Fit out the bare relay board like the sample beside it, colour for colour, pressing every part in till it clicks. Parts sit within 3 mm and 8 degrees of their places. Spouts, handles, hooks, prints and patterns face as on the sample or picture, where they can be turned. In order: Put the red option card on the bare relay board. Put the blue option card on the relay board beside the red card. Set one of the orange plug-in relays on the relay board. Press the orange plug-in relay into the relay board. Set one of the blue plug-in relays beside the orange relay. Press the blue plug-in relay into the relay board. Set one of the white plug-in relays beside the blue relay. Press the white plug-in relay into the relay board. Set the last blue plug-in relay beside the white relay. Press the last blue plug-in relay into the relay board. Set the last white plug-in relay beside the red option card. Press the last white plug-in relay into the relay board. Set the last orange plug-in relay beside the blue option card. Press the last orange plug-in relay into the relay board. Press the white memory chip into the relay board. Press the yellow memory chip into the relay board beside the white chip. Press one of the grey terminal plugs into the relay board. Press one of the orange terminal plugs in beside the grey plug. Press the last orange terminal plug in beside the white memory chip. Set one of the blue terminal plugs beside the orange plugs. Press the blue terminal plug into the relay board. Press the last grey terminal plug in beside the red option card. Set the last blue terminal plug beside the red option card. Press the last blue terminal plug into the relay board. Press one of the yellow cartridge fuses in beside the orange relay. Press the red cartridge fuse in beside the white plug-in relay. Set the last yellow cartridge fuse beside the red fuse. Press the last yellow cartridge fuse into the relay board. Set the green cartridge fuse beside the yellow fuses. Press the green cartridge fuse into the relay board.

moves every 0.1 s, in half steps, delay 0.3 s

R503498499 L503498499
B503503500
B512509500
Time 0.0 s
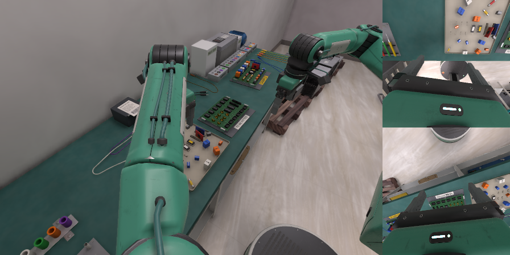C545 R589613392501600499428500430110e669569437 L490603345500600499572501570110e494560253

B523518500
B534527501
B542533501
B546537501
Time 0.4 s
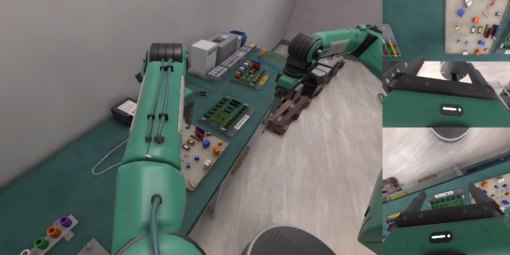C545 R582613394500600499428500430110e664569438 L483602346499600499572501570110e488560254

B547538501
B545536501
B541532501
B533526501
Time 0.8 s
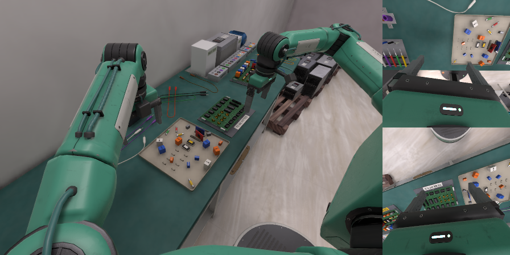C545 R559613396501600499428500430110e639569441 L460604349500600499571501570110e464560257

B523518500
B511508500
hold
hold
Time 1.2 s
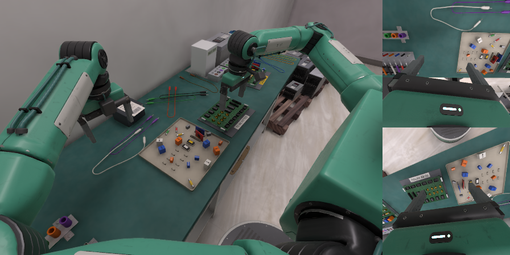C545 R539613398501600499428500430110e621569443 L440604351501600499571500570110e446560258

hold
hold
hold
hold
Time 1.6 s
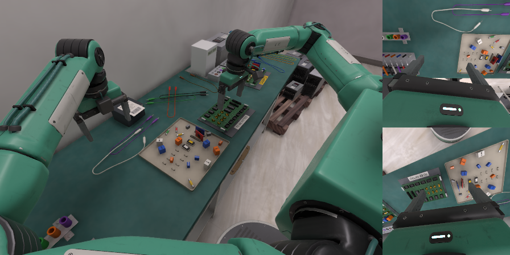C545 R541613398500600499428500430110e620569443 L442603350500600499571501570110e446560259

R504498498
hold
hold
hold
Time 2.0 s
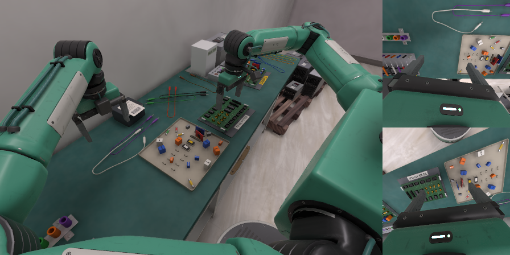C545 R540613398501600499428500430110e620569443 L441603351500600499571501570110e446560259

R487510499500502500460 L497498477
R469522500500502500460 L497498451
R450534498500502500460 L491498422
R438540498502504501460 L487500406
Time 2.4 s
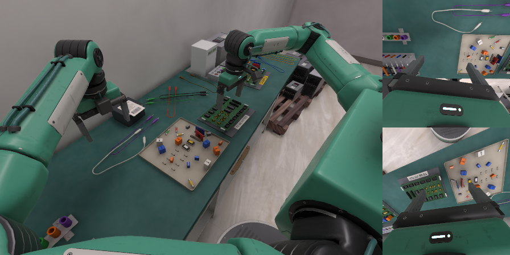C545 R539614398501600499428500430107e619569443 L441603349500600499571501570110e446561257

R430548500502506501460 L486498396
R430548500502506501466 L487498394e515514406
R439542500501504503500 L487498394
R452534502501504503500 L488498397
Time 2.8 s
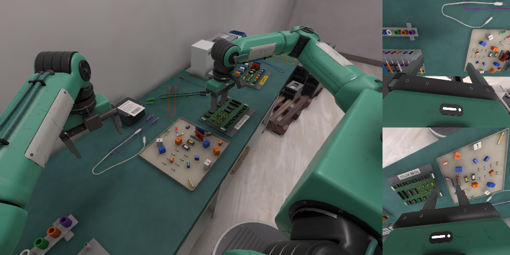C545 R526623398501600500426501433028e608573442 L439603331500600499571501570110e446564240

R464524502 L490496408
R476518502 L494496421
R490508501 L496498441
R499502502500502500500 L498498461
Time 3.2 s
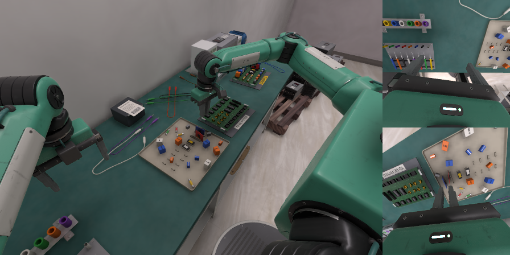C545 R515630399500600500424500435013e598577439 L436603309500600499571500570110e451569220

L500498481
R503498499 L501498494
hold
hold
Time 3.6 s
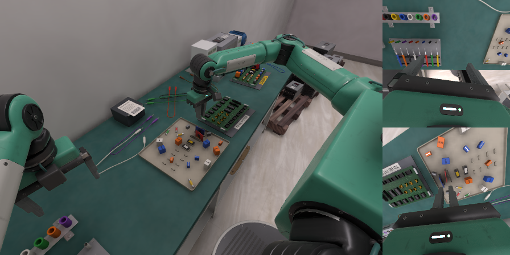C545 R513632399500600500424500435013e597578439 L434603300500600499571500570110e454572213

hold
hold
R504498500 L504496500
R507496500 L507494500
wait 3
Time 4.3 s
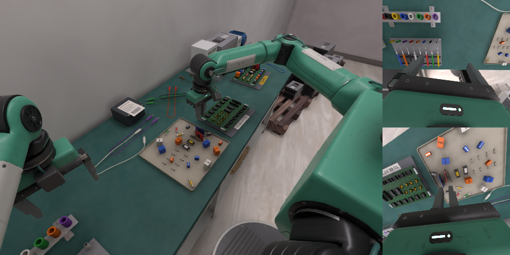C545 R513632399500600500424500435013e597578439 L435603300500600499571501570110e454572213

R501512503
R501528503
R502542501
R502552501
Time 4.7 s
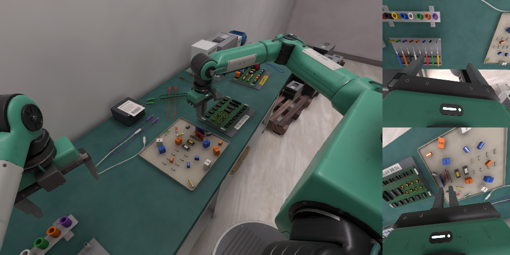C545 R513632399500600500424500435013e597578439 L435603300500600499571500570110e454572213

R503562499
R503570499e497530501
R503566499 Le499498502
R502554501
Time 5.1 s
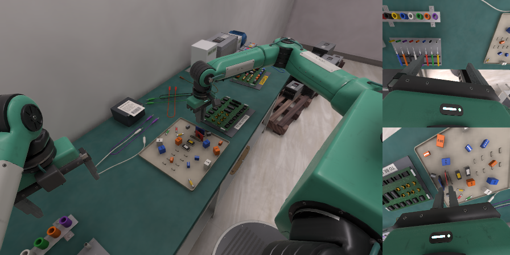C545 R513643399501600500424500435013e597584439 L435603300500600499571500570110e454572213

R503536499499500502500
R504526500
R503514499
R502508501
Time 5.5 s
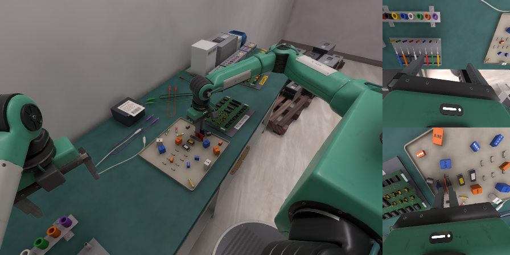C545 R513654399501600500424500435013e596588439 L435603300500600499571500570110e454571213

R502504501
hold
hold
R503498499500500500487
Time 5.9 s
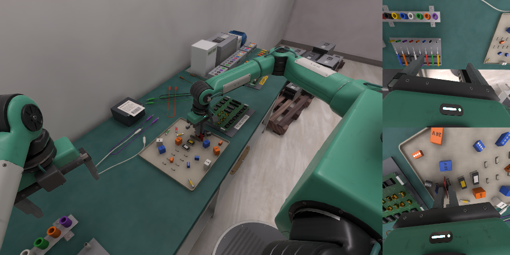C545 R513658399500600500424500435013e596590438 L435603300500600499571500570110e454571213

hold
hold
hold
hold
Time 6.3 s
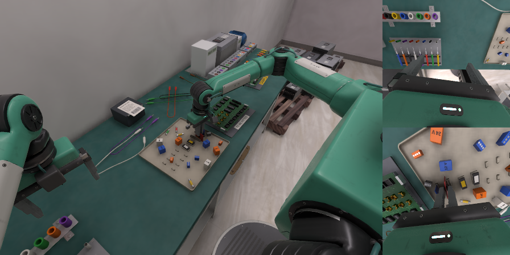C545 R513658399500600500424500435001e596590438 L435603300500600499571501570110e454571213

hold
R503476499
R504452500
R509426505
R515418514
R536428538
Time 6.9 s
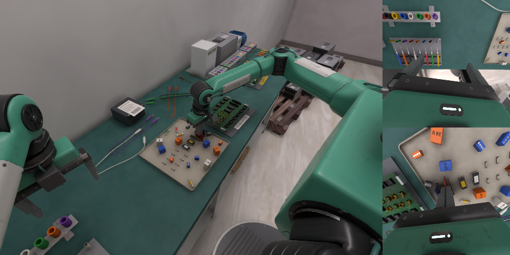C545 R513655399500600500424500435001e597588439 L435603300500600499571501570110e454571213

R556452562500498500500
R568470576500494500500
R571480580500492500500
R571488580500492500500
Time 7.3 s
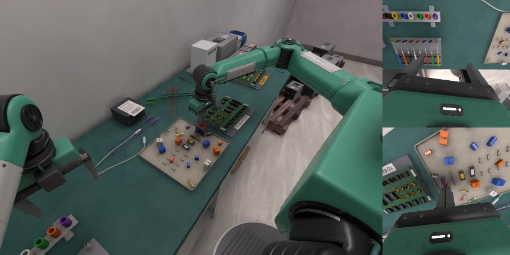C545 R520639406500600500424500435001e606581442 L435603300500600499571500570110e454571213

R571494580500492500500
R571498580501494498500
R571498580501494498500
R571500580500492500500e574498498
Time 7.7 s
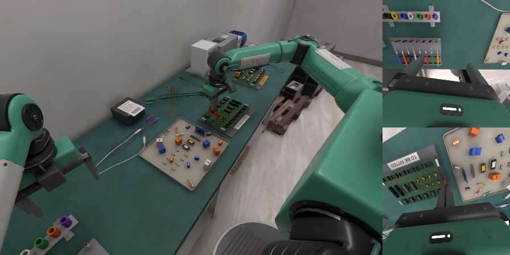C545 R532637421500600499428499431001e625581445 L435603300500600499571500570110e454571213

R572504581500492500500 Le499498502
R572508578500492500500
R567512575501492498500
R558522566501494498500
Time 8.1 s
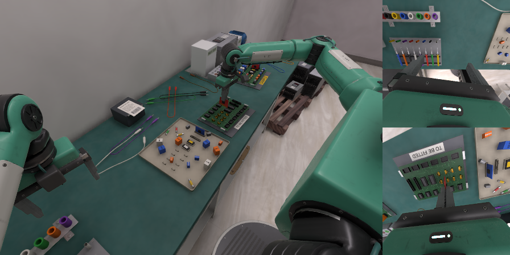C545 R549637440500600499432499427001e642581445 L435603300500600499571500570110e454572213

R548524552502494501500
R532526536502496501500
R517524518
R508516507500498500500
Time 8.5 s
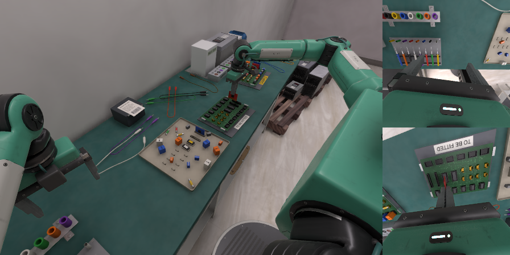C545 R561641455500600499436499423001e653583443 L435603300500600499571501570110e454571213

hold
hold
hold
hold
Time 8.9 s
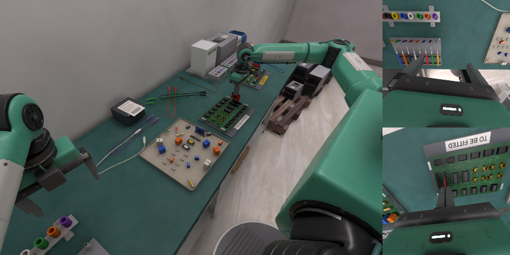C545 R563645457499600499437499422001e655584442 L435603300500600499571501570110e454571213

hold
R499498497
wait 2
R501498498
hold
R501500498
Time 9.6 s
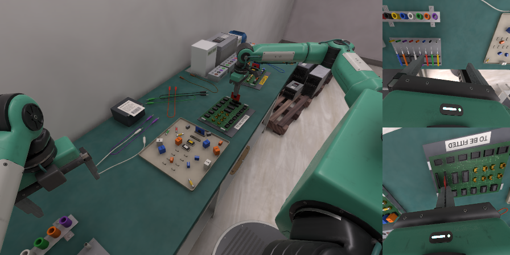C545 R562645457500600500437499422001e655584442 L435603300500600499571501570110e454571213

R502508497
R505518496
R504522498
R503518499
R501512498
R501508498
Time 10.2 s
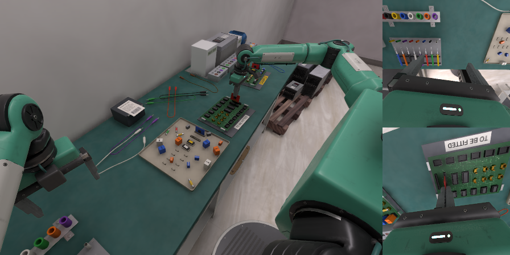C545 R563647456500600499437499422001e655585442 L435603300500600499571501570110e454571213

R501508498
R503508499
R503512499
R501516498
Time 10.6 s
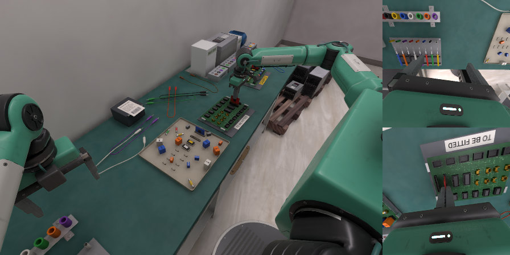C545 R563650457499600500437499422001e654586442 L435603300500600499571501570110e454571213

R501514498
hold
hold
hold
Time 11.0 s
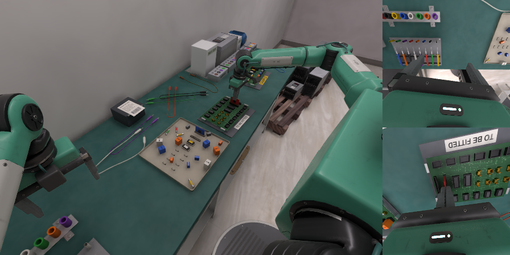C545 R563653456500600500437499422001e654587443 L435603300500600499571501570110e454571213

hold
R501500498500500500511
hold
hold
hold
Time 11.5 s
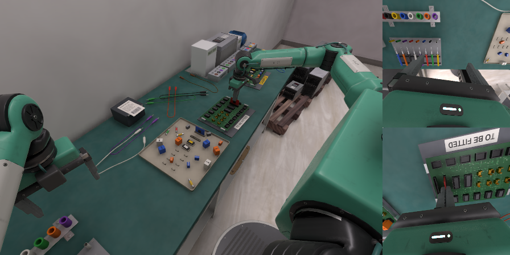C545 R563653456500600500437500422012e654587443 L435603300500600499571501570110e454571213

R501492498
R497476493
R488462486
R465460460
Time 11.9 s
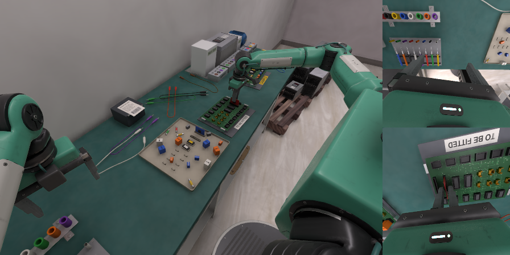C545 R563653456500600500437500422012e654587443 L435603300500600499571501570110e454571213

R442470437
R427482423e424492513
R425490419500498500500e419492510
R426494418500496500500e414496507
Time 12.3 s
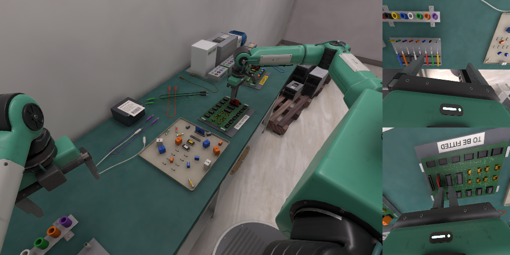C545 R554646447500600500437500422012e648585444 L435603300500600499571501570110e454571213

R426496418e412502503
R426498418e409502499
R426500418500498500500e405502494
R427504421e406504490
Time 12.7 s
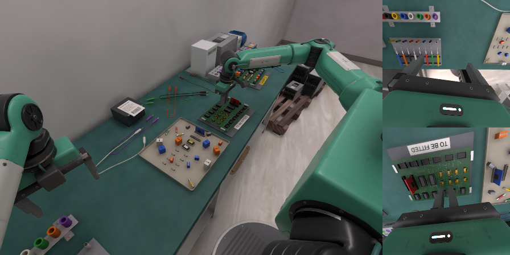C545 R538645430500600500438500421012e631584445 L435603300500600499571501570110e454571213

R428508422499496502500e404506484
R436510428
R447512440
R465518460
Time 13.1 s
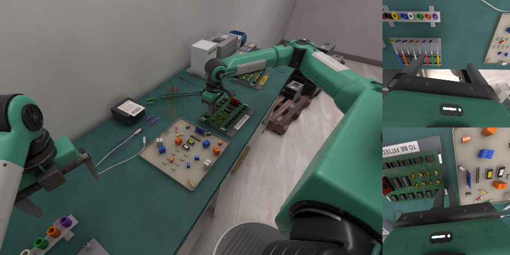C545 R524646416501600500439501420012e612585443 L435603300500600499571501570110e454571213

R481520477500498500500
R492514490
R499504497
hold
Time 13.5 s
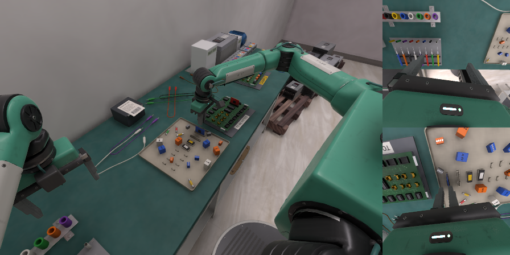C545 R515650406501600500440501420012e601587440 L435603300500600499571501570110e454571213

L503498499
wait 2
R504498500
R506498501
hold
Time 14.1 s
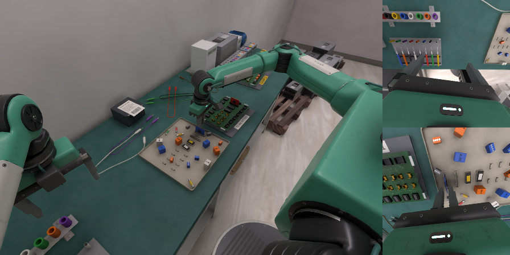C545 R514650406501600500441500420012e600587440 L435603300500600499571500570110e454571213

hold
hold
R502514501
R502528501499500502500
R502530501
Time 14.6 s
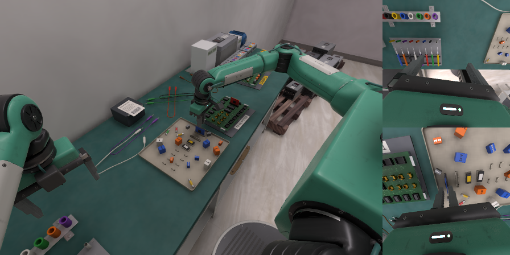C545 R515650406501600500441500420012e601587440 L435603300500600499571501570110e454571213

R502522501
R503516499
R503510499
R503504499
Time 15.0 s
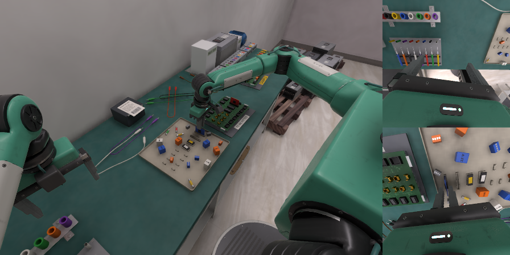C545 R515655406500600499441500420012e601590440 L435603300500600499571501570110e454571213

hold
R503500499500500500488
hold
hold
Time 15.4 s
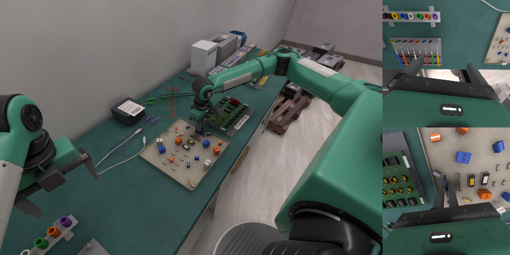C545 R515658406500600499441500420012e601591440 L435603300500600499571500570110e454571213

hold
hold
hold
R503474499
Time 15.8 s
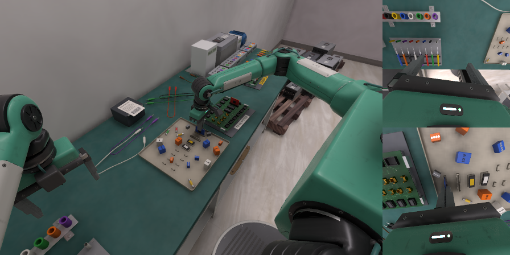C545 R515658406500600500441500420001e600591440 L435603300500600499571500570110e454571213

R505448503
R517426518
R536420533500502500500
R556430555
R570450570
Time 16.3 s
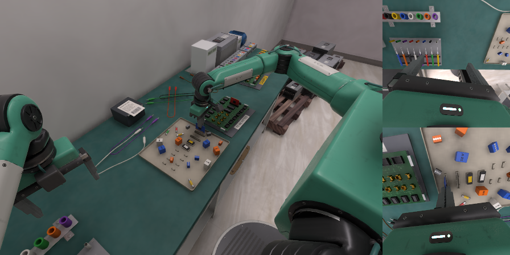C545 R516649407500600500441500420001e602587441 L435603300500600499571500570110e454571213

R578470580500502500500
R580480584e592490511
R583488583e592492506
R580494581501502498500e585500502
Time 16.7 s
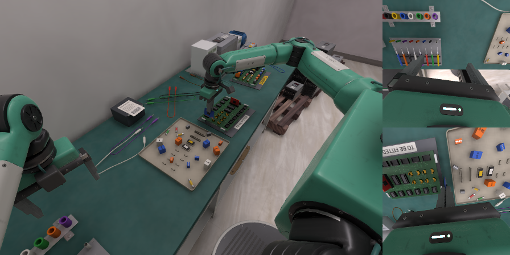C545 R531637423500600500439499421001e619582444 L435603300500600499571500570110e454571213

R580498584e583506499
R580500584500504500500e580502495
R581502582
R580504581
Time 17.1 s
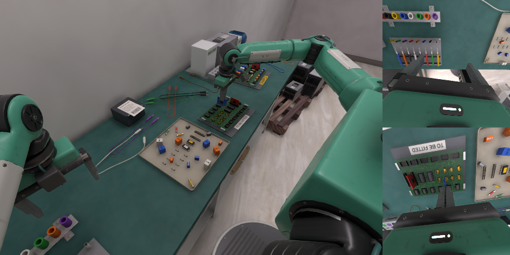C545 R547636441500600500438500421001e638581445 L435603300500600499571500570110e454571213

R571508571501502498500
R562512561
R542516542
R527516528
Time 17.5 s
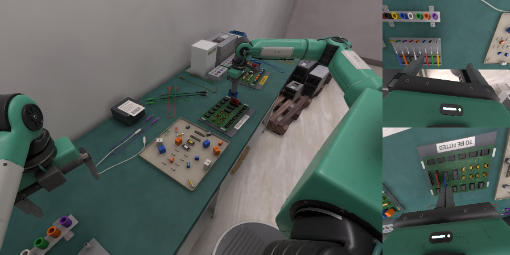C545 R561637455500600499437499422001e654582443 L435603300500600499571501570110e454571213

R513510513500500500500
hold
hold
hold
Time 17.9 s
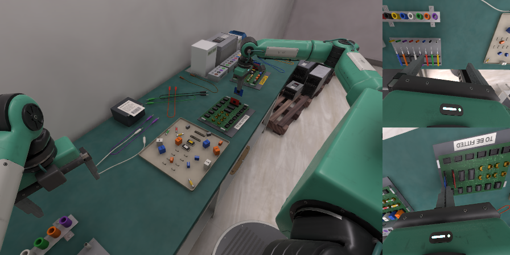C545 R568641462500600499437499422001e658584442 L435603300500600499571501570110e454571213

hold
hold
R499498497
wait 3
R504506498
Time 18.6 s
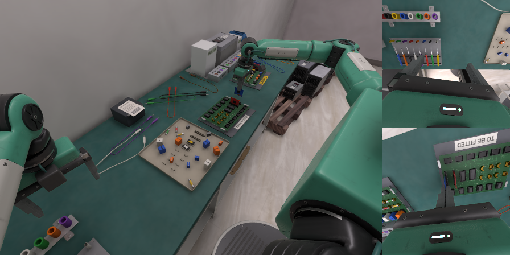C545 R567641462500600499437499422001e658584442 L435603300500600499571501570110e454571213

R504518498
R504530498
R501534498
R501528498
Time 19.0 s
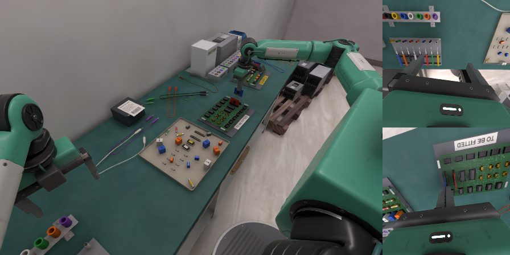C545 R568642462500600499437499422001e658584442 L435603300500600499571501570110e454571213

R501520498
R503512499
R503508499
R501506498
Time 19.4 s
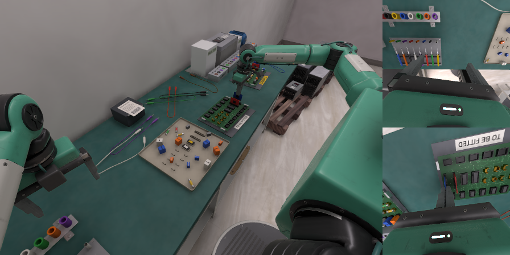C545 R567649462500600499437499422001e658586442 L435603300500600499571501570110e454571213

R501508498
R501512498
R503514499
R503516499
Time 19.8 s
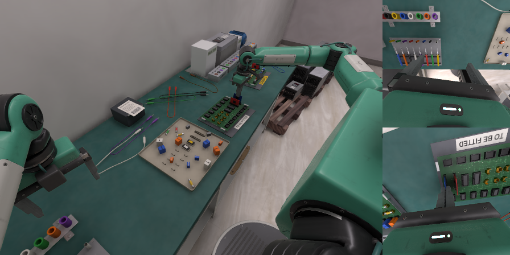C545 R567651462500600499437499422001e658587442 L435603300500600499571501570110e454571213

R503516499e492502502
R501516498e492500502
R501514498e495502501
Re495506501
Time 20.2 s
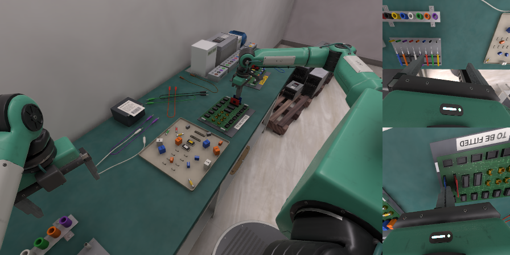C545 R568653462500600500437499423001e658588442 L435603300500600499571501570110e454571213

hold
hold
hold
R503506499
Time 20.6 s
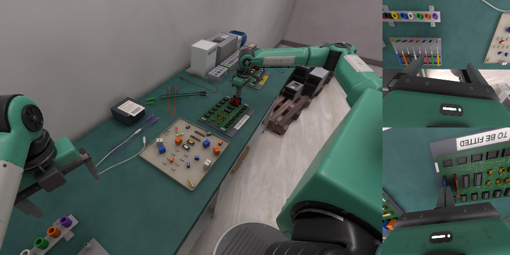C545 R568653462500600500437500423001e658587442 L435603300500600499571501570110e454571213

R503500499500500500511
R503498499
hold
hold
hold
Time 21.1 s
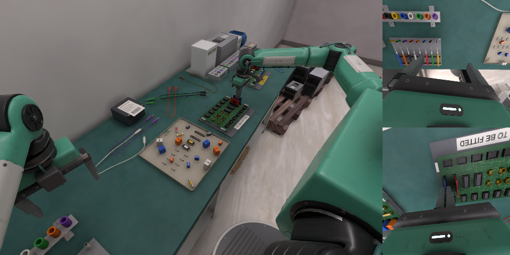C545 R567653462500600500437500422012e658587442 L435603300500600499571501570110e454571213

R501494498
R500490500
R501484498
R503482499500502500500
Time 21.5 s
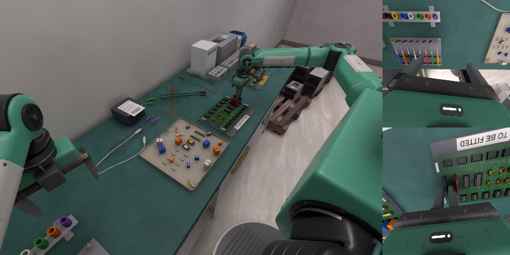C545 R568653462500600500437500423012e658587442 L435603300500600499571501570110e454571213

R503480502500508500500
R506480506500518500519
R510482511500528500500
R512484514500536500500
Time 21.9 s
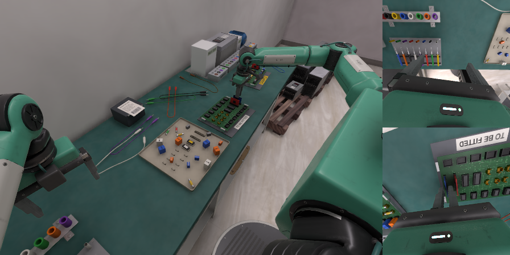C545 R568650462500600500436500423012e658586442 L435603300500600499571501570110e454571213

R515486521500538500500
R517488522499538502500
R518490525499540502500
R519492526500540500500e504494500
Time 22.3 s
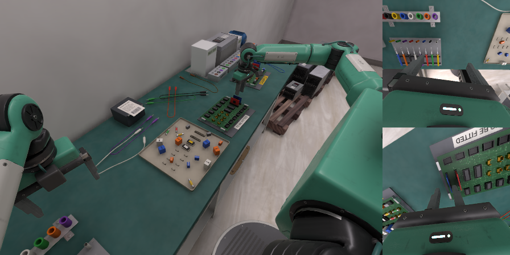C545 R569646465500600500421500439031e659586441 L435603300500600499571501570110e454571213

R521492527501540498500e503492499
R521492527502540501500
R519494526502540501500
R519496526500538500500
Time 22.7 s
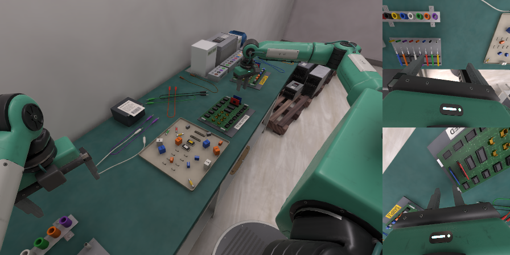C545 R573645470500600499407500464031e661585441 L435603300500600499571501570110e454571213

R518496528500540500500
R519496526500540500500
R521496527500538500500
R521498527500538500500
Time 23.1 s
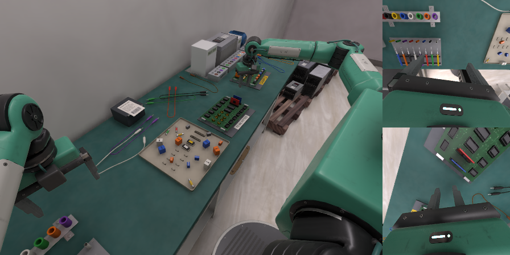C545 R577644476500600500400500493031e663585440 L435603300500600499571501570110e454571213

R519498526500540500500
R519498526500540500500
R519496526502540501500
R519498526502540501500
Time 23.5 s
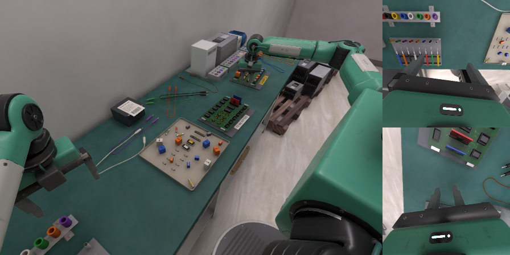C545 R581644483500600499403500525031e664585440 L435603300500600499571501570110e454571213

R519498526500538500500
R519498526500538500500e493494503
R518498528500540500500
R519498526500540500500
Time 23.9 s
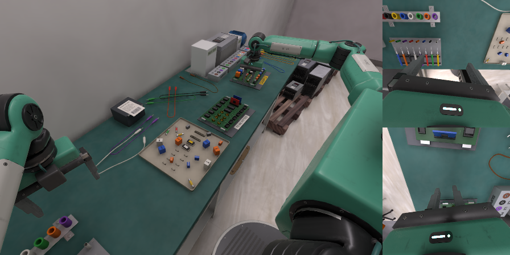C545 R585643489500600500415500552031e664585440 L435603300500600499571501570110e454571213

R519498526501540498500
R519496526501538498500
R519498526502538501500
R519498526502538501500
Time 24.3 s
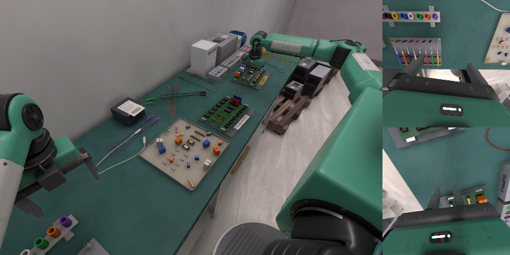C545 R589643495500600499433500575031e664584440 L435603300500600499571501570110e454571212

R519498526500540500500
R517498522500540500500
R516500519500538500500
R516498519500540500500
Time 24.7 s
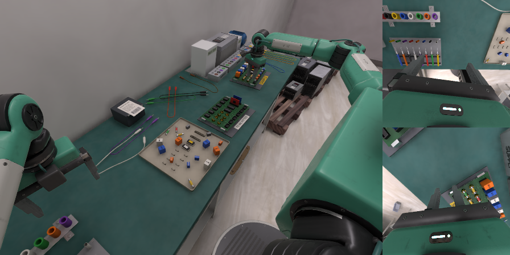C545 R593643501500600500457500590031e663585440 L435603300500600499571501570110e454571212

R515498518500540500500
R513498517500538500500
R511498516502538501500
R511498513502540501500
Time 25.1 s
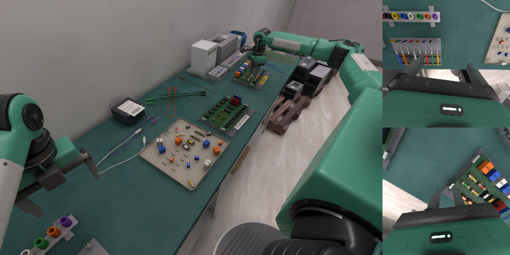C545 R596643505500600499485501599031e663585440 L435603300500600499571501570110e454571213

R510498511500540500500e491494504
R508498510500538500500
R508496510501536498500
R508498507501532498500
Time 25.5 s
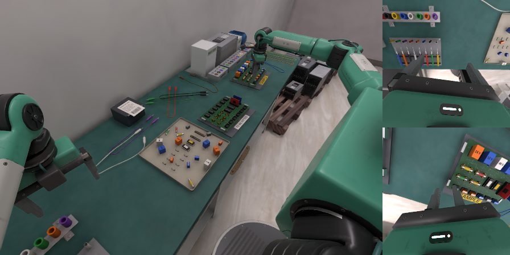C545 R598644509499600499514501599031e662585441 L435603300500600499571501570110e454571212

R506498506500526500500
R505498503500518500500
hold
R501498498502502501500
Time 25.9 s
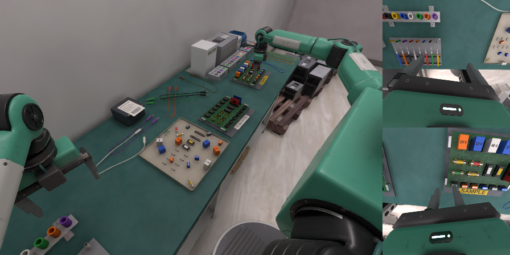C545 R599644511500600499537501593031e661584441 L435603300500600499571501570110e454571212

hold
R501498498500500500500
hold
hold
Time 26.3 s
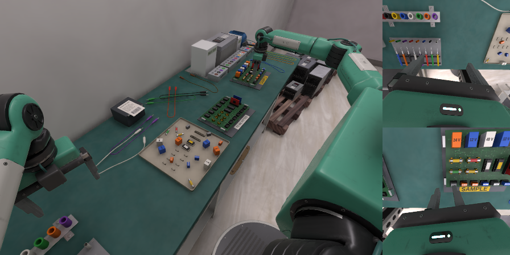C545 R600644511500600500541500591031e661584441 L435603300500600499571501570110e454571212

R491496476500496500507
R478496452500494500500
R463498426500490500500
R454498409500486500500
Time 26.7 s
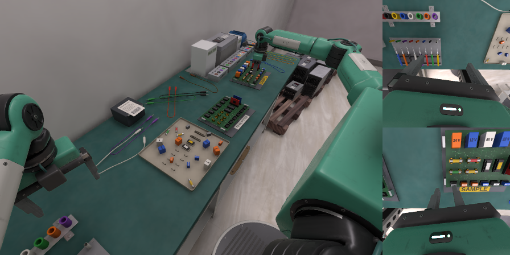C545 R599644511500600500541500591031e662584441 L435603300500600499571501570110e454571212

R449498399500484500500
R448500396500484500500
R449500395500484500500e502496501
R448500393499484502500e495496504
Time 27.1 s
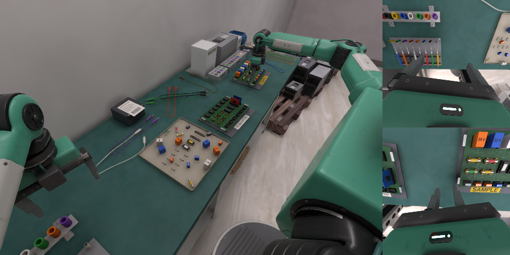C545 R591643495500600500533500594038e666585439 L435603300500600499571501570110e454571212

R447498395497484501500e487498506
R447500395498484499500e477502507
R447500395500482500500e470500510
R447500395499482502500e465500512
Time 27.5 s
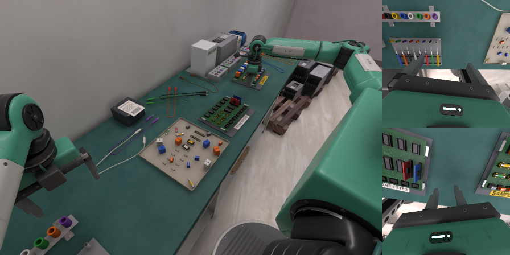C545 R580644473500600500522500598038e666584439 L435603300500600499571501570110e454571213

R448498396499484502500e458500512
R448500396498486499500e448502516
R447500395498484499500e441502516
R448500396499484502500e435500510
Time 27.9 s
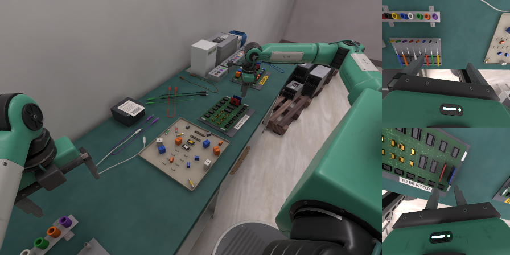C545 R567644448500600500508500600038e660584441 L435603300500600499571501570110e454571213

R448500396499484502500e432498512
R448500396500484500500
R448498396500484500500
R448500396499484502500
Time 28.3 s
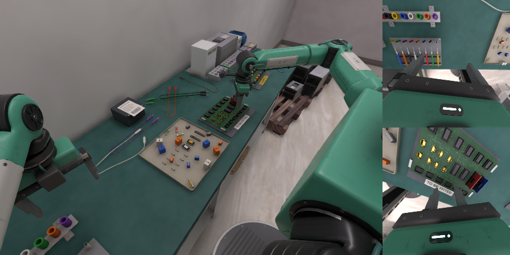C545 R558644429500600500498500600038e647584444 L435603300500600499571501570110e454571213

R448502396497484501500
R450506397498484499500e397502496
R450510397500484500500e394500490
R452514398499484502500
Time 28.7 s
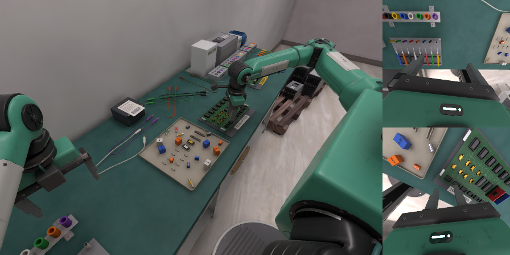C545 R545645405500600500485500599038e628585445 L435603300500600499571501570110e454571213

R457522409499486502500
R465528427499488502500
R479530454500490500500
R489528475500492500500
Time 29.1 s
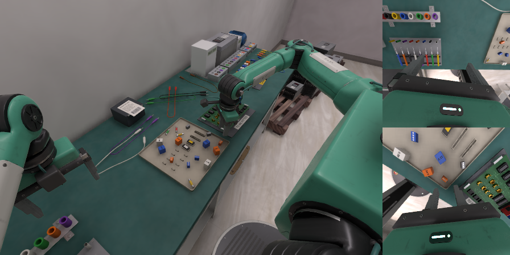C545 R535647386501600500475500597038e606586442 L435603300500600499571501570110e454571213

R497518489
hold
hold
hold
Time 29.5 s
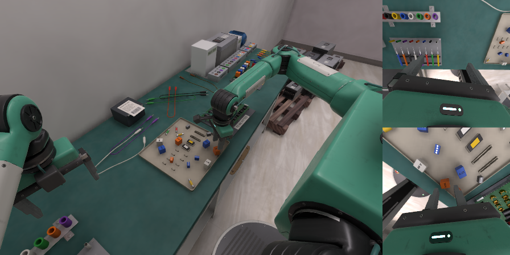C545 R531653377501600500468500595038e599590439 L435603300500600499571501570110e454571213

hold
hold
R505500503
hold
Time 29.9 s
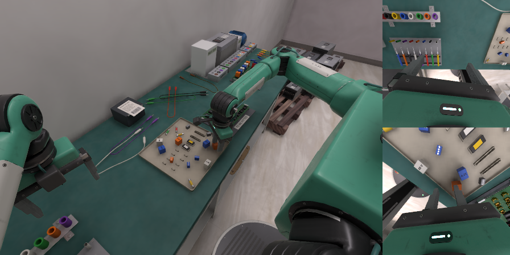C545 R531654377501600500468500595038e599590439 L435603300500600499571500570110e454571213

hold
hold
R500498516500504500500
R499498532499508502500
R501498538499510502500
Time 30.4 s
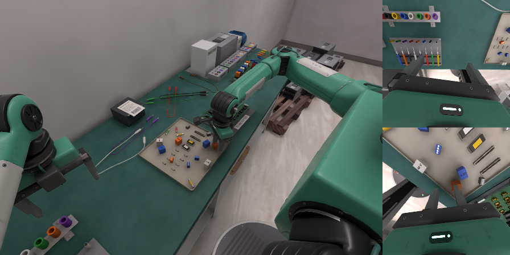C545 R531654378501600500468500595038e599590439 L435603300500600499571501570110e454571213

R503500530500510500500
R502498515
hold
R500498500
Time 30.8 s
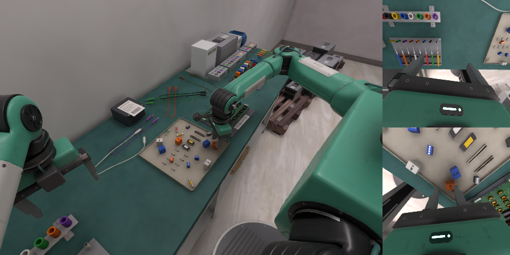C545 R531654384500600499474501597038e603590441 L435603300500600499571501570110e454571213

hold
hold
R503508499
R503518499499498502500
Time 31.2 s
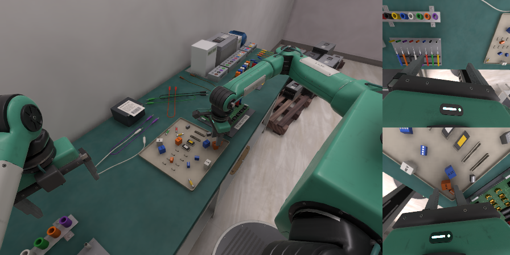C545 R530654385501600500475500597038e603590441 L435603300500600499571500570110e454571213

R502528501
R503530502
R503526499
R503516499
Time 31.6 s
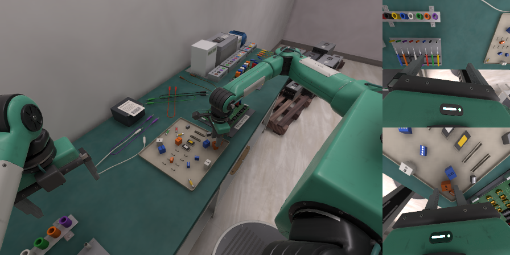C545 R530657385500600499474501597038e604592441 L435603300500600499571500570110e454571213

R503510499
hold
R502502501
R502500501500500500462
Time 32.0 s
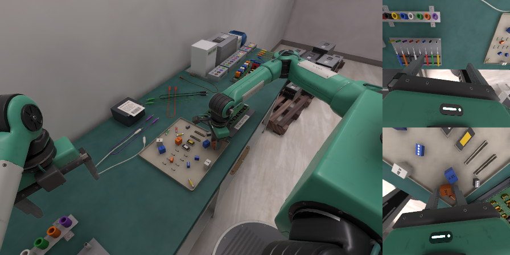C545 R530662385500600499474501597038e604595441 L435603300500600499571500570110e454571213

hold
hold
hold
hold
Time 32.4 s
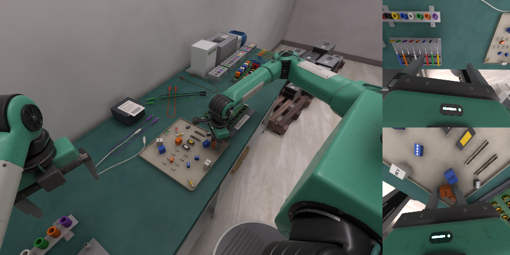C545 R530662385500600499474501597026e604595441 L435603300500600499571501570110e454571213

hold
R503478499
R502454501
R500428507e502454504
R500416519e509450505 Le499496502
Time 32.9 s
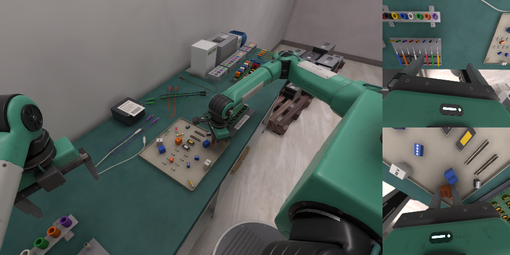C545 R530661385500600499474501597026e604594441 L435603300500600499571501570110e454571213

R499424548500492500500
R497444575500484500500
R494464595500476500500
R492482603500468500500
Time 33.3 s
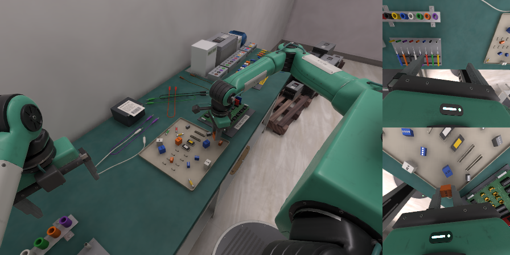C545 R530646390500600499472501596026e607585442 L435603300500600499571500570110e454571213

R492494603500464500500
R492500603502464501500
R491512600502464501500
R491522595502464501500
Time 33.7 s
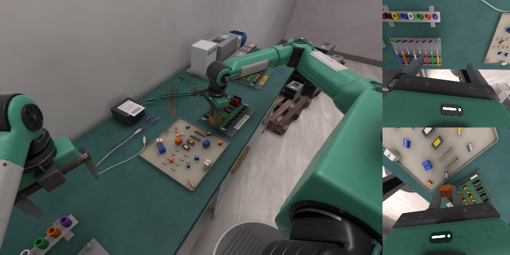C545 R527641410500600498452502588026e614583444 L435603300500600499571501570110e454571213

R496536577502466501500
R497542555502470501500
R500542531500476500500
R500532512500482500500
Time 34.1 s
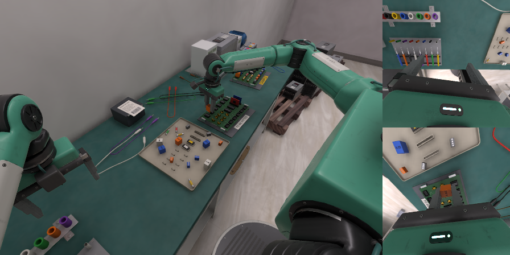C545 R525646430500600499432501573026e617586444 L435603300500600499571501570110e454571213

R501518503
hold
hold
hold
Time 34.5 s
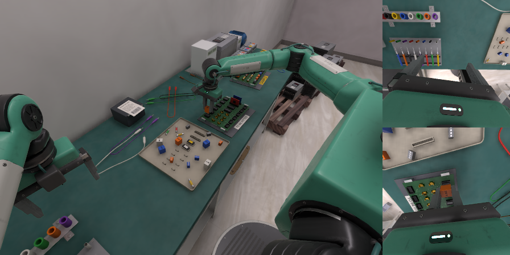C545 R525653434500600499423501563026e617589444 L435603300500600499571501570110e454571213

R503498499
R503500499
R504506498
R504512498
R503512499
R503508499
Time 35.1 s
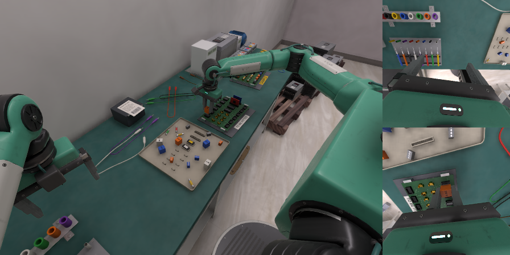C545 R525654434500600499423501564026e617589444 L435603300500600499571501570110e454571213

R503506499
R503506499
R503508499
R503510499
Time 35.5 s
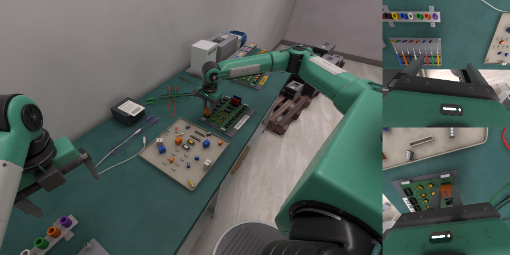C545 R525656434500600499423501564026e617591444 L435603300500600499571501570110e454571213

hold
hold
hold
R503514499e496498500
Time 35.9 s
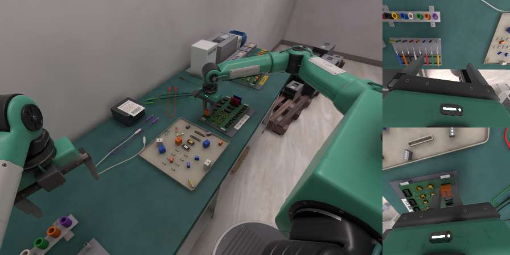C545 R525657434500600499423500564026e617591444 L435603300500600499571501570110e454571213

R503522499e494506499
R503530499e494510499
R504536500e492518498
R504540500
R504542500
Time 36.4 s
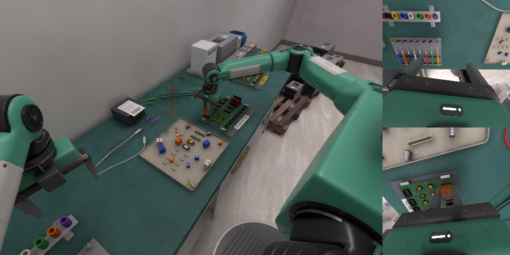C545 R525657434500600500423500564026e617590444 L435603300500600499571500570110e454571213

hold
hold
hold
hold
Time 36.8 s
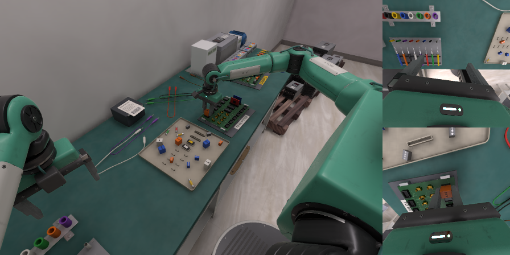C545 R525660434500600499423501563026e616592444 L435603300500600499571501570110e454571213

R504508500501498498500
R504502500501498498510
R504500500501500498506
R503490499
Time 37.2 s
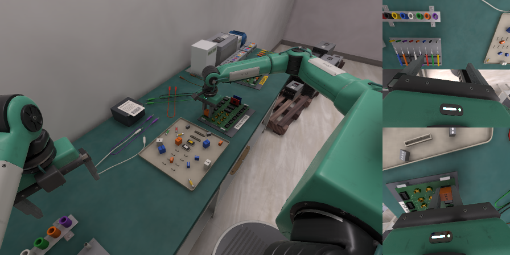C545 R525660434500600499423500563026e616592444 L435603300500600499571500570110e454571213

R504458498
R503432499
R502444501
hold
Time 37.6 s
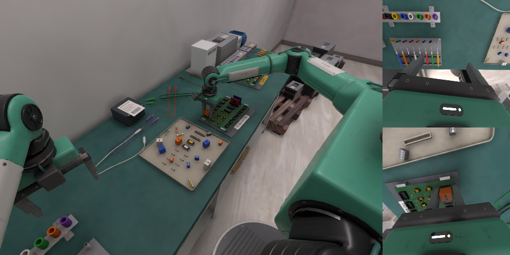C545 R525658434501600499423501563032e617591444 L435603300500600499571501570110e454571213

R503496499
R503500499500500500468
hold
hold
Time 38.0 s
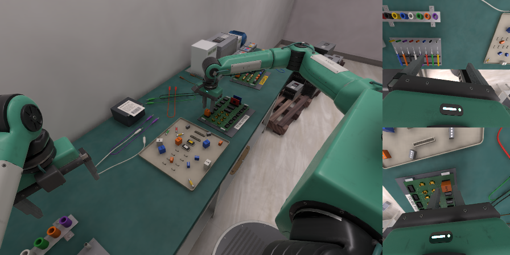C545 R525651434501600500423501563032e617588444 L435603300500600499571500570110e454571213

R503498499
hold
R503504499
R503510499
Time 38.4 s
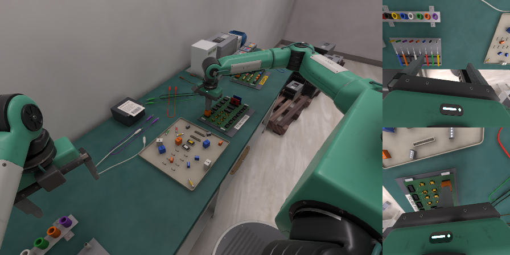C545 R525651434501600500423501563000e617588444 L435603300500600499571501570110e454571213

R503516499
R502520501
R502524501
R502534501
R502538501
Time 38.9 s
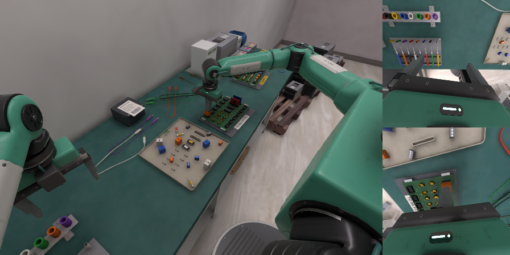C545 R525652434500600500423501563000e617588444 L435603300500600499571500570110e454571213

R503540502
R503542502
hold
hold
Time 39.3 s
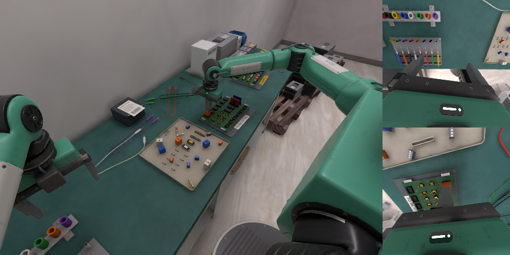C545 R525652434500600500423500563000e616589444 L435603300500600499571500570110e454571213

R503546502
R504550500
R503552502
R503554502
hold
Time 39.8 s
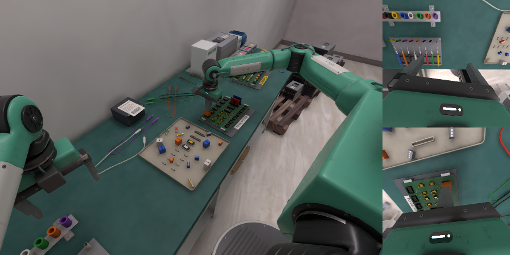C545 R525653434500600500423500563000e616589444 L435603300500600499571500570110e454571213

hold
R503526502
R502500501
R495482492
R484466481501500503500
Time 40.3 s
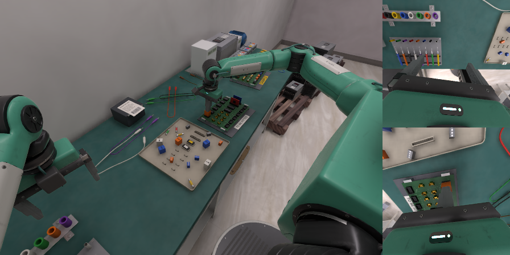C545 R525653434500600500423500563000e616589444 L435603299500600499571500570110e454571213

R466462456501502503500
R448468436501508503531e436484487
R435482426500512500500e423486481
R430490427500516500500
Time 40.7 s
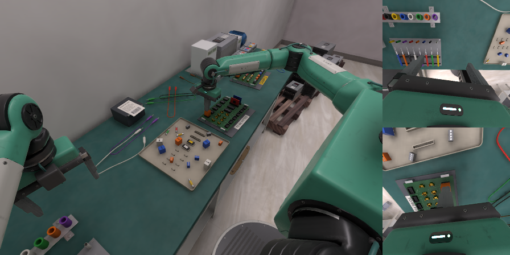C545 R521648430500600499423501564000e613587443 L435603300500600499571501570110e454571213

R428494426500516500500
R431494425499516502500
R433498422499516502500
R432500424500518500500
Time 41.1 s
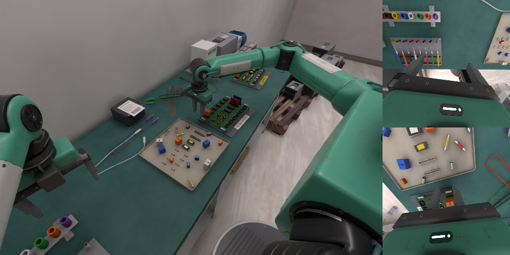C545 R508645416501600500429501571031e596585438 L435603300500600499571500570110e454571213

R430502423500518500500
R432506426502516501500
R432510426501516503500
R436514428499516502500
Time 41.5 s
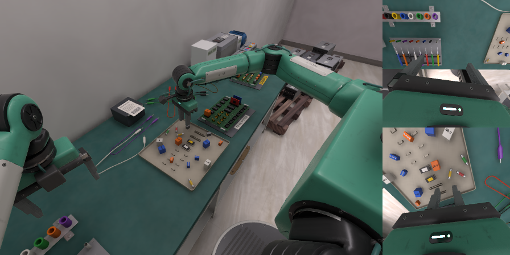C545 R491645398501600499440501580031e578586429 L435603300500600499571501570110e454571213

R446522439499516502500
R457528451502514501500
R474530470502512501500
R488526486499508502500
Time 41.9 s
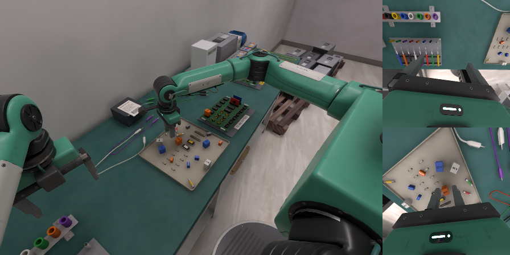C545 R478648385501600499448501586031e563588418 L435603300500600499571501570110e454571213

R499516495499504502500
hold
hold
hold
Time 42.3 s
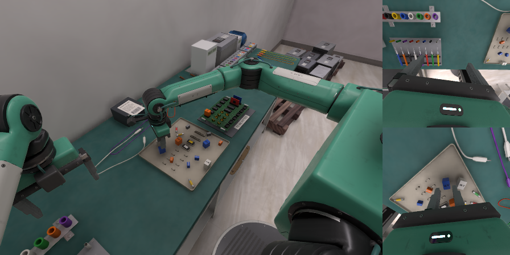C545 R473654379500600500455501589031e559591413 L435603300500600499571500570110e454571213

R502508501
R501518503
R501526503
R502528501
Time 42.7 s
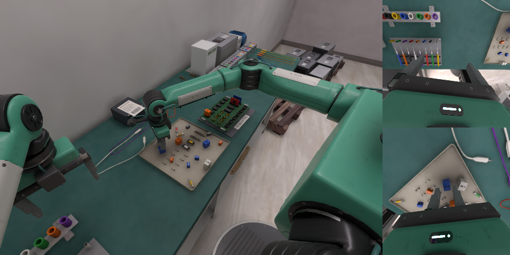C545 R473654379500600500455500589031e559591413 L435603300500600499571500570110e454571213

R503524499
R503516499
R503510499
R503506499
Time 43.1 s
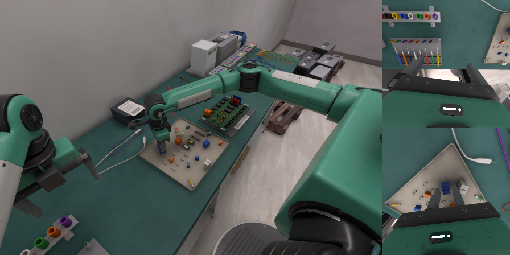C545 R472660380500600500455500589031e559594413 L435603300500600499571501570110e454571213

hold
hold
R503498499500500500469
hold
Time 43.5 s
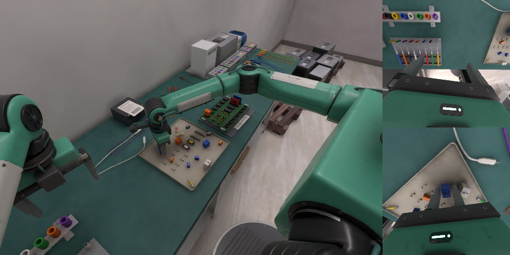C545 R472662379500600500455500589031e559595412 L435603300500600499571501570110e454571213

hold
hold
hold
hold
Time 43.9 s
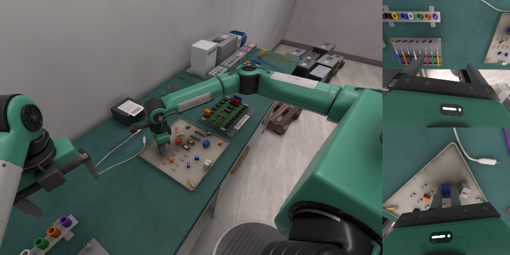C545 R472662379500600500455500589019e559595412 L435603300500600499571501570110e454571213

R503480499
R504460500
R507438504
R513428510
R527430528500508500500
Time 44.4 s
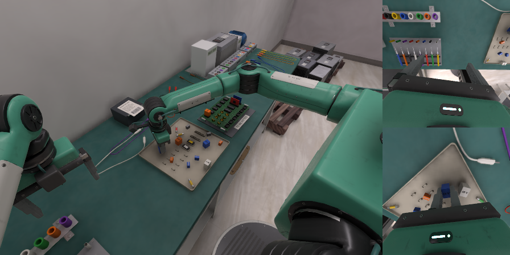C545 R472657379500600500455500589019e559593413 L435603300500600499571500570110e454571213

R546444547500516500500
R559462561500524500500
R565474567500532500500
R566484565498536499500
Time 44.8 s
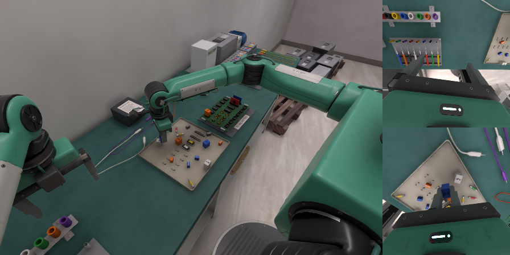C545 R479644386500600500462500593019e564586419 L435603300500600499571500570110e454571213

R567488566500536500500
R566492568500536500500
R566494568500536500500
R566496565498536499500e566494533
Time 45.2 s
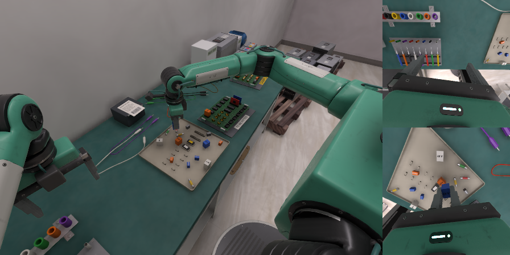C545 R491641399500600500484500599019e579584430 L435603300500600499571500570110e454571213

R567498566500536500500
R566498568501536498500
R566500568501534498500
R566502568500534500500
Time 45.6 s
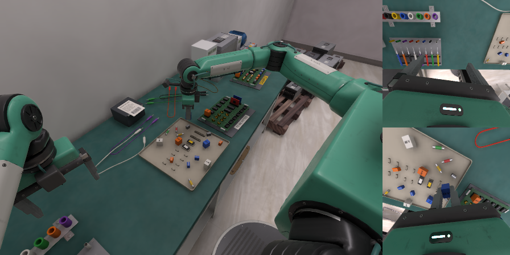C545 R504641413500600499510501599019e594583438 L435603300500600499571500570110e454571213

R566504568500536500500
R566506565500536500500
R562508561500536500500
R552512553500532500500
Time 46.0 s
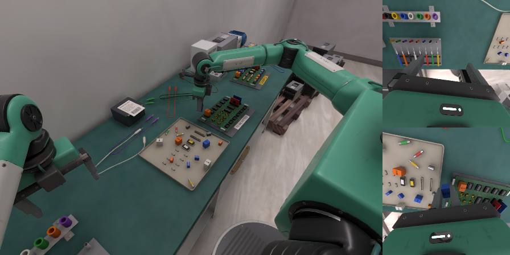C545 R518641427500600500536500593019e610584443 L435603300500600499571500570110e454571213

R542514542500528500500
R530518528500522500500
R518516516501516498500
R509510508501510498500
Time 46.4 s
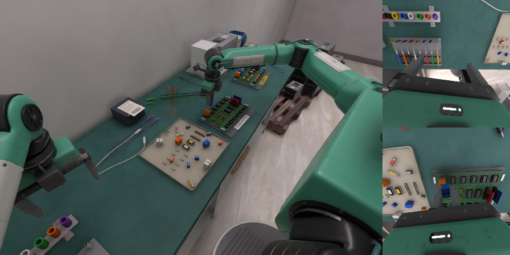C545 R529645439500600499559501581019e621585445 L435603300500600499571501570110e454571213

hold
hold
hold
R503506499
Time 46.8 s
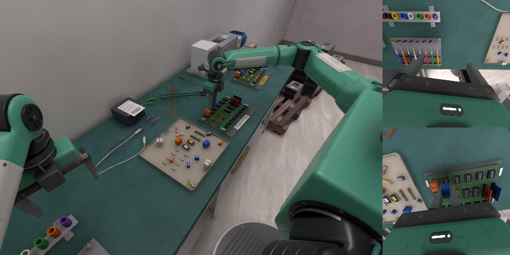C545 R531647441501600500563500577019e623586445 L435603300500600499571501570110e454571213

R503516499499500502500
R503528499e496506500
R503532499e496508500
R501526498
R503520499
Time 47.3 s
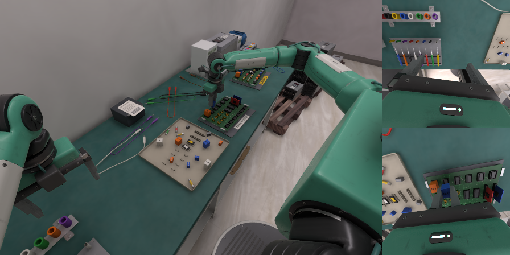C545 R531651441500600499563501577019e623587445 L435603300500600499571501570110e454571213

R503510499
R503508499
R501506498
R501506498
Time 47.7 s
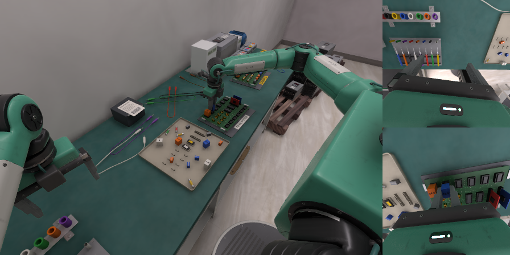C545 R531655441500600499563501577019e623589445 L435603300500600499571501570110e454572213

R502508501
R502510501
R503506499
hold
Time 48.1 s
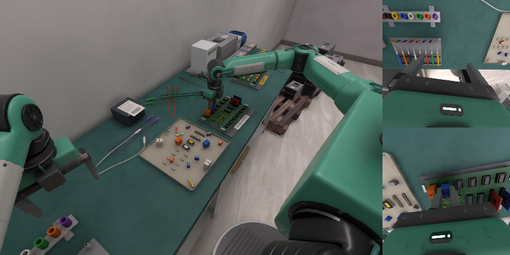C545 R531657441500600499563501577019e623590445 L435603300500600499571501570110e454572213

R503506499
hold
hold
R503502499
R503500499500500500510
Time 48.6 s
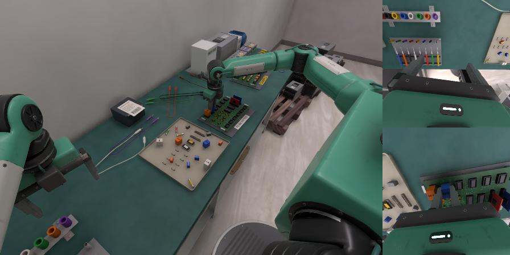C545 R531657441500600499563501577019e623590445 L435603300500600499571501570110e454572213

R503500499500500500506
hold
hold
R503492499
R503474499
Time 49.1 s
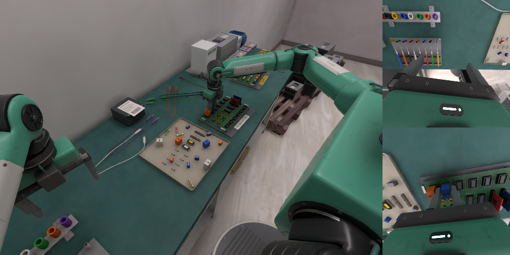C545 R531657441500600499563500577025e623590445 L435603300500600499571501570110e454572213

R503456499
R503464499
R503484499
hold
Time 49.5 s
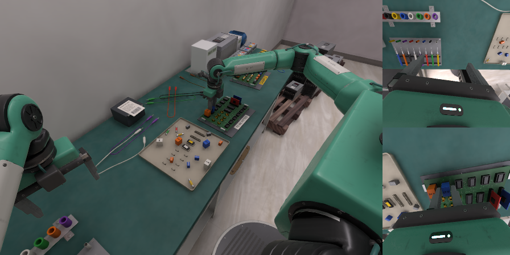C545 R531651441500600499563500577025e623588445 L435603300500600499571501570110e454572213

hold
R503500499500500500475
hold
hold
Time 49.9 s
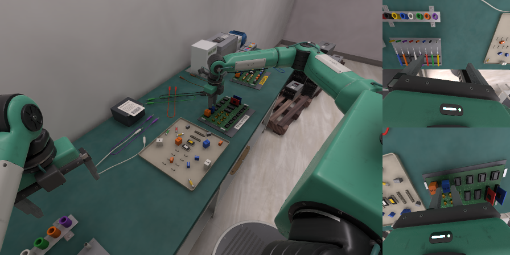C545 R531651441500600499563500577025e623587445 L435603300500600499571501570110e454572213

hold
hold
R503502499
R503508499
R503516499
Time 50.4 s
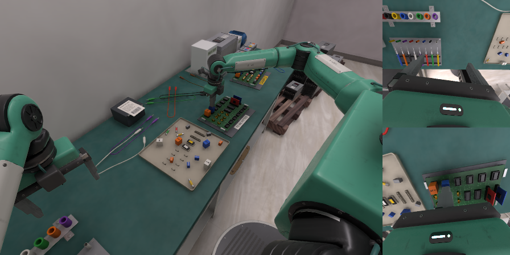C545 R531651441500600499563500577000e623587445 L435603300500600499571501570110e454572213

R501522498
R503526499
R503536499
R503540499
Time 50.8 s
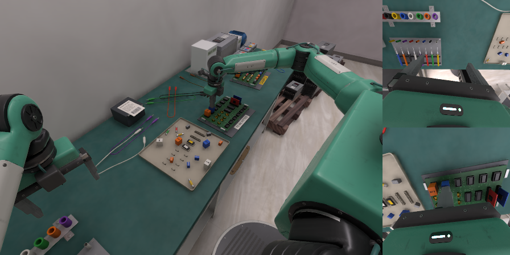C545 R531652441500600500563500577000e623588445 L435603300500600499571501570110e454571213

R503544499
hold
hold
R503548499
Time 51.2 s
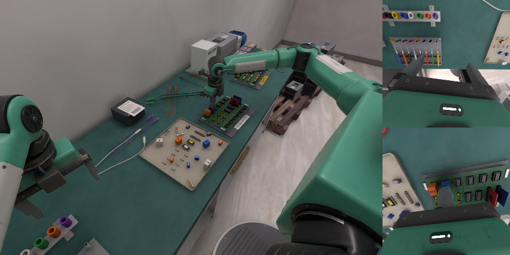C545 R531652441500600500564500577000e623589445 L435603300500600499571500570110e454571213

R503552499
R503552499
R503554499
hold
hold
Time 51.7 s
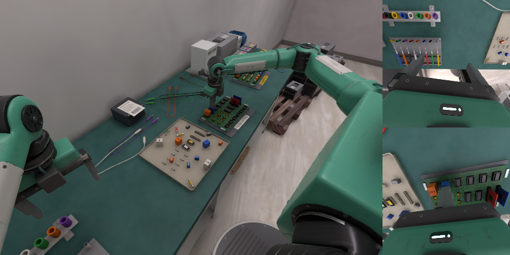C545 R531653441500600500564500577000e623589445 L435603300500600499571500570110e454571213

R503526499
R499500497
R492482490
R477466479
R458460458501506503500
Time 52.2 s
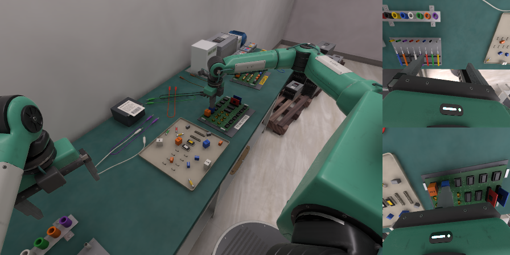C545 R531653441501600499563500577000e623589445 L435603300500600499571501570110e454572213

R436468440501514503538e427486489
R422480432500526500500e410486483
R418490431500532500500
R419496430500536500500
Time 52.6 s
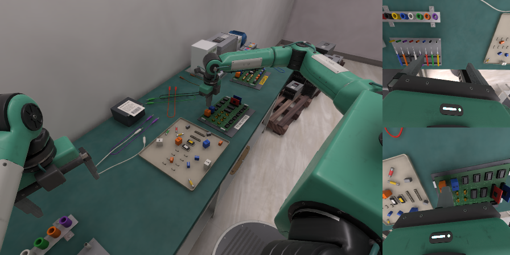C545 R520646432500600499569501573021e614586444 L435602300500600499571501570110e454571212

R419494430499536502500
R421496429501536503500
R420500428502536501500
R419504430500534500500
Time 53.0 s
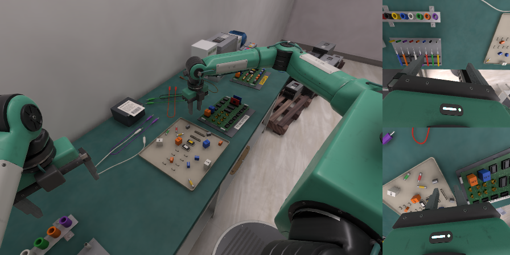C545 R504645419500600499583500555038e595585438 L435603300500600499571501570110e454571213

R418506431500534500500
R420510431499536502500
R424514433501536503500
R435520442502534501500
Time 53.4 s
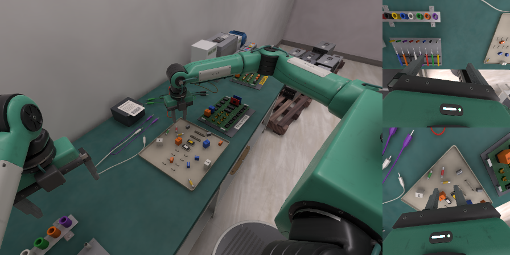C545 R486646404501600500595500532038e576586428 L435603300500600499571501570110e454571213

R448526455500528500500
R468530471499522502500
R483528485501516503500
R497516493
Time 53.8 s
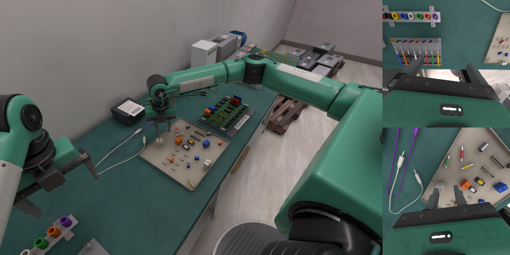C545 R470651391501600500600499506038e561589416 L435603300500600499571500570110e454571213

R501504498500502500500
hold
R503498499
hold
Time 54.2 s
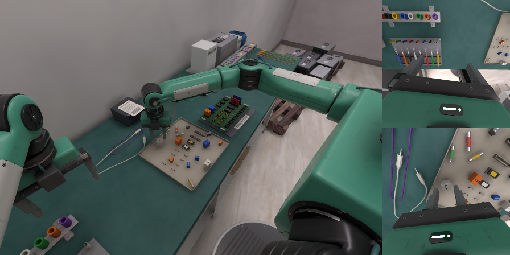C545 R469654390500600500600500501038e559591413 L435603300500600499571501570110e454571213

hold
R504508500
R504518500
R504526500
R502528501
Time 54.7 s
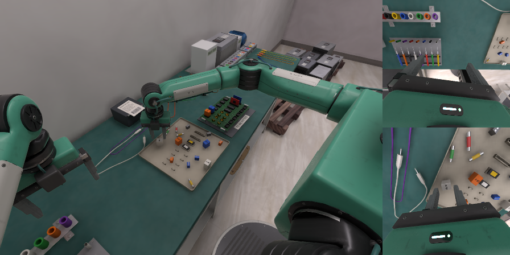C545 R469654390500600500600500501038e559591413 L435603300500600499571500570110e454571213

R503526499
R503518499
R503508499
R503504499
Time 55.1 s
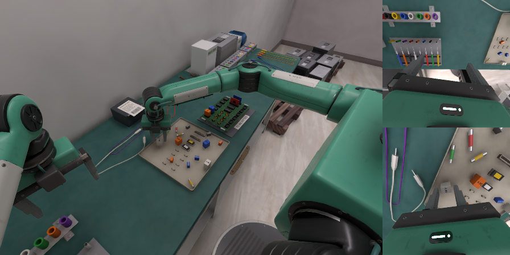C545 R469660390500600500600500501038e559594413 L435603300500600499571501570110e454571213

hold
R504500500
R504498500499502502462
hold
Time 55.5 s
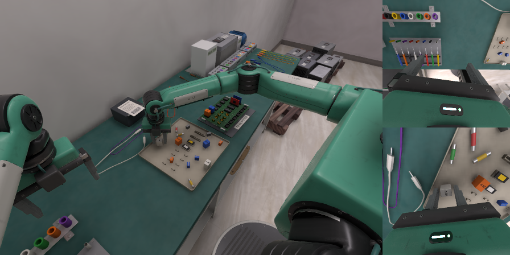C545 R469662390500600500600500501038e559595412 L435603300500600499571501570110e454571213

R503498499500500500500
hold
hold
hold
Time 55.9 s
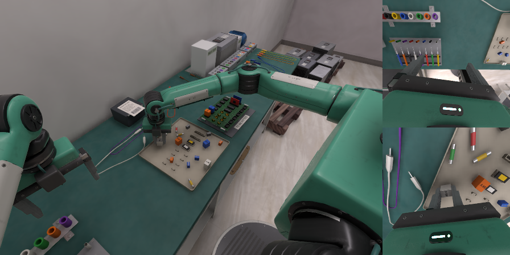C545 R469662390500600500600500500026e559595413 L435603300500600499571501570110e454571213

R503474502
R507448504
R522426518500506500500
R544422536500510500500
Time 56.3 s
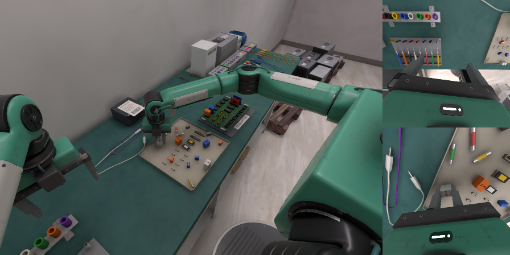C545 R469661390500600500600500500026e559595413 L435603300500600499571500570110e454571213

R564432553499516502500
R578450564500522500500
R586468571500524500500
R587478573498524499500
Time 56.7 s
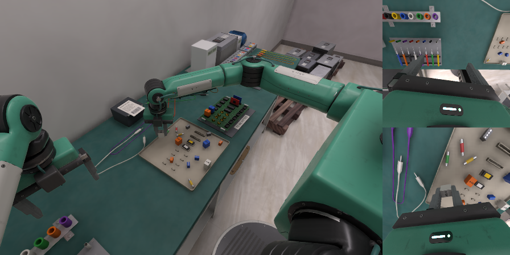C545 R477646397499600500600501493026e567587421 L435603300500600499571500570110e454571213

R587488573498524499500
R587492573501524498500e582494542
R589496573501524498500e587490538
R589498573500524500500
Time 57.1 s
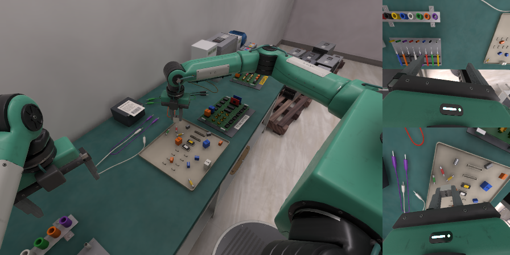C545 R494641412499600500597501476026e585584434 L435603300500600499571500570110e454571213

R588500574500524500500
R588502574500524500500
R587506573498524499500
R587508573498524499500
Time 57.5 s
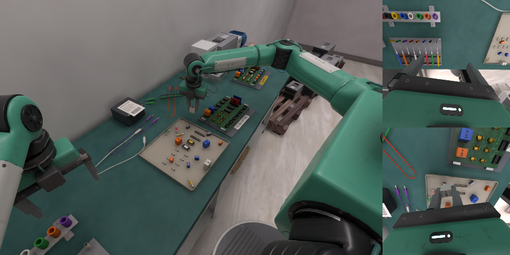C545 R513641427499600500591501459026e605583441 L435603300500600499571500570110e454571213

R577510565501522498500
R567514555501520498500
R547520535500516500500
R529520522500512500500
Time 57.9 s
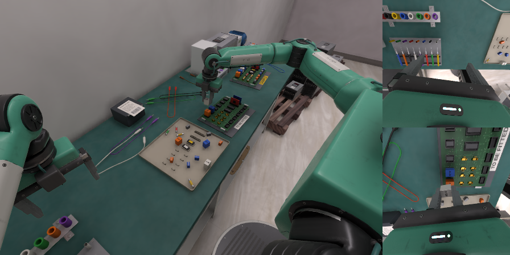C545 R530643442500600500583500444026e623584445 L435603300500600499571500570110e454571213

R513512510
hold
R503500499
hold
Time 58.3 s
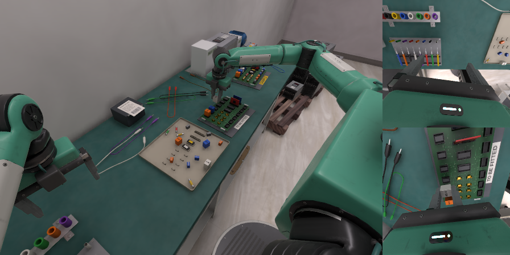C545 R537647448500600499578500437026e629586445 L435603300500600499571501570110e454571213

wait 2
R501506498
R499516497
R501526498500502500500
R503532499
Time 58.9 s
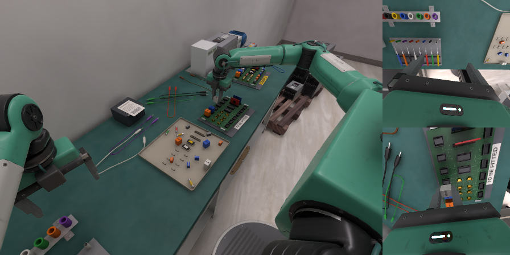C545 R537647448500600500578500437026e630586445 L435603300500600499571501570110e454571213

R503528499
R500518500e496500500
R501510498e496502500
R503506499e496504500
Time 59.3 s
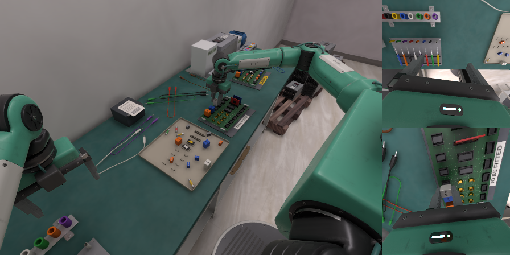C545 R536654448500600500577500436026e629589445 L435603300500600499571501570110e454571213

R503506499e496504500
R502506501
R501510498
R501510498
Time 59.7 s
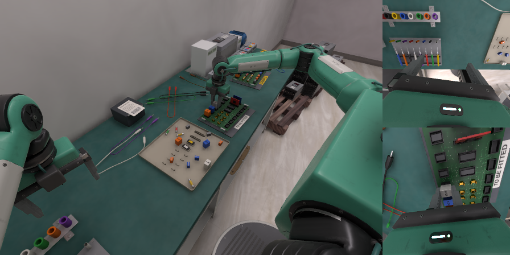C545 R536656448500600500577500436026e629589445 L435603300500600499571501570110e454571213

R503506499
hold
hold
R503502499
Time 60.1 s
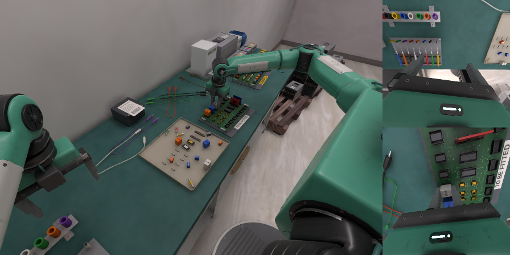C545 R536657448500600500577500436026e628590445 L435603300500600499571501570110e454571213

R503500499500500500510
R503498499500500500506
hold
hold
R501494498
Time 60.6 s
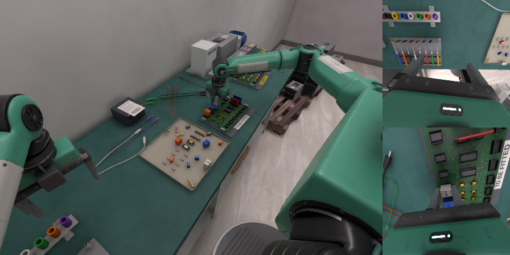C545 R536657448500600500577500436031e629590445 L435603300500600499571501570110e454571213

R501474498
R503456499
R503464499
R503484499 L503498499
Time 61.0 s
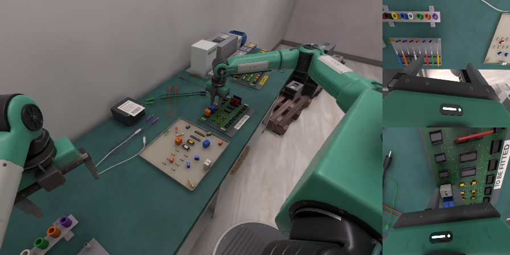C545 R536655448500600500577500436032e629589445 L435603300500600499571501570110e454571213

hold
hold
R503498499500500500468
R503498499
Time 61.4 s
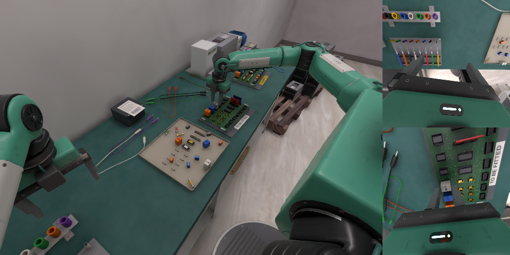C545 R536650448500600500577500436032e629587445 L435603300500600499571501570110e454571213

hold
hold
R501500498
R501504498
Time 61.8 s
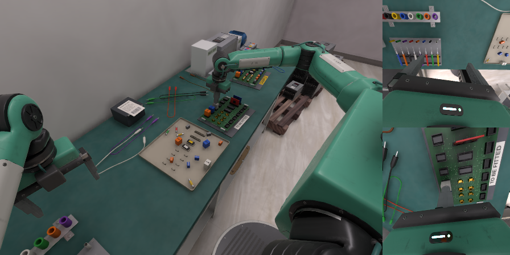C545 R536650448500600500577500436000e629587445 L435603300500600499571501570110e454571213

R503510499
R503516499
R503522499
R503526499
R502536501
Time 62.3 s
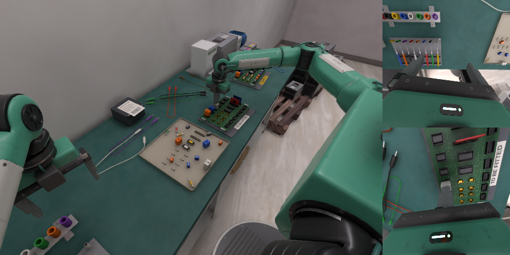C545 R536652448500600500577500436000e629588445 L435603300500600499571501570110e454571213

R502540501
R502544501
hold
hold
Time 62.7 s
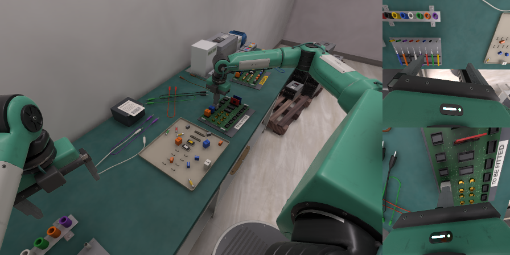C545 R536652448500600500577501436000e628588445 L435603299500600499571500570110e454571213

R502548501
R502552501
R502554501
R502556501
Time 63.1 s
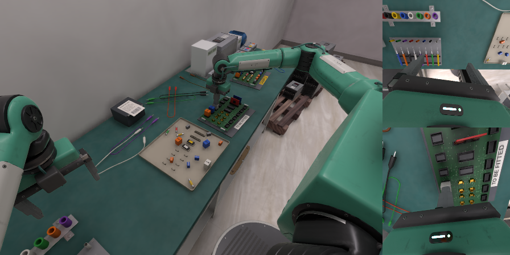C545 R536653448500600500577500436000e628589445 L435603300500600499571500570110e454571213

hold
hold
R502528501
R503502499
R501486498
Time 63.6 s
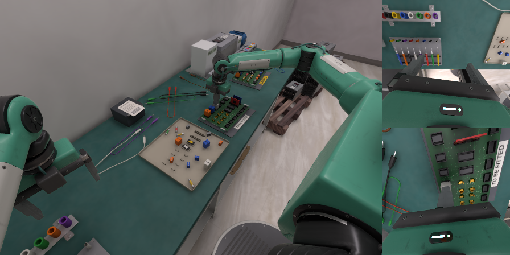C545 R536653448500600500577500436000e628589445 L435603299500600499571500570110e454571213

R498476492501498503500
R498468473501492503500
R495470457501484503538
R490478447500474500500e481484500
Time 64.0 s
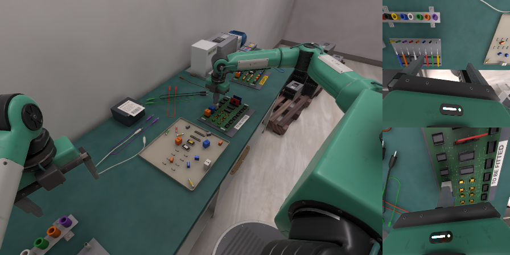C545 R536651448501600499577499437000e628588445 L434603301500600499571501570110e454571213

R487486441500466500500
R484490437500464500500
R484492434500462500500
R485494432500462500500
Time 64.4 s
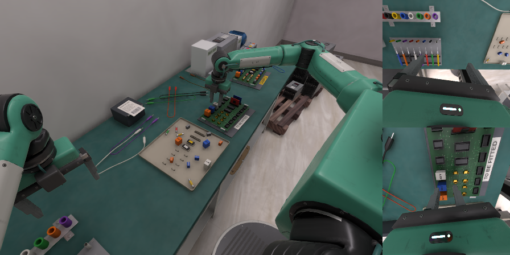C545 R533646435500600500589500454038e626585445 L435603300500600499571501570110e454571213

R485496432500462500500
R485498432500464500500
R485500432500464500500
R485500432497464501500
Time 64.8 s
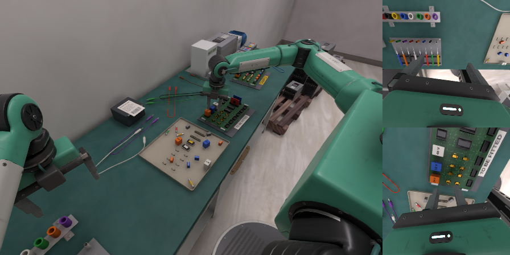C545 R530645423500600500597500477038e620585444 L435603300500600499571501570110e454571213

R485500432497462501500
R485504435500462500500
R487506433500464500500
R485510435500464500500
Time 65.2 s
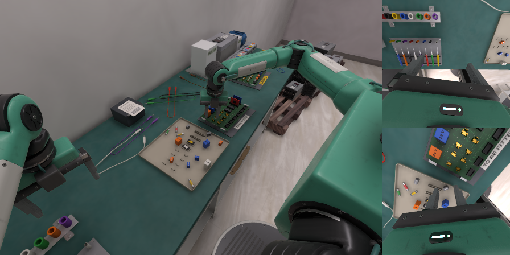C545 R526645409500600499600500504038e613585443 L435603300500600499571501570110e454571213

R486512438500464500500
R489516444500462500500
R490518454499464502500e465504488
R493522465499466502500
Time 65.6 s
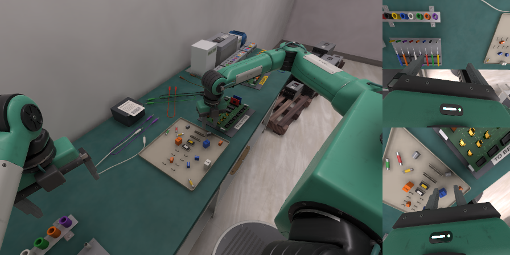C545 R522647394501600500594499534038e603587441 L435603300500600499571501570110e454571213

R497522475500470500500
R499520486500476500500
R501516494500482500500
R503510499
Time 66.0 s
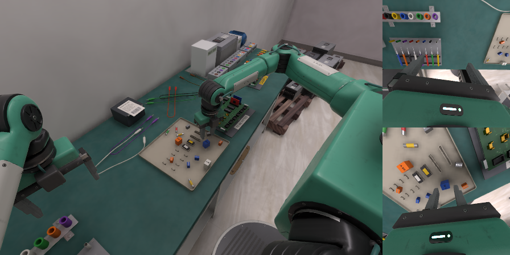C545 R521652388501600500585500553038e597588439 L435603300500600499571501570110e454571213

hold
R503500499499500502500
R503498499
R503500499
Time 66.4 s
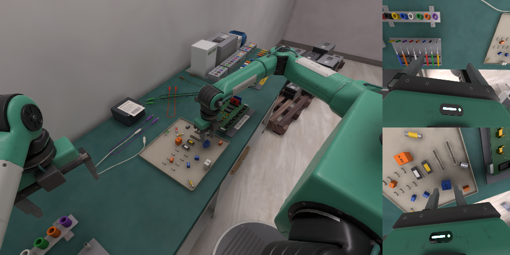C545 R521654387501600500580500560038e597589439 L435603300500600499571501570110e454571213

R503506502
R504516500
R504526500
R503532499
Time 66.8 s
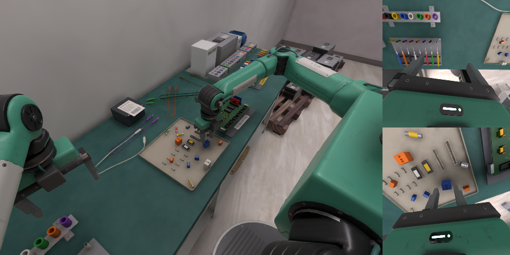C545 R521655387500600499580500560038e597590439 L435603300500600499571501570110e454571213

R503528499
R502516501
R502508501
R503506499
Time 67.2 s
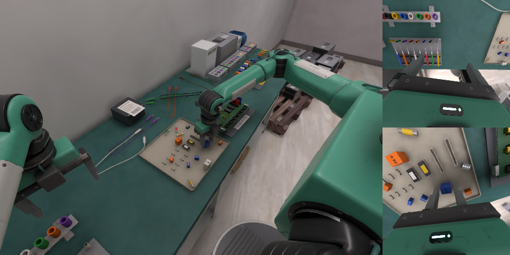C545 R521661387500600499580500560038e597593439 L435603300500600499571501570110e454571213

hold
hold
R503500499500500500462
hold
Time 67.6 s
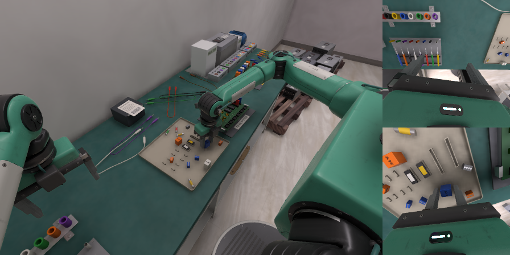C545 R521662387500600499580500560038e597594438 L435603300500600499571500570110e454571213

hold
hold
hold
hold
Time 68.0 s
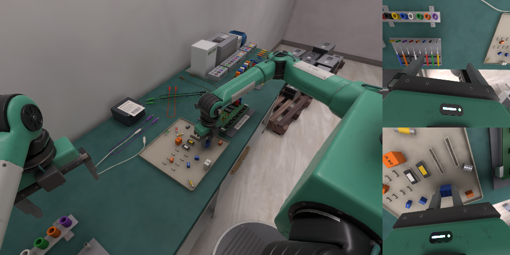C545 R521662387500600499580500560026e597594438 L435603300500600499571501570110e454571213

R503488499
R503478499
R503466502
R504460505500498500500
R504454512500492500500
R509450520500484500500
R514452532500474500500
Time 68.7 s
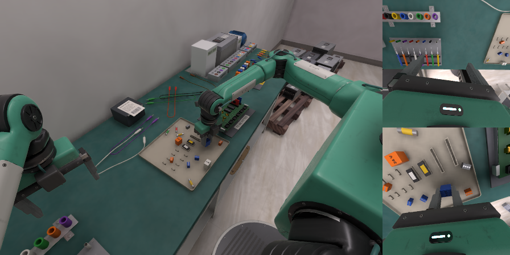C545 R521656387500600499580500560026e598591439 L435603300500600499571500570110e454571213

R516458540500466500500
R518466548500462500500
R520472552500460500500
R521478555502460501500
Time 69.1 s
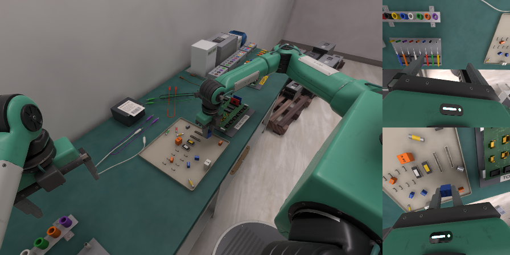C545 R523647393500600499568500573026e603586441 L435603300500600499571500570110e454571213

R520484556502462501500
R520488556500462500500e535490507
R521490557500462500500
R521492557500460500500
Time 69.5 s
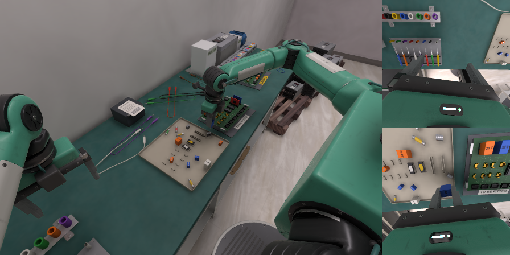C545 R526643403500600500547500588026e611584443 L435603300500600499571500570110e454571213

R521496557502460501500
R521496557502462501500
R520498559501462498500
R520498559501462498500
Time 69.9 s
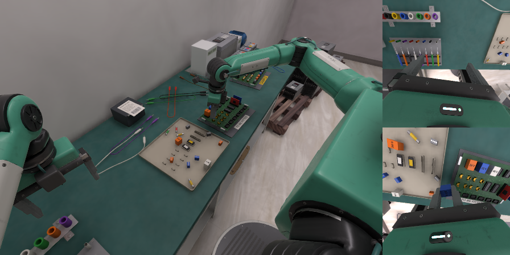C545 R530641417500600499517501598026e619583444 L435603300500600499571500570110e454571213

R521500557500460500500
R521500557500460500500
R521500557500460500500
R521500557500462500500
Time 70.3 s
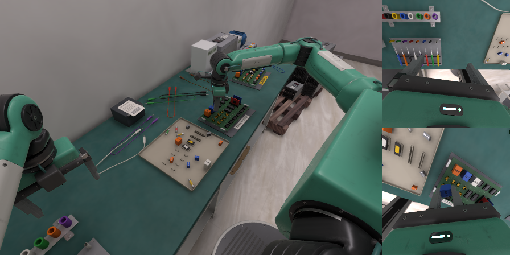C545 R533641427501600500493500600026e626583445 L435603300500600499571500570110e454571213

R520502556500462500500
R519502554502460501500
R519504549502460501500
R518504544500462500500
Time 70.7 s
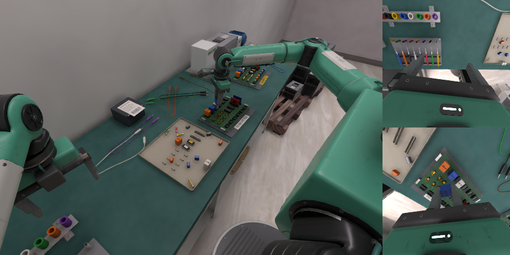C545 R538642441501600499462501592026e631584445 L435603300500600499571501570110e454571213

R514506539500462500500
R511508532500464500500
R509510524500468500500
R509508517500476500500e499498502
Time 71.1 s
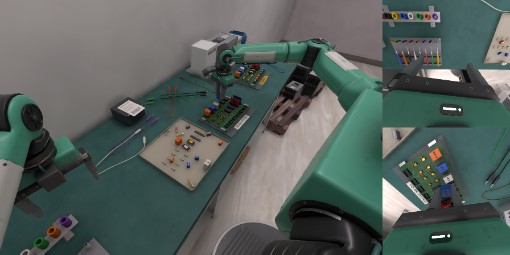C545 R541642450500600499440501580026e634584445 L435603300500600499571501570110e454571213

R506508509500482500500
hold
hold
hold
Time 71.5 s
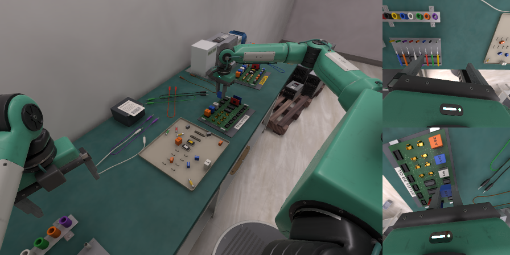C545 R542645455500600499424501566026e635585445 L435603300500600499571501570110e454571213

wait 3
R501498498
hold
hold
R501498498500498500500
hold
R503504499
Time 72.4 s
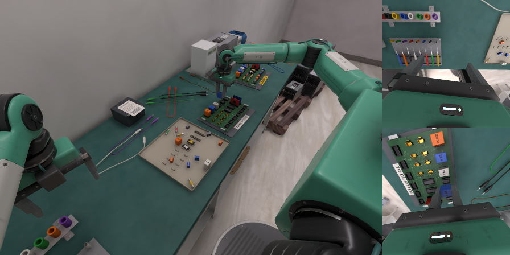C545 R542645455500600499423501564026e634585445 L435603300500600499571501570110e454571213

R503514499
R503526499
R503534499
R503534499
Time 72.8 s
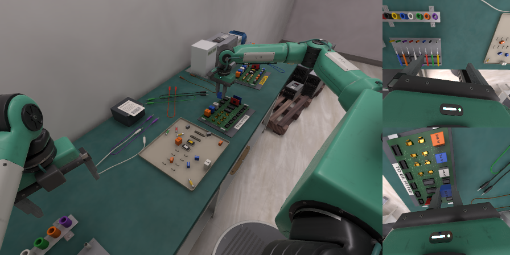C545 R542647455500600499422501563026e634585445 L435603300500600499571501570110e454571213

R503528499
R503518499
R503510499
R501508498
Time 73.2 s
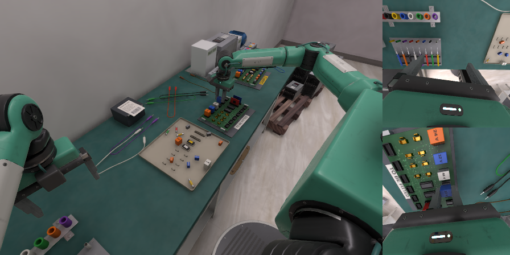C545 R542654455500600499422501563026e634588445 L435603300500600499571501570110e454571213

R501508498
R503508499
R503510499
R501508498
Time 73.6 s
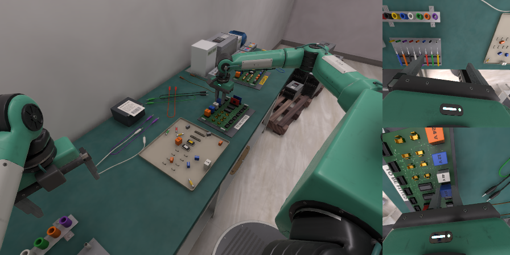C545 R542656455501600499422501563026e634589445 L435603300500600499571501570110e454571213

hold
hold
R503506499
hold
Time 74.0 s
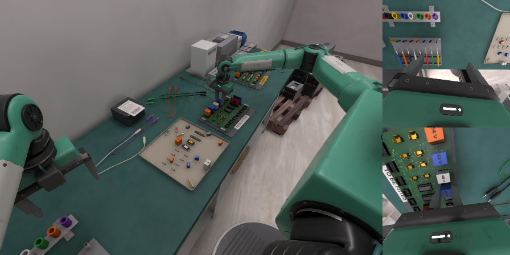C545 R542657455500600499422501563026e634590445 L435603300500600499571501570110e454571213

R503504499
R503502499
R503500499500500500510
R503500499500500500506
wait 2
R501484498
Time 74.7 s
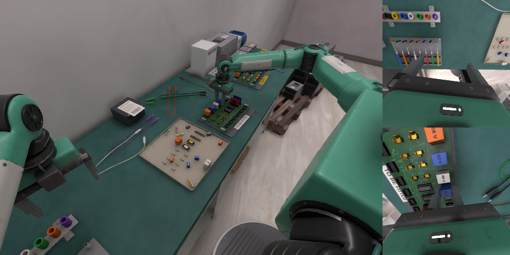C545 R542657455501600499422501563032e634590445 L435603300500600499571501570110e454571213

R501462498
R501458498
R503474499
hold
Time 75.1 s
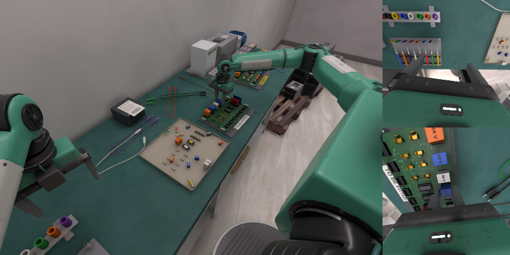C545 R542654455500600499422501563032e634589445 L435603300500600499571501570110e454571213

hold
R501498498500500500468
R501498498
hold
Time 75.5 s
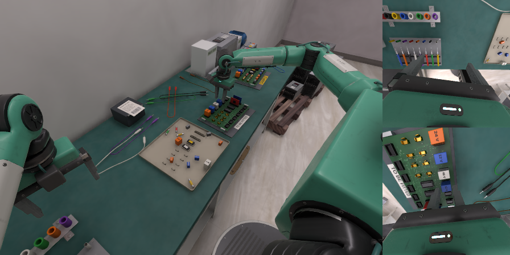C545 R542651455501600499422501563032e634587445 L435603300500600499571501570110e454571213

hold
R503500499
R503504499
R503508499
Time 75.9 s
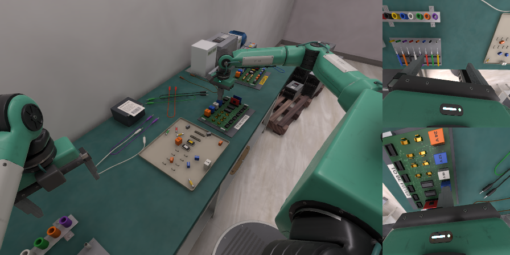C545 R542651455501600499422501563000e634587445 L435603300500600499571501570110e454571213

R503516499
R501522498
R503528499
R503538499
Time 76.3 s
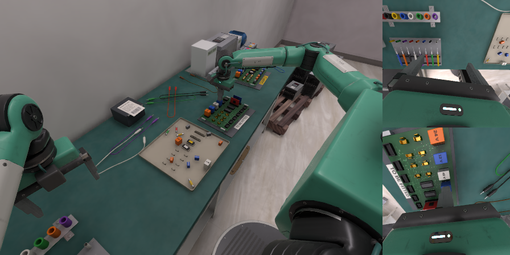C545 R542652455500600499422501563000e634588445 L435603300500600499571501570110e454571213

R503544499
R503546499498500499500
R503548499
hold
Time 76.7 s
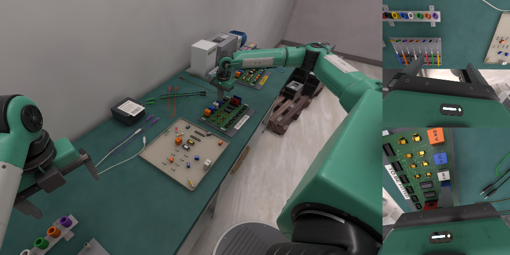C545 R542652455500600500423500563000e634589445 L435603299500600499571500570110e454571213

hold
R503522499
R502500497
R499482483e504486500
R494466464
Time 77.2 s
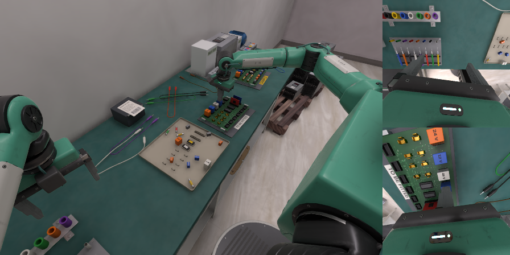C545 R542653455500600500423500563000e633589445 L435603300500600499571500570110e454571213

R489460433
R481470407500498500531
R477482395
R475490391500498500500
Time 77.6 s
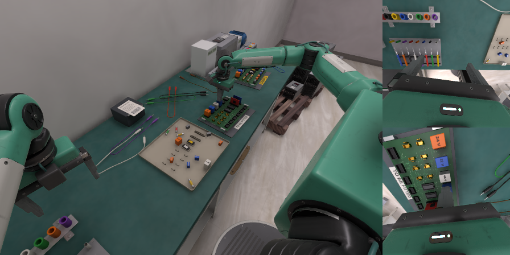C545 R540648448500600499423501563000e633586445 L435603300500600499571501570110e454571213

R474494388499496502500
R475496387e448496497
R477498388500498500500
R477498388500498500500
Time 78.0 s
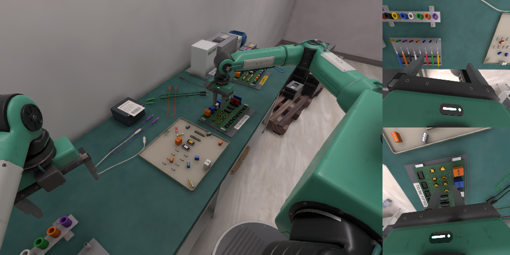C545 R536645428501600500422501562031e626585445 L435603300500600499571501570110e454571213

R476500389500496500500
R476500389
R477502388497496501500
R477504388e417500475
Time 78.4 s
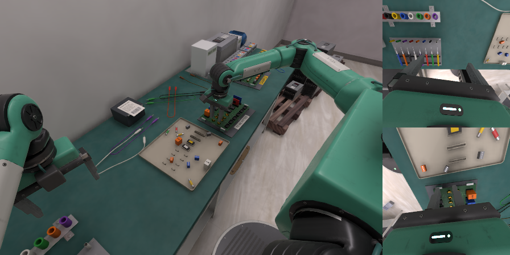C545 R530645402501600500420500560031e612585443 L435603300500600499571501570110e454571213

R477508391500498500500e412504468
R476514392500498500500e411512462
R481522404499496502500e422520462
R484528422e438520467
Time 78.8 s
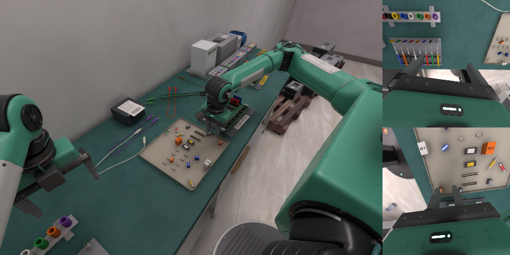C545 R525646381501600500419501559031e594585438 L435603300500600499571501570110e454571213

R491532450
R495528474
R502518489
R504504498500498500500
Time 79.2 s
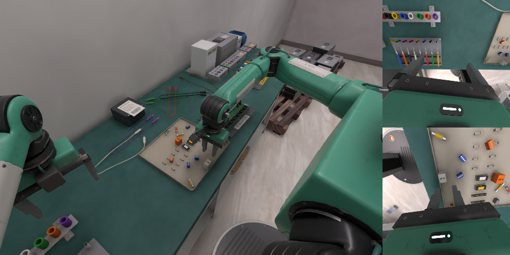C545 R520651362501600500418501557031e581589431 L435603300500600499571500570110e454571213

hold
R503498499
R503500499
R503508499
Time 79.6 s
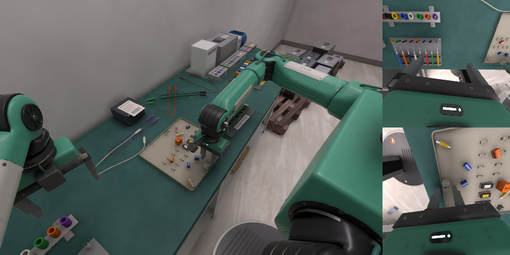C545 R520654360501600500417501556031e580591430 L435603300500600499571501570110e454571213

R503518502
R502526501
R503530499500502500500
R503524499
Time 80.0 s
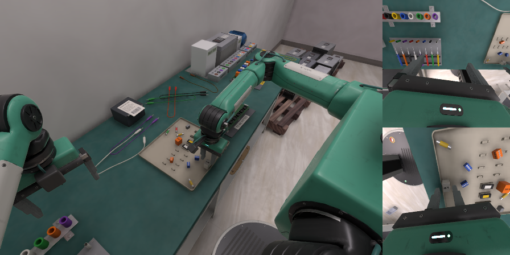C545 R520656360501600500417501556031e580592430 L435603300500600499571500570110e454571213

R503518499
R502510501
R503506499
hold
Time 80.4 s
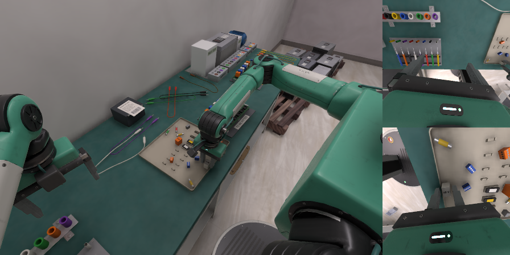C545 R520662360501600500418501557031e580595430 L435603300500600499571500570110e454571213

hold
R502498501499500502469
hold
hold
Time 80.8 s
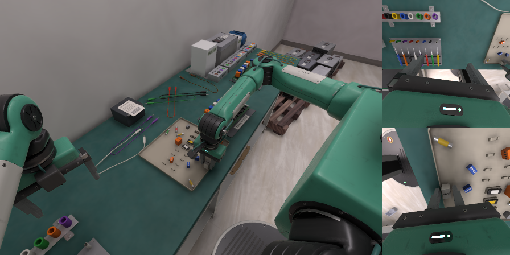C545 R520662360501600500418501557031e580595430 L435603300500600499571501570110e454571213

hold
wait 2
R503484499
R504466500
R505446508
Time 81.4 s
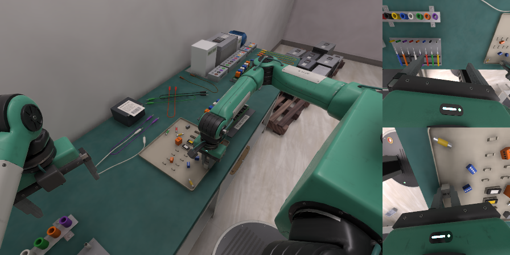C545 R520662360500600500418501557019e580596430 L435603300500600499571500570110e454571213

R509436517
R513436536500508500500
R519444558500516500500
R522458572500526500500
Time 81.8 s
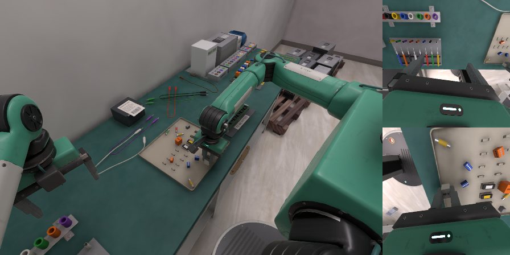C545 R521651363500600500418500557019e582590431 L435603300500600499571500570110e454571213

R523470577500534500500
R524480580501538498500
R526484581501538498500
R525488583500538500500e566490521
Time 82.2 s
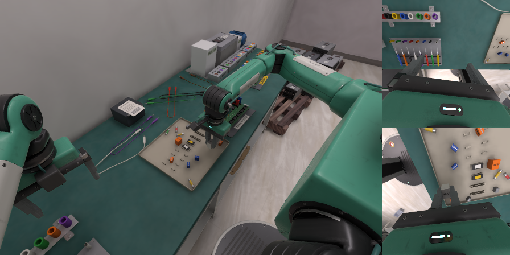C545 R525643378500600499432501573019e594585437 L435603300500600499571501570110e454571213

R525492583500538500500e563492519
R526496584500538500500e562496514 Le498500503
R526498581500538500500
R525498583500540500500
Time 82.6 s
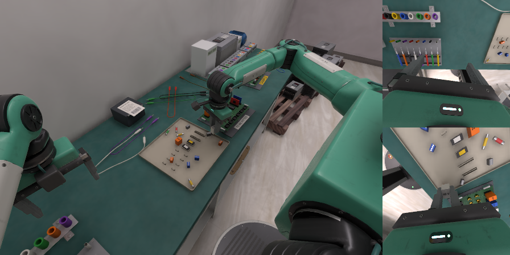C545 R529641393501600499452501588019e608583442 L435603300500600499571500570110e454571213

R524496584502538501500
R526498584502538501500
R526498584502538501500
R525498583500538500500
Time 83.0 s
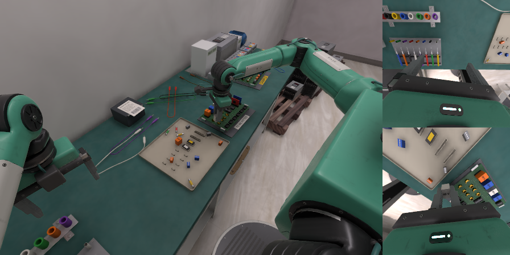C545 R534641413500600499481501598019e620583444 L435603300500600499571500570110e454571213

R526500581500538500500
R526500581500538500500
R525500583500538500500e526498499
R525502583501538498500e526494499
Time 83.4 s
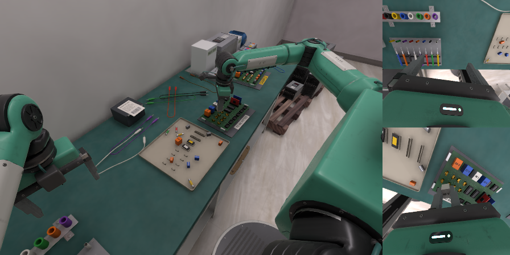C545 R538641428500600499506501600019e630584445 L435603300500600499571501570110e454571213

R526502581503538499500
R523504577502538501500
R522506572502538501500
R519508561500534500500
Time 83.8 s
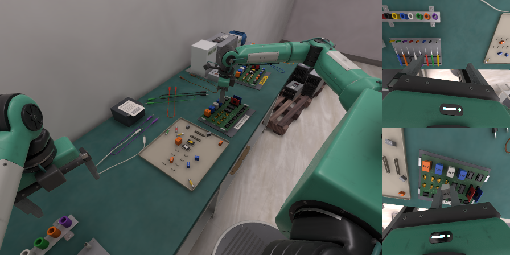C545 R543642446500600499534501594019e636583445 L435603300500600499571501570110e454571213

R517510550500532500500
R513512533500524500500
R508512521502518501500
R504506509
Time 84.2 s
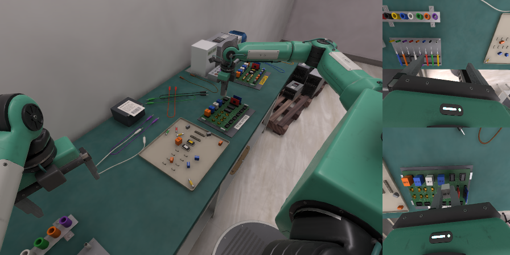C545 R547644459500600499557501582019e639585445 L435603300500600499571501570110e454571213

hold
hold
R501508498500500500500
R501520498
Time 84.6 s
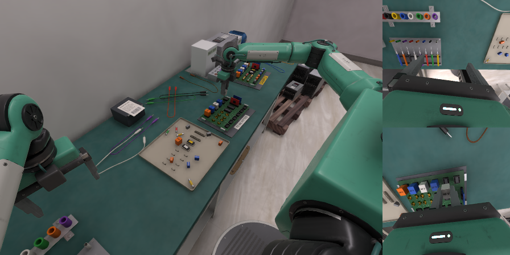C545 R548645462500600500563501578019e639585445 L435603300500600499571501570110e454571213

R501532498
R501536498
R503532499
R503520499500500500500
R503512499
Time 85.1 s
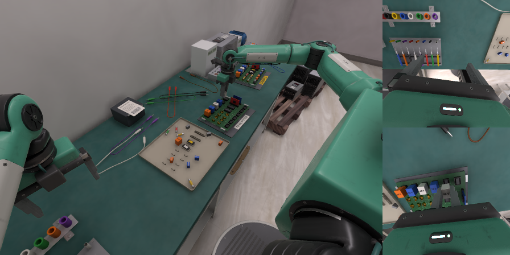C545 R548651462500600499563501578019e639588445 L435603300500600499571501570110e454571213

R501508498
R501506498
R501506498
R503508499
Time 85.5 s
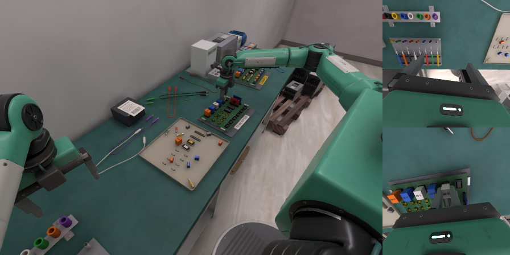C545 R548655462500600499563501578019e639589445 L435603300500600499571501570110e454571213

R503510499
hold
R501506498
hold
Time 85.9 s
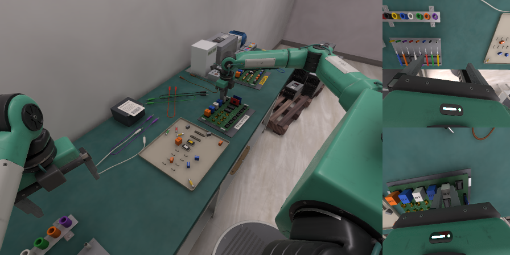C545 R548657462500600499563500578019e639590445 L435603300500600499571501570110e454571213

hold
R503502499
R503500499500500500510
R503498499500500500506
R501494498
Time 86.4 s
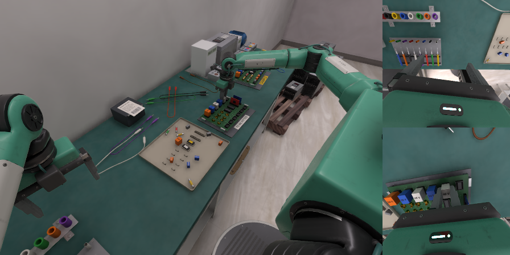C545 R548657462500600499563500577020e638590445 L435603300500600499571501570110e454571213

R501472498
R501456498
R504464498e497480501 Le499498502
R504486498
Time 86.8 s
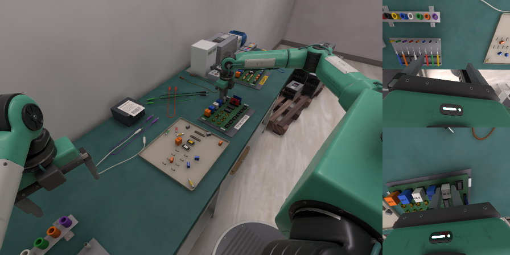C545 R548655462500600499563500578025e638590445 L435603300500600499571501570110e454571213

R503496499
hold
R503498499500500500475
hold
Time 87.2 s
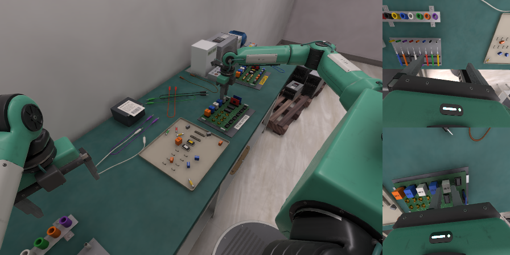C545 R548651462500600500563500578025e639587445 L435603300500600499571501570110e454571213

hold
hold
R503500499
R503504499
R501510498
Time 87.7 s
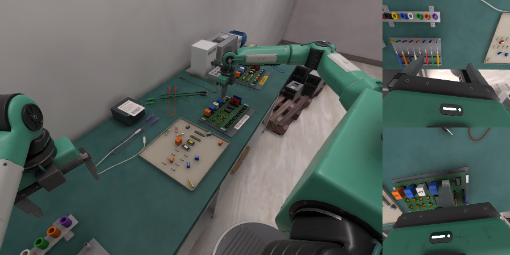C545 R548650462500600500563500578000e639587445 L435603300500600499571501570110e454571213

R501518498
R503522499
R503528499
R503538499
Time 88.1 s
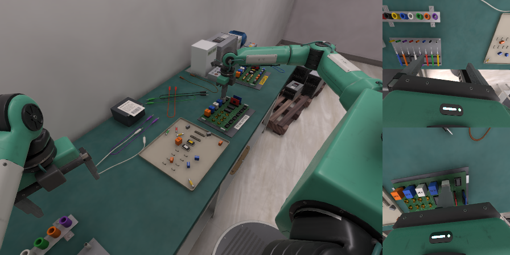C545 R548652462500600500563500578000e639588445 L435603300500600499571501570110e454571213

R503542499
R503546499
hold
hold
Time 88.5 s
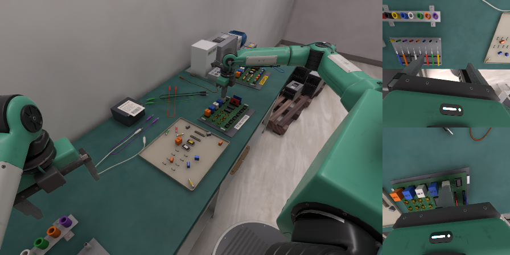C545 R548652462499600501563500577000e638588445 L435603299500600499571500570110e454571213

hold
R503522499
R501498498
R496480491
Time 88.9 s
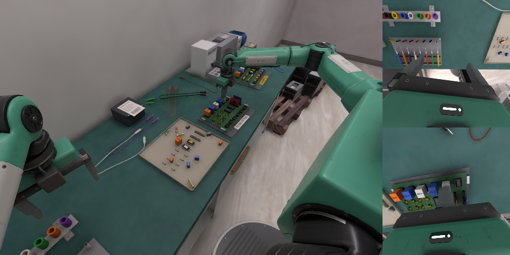C545 R548653462500600500563500577000e638588445 L435603300500600499571500570110e454571213

R486464480
R468460453
R449470430500502500538
R436484417
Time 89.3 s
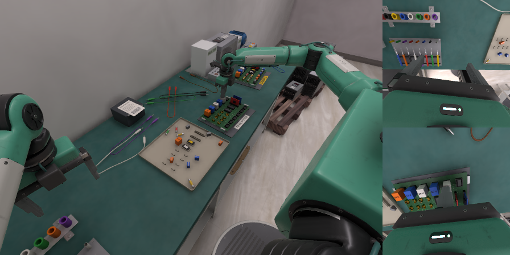C545 R545648459500600499563500577000e638587445 L435603301500600499571501570110e454571213

R431490416500502500500e428492499
R430494415
R432494415500502500500
R433496413499504502500
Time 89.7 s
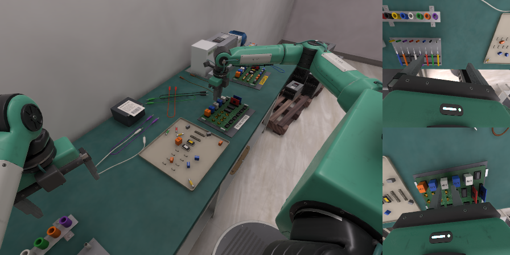C545 R532645442501600500564500577038e626585445 L435603300500600499571501570110e454571213

R435500414
R432502415
R434500416500502500500
R432502415
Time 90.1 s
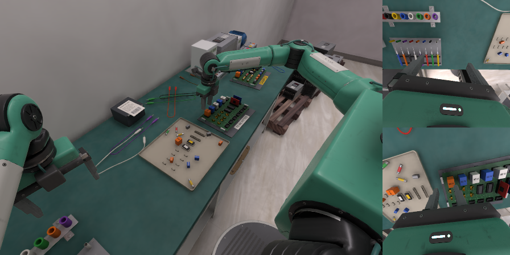C545 R517645424500600499566500575038e610585443 L435603300500600499571501570110e454571213

R434504416500502500500e415500467
R436510417499502502500
R438514421499504502500
R445522429
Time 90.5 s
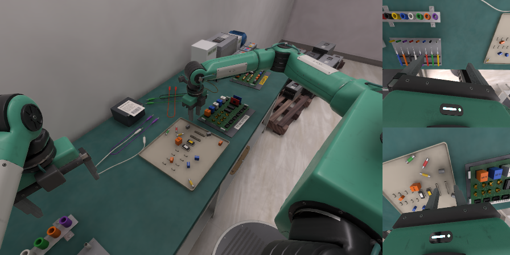C545 R504646409501600500567500575038e592586437 L435603300500600499571501570110e454571213

R455526443
R472530462502502501500
R488526481
R497516493
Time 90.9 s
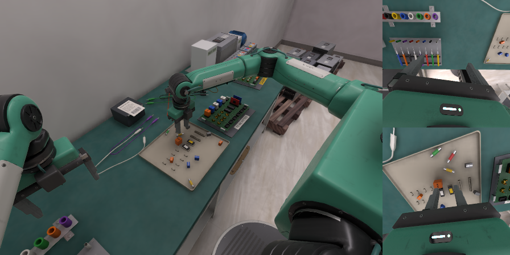C545 R492650394501600499568500573038e577588429 L435603300500600499571501570110e454571213

hold
hold
hold
hold
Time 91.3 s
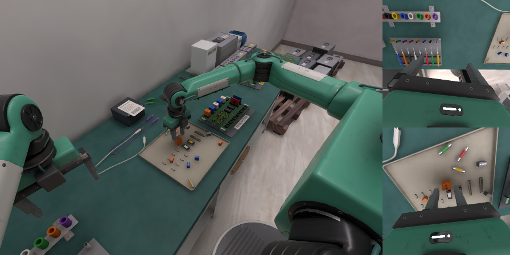C545 R490654391501600500569500573038e575590427 L435603300500600499571501570110e454571213

hold
R504498500
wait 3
R503508502
R503518502
R504526500
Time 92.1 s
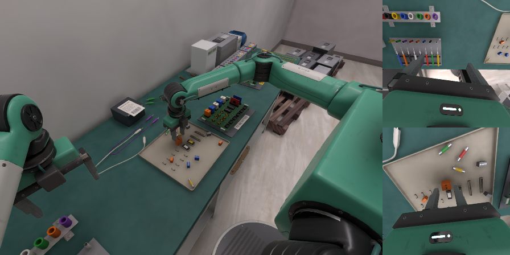C545 R490654391501600500569500573038e575590427 L435603300500600499571500570110e454571213

R503530499
R503524499
R502516501
R503508499499500502500
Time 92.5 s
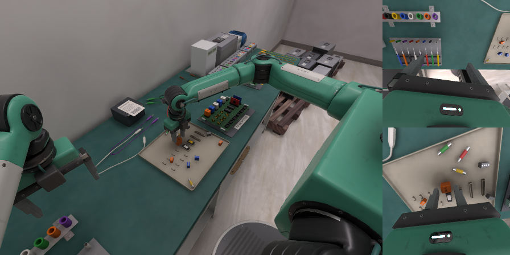C545 R490659391501600500569500573038e575593427 L435603300500600499571501570110e454571213

R503506499
hold
hold
R503498499500500500462
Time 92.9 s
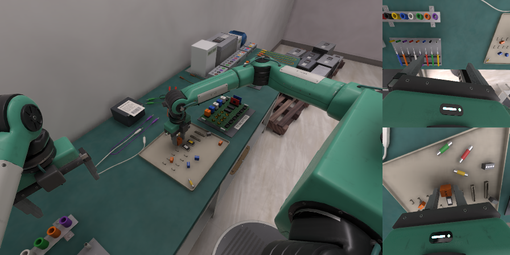C545 R490662391500600499569500573038e575595427 L435603300500600499571500570110e454571213

hold
hold
hold
hold
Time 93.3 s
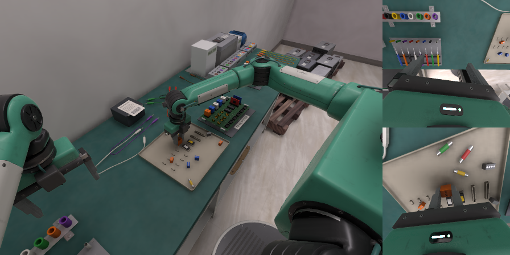C545 R490662391500600500569500573026e575595427 L435603300500600499571500570110e454571213

hold
R504480500
R505460503
R512438512500508500500
R522430522500516500500
R536434541500526500500
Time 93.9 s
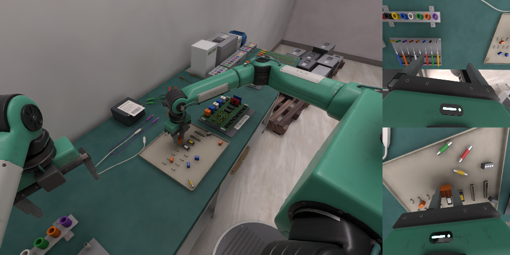C545 R490659392500600500569500573026e576593427 L435603300500600499571500570110e454571213

R547446557500534500500
R557462567498538499500
R560472571498538499500
R561480572500538500500
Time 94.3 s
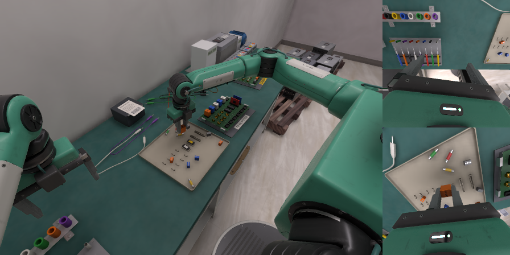C545 R497646400500600500580500559026e584586433 L435603300500600499571500570110e454571213

R563486573500538500500e569486525
R563492573500538500500e572492525
R563494573500538500500e569500521
R563498573501538498500e567502517
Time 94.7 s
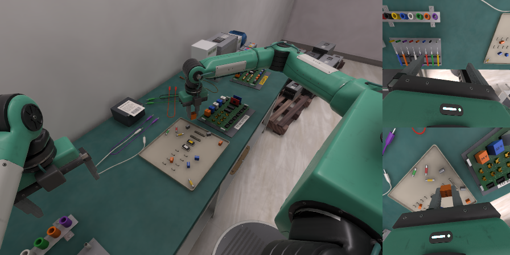C545 R511641417500600499595500531026e599584440 L435603300500600499571500570110e454571213

R563498573501538498500e564496513
R561500572500536500500
R563498573500538500500
R563498573500538500500
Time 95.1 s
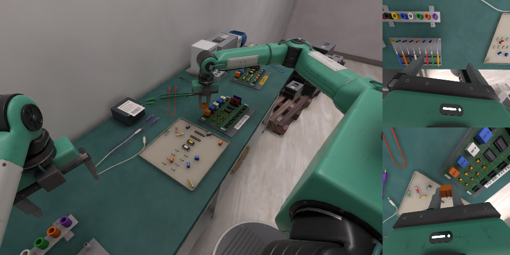C545 R523641432500600499600500504026e614583443 L435603300500600499571500570110e454571213

R565500574500538500500
R563502573500538500500
R561502572501538498500
R561504572501538498500
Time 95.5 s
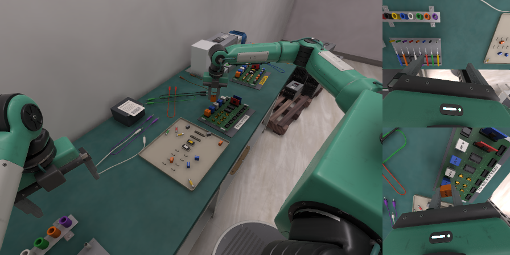C545 R536641448500600499597500476026e628584445 L435603300500600499571501570110e454571213

R557504567502536501500
R551508559502534501500
R542510546500530500500e522500499
R530512535500526500500
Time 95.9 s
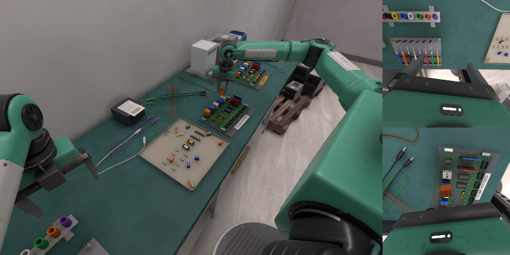C545 R547642461500600499588500453026e639585445 L435603300500600499571501570110e454571213

R520512521500518500500
R509510508
hold
R501498498
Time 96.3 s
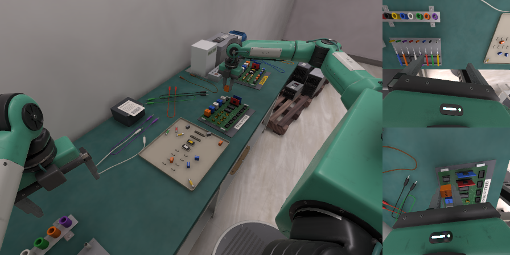C545 R554645469500600499578500438026e643585444 L435603300500600499571501570110e454571213

hold
R501498498500502500500
R501498498
R501502498
R502512497
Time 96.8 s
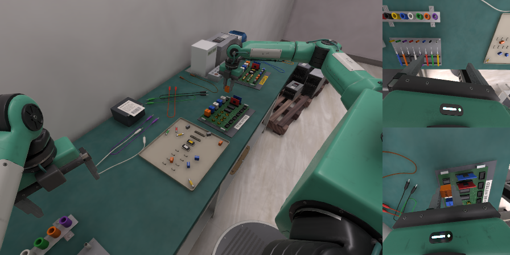C545 R554645469500600499578500437026e643585444 L435603300500600499571501570110e454571213

R502524497
R502534497
R501536498
R501528498
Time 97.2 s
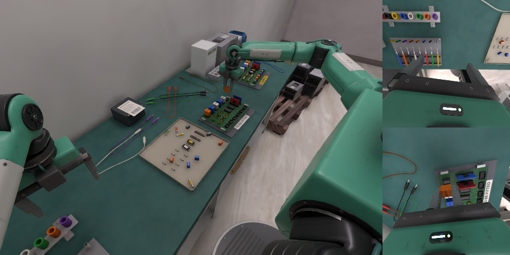C545 R554648469500600499577500437026e643586444 L435603300500600499571501570110e454571213

R501516498
R503510499
R503506499
R501506498
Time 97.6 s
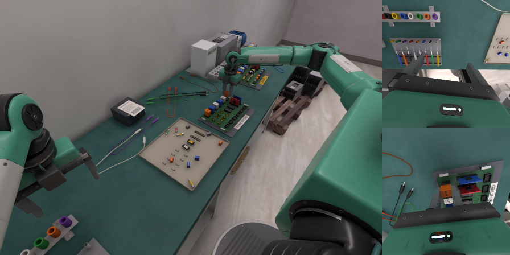C545 R554654469500600499577500437026e643589444 L435603300500600499571501570110e454571213

R501508498
R501510498
R503508499
hold
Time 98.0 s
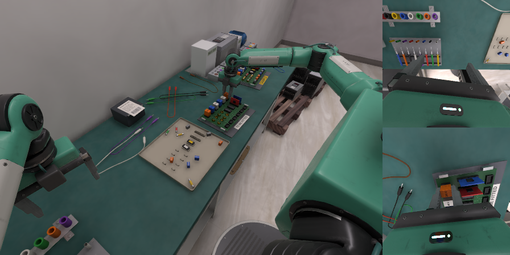C545 R554656469500600499577500437026e643589444 L435603300500600499571501570110e454571213

hold
hold
R503502499
R503498499500500500510
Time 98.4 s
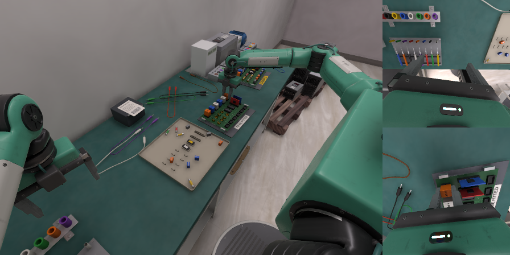C545 R554657469500600499577500437026e643590444 L435603300500600499571501570110e454571213

R503498499500500500506
hold
hold
R501492498
R501474498
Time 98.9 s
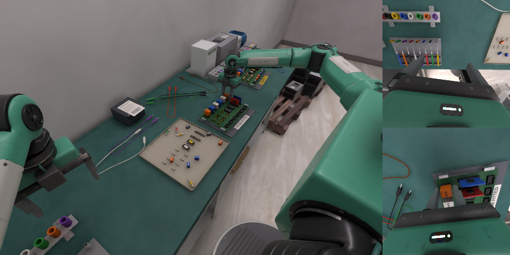C545 R554657469500600499577500437032e643590444 L435603300500600499571501570110e454571213

R501456498
R501464498
hold
R501498498
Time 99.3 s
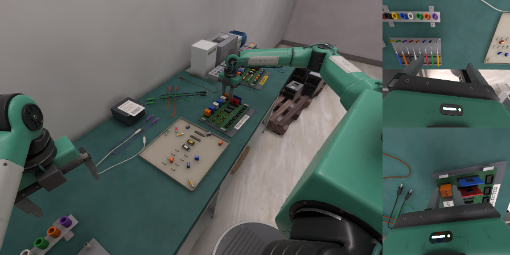C545 R554654469500600499577500437032e643588444 L435603300500600499571501570110e454571213

R500498500500500500468
hold
hold
hold
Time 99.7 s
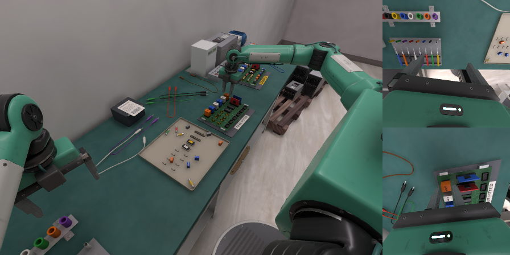C545 R554651469500600499577500437030e643588444 L435603300500600499571501570110e454571213

hold
R503504499
R503510499
R503518499
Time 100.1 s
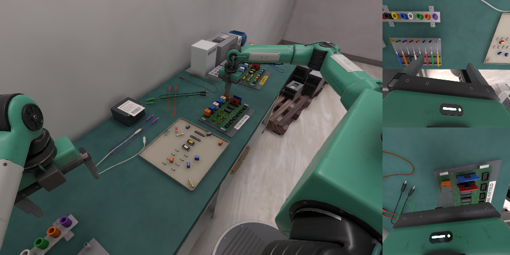C545 R553650469500600499577500437000e643588444 L435603300500600499571501570110e454571213

R501522498
R502528497
R502536497
R503542499
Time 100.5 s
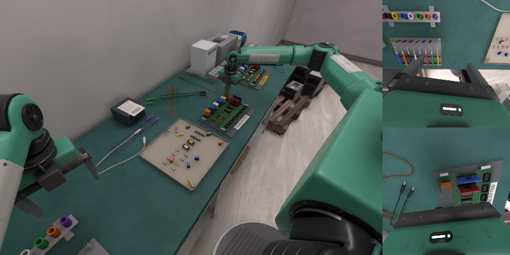C545 R554652469499600500577500436000e643588444 L435603300500600499571500570110e454571213

R503546499
hold
hold
R504550498e496512500
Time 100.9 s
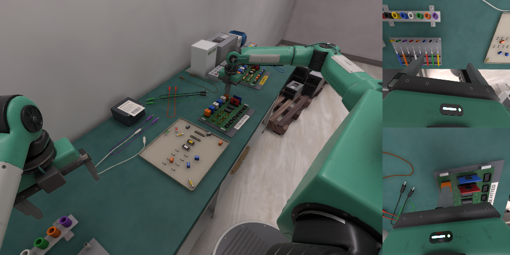C545 R553652469499600501577501436000e643589444 L435603299500600499571500570110e454571213

R504556498e496514500
R504556498e498516499
R504558498e498520499
hold
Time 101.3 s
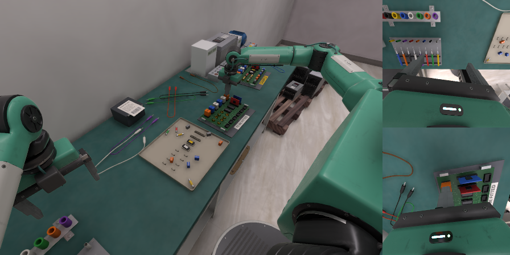C545 R554653469500600500577501436000e642588444 L435603300500600499571500570110e454570213

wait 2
R502528497
R502500497
R500482493
R493466484
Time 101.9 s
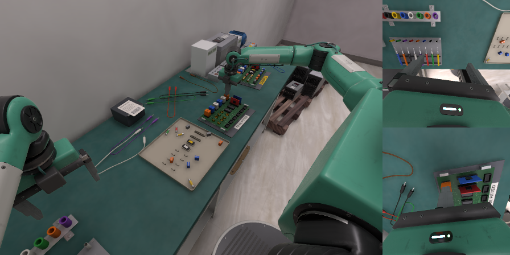C545 R554653469500600501577501437000e642588444 L435603299500600499571500570110e454570213

R482462461501492503500
R466470440502484501526
R455482428500474500500
R449490425500466500500
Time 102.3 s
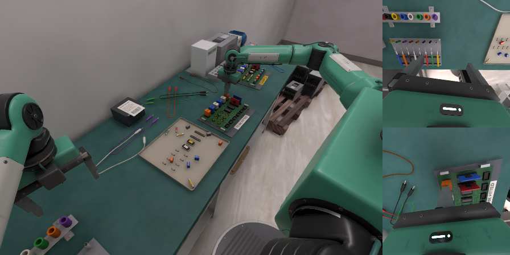C545 R552649467500600499578499437000e642586445 L435603301500600499571501570110e454570212

R449494422500462500500e450494502
R450494421500460500500
R453496420500460500500
R453498420499460502500
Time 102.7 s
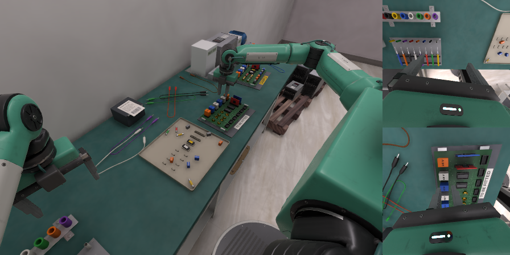C545 R541645450500600500591500458026e634585445 L435603300500600499571501570110e454570212

R452498422499462502500
R450498421500462500500
R450500421500462500500
R450500421500460500500
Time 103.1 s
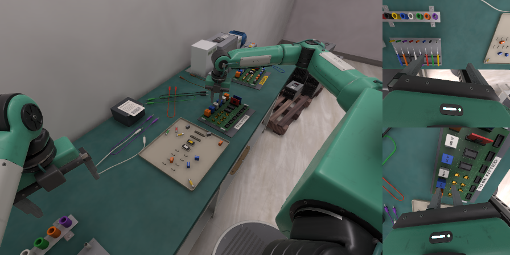C545 R532645435500600500598500482026e623585445 L435603300500600499571501570110e454570212

R452500422500462500500
R453502423500462500500e427500482
R452504424497462501500e432498480
R452506422499460502500 Le498500503
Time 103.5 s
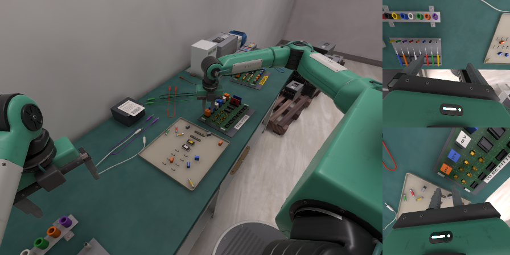C545 R521645419500600500599500511026e609586442 L435603300500600499571501570110e454570212

R452512422500462500500
R452518424500462500500
R455522428499462502500
R462532435499462502500
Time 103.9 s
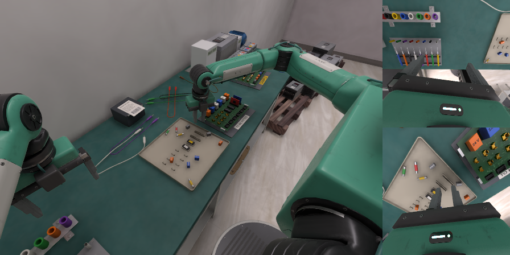C545 R509647400501600500591499541026e594587437 L435603300500600499571501570110e454570212

R470536449500464500500
R481540465500468500500
R491536480499476502500
R498528492499482502500
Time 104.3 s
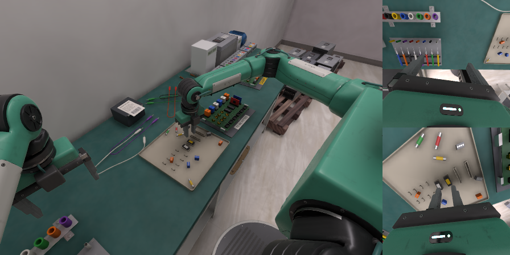C545 R500653387501600500576500565026e581591431 L435603300500600499571501570110e454570213

R501516498
hold
hold
hold
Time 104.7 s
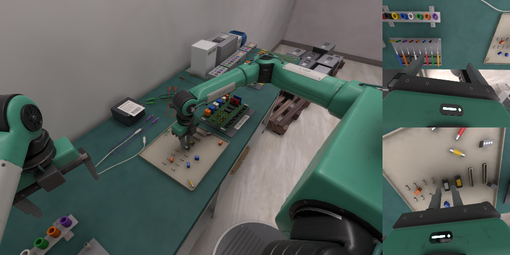C545 R498659384501600499567500574026e579594429 L435603300500600499571501570110e454570213

R503508502
R503516502502498501500
R503518502
R503512499
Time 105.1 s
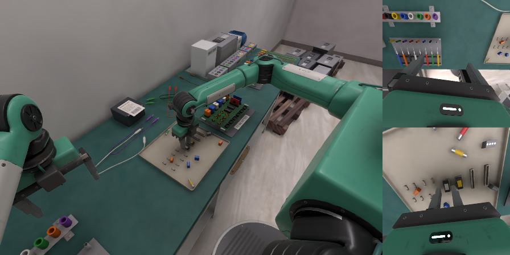C545 R498660384501600499567500574026e579594429 L435603300500600499571500570110e454570212

R503508499
R503506499
hold
hold
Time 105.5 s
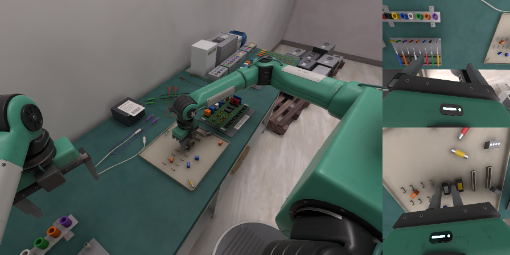C545 R498663385500600500566500575026e579596429 L435603300500600499571500570110e454570212

R503498499500500500474
hold
hold
hold
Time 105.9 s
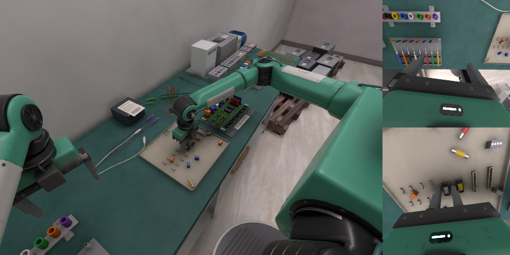C545 R498664384500600500566500575018e579596429 L435603300500600499571500570110e454570212

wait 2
R503474502
R508448507
R523428523e524458519
R543422545e549454532
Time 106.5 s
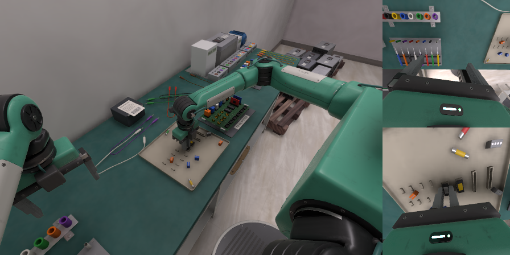C545 R498661385500600500566500575014e579595429 L435603300500600499571500570110e454570212

R560434562e566462538
R573452577 Le499498502
R579472583500498500500
R579480585
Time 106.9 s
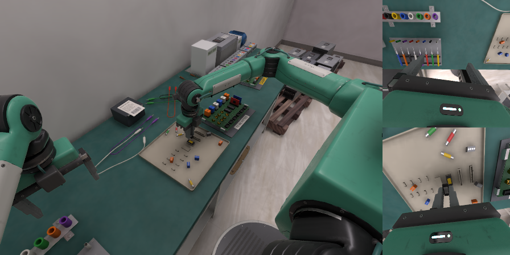C545 R506648393500600500566500575014e588586435 L435603300500600499571500570110e454571213

R582494585
R581494586500498500500
R579498585
R583500587501498498500
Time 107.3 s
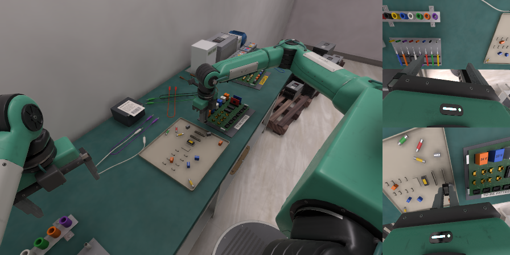C545 R524643413499600500565501576014e610584443 L435603300500600499571500570110e454570212

R582502585
R579504583500498500500
R571508576
R561512565
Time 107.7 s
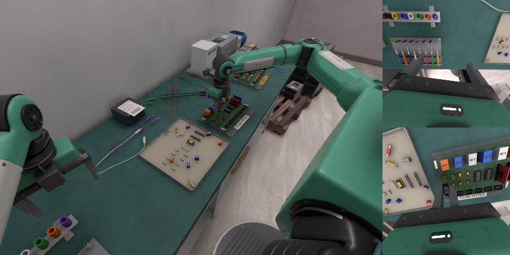C545 R541644431500600500564500577014e630584445 L435603300500600499571500570110e454570212

R545516546501498498500
R529516529
R513510513
hold
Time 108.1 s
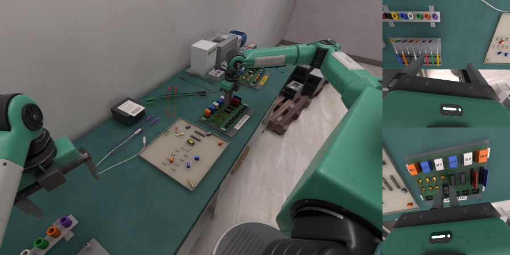C545 R552647443500600499563501578014e644585444 L435603300500600499571501570110e454570212

hold
hold
hold
hold
hold
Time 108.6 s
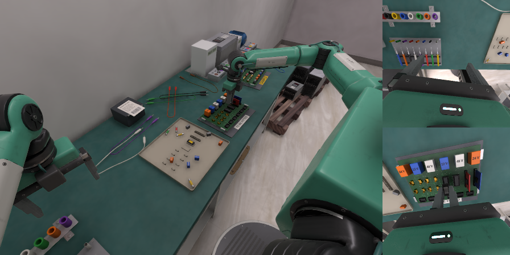C545 R553648444500600500563500578014e646586444 L435603300500600499571501570110e454570212

R501498498
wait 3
R503510499
R504522498500502500500
R504534498
R501538498e493512500
R501534498e493510500
R503522499e493506500
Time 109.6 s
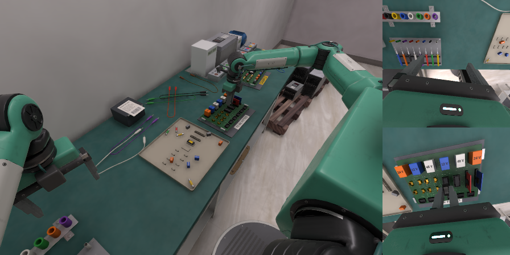C545 R553652444500600500564500577014e645588444 L435603300500600499571501570110e454570212

R503514499
R503508499
R501508498
R501508498
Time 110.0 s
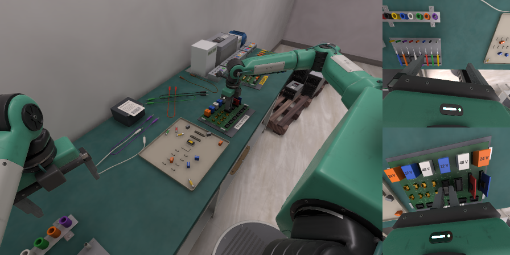C545 R553657444500600500564500577014e645589444 L435603300500600499571501570110e454570212

R501508498
R503506499
hold
hold
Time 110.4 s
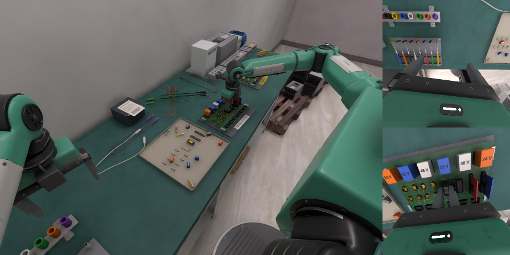C545 R553659444500600500564500577014e645590444 L435603300500600499571501570110e454570212

R503516499
R503524499
R503532499
R503540499
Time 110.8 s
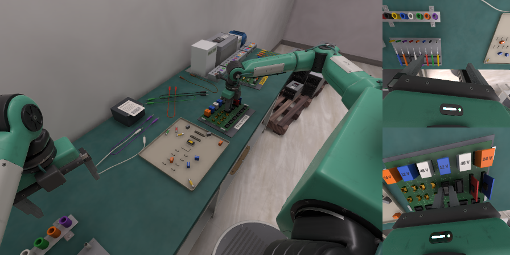C545 R553659444500600500564500577014e645590444 L435603300500600499571500570110e454570213

R503540499
R503542499
hold
hold
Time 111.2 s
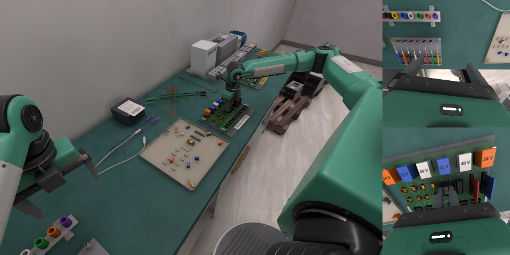C545 R553660444500600500564500577014e644590444 L435603300500600499571500570110e454570213

R503522499
R503504499497500501510
R503500499497500501505
R504494498
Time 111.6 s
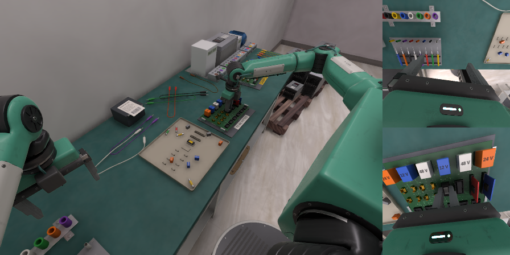C545 R553660444500600500564500577015e644591444 L435603300500600499571500570110e454570213

R505468496
R500446493
R483428478
R464436459e459472506
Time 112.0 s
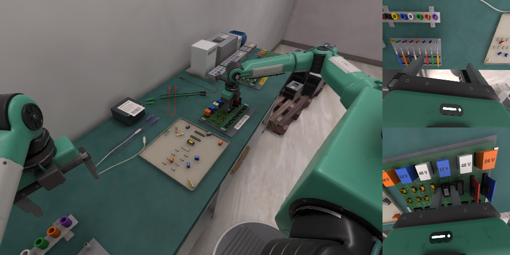C545 R553658444500600499564501577019e645590444 L435603300500600499571501570110e454570212

R443454440
R431474425500498500507
R424486417
R425492415500498500500
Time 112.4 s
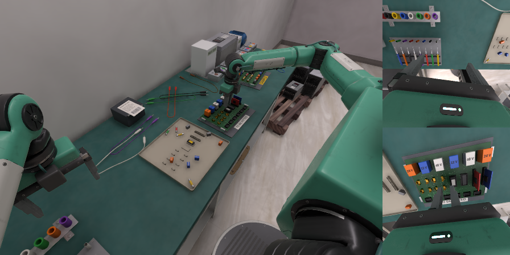C545 R546647437500600499564501577019e638585445 L435603300500600499571501570110e454570212

R425496415500496500500
R424500417e399500486
R426504418e398500480
R428510419500498500500 Le498502503
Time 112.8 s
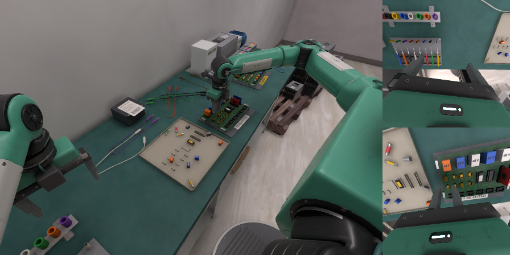C545 R530645419500600499562500578026e619585444 L435603300500600499571501570110e454570212

R428518419
R431526425501496503500
R446542439
R461548456
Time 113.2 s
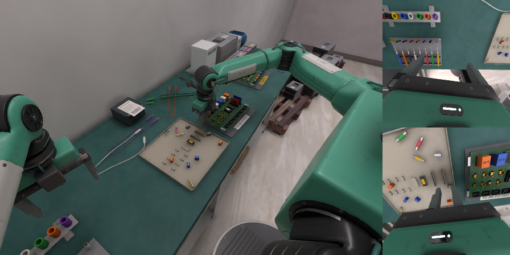C545 R513647402501600499561500579026e598585439 L435603300500600499571500570110e454570213

R479546473
R491538488499498502500
R499520497
hold
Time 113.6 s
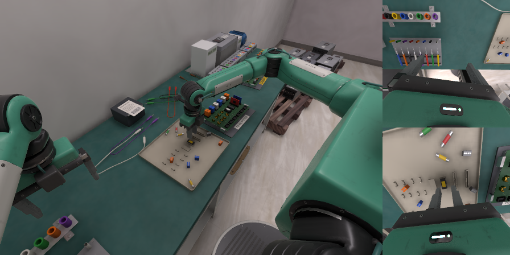C545 R504658392501600500560500580026e586591434 L435603300500600499571500570110e454570213

hold
R504508500
R504518500501500498500
R503520502
R502512501
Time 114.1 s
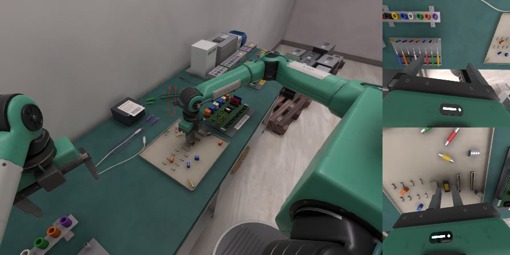C545 R503659392500600499559501581026e586593433 L435603300500600499571501570110e454570212

R503508499
R503504499
hold
hold
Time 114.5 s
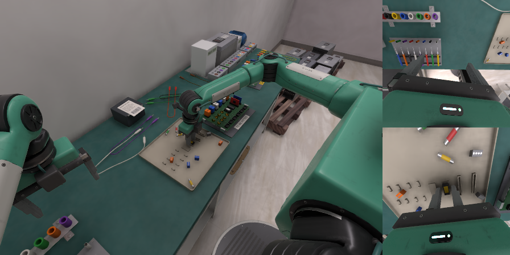C545 R504663392501600500559500581026e585595433 L435603300500600499571500570110e454570212

R504500500499500502474
hold
R503498499500500500500
hold
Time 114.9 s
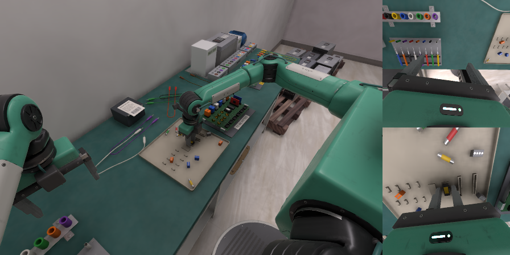C545 R504664392501600500559500581018e586595433 L435603300500600499571500570110e454570212

hold
hold
hold
hold
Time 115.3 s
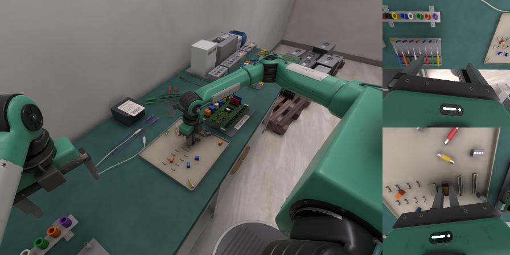C545 R504664392501600500559500581014e585595433 L435603300500600499571501570110e454570212

hold
R503498502
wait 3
R504474500
R510448506
R525428524
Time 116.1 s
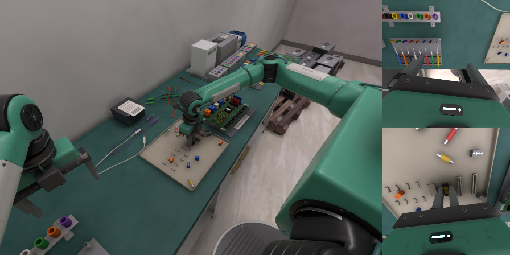C545 R504664392501600500559500581014e586595433 L435603300500600499571500570110e454570212

R544426543
R560436562500502500500
R572454574
R579470583500502500500
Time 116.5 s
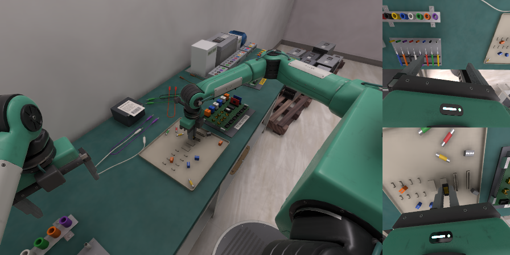C545 R508651397500600500559500581014e592588437 L435603300500600499571500570110e454570212

R580482584500502500500
R580490584
R580494584500502500500
R579498585e593492509
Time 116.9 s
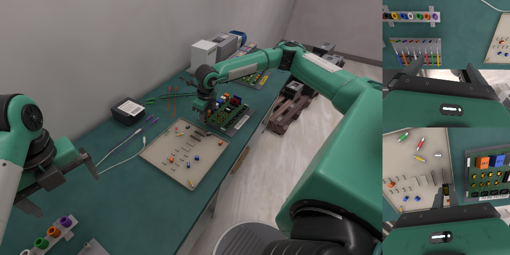C545 R524644413500600500561500580014e612585443 L435603300500600499571500570110e454570212

R582500585501502498500
R582502585501504498500
R579506583
R569508575
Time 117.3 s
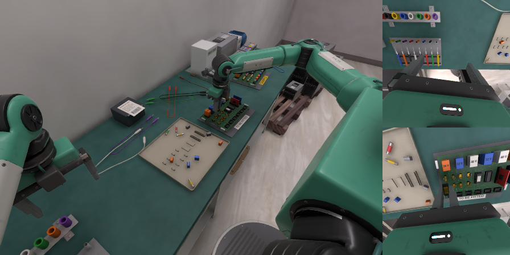C545 R540643431500600500561500579014e632583445 L435603300500600499571500570110e454570212

R560512562
R543514545500502500500
R529516529
R513510513
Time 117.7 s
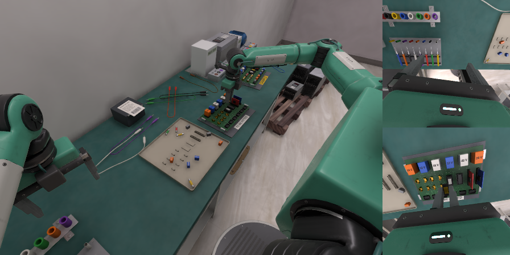C545 R555645447500600499563500578014e648585444 L435603300500600499571501570110e454570212

R506504501
hold
hold
hold
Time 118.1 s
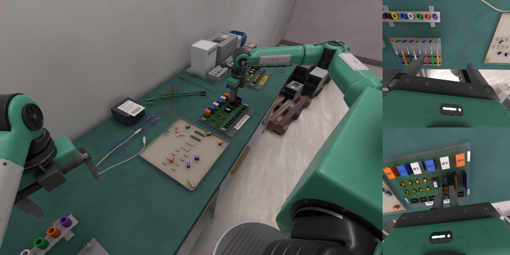C545 R558648451500600499563501578014e651586443 L435603300500600499571501570110e454570213

hold
R500498500
hold
R501498498
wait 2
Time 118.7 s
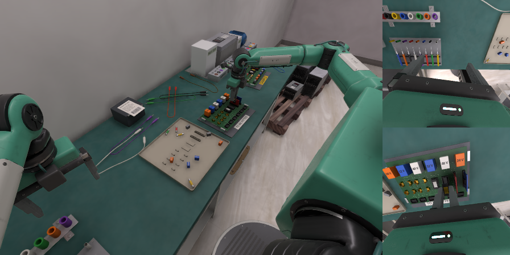C545 R558648451500600499563501577014e651586443 L435603300500600499571501570110e454570213

hold
R501508498
R501520498
R501532498
R501538498
R501534498
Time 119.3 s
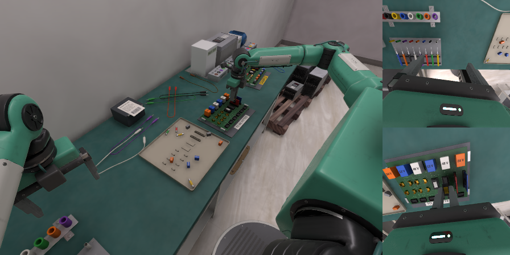C545 R558650450500600499563500577014e651587443 L435603300500600499571501570110e454570212

R501524498
R501514498
R503508499
R503506499
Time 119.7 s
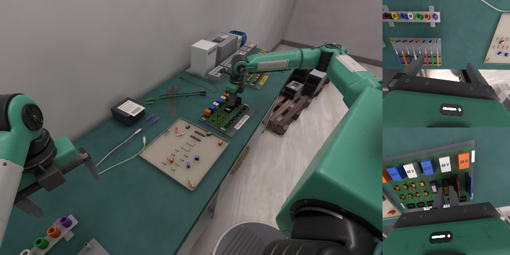C545 R558657450500600499563501577014e650589443 L435603300500600499571501570110e454570212

R501508498
R501508498e495496501
R501506498
hold
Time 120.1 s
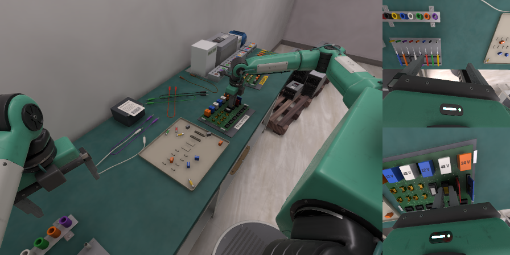C545 R558659450500600499563500577014e650590443 L435603300500600499571501570110e454570212

hold
R503514499
R503522499
R503528499
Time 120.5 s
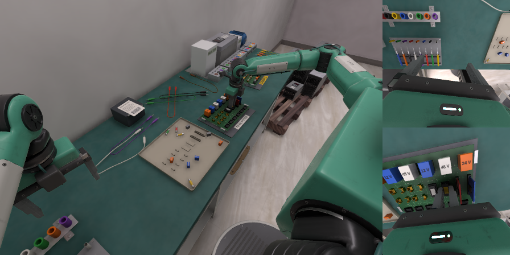C545 R558659450500600499563500577014e650589443 L435603300500600499571501570110e454570213

R503534499
R503536499
R503536499
hold
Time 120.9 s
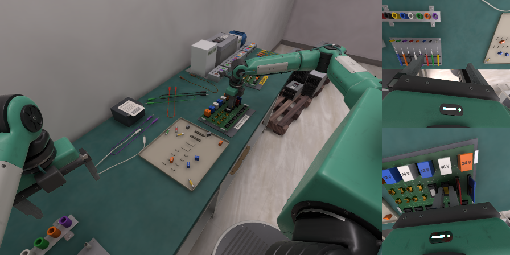C545 R558660450500600500563500577014e649590443 L435603300500600499571500570110e454570213

hold
R503518499
R503502499498500499510
R503500499500500500505
hold
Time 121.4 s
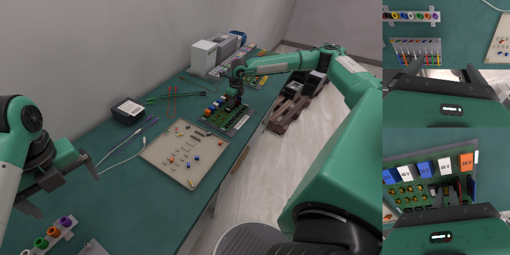C545 R558660450500600500563500577014e649590443 L435603300500600499571500570110e454570213

hold
R504490498500500500500
R502472497
R500450496
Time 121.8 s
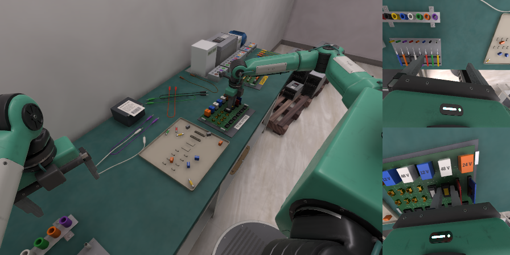C545 R558661451500600500563500577021e649590443 L435603300500600499571501570110e454570212

R490438482
R477434465
R457450439500508500500
R444472419500516500511e437488508
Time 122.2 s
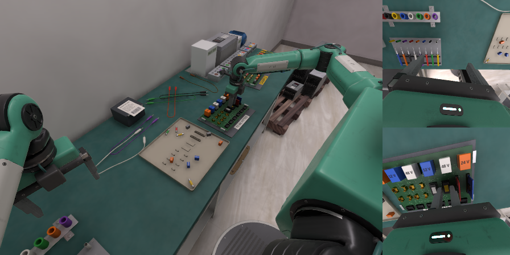C545 R558654450500600500564500577019e650587443 L435603300500600499571501570110e454570212

R438490409500526500500e428490508
R437496411500532500500
R439500412499536502500
R439504412499536502500
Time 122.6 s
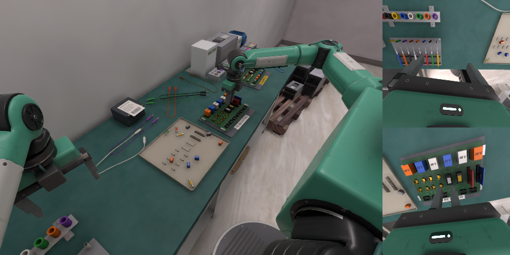C545 R548645436500600500569500572029e638584445 L435603300500600499571501570110e454571213

R439512412500536500500
R443522416500536500500
R455536431500534500500
R467544450499530502500
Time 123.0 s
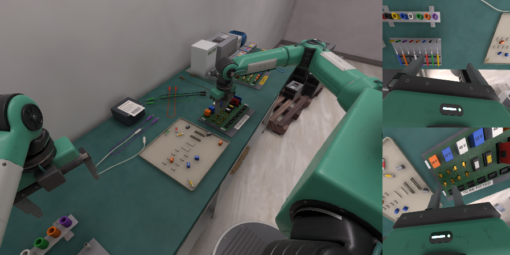C545 R535646418500600500585500552030e621586444 L435603300500600499571501570110e454571213

R483542471499524502500
R496534488499518502500
R500520496
R501506498500502500500
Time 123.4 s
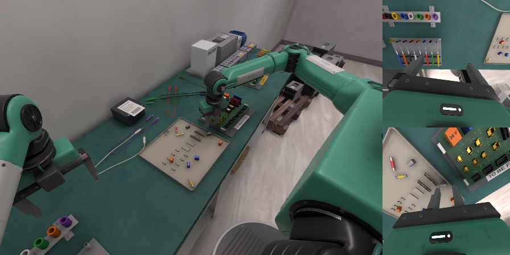C545 R525655405501600500596499529030e609591442 L435603300500600499571500570110e454571213

hold
hold
hold
hold
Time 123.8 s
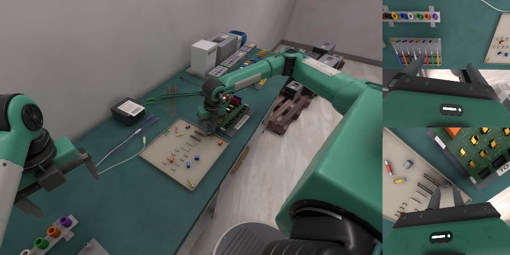C545 R525657404501600500597499525030e609592442 L435603300500600499571501570110e454571213

R503498502
R505498503
hold
hold
R503500499
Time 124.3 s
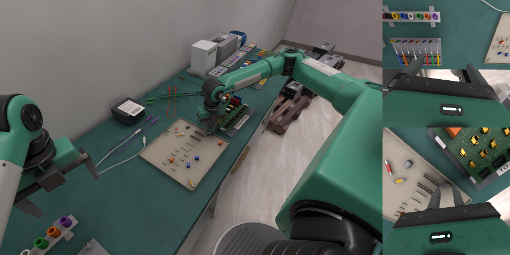C545 R525657404501600500597499525030e609592442 L435603300500600499571500570110e454571212

Re494492499
hold
hold
R501510498
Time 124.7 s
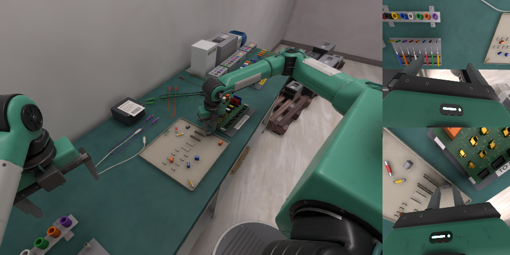C545 R525657404501600500597499525030e609592442 L435603300500600499571500570110e454570212

R501520498
R501522498
R502518501
R502512501
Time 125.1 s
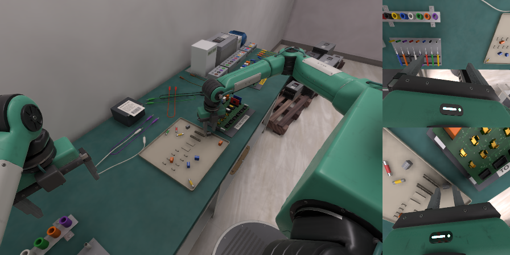C545 R525660404501600500597499525030e609592442 L435603300500600499571500570110e454570212

R504508500
R503504499
hold
R502498501499500502470
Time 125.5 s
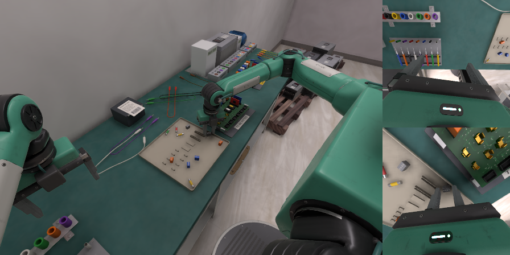C545 R525663404501600500597499525030e608594442 L435603300500600499571500570110e454570212

hold
hold
R503500499
hold
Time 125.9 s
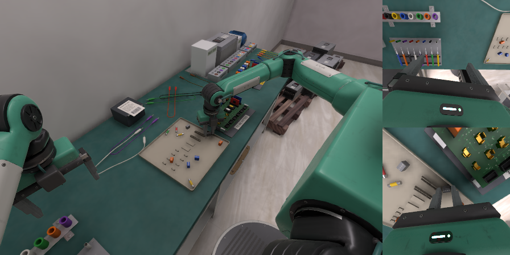C545 R525663404500600499597500525018e609594442 L435603300500600499571500570110e454570212

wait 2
R503490499
R503480499
R504468500
R510464503
R524466510500492500500
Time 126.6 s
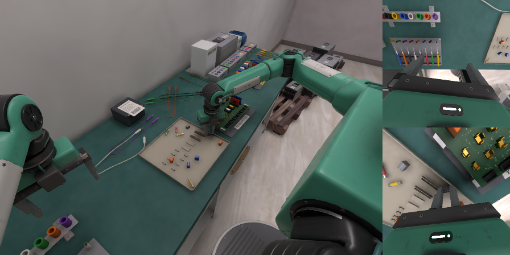C545 R525661404500600499597500525018e609593442 L435603300500600499571500570110e454570212

R539472517500484500500
R549480523500476500500
R553488525500468500500
R551496524500464500500
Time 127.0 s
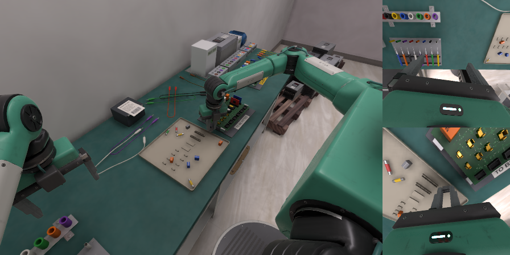C545 R529655406500600499595500530018e614590443 L435603300500600499571500570110e454570212

R548498522501462498500
R542498519501464498500
R538498518500464500500
R533500515500466500500
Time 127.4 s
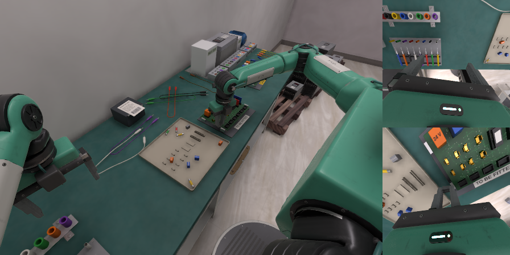C545 R539653411500600499585500553018e625589445 L435603300500600499571500570110e454570212

R528500512500470500500
R521498508500478500500
R516498505500484500500
R510498503
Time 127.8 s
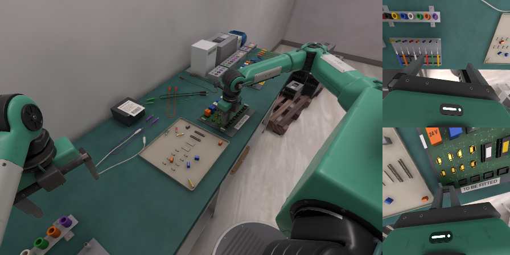C545 R546653414500600499569500572018e633588445 L435603300500600499571501570110e454570212

hold
R503498499500500500500
hold
hold
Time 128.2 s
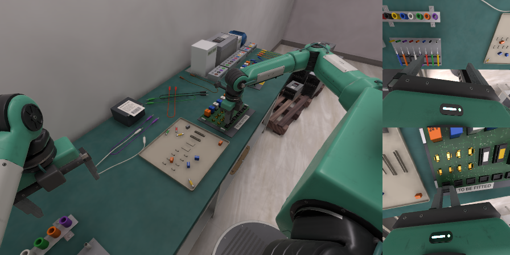C545 R548653415501600499563500577018e635588445 L435603300500600499571501570110e454570212

hold
R500500500
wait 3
R504506498
R504512498
R504514498e496502500
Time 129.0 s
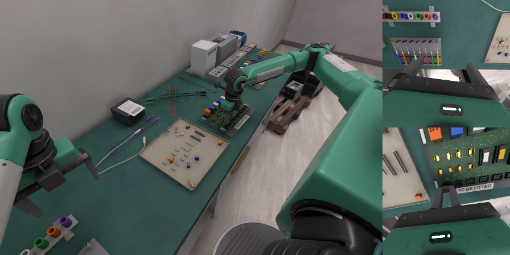C545 R548653415501600499563500577018e635588445 L435603300500600499571501570110e454570213

R503508499e496500500
R502506501e496500500
R503508499
R503512499
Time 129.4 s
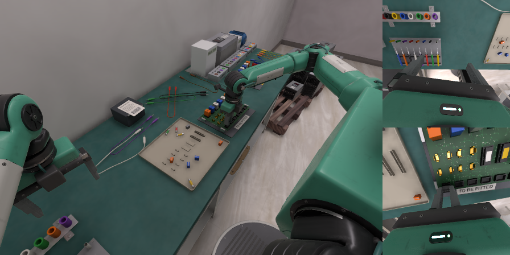C545 R548656415501600499563500577018e635589445 L435603300500600499571501570110e454570212

R503518499
R503522499
R503528499
R503528499
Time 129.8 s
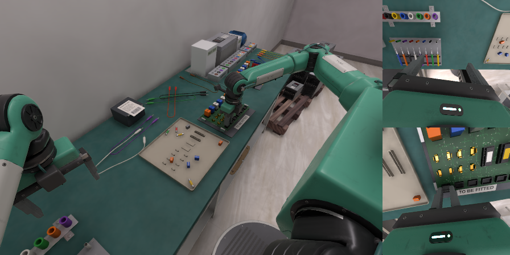C545 R548657415500600500563500577018e635589445 L435603300500600499571500570110e454570212

R504526498
R504524498
hold
hold
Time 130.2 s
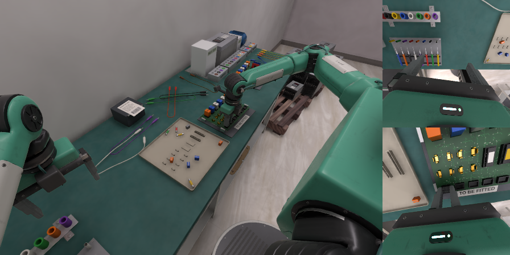C545 R548658415500600500564500577018e634590445 L435603300500600499571500570110e454570213

R504530498
R504538498
R504536498
R504536498
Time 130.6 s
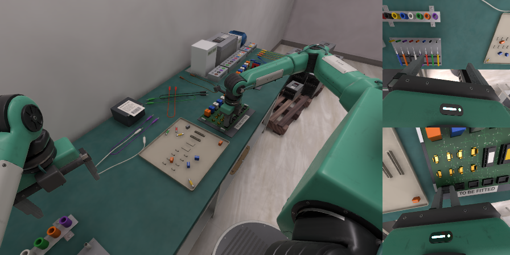C545 R548660415500600500564500577019e634590445 L435603300500600499571500570110e454570213

R504534498
hold
hold
R504518498
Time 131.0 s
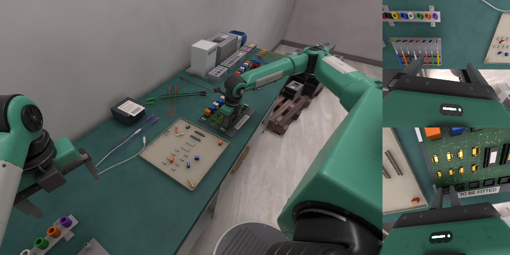C545 R548660415500600500564500577018e634591445 L435603300500600499571500570110e454570213

R504504498498500499510
R504500498498498499506
hold
hold
R502496497
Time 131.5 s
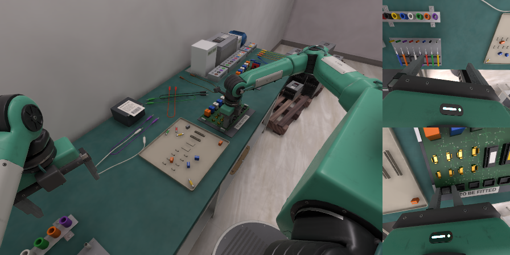C545 R548660415501600499563500578024e635591445 L435603300500600499571501570110e454570213

R502482497
R498468492
R488468465
R476480436500500500506e446490500
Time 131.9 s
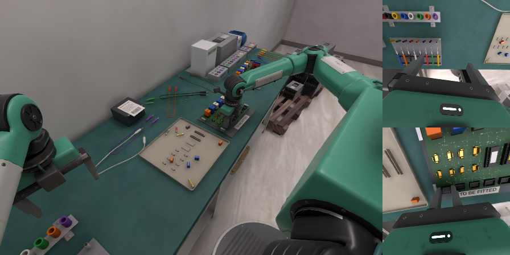C545 R548658415500600499563500578024e635590445 L435603300500600499571501570110e454570212

R466490421502498501500
R467498419500496500500
R472504427500496500500
R479508443
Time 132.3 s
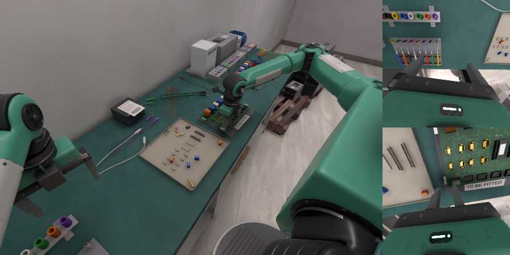C545 R542654402500600500562500578030e626588445 L435603300500600499571501570110e454570212

R487512459499498502500
R494516475
R497510489
hold
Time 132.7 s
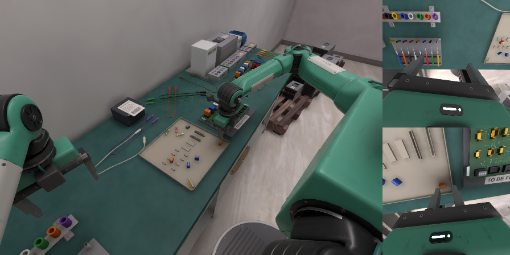C545 R538656391500600500561500580030e614591443 L435603300500600499571500570110e454570213

R503500499
hold
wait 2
R502512501500498500500
R502526501
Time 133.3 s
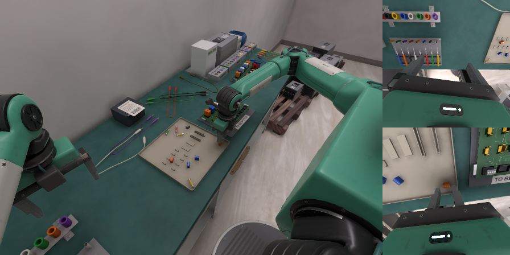C545 R537657390500600499561500580030e613592443 L435603300500600499571500570110e454570212

R502528501
R502522501
R503514499
R503510499
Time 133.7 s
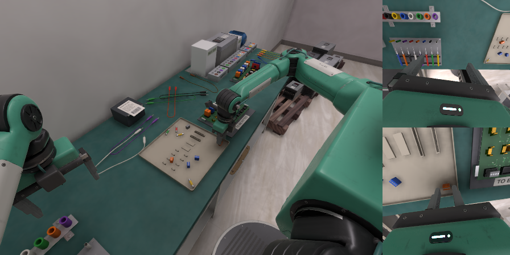C545 R537661390500600499560500580030e613594443 L435603300500600499571500570110e454570212

hold
hold
R502498501500500500470
hold
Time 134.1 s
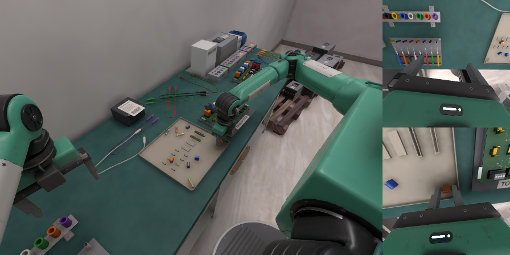C545 R537664390500600499560500580030e613595442 L435603300500600499571500570110e454570212

hold
hold
hold
hold
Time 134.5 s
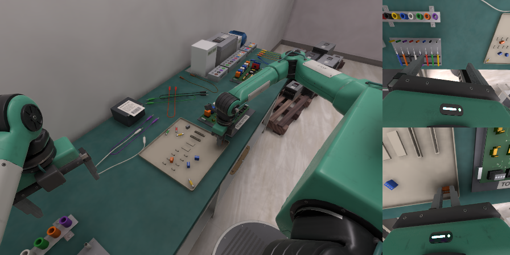C545 R537664390500600499560500580018e612595442 L435603300500600499571500570110e454570212

R504476500
R508452510
R522442537500502500500e539464509
R539450568e565460512
R552468592500502500500e592474511
R555486599500504500500e596488507
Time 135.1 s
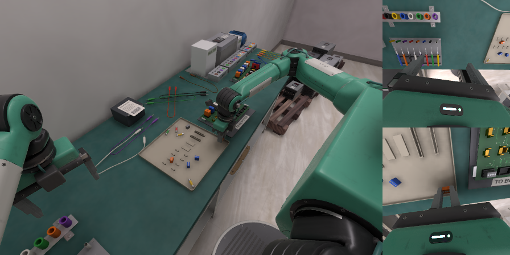C545 R540655395500600499561500580018e616591444 L434603300500600499571500570110e454570212

R551496594
R543500580501502498500
R531500561501502498500
R523502540
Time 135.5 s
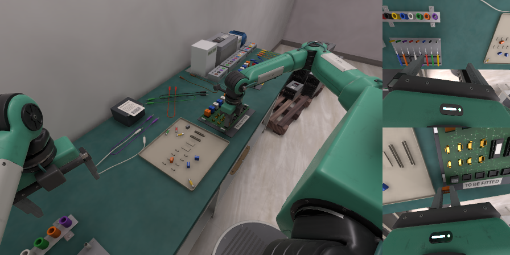C545 R550652415500600499562501578018e635587445 L435603300500600499571501570110e454570212

R512502519
hold
hold
hold
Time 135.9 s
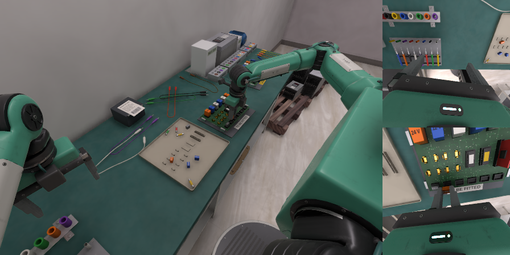C545 R554653422501600499563500578018e643587444 L435603300500600499571501570110e454570212

hold
R503512499499502502500
R503522499
R504522498
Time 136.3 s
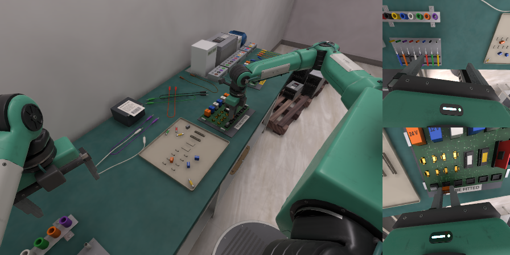C545 R553653422501600499563500578018e643587444 L435603300500600499571501570110e454570213

R503514499
R503510499502500501500
R501508498
R503516499
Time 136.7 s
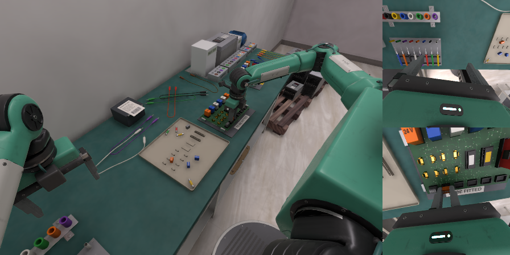C545 R554657422500600499563501577018e643589444 L435603300500600499571501570110e454570213

R503524499
R503532499
R503538499
R503538499
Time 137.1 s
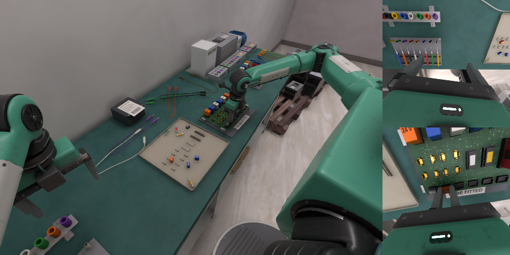C545 R554658422499600500563500577018e643589444 L435603300500600499571500570110e454570213

R503538499
hold
hold
R503516499
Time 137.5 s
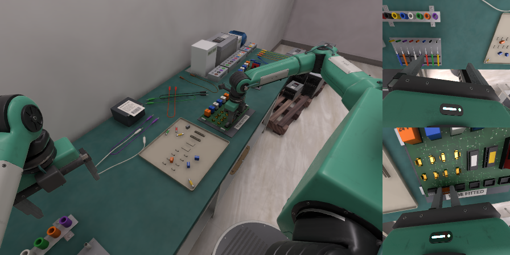C545 R554660422500600500563500577018e642590444 L435603300500600499571500570110e454570213

R503504499500500500510
R503500499500500500506
hold
hold
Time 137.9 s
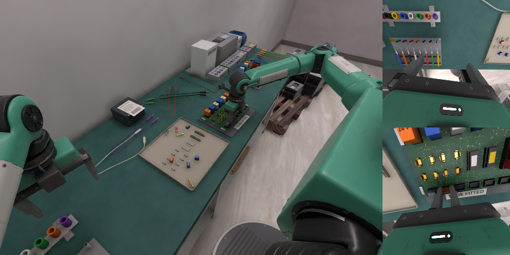C545 R553660422501600499563500577026e642591444 L435603300500600499571501570110e454570213

R504496498
R502476497
R494454494e493474503
R471442475500508500500
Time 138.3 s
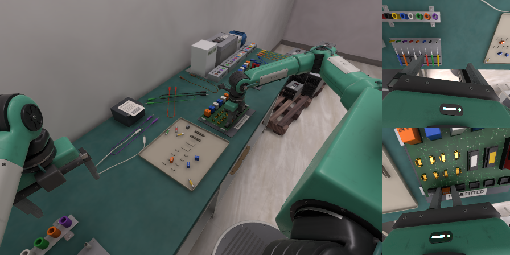C545 R554660422500600499563500577024e643590444 L435603300500600499571501570110e454570212

R444444454500516500500
R422456439500526500500
R417472433500532500500
R413482431500536500500
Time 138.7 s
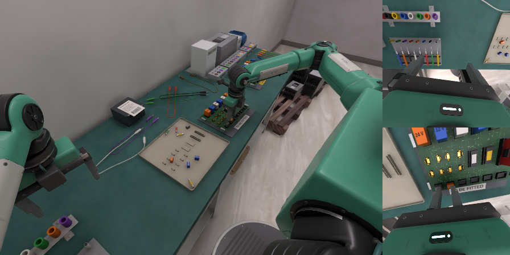C545 R545648416500600500569500572024e635586445 L435603300500600499571501570110e454571213

R414488429499536502500
R412494428499538502500e388498477
R414498429499538502500
R414500429502536501500
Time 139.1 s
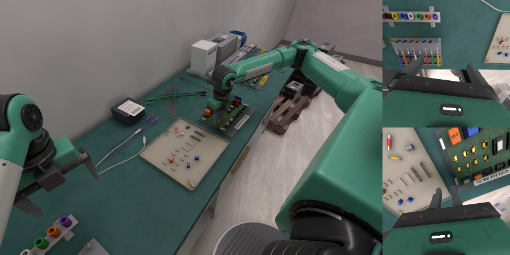C545 R527645401500600499586500552024e612585443 L435603300500600499571501570110e454571213

R414502429502536501500
R415504432499536502500
R415508432499538502500
R417516433499538502500
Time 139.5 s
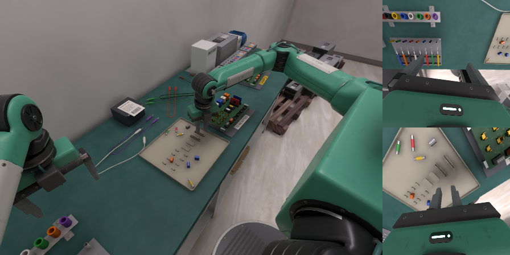C545 R508645386501600500596499527024e589585436 L435603300500600499571501570110e454570212

R421524434500536500500
R433534445502532501500
R447542456501530503500
R471542475499524502500
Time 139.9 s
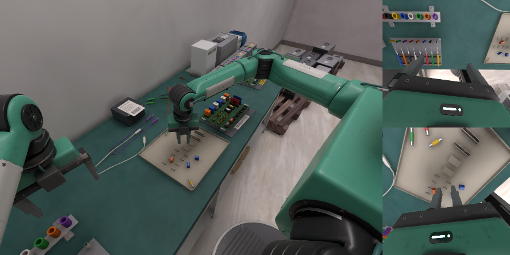C545 R490650372501600500600499500024e570588424 L435603300500600499571501570110e454570213

R488536488499516502500
R498518499501508503500
R503506499
R503498499500500500500
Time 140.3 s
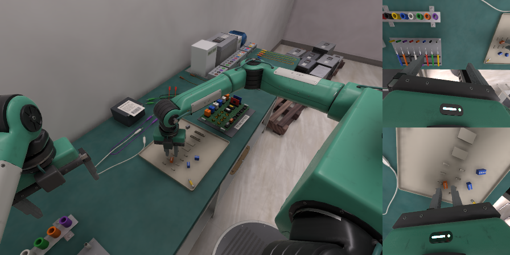C545 R484657368501600500599499485024e562593416 L435603300500600499571501570110e454570213

hold
hold
R503510502
R503520502
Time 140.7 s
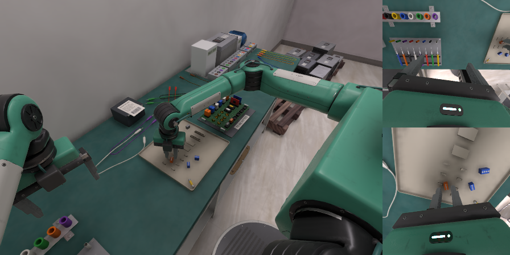C545 R483658368501600500599500484024e562594416 L435603300500600499571500570110e454570213

R503524502
R502518501
R503512499
R503506499
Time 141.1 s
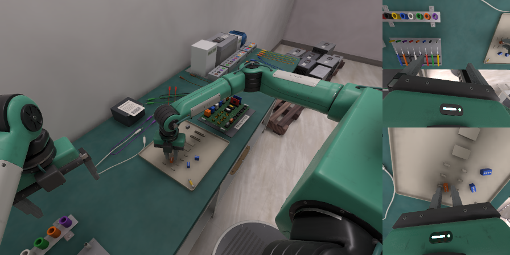C545 R484662368501600500599499484024e562596416 L435603300500600499571501570110e454570213

hold
R502500501
R503500499500500500476
hold
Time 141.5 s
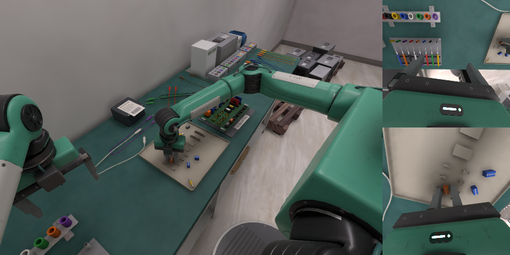C545 R484664368500600500599500484024e562597416 L435603300500600499571500570110e454570213

hold
hold
hold
hold
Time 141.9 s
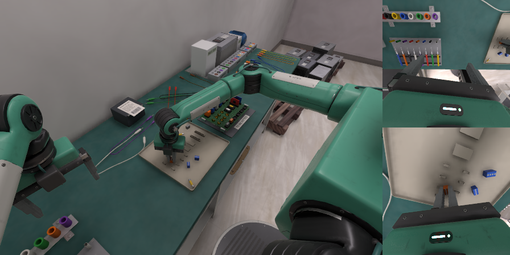C545 R484664368501600500599499484010e562597416 L435603300500600499571500570110e454570213

R503474502
R509448505
R525428517500504500500
R543424533500506500500e537452539
R563432550500512500500e558458551 Le499500502
R578448561500514500500
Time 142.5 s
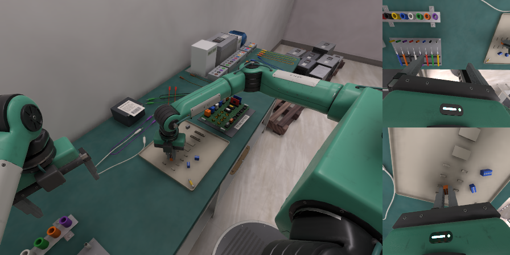C545 R484657369500600500599500484010e564592418 L435603300500600499571500570110e454570213

R585464568500516500500
R590482568498516499500
R587488569498516499500
R589492570501516498500
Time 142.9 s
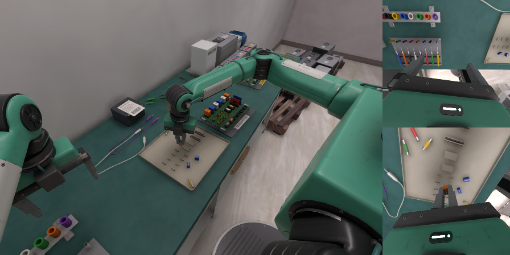C545 R498645380500600500597500476010e579585430 L435603300500600499571500570110e454570213

R589494570501518498500
R589498570500518500500
R589500570500516500500
R590500571500516500500e604494521
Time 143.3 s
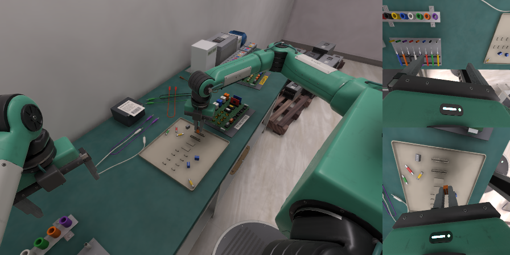C545 R516643394500600500593500464010e600585440 L435603300500600499571500570110e454570212

R590502571499516497500
R590506571501516498500
R589512570500516500500
R587518569500516500500
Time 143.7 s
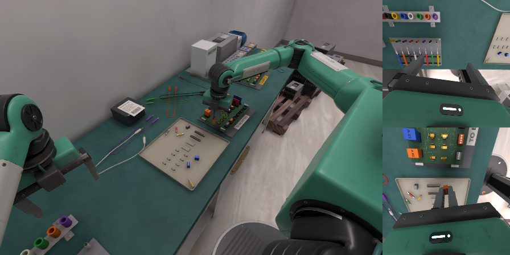C545 R535643409500600500588500453010e623584445 L435603300500600499571500570110e454571213

R574524559500516500500
R561532546501514498500
R539534528501510498500e536508494
R521530515500506500500e518504497
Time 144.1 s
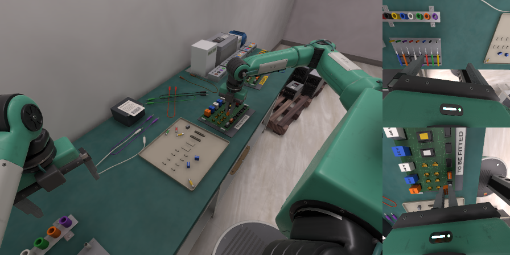C545 R553646424500600499582500443010e645586444 L435603300500600499571500570110e454571213

R509518505500504500500
hold
hold
R501498498
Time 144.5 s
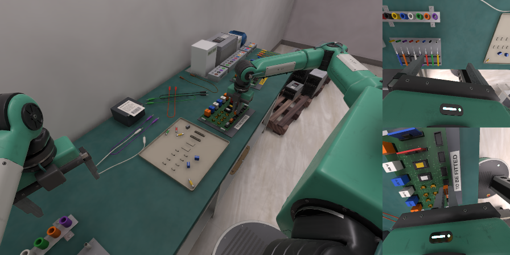C545 R560653429500600499578499437010e651588443 L435603300500600499571501570110e454571213

R501502498
R501512498
R501522498
R501520498
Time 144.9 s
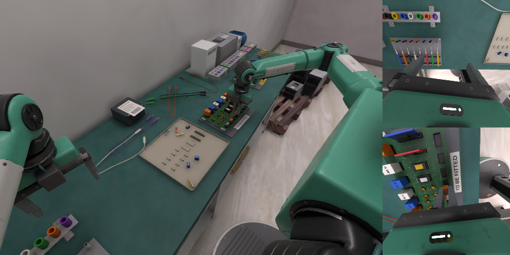C545 R560653429501600499577499437010e651588443 L435603300500600499571501570110e454571213

R501514498
R501510498
R501510498
R501514498
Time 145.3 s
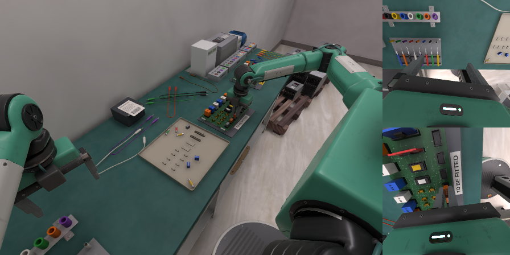C545 R559657429501600499577499437010e650589443 L435603300500600499571501570110e454571213

R501522498
R501528498
R501532498
R501532498
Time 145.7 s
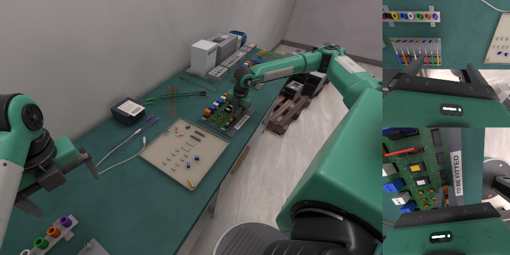C545 R559659429500600500577500437010e650590443 L435603300500600499571501570110e454571213

R501534498
hold
hold
hold
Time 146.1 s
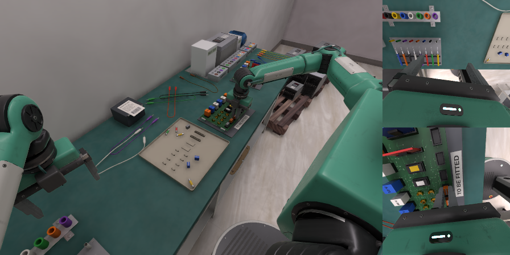C545 R559660429500600500577500437011e650591443 L435603300500600499571500570110e454571213

hold
R503516499
R501504498499500502510
R501500498499500502505
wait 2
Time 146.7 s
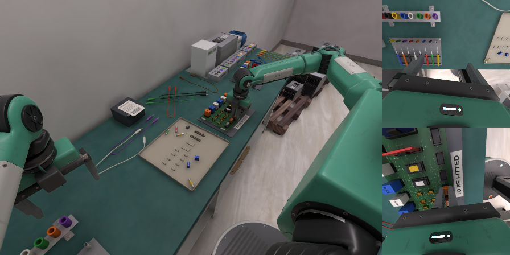C545 R559660429501600500577499437010e650591443 L435603300500600499571501570110e454571213

R500492500
R501472498
R495450492
R476440469500496500500e468474506
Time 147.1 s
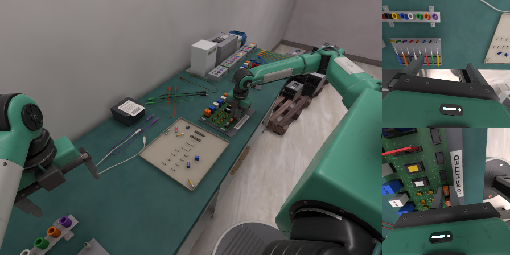C545 R559660429500600499577499437017e650591443 L435603300500600499571501570110e454571213

R455442443500490500515
R439456423500484500500
R431474416500482500500
R429484413500480500500
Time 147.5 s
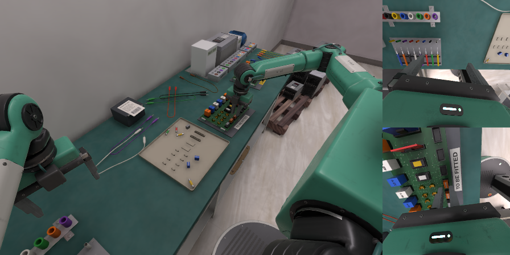C545 R554649423500600499579500439023e644586444 L435603300500600499571501570110e454570213

R430490411500478500500e386494494
R430496411500478500500
R428498410500480500500
R429502413499480502500
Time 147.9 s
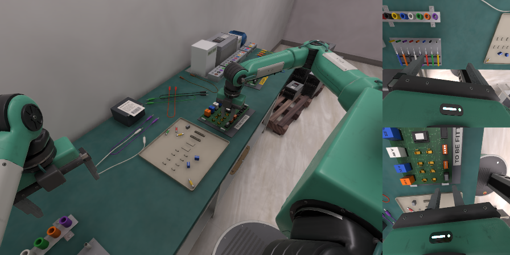C545 R541645407500600500586500449030e623585445 L435603300500600499571501570110e454571213

R430508411499478502500
R432516415499478502500
R433524417500480500500
R445536429500482500500
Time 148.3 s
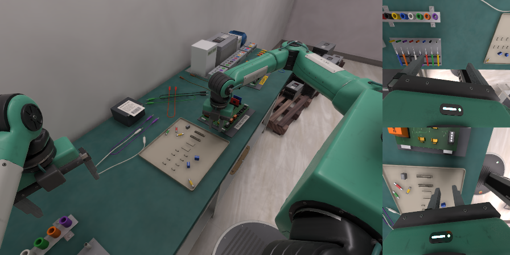C545 R526646389501600500593499463030e600586440 L435603300500600499571501570110e454571213

R458544446499482502500
R475542468499486502500
R490536485499490502500
R500520496
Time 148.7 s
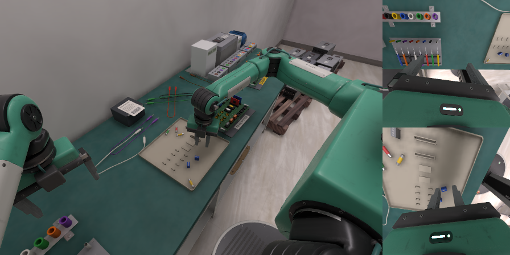C545 R511653372501600500598499479030e582591431 L434603300500600499571500570110e454571213

hold
hold
R503510499
R503522502
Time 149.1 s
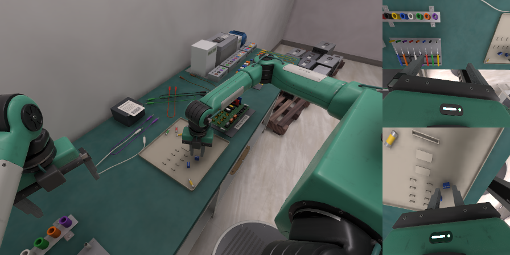C545 R510658370501600500599499483030e580594430 L435603300500600499571501570110e454571213

R503524502e498508496
R503518502
R503512499
R503508499
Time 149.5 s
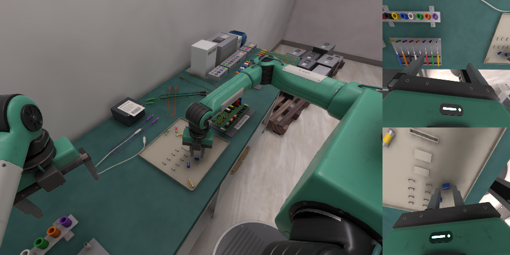C545 R510662370501600499599499483030e580596430 L435603300500600499571500570110e454571213

hold
R503500499
R503500499502500501470
hold
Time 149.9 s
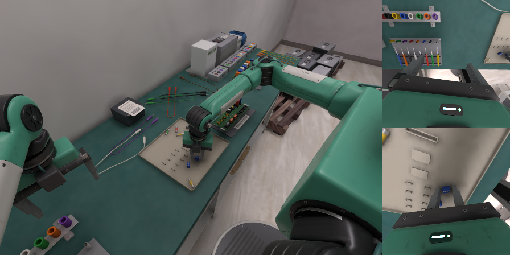C545 R510664370500600499599499483030e580596430 L435603300500600499571500570110e454570212

hold
hold
hold
hold
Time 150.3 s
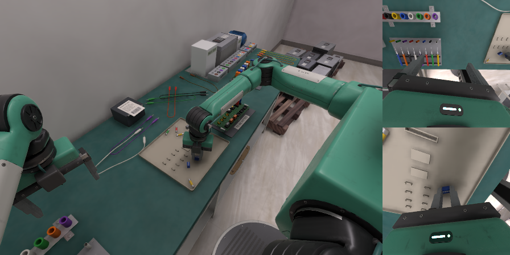C545 R510664370500600500599500483018e580596429 L435603300500600499571500570110e454570213

R504474500
R505450503500498500500
R516428517500492500500
R530422535500484500500
R550432556500474500500
R564450572500468500500
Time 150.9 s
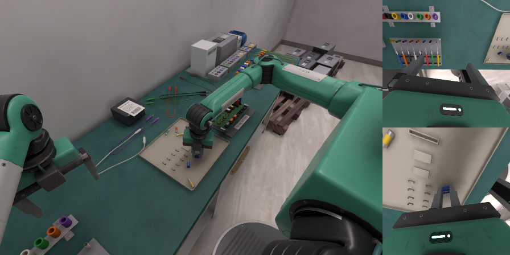C545 R510658370500600500599500484018e581592431 L435603300500600499571500570110e454570213

R570466582500464500500
R573480584499462497500
R573488584501462498500
R575492585500462500500e605490524
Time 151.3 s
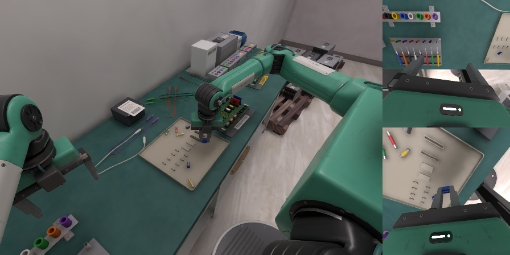C545 R523644385499600500600501507018e598585439 L435603300500600499571500570110e454570213

R574494587500464500500
R575498585500464500500
R573502584501462498500
R573502584501462498500
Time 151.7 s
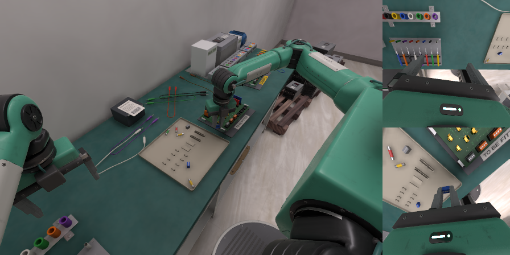C545 R536642401500600499595500531018e621583445 L435603300500600499571500570110e454570212

R573504584500462500500
R571506583500464500500e590498491
R565508574500466500500
R554510561502470501500
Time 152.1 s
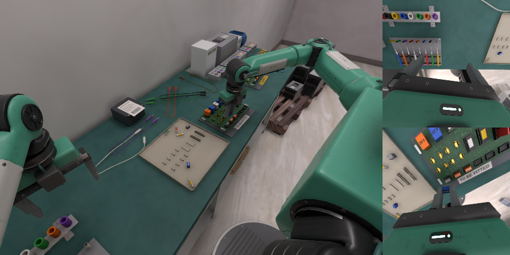C545 R551643419500600499583500556018e643584445 L435603300500600499571500570110e454570212

R540514543503476499500
R526514527501482498500
R511510513
hold
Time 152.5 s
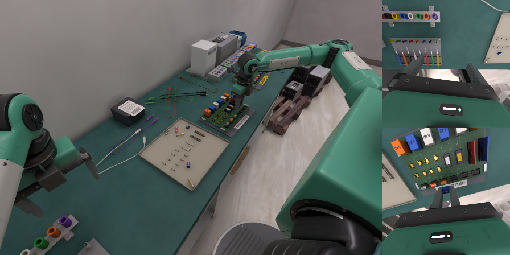C545 R563645433499600499568501573018e657585442 L435603300500600499571501570110e454570212

hold
hold
R504508498
R504520498
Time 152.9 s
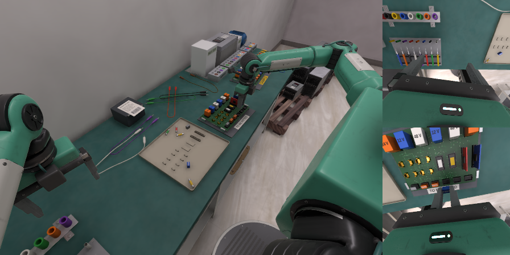C545 R565647436500600499563501577018e658585442 L435603300500600499571501570110e454570213

R503532499
R501536498
R501532498
R501524498
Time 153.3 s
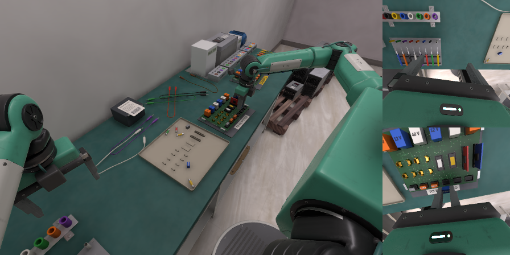C545 R565652436500600499564501577018e658586442 L435603300500600499571501570110e454570213

R501514498
R503508499
R503506499
R503508499
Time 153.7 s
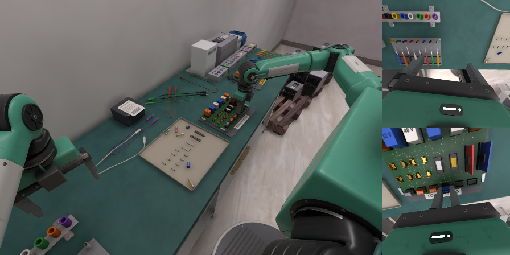C545 R565657436500600499564501577018e657589442 L435603300500600499571501570110e454570213

R501514498500498500500
R503522499
R503530499
R503538499e495508501
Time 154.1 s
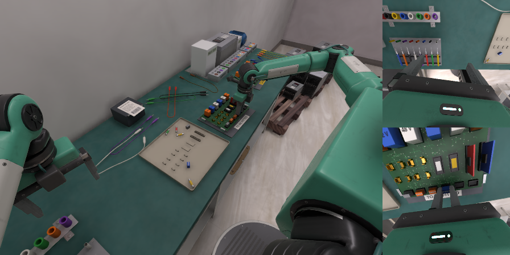C545 R565658436500600500563500577018e657589442 L435603300500600499571501570110e454570213

R504538498e495506501
R504536498
R504534498
R504534498
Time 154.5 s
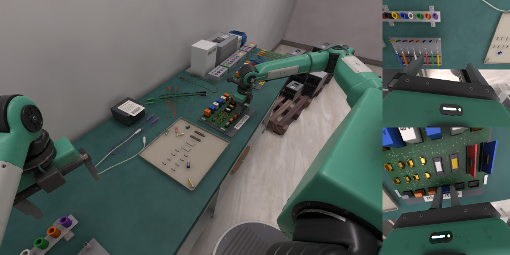C545 R565659436499600500563500578018e657589442 L435603300500600499571500570110e454570213

hold
hold
R504514498
R504502498498500499510
R504500498498500499506
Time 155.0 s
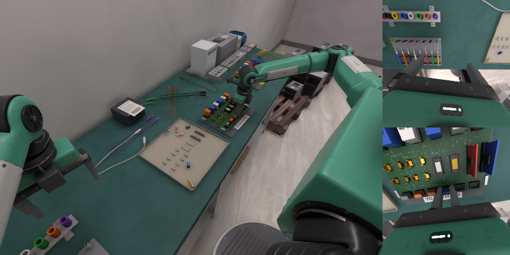C545 R565660436500600500563500578018e656589442 L435603300500600499571500570110e454570213

R502496497
R502478497
R502462497
R501470498
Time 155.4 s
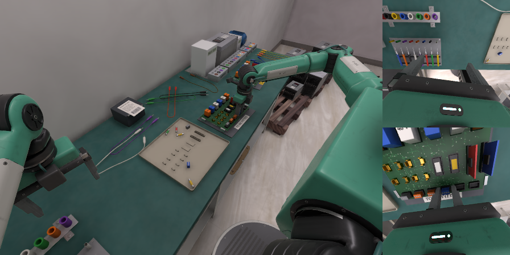C545 R565660436500600499563500578024e656589442 L435603301500600499571501570110e454570213

R502488501
hold
R501498498
R501498498500500500476
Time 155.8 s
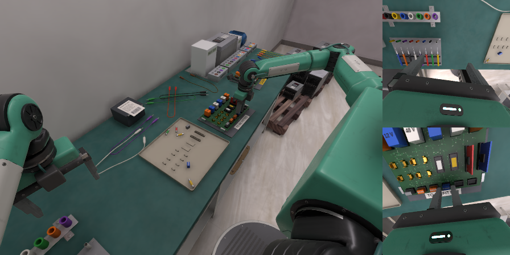C545 R565655436500600499563500578024e657588442 L435603300500600499571501570110e454570212

hold
hold
hold
hold
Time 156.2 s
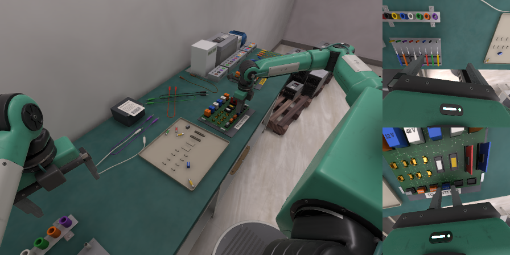C545 R565655436500600499563500578010e657587442 L435603300500600499571501570110e454570212

R501504498
R501510498
R503518499
R503522499
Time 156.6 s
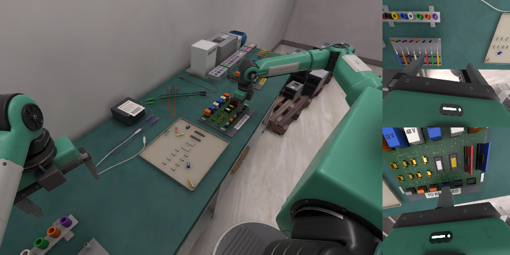C545 R565655436500600499563501578000e657588442 L435603300500600499571501570110e454570212

R503530499
R503538499
R502540501
R502542501
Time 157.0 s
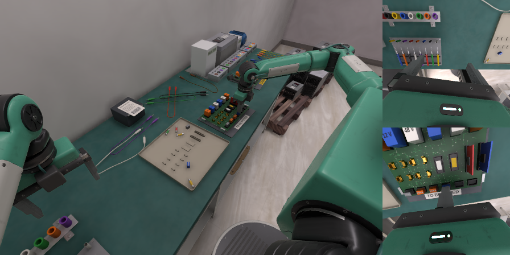C545 R565656436500600500563500578000e657588442 L435603300500600499571500570110e454570213

R500536500
hold
hold
R500516500
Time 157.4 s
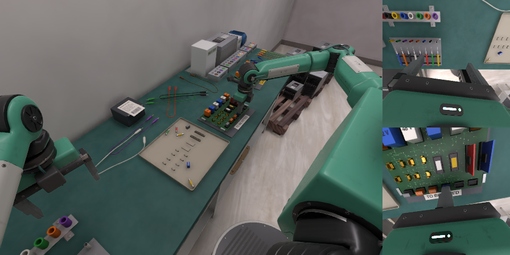C545 R565657436500600500563500578000e656589442 L435603300500600499571500570110e454570213

R500496500499500502500
R494474499
R483454494e488480504
R454446479e451474512
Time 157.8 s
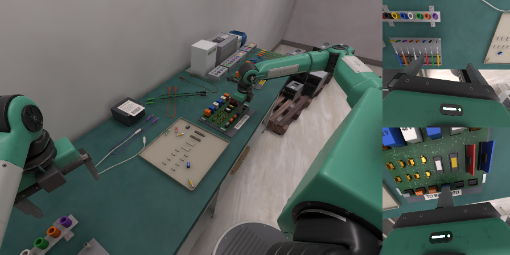C545 R565657436500600499563501578000e656589442 L434603301500600499571501570110e454570213

R424450471500502500530e418482516
R402464469500504500500e393494515
R393480468500506500500e386494511
R392492465500506500500
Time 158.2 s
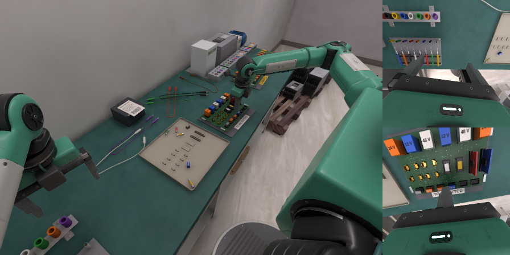C545 R553646432500600499564501577018e648585444 L435603300500600499571501570110e454571212

R394494466500506500500
R394498466501506503500
R394504466501504503500
R396512467502504501500
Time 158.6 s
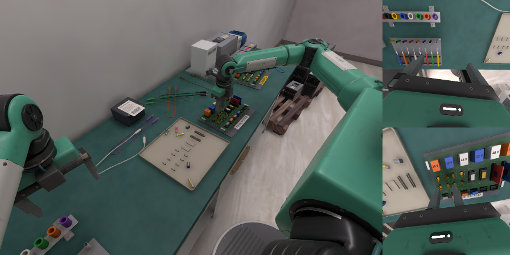C545 R530645425501600499567500574030e624584445 L435603300500600499571501570110e454570213

R399522469500506500500
R416534473
R435544480501504503500
R462544489501504503500
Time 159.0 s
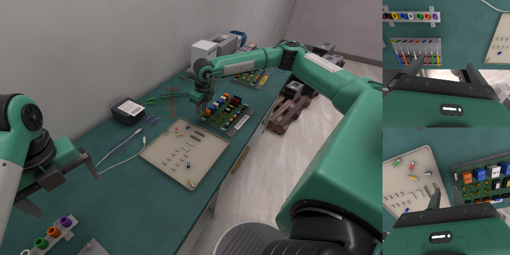C545 R508648419501600499570500571030e600586440 L435603300500600499571501570110e454570213

R486536496
R498520499
hold
R503500499
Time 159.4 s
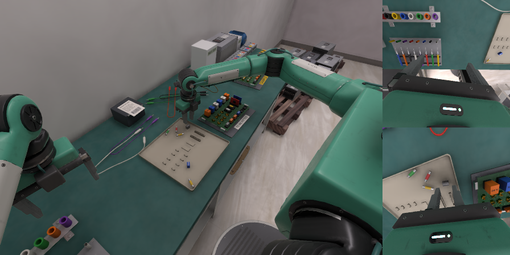C545 R500656416500600499571500570030e591591436 L435603300500600499571501570110e454570213

hold
hold
hold
R503512502500502500500
R503524502
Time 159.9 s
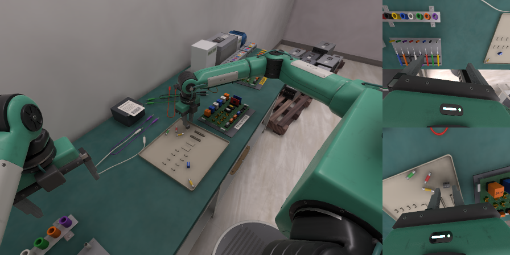C545 R500657416500600499571500570030e591592436 L435603300500600499571500570110e454570212

R503528499
R503522499
R503516499
R502508501
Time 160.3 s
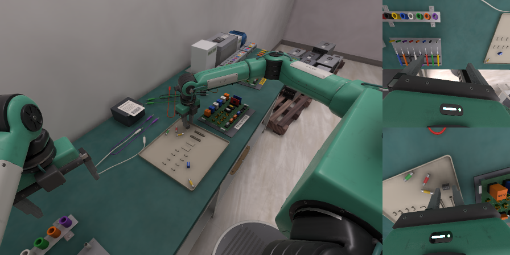C545 R500661417500600499572500569030e591594436 L435603300500600499571500570110e454570212

R503504499
hold
hold
R502498501500500500470
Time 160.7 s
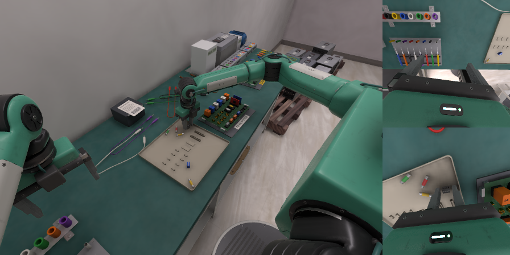C545 R500664417500600499572500570030e590595435 L435603300500600499571500570110e454570212

hold
hold
hold
hold
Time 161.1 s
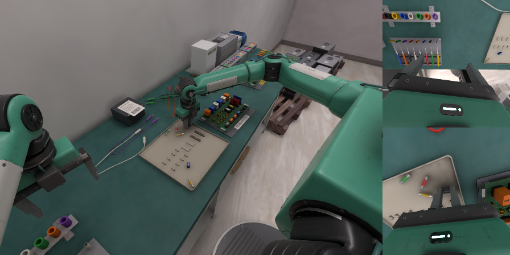C545 R500664417500600499572500570018e590595435 L435603300500600499571500570110e454570212

hold
R504494500
R504488500
R503482499
R503480499
R503476499
R504472500500498500500e497480501
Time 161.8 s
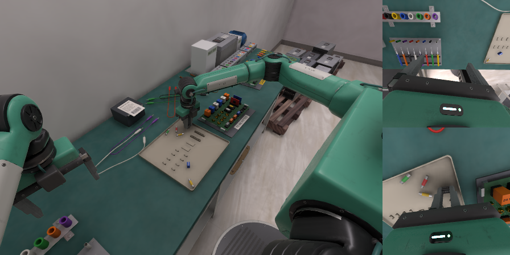C545 R500662417500600499572500569018e591594436 L435603300500600499571501570110e454570212

R506470501500492500500
R510468503500484500500
R514468504500474500500
R519468507500466500500
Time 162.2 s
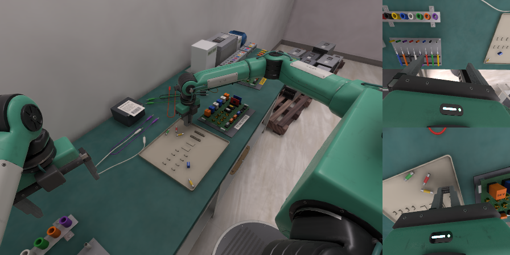C545 R501657417500600500570500571018e591591436 L435603300500600499571500570110e454570212

R525470508500460500500
R529472510500460500500
R530476509500462500500
R532478510500462500500
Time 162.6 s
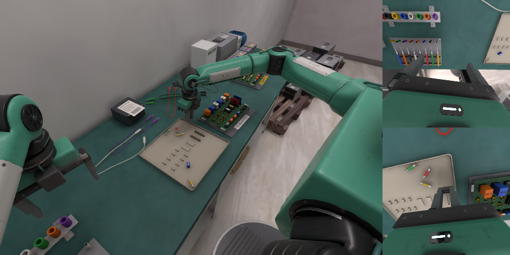C545 R503651418500600500555500583018e595587438 L435603300500600499571500570110e454570212

R533482511500462500500
R534484513500462500500
R535486512500462500500
R537488513500460500500
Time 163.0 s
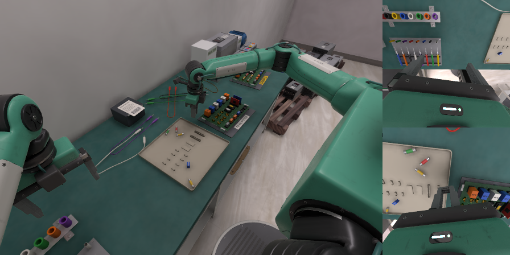C545 R509647420500600500529500596018e601585440 L435603300500600499571500570110e454570212

R537490513500460500500
R537492513500462500500
R537492513500462500500
R537494513500462500500
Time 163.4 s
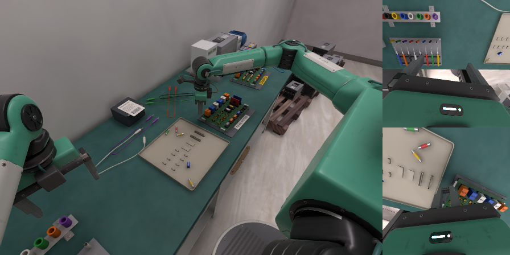C545 R516644423500600500500500600018e608584442 L435603300500600499571500570110e454570212

R537494513500462500500
R538496514500462500500
R537496513500462500500
R538496514501462498500
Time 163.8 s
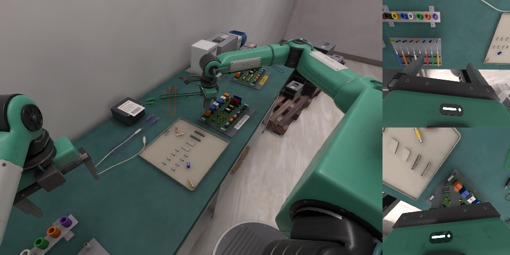C545 R523643425500600500472500596018e616584444 L435603300500600499571500570110e454570212

R539498512501460498500
R538498511500460500500
R537498513500462500500e533496504
R537498513500462500500e534496502
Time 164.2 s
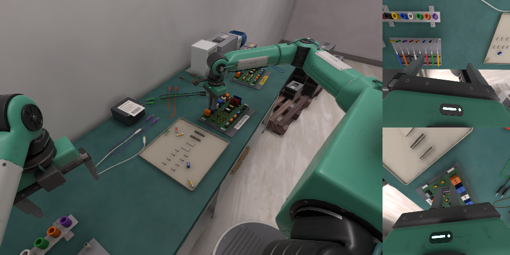C545 R532642428500600500443500582018e623584445 L435603300500600499571500570110e454570212

R537498513500462500500e533496499
R538500514500462500500
R537498513500462500500
R537500513500460500500
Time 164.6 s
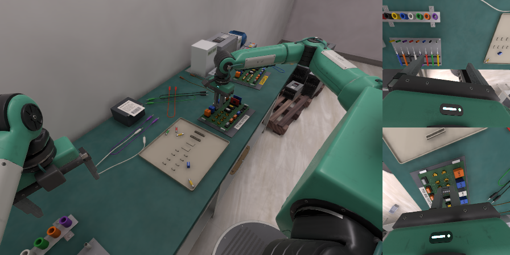C545 R538642431500600500425500566018e631583445 L435603300500600499571500570110e454570212

R537500513500462500500
R538500511500462500500
R538498511500462500500
R537500513498460499500
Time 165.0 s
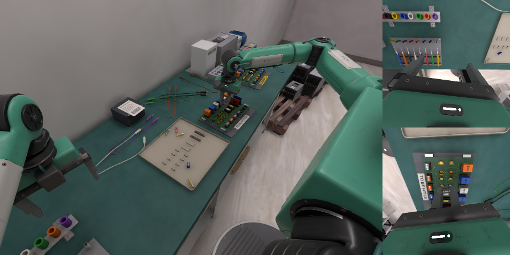C545 R546643434500600500409500542018e639583445 L435603300500600499571501570110e454570212

R537500513499460497500
R537502513501462498500
R538502511500462500500
R538502511500462500500
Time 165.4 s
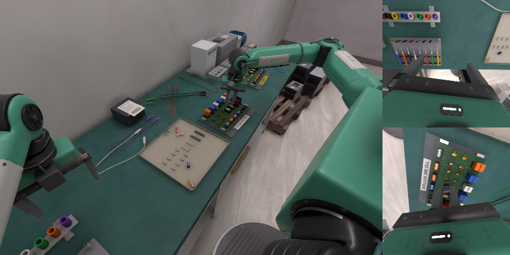C545 R553643436500600499401500514018e647583444 L435603300500600499571501570110e454570212

R533500511500462500500
R532502510500460500500
R529502510500460500500
R527502509500460500500e521496496
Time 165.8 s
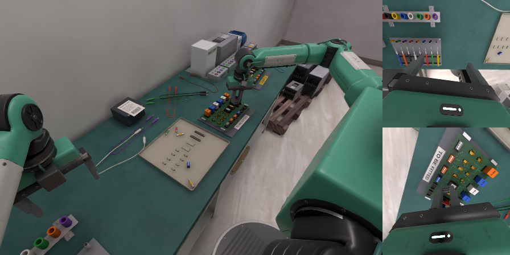C545 R561643439500600499401500486018e654584443 L435603300500600499571501570110e454570212

R524502507500462500500e516494496
R522504506500462500500
R520506505501462498500
R519506504501462498500
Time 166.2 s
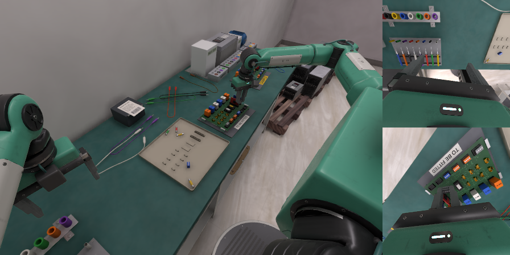C545 R566644441500600499409499458018e660583441 L435603300500600499571501570110e454570213

R514504504500464500500
R512506503500468500500
R509506501500476500500
R504504500500482500500
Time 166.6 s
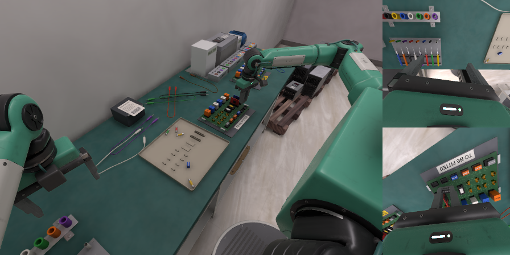C545 R570646442500600499427500432018e663584440 L435603300500600499571501570110e454570213

R503502499
hold
R503498499500500500500
hold
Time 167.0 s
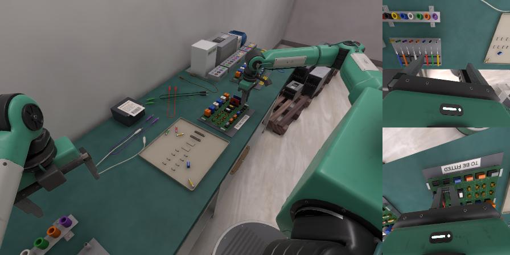C545 R571647443500600499436500423018e663585440 L435603300500600499571501570110e454570213

hold
R501510498
R499520497
R501532498
R501538498
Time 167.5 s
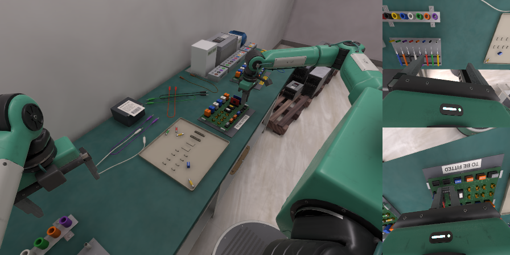C545 R571648443500600499436500423018e663585440 L435603300500600499571501570110e454570213

R501534498
R501524498
R501512498
R501508498
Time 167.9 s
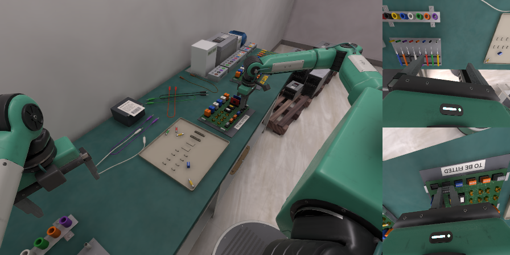C545 R571655443501600499436500423018e663587440 L435603300500600499571501570110e454570213

R501506498
R503508499
R501512498
R501516498
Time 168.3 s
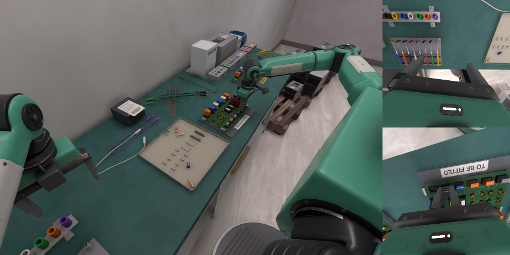C545 R571657443500600499436500423018e662588440 L435603300500600499571501570110e454570213

hold
hold
R503520499
R503524499
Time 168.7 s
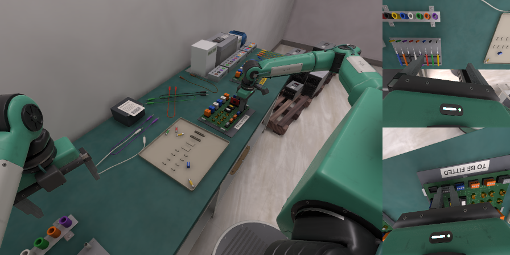C545 R571658443500600500436500423018e662588440 L435603300500600499571500570110e454570213

R503528499
R503530499
R503534499e492504502
R503536499
R504534498
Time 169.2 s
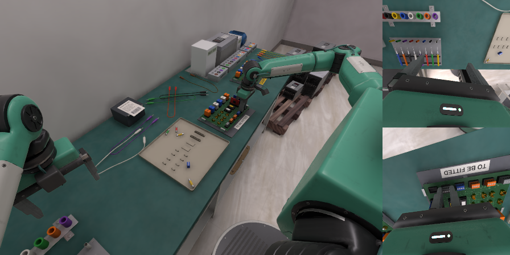C545 R571659443500600500436500423018e662589440 L435603300500600499571500570110e454570213

hold
hold
R504514498
R504502498500500500510
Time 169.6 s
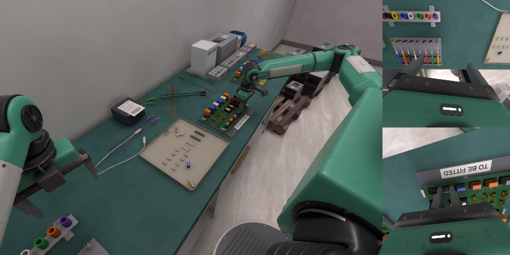C545 R571660443500600500436500423018e662588440 L435603300500600499571500570110e454570213

R504500498500500500506
hold
hold
R501498498
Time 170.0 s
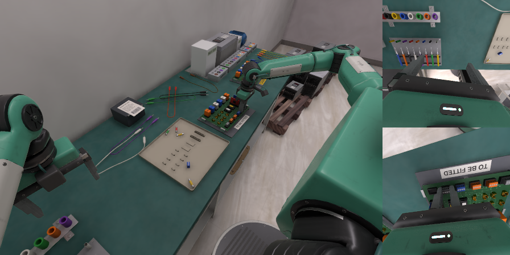C545 R571660443500600499436499423024e662588440 L435603300500600499571501570110e454570213

R501490498
R501478498
R503464499
R501458498
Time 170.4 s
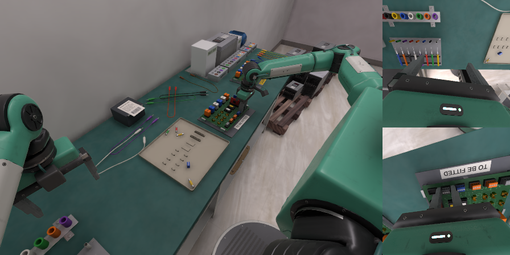C545 R571659443500600499436499423024e662588440 L435603300500600499571501570110e454570212

R495454490
R486454480
R473464467500508500500
R463478457500516500506
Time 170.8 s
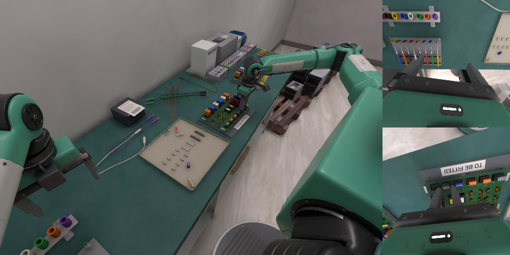C545 R570650441500600499436500423024e663586440 L435603300500600499571501570110e454570212

R459488452500526500500e454492514
R460492450499534502500
R460494450499540502500
R460494450500540500500
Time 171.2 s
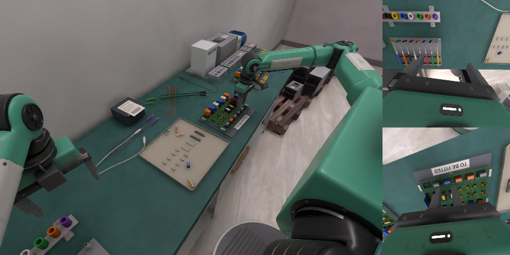C545 R562646433500600500426500433030e655584442 L435603300500600499571501570110e454570213

R460496450500538500500
R460498450499538502500
R460498450499540502500
R462496451500540500500
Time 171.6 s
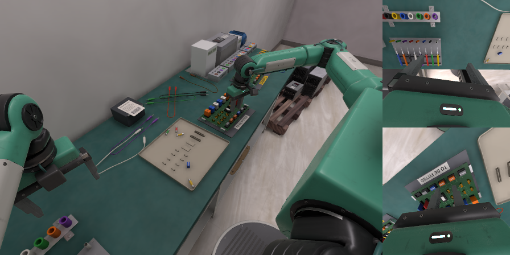C545 R555645424500600500412500453030e645584444 L435603300500600499571501570110e454570213

R460496450500540500500
R459498452499538502500e437498499
R461500453501538503500e438494498
R462498451501540503500
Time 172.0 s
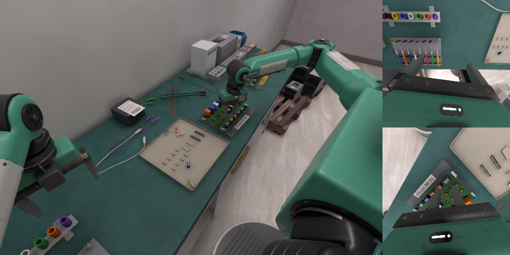C545 R546645413500600500402500481030e633585445 L435603300500600499571501570110e454571213

R462498451500540500500
R460500450500540500500
R460500450499538502500
R462498451499538502500
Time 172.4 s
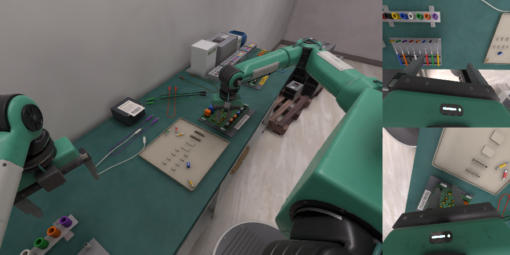C545 R536645402500600500401500513030e620584444 L435603300500600499571501570110e454571213

R462498451499538502500
R462500451500540500500
R462500451500540500500
R462500451500538500500
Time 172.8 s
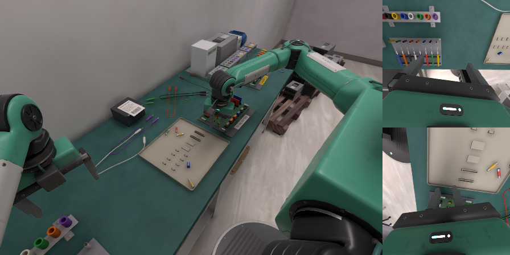C545 R528645393500600500407500537030e607585442 L435603300500600499571501570110e454571213

R462502451499538502500
R462504451499540502500
R462506454500540500500
R462506454500538500500e443502470
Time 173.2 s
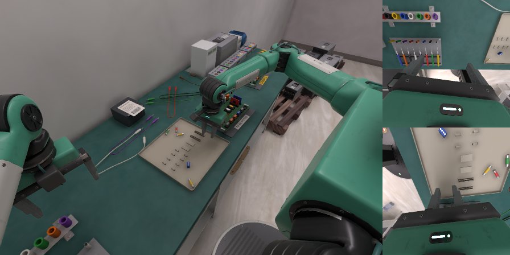C545 R518645382500600500424500565030e594586438 L435603300500600499571501570110e454571213

R462510451499538502500e444504469 Le499498502
R463512452499538502500
R467518454500540500500
R465516460500538500500
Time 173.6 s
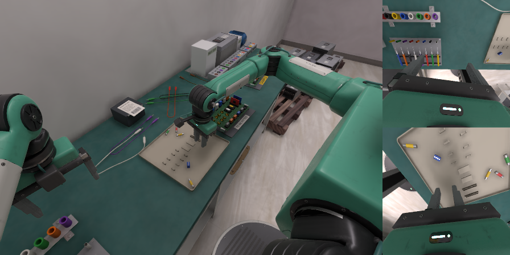C545 R510647373501600500442500582030e582587432 L435603300500600499571500570110e454569212

R476524467499538502500
R482526472499538502500
R488526481500536500500
R491524488500532500500
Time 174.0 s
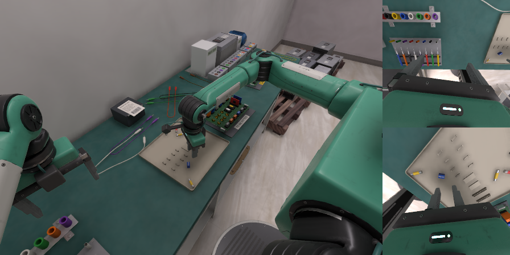C545 R503652364501600500468500595030e573590425 L435603300500600499571500570110e454570213

R497520493501524503500
R501516498501516503500
R503508499500510500500
hold
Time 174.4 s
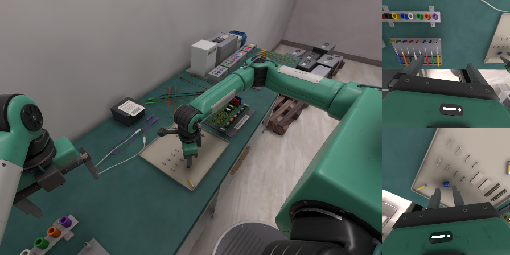C545 R501657361501600500491500600030e570594423 L435603300500600499571500570110e454570213

hold
hold
R503510502
R503520502
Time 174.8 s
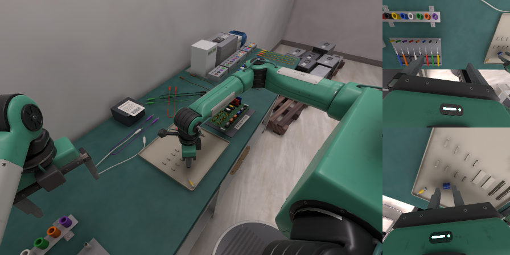C545 R501658361501600500495500600030e570595423 L435603300500600499571500570110e454570213

R503522502
R502518501
R502512501
R503508499
hold
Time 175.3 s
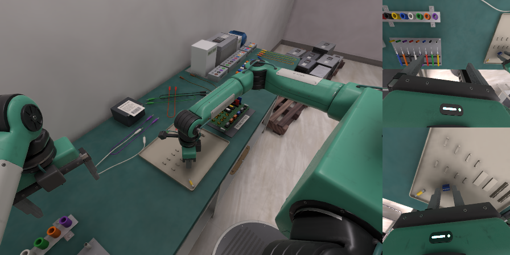C545 R501663362501600500495500600030e570597422 L435603300500600499571500570110e454570213

hold
R503498499500498500470
hold
hold
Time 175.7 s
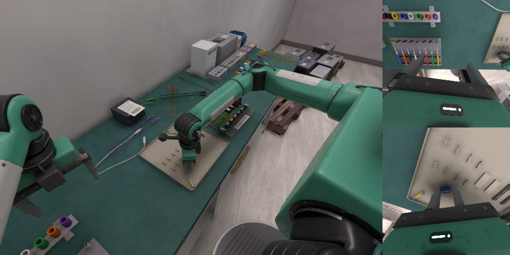C545 R501664362501600500495500600030e570598422 L435603300500600499571500570110e454570213

hold
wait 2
R503486502
R503472502
R507458504499492502500
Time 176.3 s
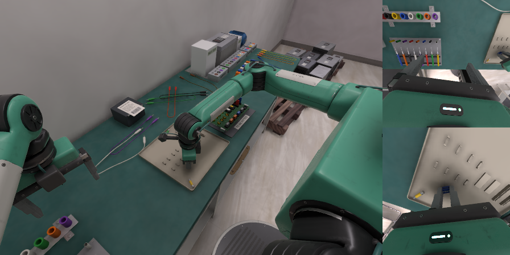C545 R501664361501600500494500600018e570598422 L435603300500600499571500570110e454570213

R509450508499484502500
R519444519500474500500
R530444532502466501500
R538454542500462500500
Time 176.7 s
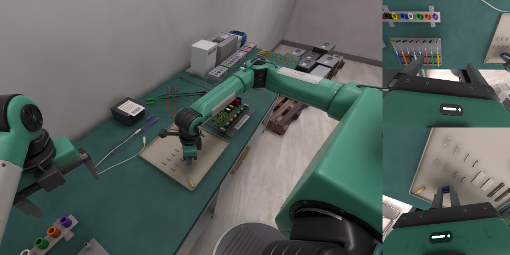C545 R502656362500600499488501599018e571594424 L435603300500600499571500570110e454570213

R544462547500460500500
R546472551501460498500
R549478555501460498500
R549484555500462500500
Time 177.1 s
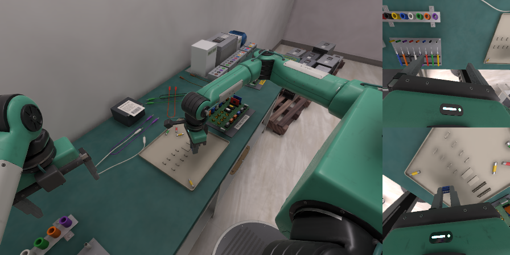C545 R508647370500600500463500593018e580588430 L435603300500600499571500570110e454570213

R549488555500462500500
R550490556500460500500
R551492554500460500500
R550494556500462500500
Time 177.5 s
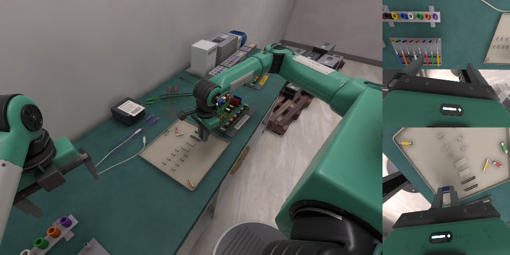C545 R518643382500600500438500578018e593585437 L435603300500600499571500570110e454570213

R549498555501462498500
R549498555501462498500
R551498554500460500500e568490515
R550498556500460500500e570490512
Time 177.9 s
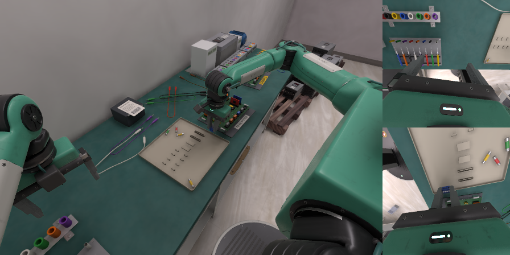C545 R529642395500600500416500554018e607585442 L435603300500600499571500570110e454570212

R550498556502462501500
R551500554501462498500
R550500556501460498500
R550500556500460500500
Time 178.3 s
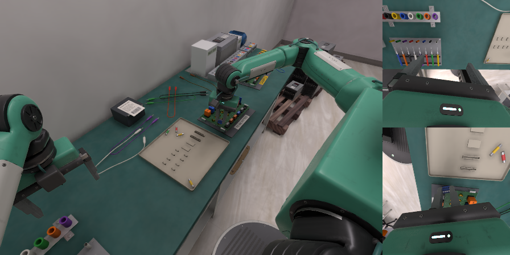C545 R540642407500600500404500528018e623584445 L435603300500600499571500570110e454570212

R550500556500462500500
R550498556500462500500
R550498556501460498500
R550500556501460498500
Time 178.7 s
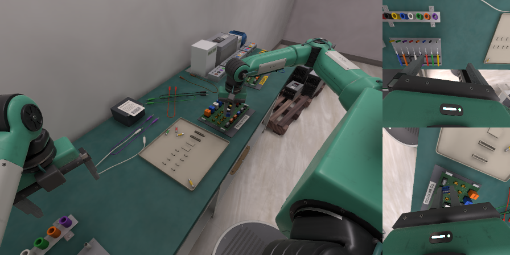C545 R548642417500600500400500504018e637584445 L435603300500600499571500570110e454570213

R549500555500462500500
R549500555500462500500
R550500553500460500500e553494490
R550502553500460500500
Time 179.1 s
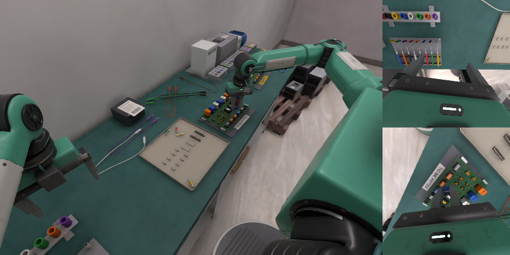C545 R560642430500600499404500472018e650584443 L435603300500600499571500570110e454570213

R548502552501460498500
R545506549501460498500
R540506543500462500500
R532508536500464500500
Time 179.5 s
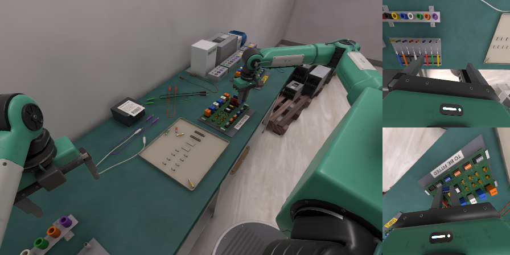C545 R568643440500600499414500448018e661584441 L435603300500600499571501570110e454570213

R526508527500468500500
R519510519501476498500
R512512512501482498500
R507508504502490501500
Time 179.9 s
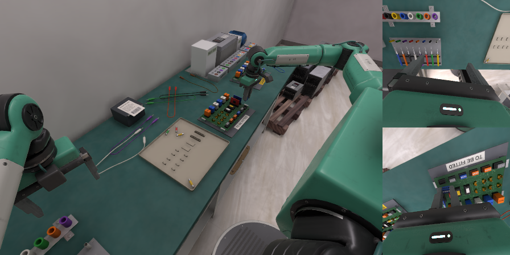C545 R575645448500600499431499428018e667585439 L435603300500600499571501570110e454570213

hold
hold
hold
R499508497
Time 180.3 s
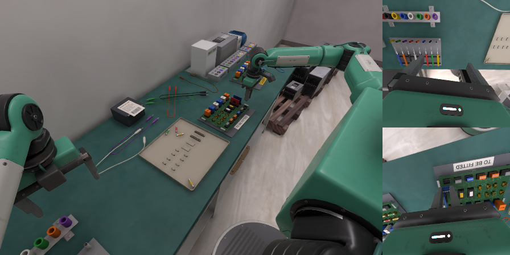C545 R577647450500600500437500422018e669585438 L435603300500600499571501570110e454570213

R498520496498500499500
R499532497
R501536498
R501532498
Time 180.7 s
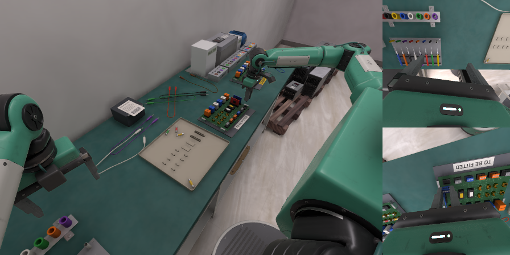C545 R576650450501600499437500422018e668586438 L435603300500600499571501570110e454570213

R501522498
R501514498
R501508498
R503506499
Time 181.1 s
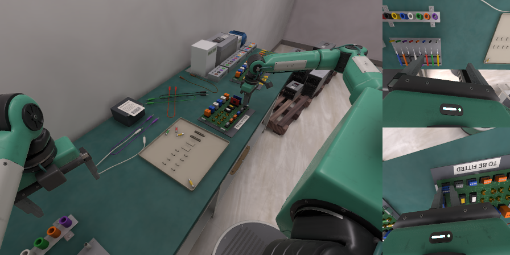C545 R576656450501600499437499422018e667588438 L435603300500600499571501570110e454570213

R503508499
R501510498
R501514498
R501514498e496496502
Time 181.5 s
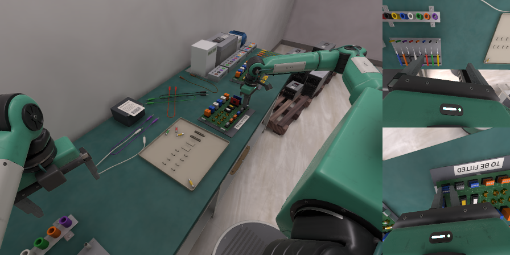C545 R577658450501600499437500422018e667588438 L435603300500600499571501570110e454570213

hold
hold
hold
R501504498
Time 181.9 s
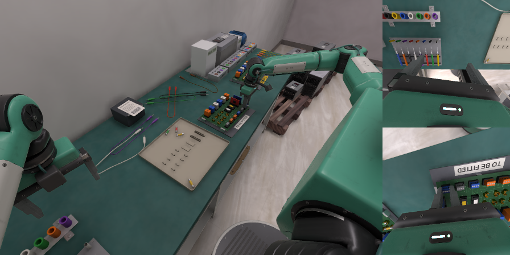C545 R577658450501600499437500423018e667588439 L435603300500600499571501570110e454570213

R501500498499500502510
R501498498499500502505
R501494498
R502484497
R504476498
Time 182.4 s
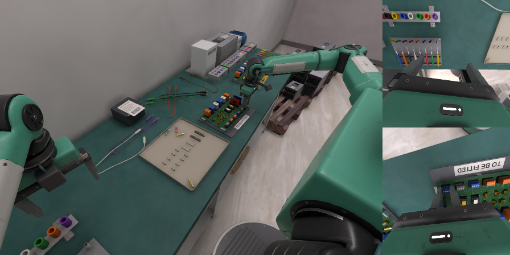C545 R576658450500600499437499423023e667588439 L435603300500600499571501570110e454570213

R503480499
hold
R500498500
R500500500500500500477
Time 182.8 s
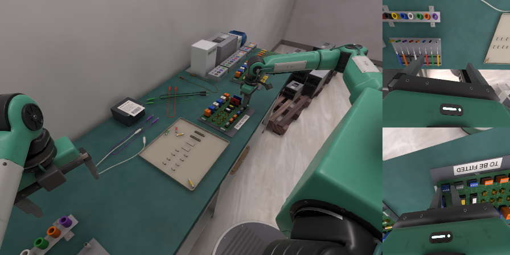C545 R577655450500600499437499423023e668587438 L435603300500600499571501570110e454570213

R501498498
hold
hold
R501500498
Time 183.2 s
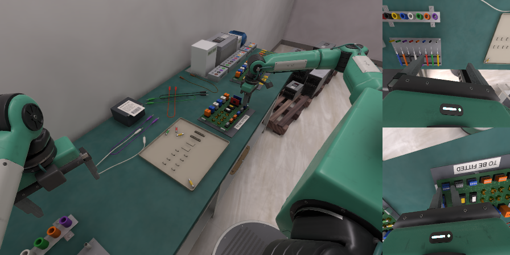C545 R576655450500600499437499423011e668587438 L435603300500600499571501570110e454570213

R501504498
R501510498
R503514499
R503518499
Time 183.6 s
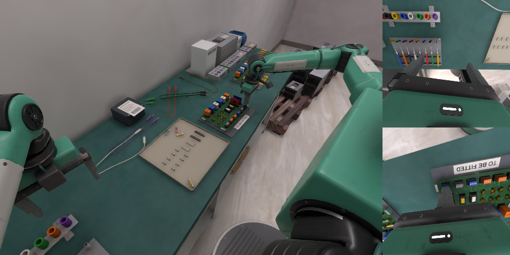C545 R576655450500600499437499423000e668587438 L435603300500600499571501570110e454570213

R503524499
R502532501
R502534501
R503530499
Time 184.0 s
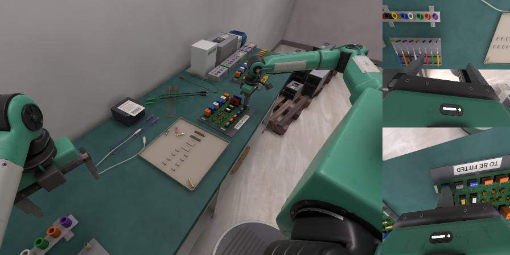C545 R576656450500600499437499423000e668587438 L435603300500600499571500570110e454570213

hold
hold
R503514499
R503496499
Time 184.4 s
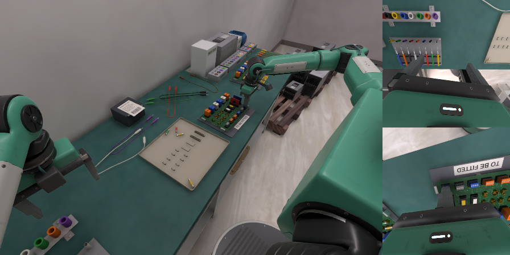C545 R576657450500600499437499423000e667588439 L435603300500600499571500570110e454570213

R503474499
R498450496
R470444480
R440452464
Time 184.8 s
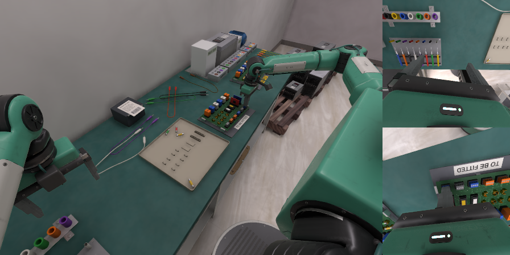C545 R576654450500600498437499423000e667587438 L435603301500600499571501570110e454571213

R415468455500504500500e419488526
R406482450500508500540
R404492446500514500540
R404494446500518500540
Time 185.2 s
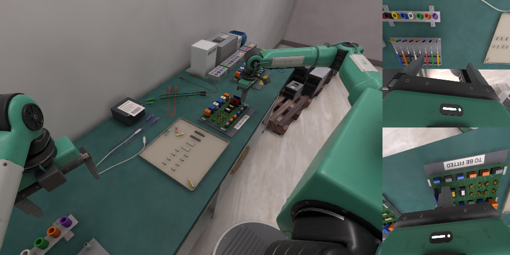C545 R565646444500600499436499423000e658585442 L435603300500600499571501570110e454570213

R404496446500518500529
R404496446502518501500
R404498446501518503500e396500498
R404500446499520502500e395494492
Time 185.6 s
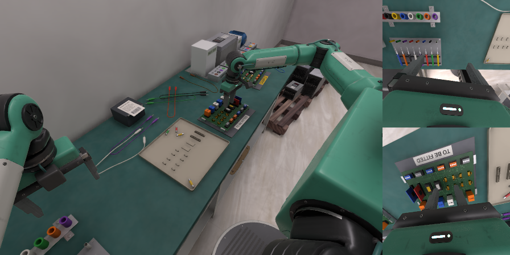C545 R542645432501600499427500432047e636585445 L435603300500600499571501570110e454570213

R406500448500520500500e390498485
R404502446502518501500
R404506446501518503500
R406512448499520502500
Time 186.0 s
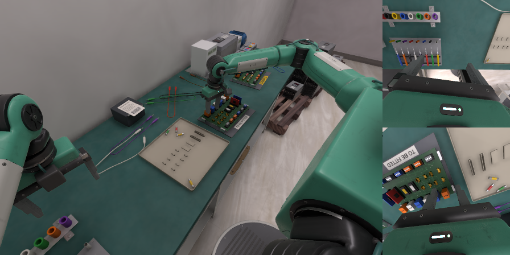C545 R524645422501600499418500442047e614585443 L435603300500600499571501570110e454571212

R409522450499520502500
R414532453500518500500
R431542460502516501500
R449548472501516503500
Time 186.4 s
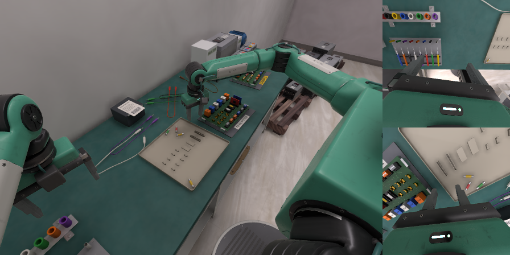C545 R501649410501600499410500456047e592587437 L435603300500600499571501570110e454570212

R473546483499512502500
R490536494499508502500
R498520499
hold
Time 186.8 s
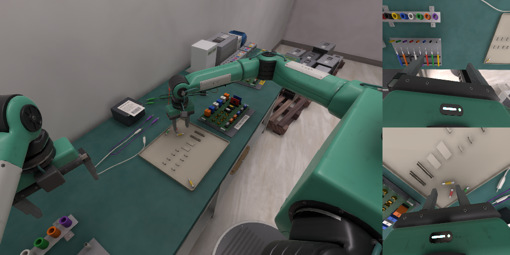C545 R491657405501600499407500464047e580592430 L435603300500600499571500570110e454570213

hold
hold
R504508500
R506516501502500501500
R506518501
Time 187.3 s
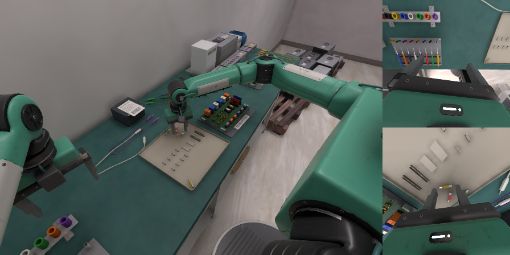C545 R490660404500600499406500466047e580594430 L435603300500600499571500570110e454570212

R504512500
R503508499
R503504499
hold
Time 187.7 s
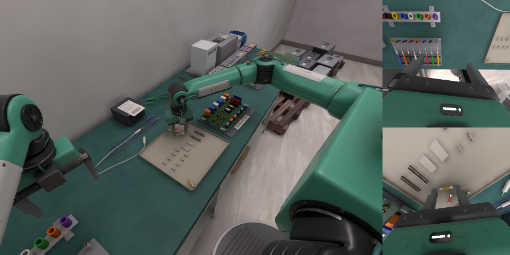C545 R491664405500600500406500466047e580596430 L435603300500600499571500570110e454570213

R503500499500502500460
R503498499500502500460
R503498499500500500460
R503498499500500500490
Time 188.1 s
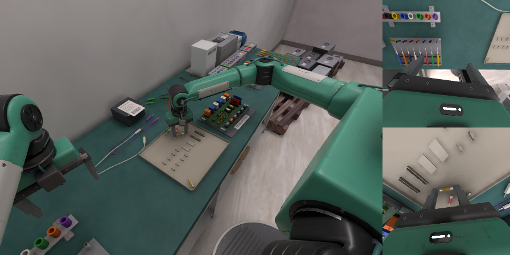C545 R491664405500600500406500466047e580596430 L435603300500600499571500570110e454570213

R503498499500500500490
R503498499500500500490
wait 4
R503476502
R505450503500498500500
R518422509500494500500
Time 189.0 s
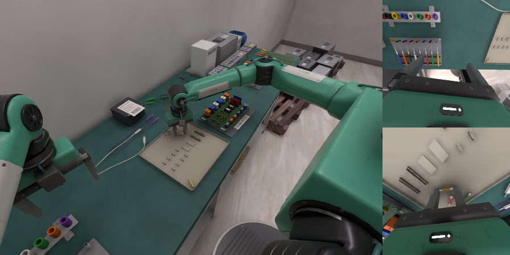C545 R491664405500600500406500467035e580596430 L435603300500600499571500570110e454570213

R536414517500486500500
R563424531500478500500
R584444544500472500500
R596468551498470499500
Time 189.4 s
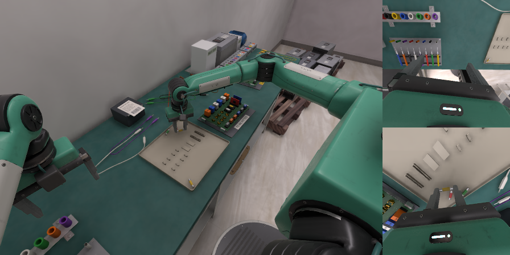C545 R493653406500600500407500464035e584589433 L435603300500600499571500570110e454570213

R598486550498468499500
R599496553500468500500
R597502552500468500500e596498523
R588512544501472498500e584498516
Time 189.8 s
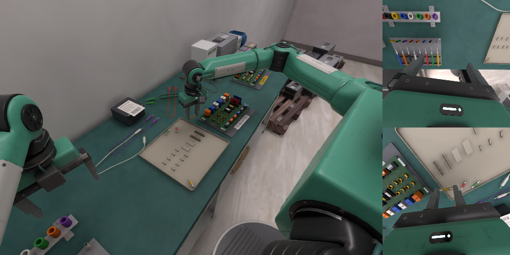C545 R513643416500600499418500443035e603585441 L435603300500600499571500570110e454570213

R573518537501476498500
R550524526500480500500
R530524516498486499500
R515516507
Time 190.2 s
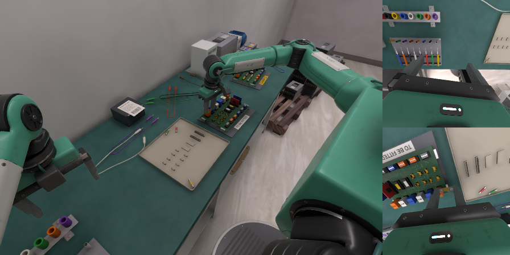C545 R529645425500600500430500428035e622585445 L435603300500600499571500570110e454570212

R504504500501498498500
hold
hold
R503506499499500502500
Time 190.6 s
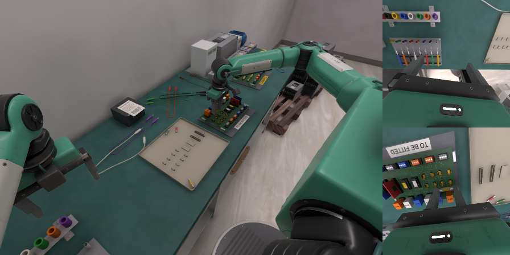C545 R534649428500600499437500423035e625587445 L435603300500600499571501570110e454570212

R503516499
R502528501
R502530501
R503526499
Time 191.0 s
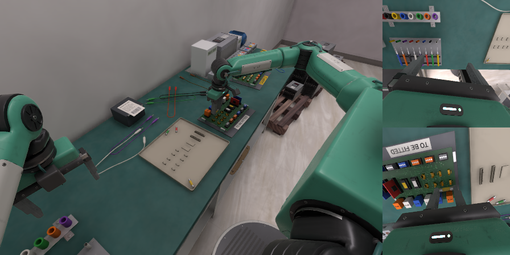C545 R535650428500600499437500423035e626587445 L435603300500600499571501570110e454570212

R503518499
R503512499
R503508499
R503506499
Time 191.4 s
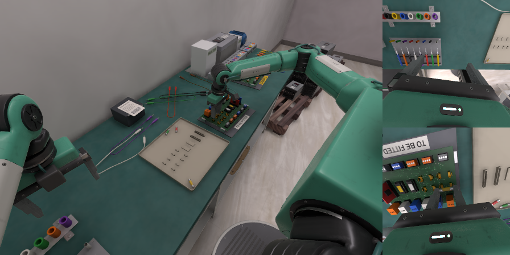C545 R534656428500600499437499423035e625590445 L435603300500600499571501570110e454570212

R503508499
R501512498
R503516499
R503522499
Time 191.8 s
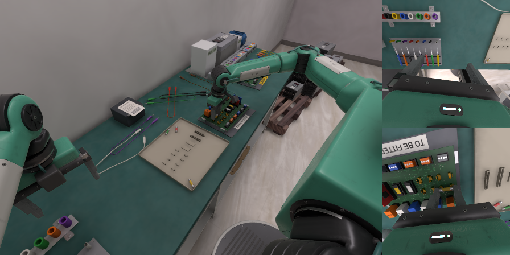C545 R534658428500600499437499423035e625591445 L435603300500600499571501570110e454570212

R503526499
R503528499
R503526499
hold
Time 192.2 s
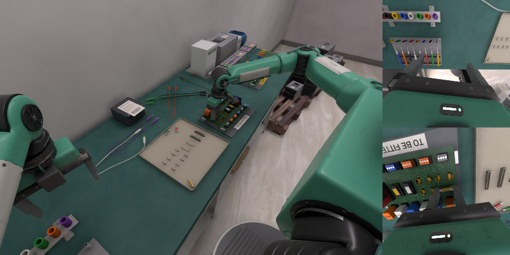C545 R534659428500600499437499423035e625592445 L435603300500600499571500570110e454570213

hold
R504512500
R504502500500500500510
R503500499500500500506
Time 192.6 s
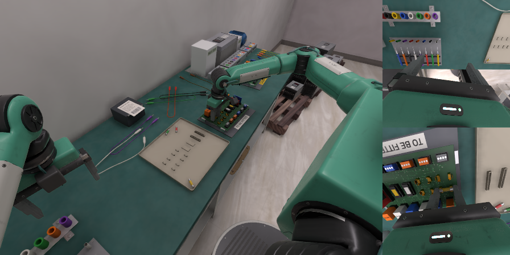C545 R534660428500600500437500423035e625592444 L435603300500600499571500570110e454570213

R503498499
hold
hold
R503494499
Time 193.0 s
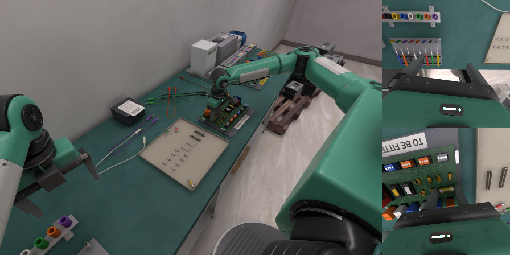C545 R534660428500600499437500423041e625592445 L435603300500600499571501570110e454570213

R503488499
R503482499
R503480499
R503478499
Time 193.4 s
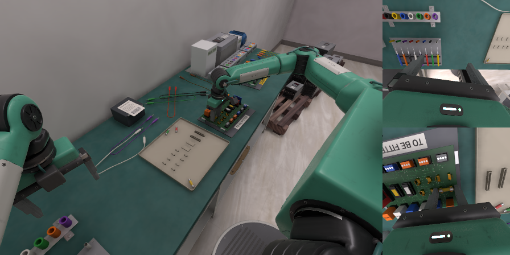C545 R534659428500600500437500423041e625591445 L435603300500600499571501570110e454570212

R503474499
R500470500
R498468499
R489470496500508500500
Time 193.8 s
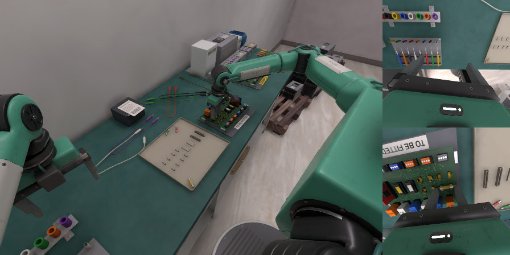C545 R535655428500600499437500423041e625590445 L435603300500600499571501570110e454570212

R479474492500518500506
R473480491500528500500e469490497
R471486490499534502500e467492496
R470488489499538502500e461494495
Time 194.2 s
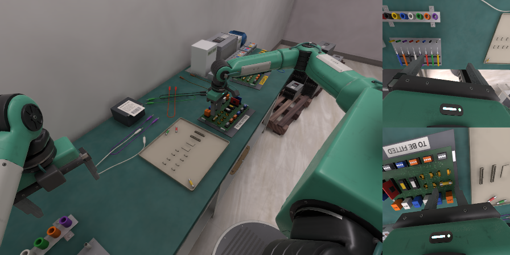C545 R532648427500600500432500427047e623587445 L435603300500600499571501570110e454570212

R468492490500540500500
R467492489500540500500
R467494489502540501500
R468496488502540501500
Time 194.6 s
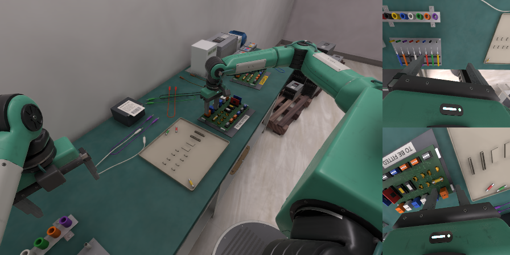C545 R526646425500600499417499444047e616586444 L435603300500600499571501570110e454571213

R468496488500540500500
R467496489499540502500
R467498489499538502500
R468498490502538501500
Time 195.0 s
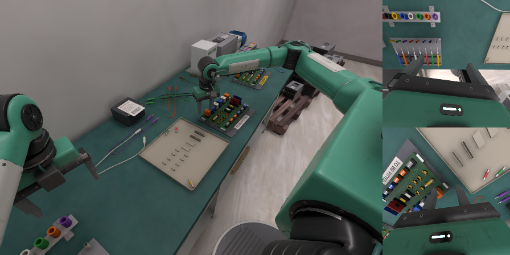C545 R518645423500600500404500471047e608586442 L435603300500600499571501570110e454571213

R470498489502538501500
R468498488500540500500
R467500489499540502500
R467502489499540502500
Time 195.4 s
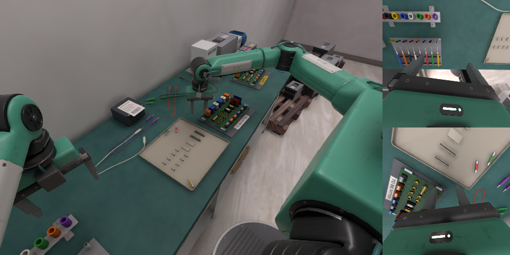C545 R511645421500600500400500499047e601586440 L435603300500600499571501570110e454571213

R470502489500540500500
R470504489500538500500
R468506488502538501500
R468508490502540501500
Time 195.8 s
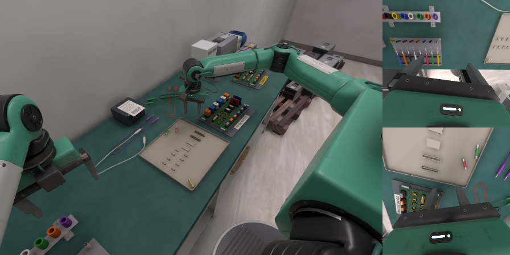C545 R503645418500600500404500529047e593587437 L435603300500600499571501570110e454571212

R470510491500540500500
R471512490499538502500
R473514491499538502500
R477516491502538501500
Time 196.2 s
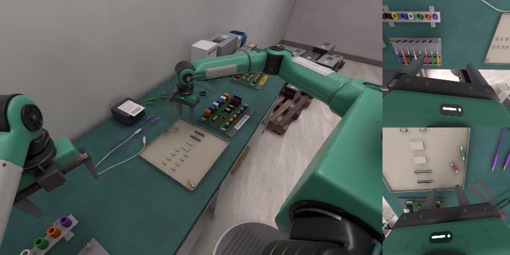C545 R495647416501600500419500558047e586588434 L435603300500600499571501570110e454571213

R481518493502540501500e474506484
R485520493500540500500e476504486
R489520496500540500500e484508488
R492520498500538500500e486516489
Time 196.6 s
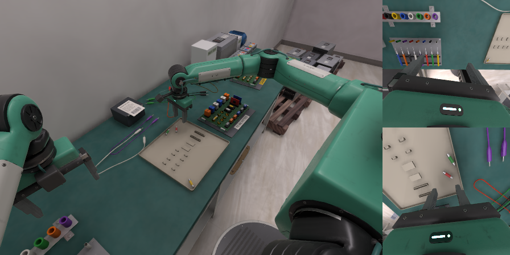C545 R490651414501600501436500576047e581590431 L435603300500600499571501570110e454570213

R494518499499538502500
R498518499499540502500
R499516497500540500500
R501512498500536500500
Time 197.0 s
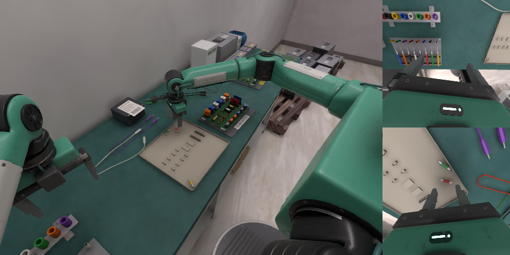C545 R487656414501600500464500593047e578592429 L435603300500600499571500570110e454570212

R501510498502532501500
R503508499502526501500
R503506499500518500500
hold
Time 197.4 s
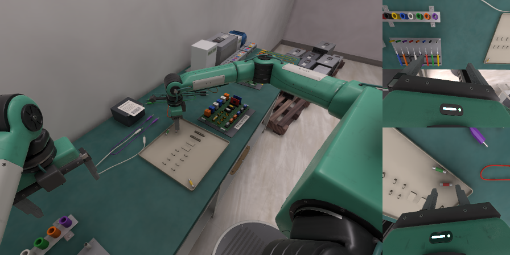C545 R486659413501600500487500599047e578594428 L435603300500600499571500570110e454570212

hold
R503498499
hold
R503500499
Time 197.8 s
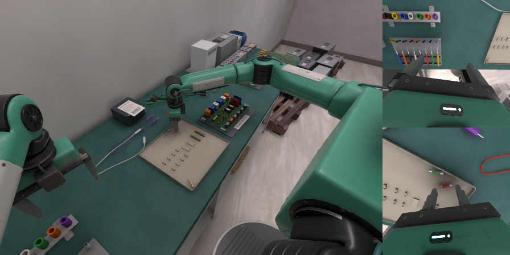C545 R486660413501600500498500600047e577594428 L435603300500600499571500570110e454570212

R503508499
R503518499
R503518499
R502514501499502502500
R502508501
R504504500
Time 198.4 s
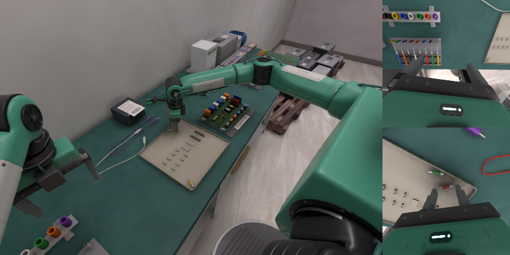C545 R486663413501600500498500600047e577596428 L435603300500600499571500570110e454570212

hold
hold
R502498501500500500460
R502498501500500500460
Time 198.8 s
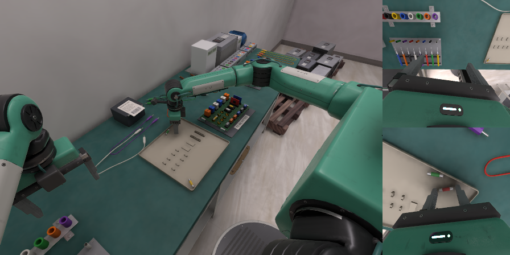C545 R486665413500600499499501600047e578597428 L435603300500600499571501570110e454570212

R503498499500500500461
hold
hold
hold
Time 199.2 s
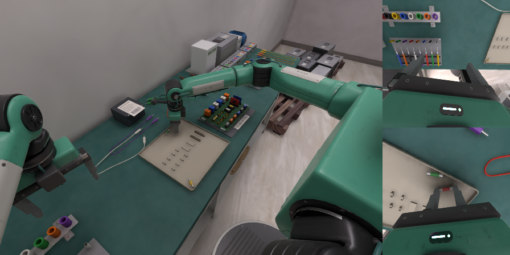C545 R486665413501600499499501600035e577597428 L435603300500600499571500570110e454570212

R503476499
R506450501
R521426508502506501500
R544418517500514500500
R568426530500524500500
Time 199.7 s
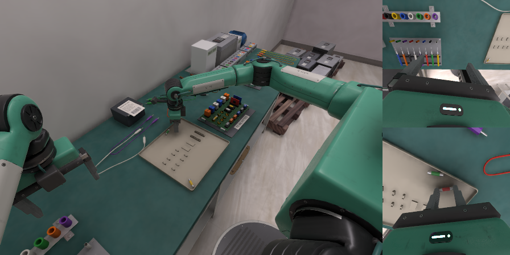C545 R486660413500600500499500600035e578594429 L435603300500600499571500570110e454570212

R587446538500530500500
R596468542498532499500
R601480545498534499500
R604492544500534500500
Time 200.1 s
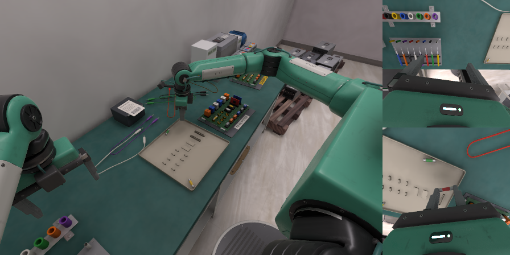C545 R501645420500600500517500599035e591587436 L435603300500600499571500570110e454570212

R604498544500532500500
R604504544498532499500
R601506542499532497500e595500513
R589512538501530498500e582498507
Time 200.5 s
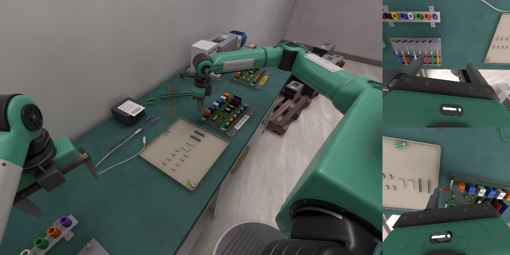C545 R523643429500600500540500591035e612586443 L435603300500600499571500570110e454570212

R575516531500528500500e571502503
R552522522500522500500
R529520513500514500500
R514516504501508498500
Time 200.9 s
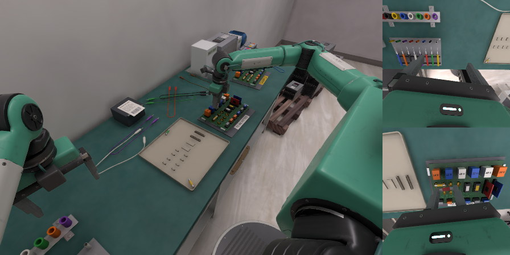C545 R540646437500600500559500581035e631587445 L435603300500600499571500570110e454570212

R504506500
R503500499500500500500
R503498499
R503500499 Le498506508
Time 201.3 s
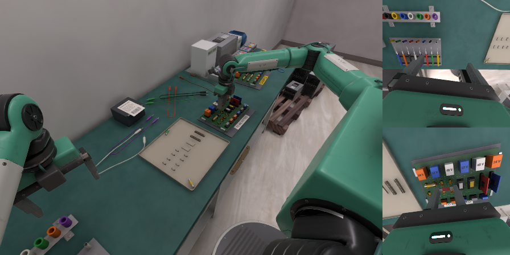C545 R543649438501600500563500577035e635588445 L435603300500600499571501570110e454570212

R501512498
R501526498499500502500
R501530498
R503530499
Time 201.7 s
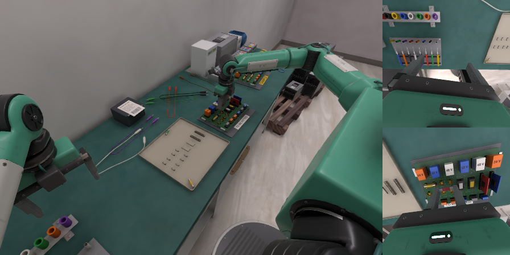C545 R543650438501600500563500578035e635590445 L435603300500600499571501570110e454571213

R503520499
R503514499
R503510499
R502508501
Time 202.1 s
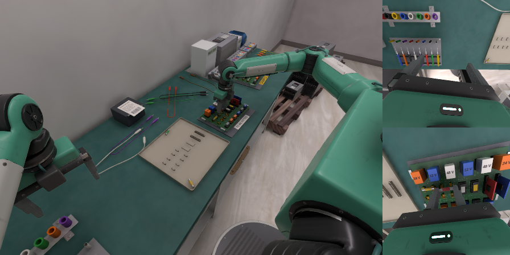C545 R543656438500600499563501578035e635592445 L435603300500600499571501570110e454571213

R502512501
R503518499
R503522499
R503528499
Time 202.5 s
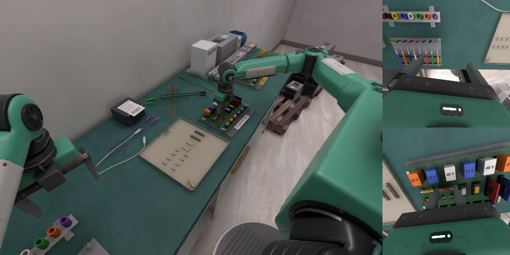C545 R543658438500600499563501577035e635593445 L435603300500600499571501570110e454571213

R503528499
R503526499
R503528499
hold
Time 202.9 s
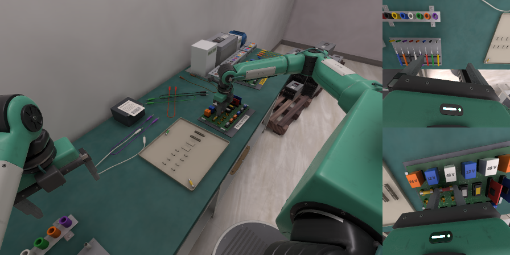C545 R543660438500600500563501577035e635594445 L435603300500600499571500570110e454571213

hold
R503514499
R503500499498500499510
R503498499498500499506
hold
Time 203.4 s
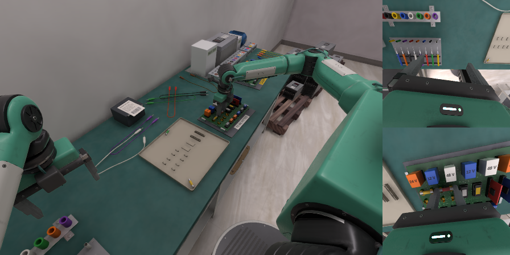C545 R543660438500600500563500577035e635594445 L435603300500600499571500570110e454571213

hold
R504494498
R501476498
R499454495
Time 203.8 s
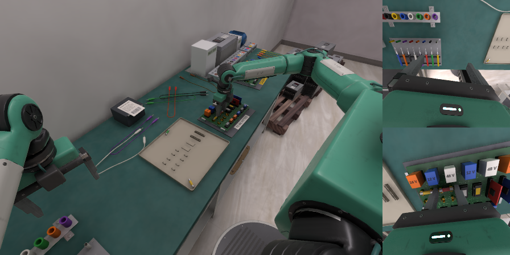C545 R543660438500600499563501577041e635594445 L435603300500600499571501570110e454571213

R492442474
R482440449
R469456423500502500500e455482501
R463474407500506500476e440486499
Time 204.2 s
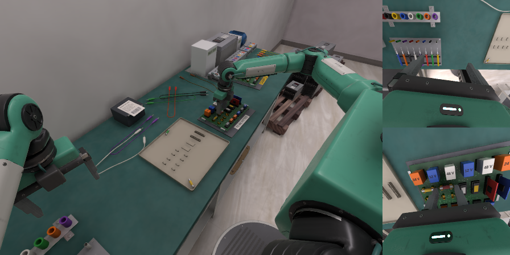C545 R542653437500600499563501577041e634591445 L435603300500600499571501570110e454571213

R461486399500510500500
R462492397500512500500
R462494400500512500500
R462496400499514502500
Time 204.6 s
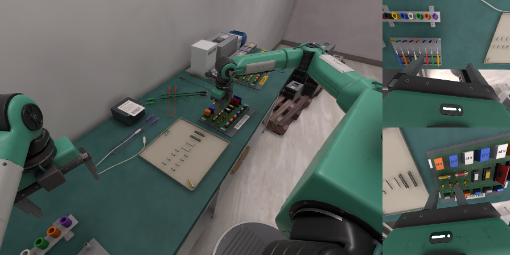C545 R535645420500600499566500576027e623588445 L435603300500600499571501570110e454571213

R462498400499514502500
R461500399500514500500e411500477
R462500397500514500500 Le498502503
R462498400500514500500
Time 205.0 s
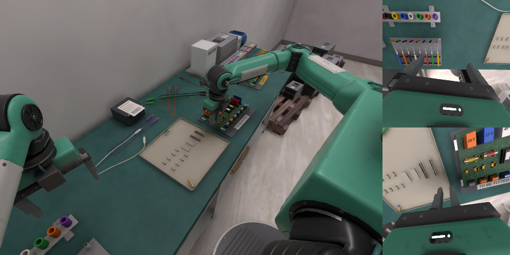C545 R526645397500600500574500568017e607589442 L435603300500600499571501570110e454571213

R462498397499512502500
R463508398499512502500
R462508400499514502500
R462512400500514500500
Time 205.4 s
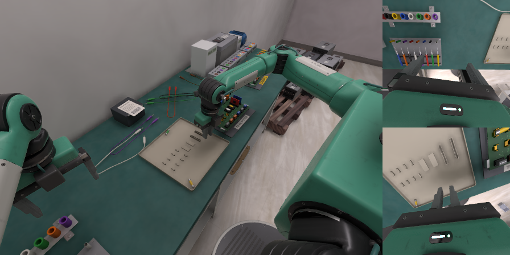C545 R518645378501600500579500561017e588588435 L435603300500600499571500570110e454571213

R465520404500514500500
R467530408500514500500
R473542428499512502500
R481548446499510502500
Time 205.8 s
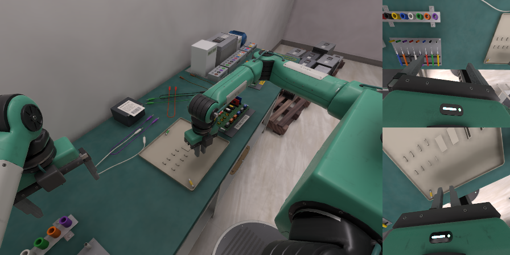C545 R509648354501600500586499552017e570591423 L435603300500600499571501570110e454571213

R490544470499508502500
R497534486499506502500
R502518497
R503506499
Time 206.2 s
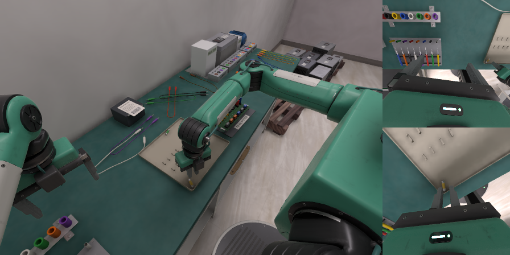C545 R504656343501600500589499545017e561597415 L435603300500600499571501570110e454571213

R503498499500500500500
hold
R502500501
R502510501
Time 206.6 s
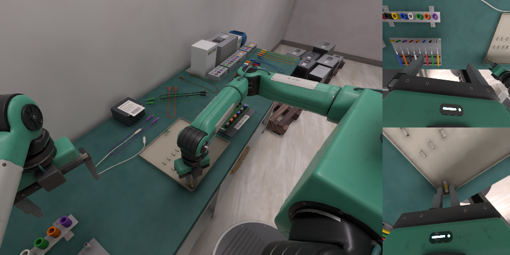C545 R504660342500600500590500543017e561598414 L435603300500600499571501570110e454571213

R502522501
R503522499
R503516499
R503510499500500500500
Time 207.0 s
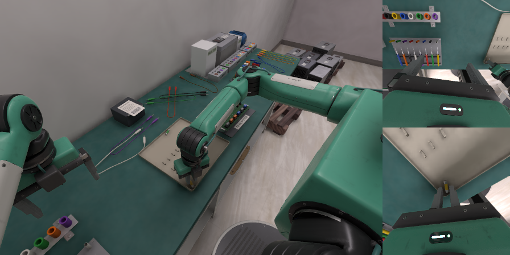C545 R503662342500600500590500543017e561600414 L435603300500600499571501570110e454571213

R503506499
hold
R503500499
R503500499500500500483
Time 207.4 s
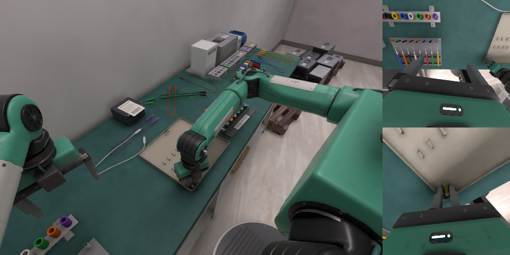C545 R503665342501600500590499543017e561601414 L435603300500600499571501570110e454571213

hold
hold
hold
hold
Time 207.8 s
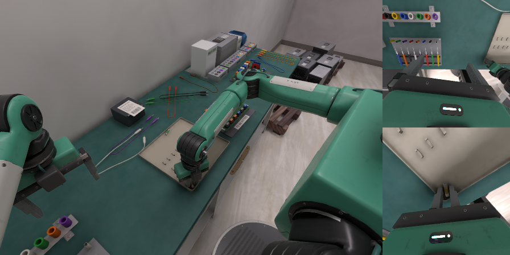C545 R503666342501600500590499543009e561601414 L435603300500600499571501570110e454571213

hold
R503474502
R506448506500502500500
R515428525500508500500
R525422548500514500500
R537432574500524500500
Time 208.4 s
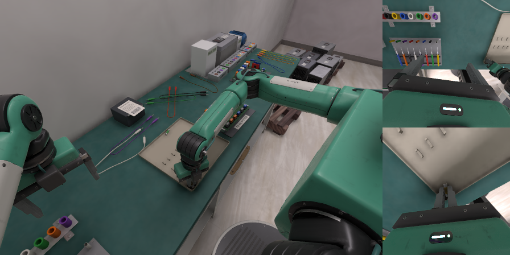C545 R503662342501600500590500543009e561599414 L435603300500600499571500570110e454571213

R547450589500532500500
R551468597500536500500
R553478602500536500500
R553488602501536498500
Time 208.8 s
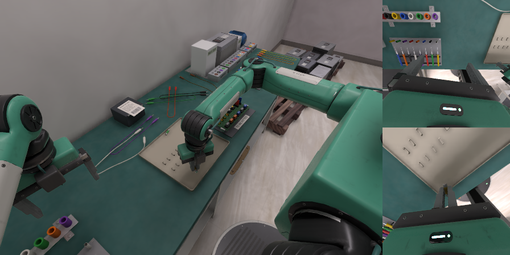C545 R509648353500600500595500531009e572592425 L435603300500600499571500570110e454571213

R553494602501536498500
R554496600500534500500
R554498600500534500500
R555500603500534500500
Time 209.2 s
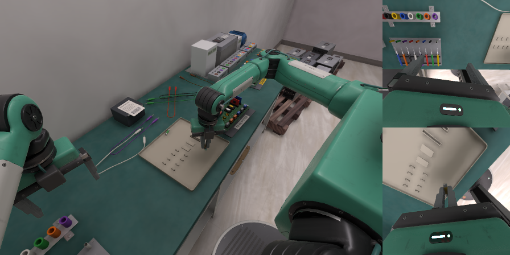C545 R521644377500600500600500502009e592590437 L435603300500600499571500570110e454571213

R553500602501536498500
R553500602501536498500e592490518
R553500602500534500500
R553504602500534500500
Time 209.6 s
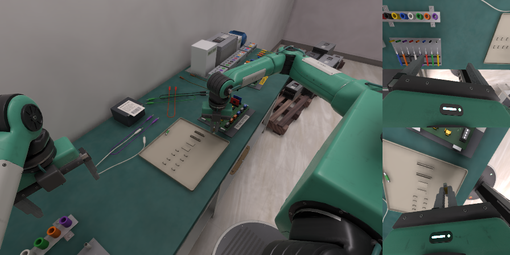C545 R532644399500600499597499476009e613590443 L435603300500600499571500570110e454571213

R552508599500536500500
R547512589502532501500
R541516576502528501500
R527518552501522498500
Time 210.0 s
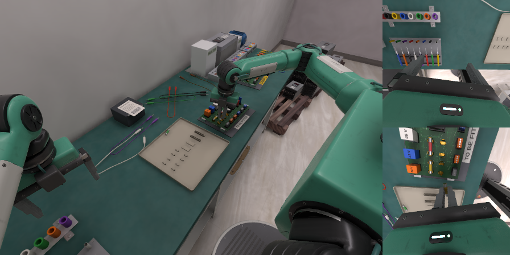C545 R542645420500600499588499452009e632590445 L435603300500600499571500570110e454571213

R516520531501516498500
R509514512500508500500
R505504503
hold
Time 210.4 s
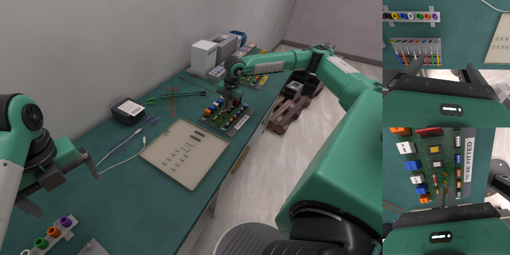C545 R548649432501600499579499439009e640591445 L435603300500600499571501570110e454571213

hold
R499514497502502501500
R499528497
R501534498
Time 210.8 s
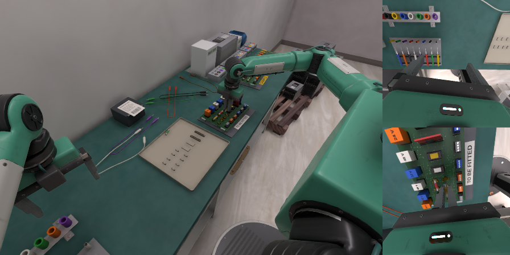C545 R549650433500600499578499437009e641591444 L435603300500600499571501570110e454571213

R503530499
R503522499
R503514499
R501510498
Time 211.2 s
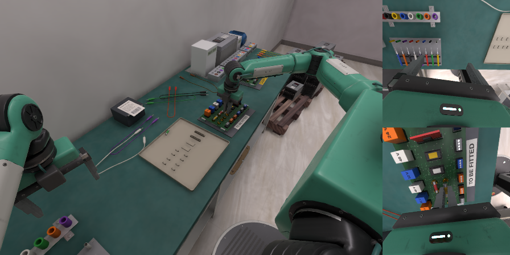C545 R548656432500600500577500436009e640594444 L435603300500600499571501570110e454571213

R501508498
R501506498
R503508499e493496500
hold
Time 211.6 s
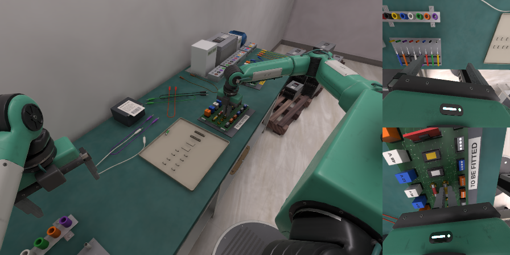C545 R549659432500600500577500436009e640595444 L435603300500600499571501570110e454571213

hold
hold
hold
R503502499
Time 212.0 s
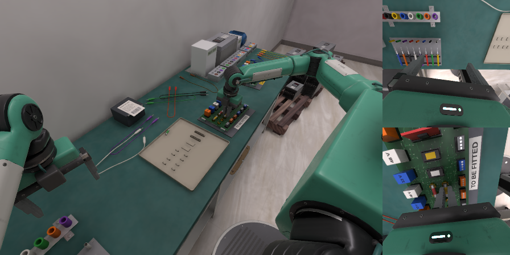C545 R549659432500600500577500436009e640594444 L435603300500600499571501570110e454571213

R503500499500500500510
R503500499500500500506
hold
hold
R503498499500500500497
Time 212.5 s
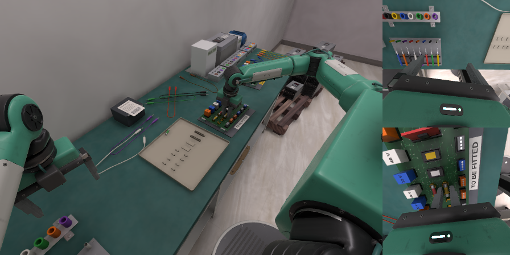C545 R549660432500600500577500436015e640594444 L435603300500600499571501570110e454571213

hold
hold
hold
R501496498
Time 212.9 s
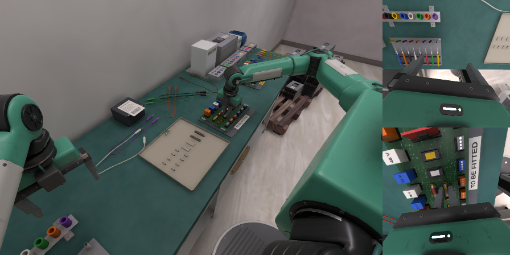C545 R549660432500600500577500436012e640594444 L435603300500600499571501570110e454571213

R501486498
R503478499500500500503
R503480499
hold
hold
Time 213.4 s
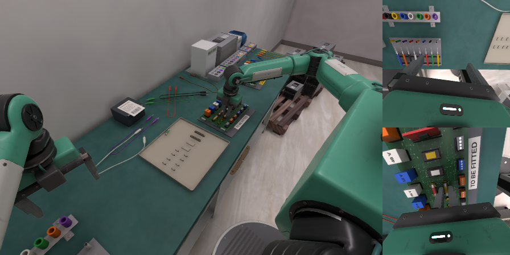C545 R549657432500600500577499436015e640594444 L435603300500600499571501570110e454571213

R500498500500500500485
hold
hold
R503500499
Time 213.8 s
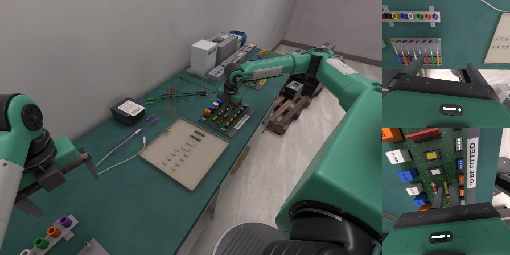C545 R548656432500600499577499436000e640593444 L435603300500600499571501570110e454571213

hold
R503504499
R503508499
R503516499
R503520499
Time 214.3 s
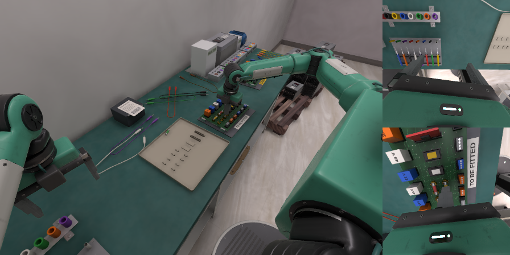C545 R549657432500600500577499436000e640593444 L435603300500600499571501570110e454571213

R503522499
R503526499
R503528499
R503530499
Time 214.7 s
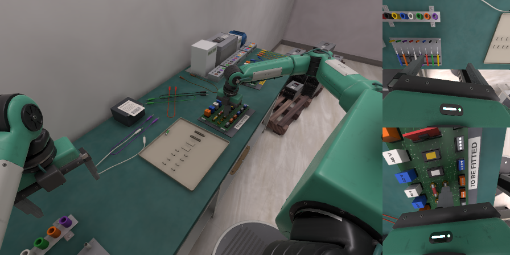C545 R549659432500600500577500436000e640594444 L435603300500600499571501570110e454571213

hold
hold
R503514499
R503498499
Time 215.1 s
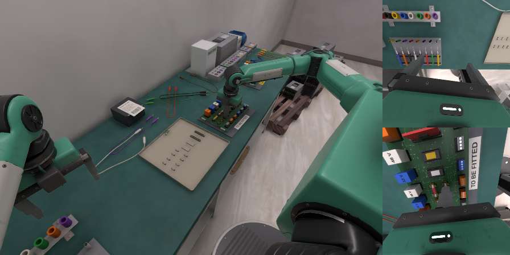C545 R549659432500600500577500436000e640595444 L435603300500600499571500570110e454571213

R503486499
R501474498500498500500
R496464495500492500500
R488460493502484501540
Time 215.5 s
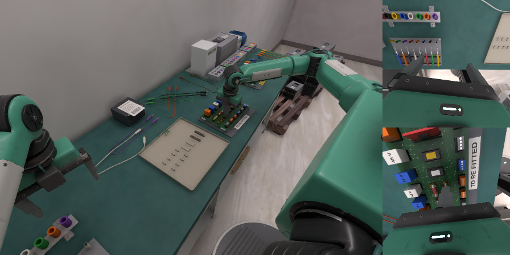C545 R548658433501600499577499436000e640594444 L434603301500600499571501570110e454571213

R471462490502474501540
R458466484500466500540
R448474482500462500522
R444480480500462500500
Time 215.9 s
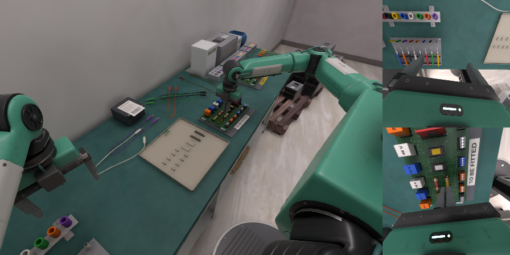C545 R545651431500600500584500445025e637592445 L435603300500600499571501570110e454571213

R442484479500462500500
R442488479500462500500e433492495
R442492479499462502500e439492493
R442492479499462502500
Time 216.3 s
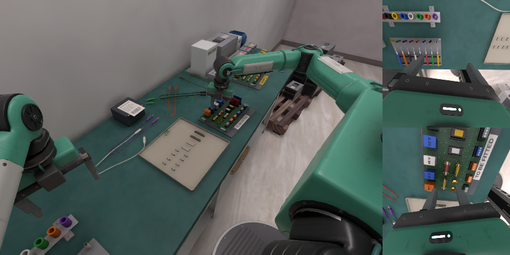C545 R533646427501600500596499471047e624590445 L435603300500600499571501570110e454571213

R442496479500462500500
R442496479502462501500
R442498479502462501500
R442498479499462502500
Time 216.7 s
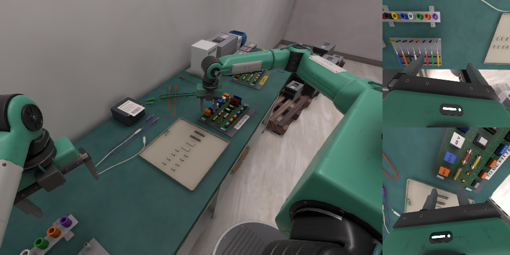C545 R519645423501600500600499502047e611589443 L435603300500600499571501570110e454571213

R442500479499462502500
R442500479502462501500
R442502479502462501500
R442504479500462500500
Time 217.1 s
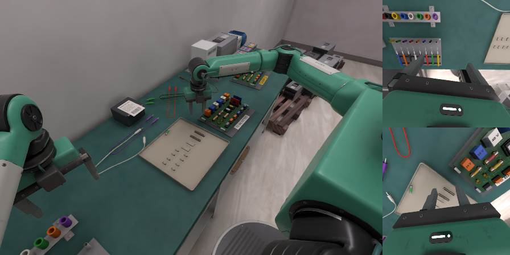C545 R508645419500600499597500526047e599589439 L435603300500600499571501570110e454571213

R444506480500462500500
R444508480499462502500
R444512480499462502500
R446516481502462501500
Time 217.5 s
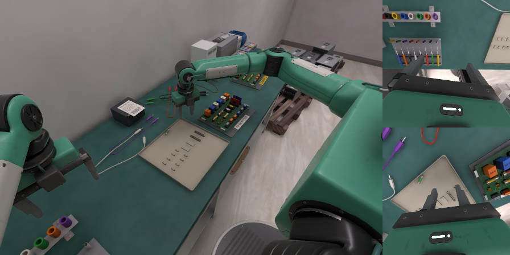C545 R493646414501600500583499555047e586589434 L435603300500600499571501570110e454571213

R450522482502462501500
R454526484499462502500
R463528487499462502500
R475530492501464503500
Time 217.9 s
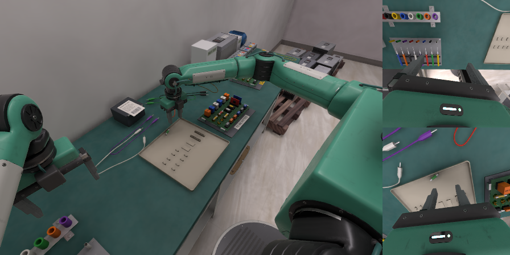C545 R482651410501600500565500576047e574591427 L435603300500600499571501570110e454571213

R485530493502466501500
R493528496500468500500
R497520498500476500500
R500514500499484502500
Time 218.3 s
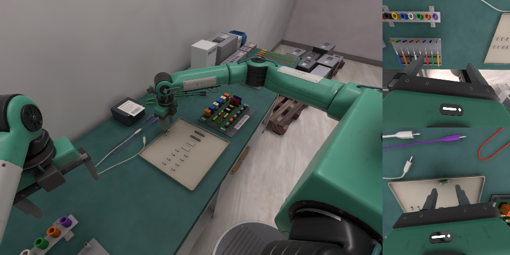C545 R476656409500600500545500589047e568594422 L435603300500600499571501570110e454571213

R501506498499490502500
R503502499
hold
hold
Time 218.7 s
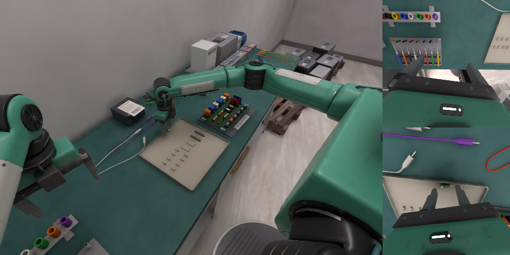C545 R475660409500600499533501594047e568596421 L435603300500600499571501570110e454571213

R505500499502512501495
R508504498502522501500
R511510497500522500500
R510512499500518500500
R507512500
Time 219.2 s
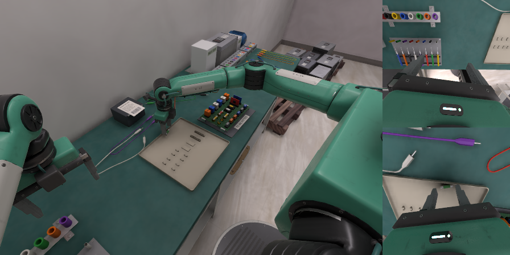C545 R476661408500600500540500592042e568596421 L435603300500600499571500570110e454571213

R504512500500504500500
R502510501
R502508501
hold
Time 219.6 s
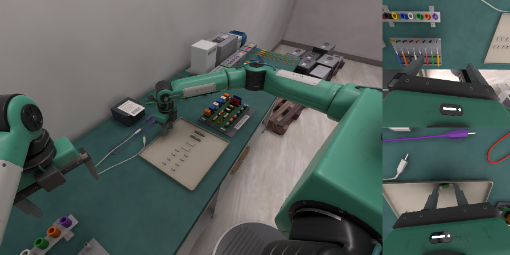C545 R477664408500600500547500588042e569598421 L435603300500600499571500570110e454571213

R503500499
R503498499500500500460
R503498499500500500460
R503498499500500500490
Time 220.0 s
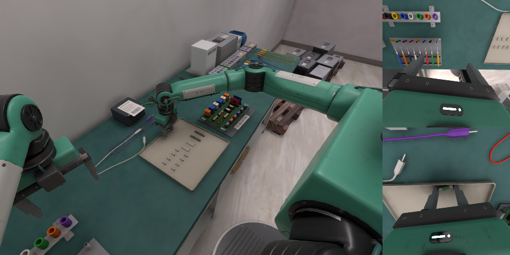C545 R477665408500600500547500588042e569599421 L435603300500600499571500570110e454571213

R503498499500500500490
R503498499500500500490
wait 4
R504474500
R509446501
R526422507500502500500
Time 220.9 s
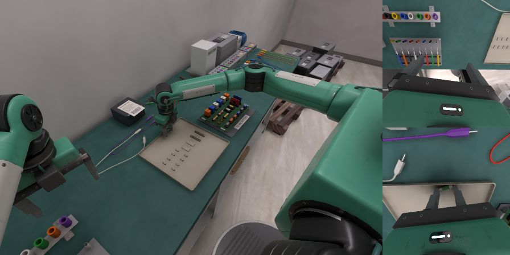C545 R477665408500600500547500588035e568599421 L435603300500600499571500570110e454571213

R550416509500506500500
R578426517500512500500
R601448522500516500500
R612470523498518499500
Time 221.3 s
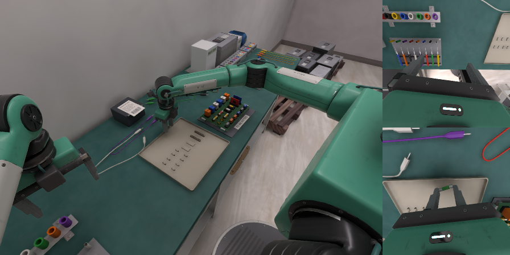C545 R482651409500600500549500587035e573592426 L435603300500600499571500570110e454571213

R615482523498518499500
R617492524498516499500
R618498525498516499500
R618504525499518497500
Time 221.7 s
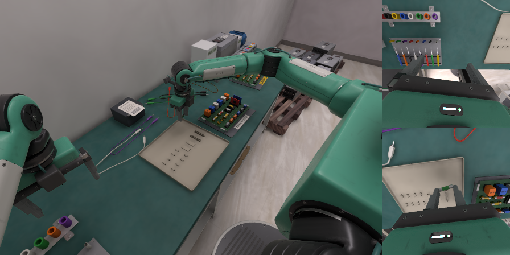C545 R500644413500600500558500582035e594588437 L435603300500600499571500570110e454571213

R614508524499518497500
R604514521500516500500e597502514
R589518519500514500500e582504507
R563522512499510497500e556508504
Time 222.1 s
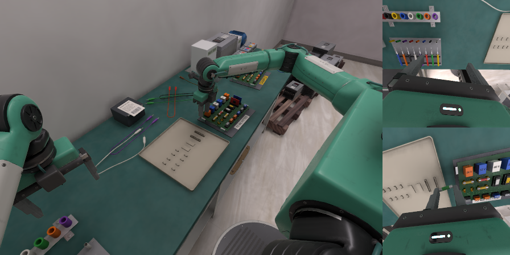C545 R527644419500600500569500573035e617589444 L435603300500600499571500570110e454571212

R538524507498508499500e532508501
R517516503e516506500
R506504501
hold
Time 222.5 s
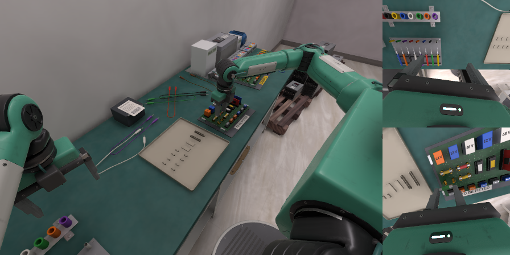C545 R541649421500600499574500567035e630590445 L435603300500600499571501570110e454571213

hold
R503514499500498500500
R502530501
R502534501500498500500
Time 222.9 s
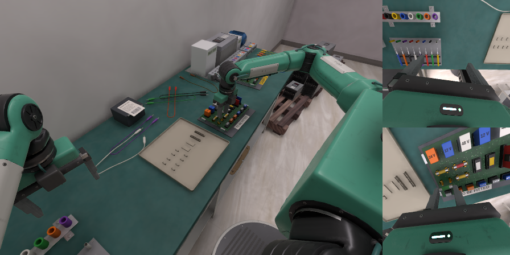C545 R541649422500600499575500566035e631590445 L435603300500600499571501570110e454571213

R501530498
R501520498
R503514499
R503510499
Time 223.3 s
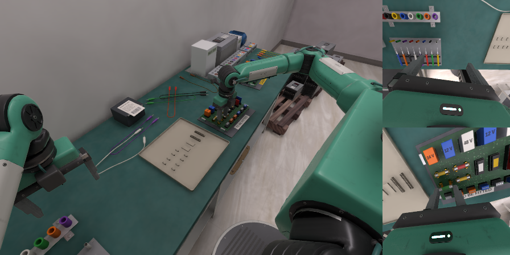C545 R541656422501600499574500567035e631593445 L435603300500600499571501570110e454571213

R503508499
R500508500
R503508499
hold
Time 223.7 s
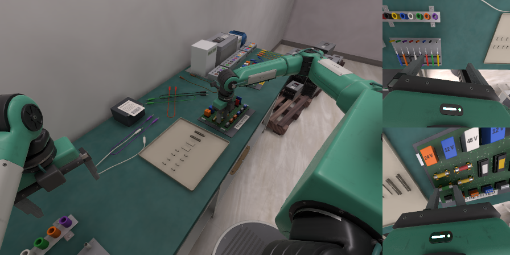C545 R541659422500600499574500567035e631594445 L435603300500600499571501570110e454571213

hold
R502502501
R502500501500498500510
R502500501500498500506
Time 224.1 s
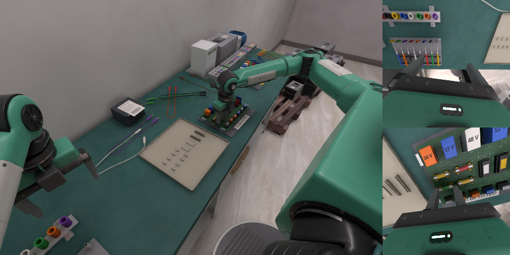C545 R541659422500600500574500567035e631595445 L435603300500600499571501570110e454571213

hold
R503498499
R503496499
R503486499
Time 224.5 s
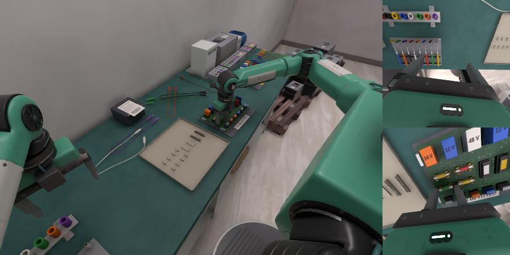C545 R541659422500600499574500568041e631595445 L435603300500600499571501570110e454571213

R503480499
R499484502
R497492505
R497498505
hold
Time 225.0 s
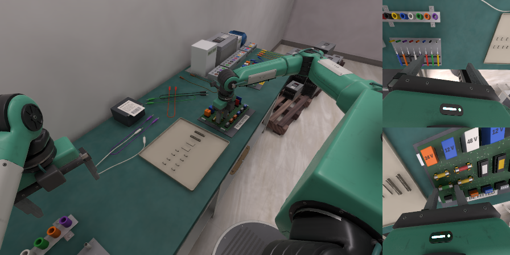C545 R541657422500600499574500568041e631594445 L435603300500600499571501570110e454571213

hold
R503498499500500500460
hold
hold
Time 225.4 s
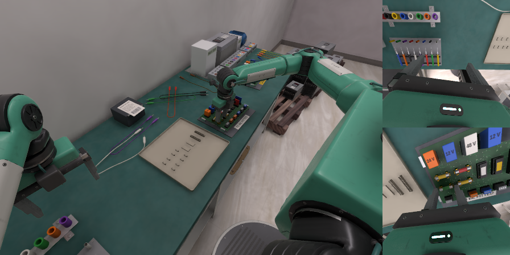C545 R540656423500600499574500568041e630593445 L435603300500600499571501570110e454571213

hold
hold
hold
R503500499
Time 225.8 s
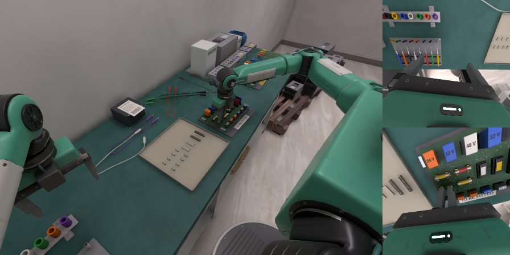C545 R540656423500600499574500568000e630593445 L435603300500600499571501570110e454571213

R503504499
R503508499
R503514499
R501520498
R503524499
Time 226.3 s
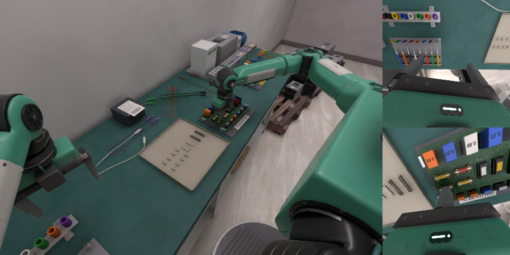C545 R541657423501600499574500568000e630594445 L435603300500600499571501570110e454571213

R503528499
R503528499
R503532499
hold
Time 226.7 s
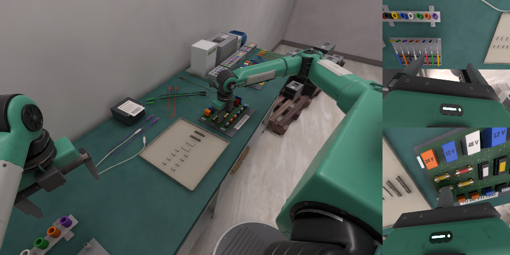C545 R540659423500600500574500568000e630595445 L435603300500600499571500570110e454571213

hold
R503514499
R503496499
R503474499
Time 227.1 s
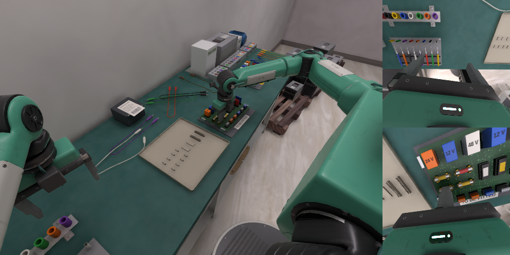C545 R540659423500600500574500568000e630595445 L435603300500600499571500570110e454571213

R503448499e499474502
R504418498e501460503
R505400499e501452503
R508392507
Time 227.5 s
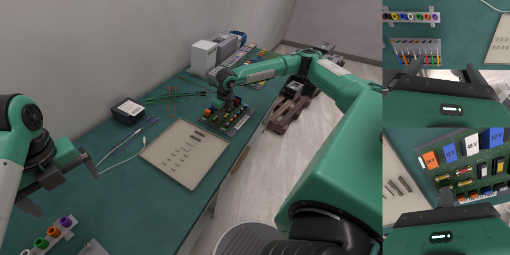C545 R540654423501600499574500568000e630592445 L434603301500600499571501570110e454571213

R510392518500500500540
R518406539500500500540
R530426558500500500540
R537456569500502500540
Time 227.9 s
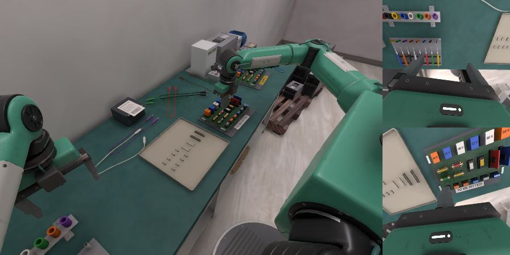C545 R541632424500600500574500568003e632583445 L435603300500600499571500570110e454572213

R537484569500500500540
R529498557501500498540
R520500540501500498526
R509500520
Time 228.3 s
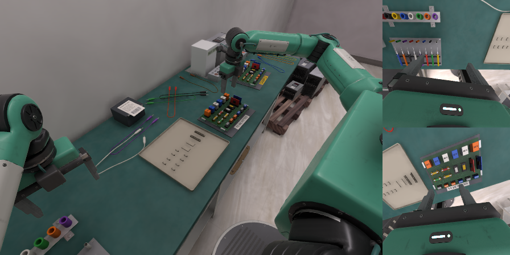C545 R549622439500600499574500568094e640580445 L435603300500600499571501570110e454571213

hold
R503498499
hold
hold
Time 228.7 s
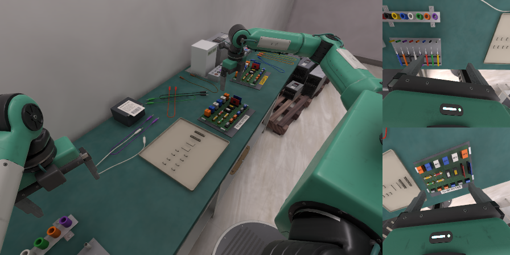C545 R550622443501600500574500568110e642580444 L435603300500600499571501570110e454571213

hold
hold
hold
hold
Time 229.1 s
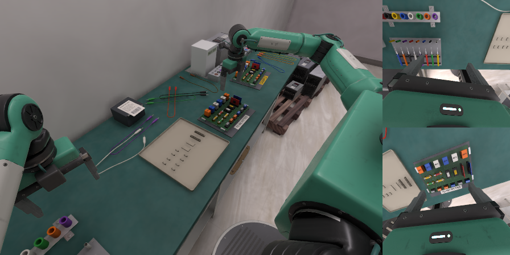C545 R550622443501600500574500568110e642580444 L435603300500600499571501570110e454571213

hold
hold
hold
hold
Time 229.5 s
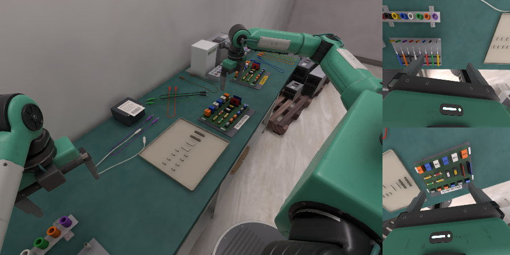C545 R550622443501600500574500568110e642580444 L435603300500600499571501570110e454571213

done
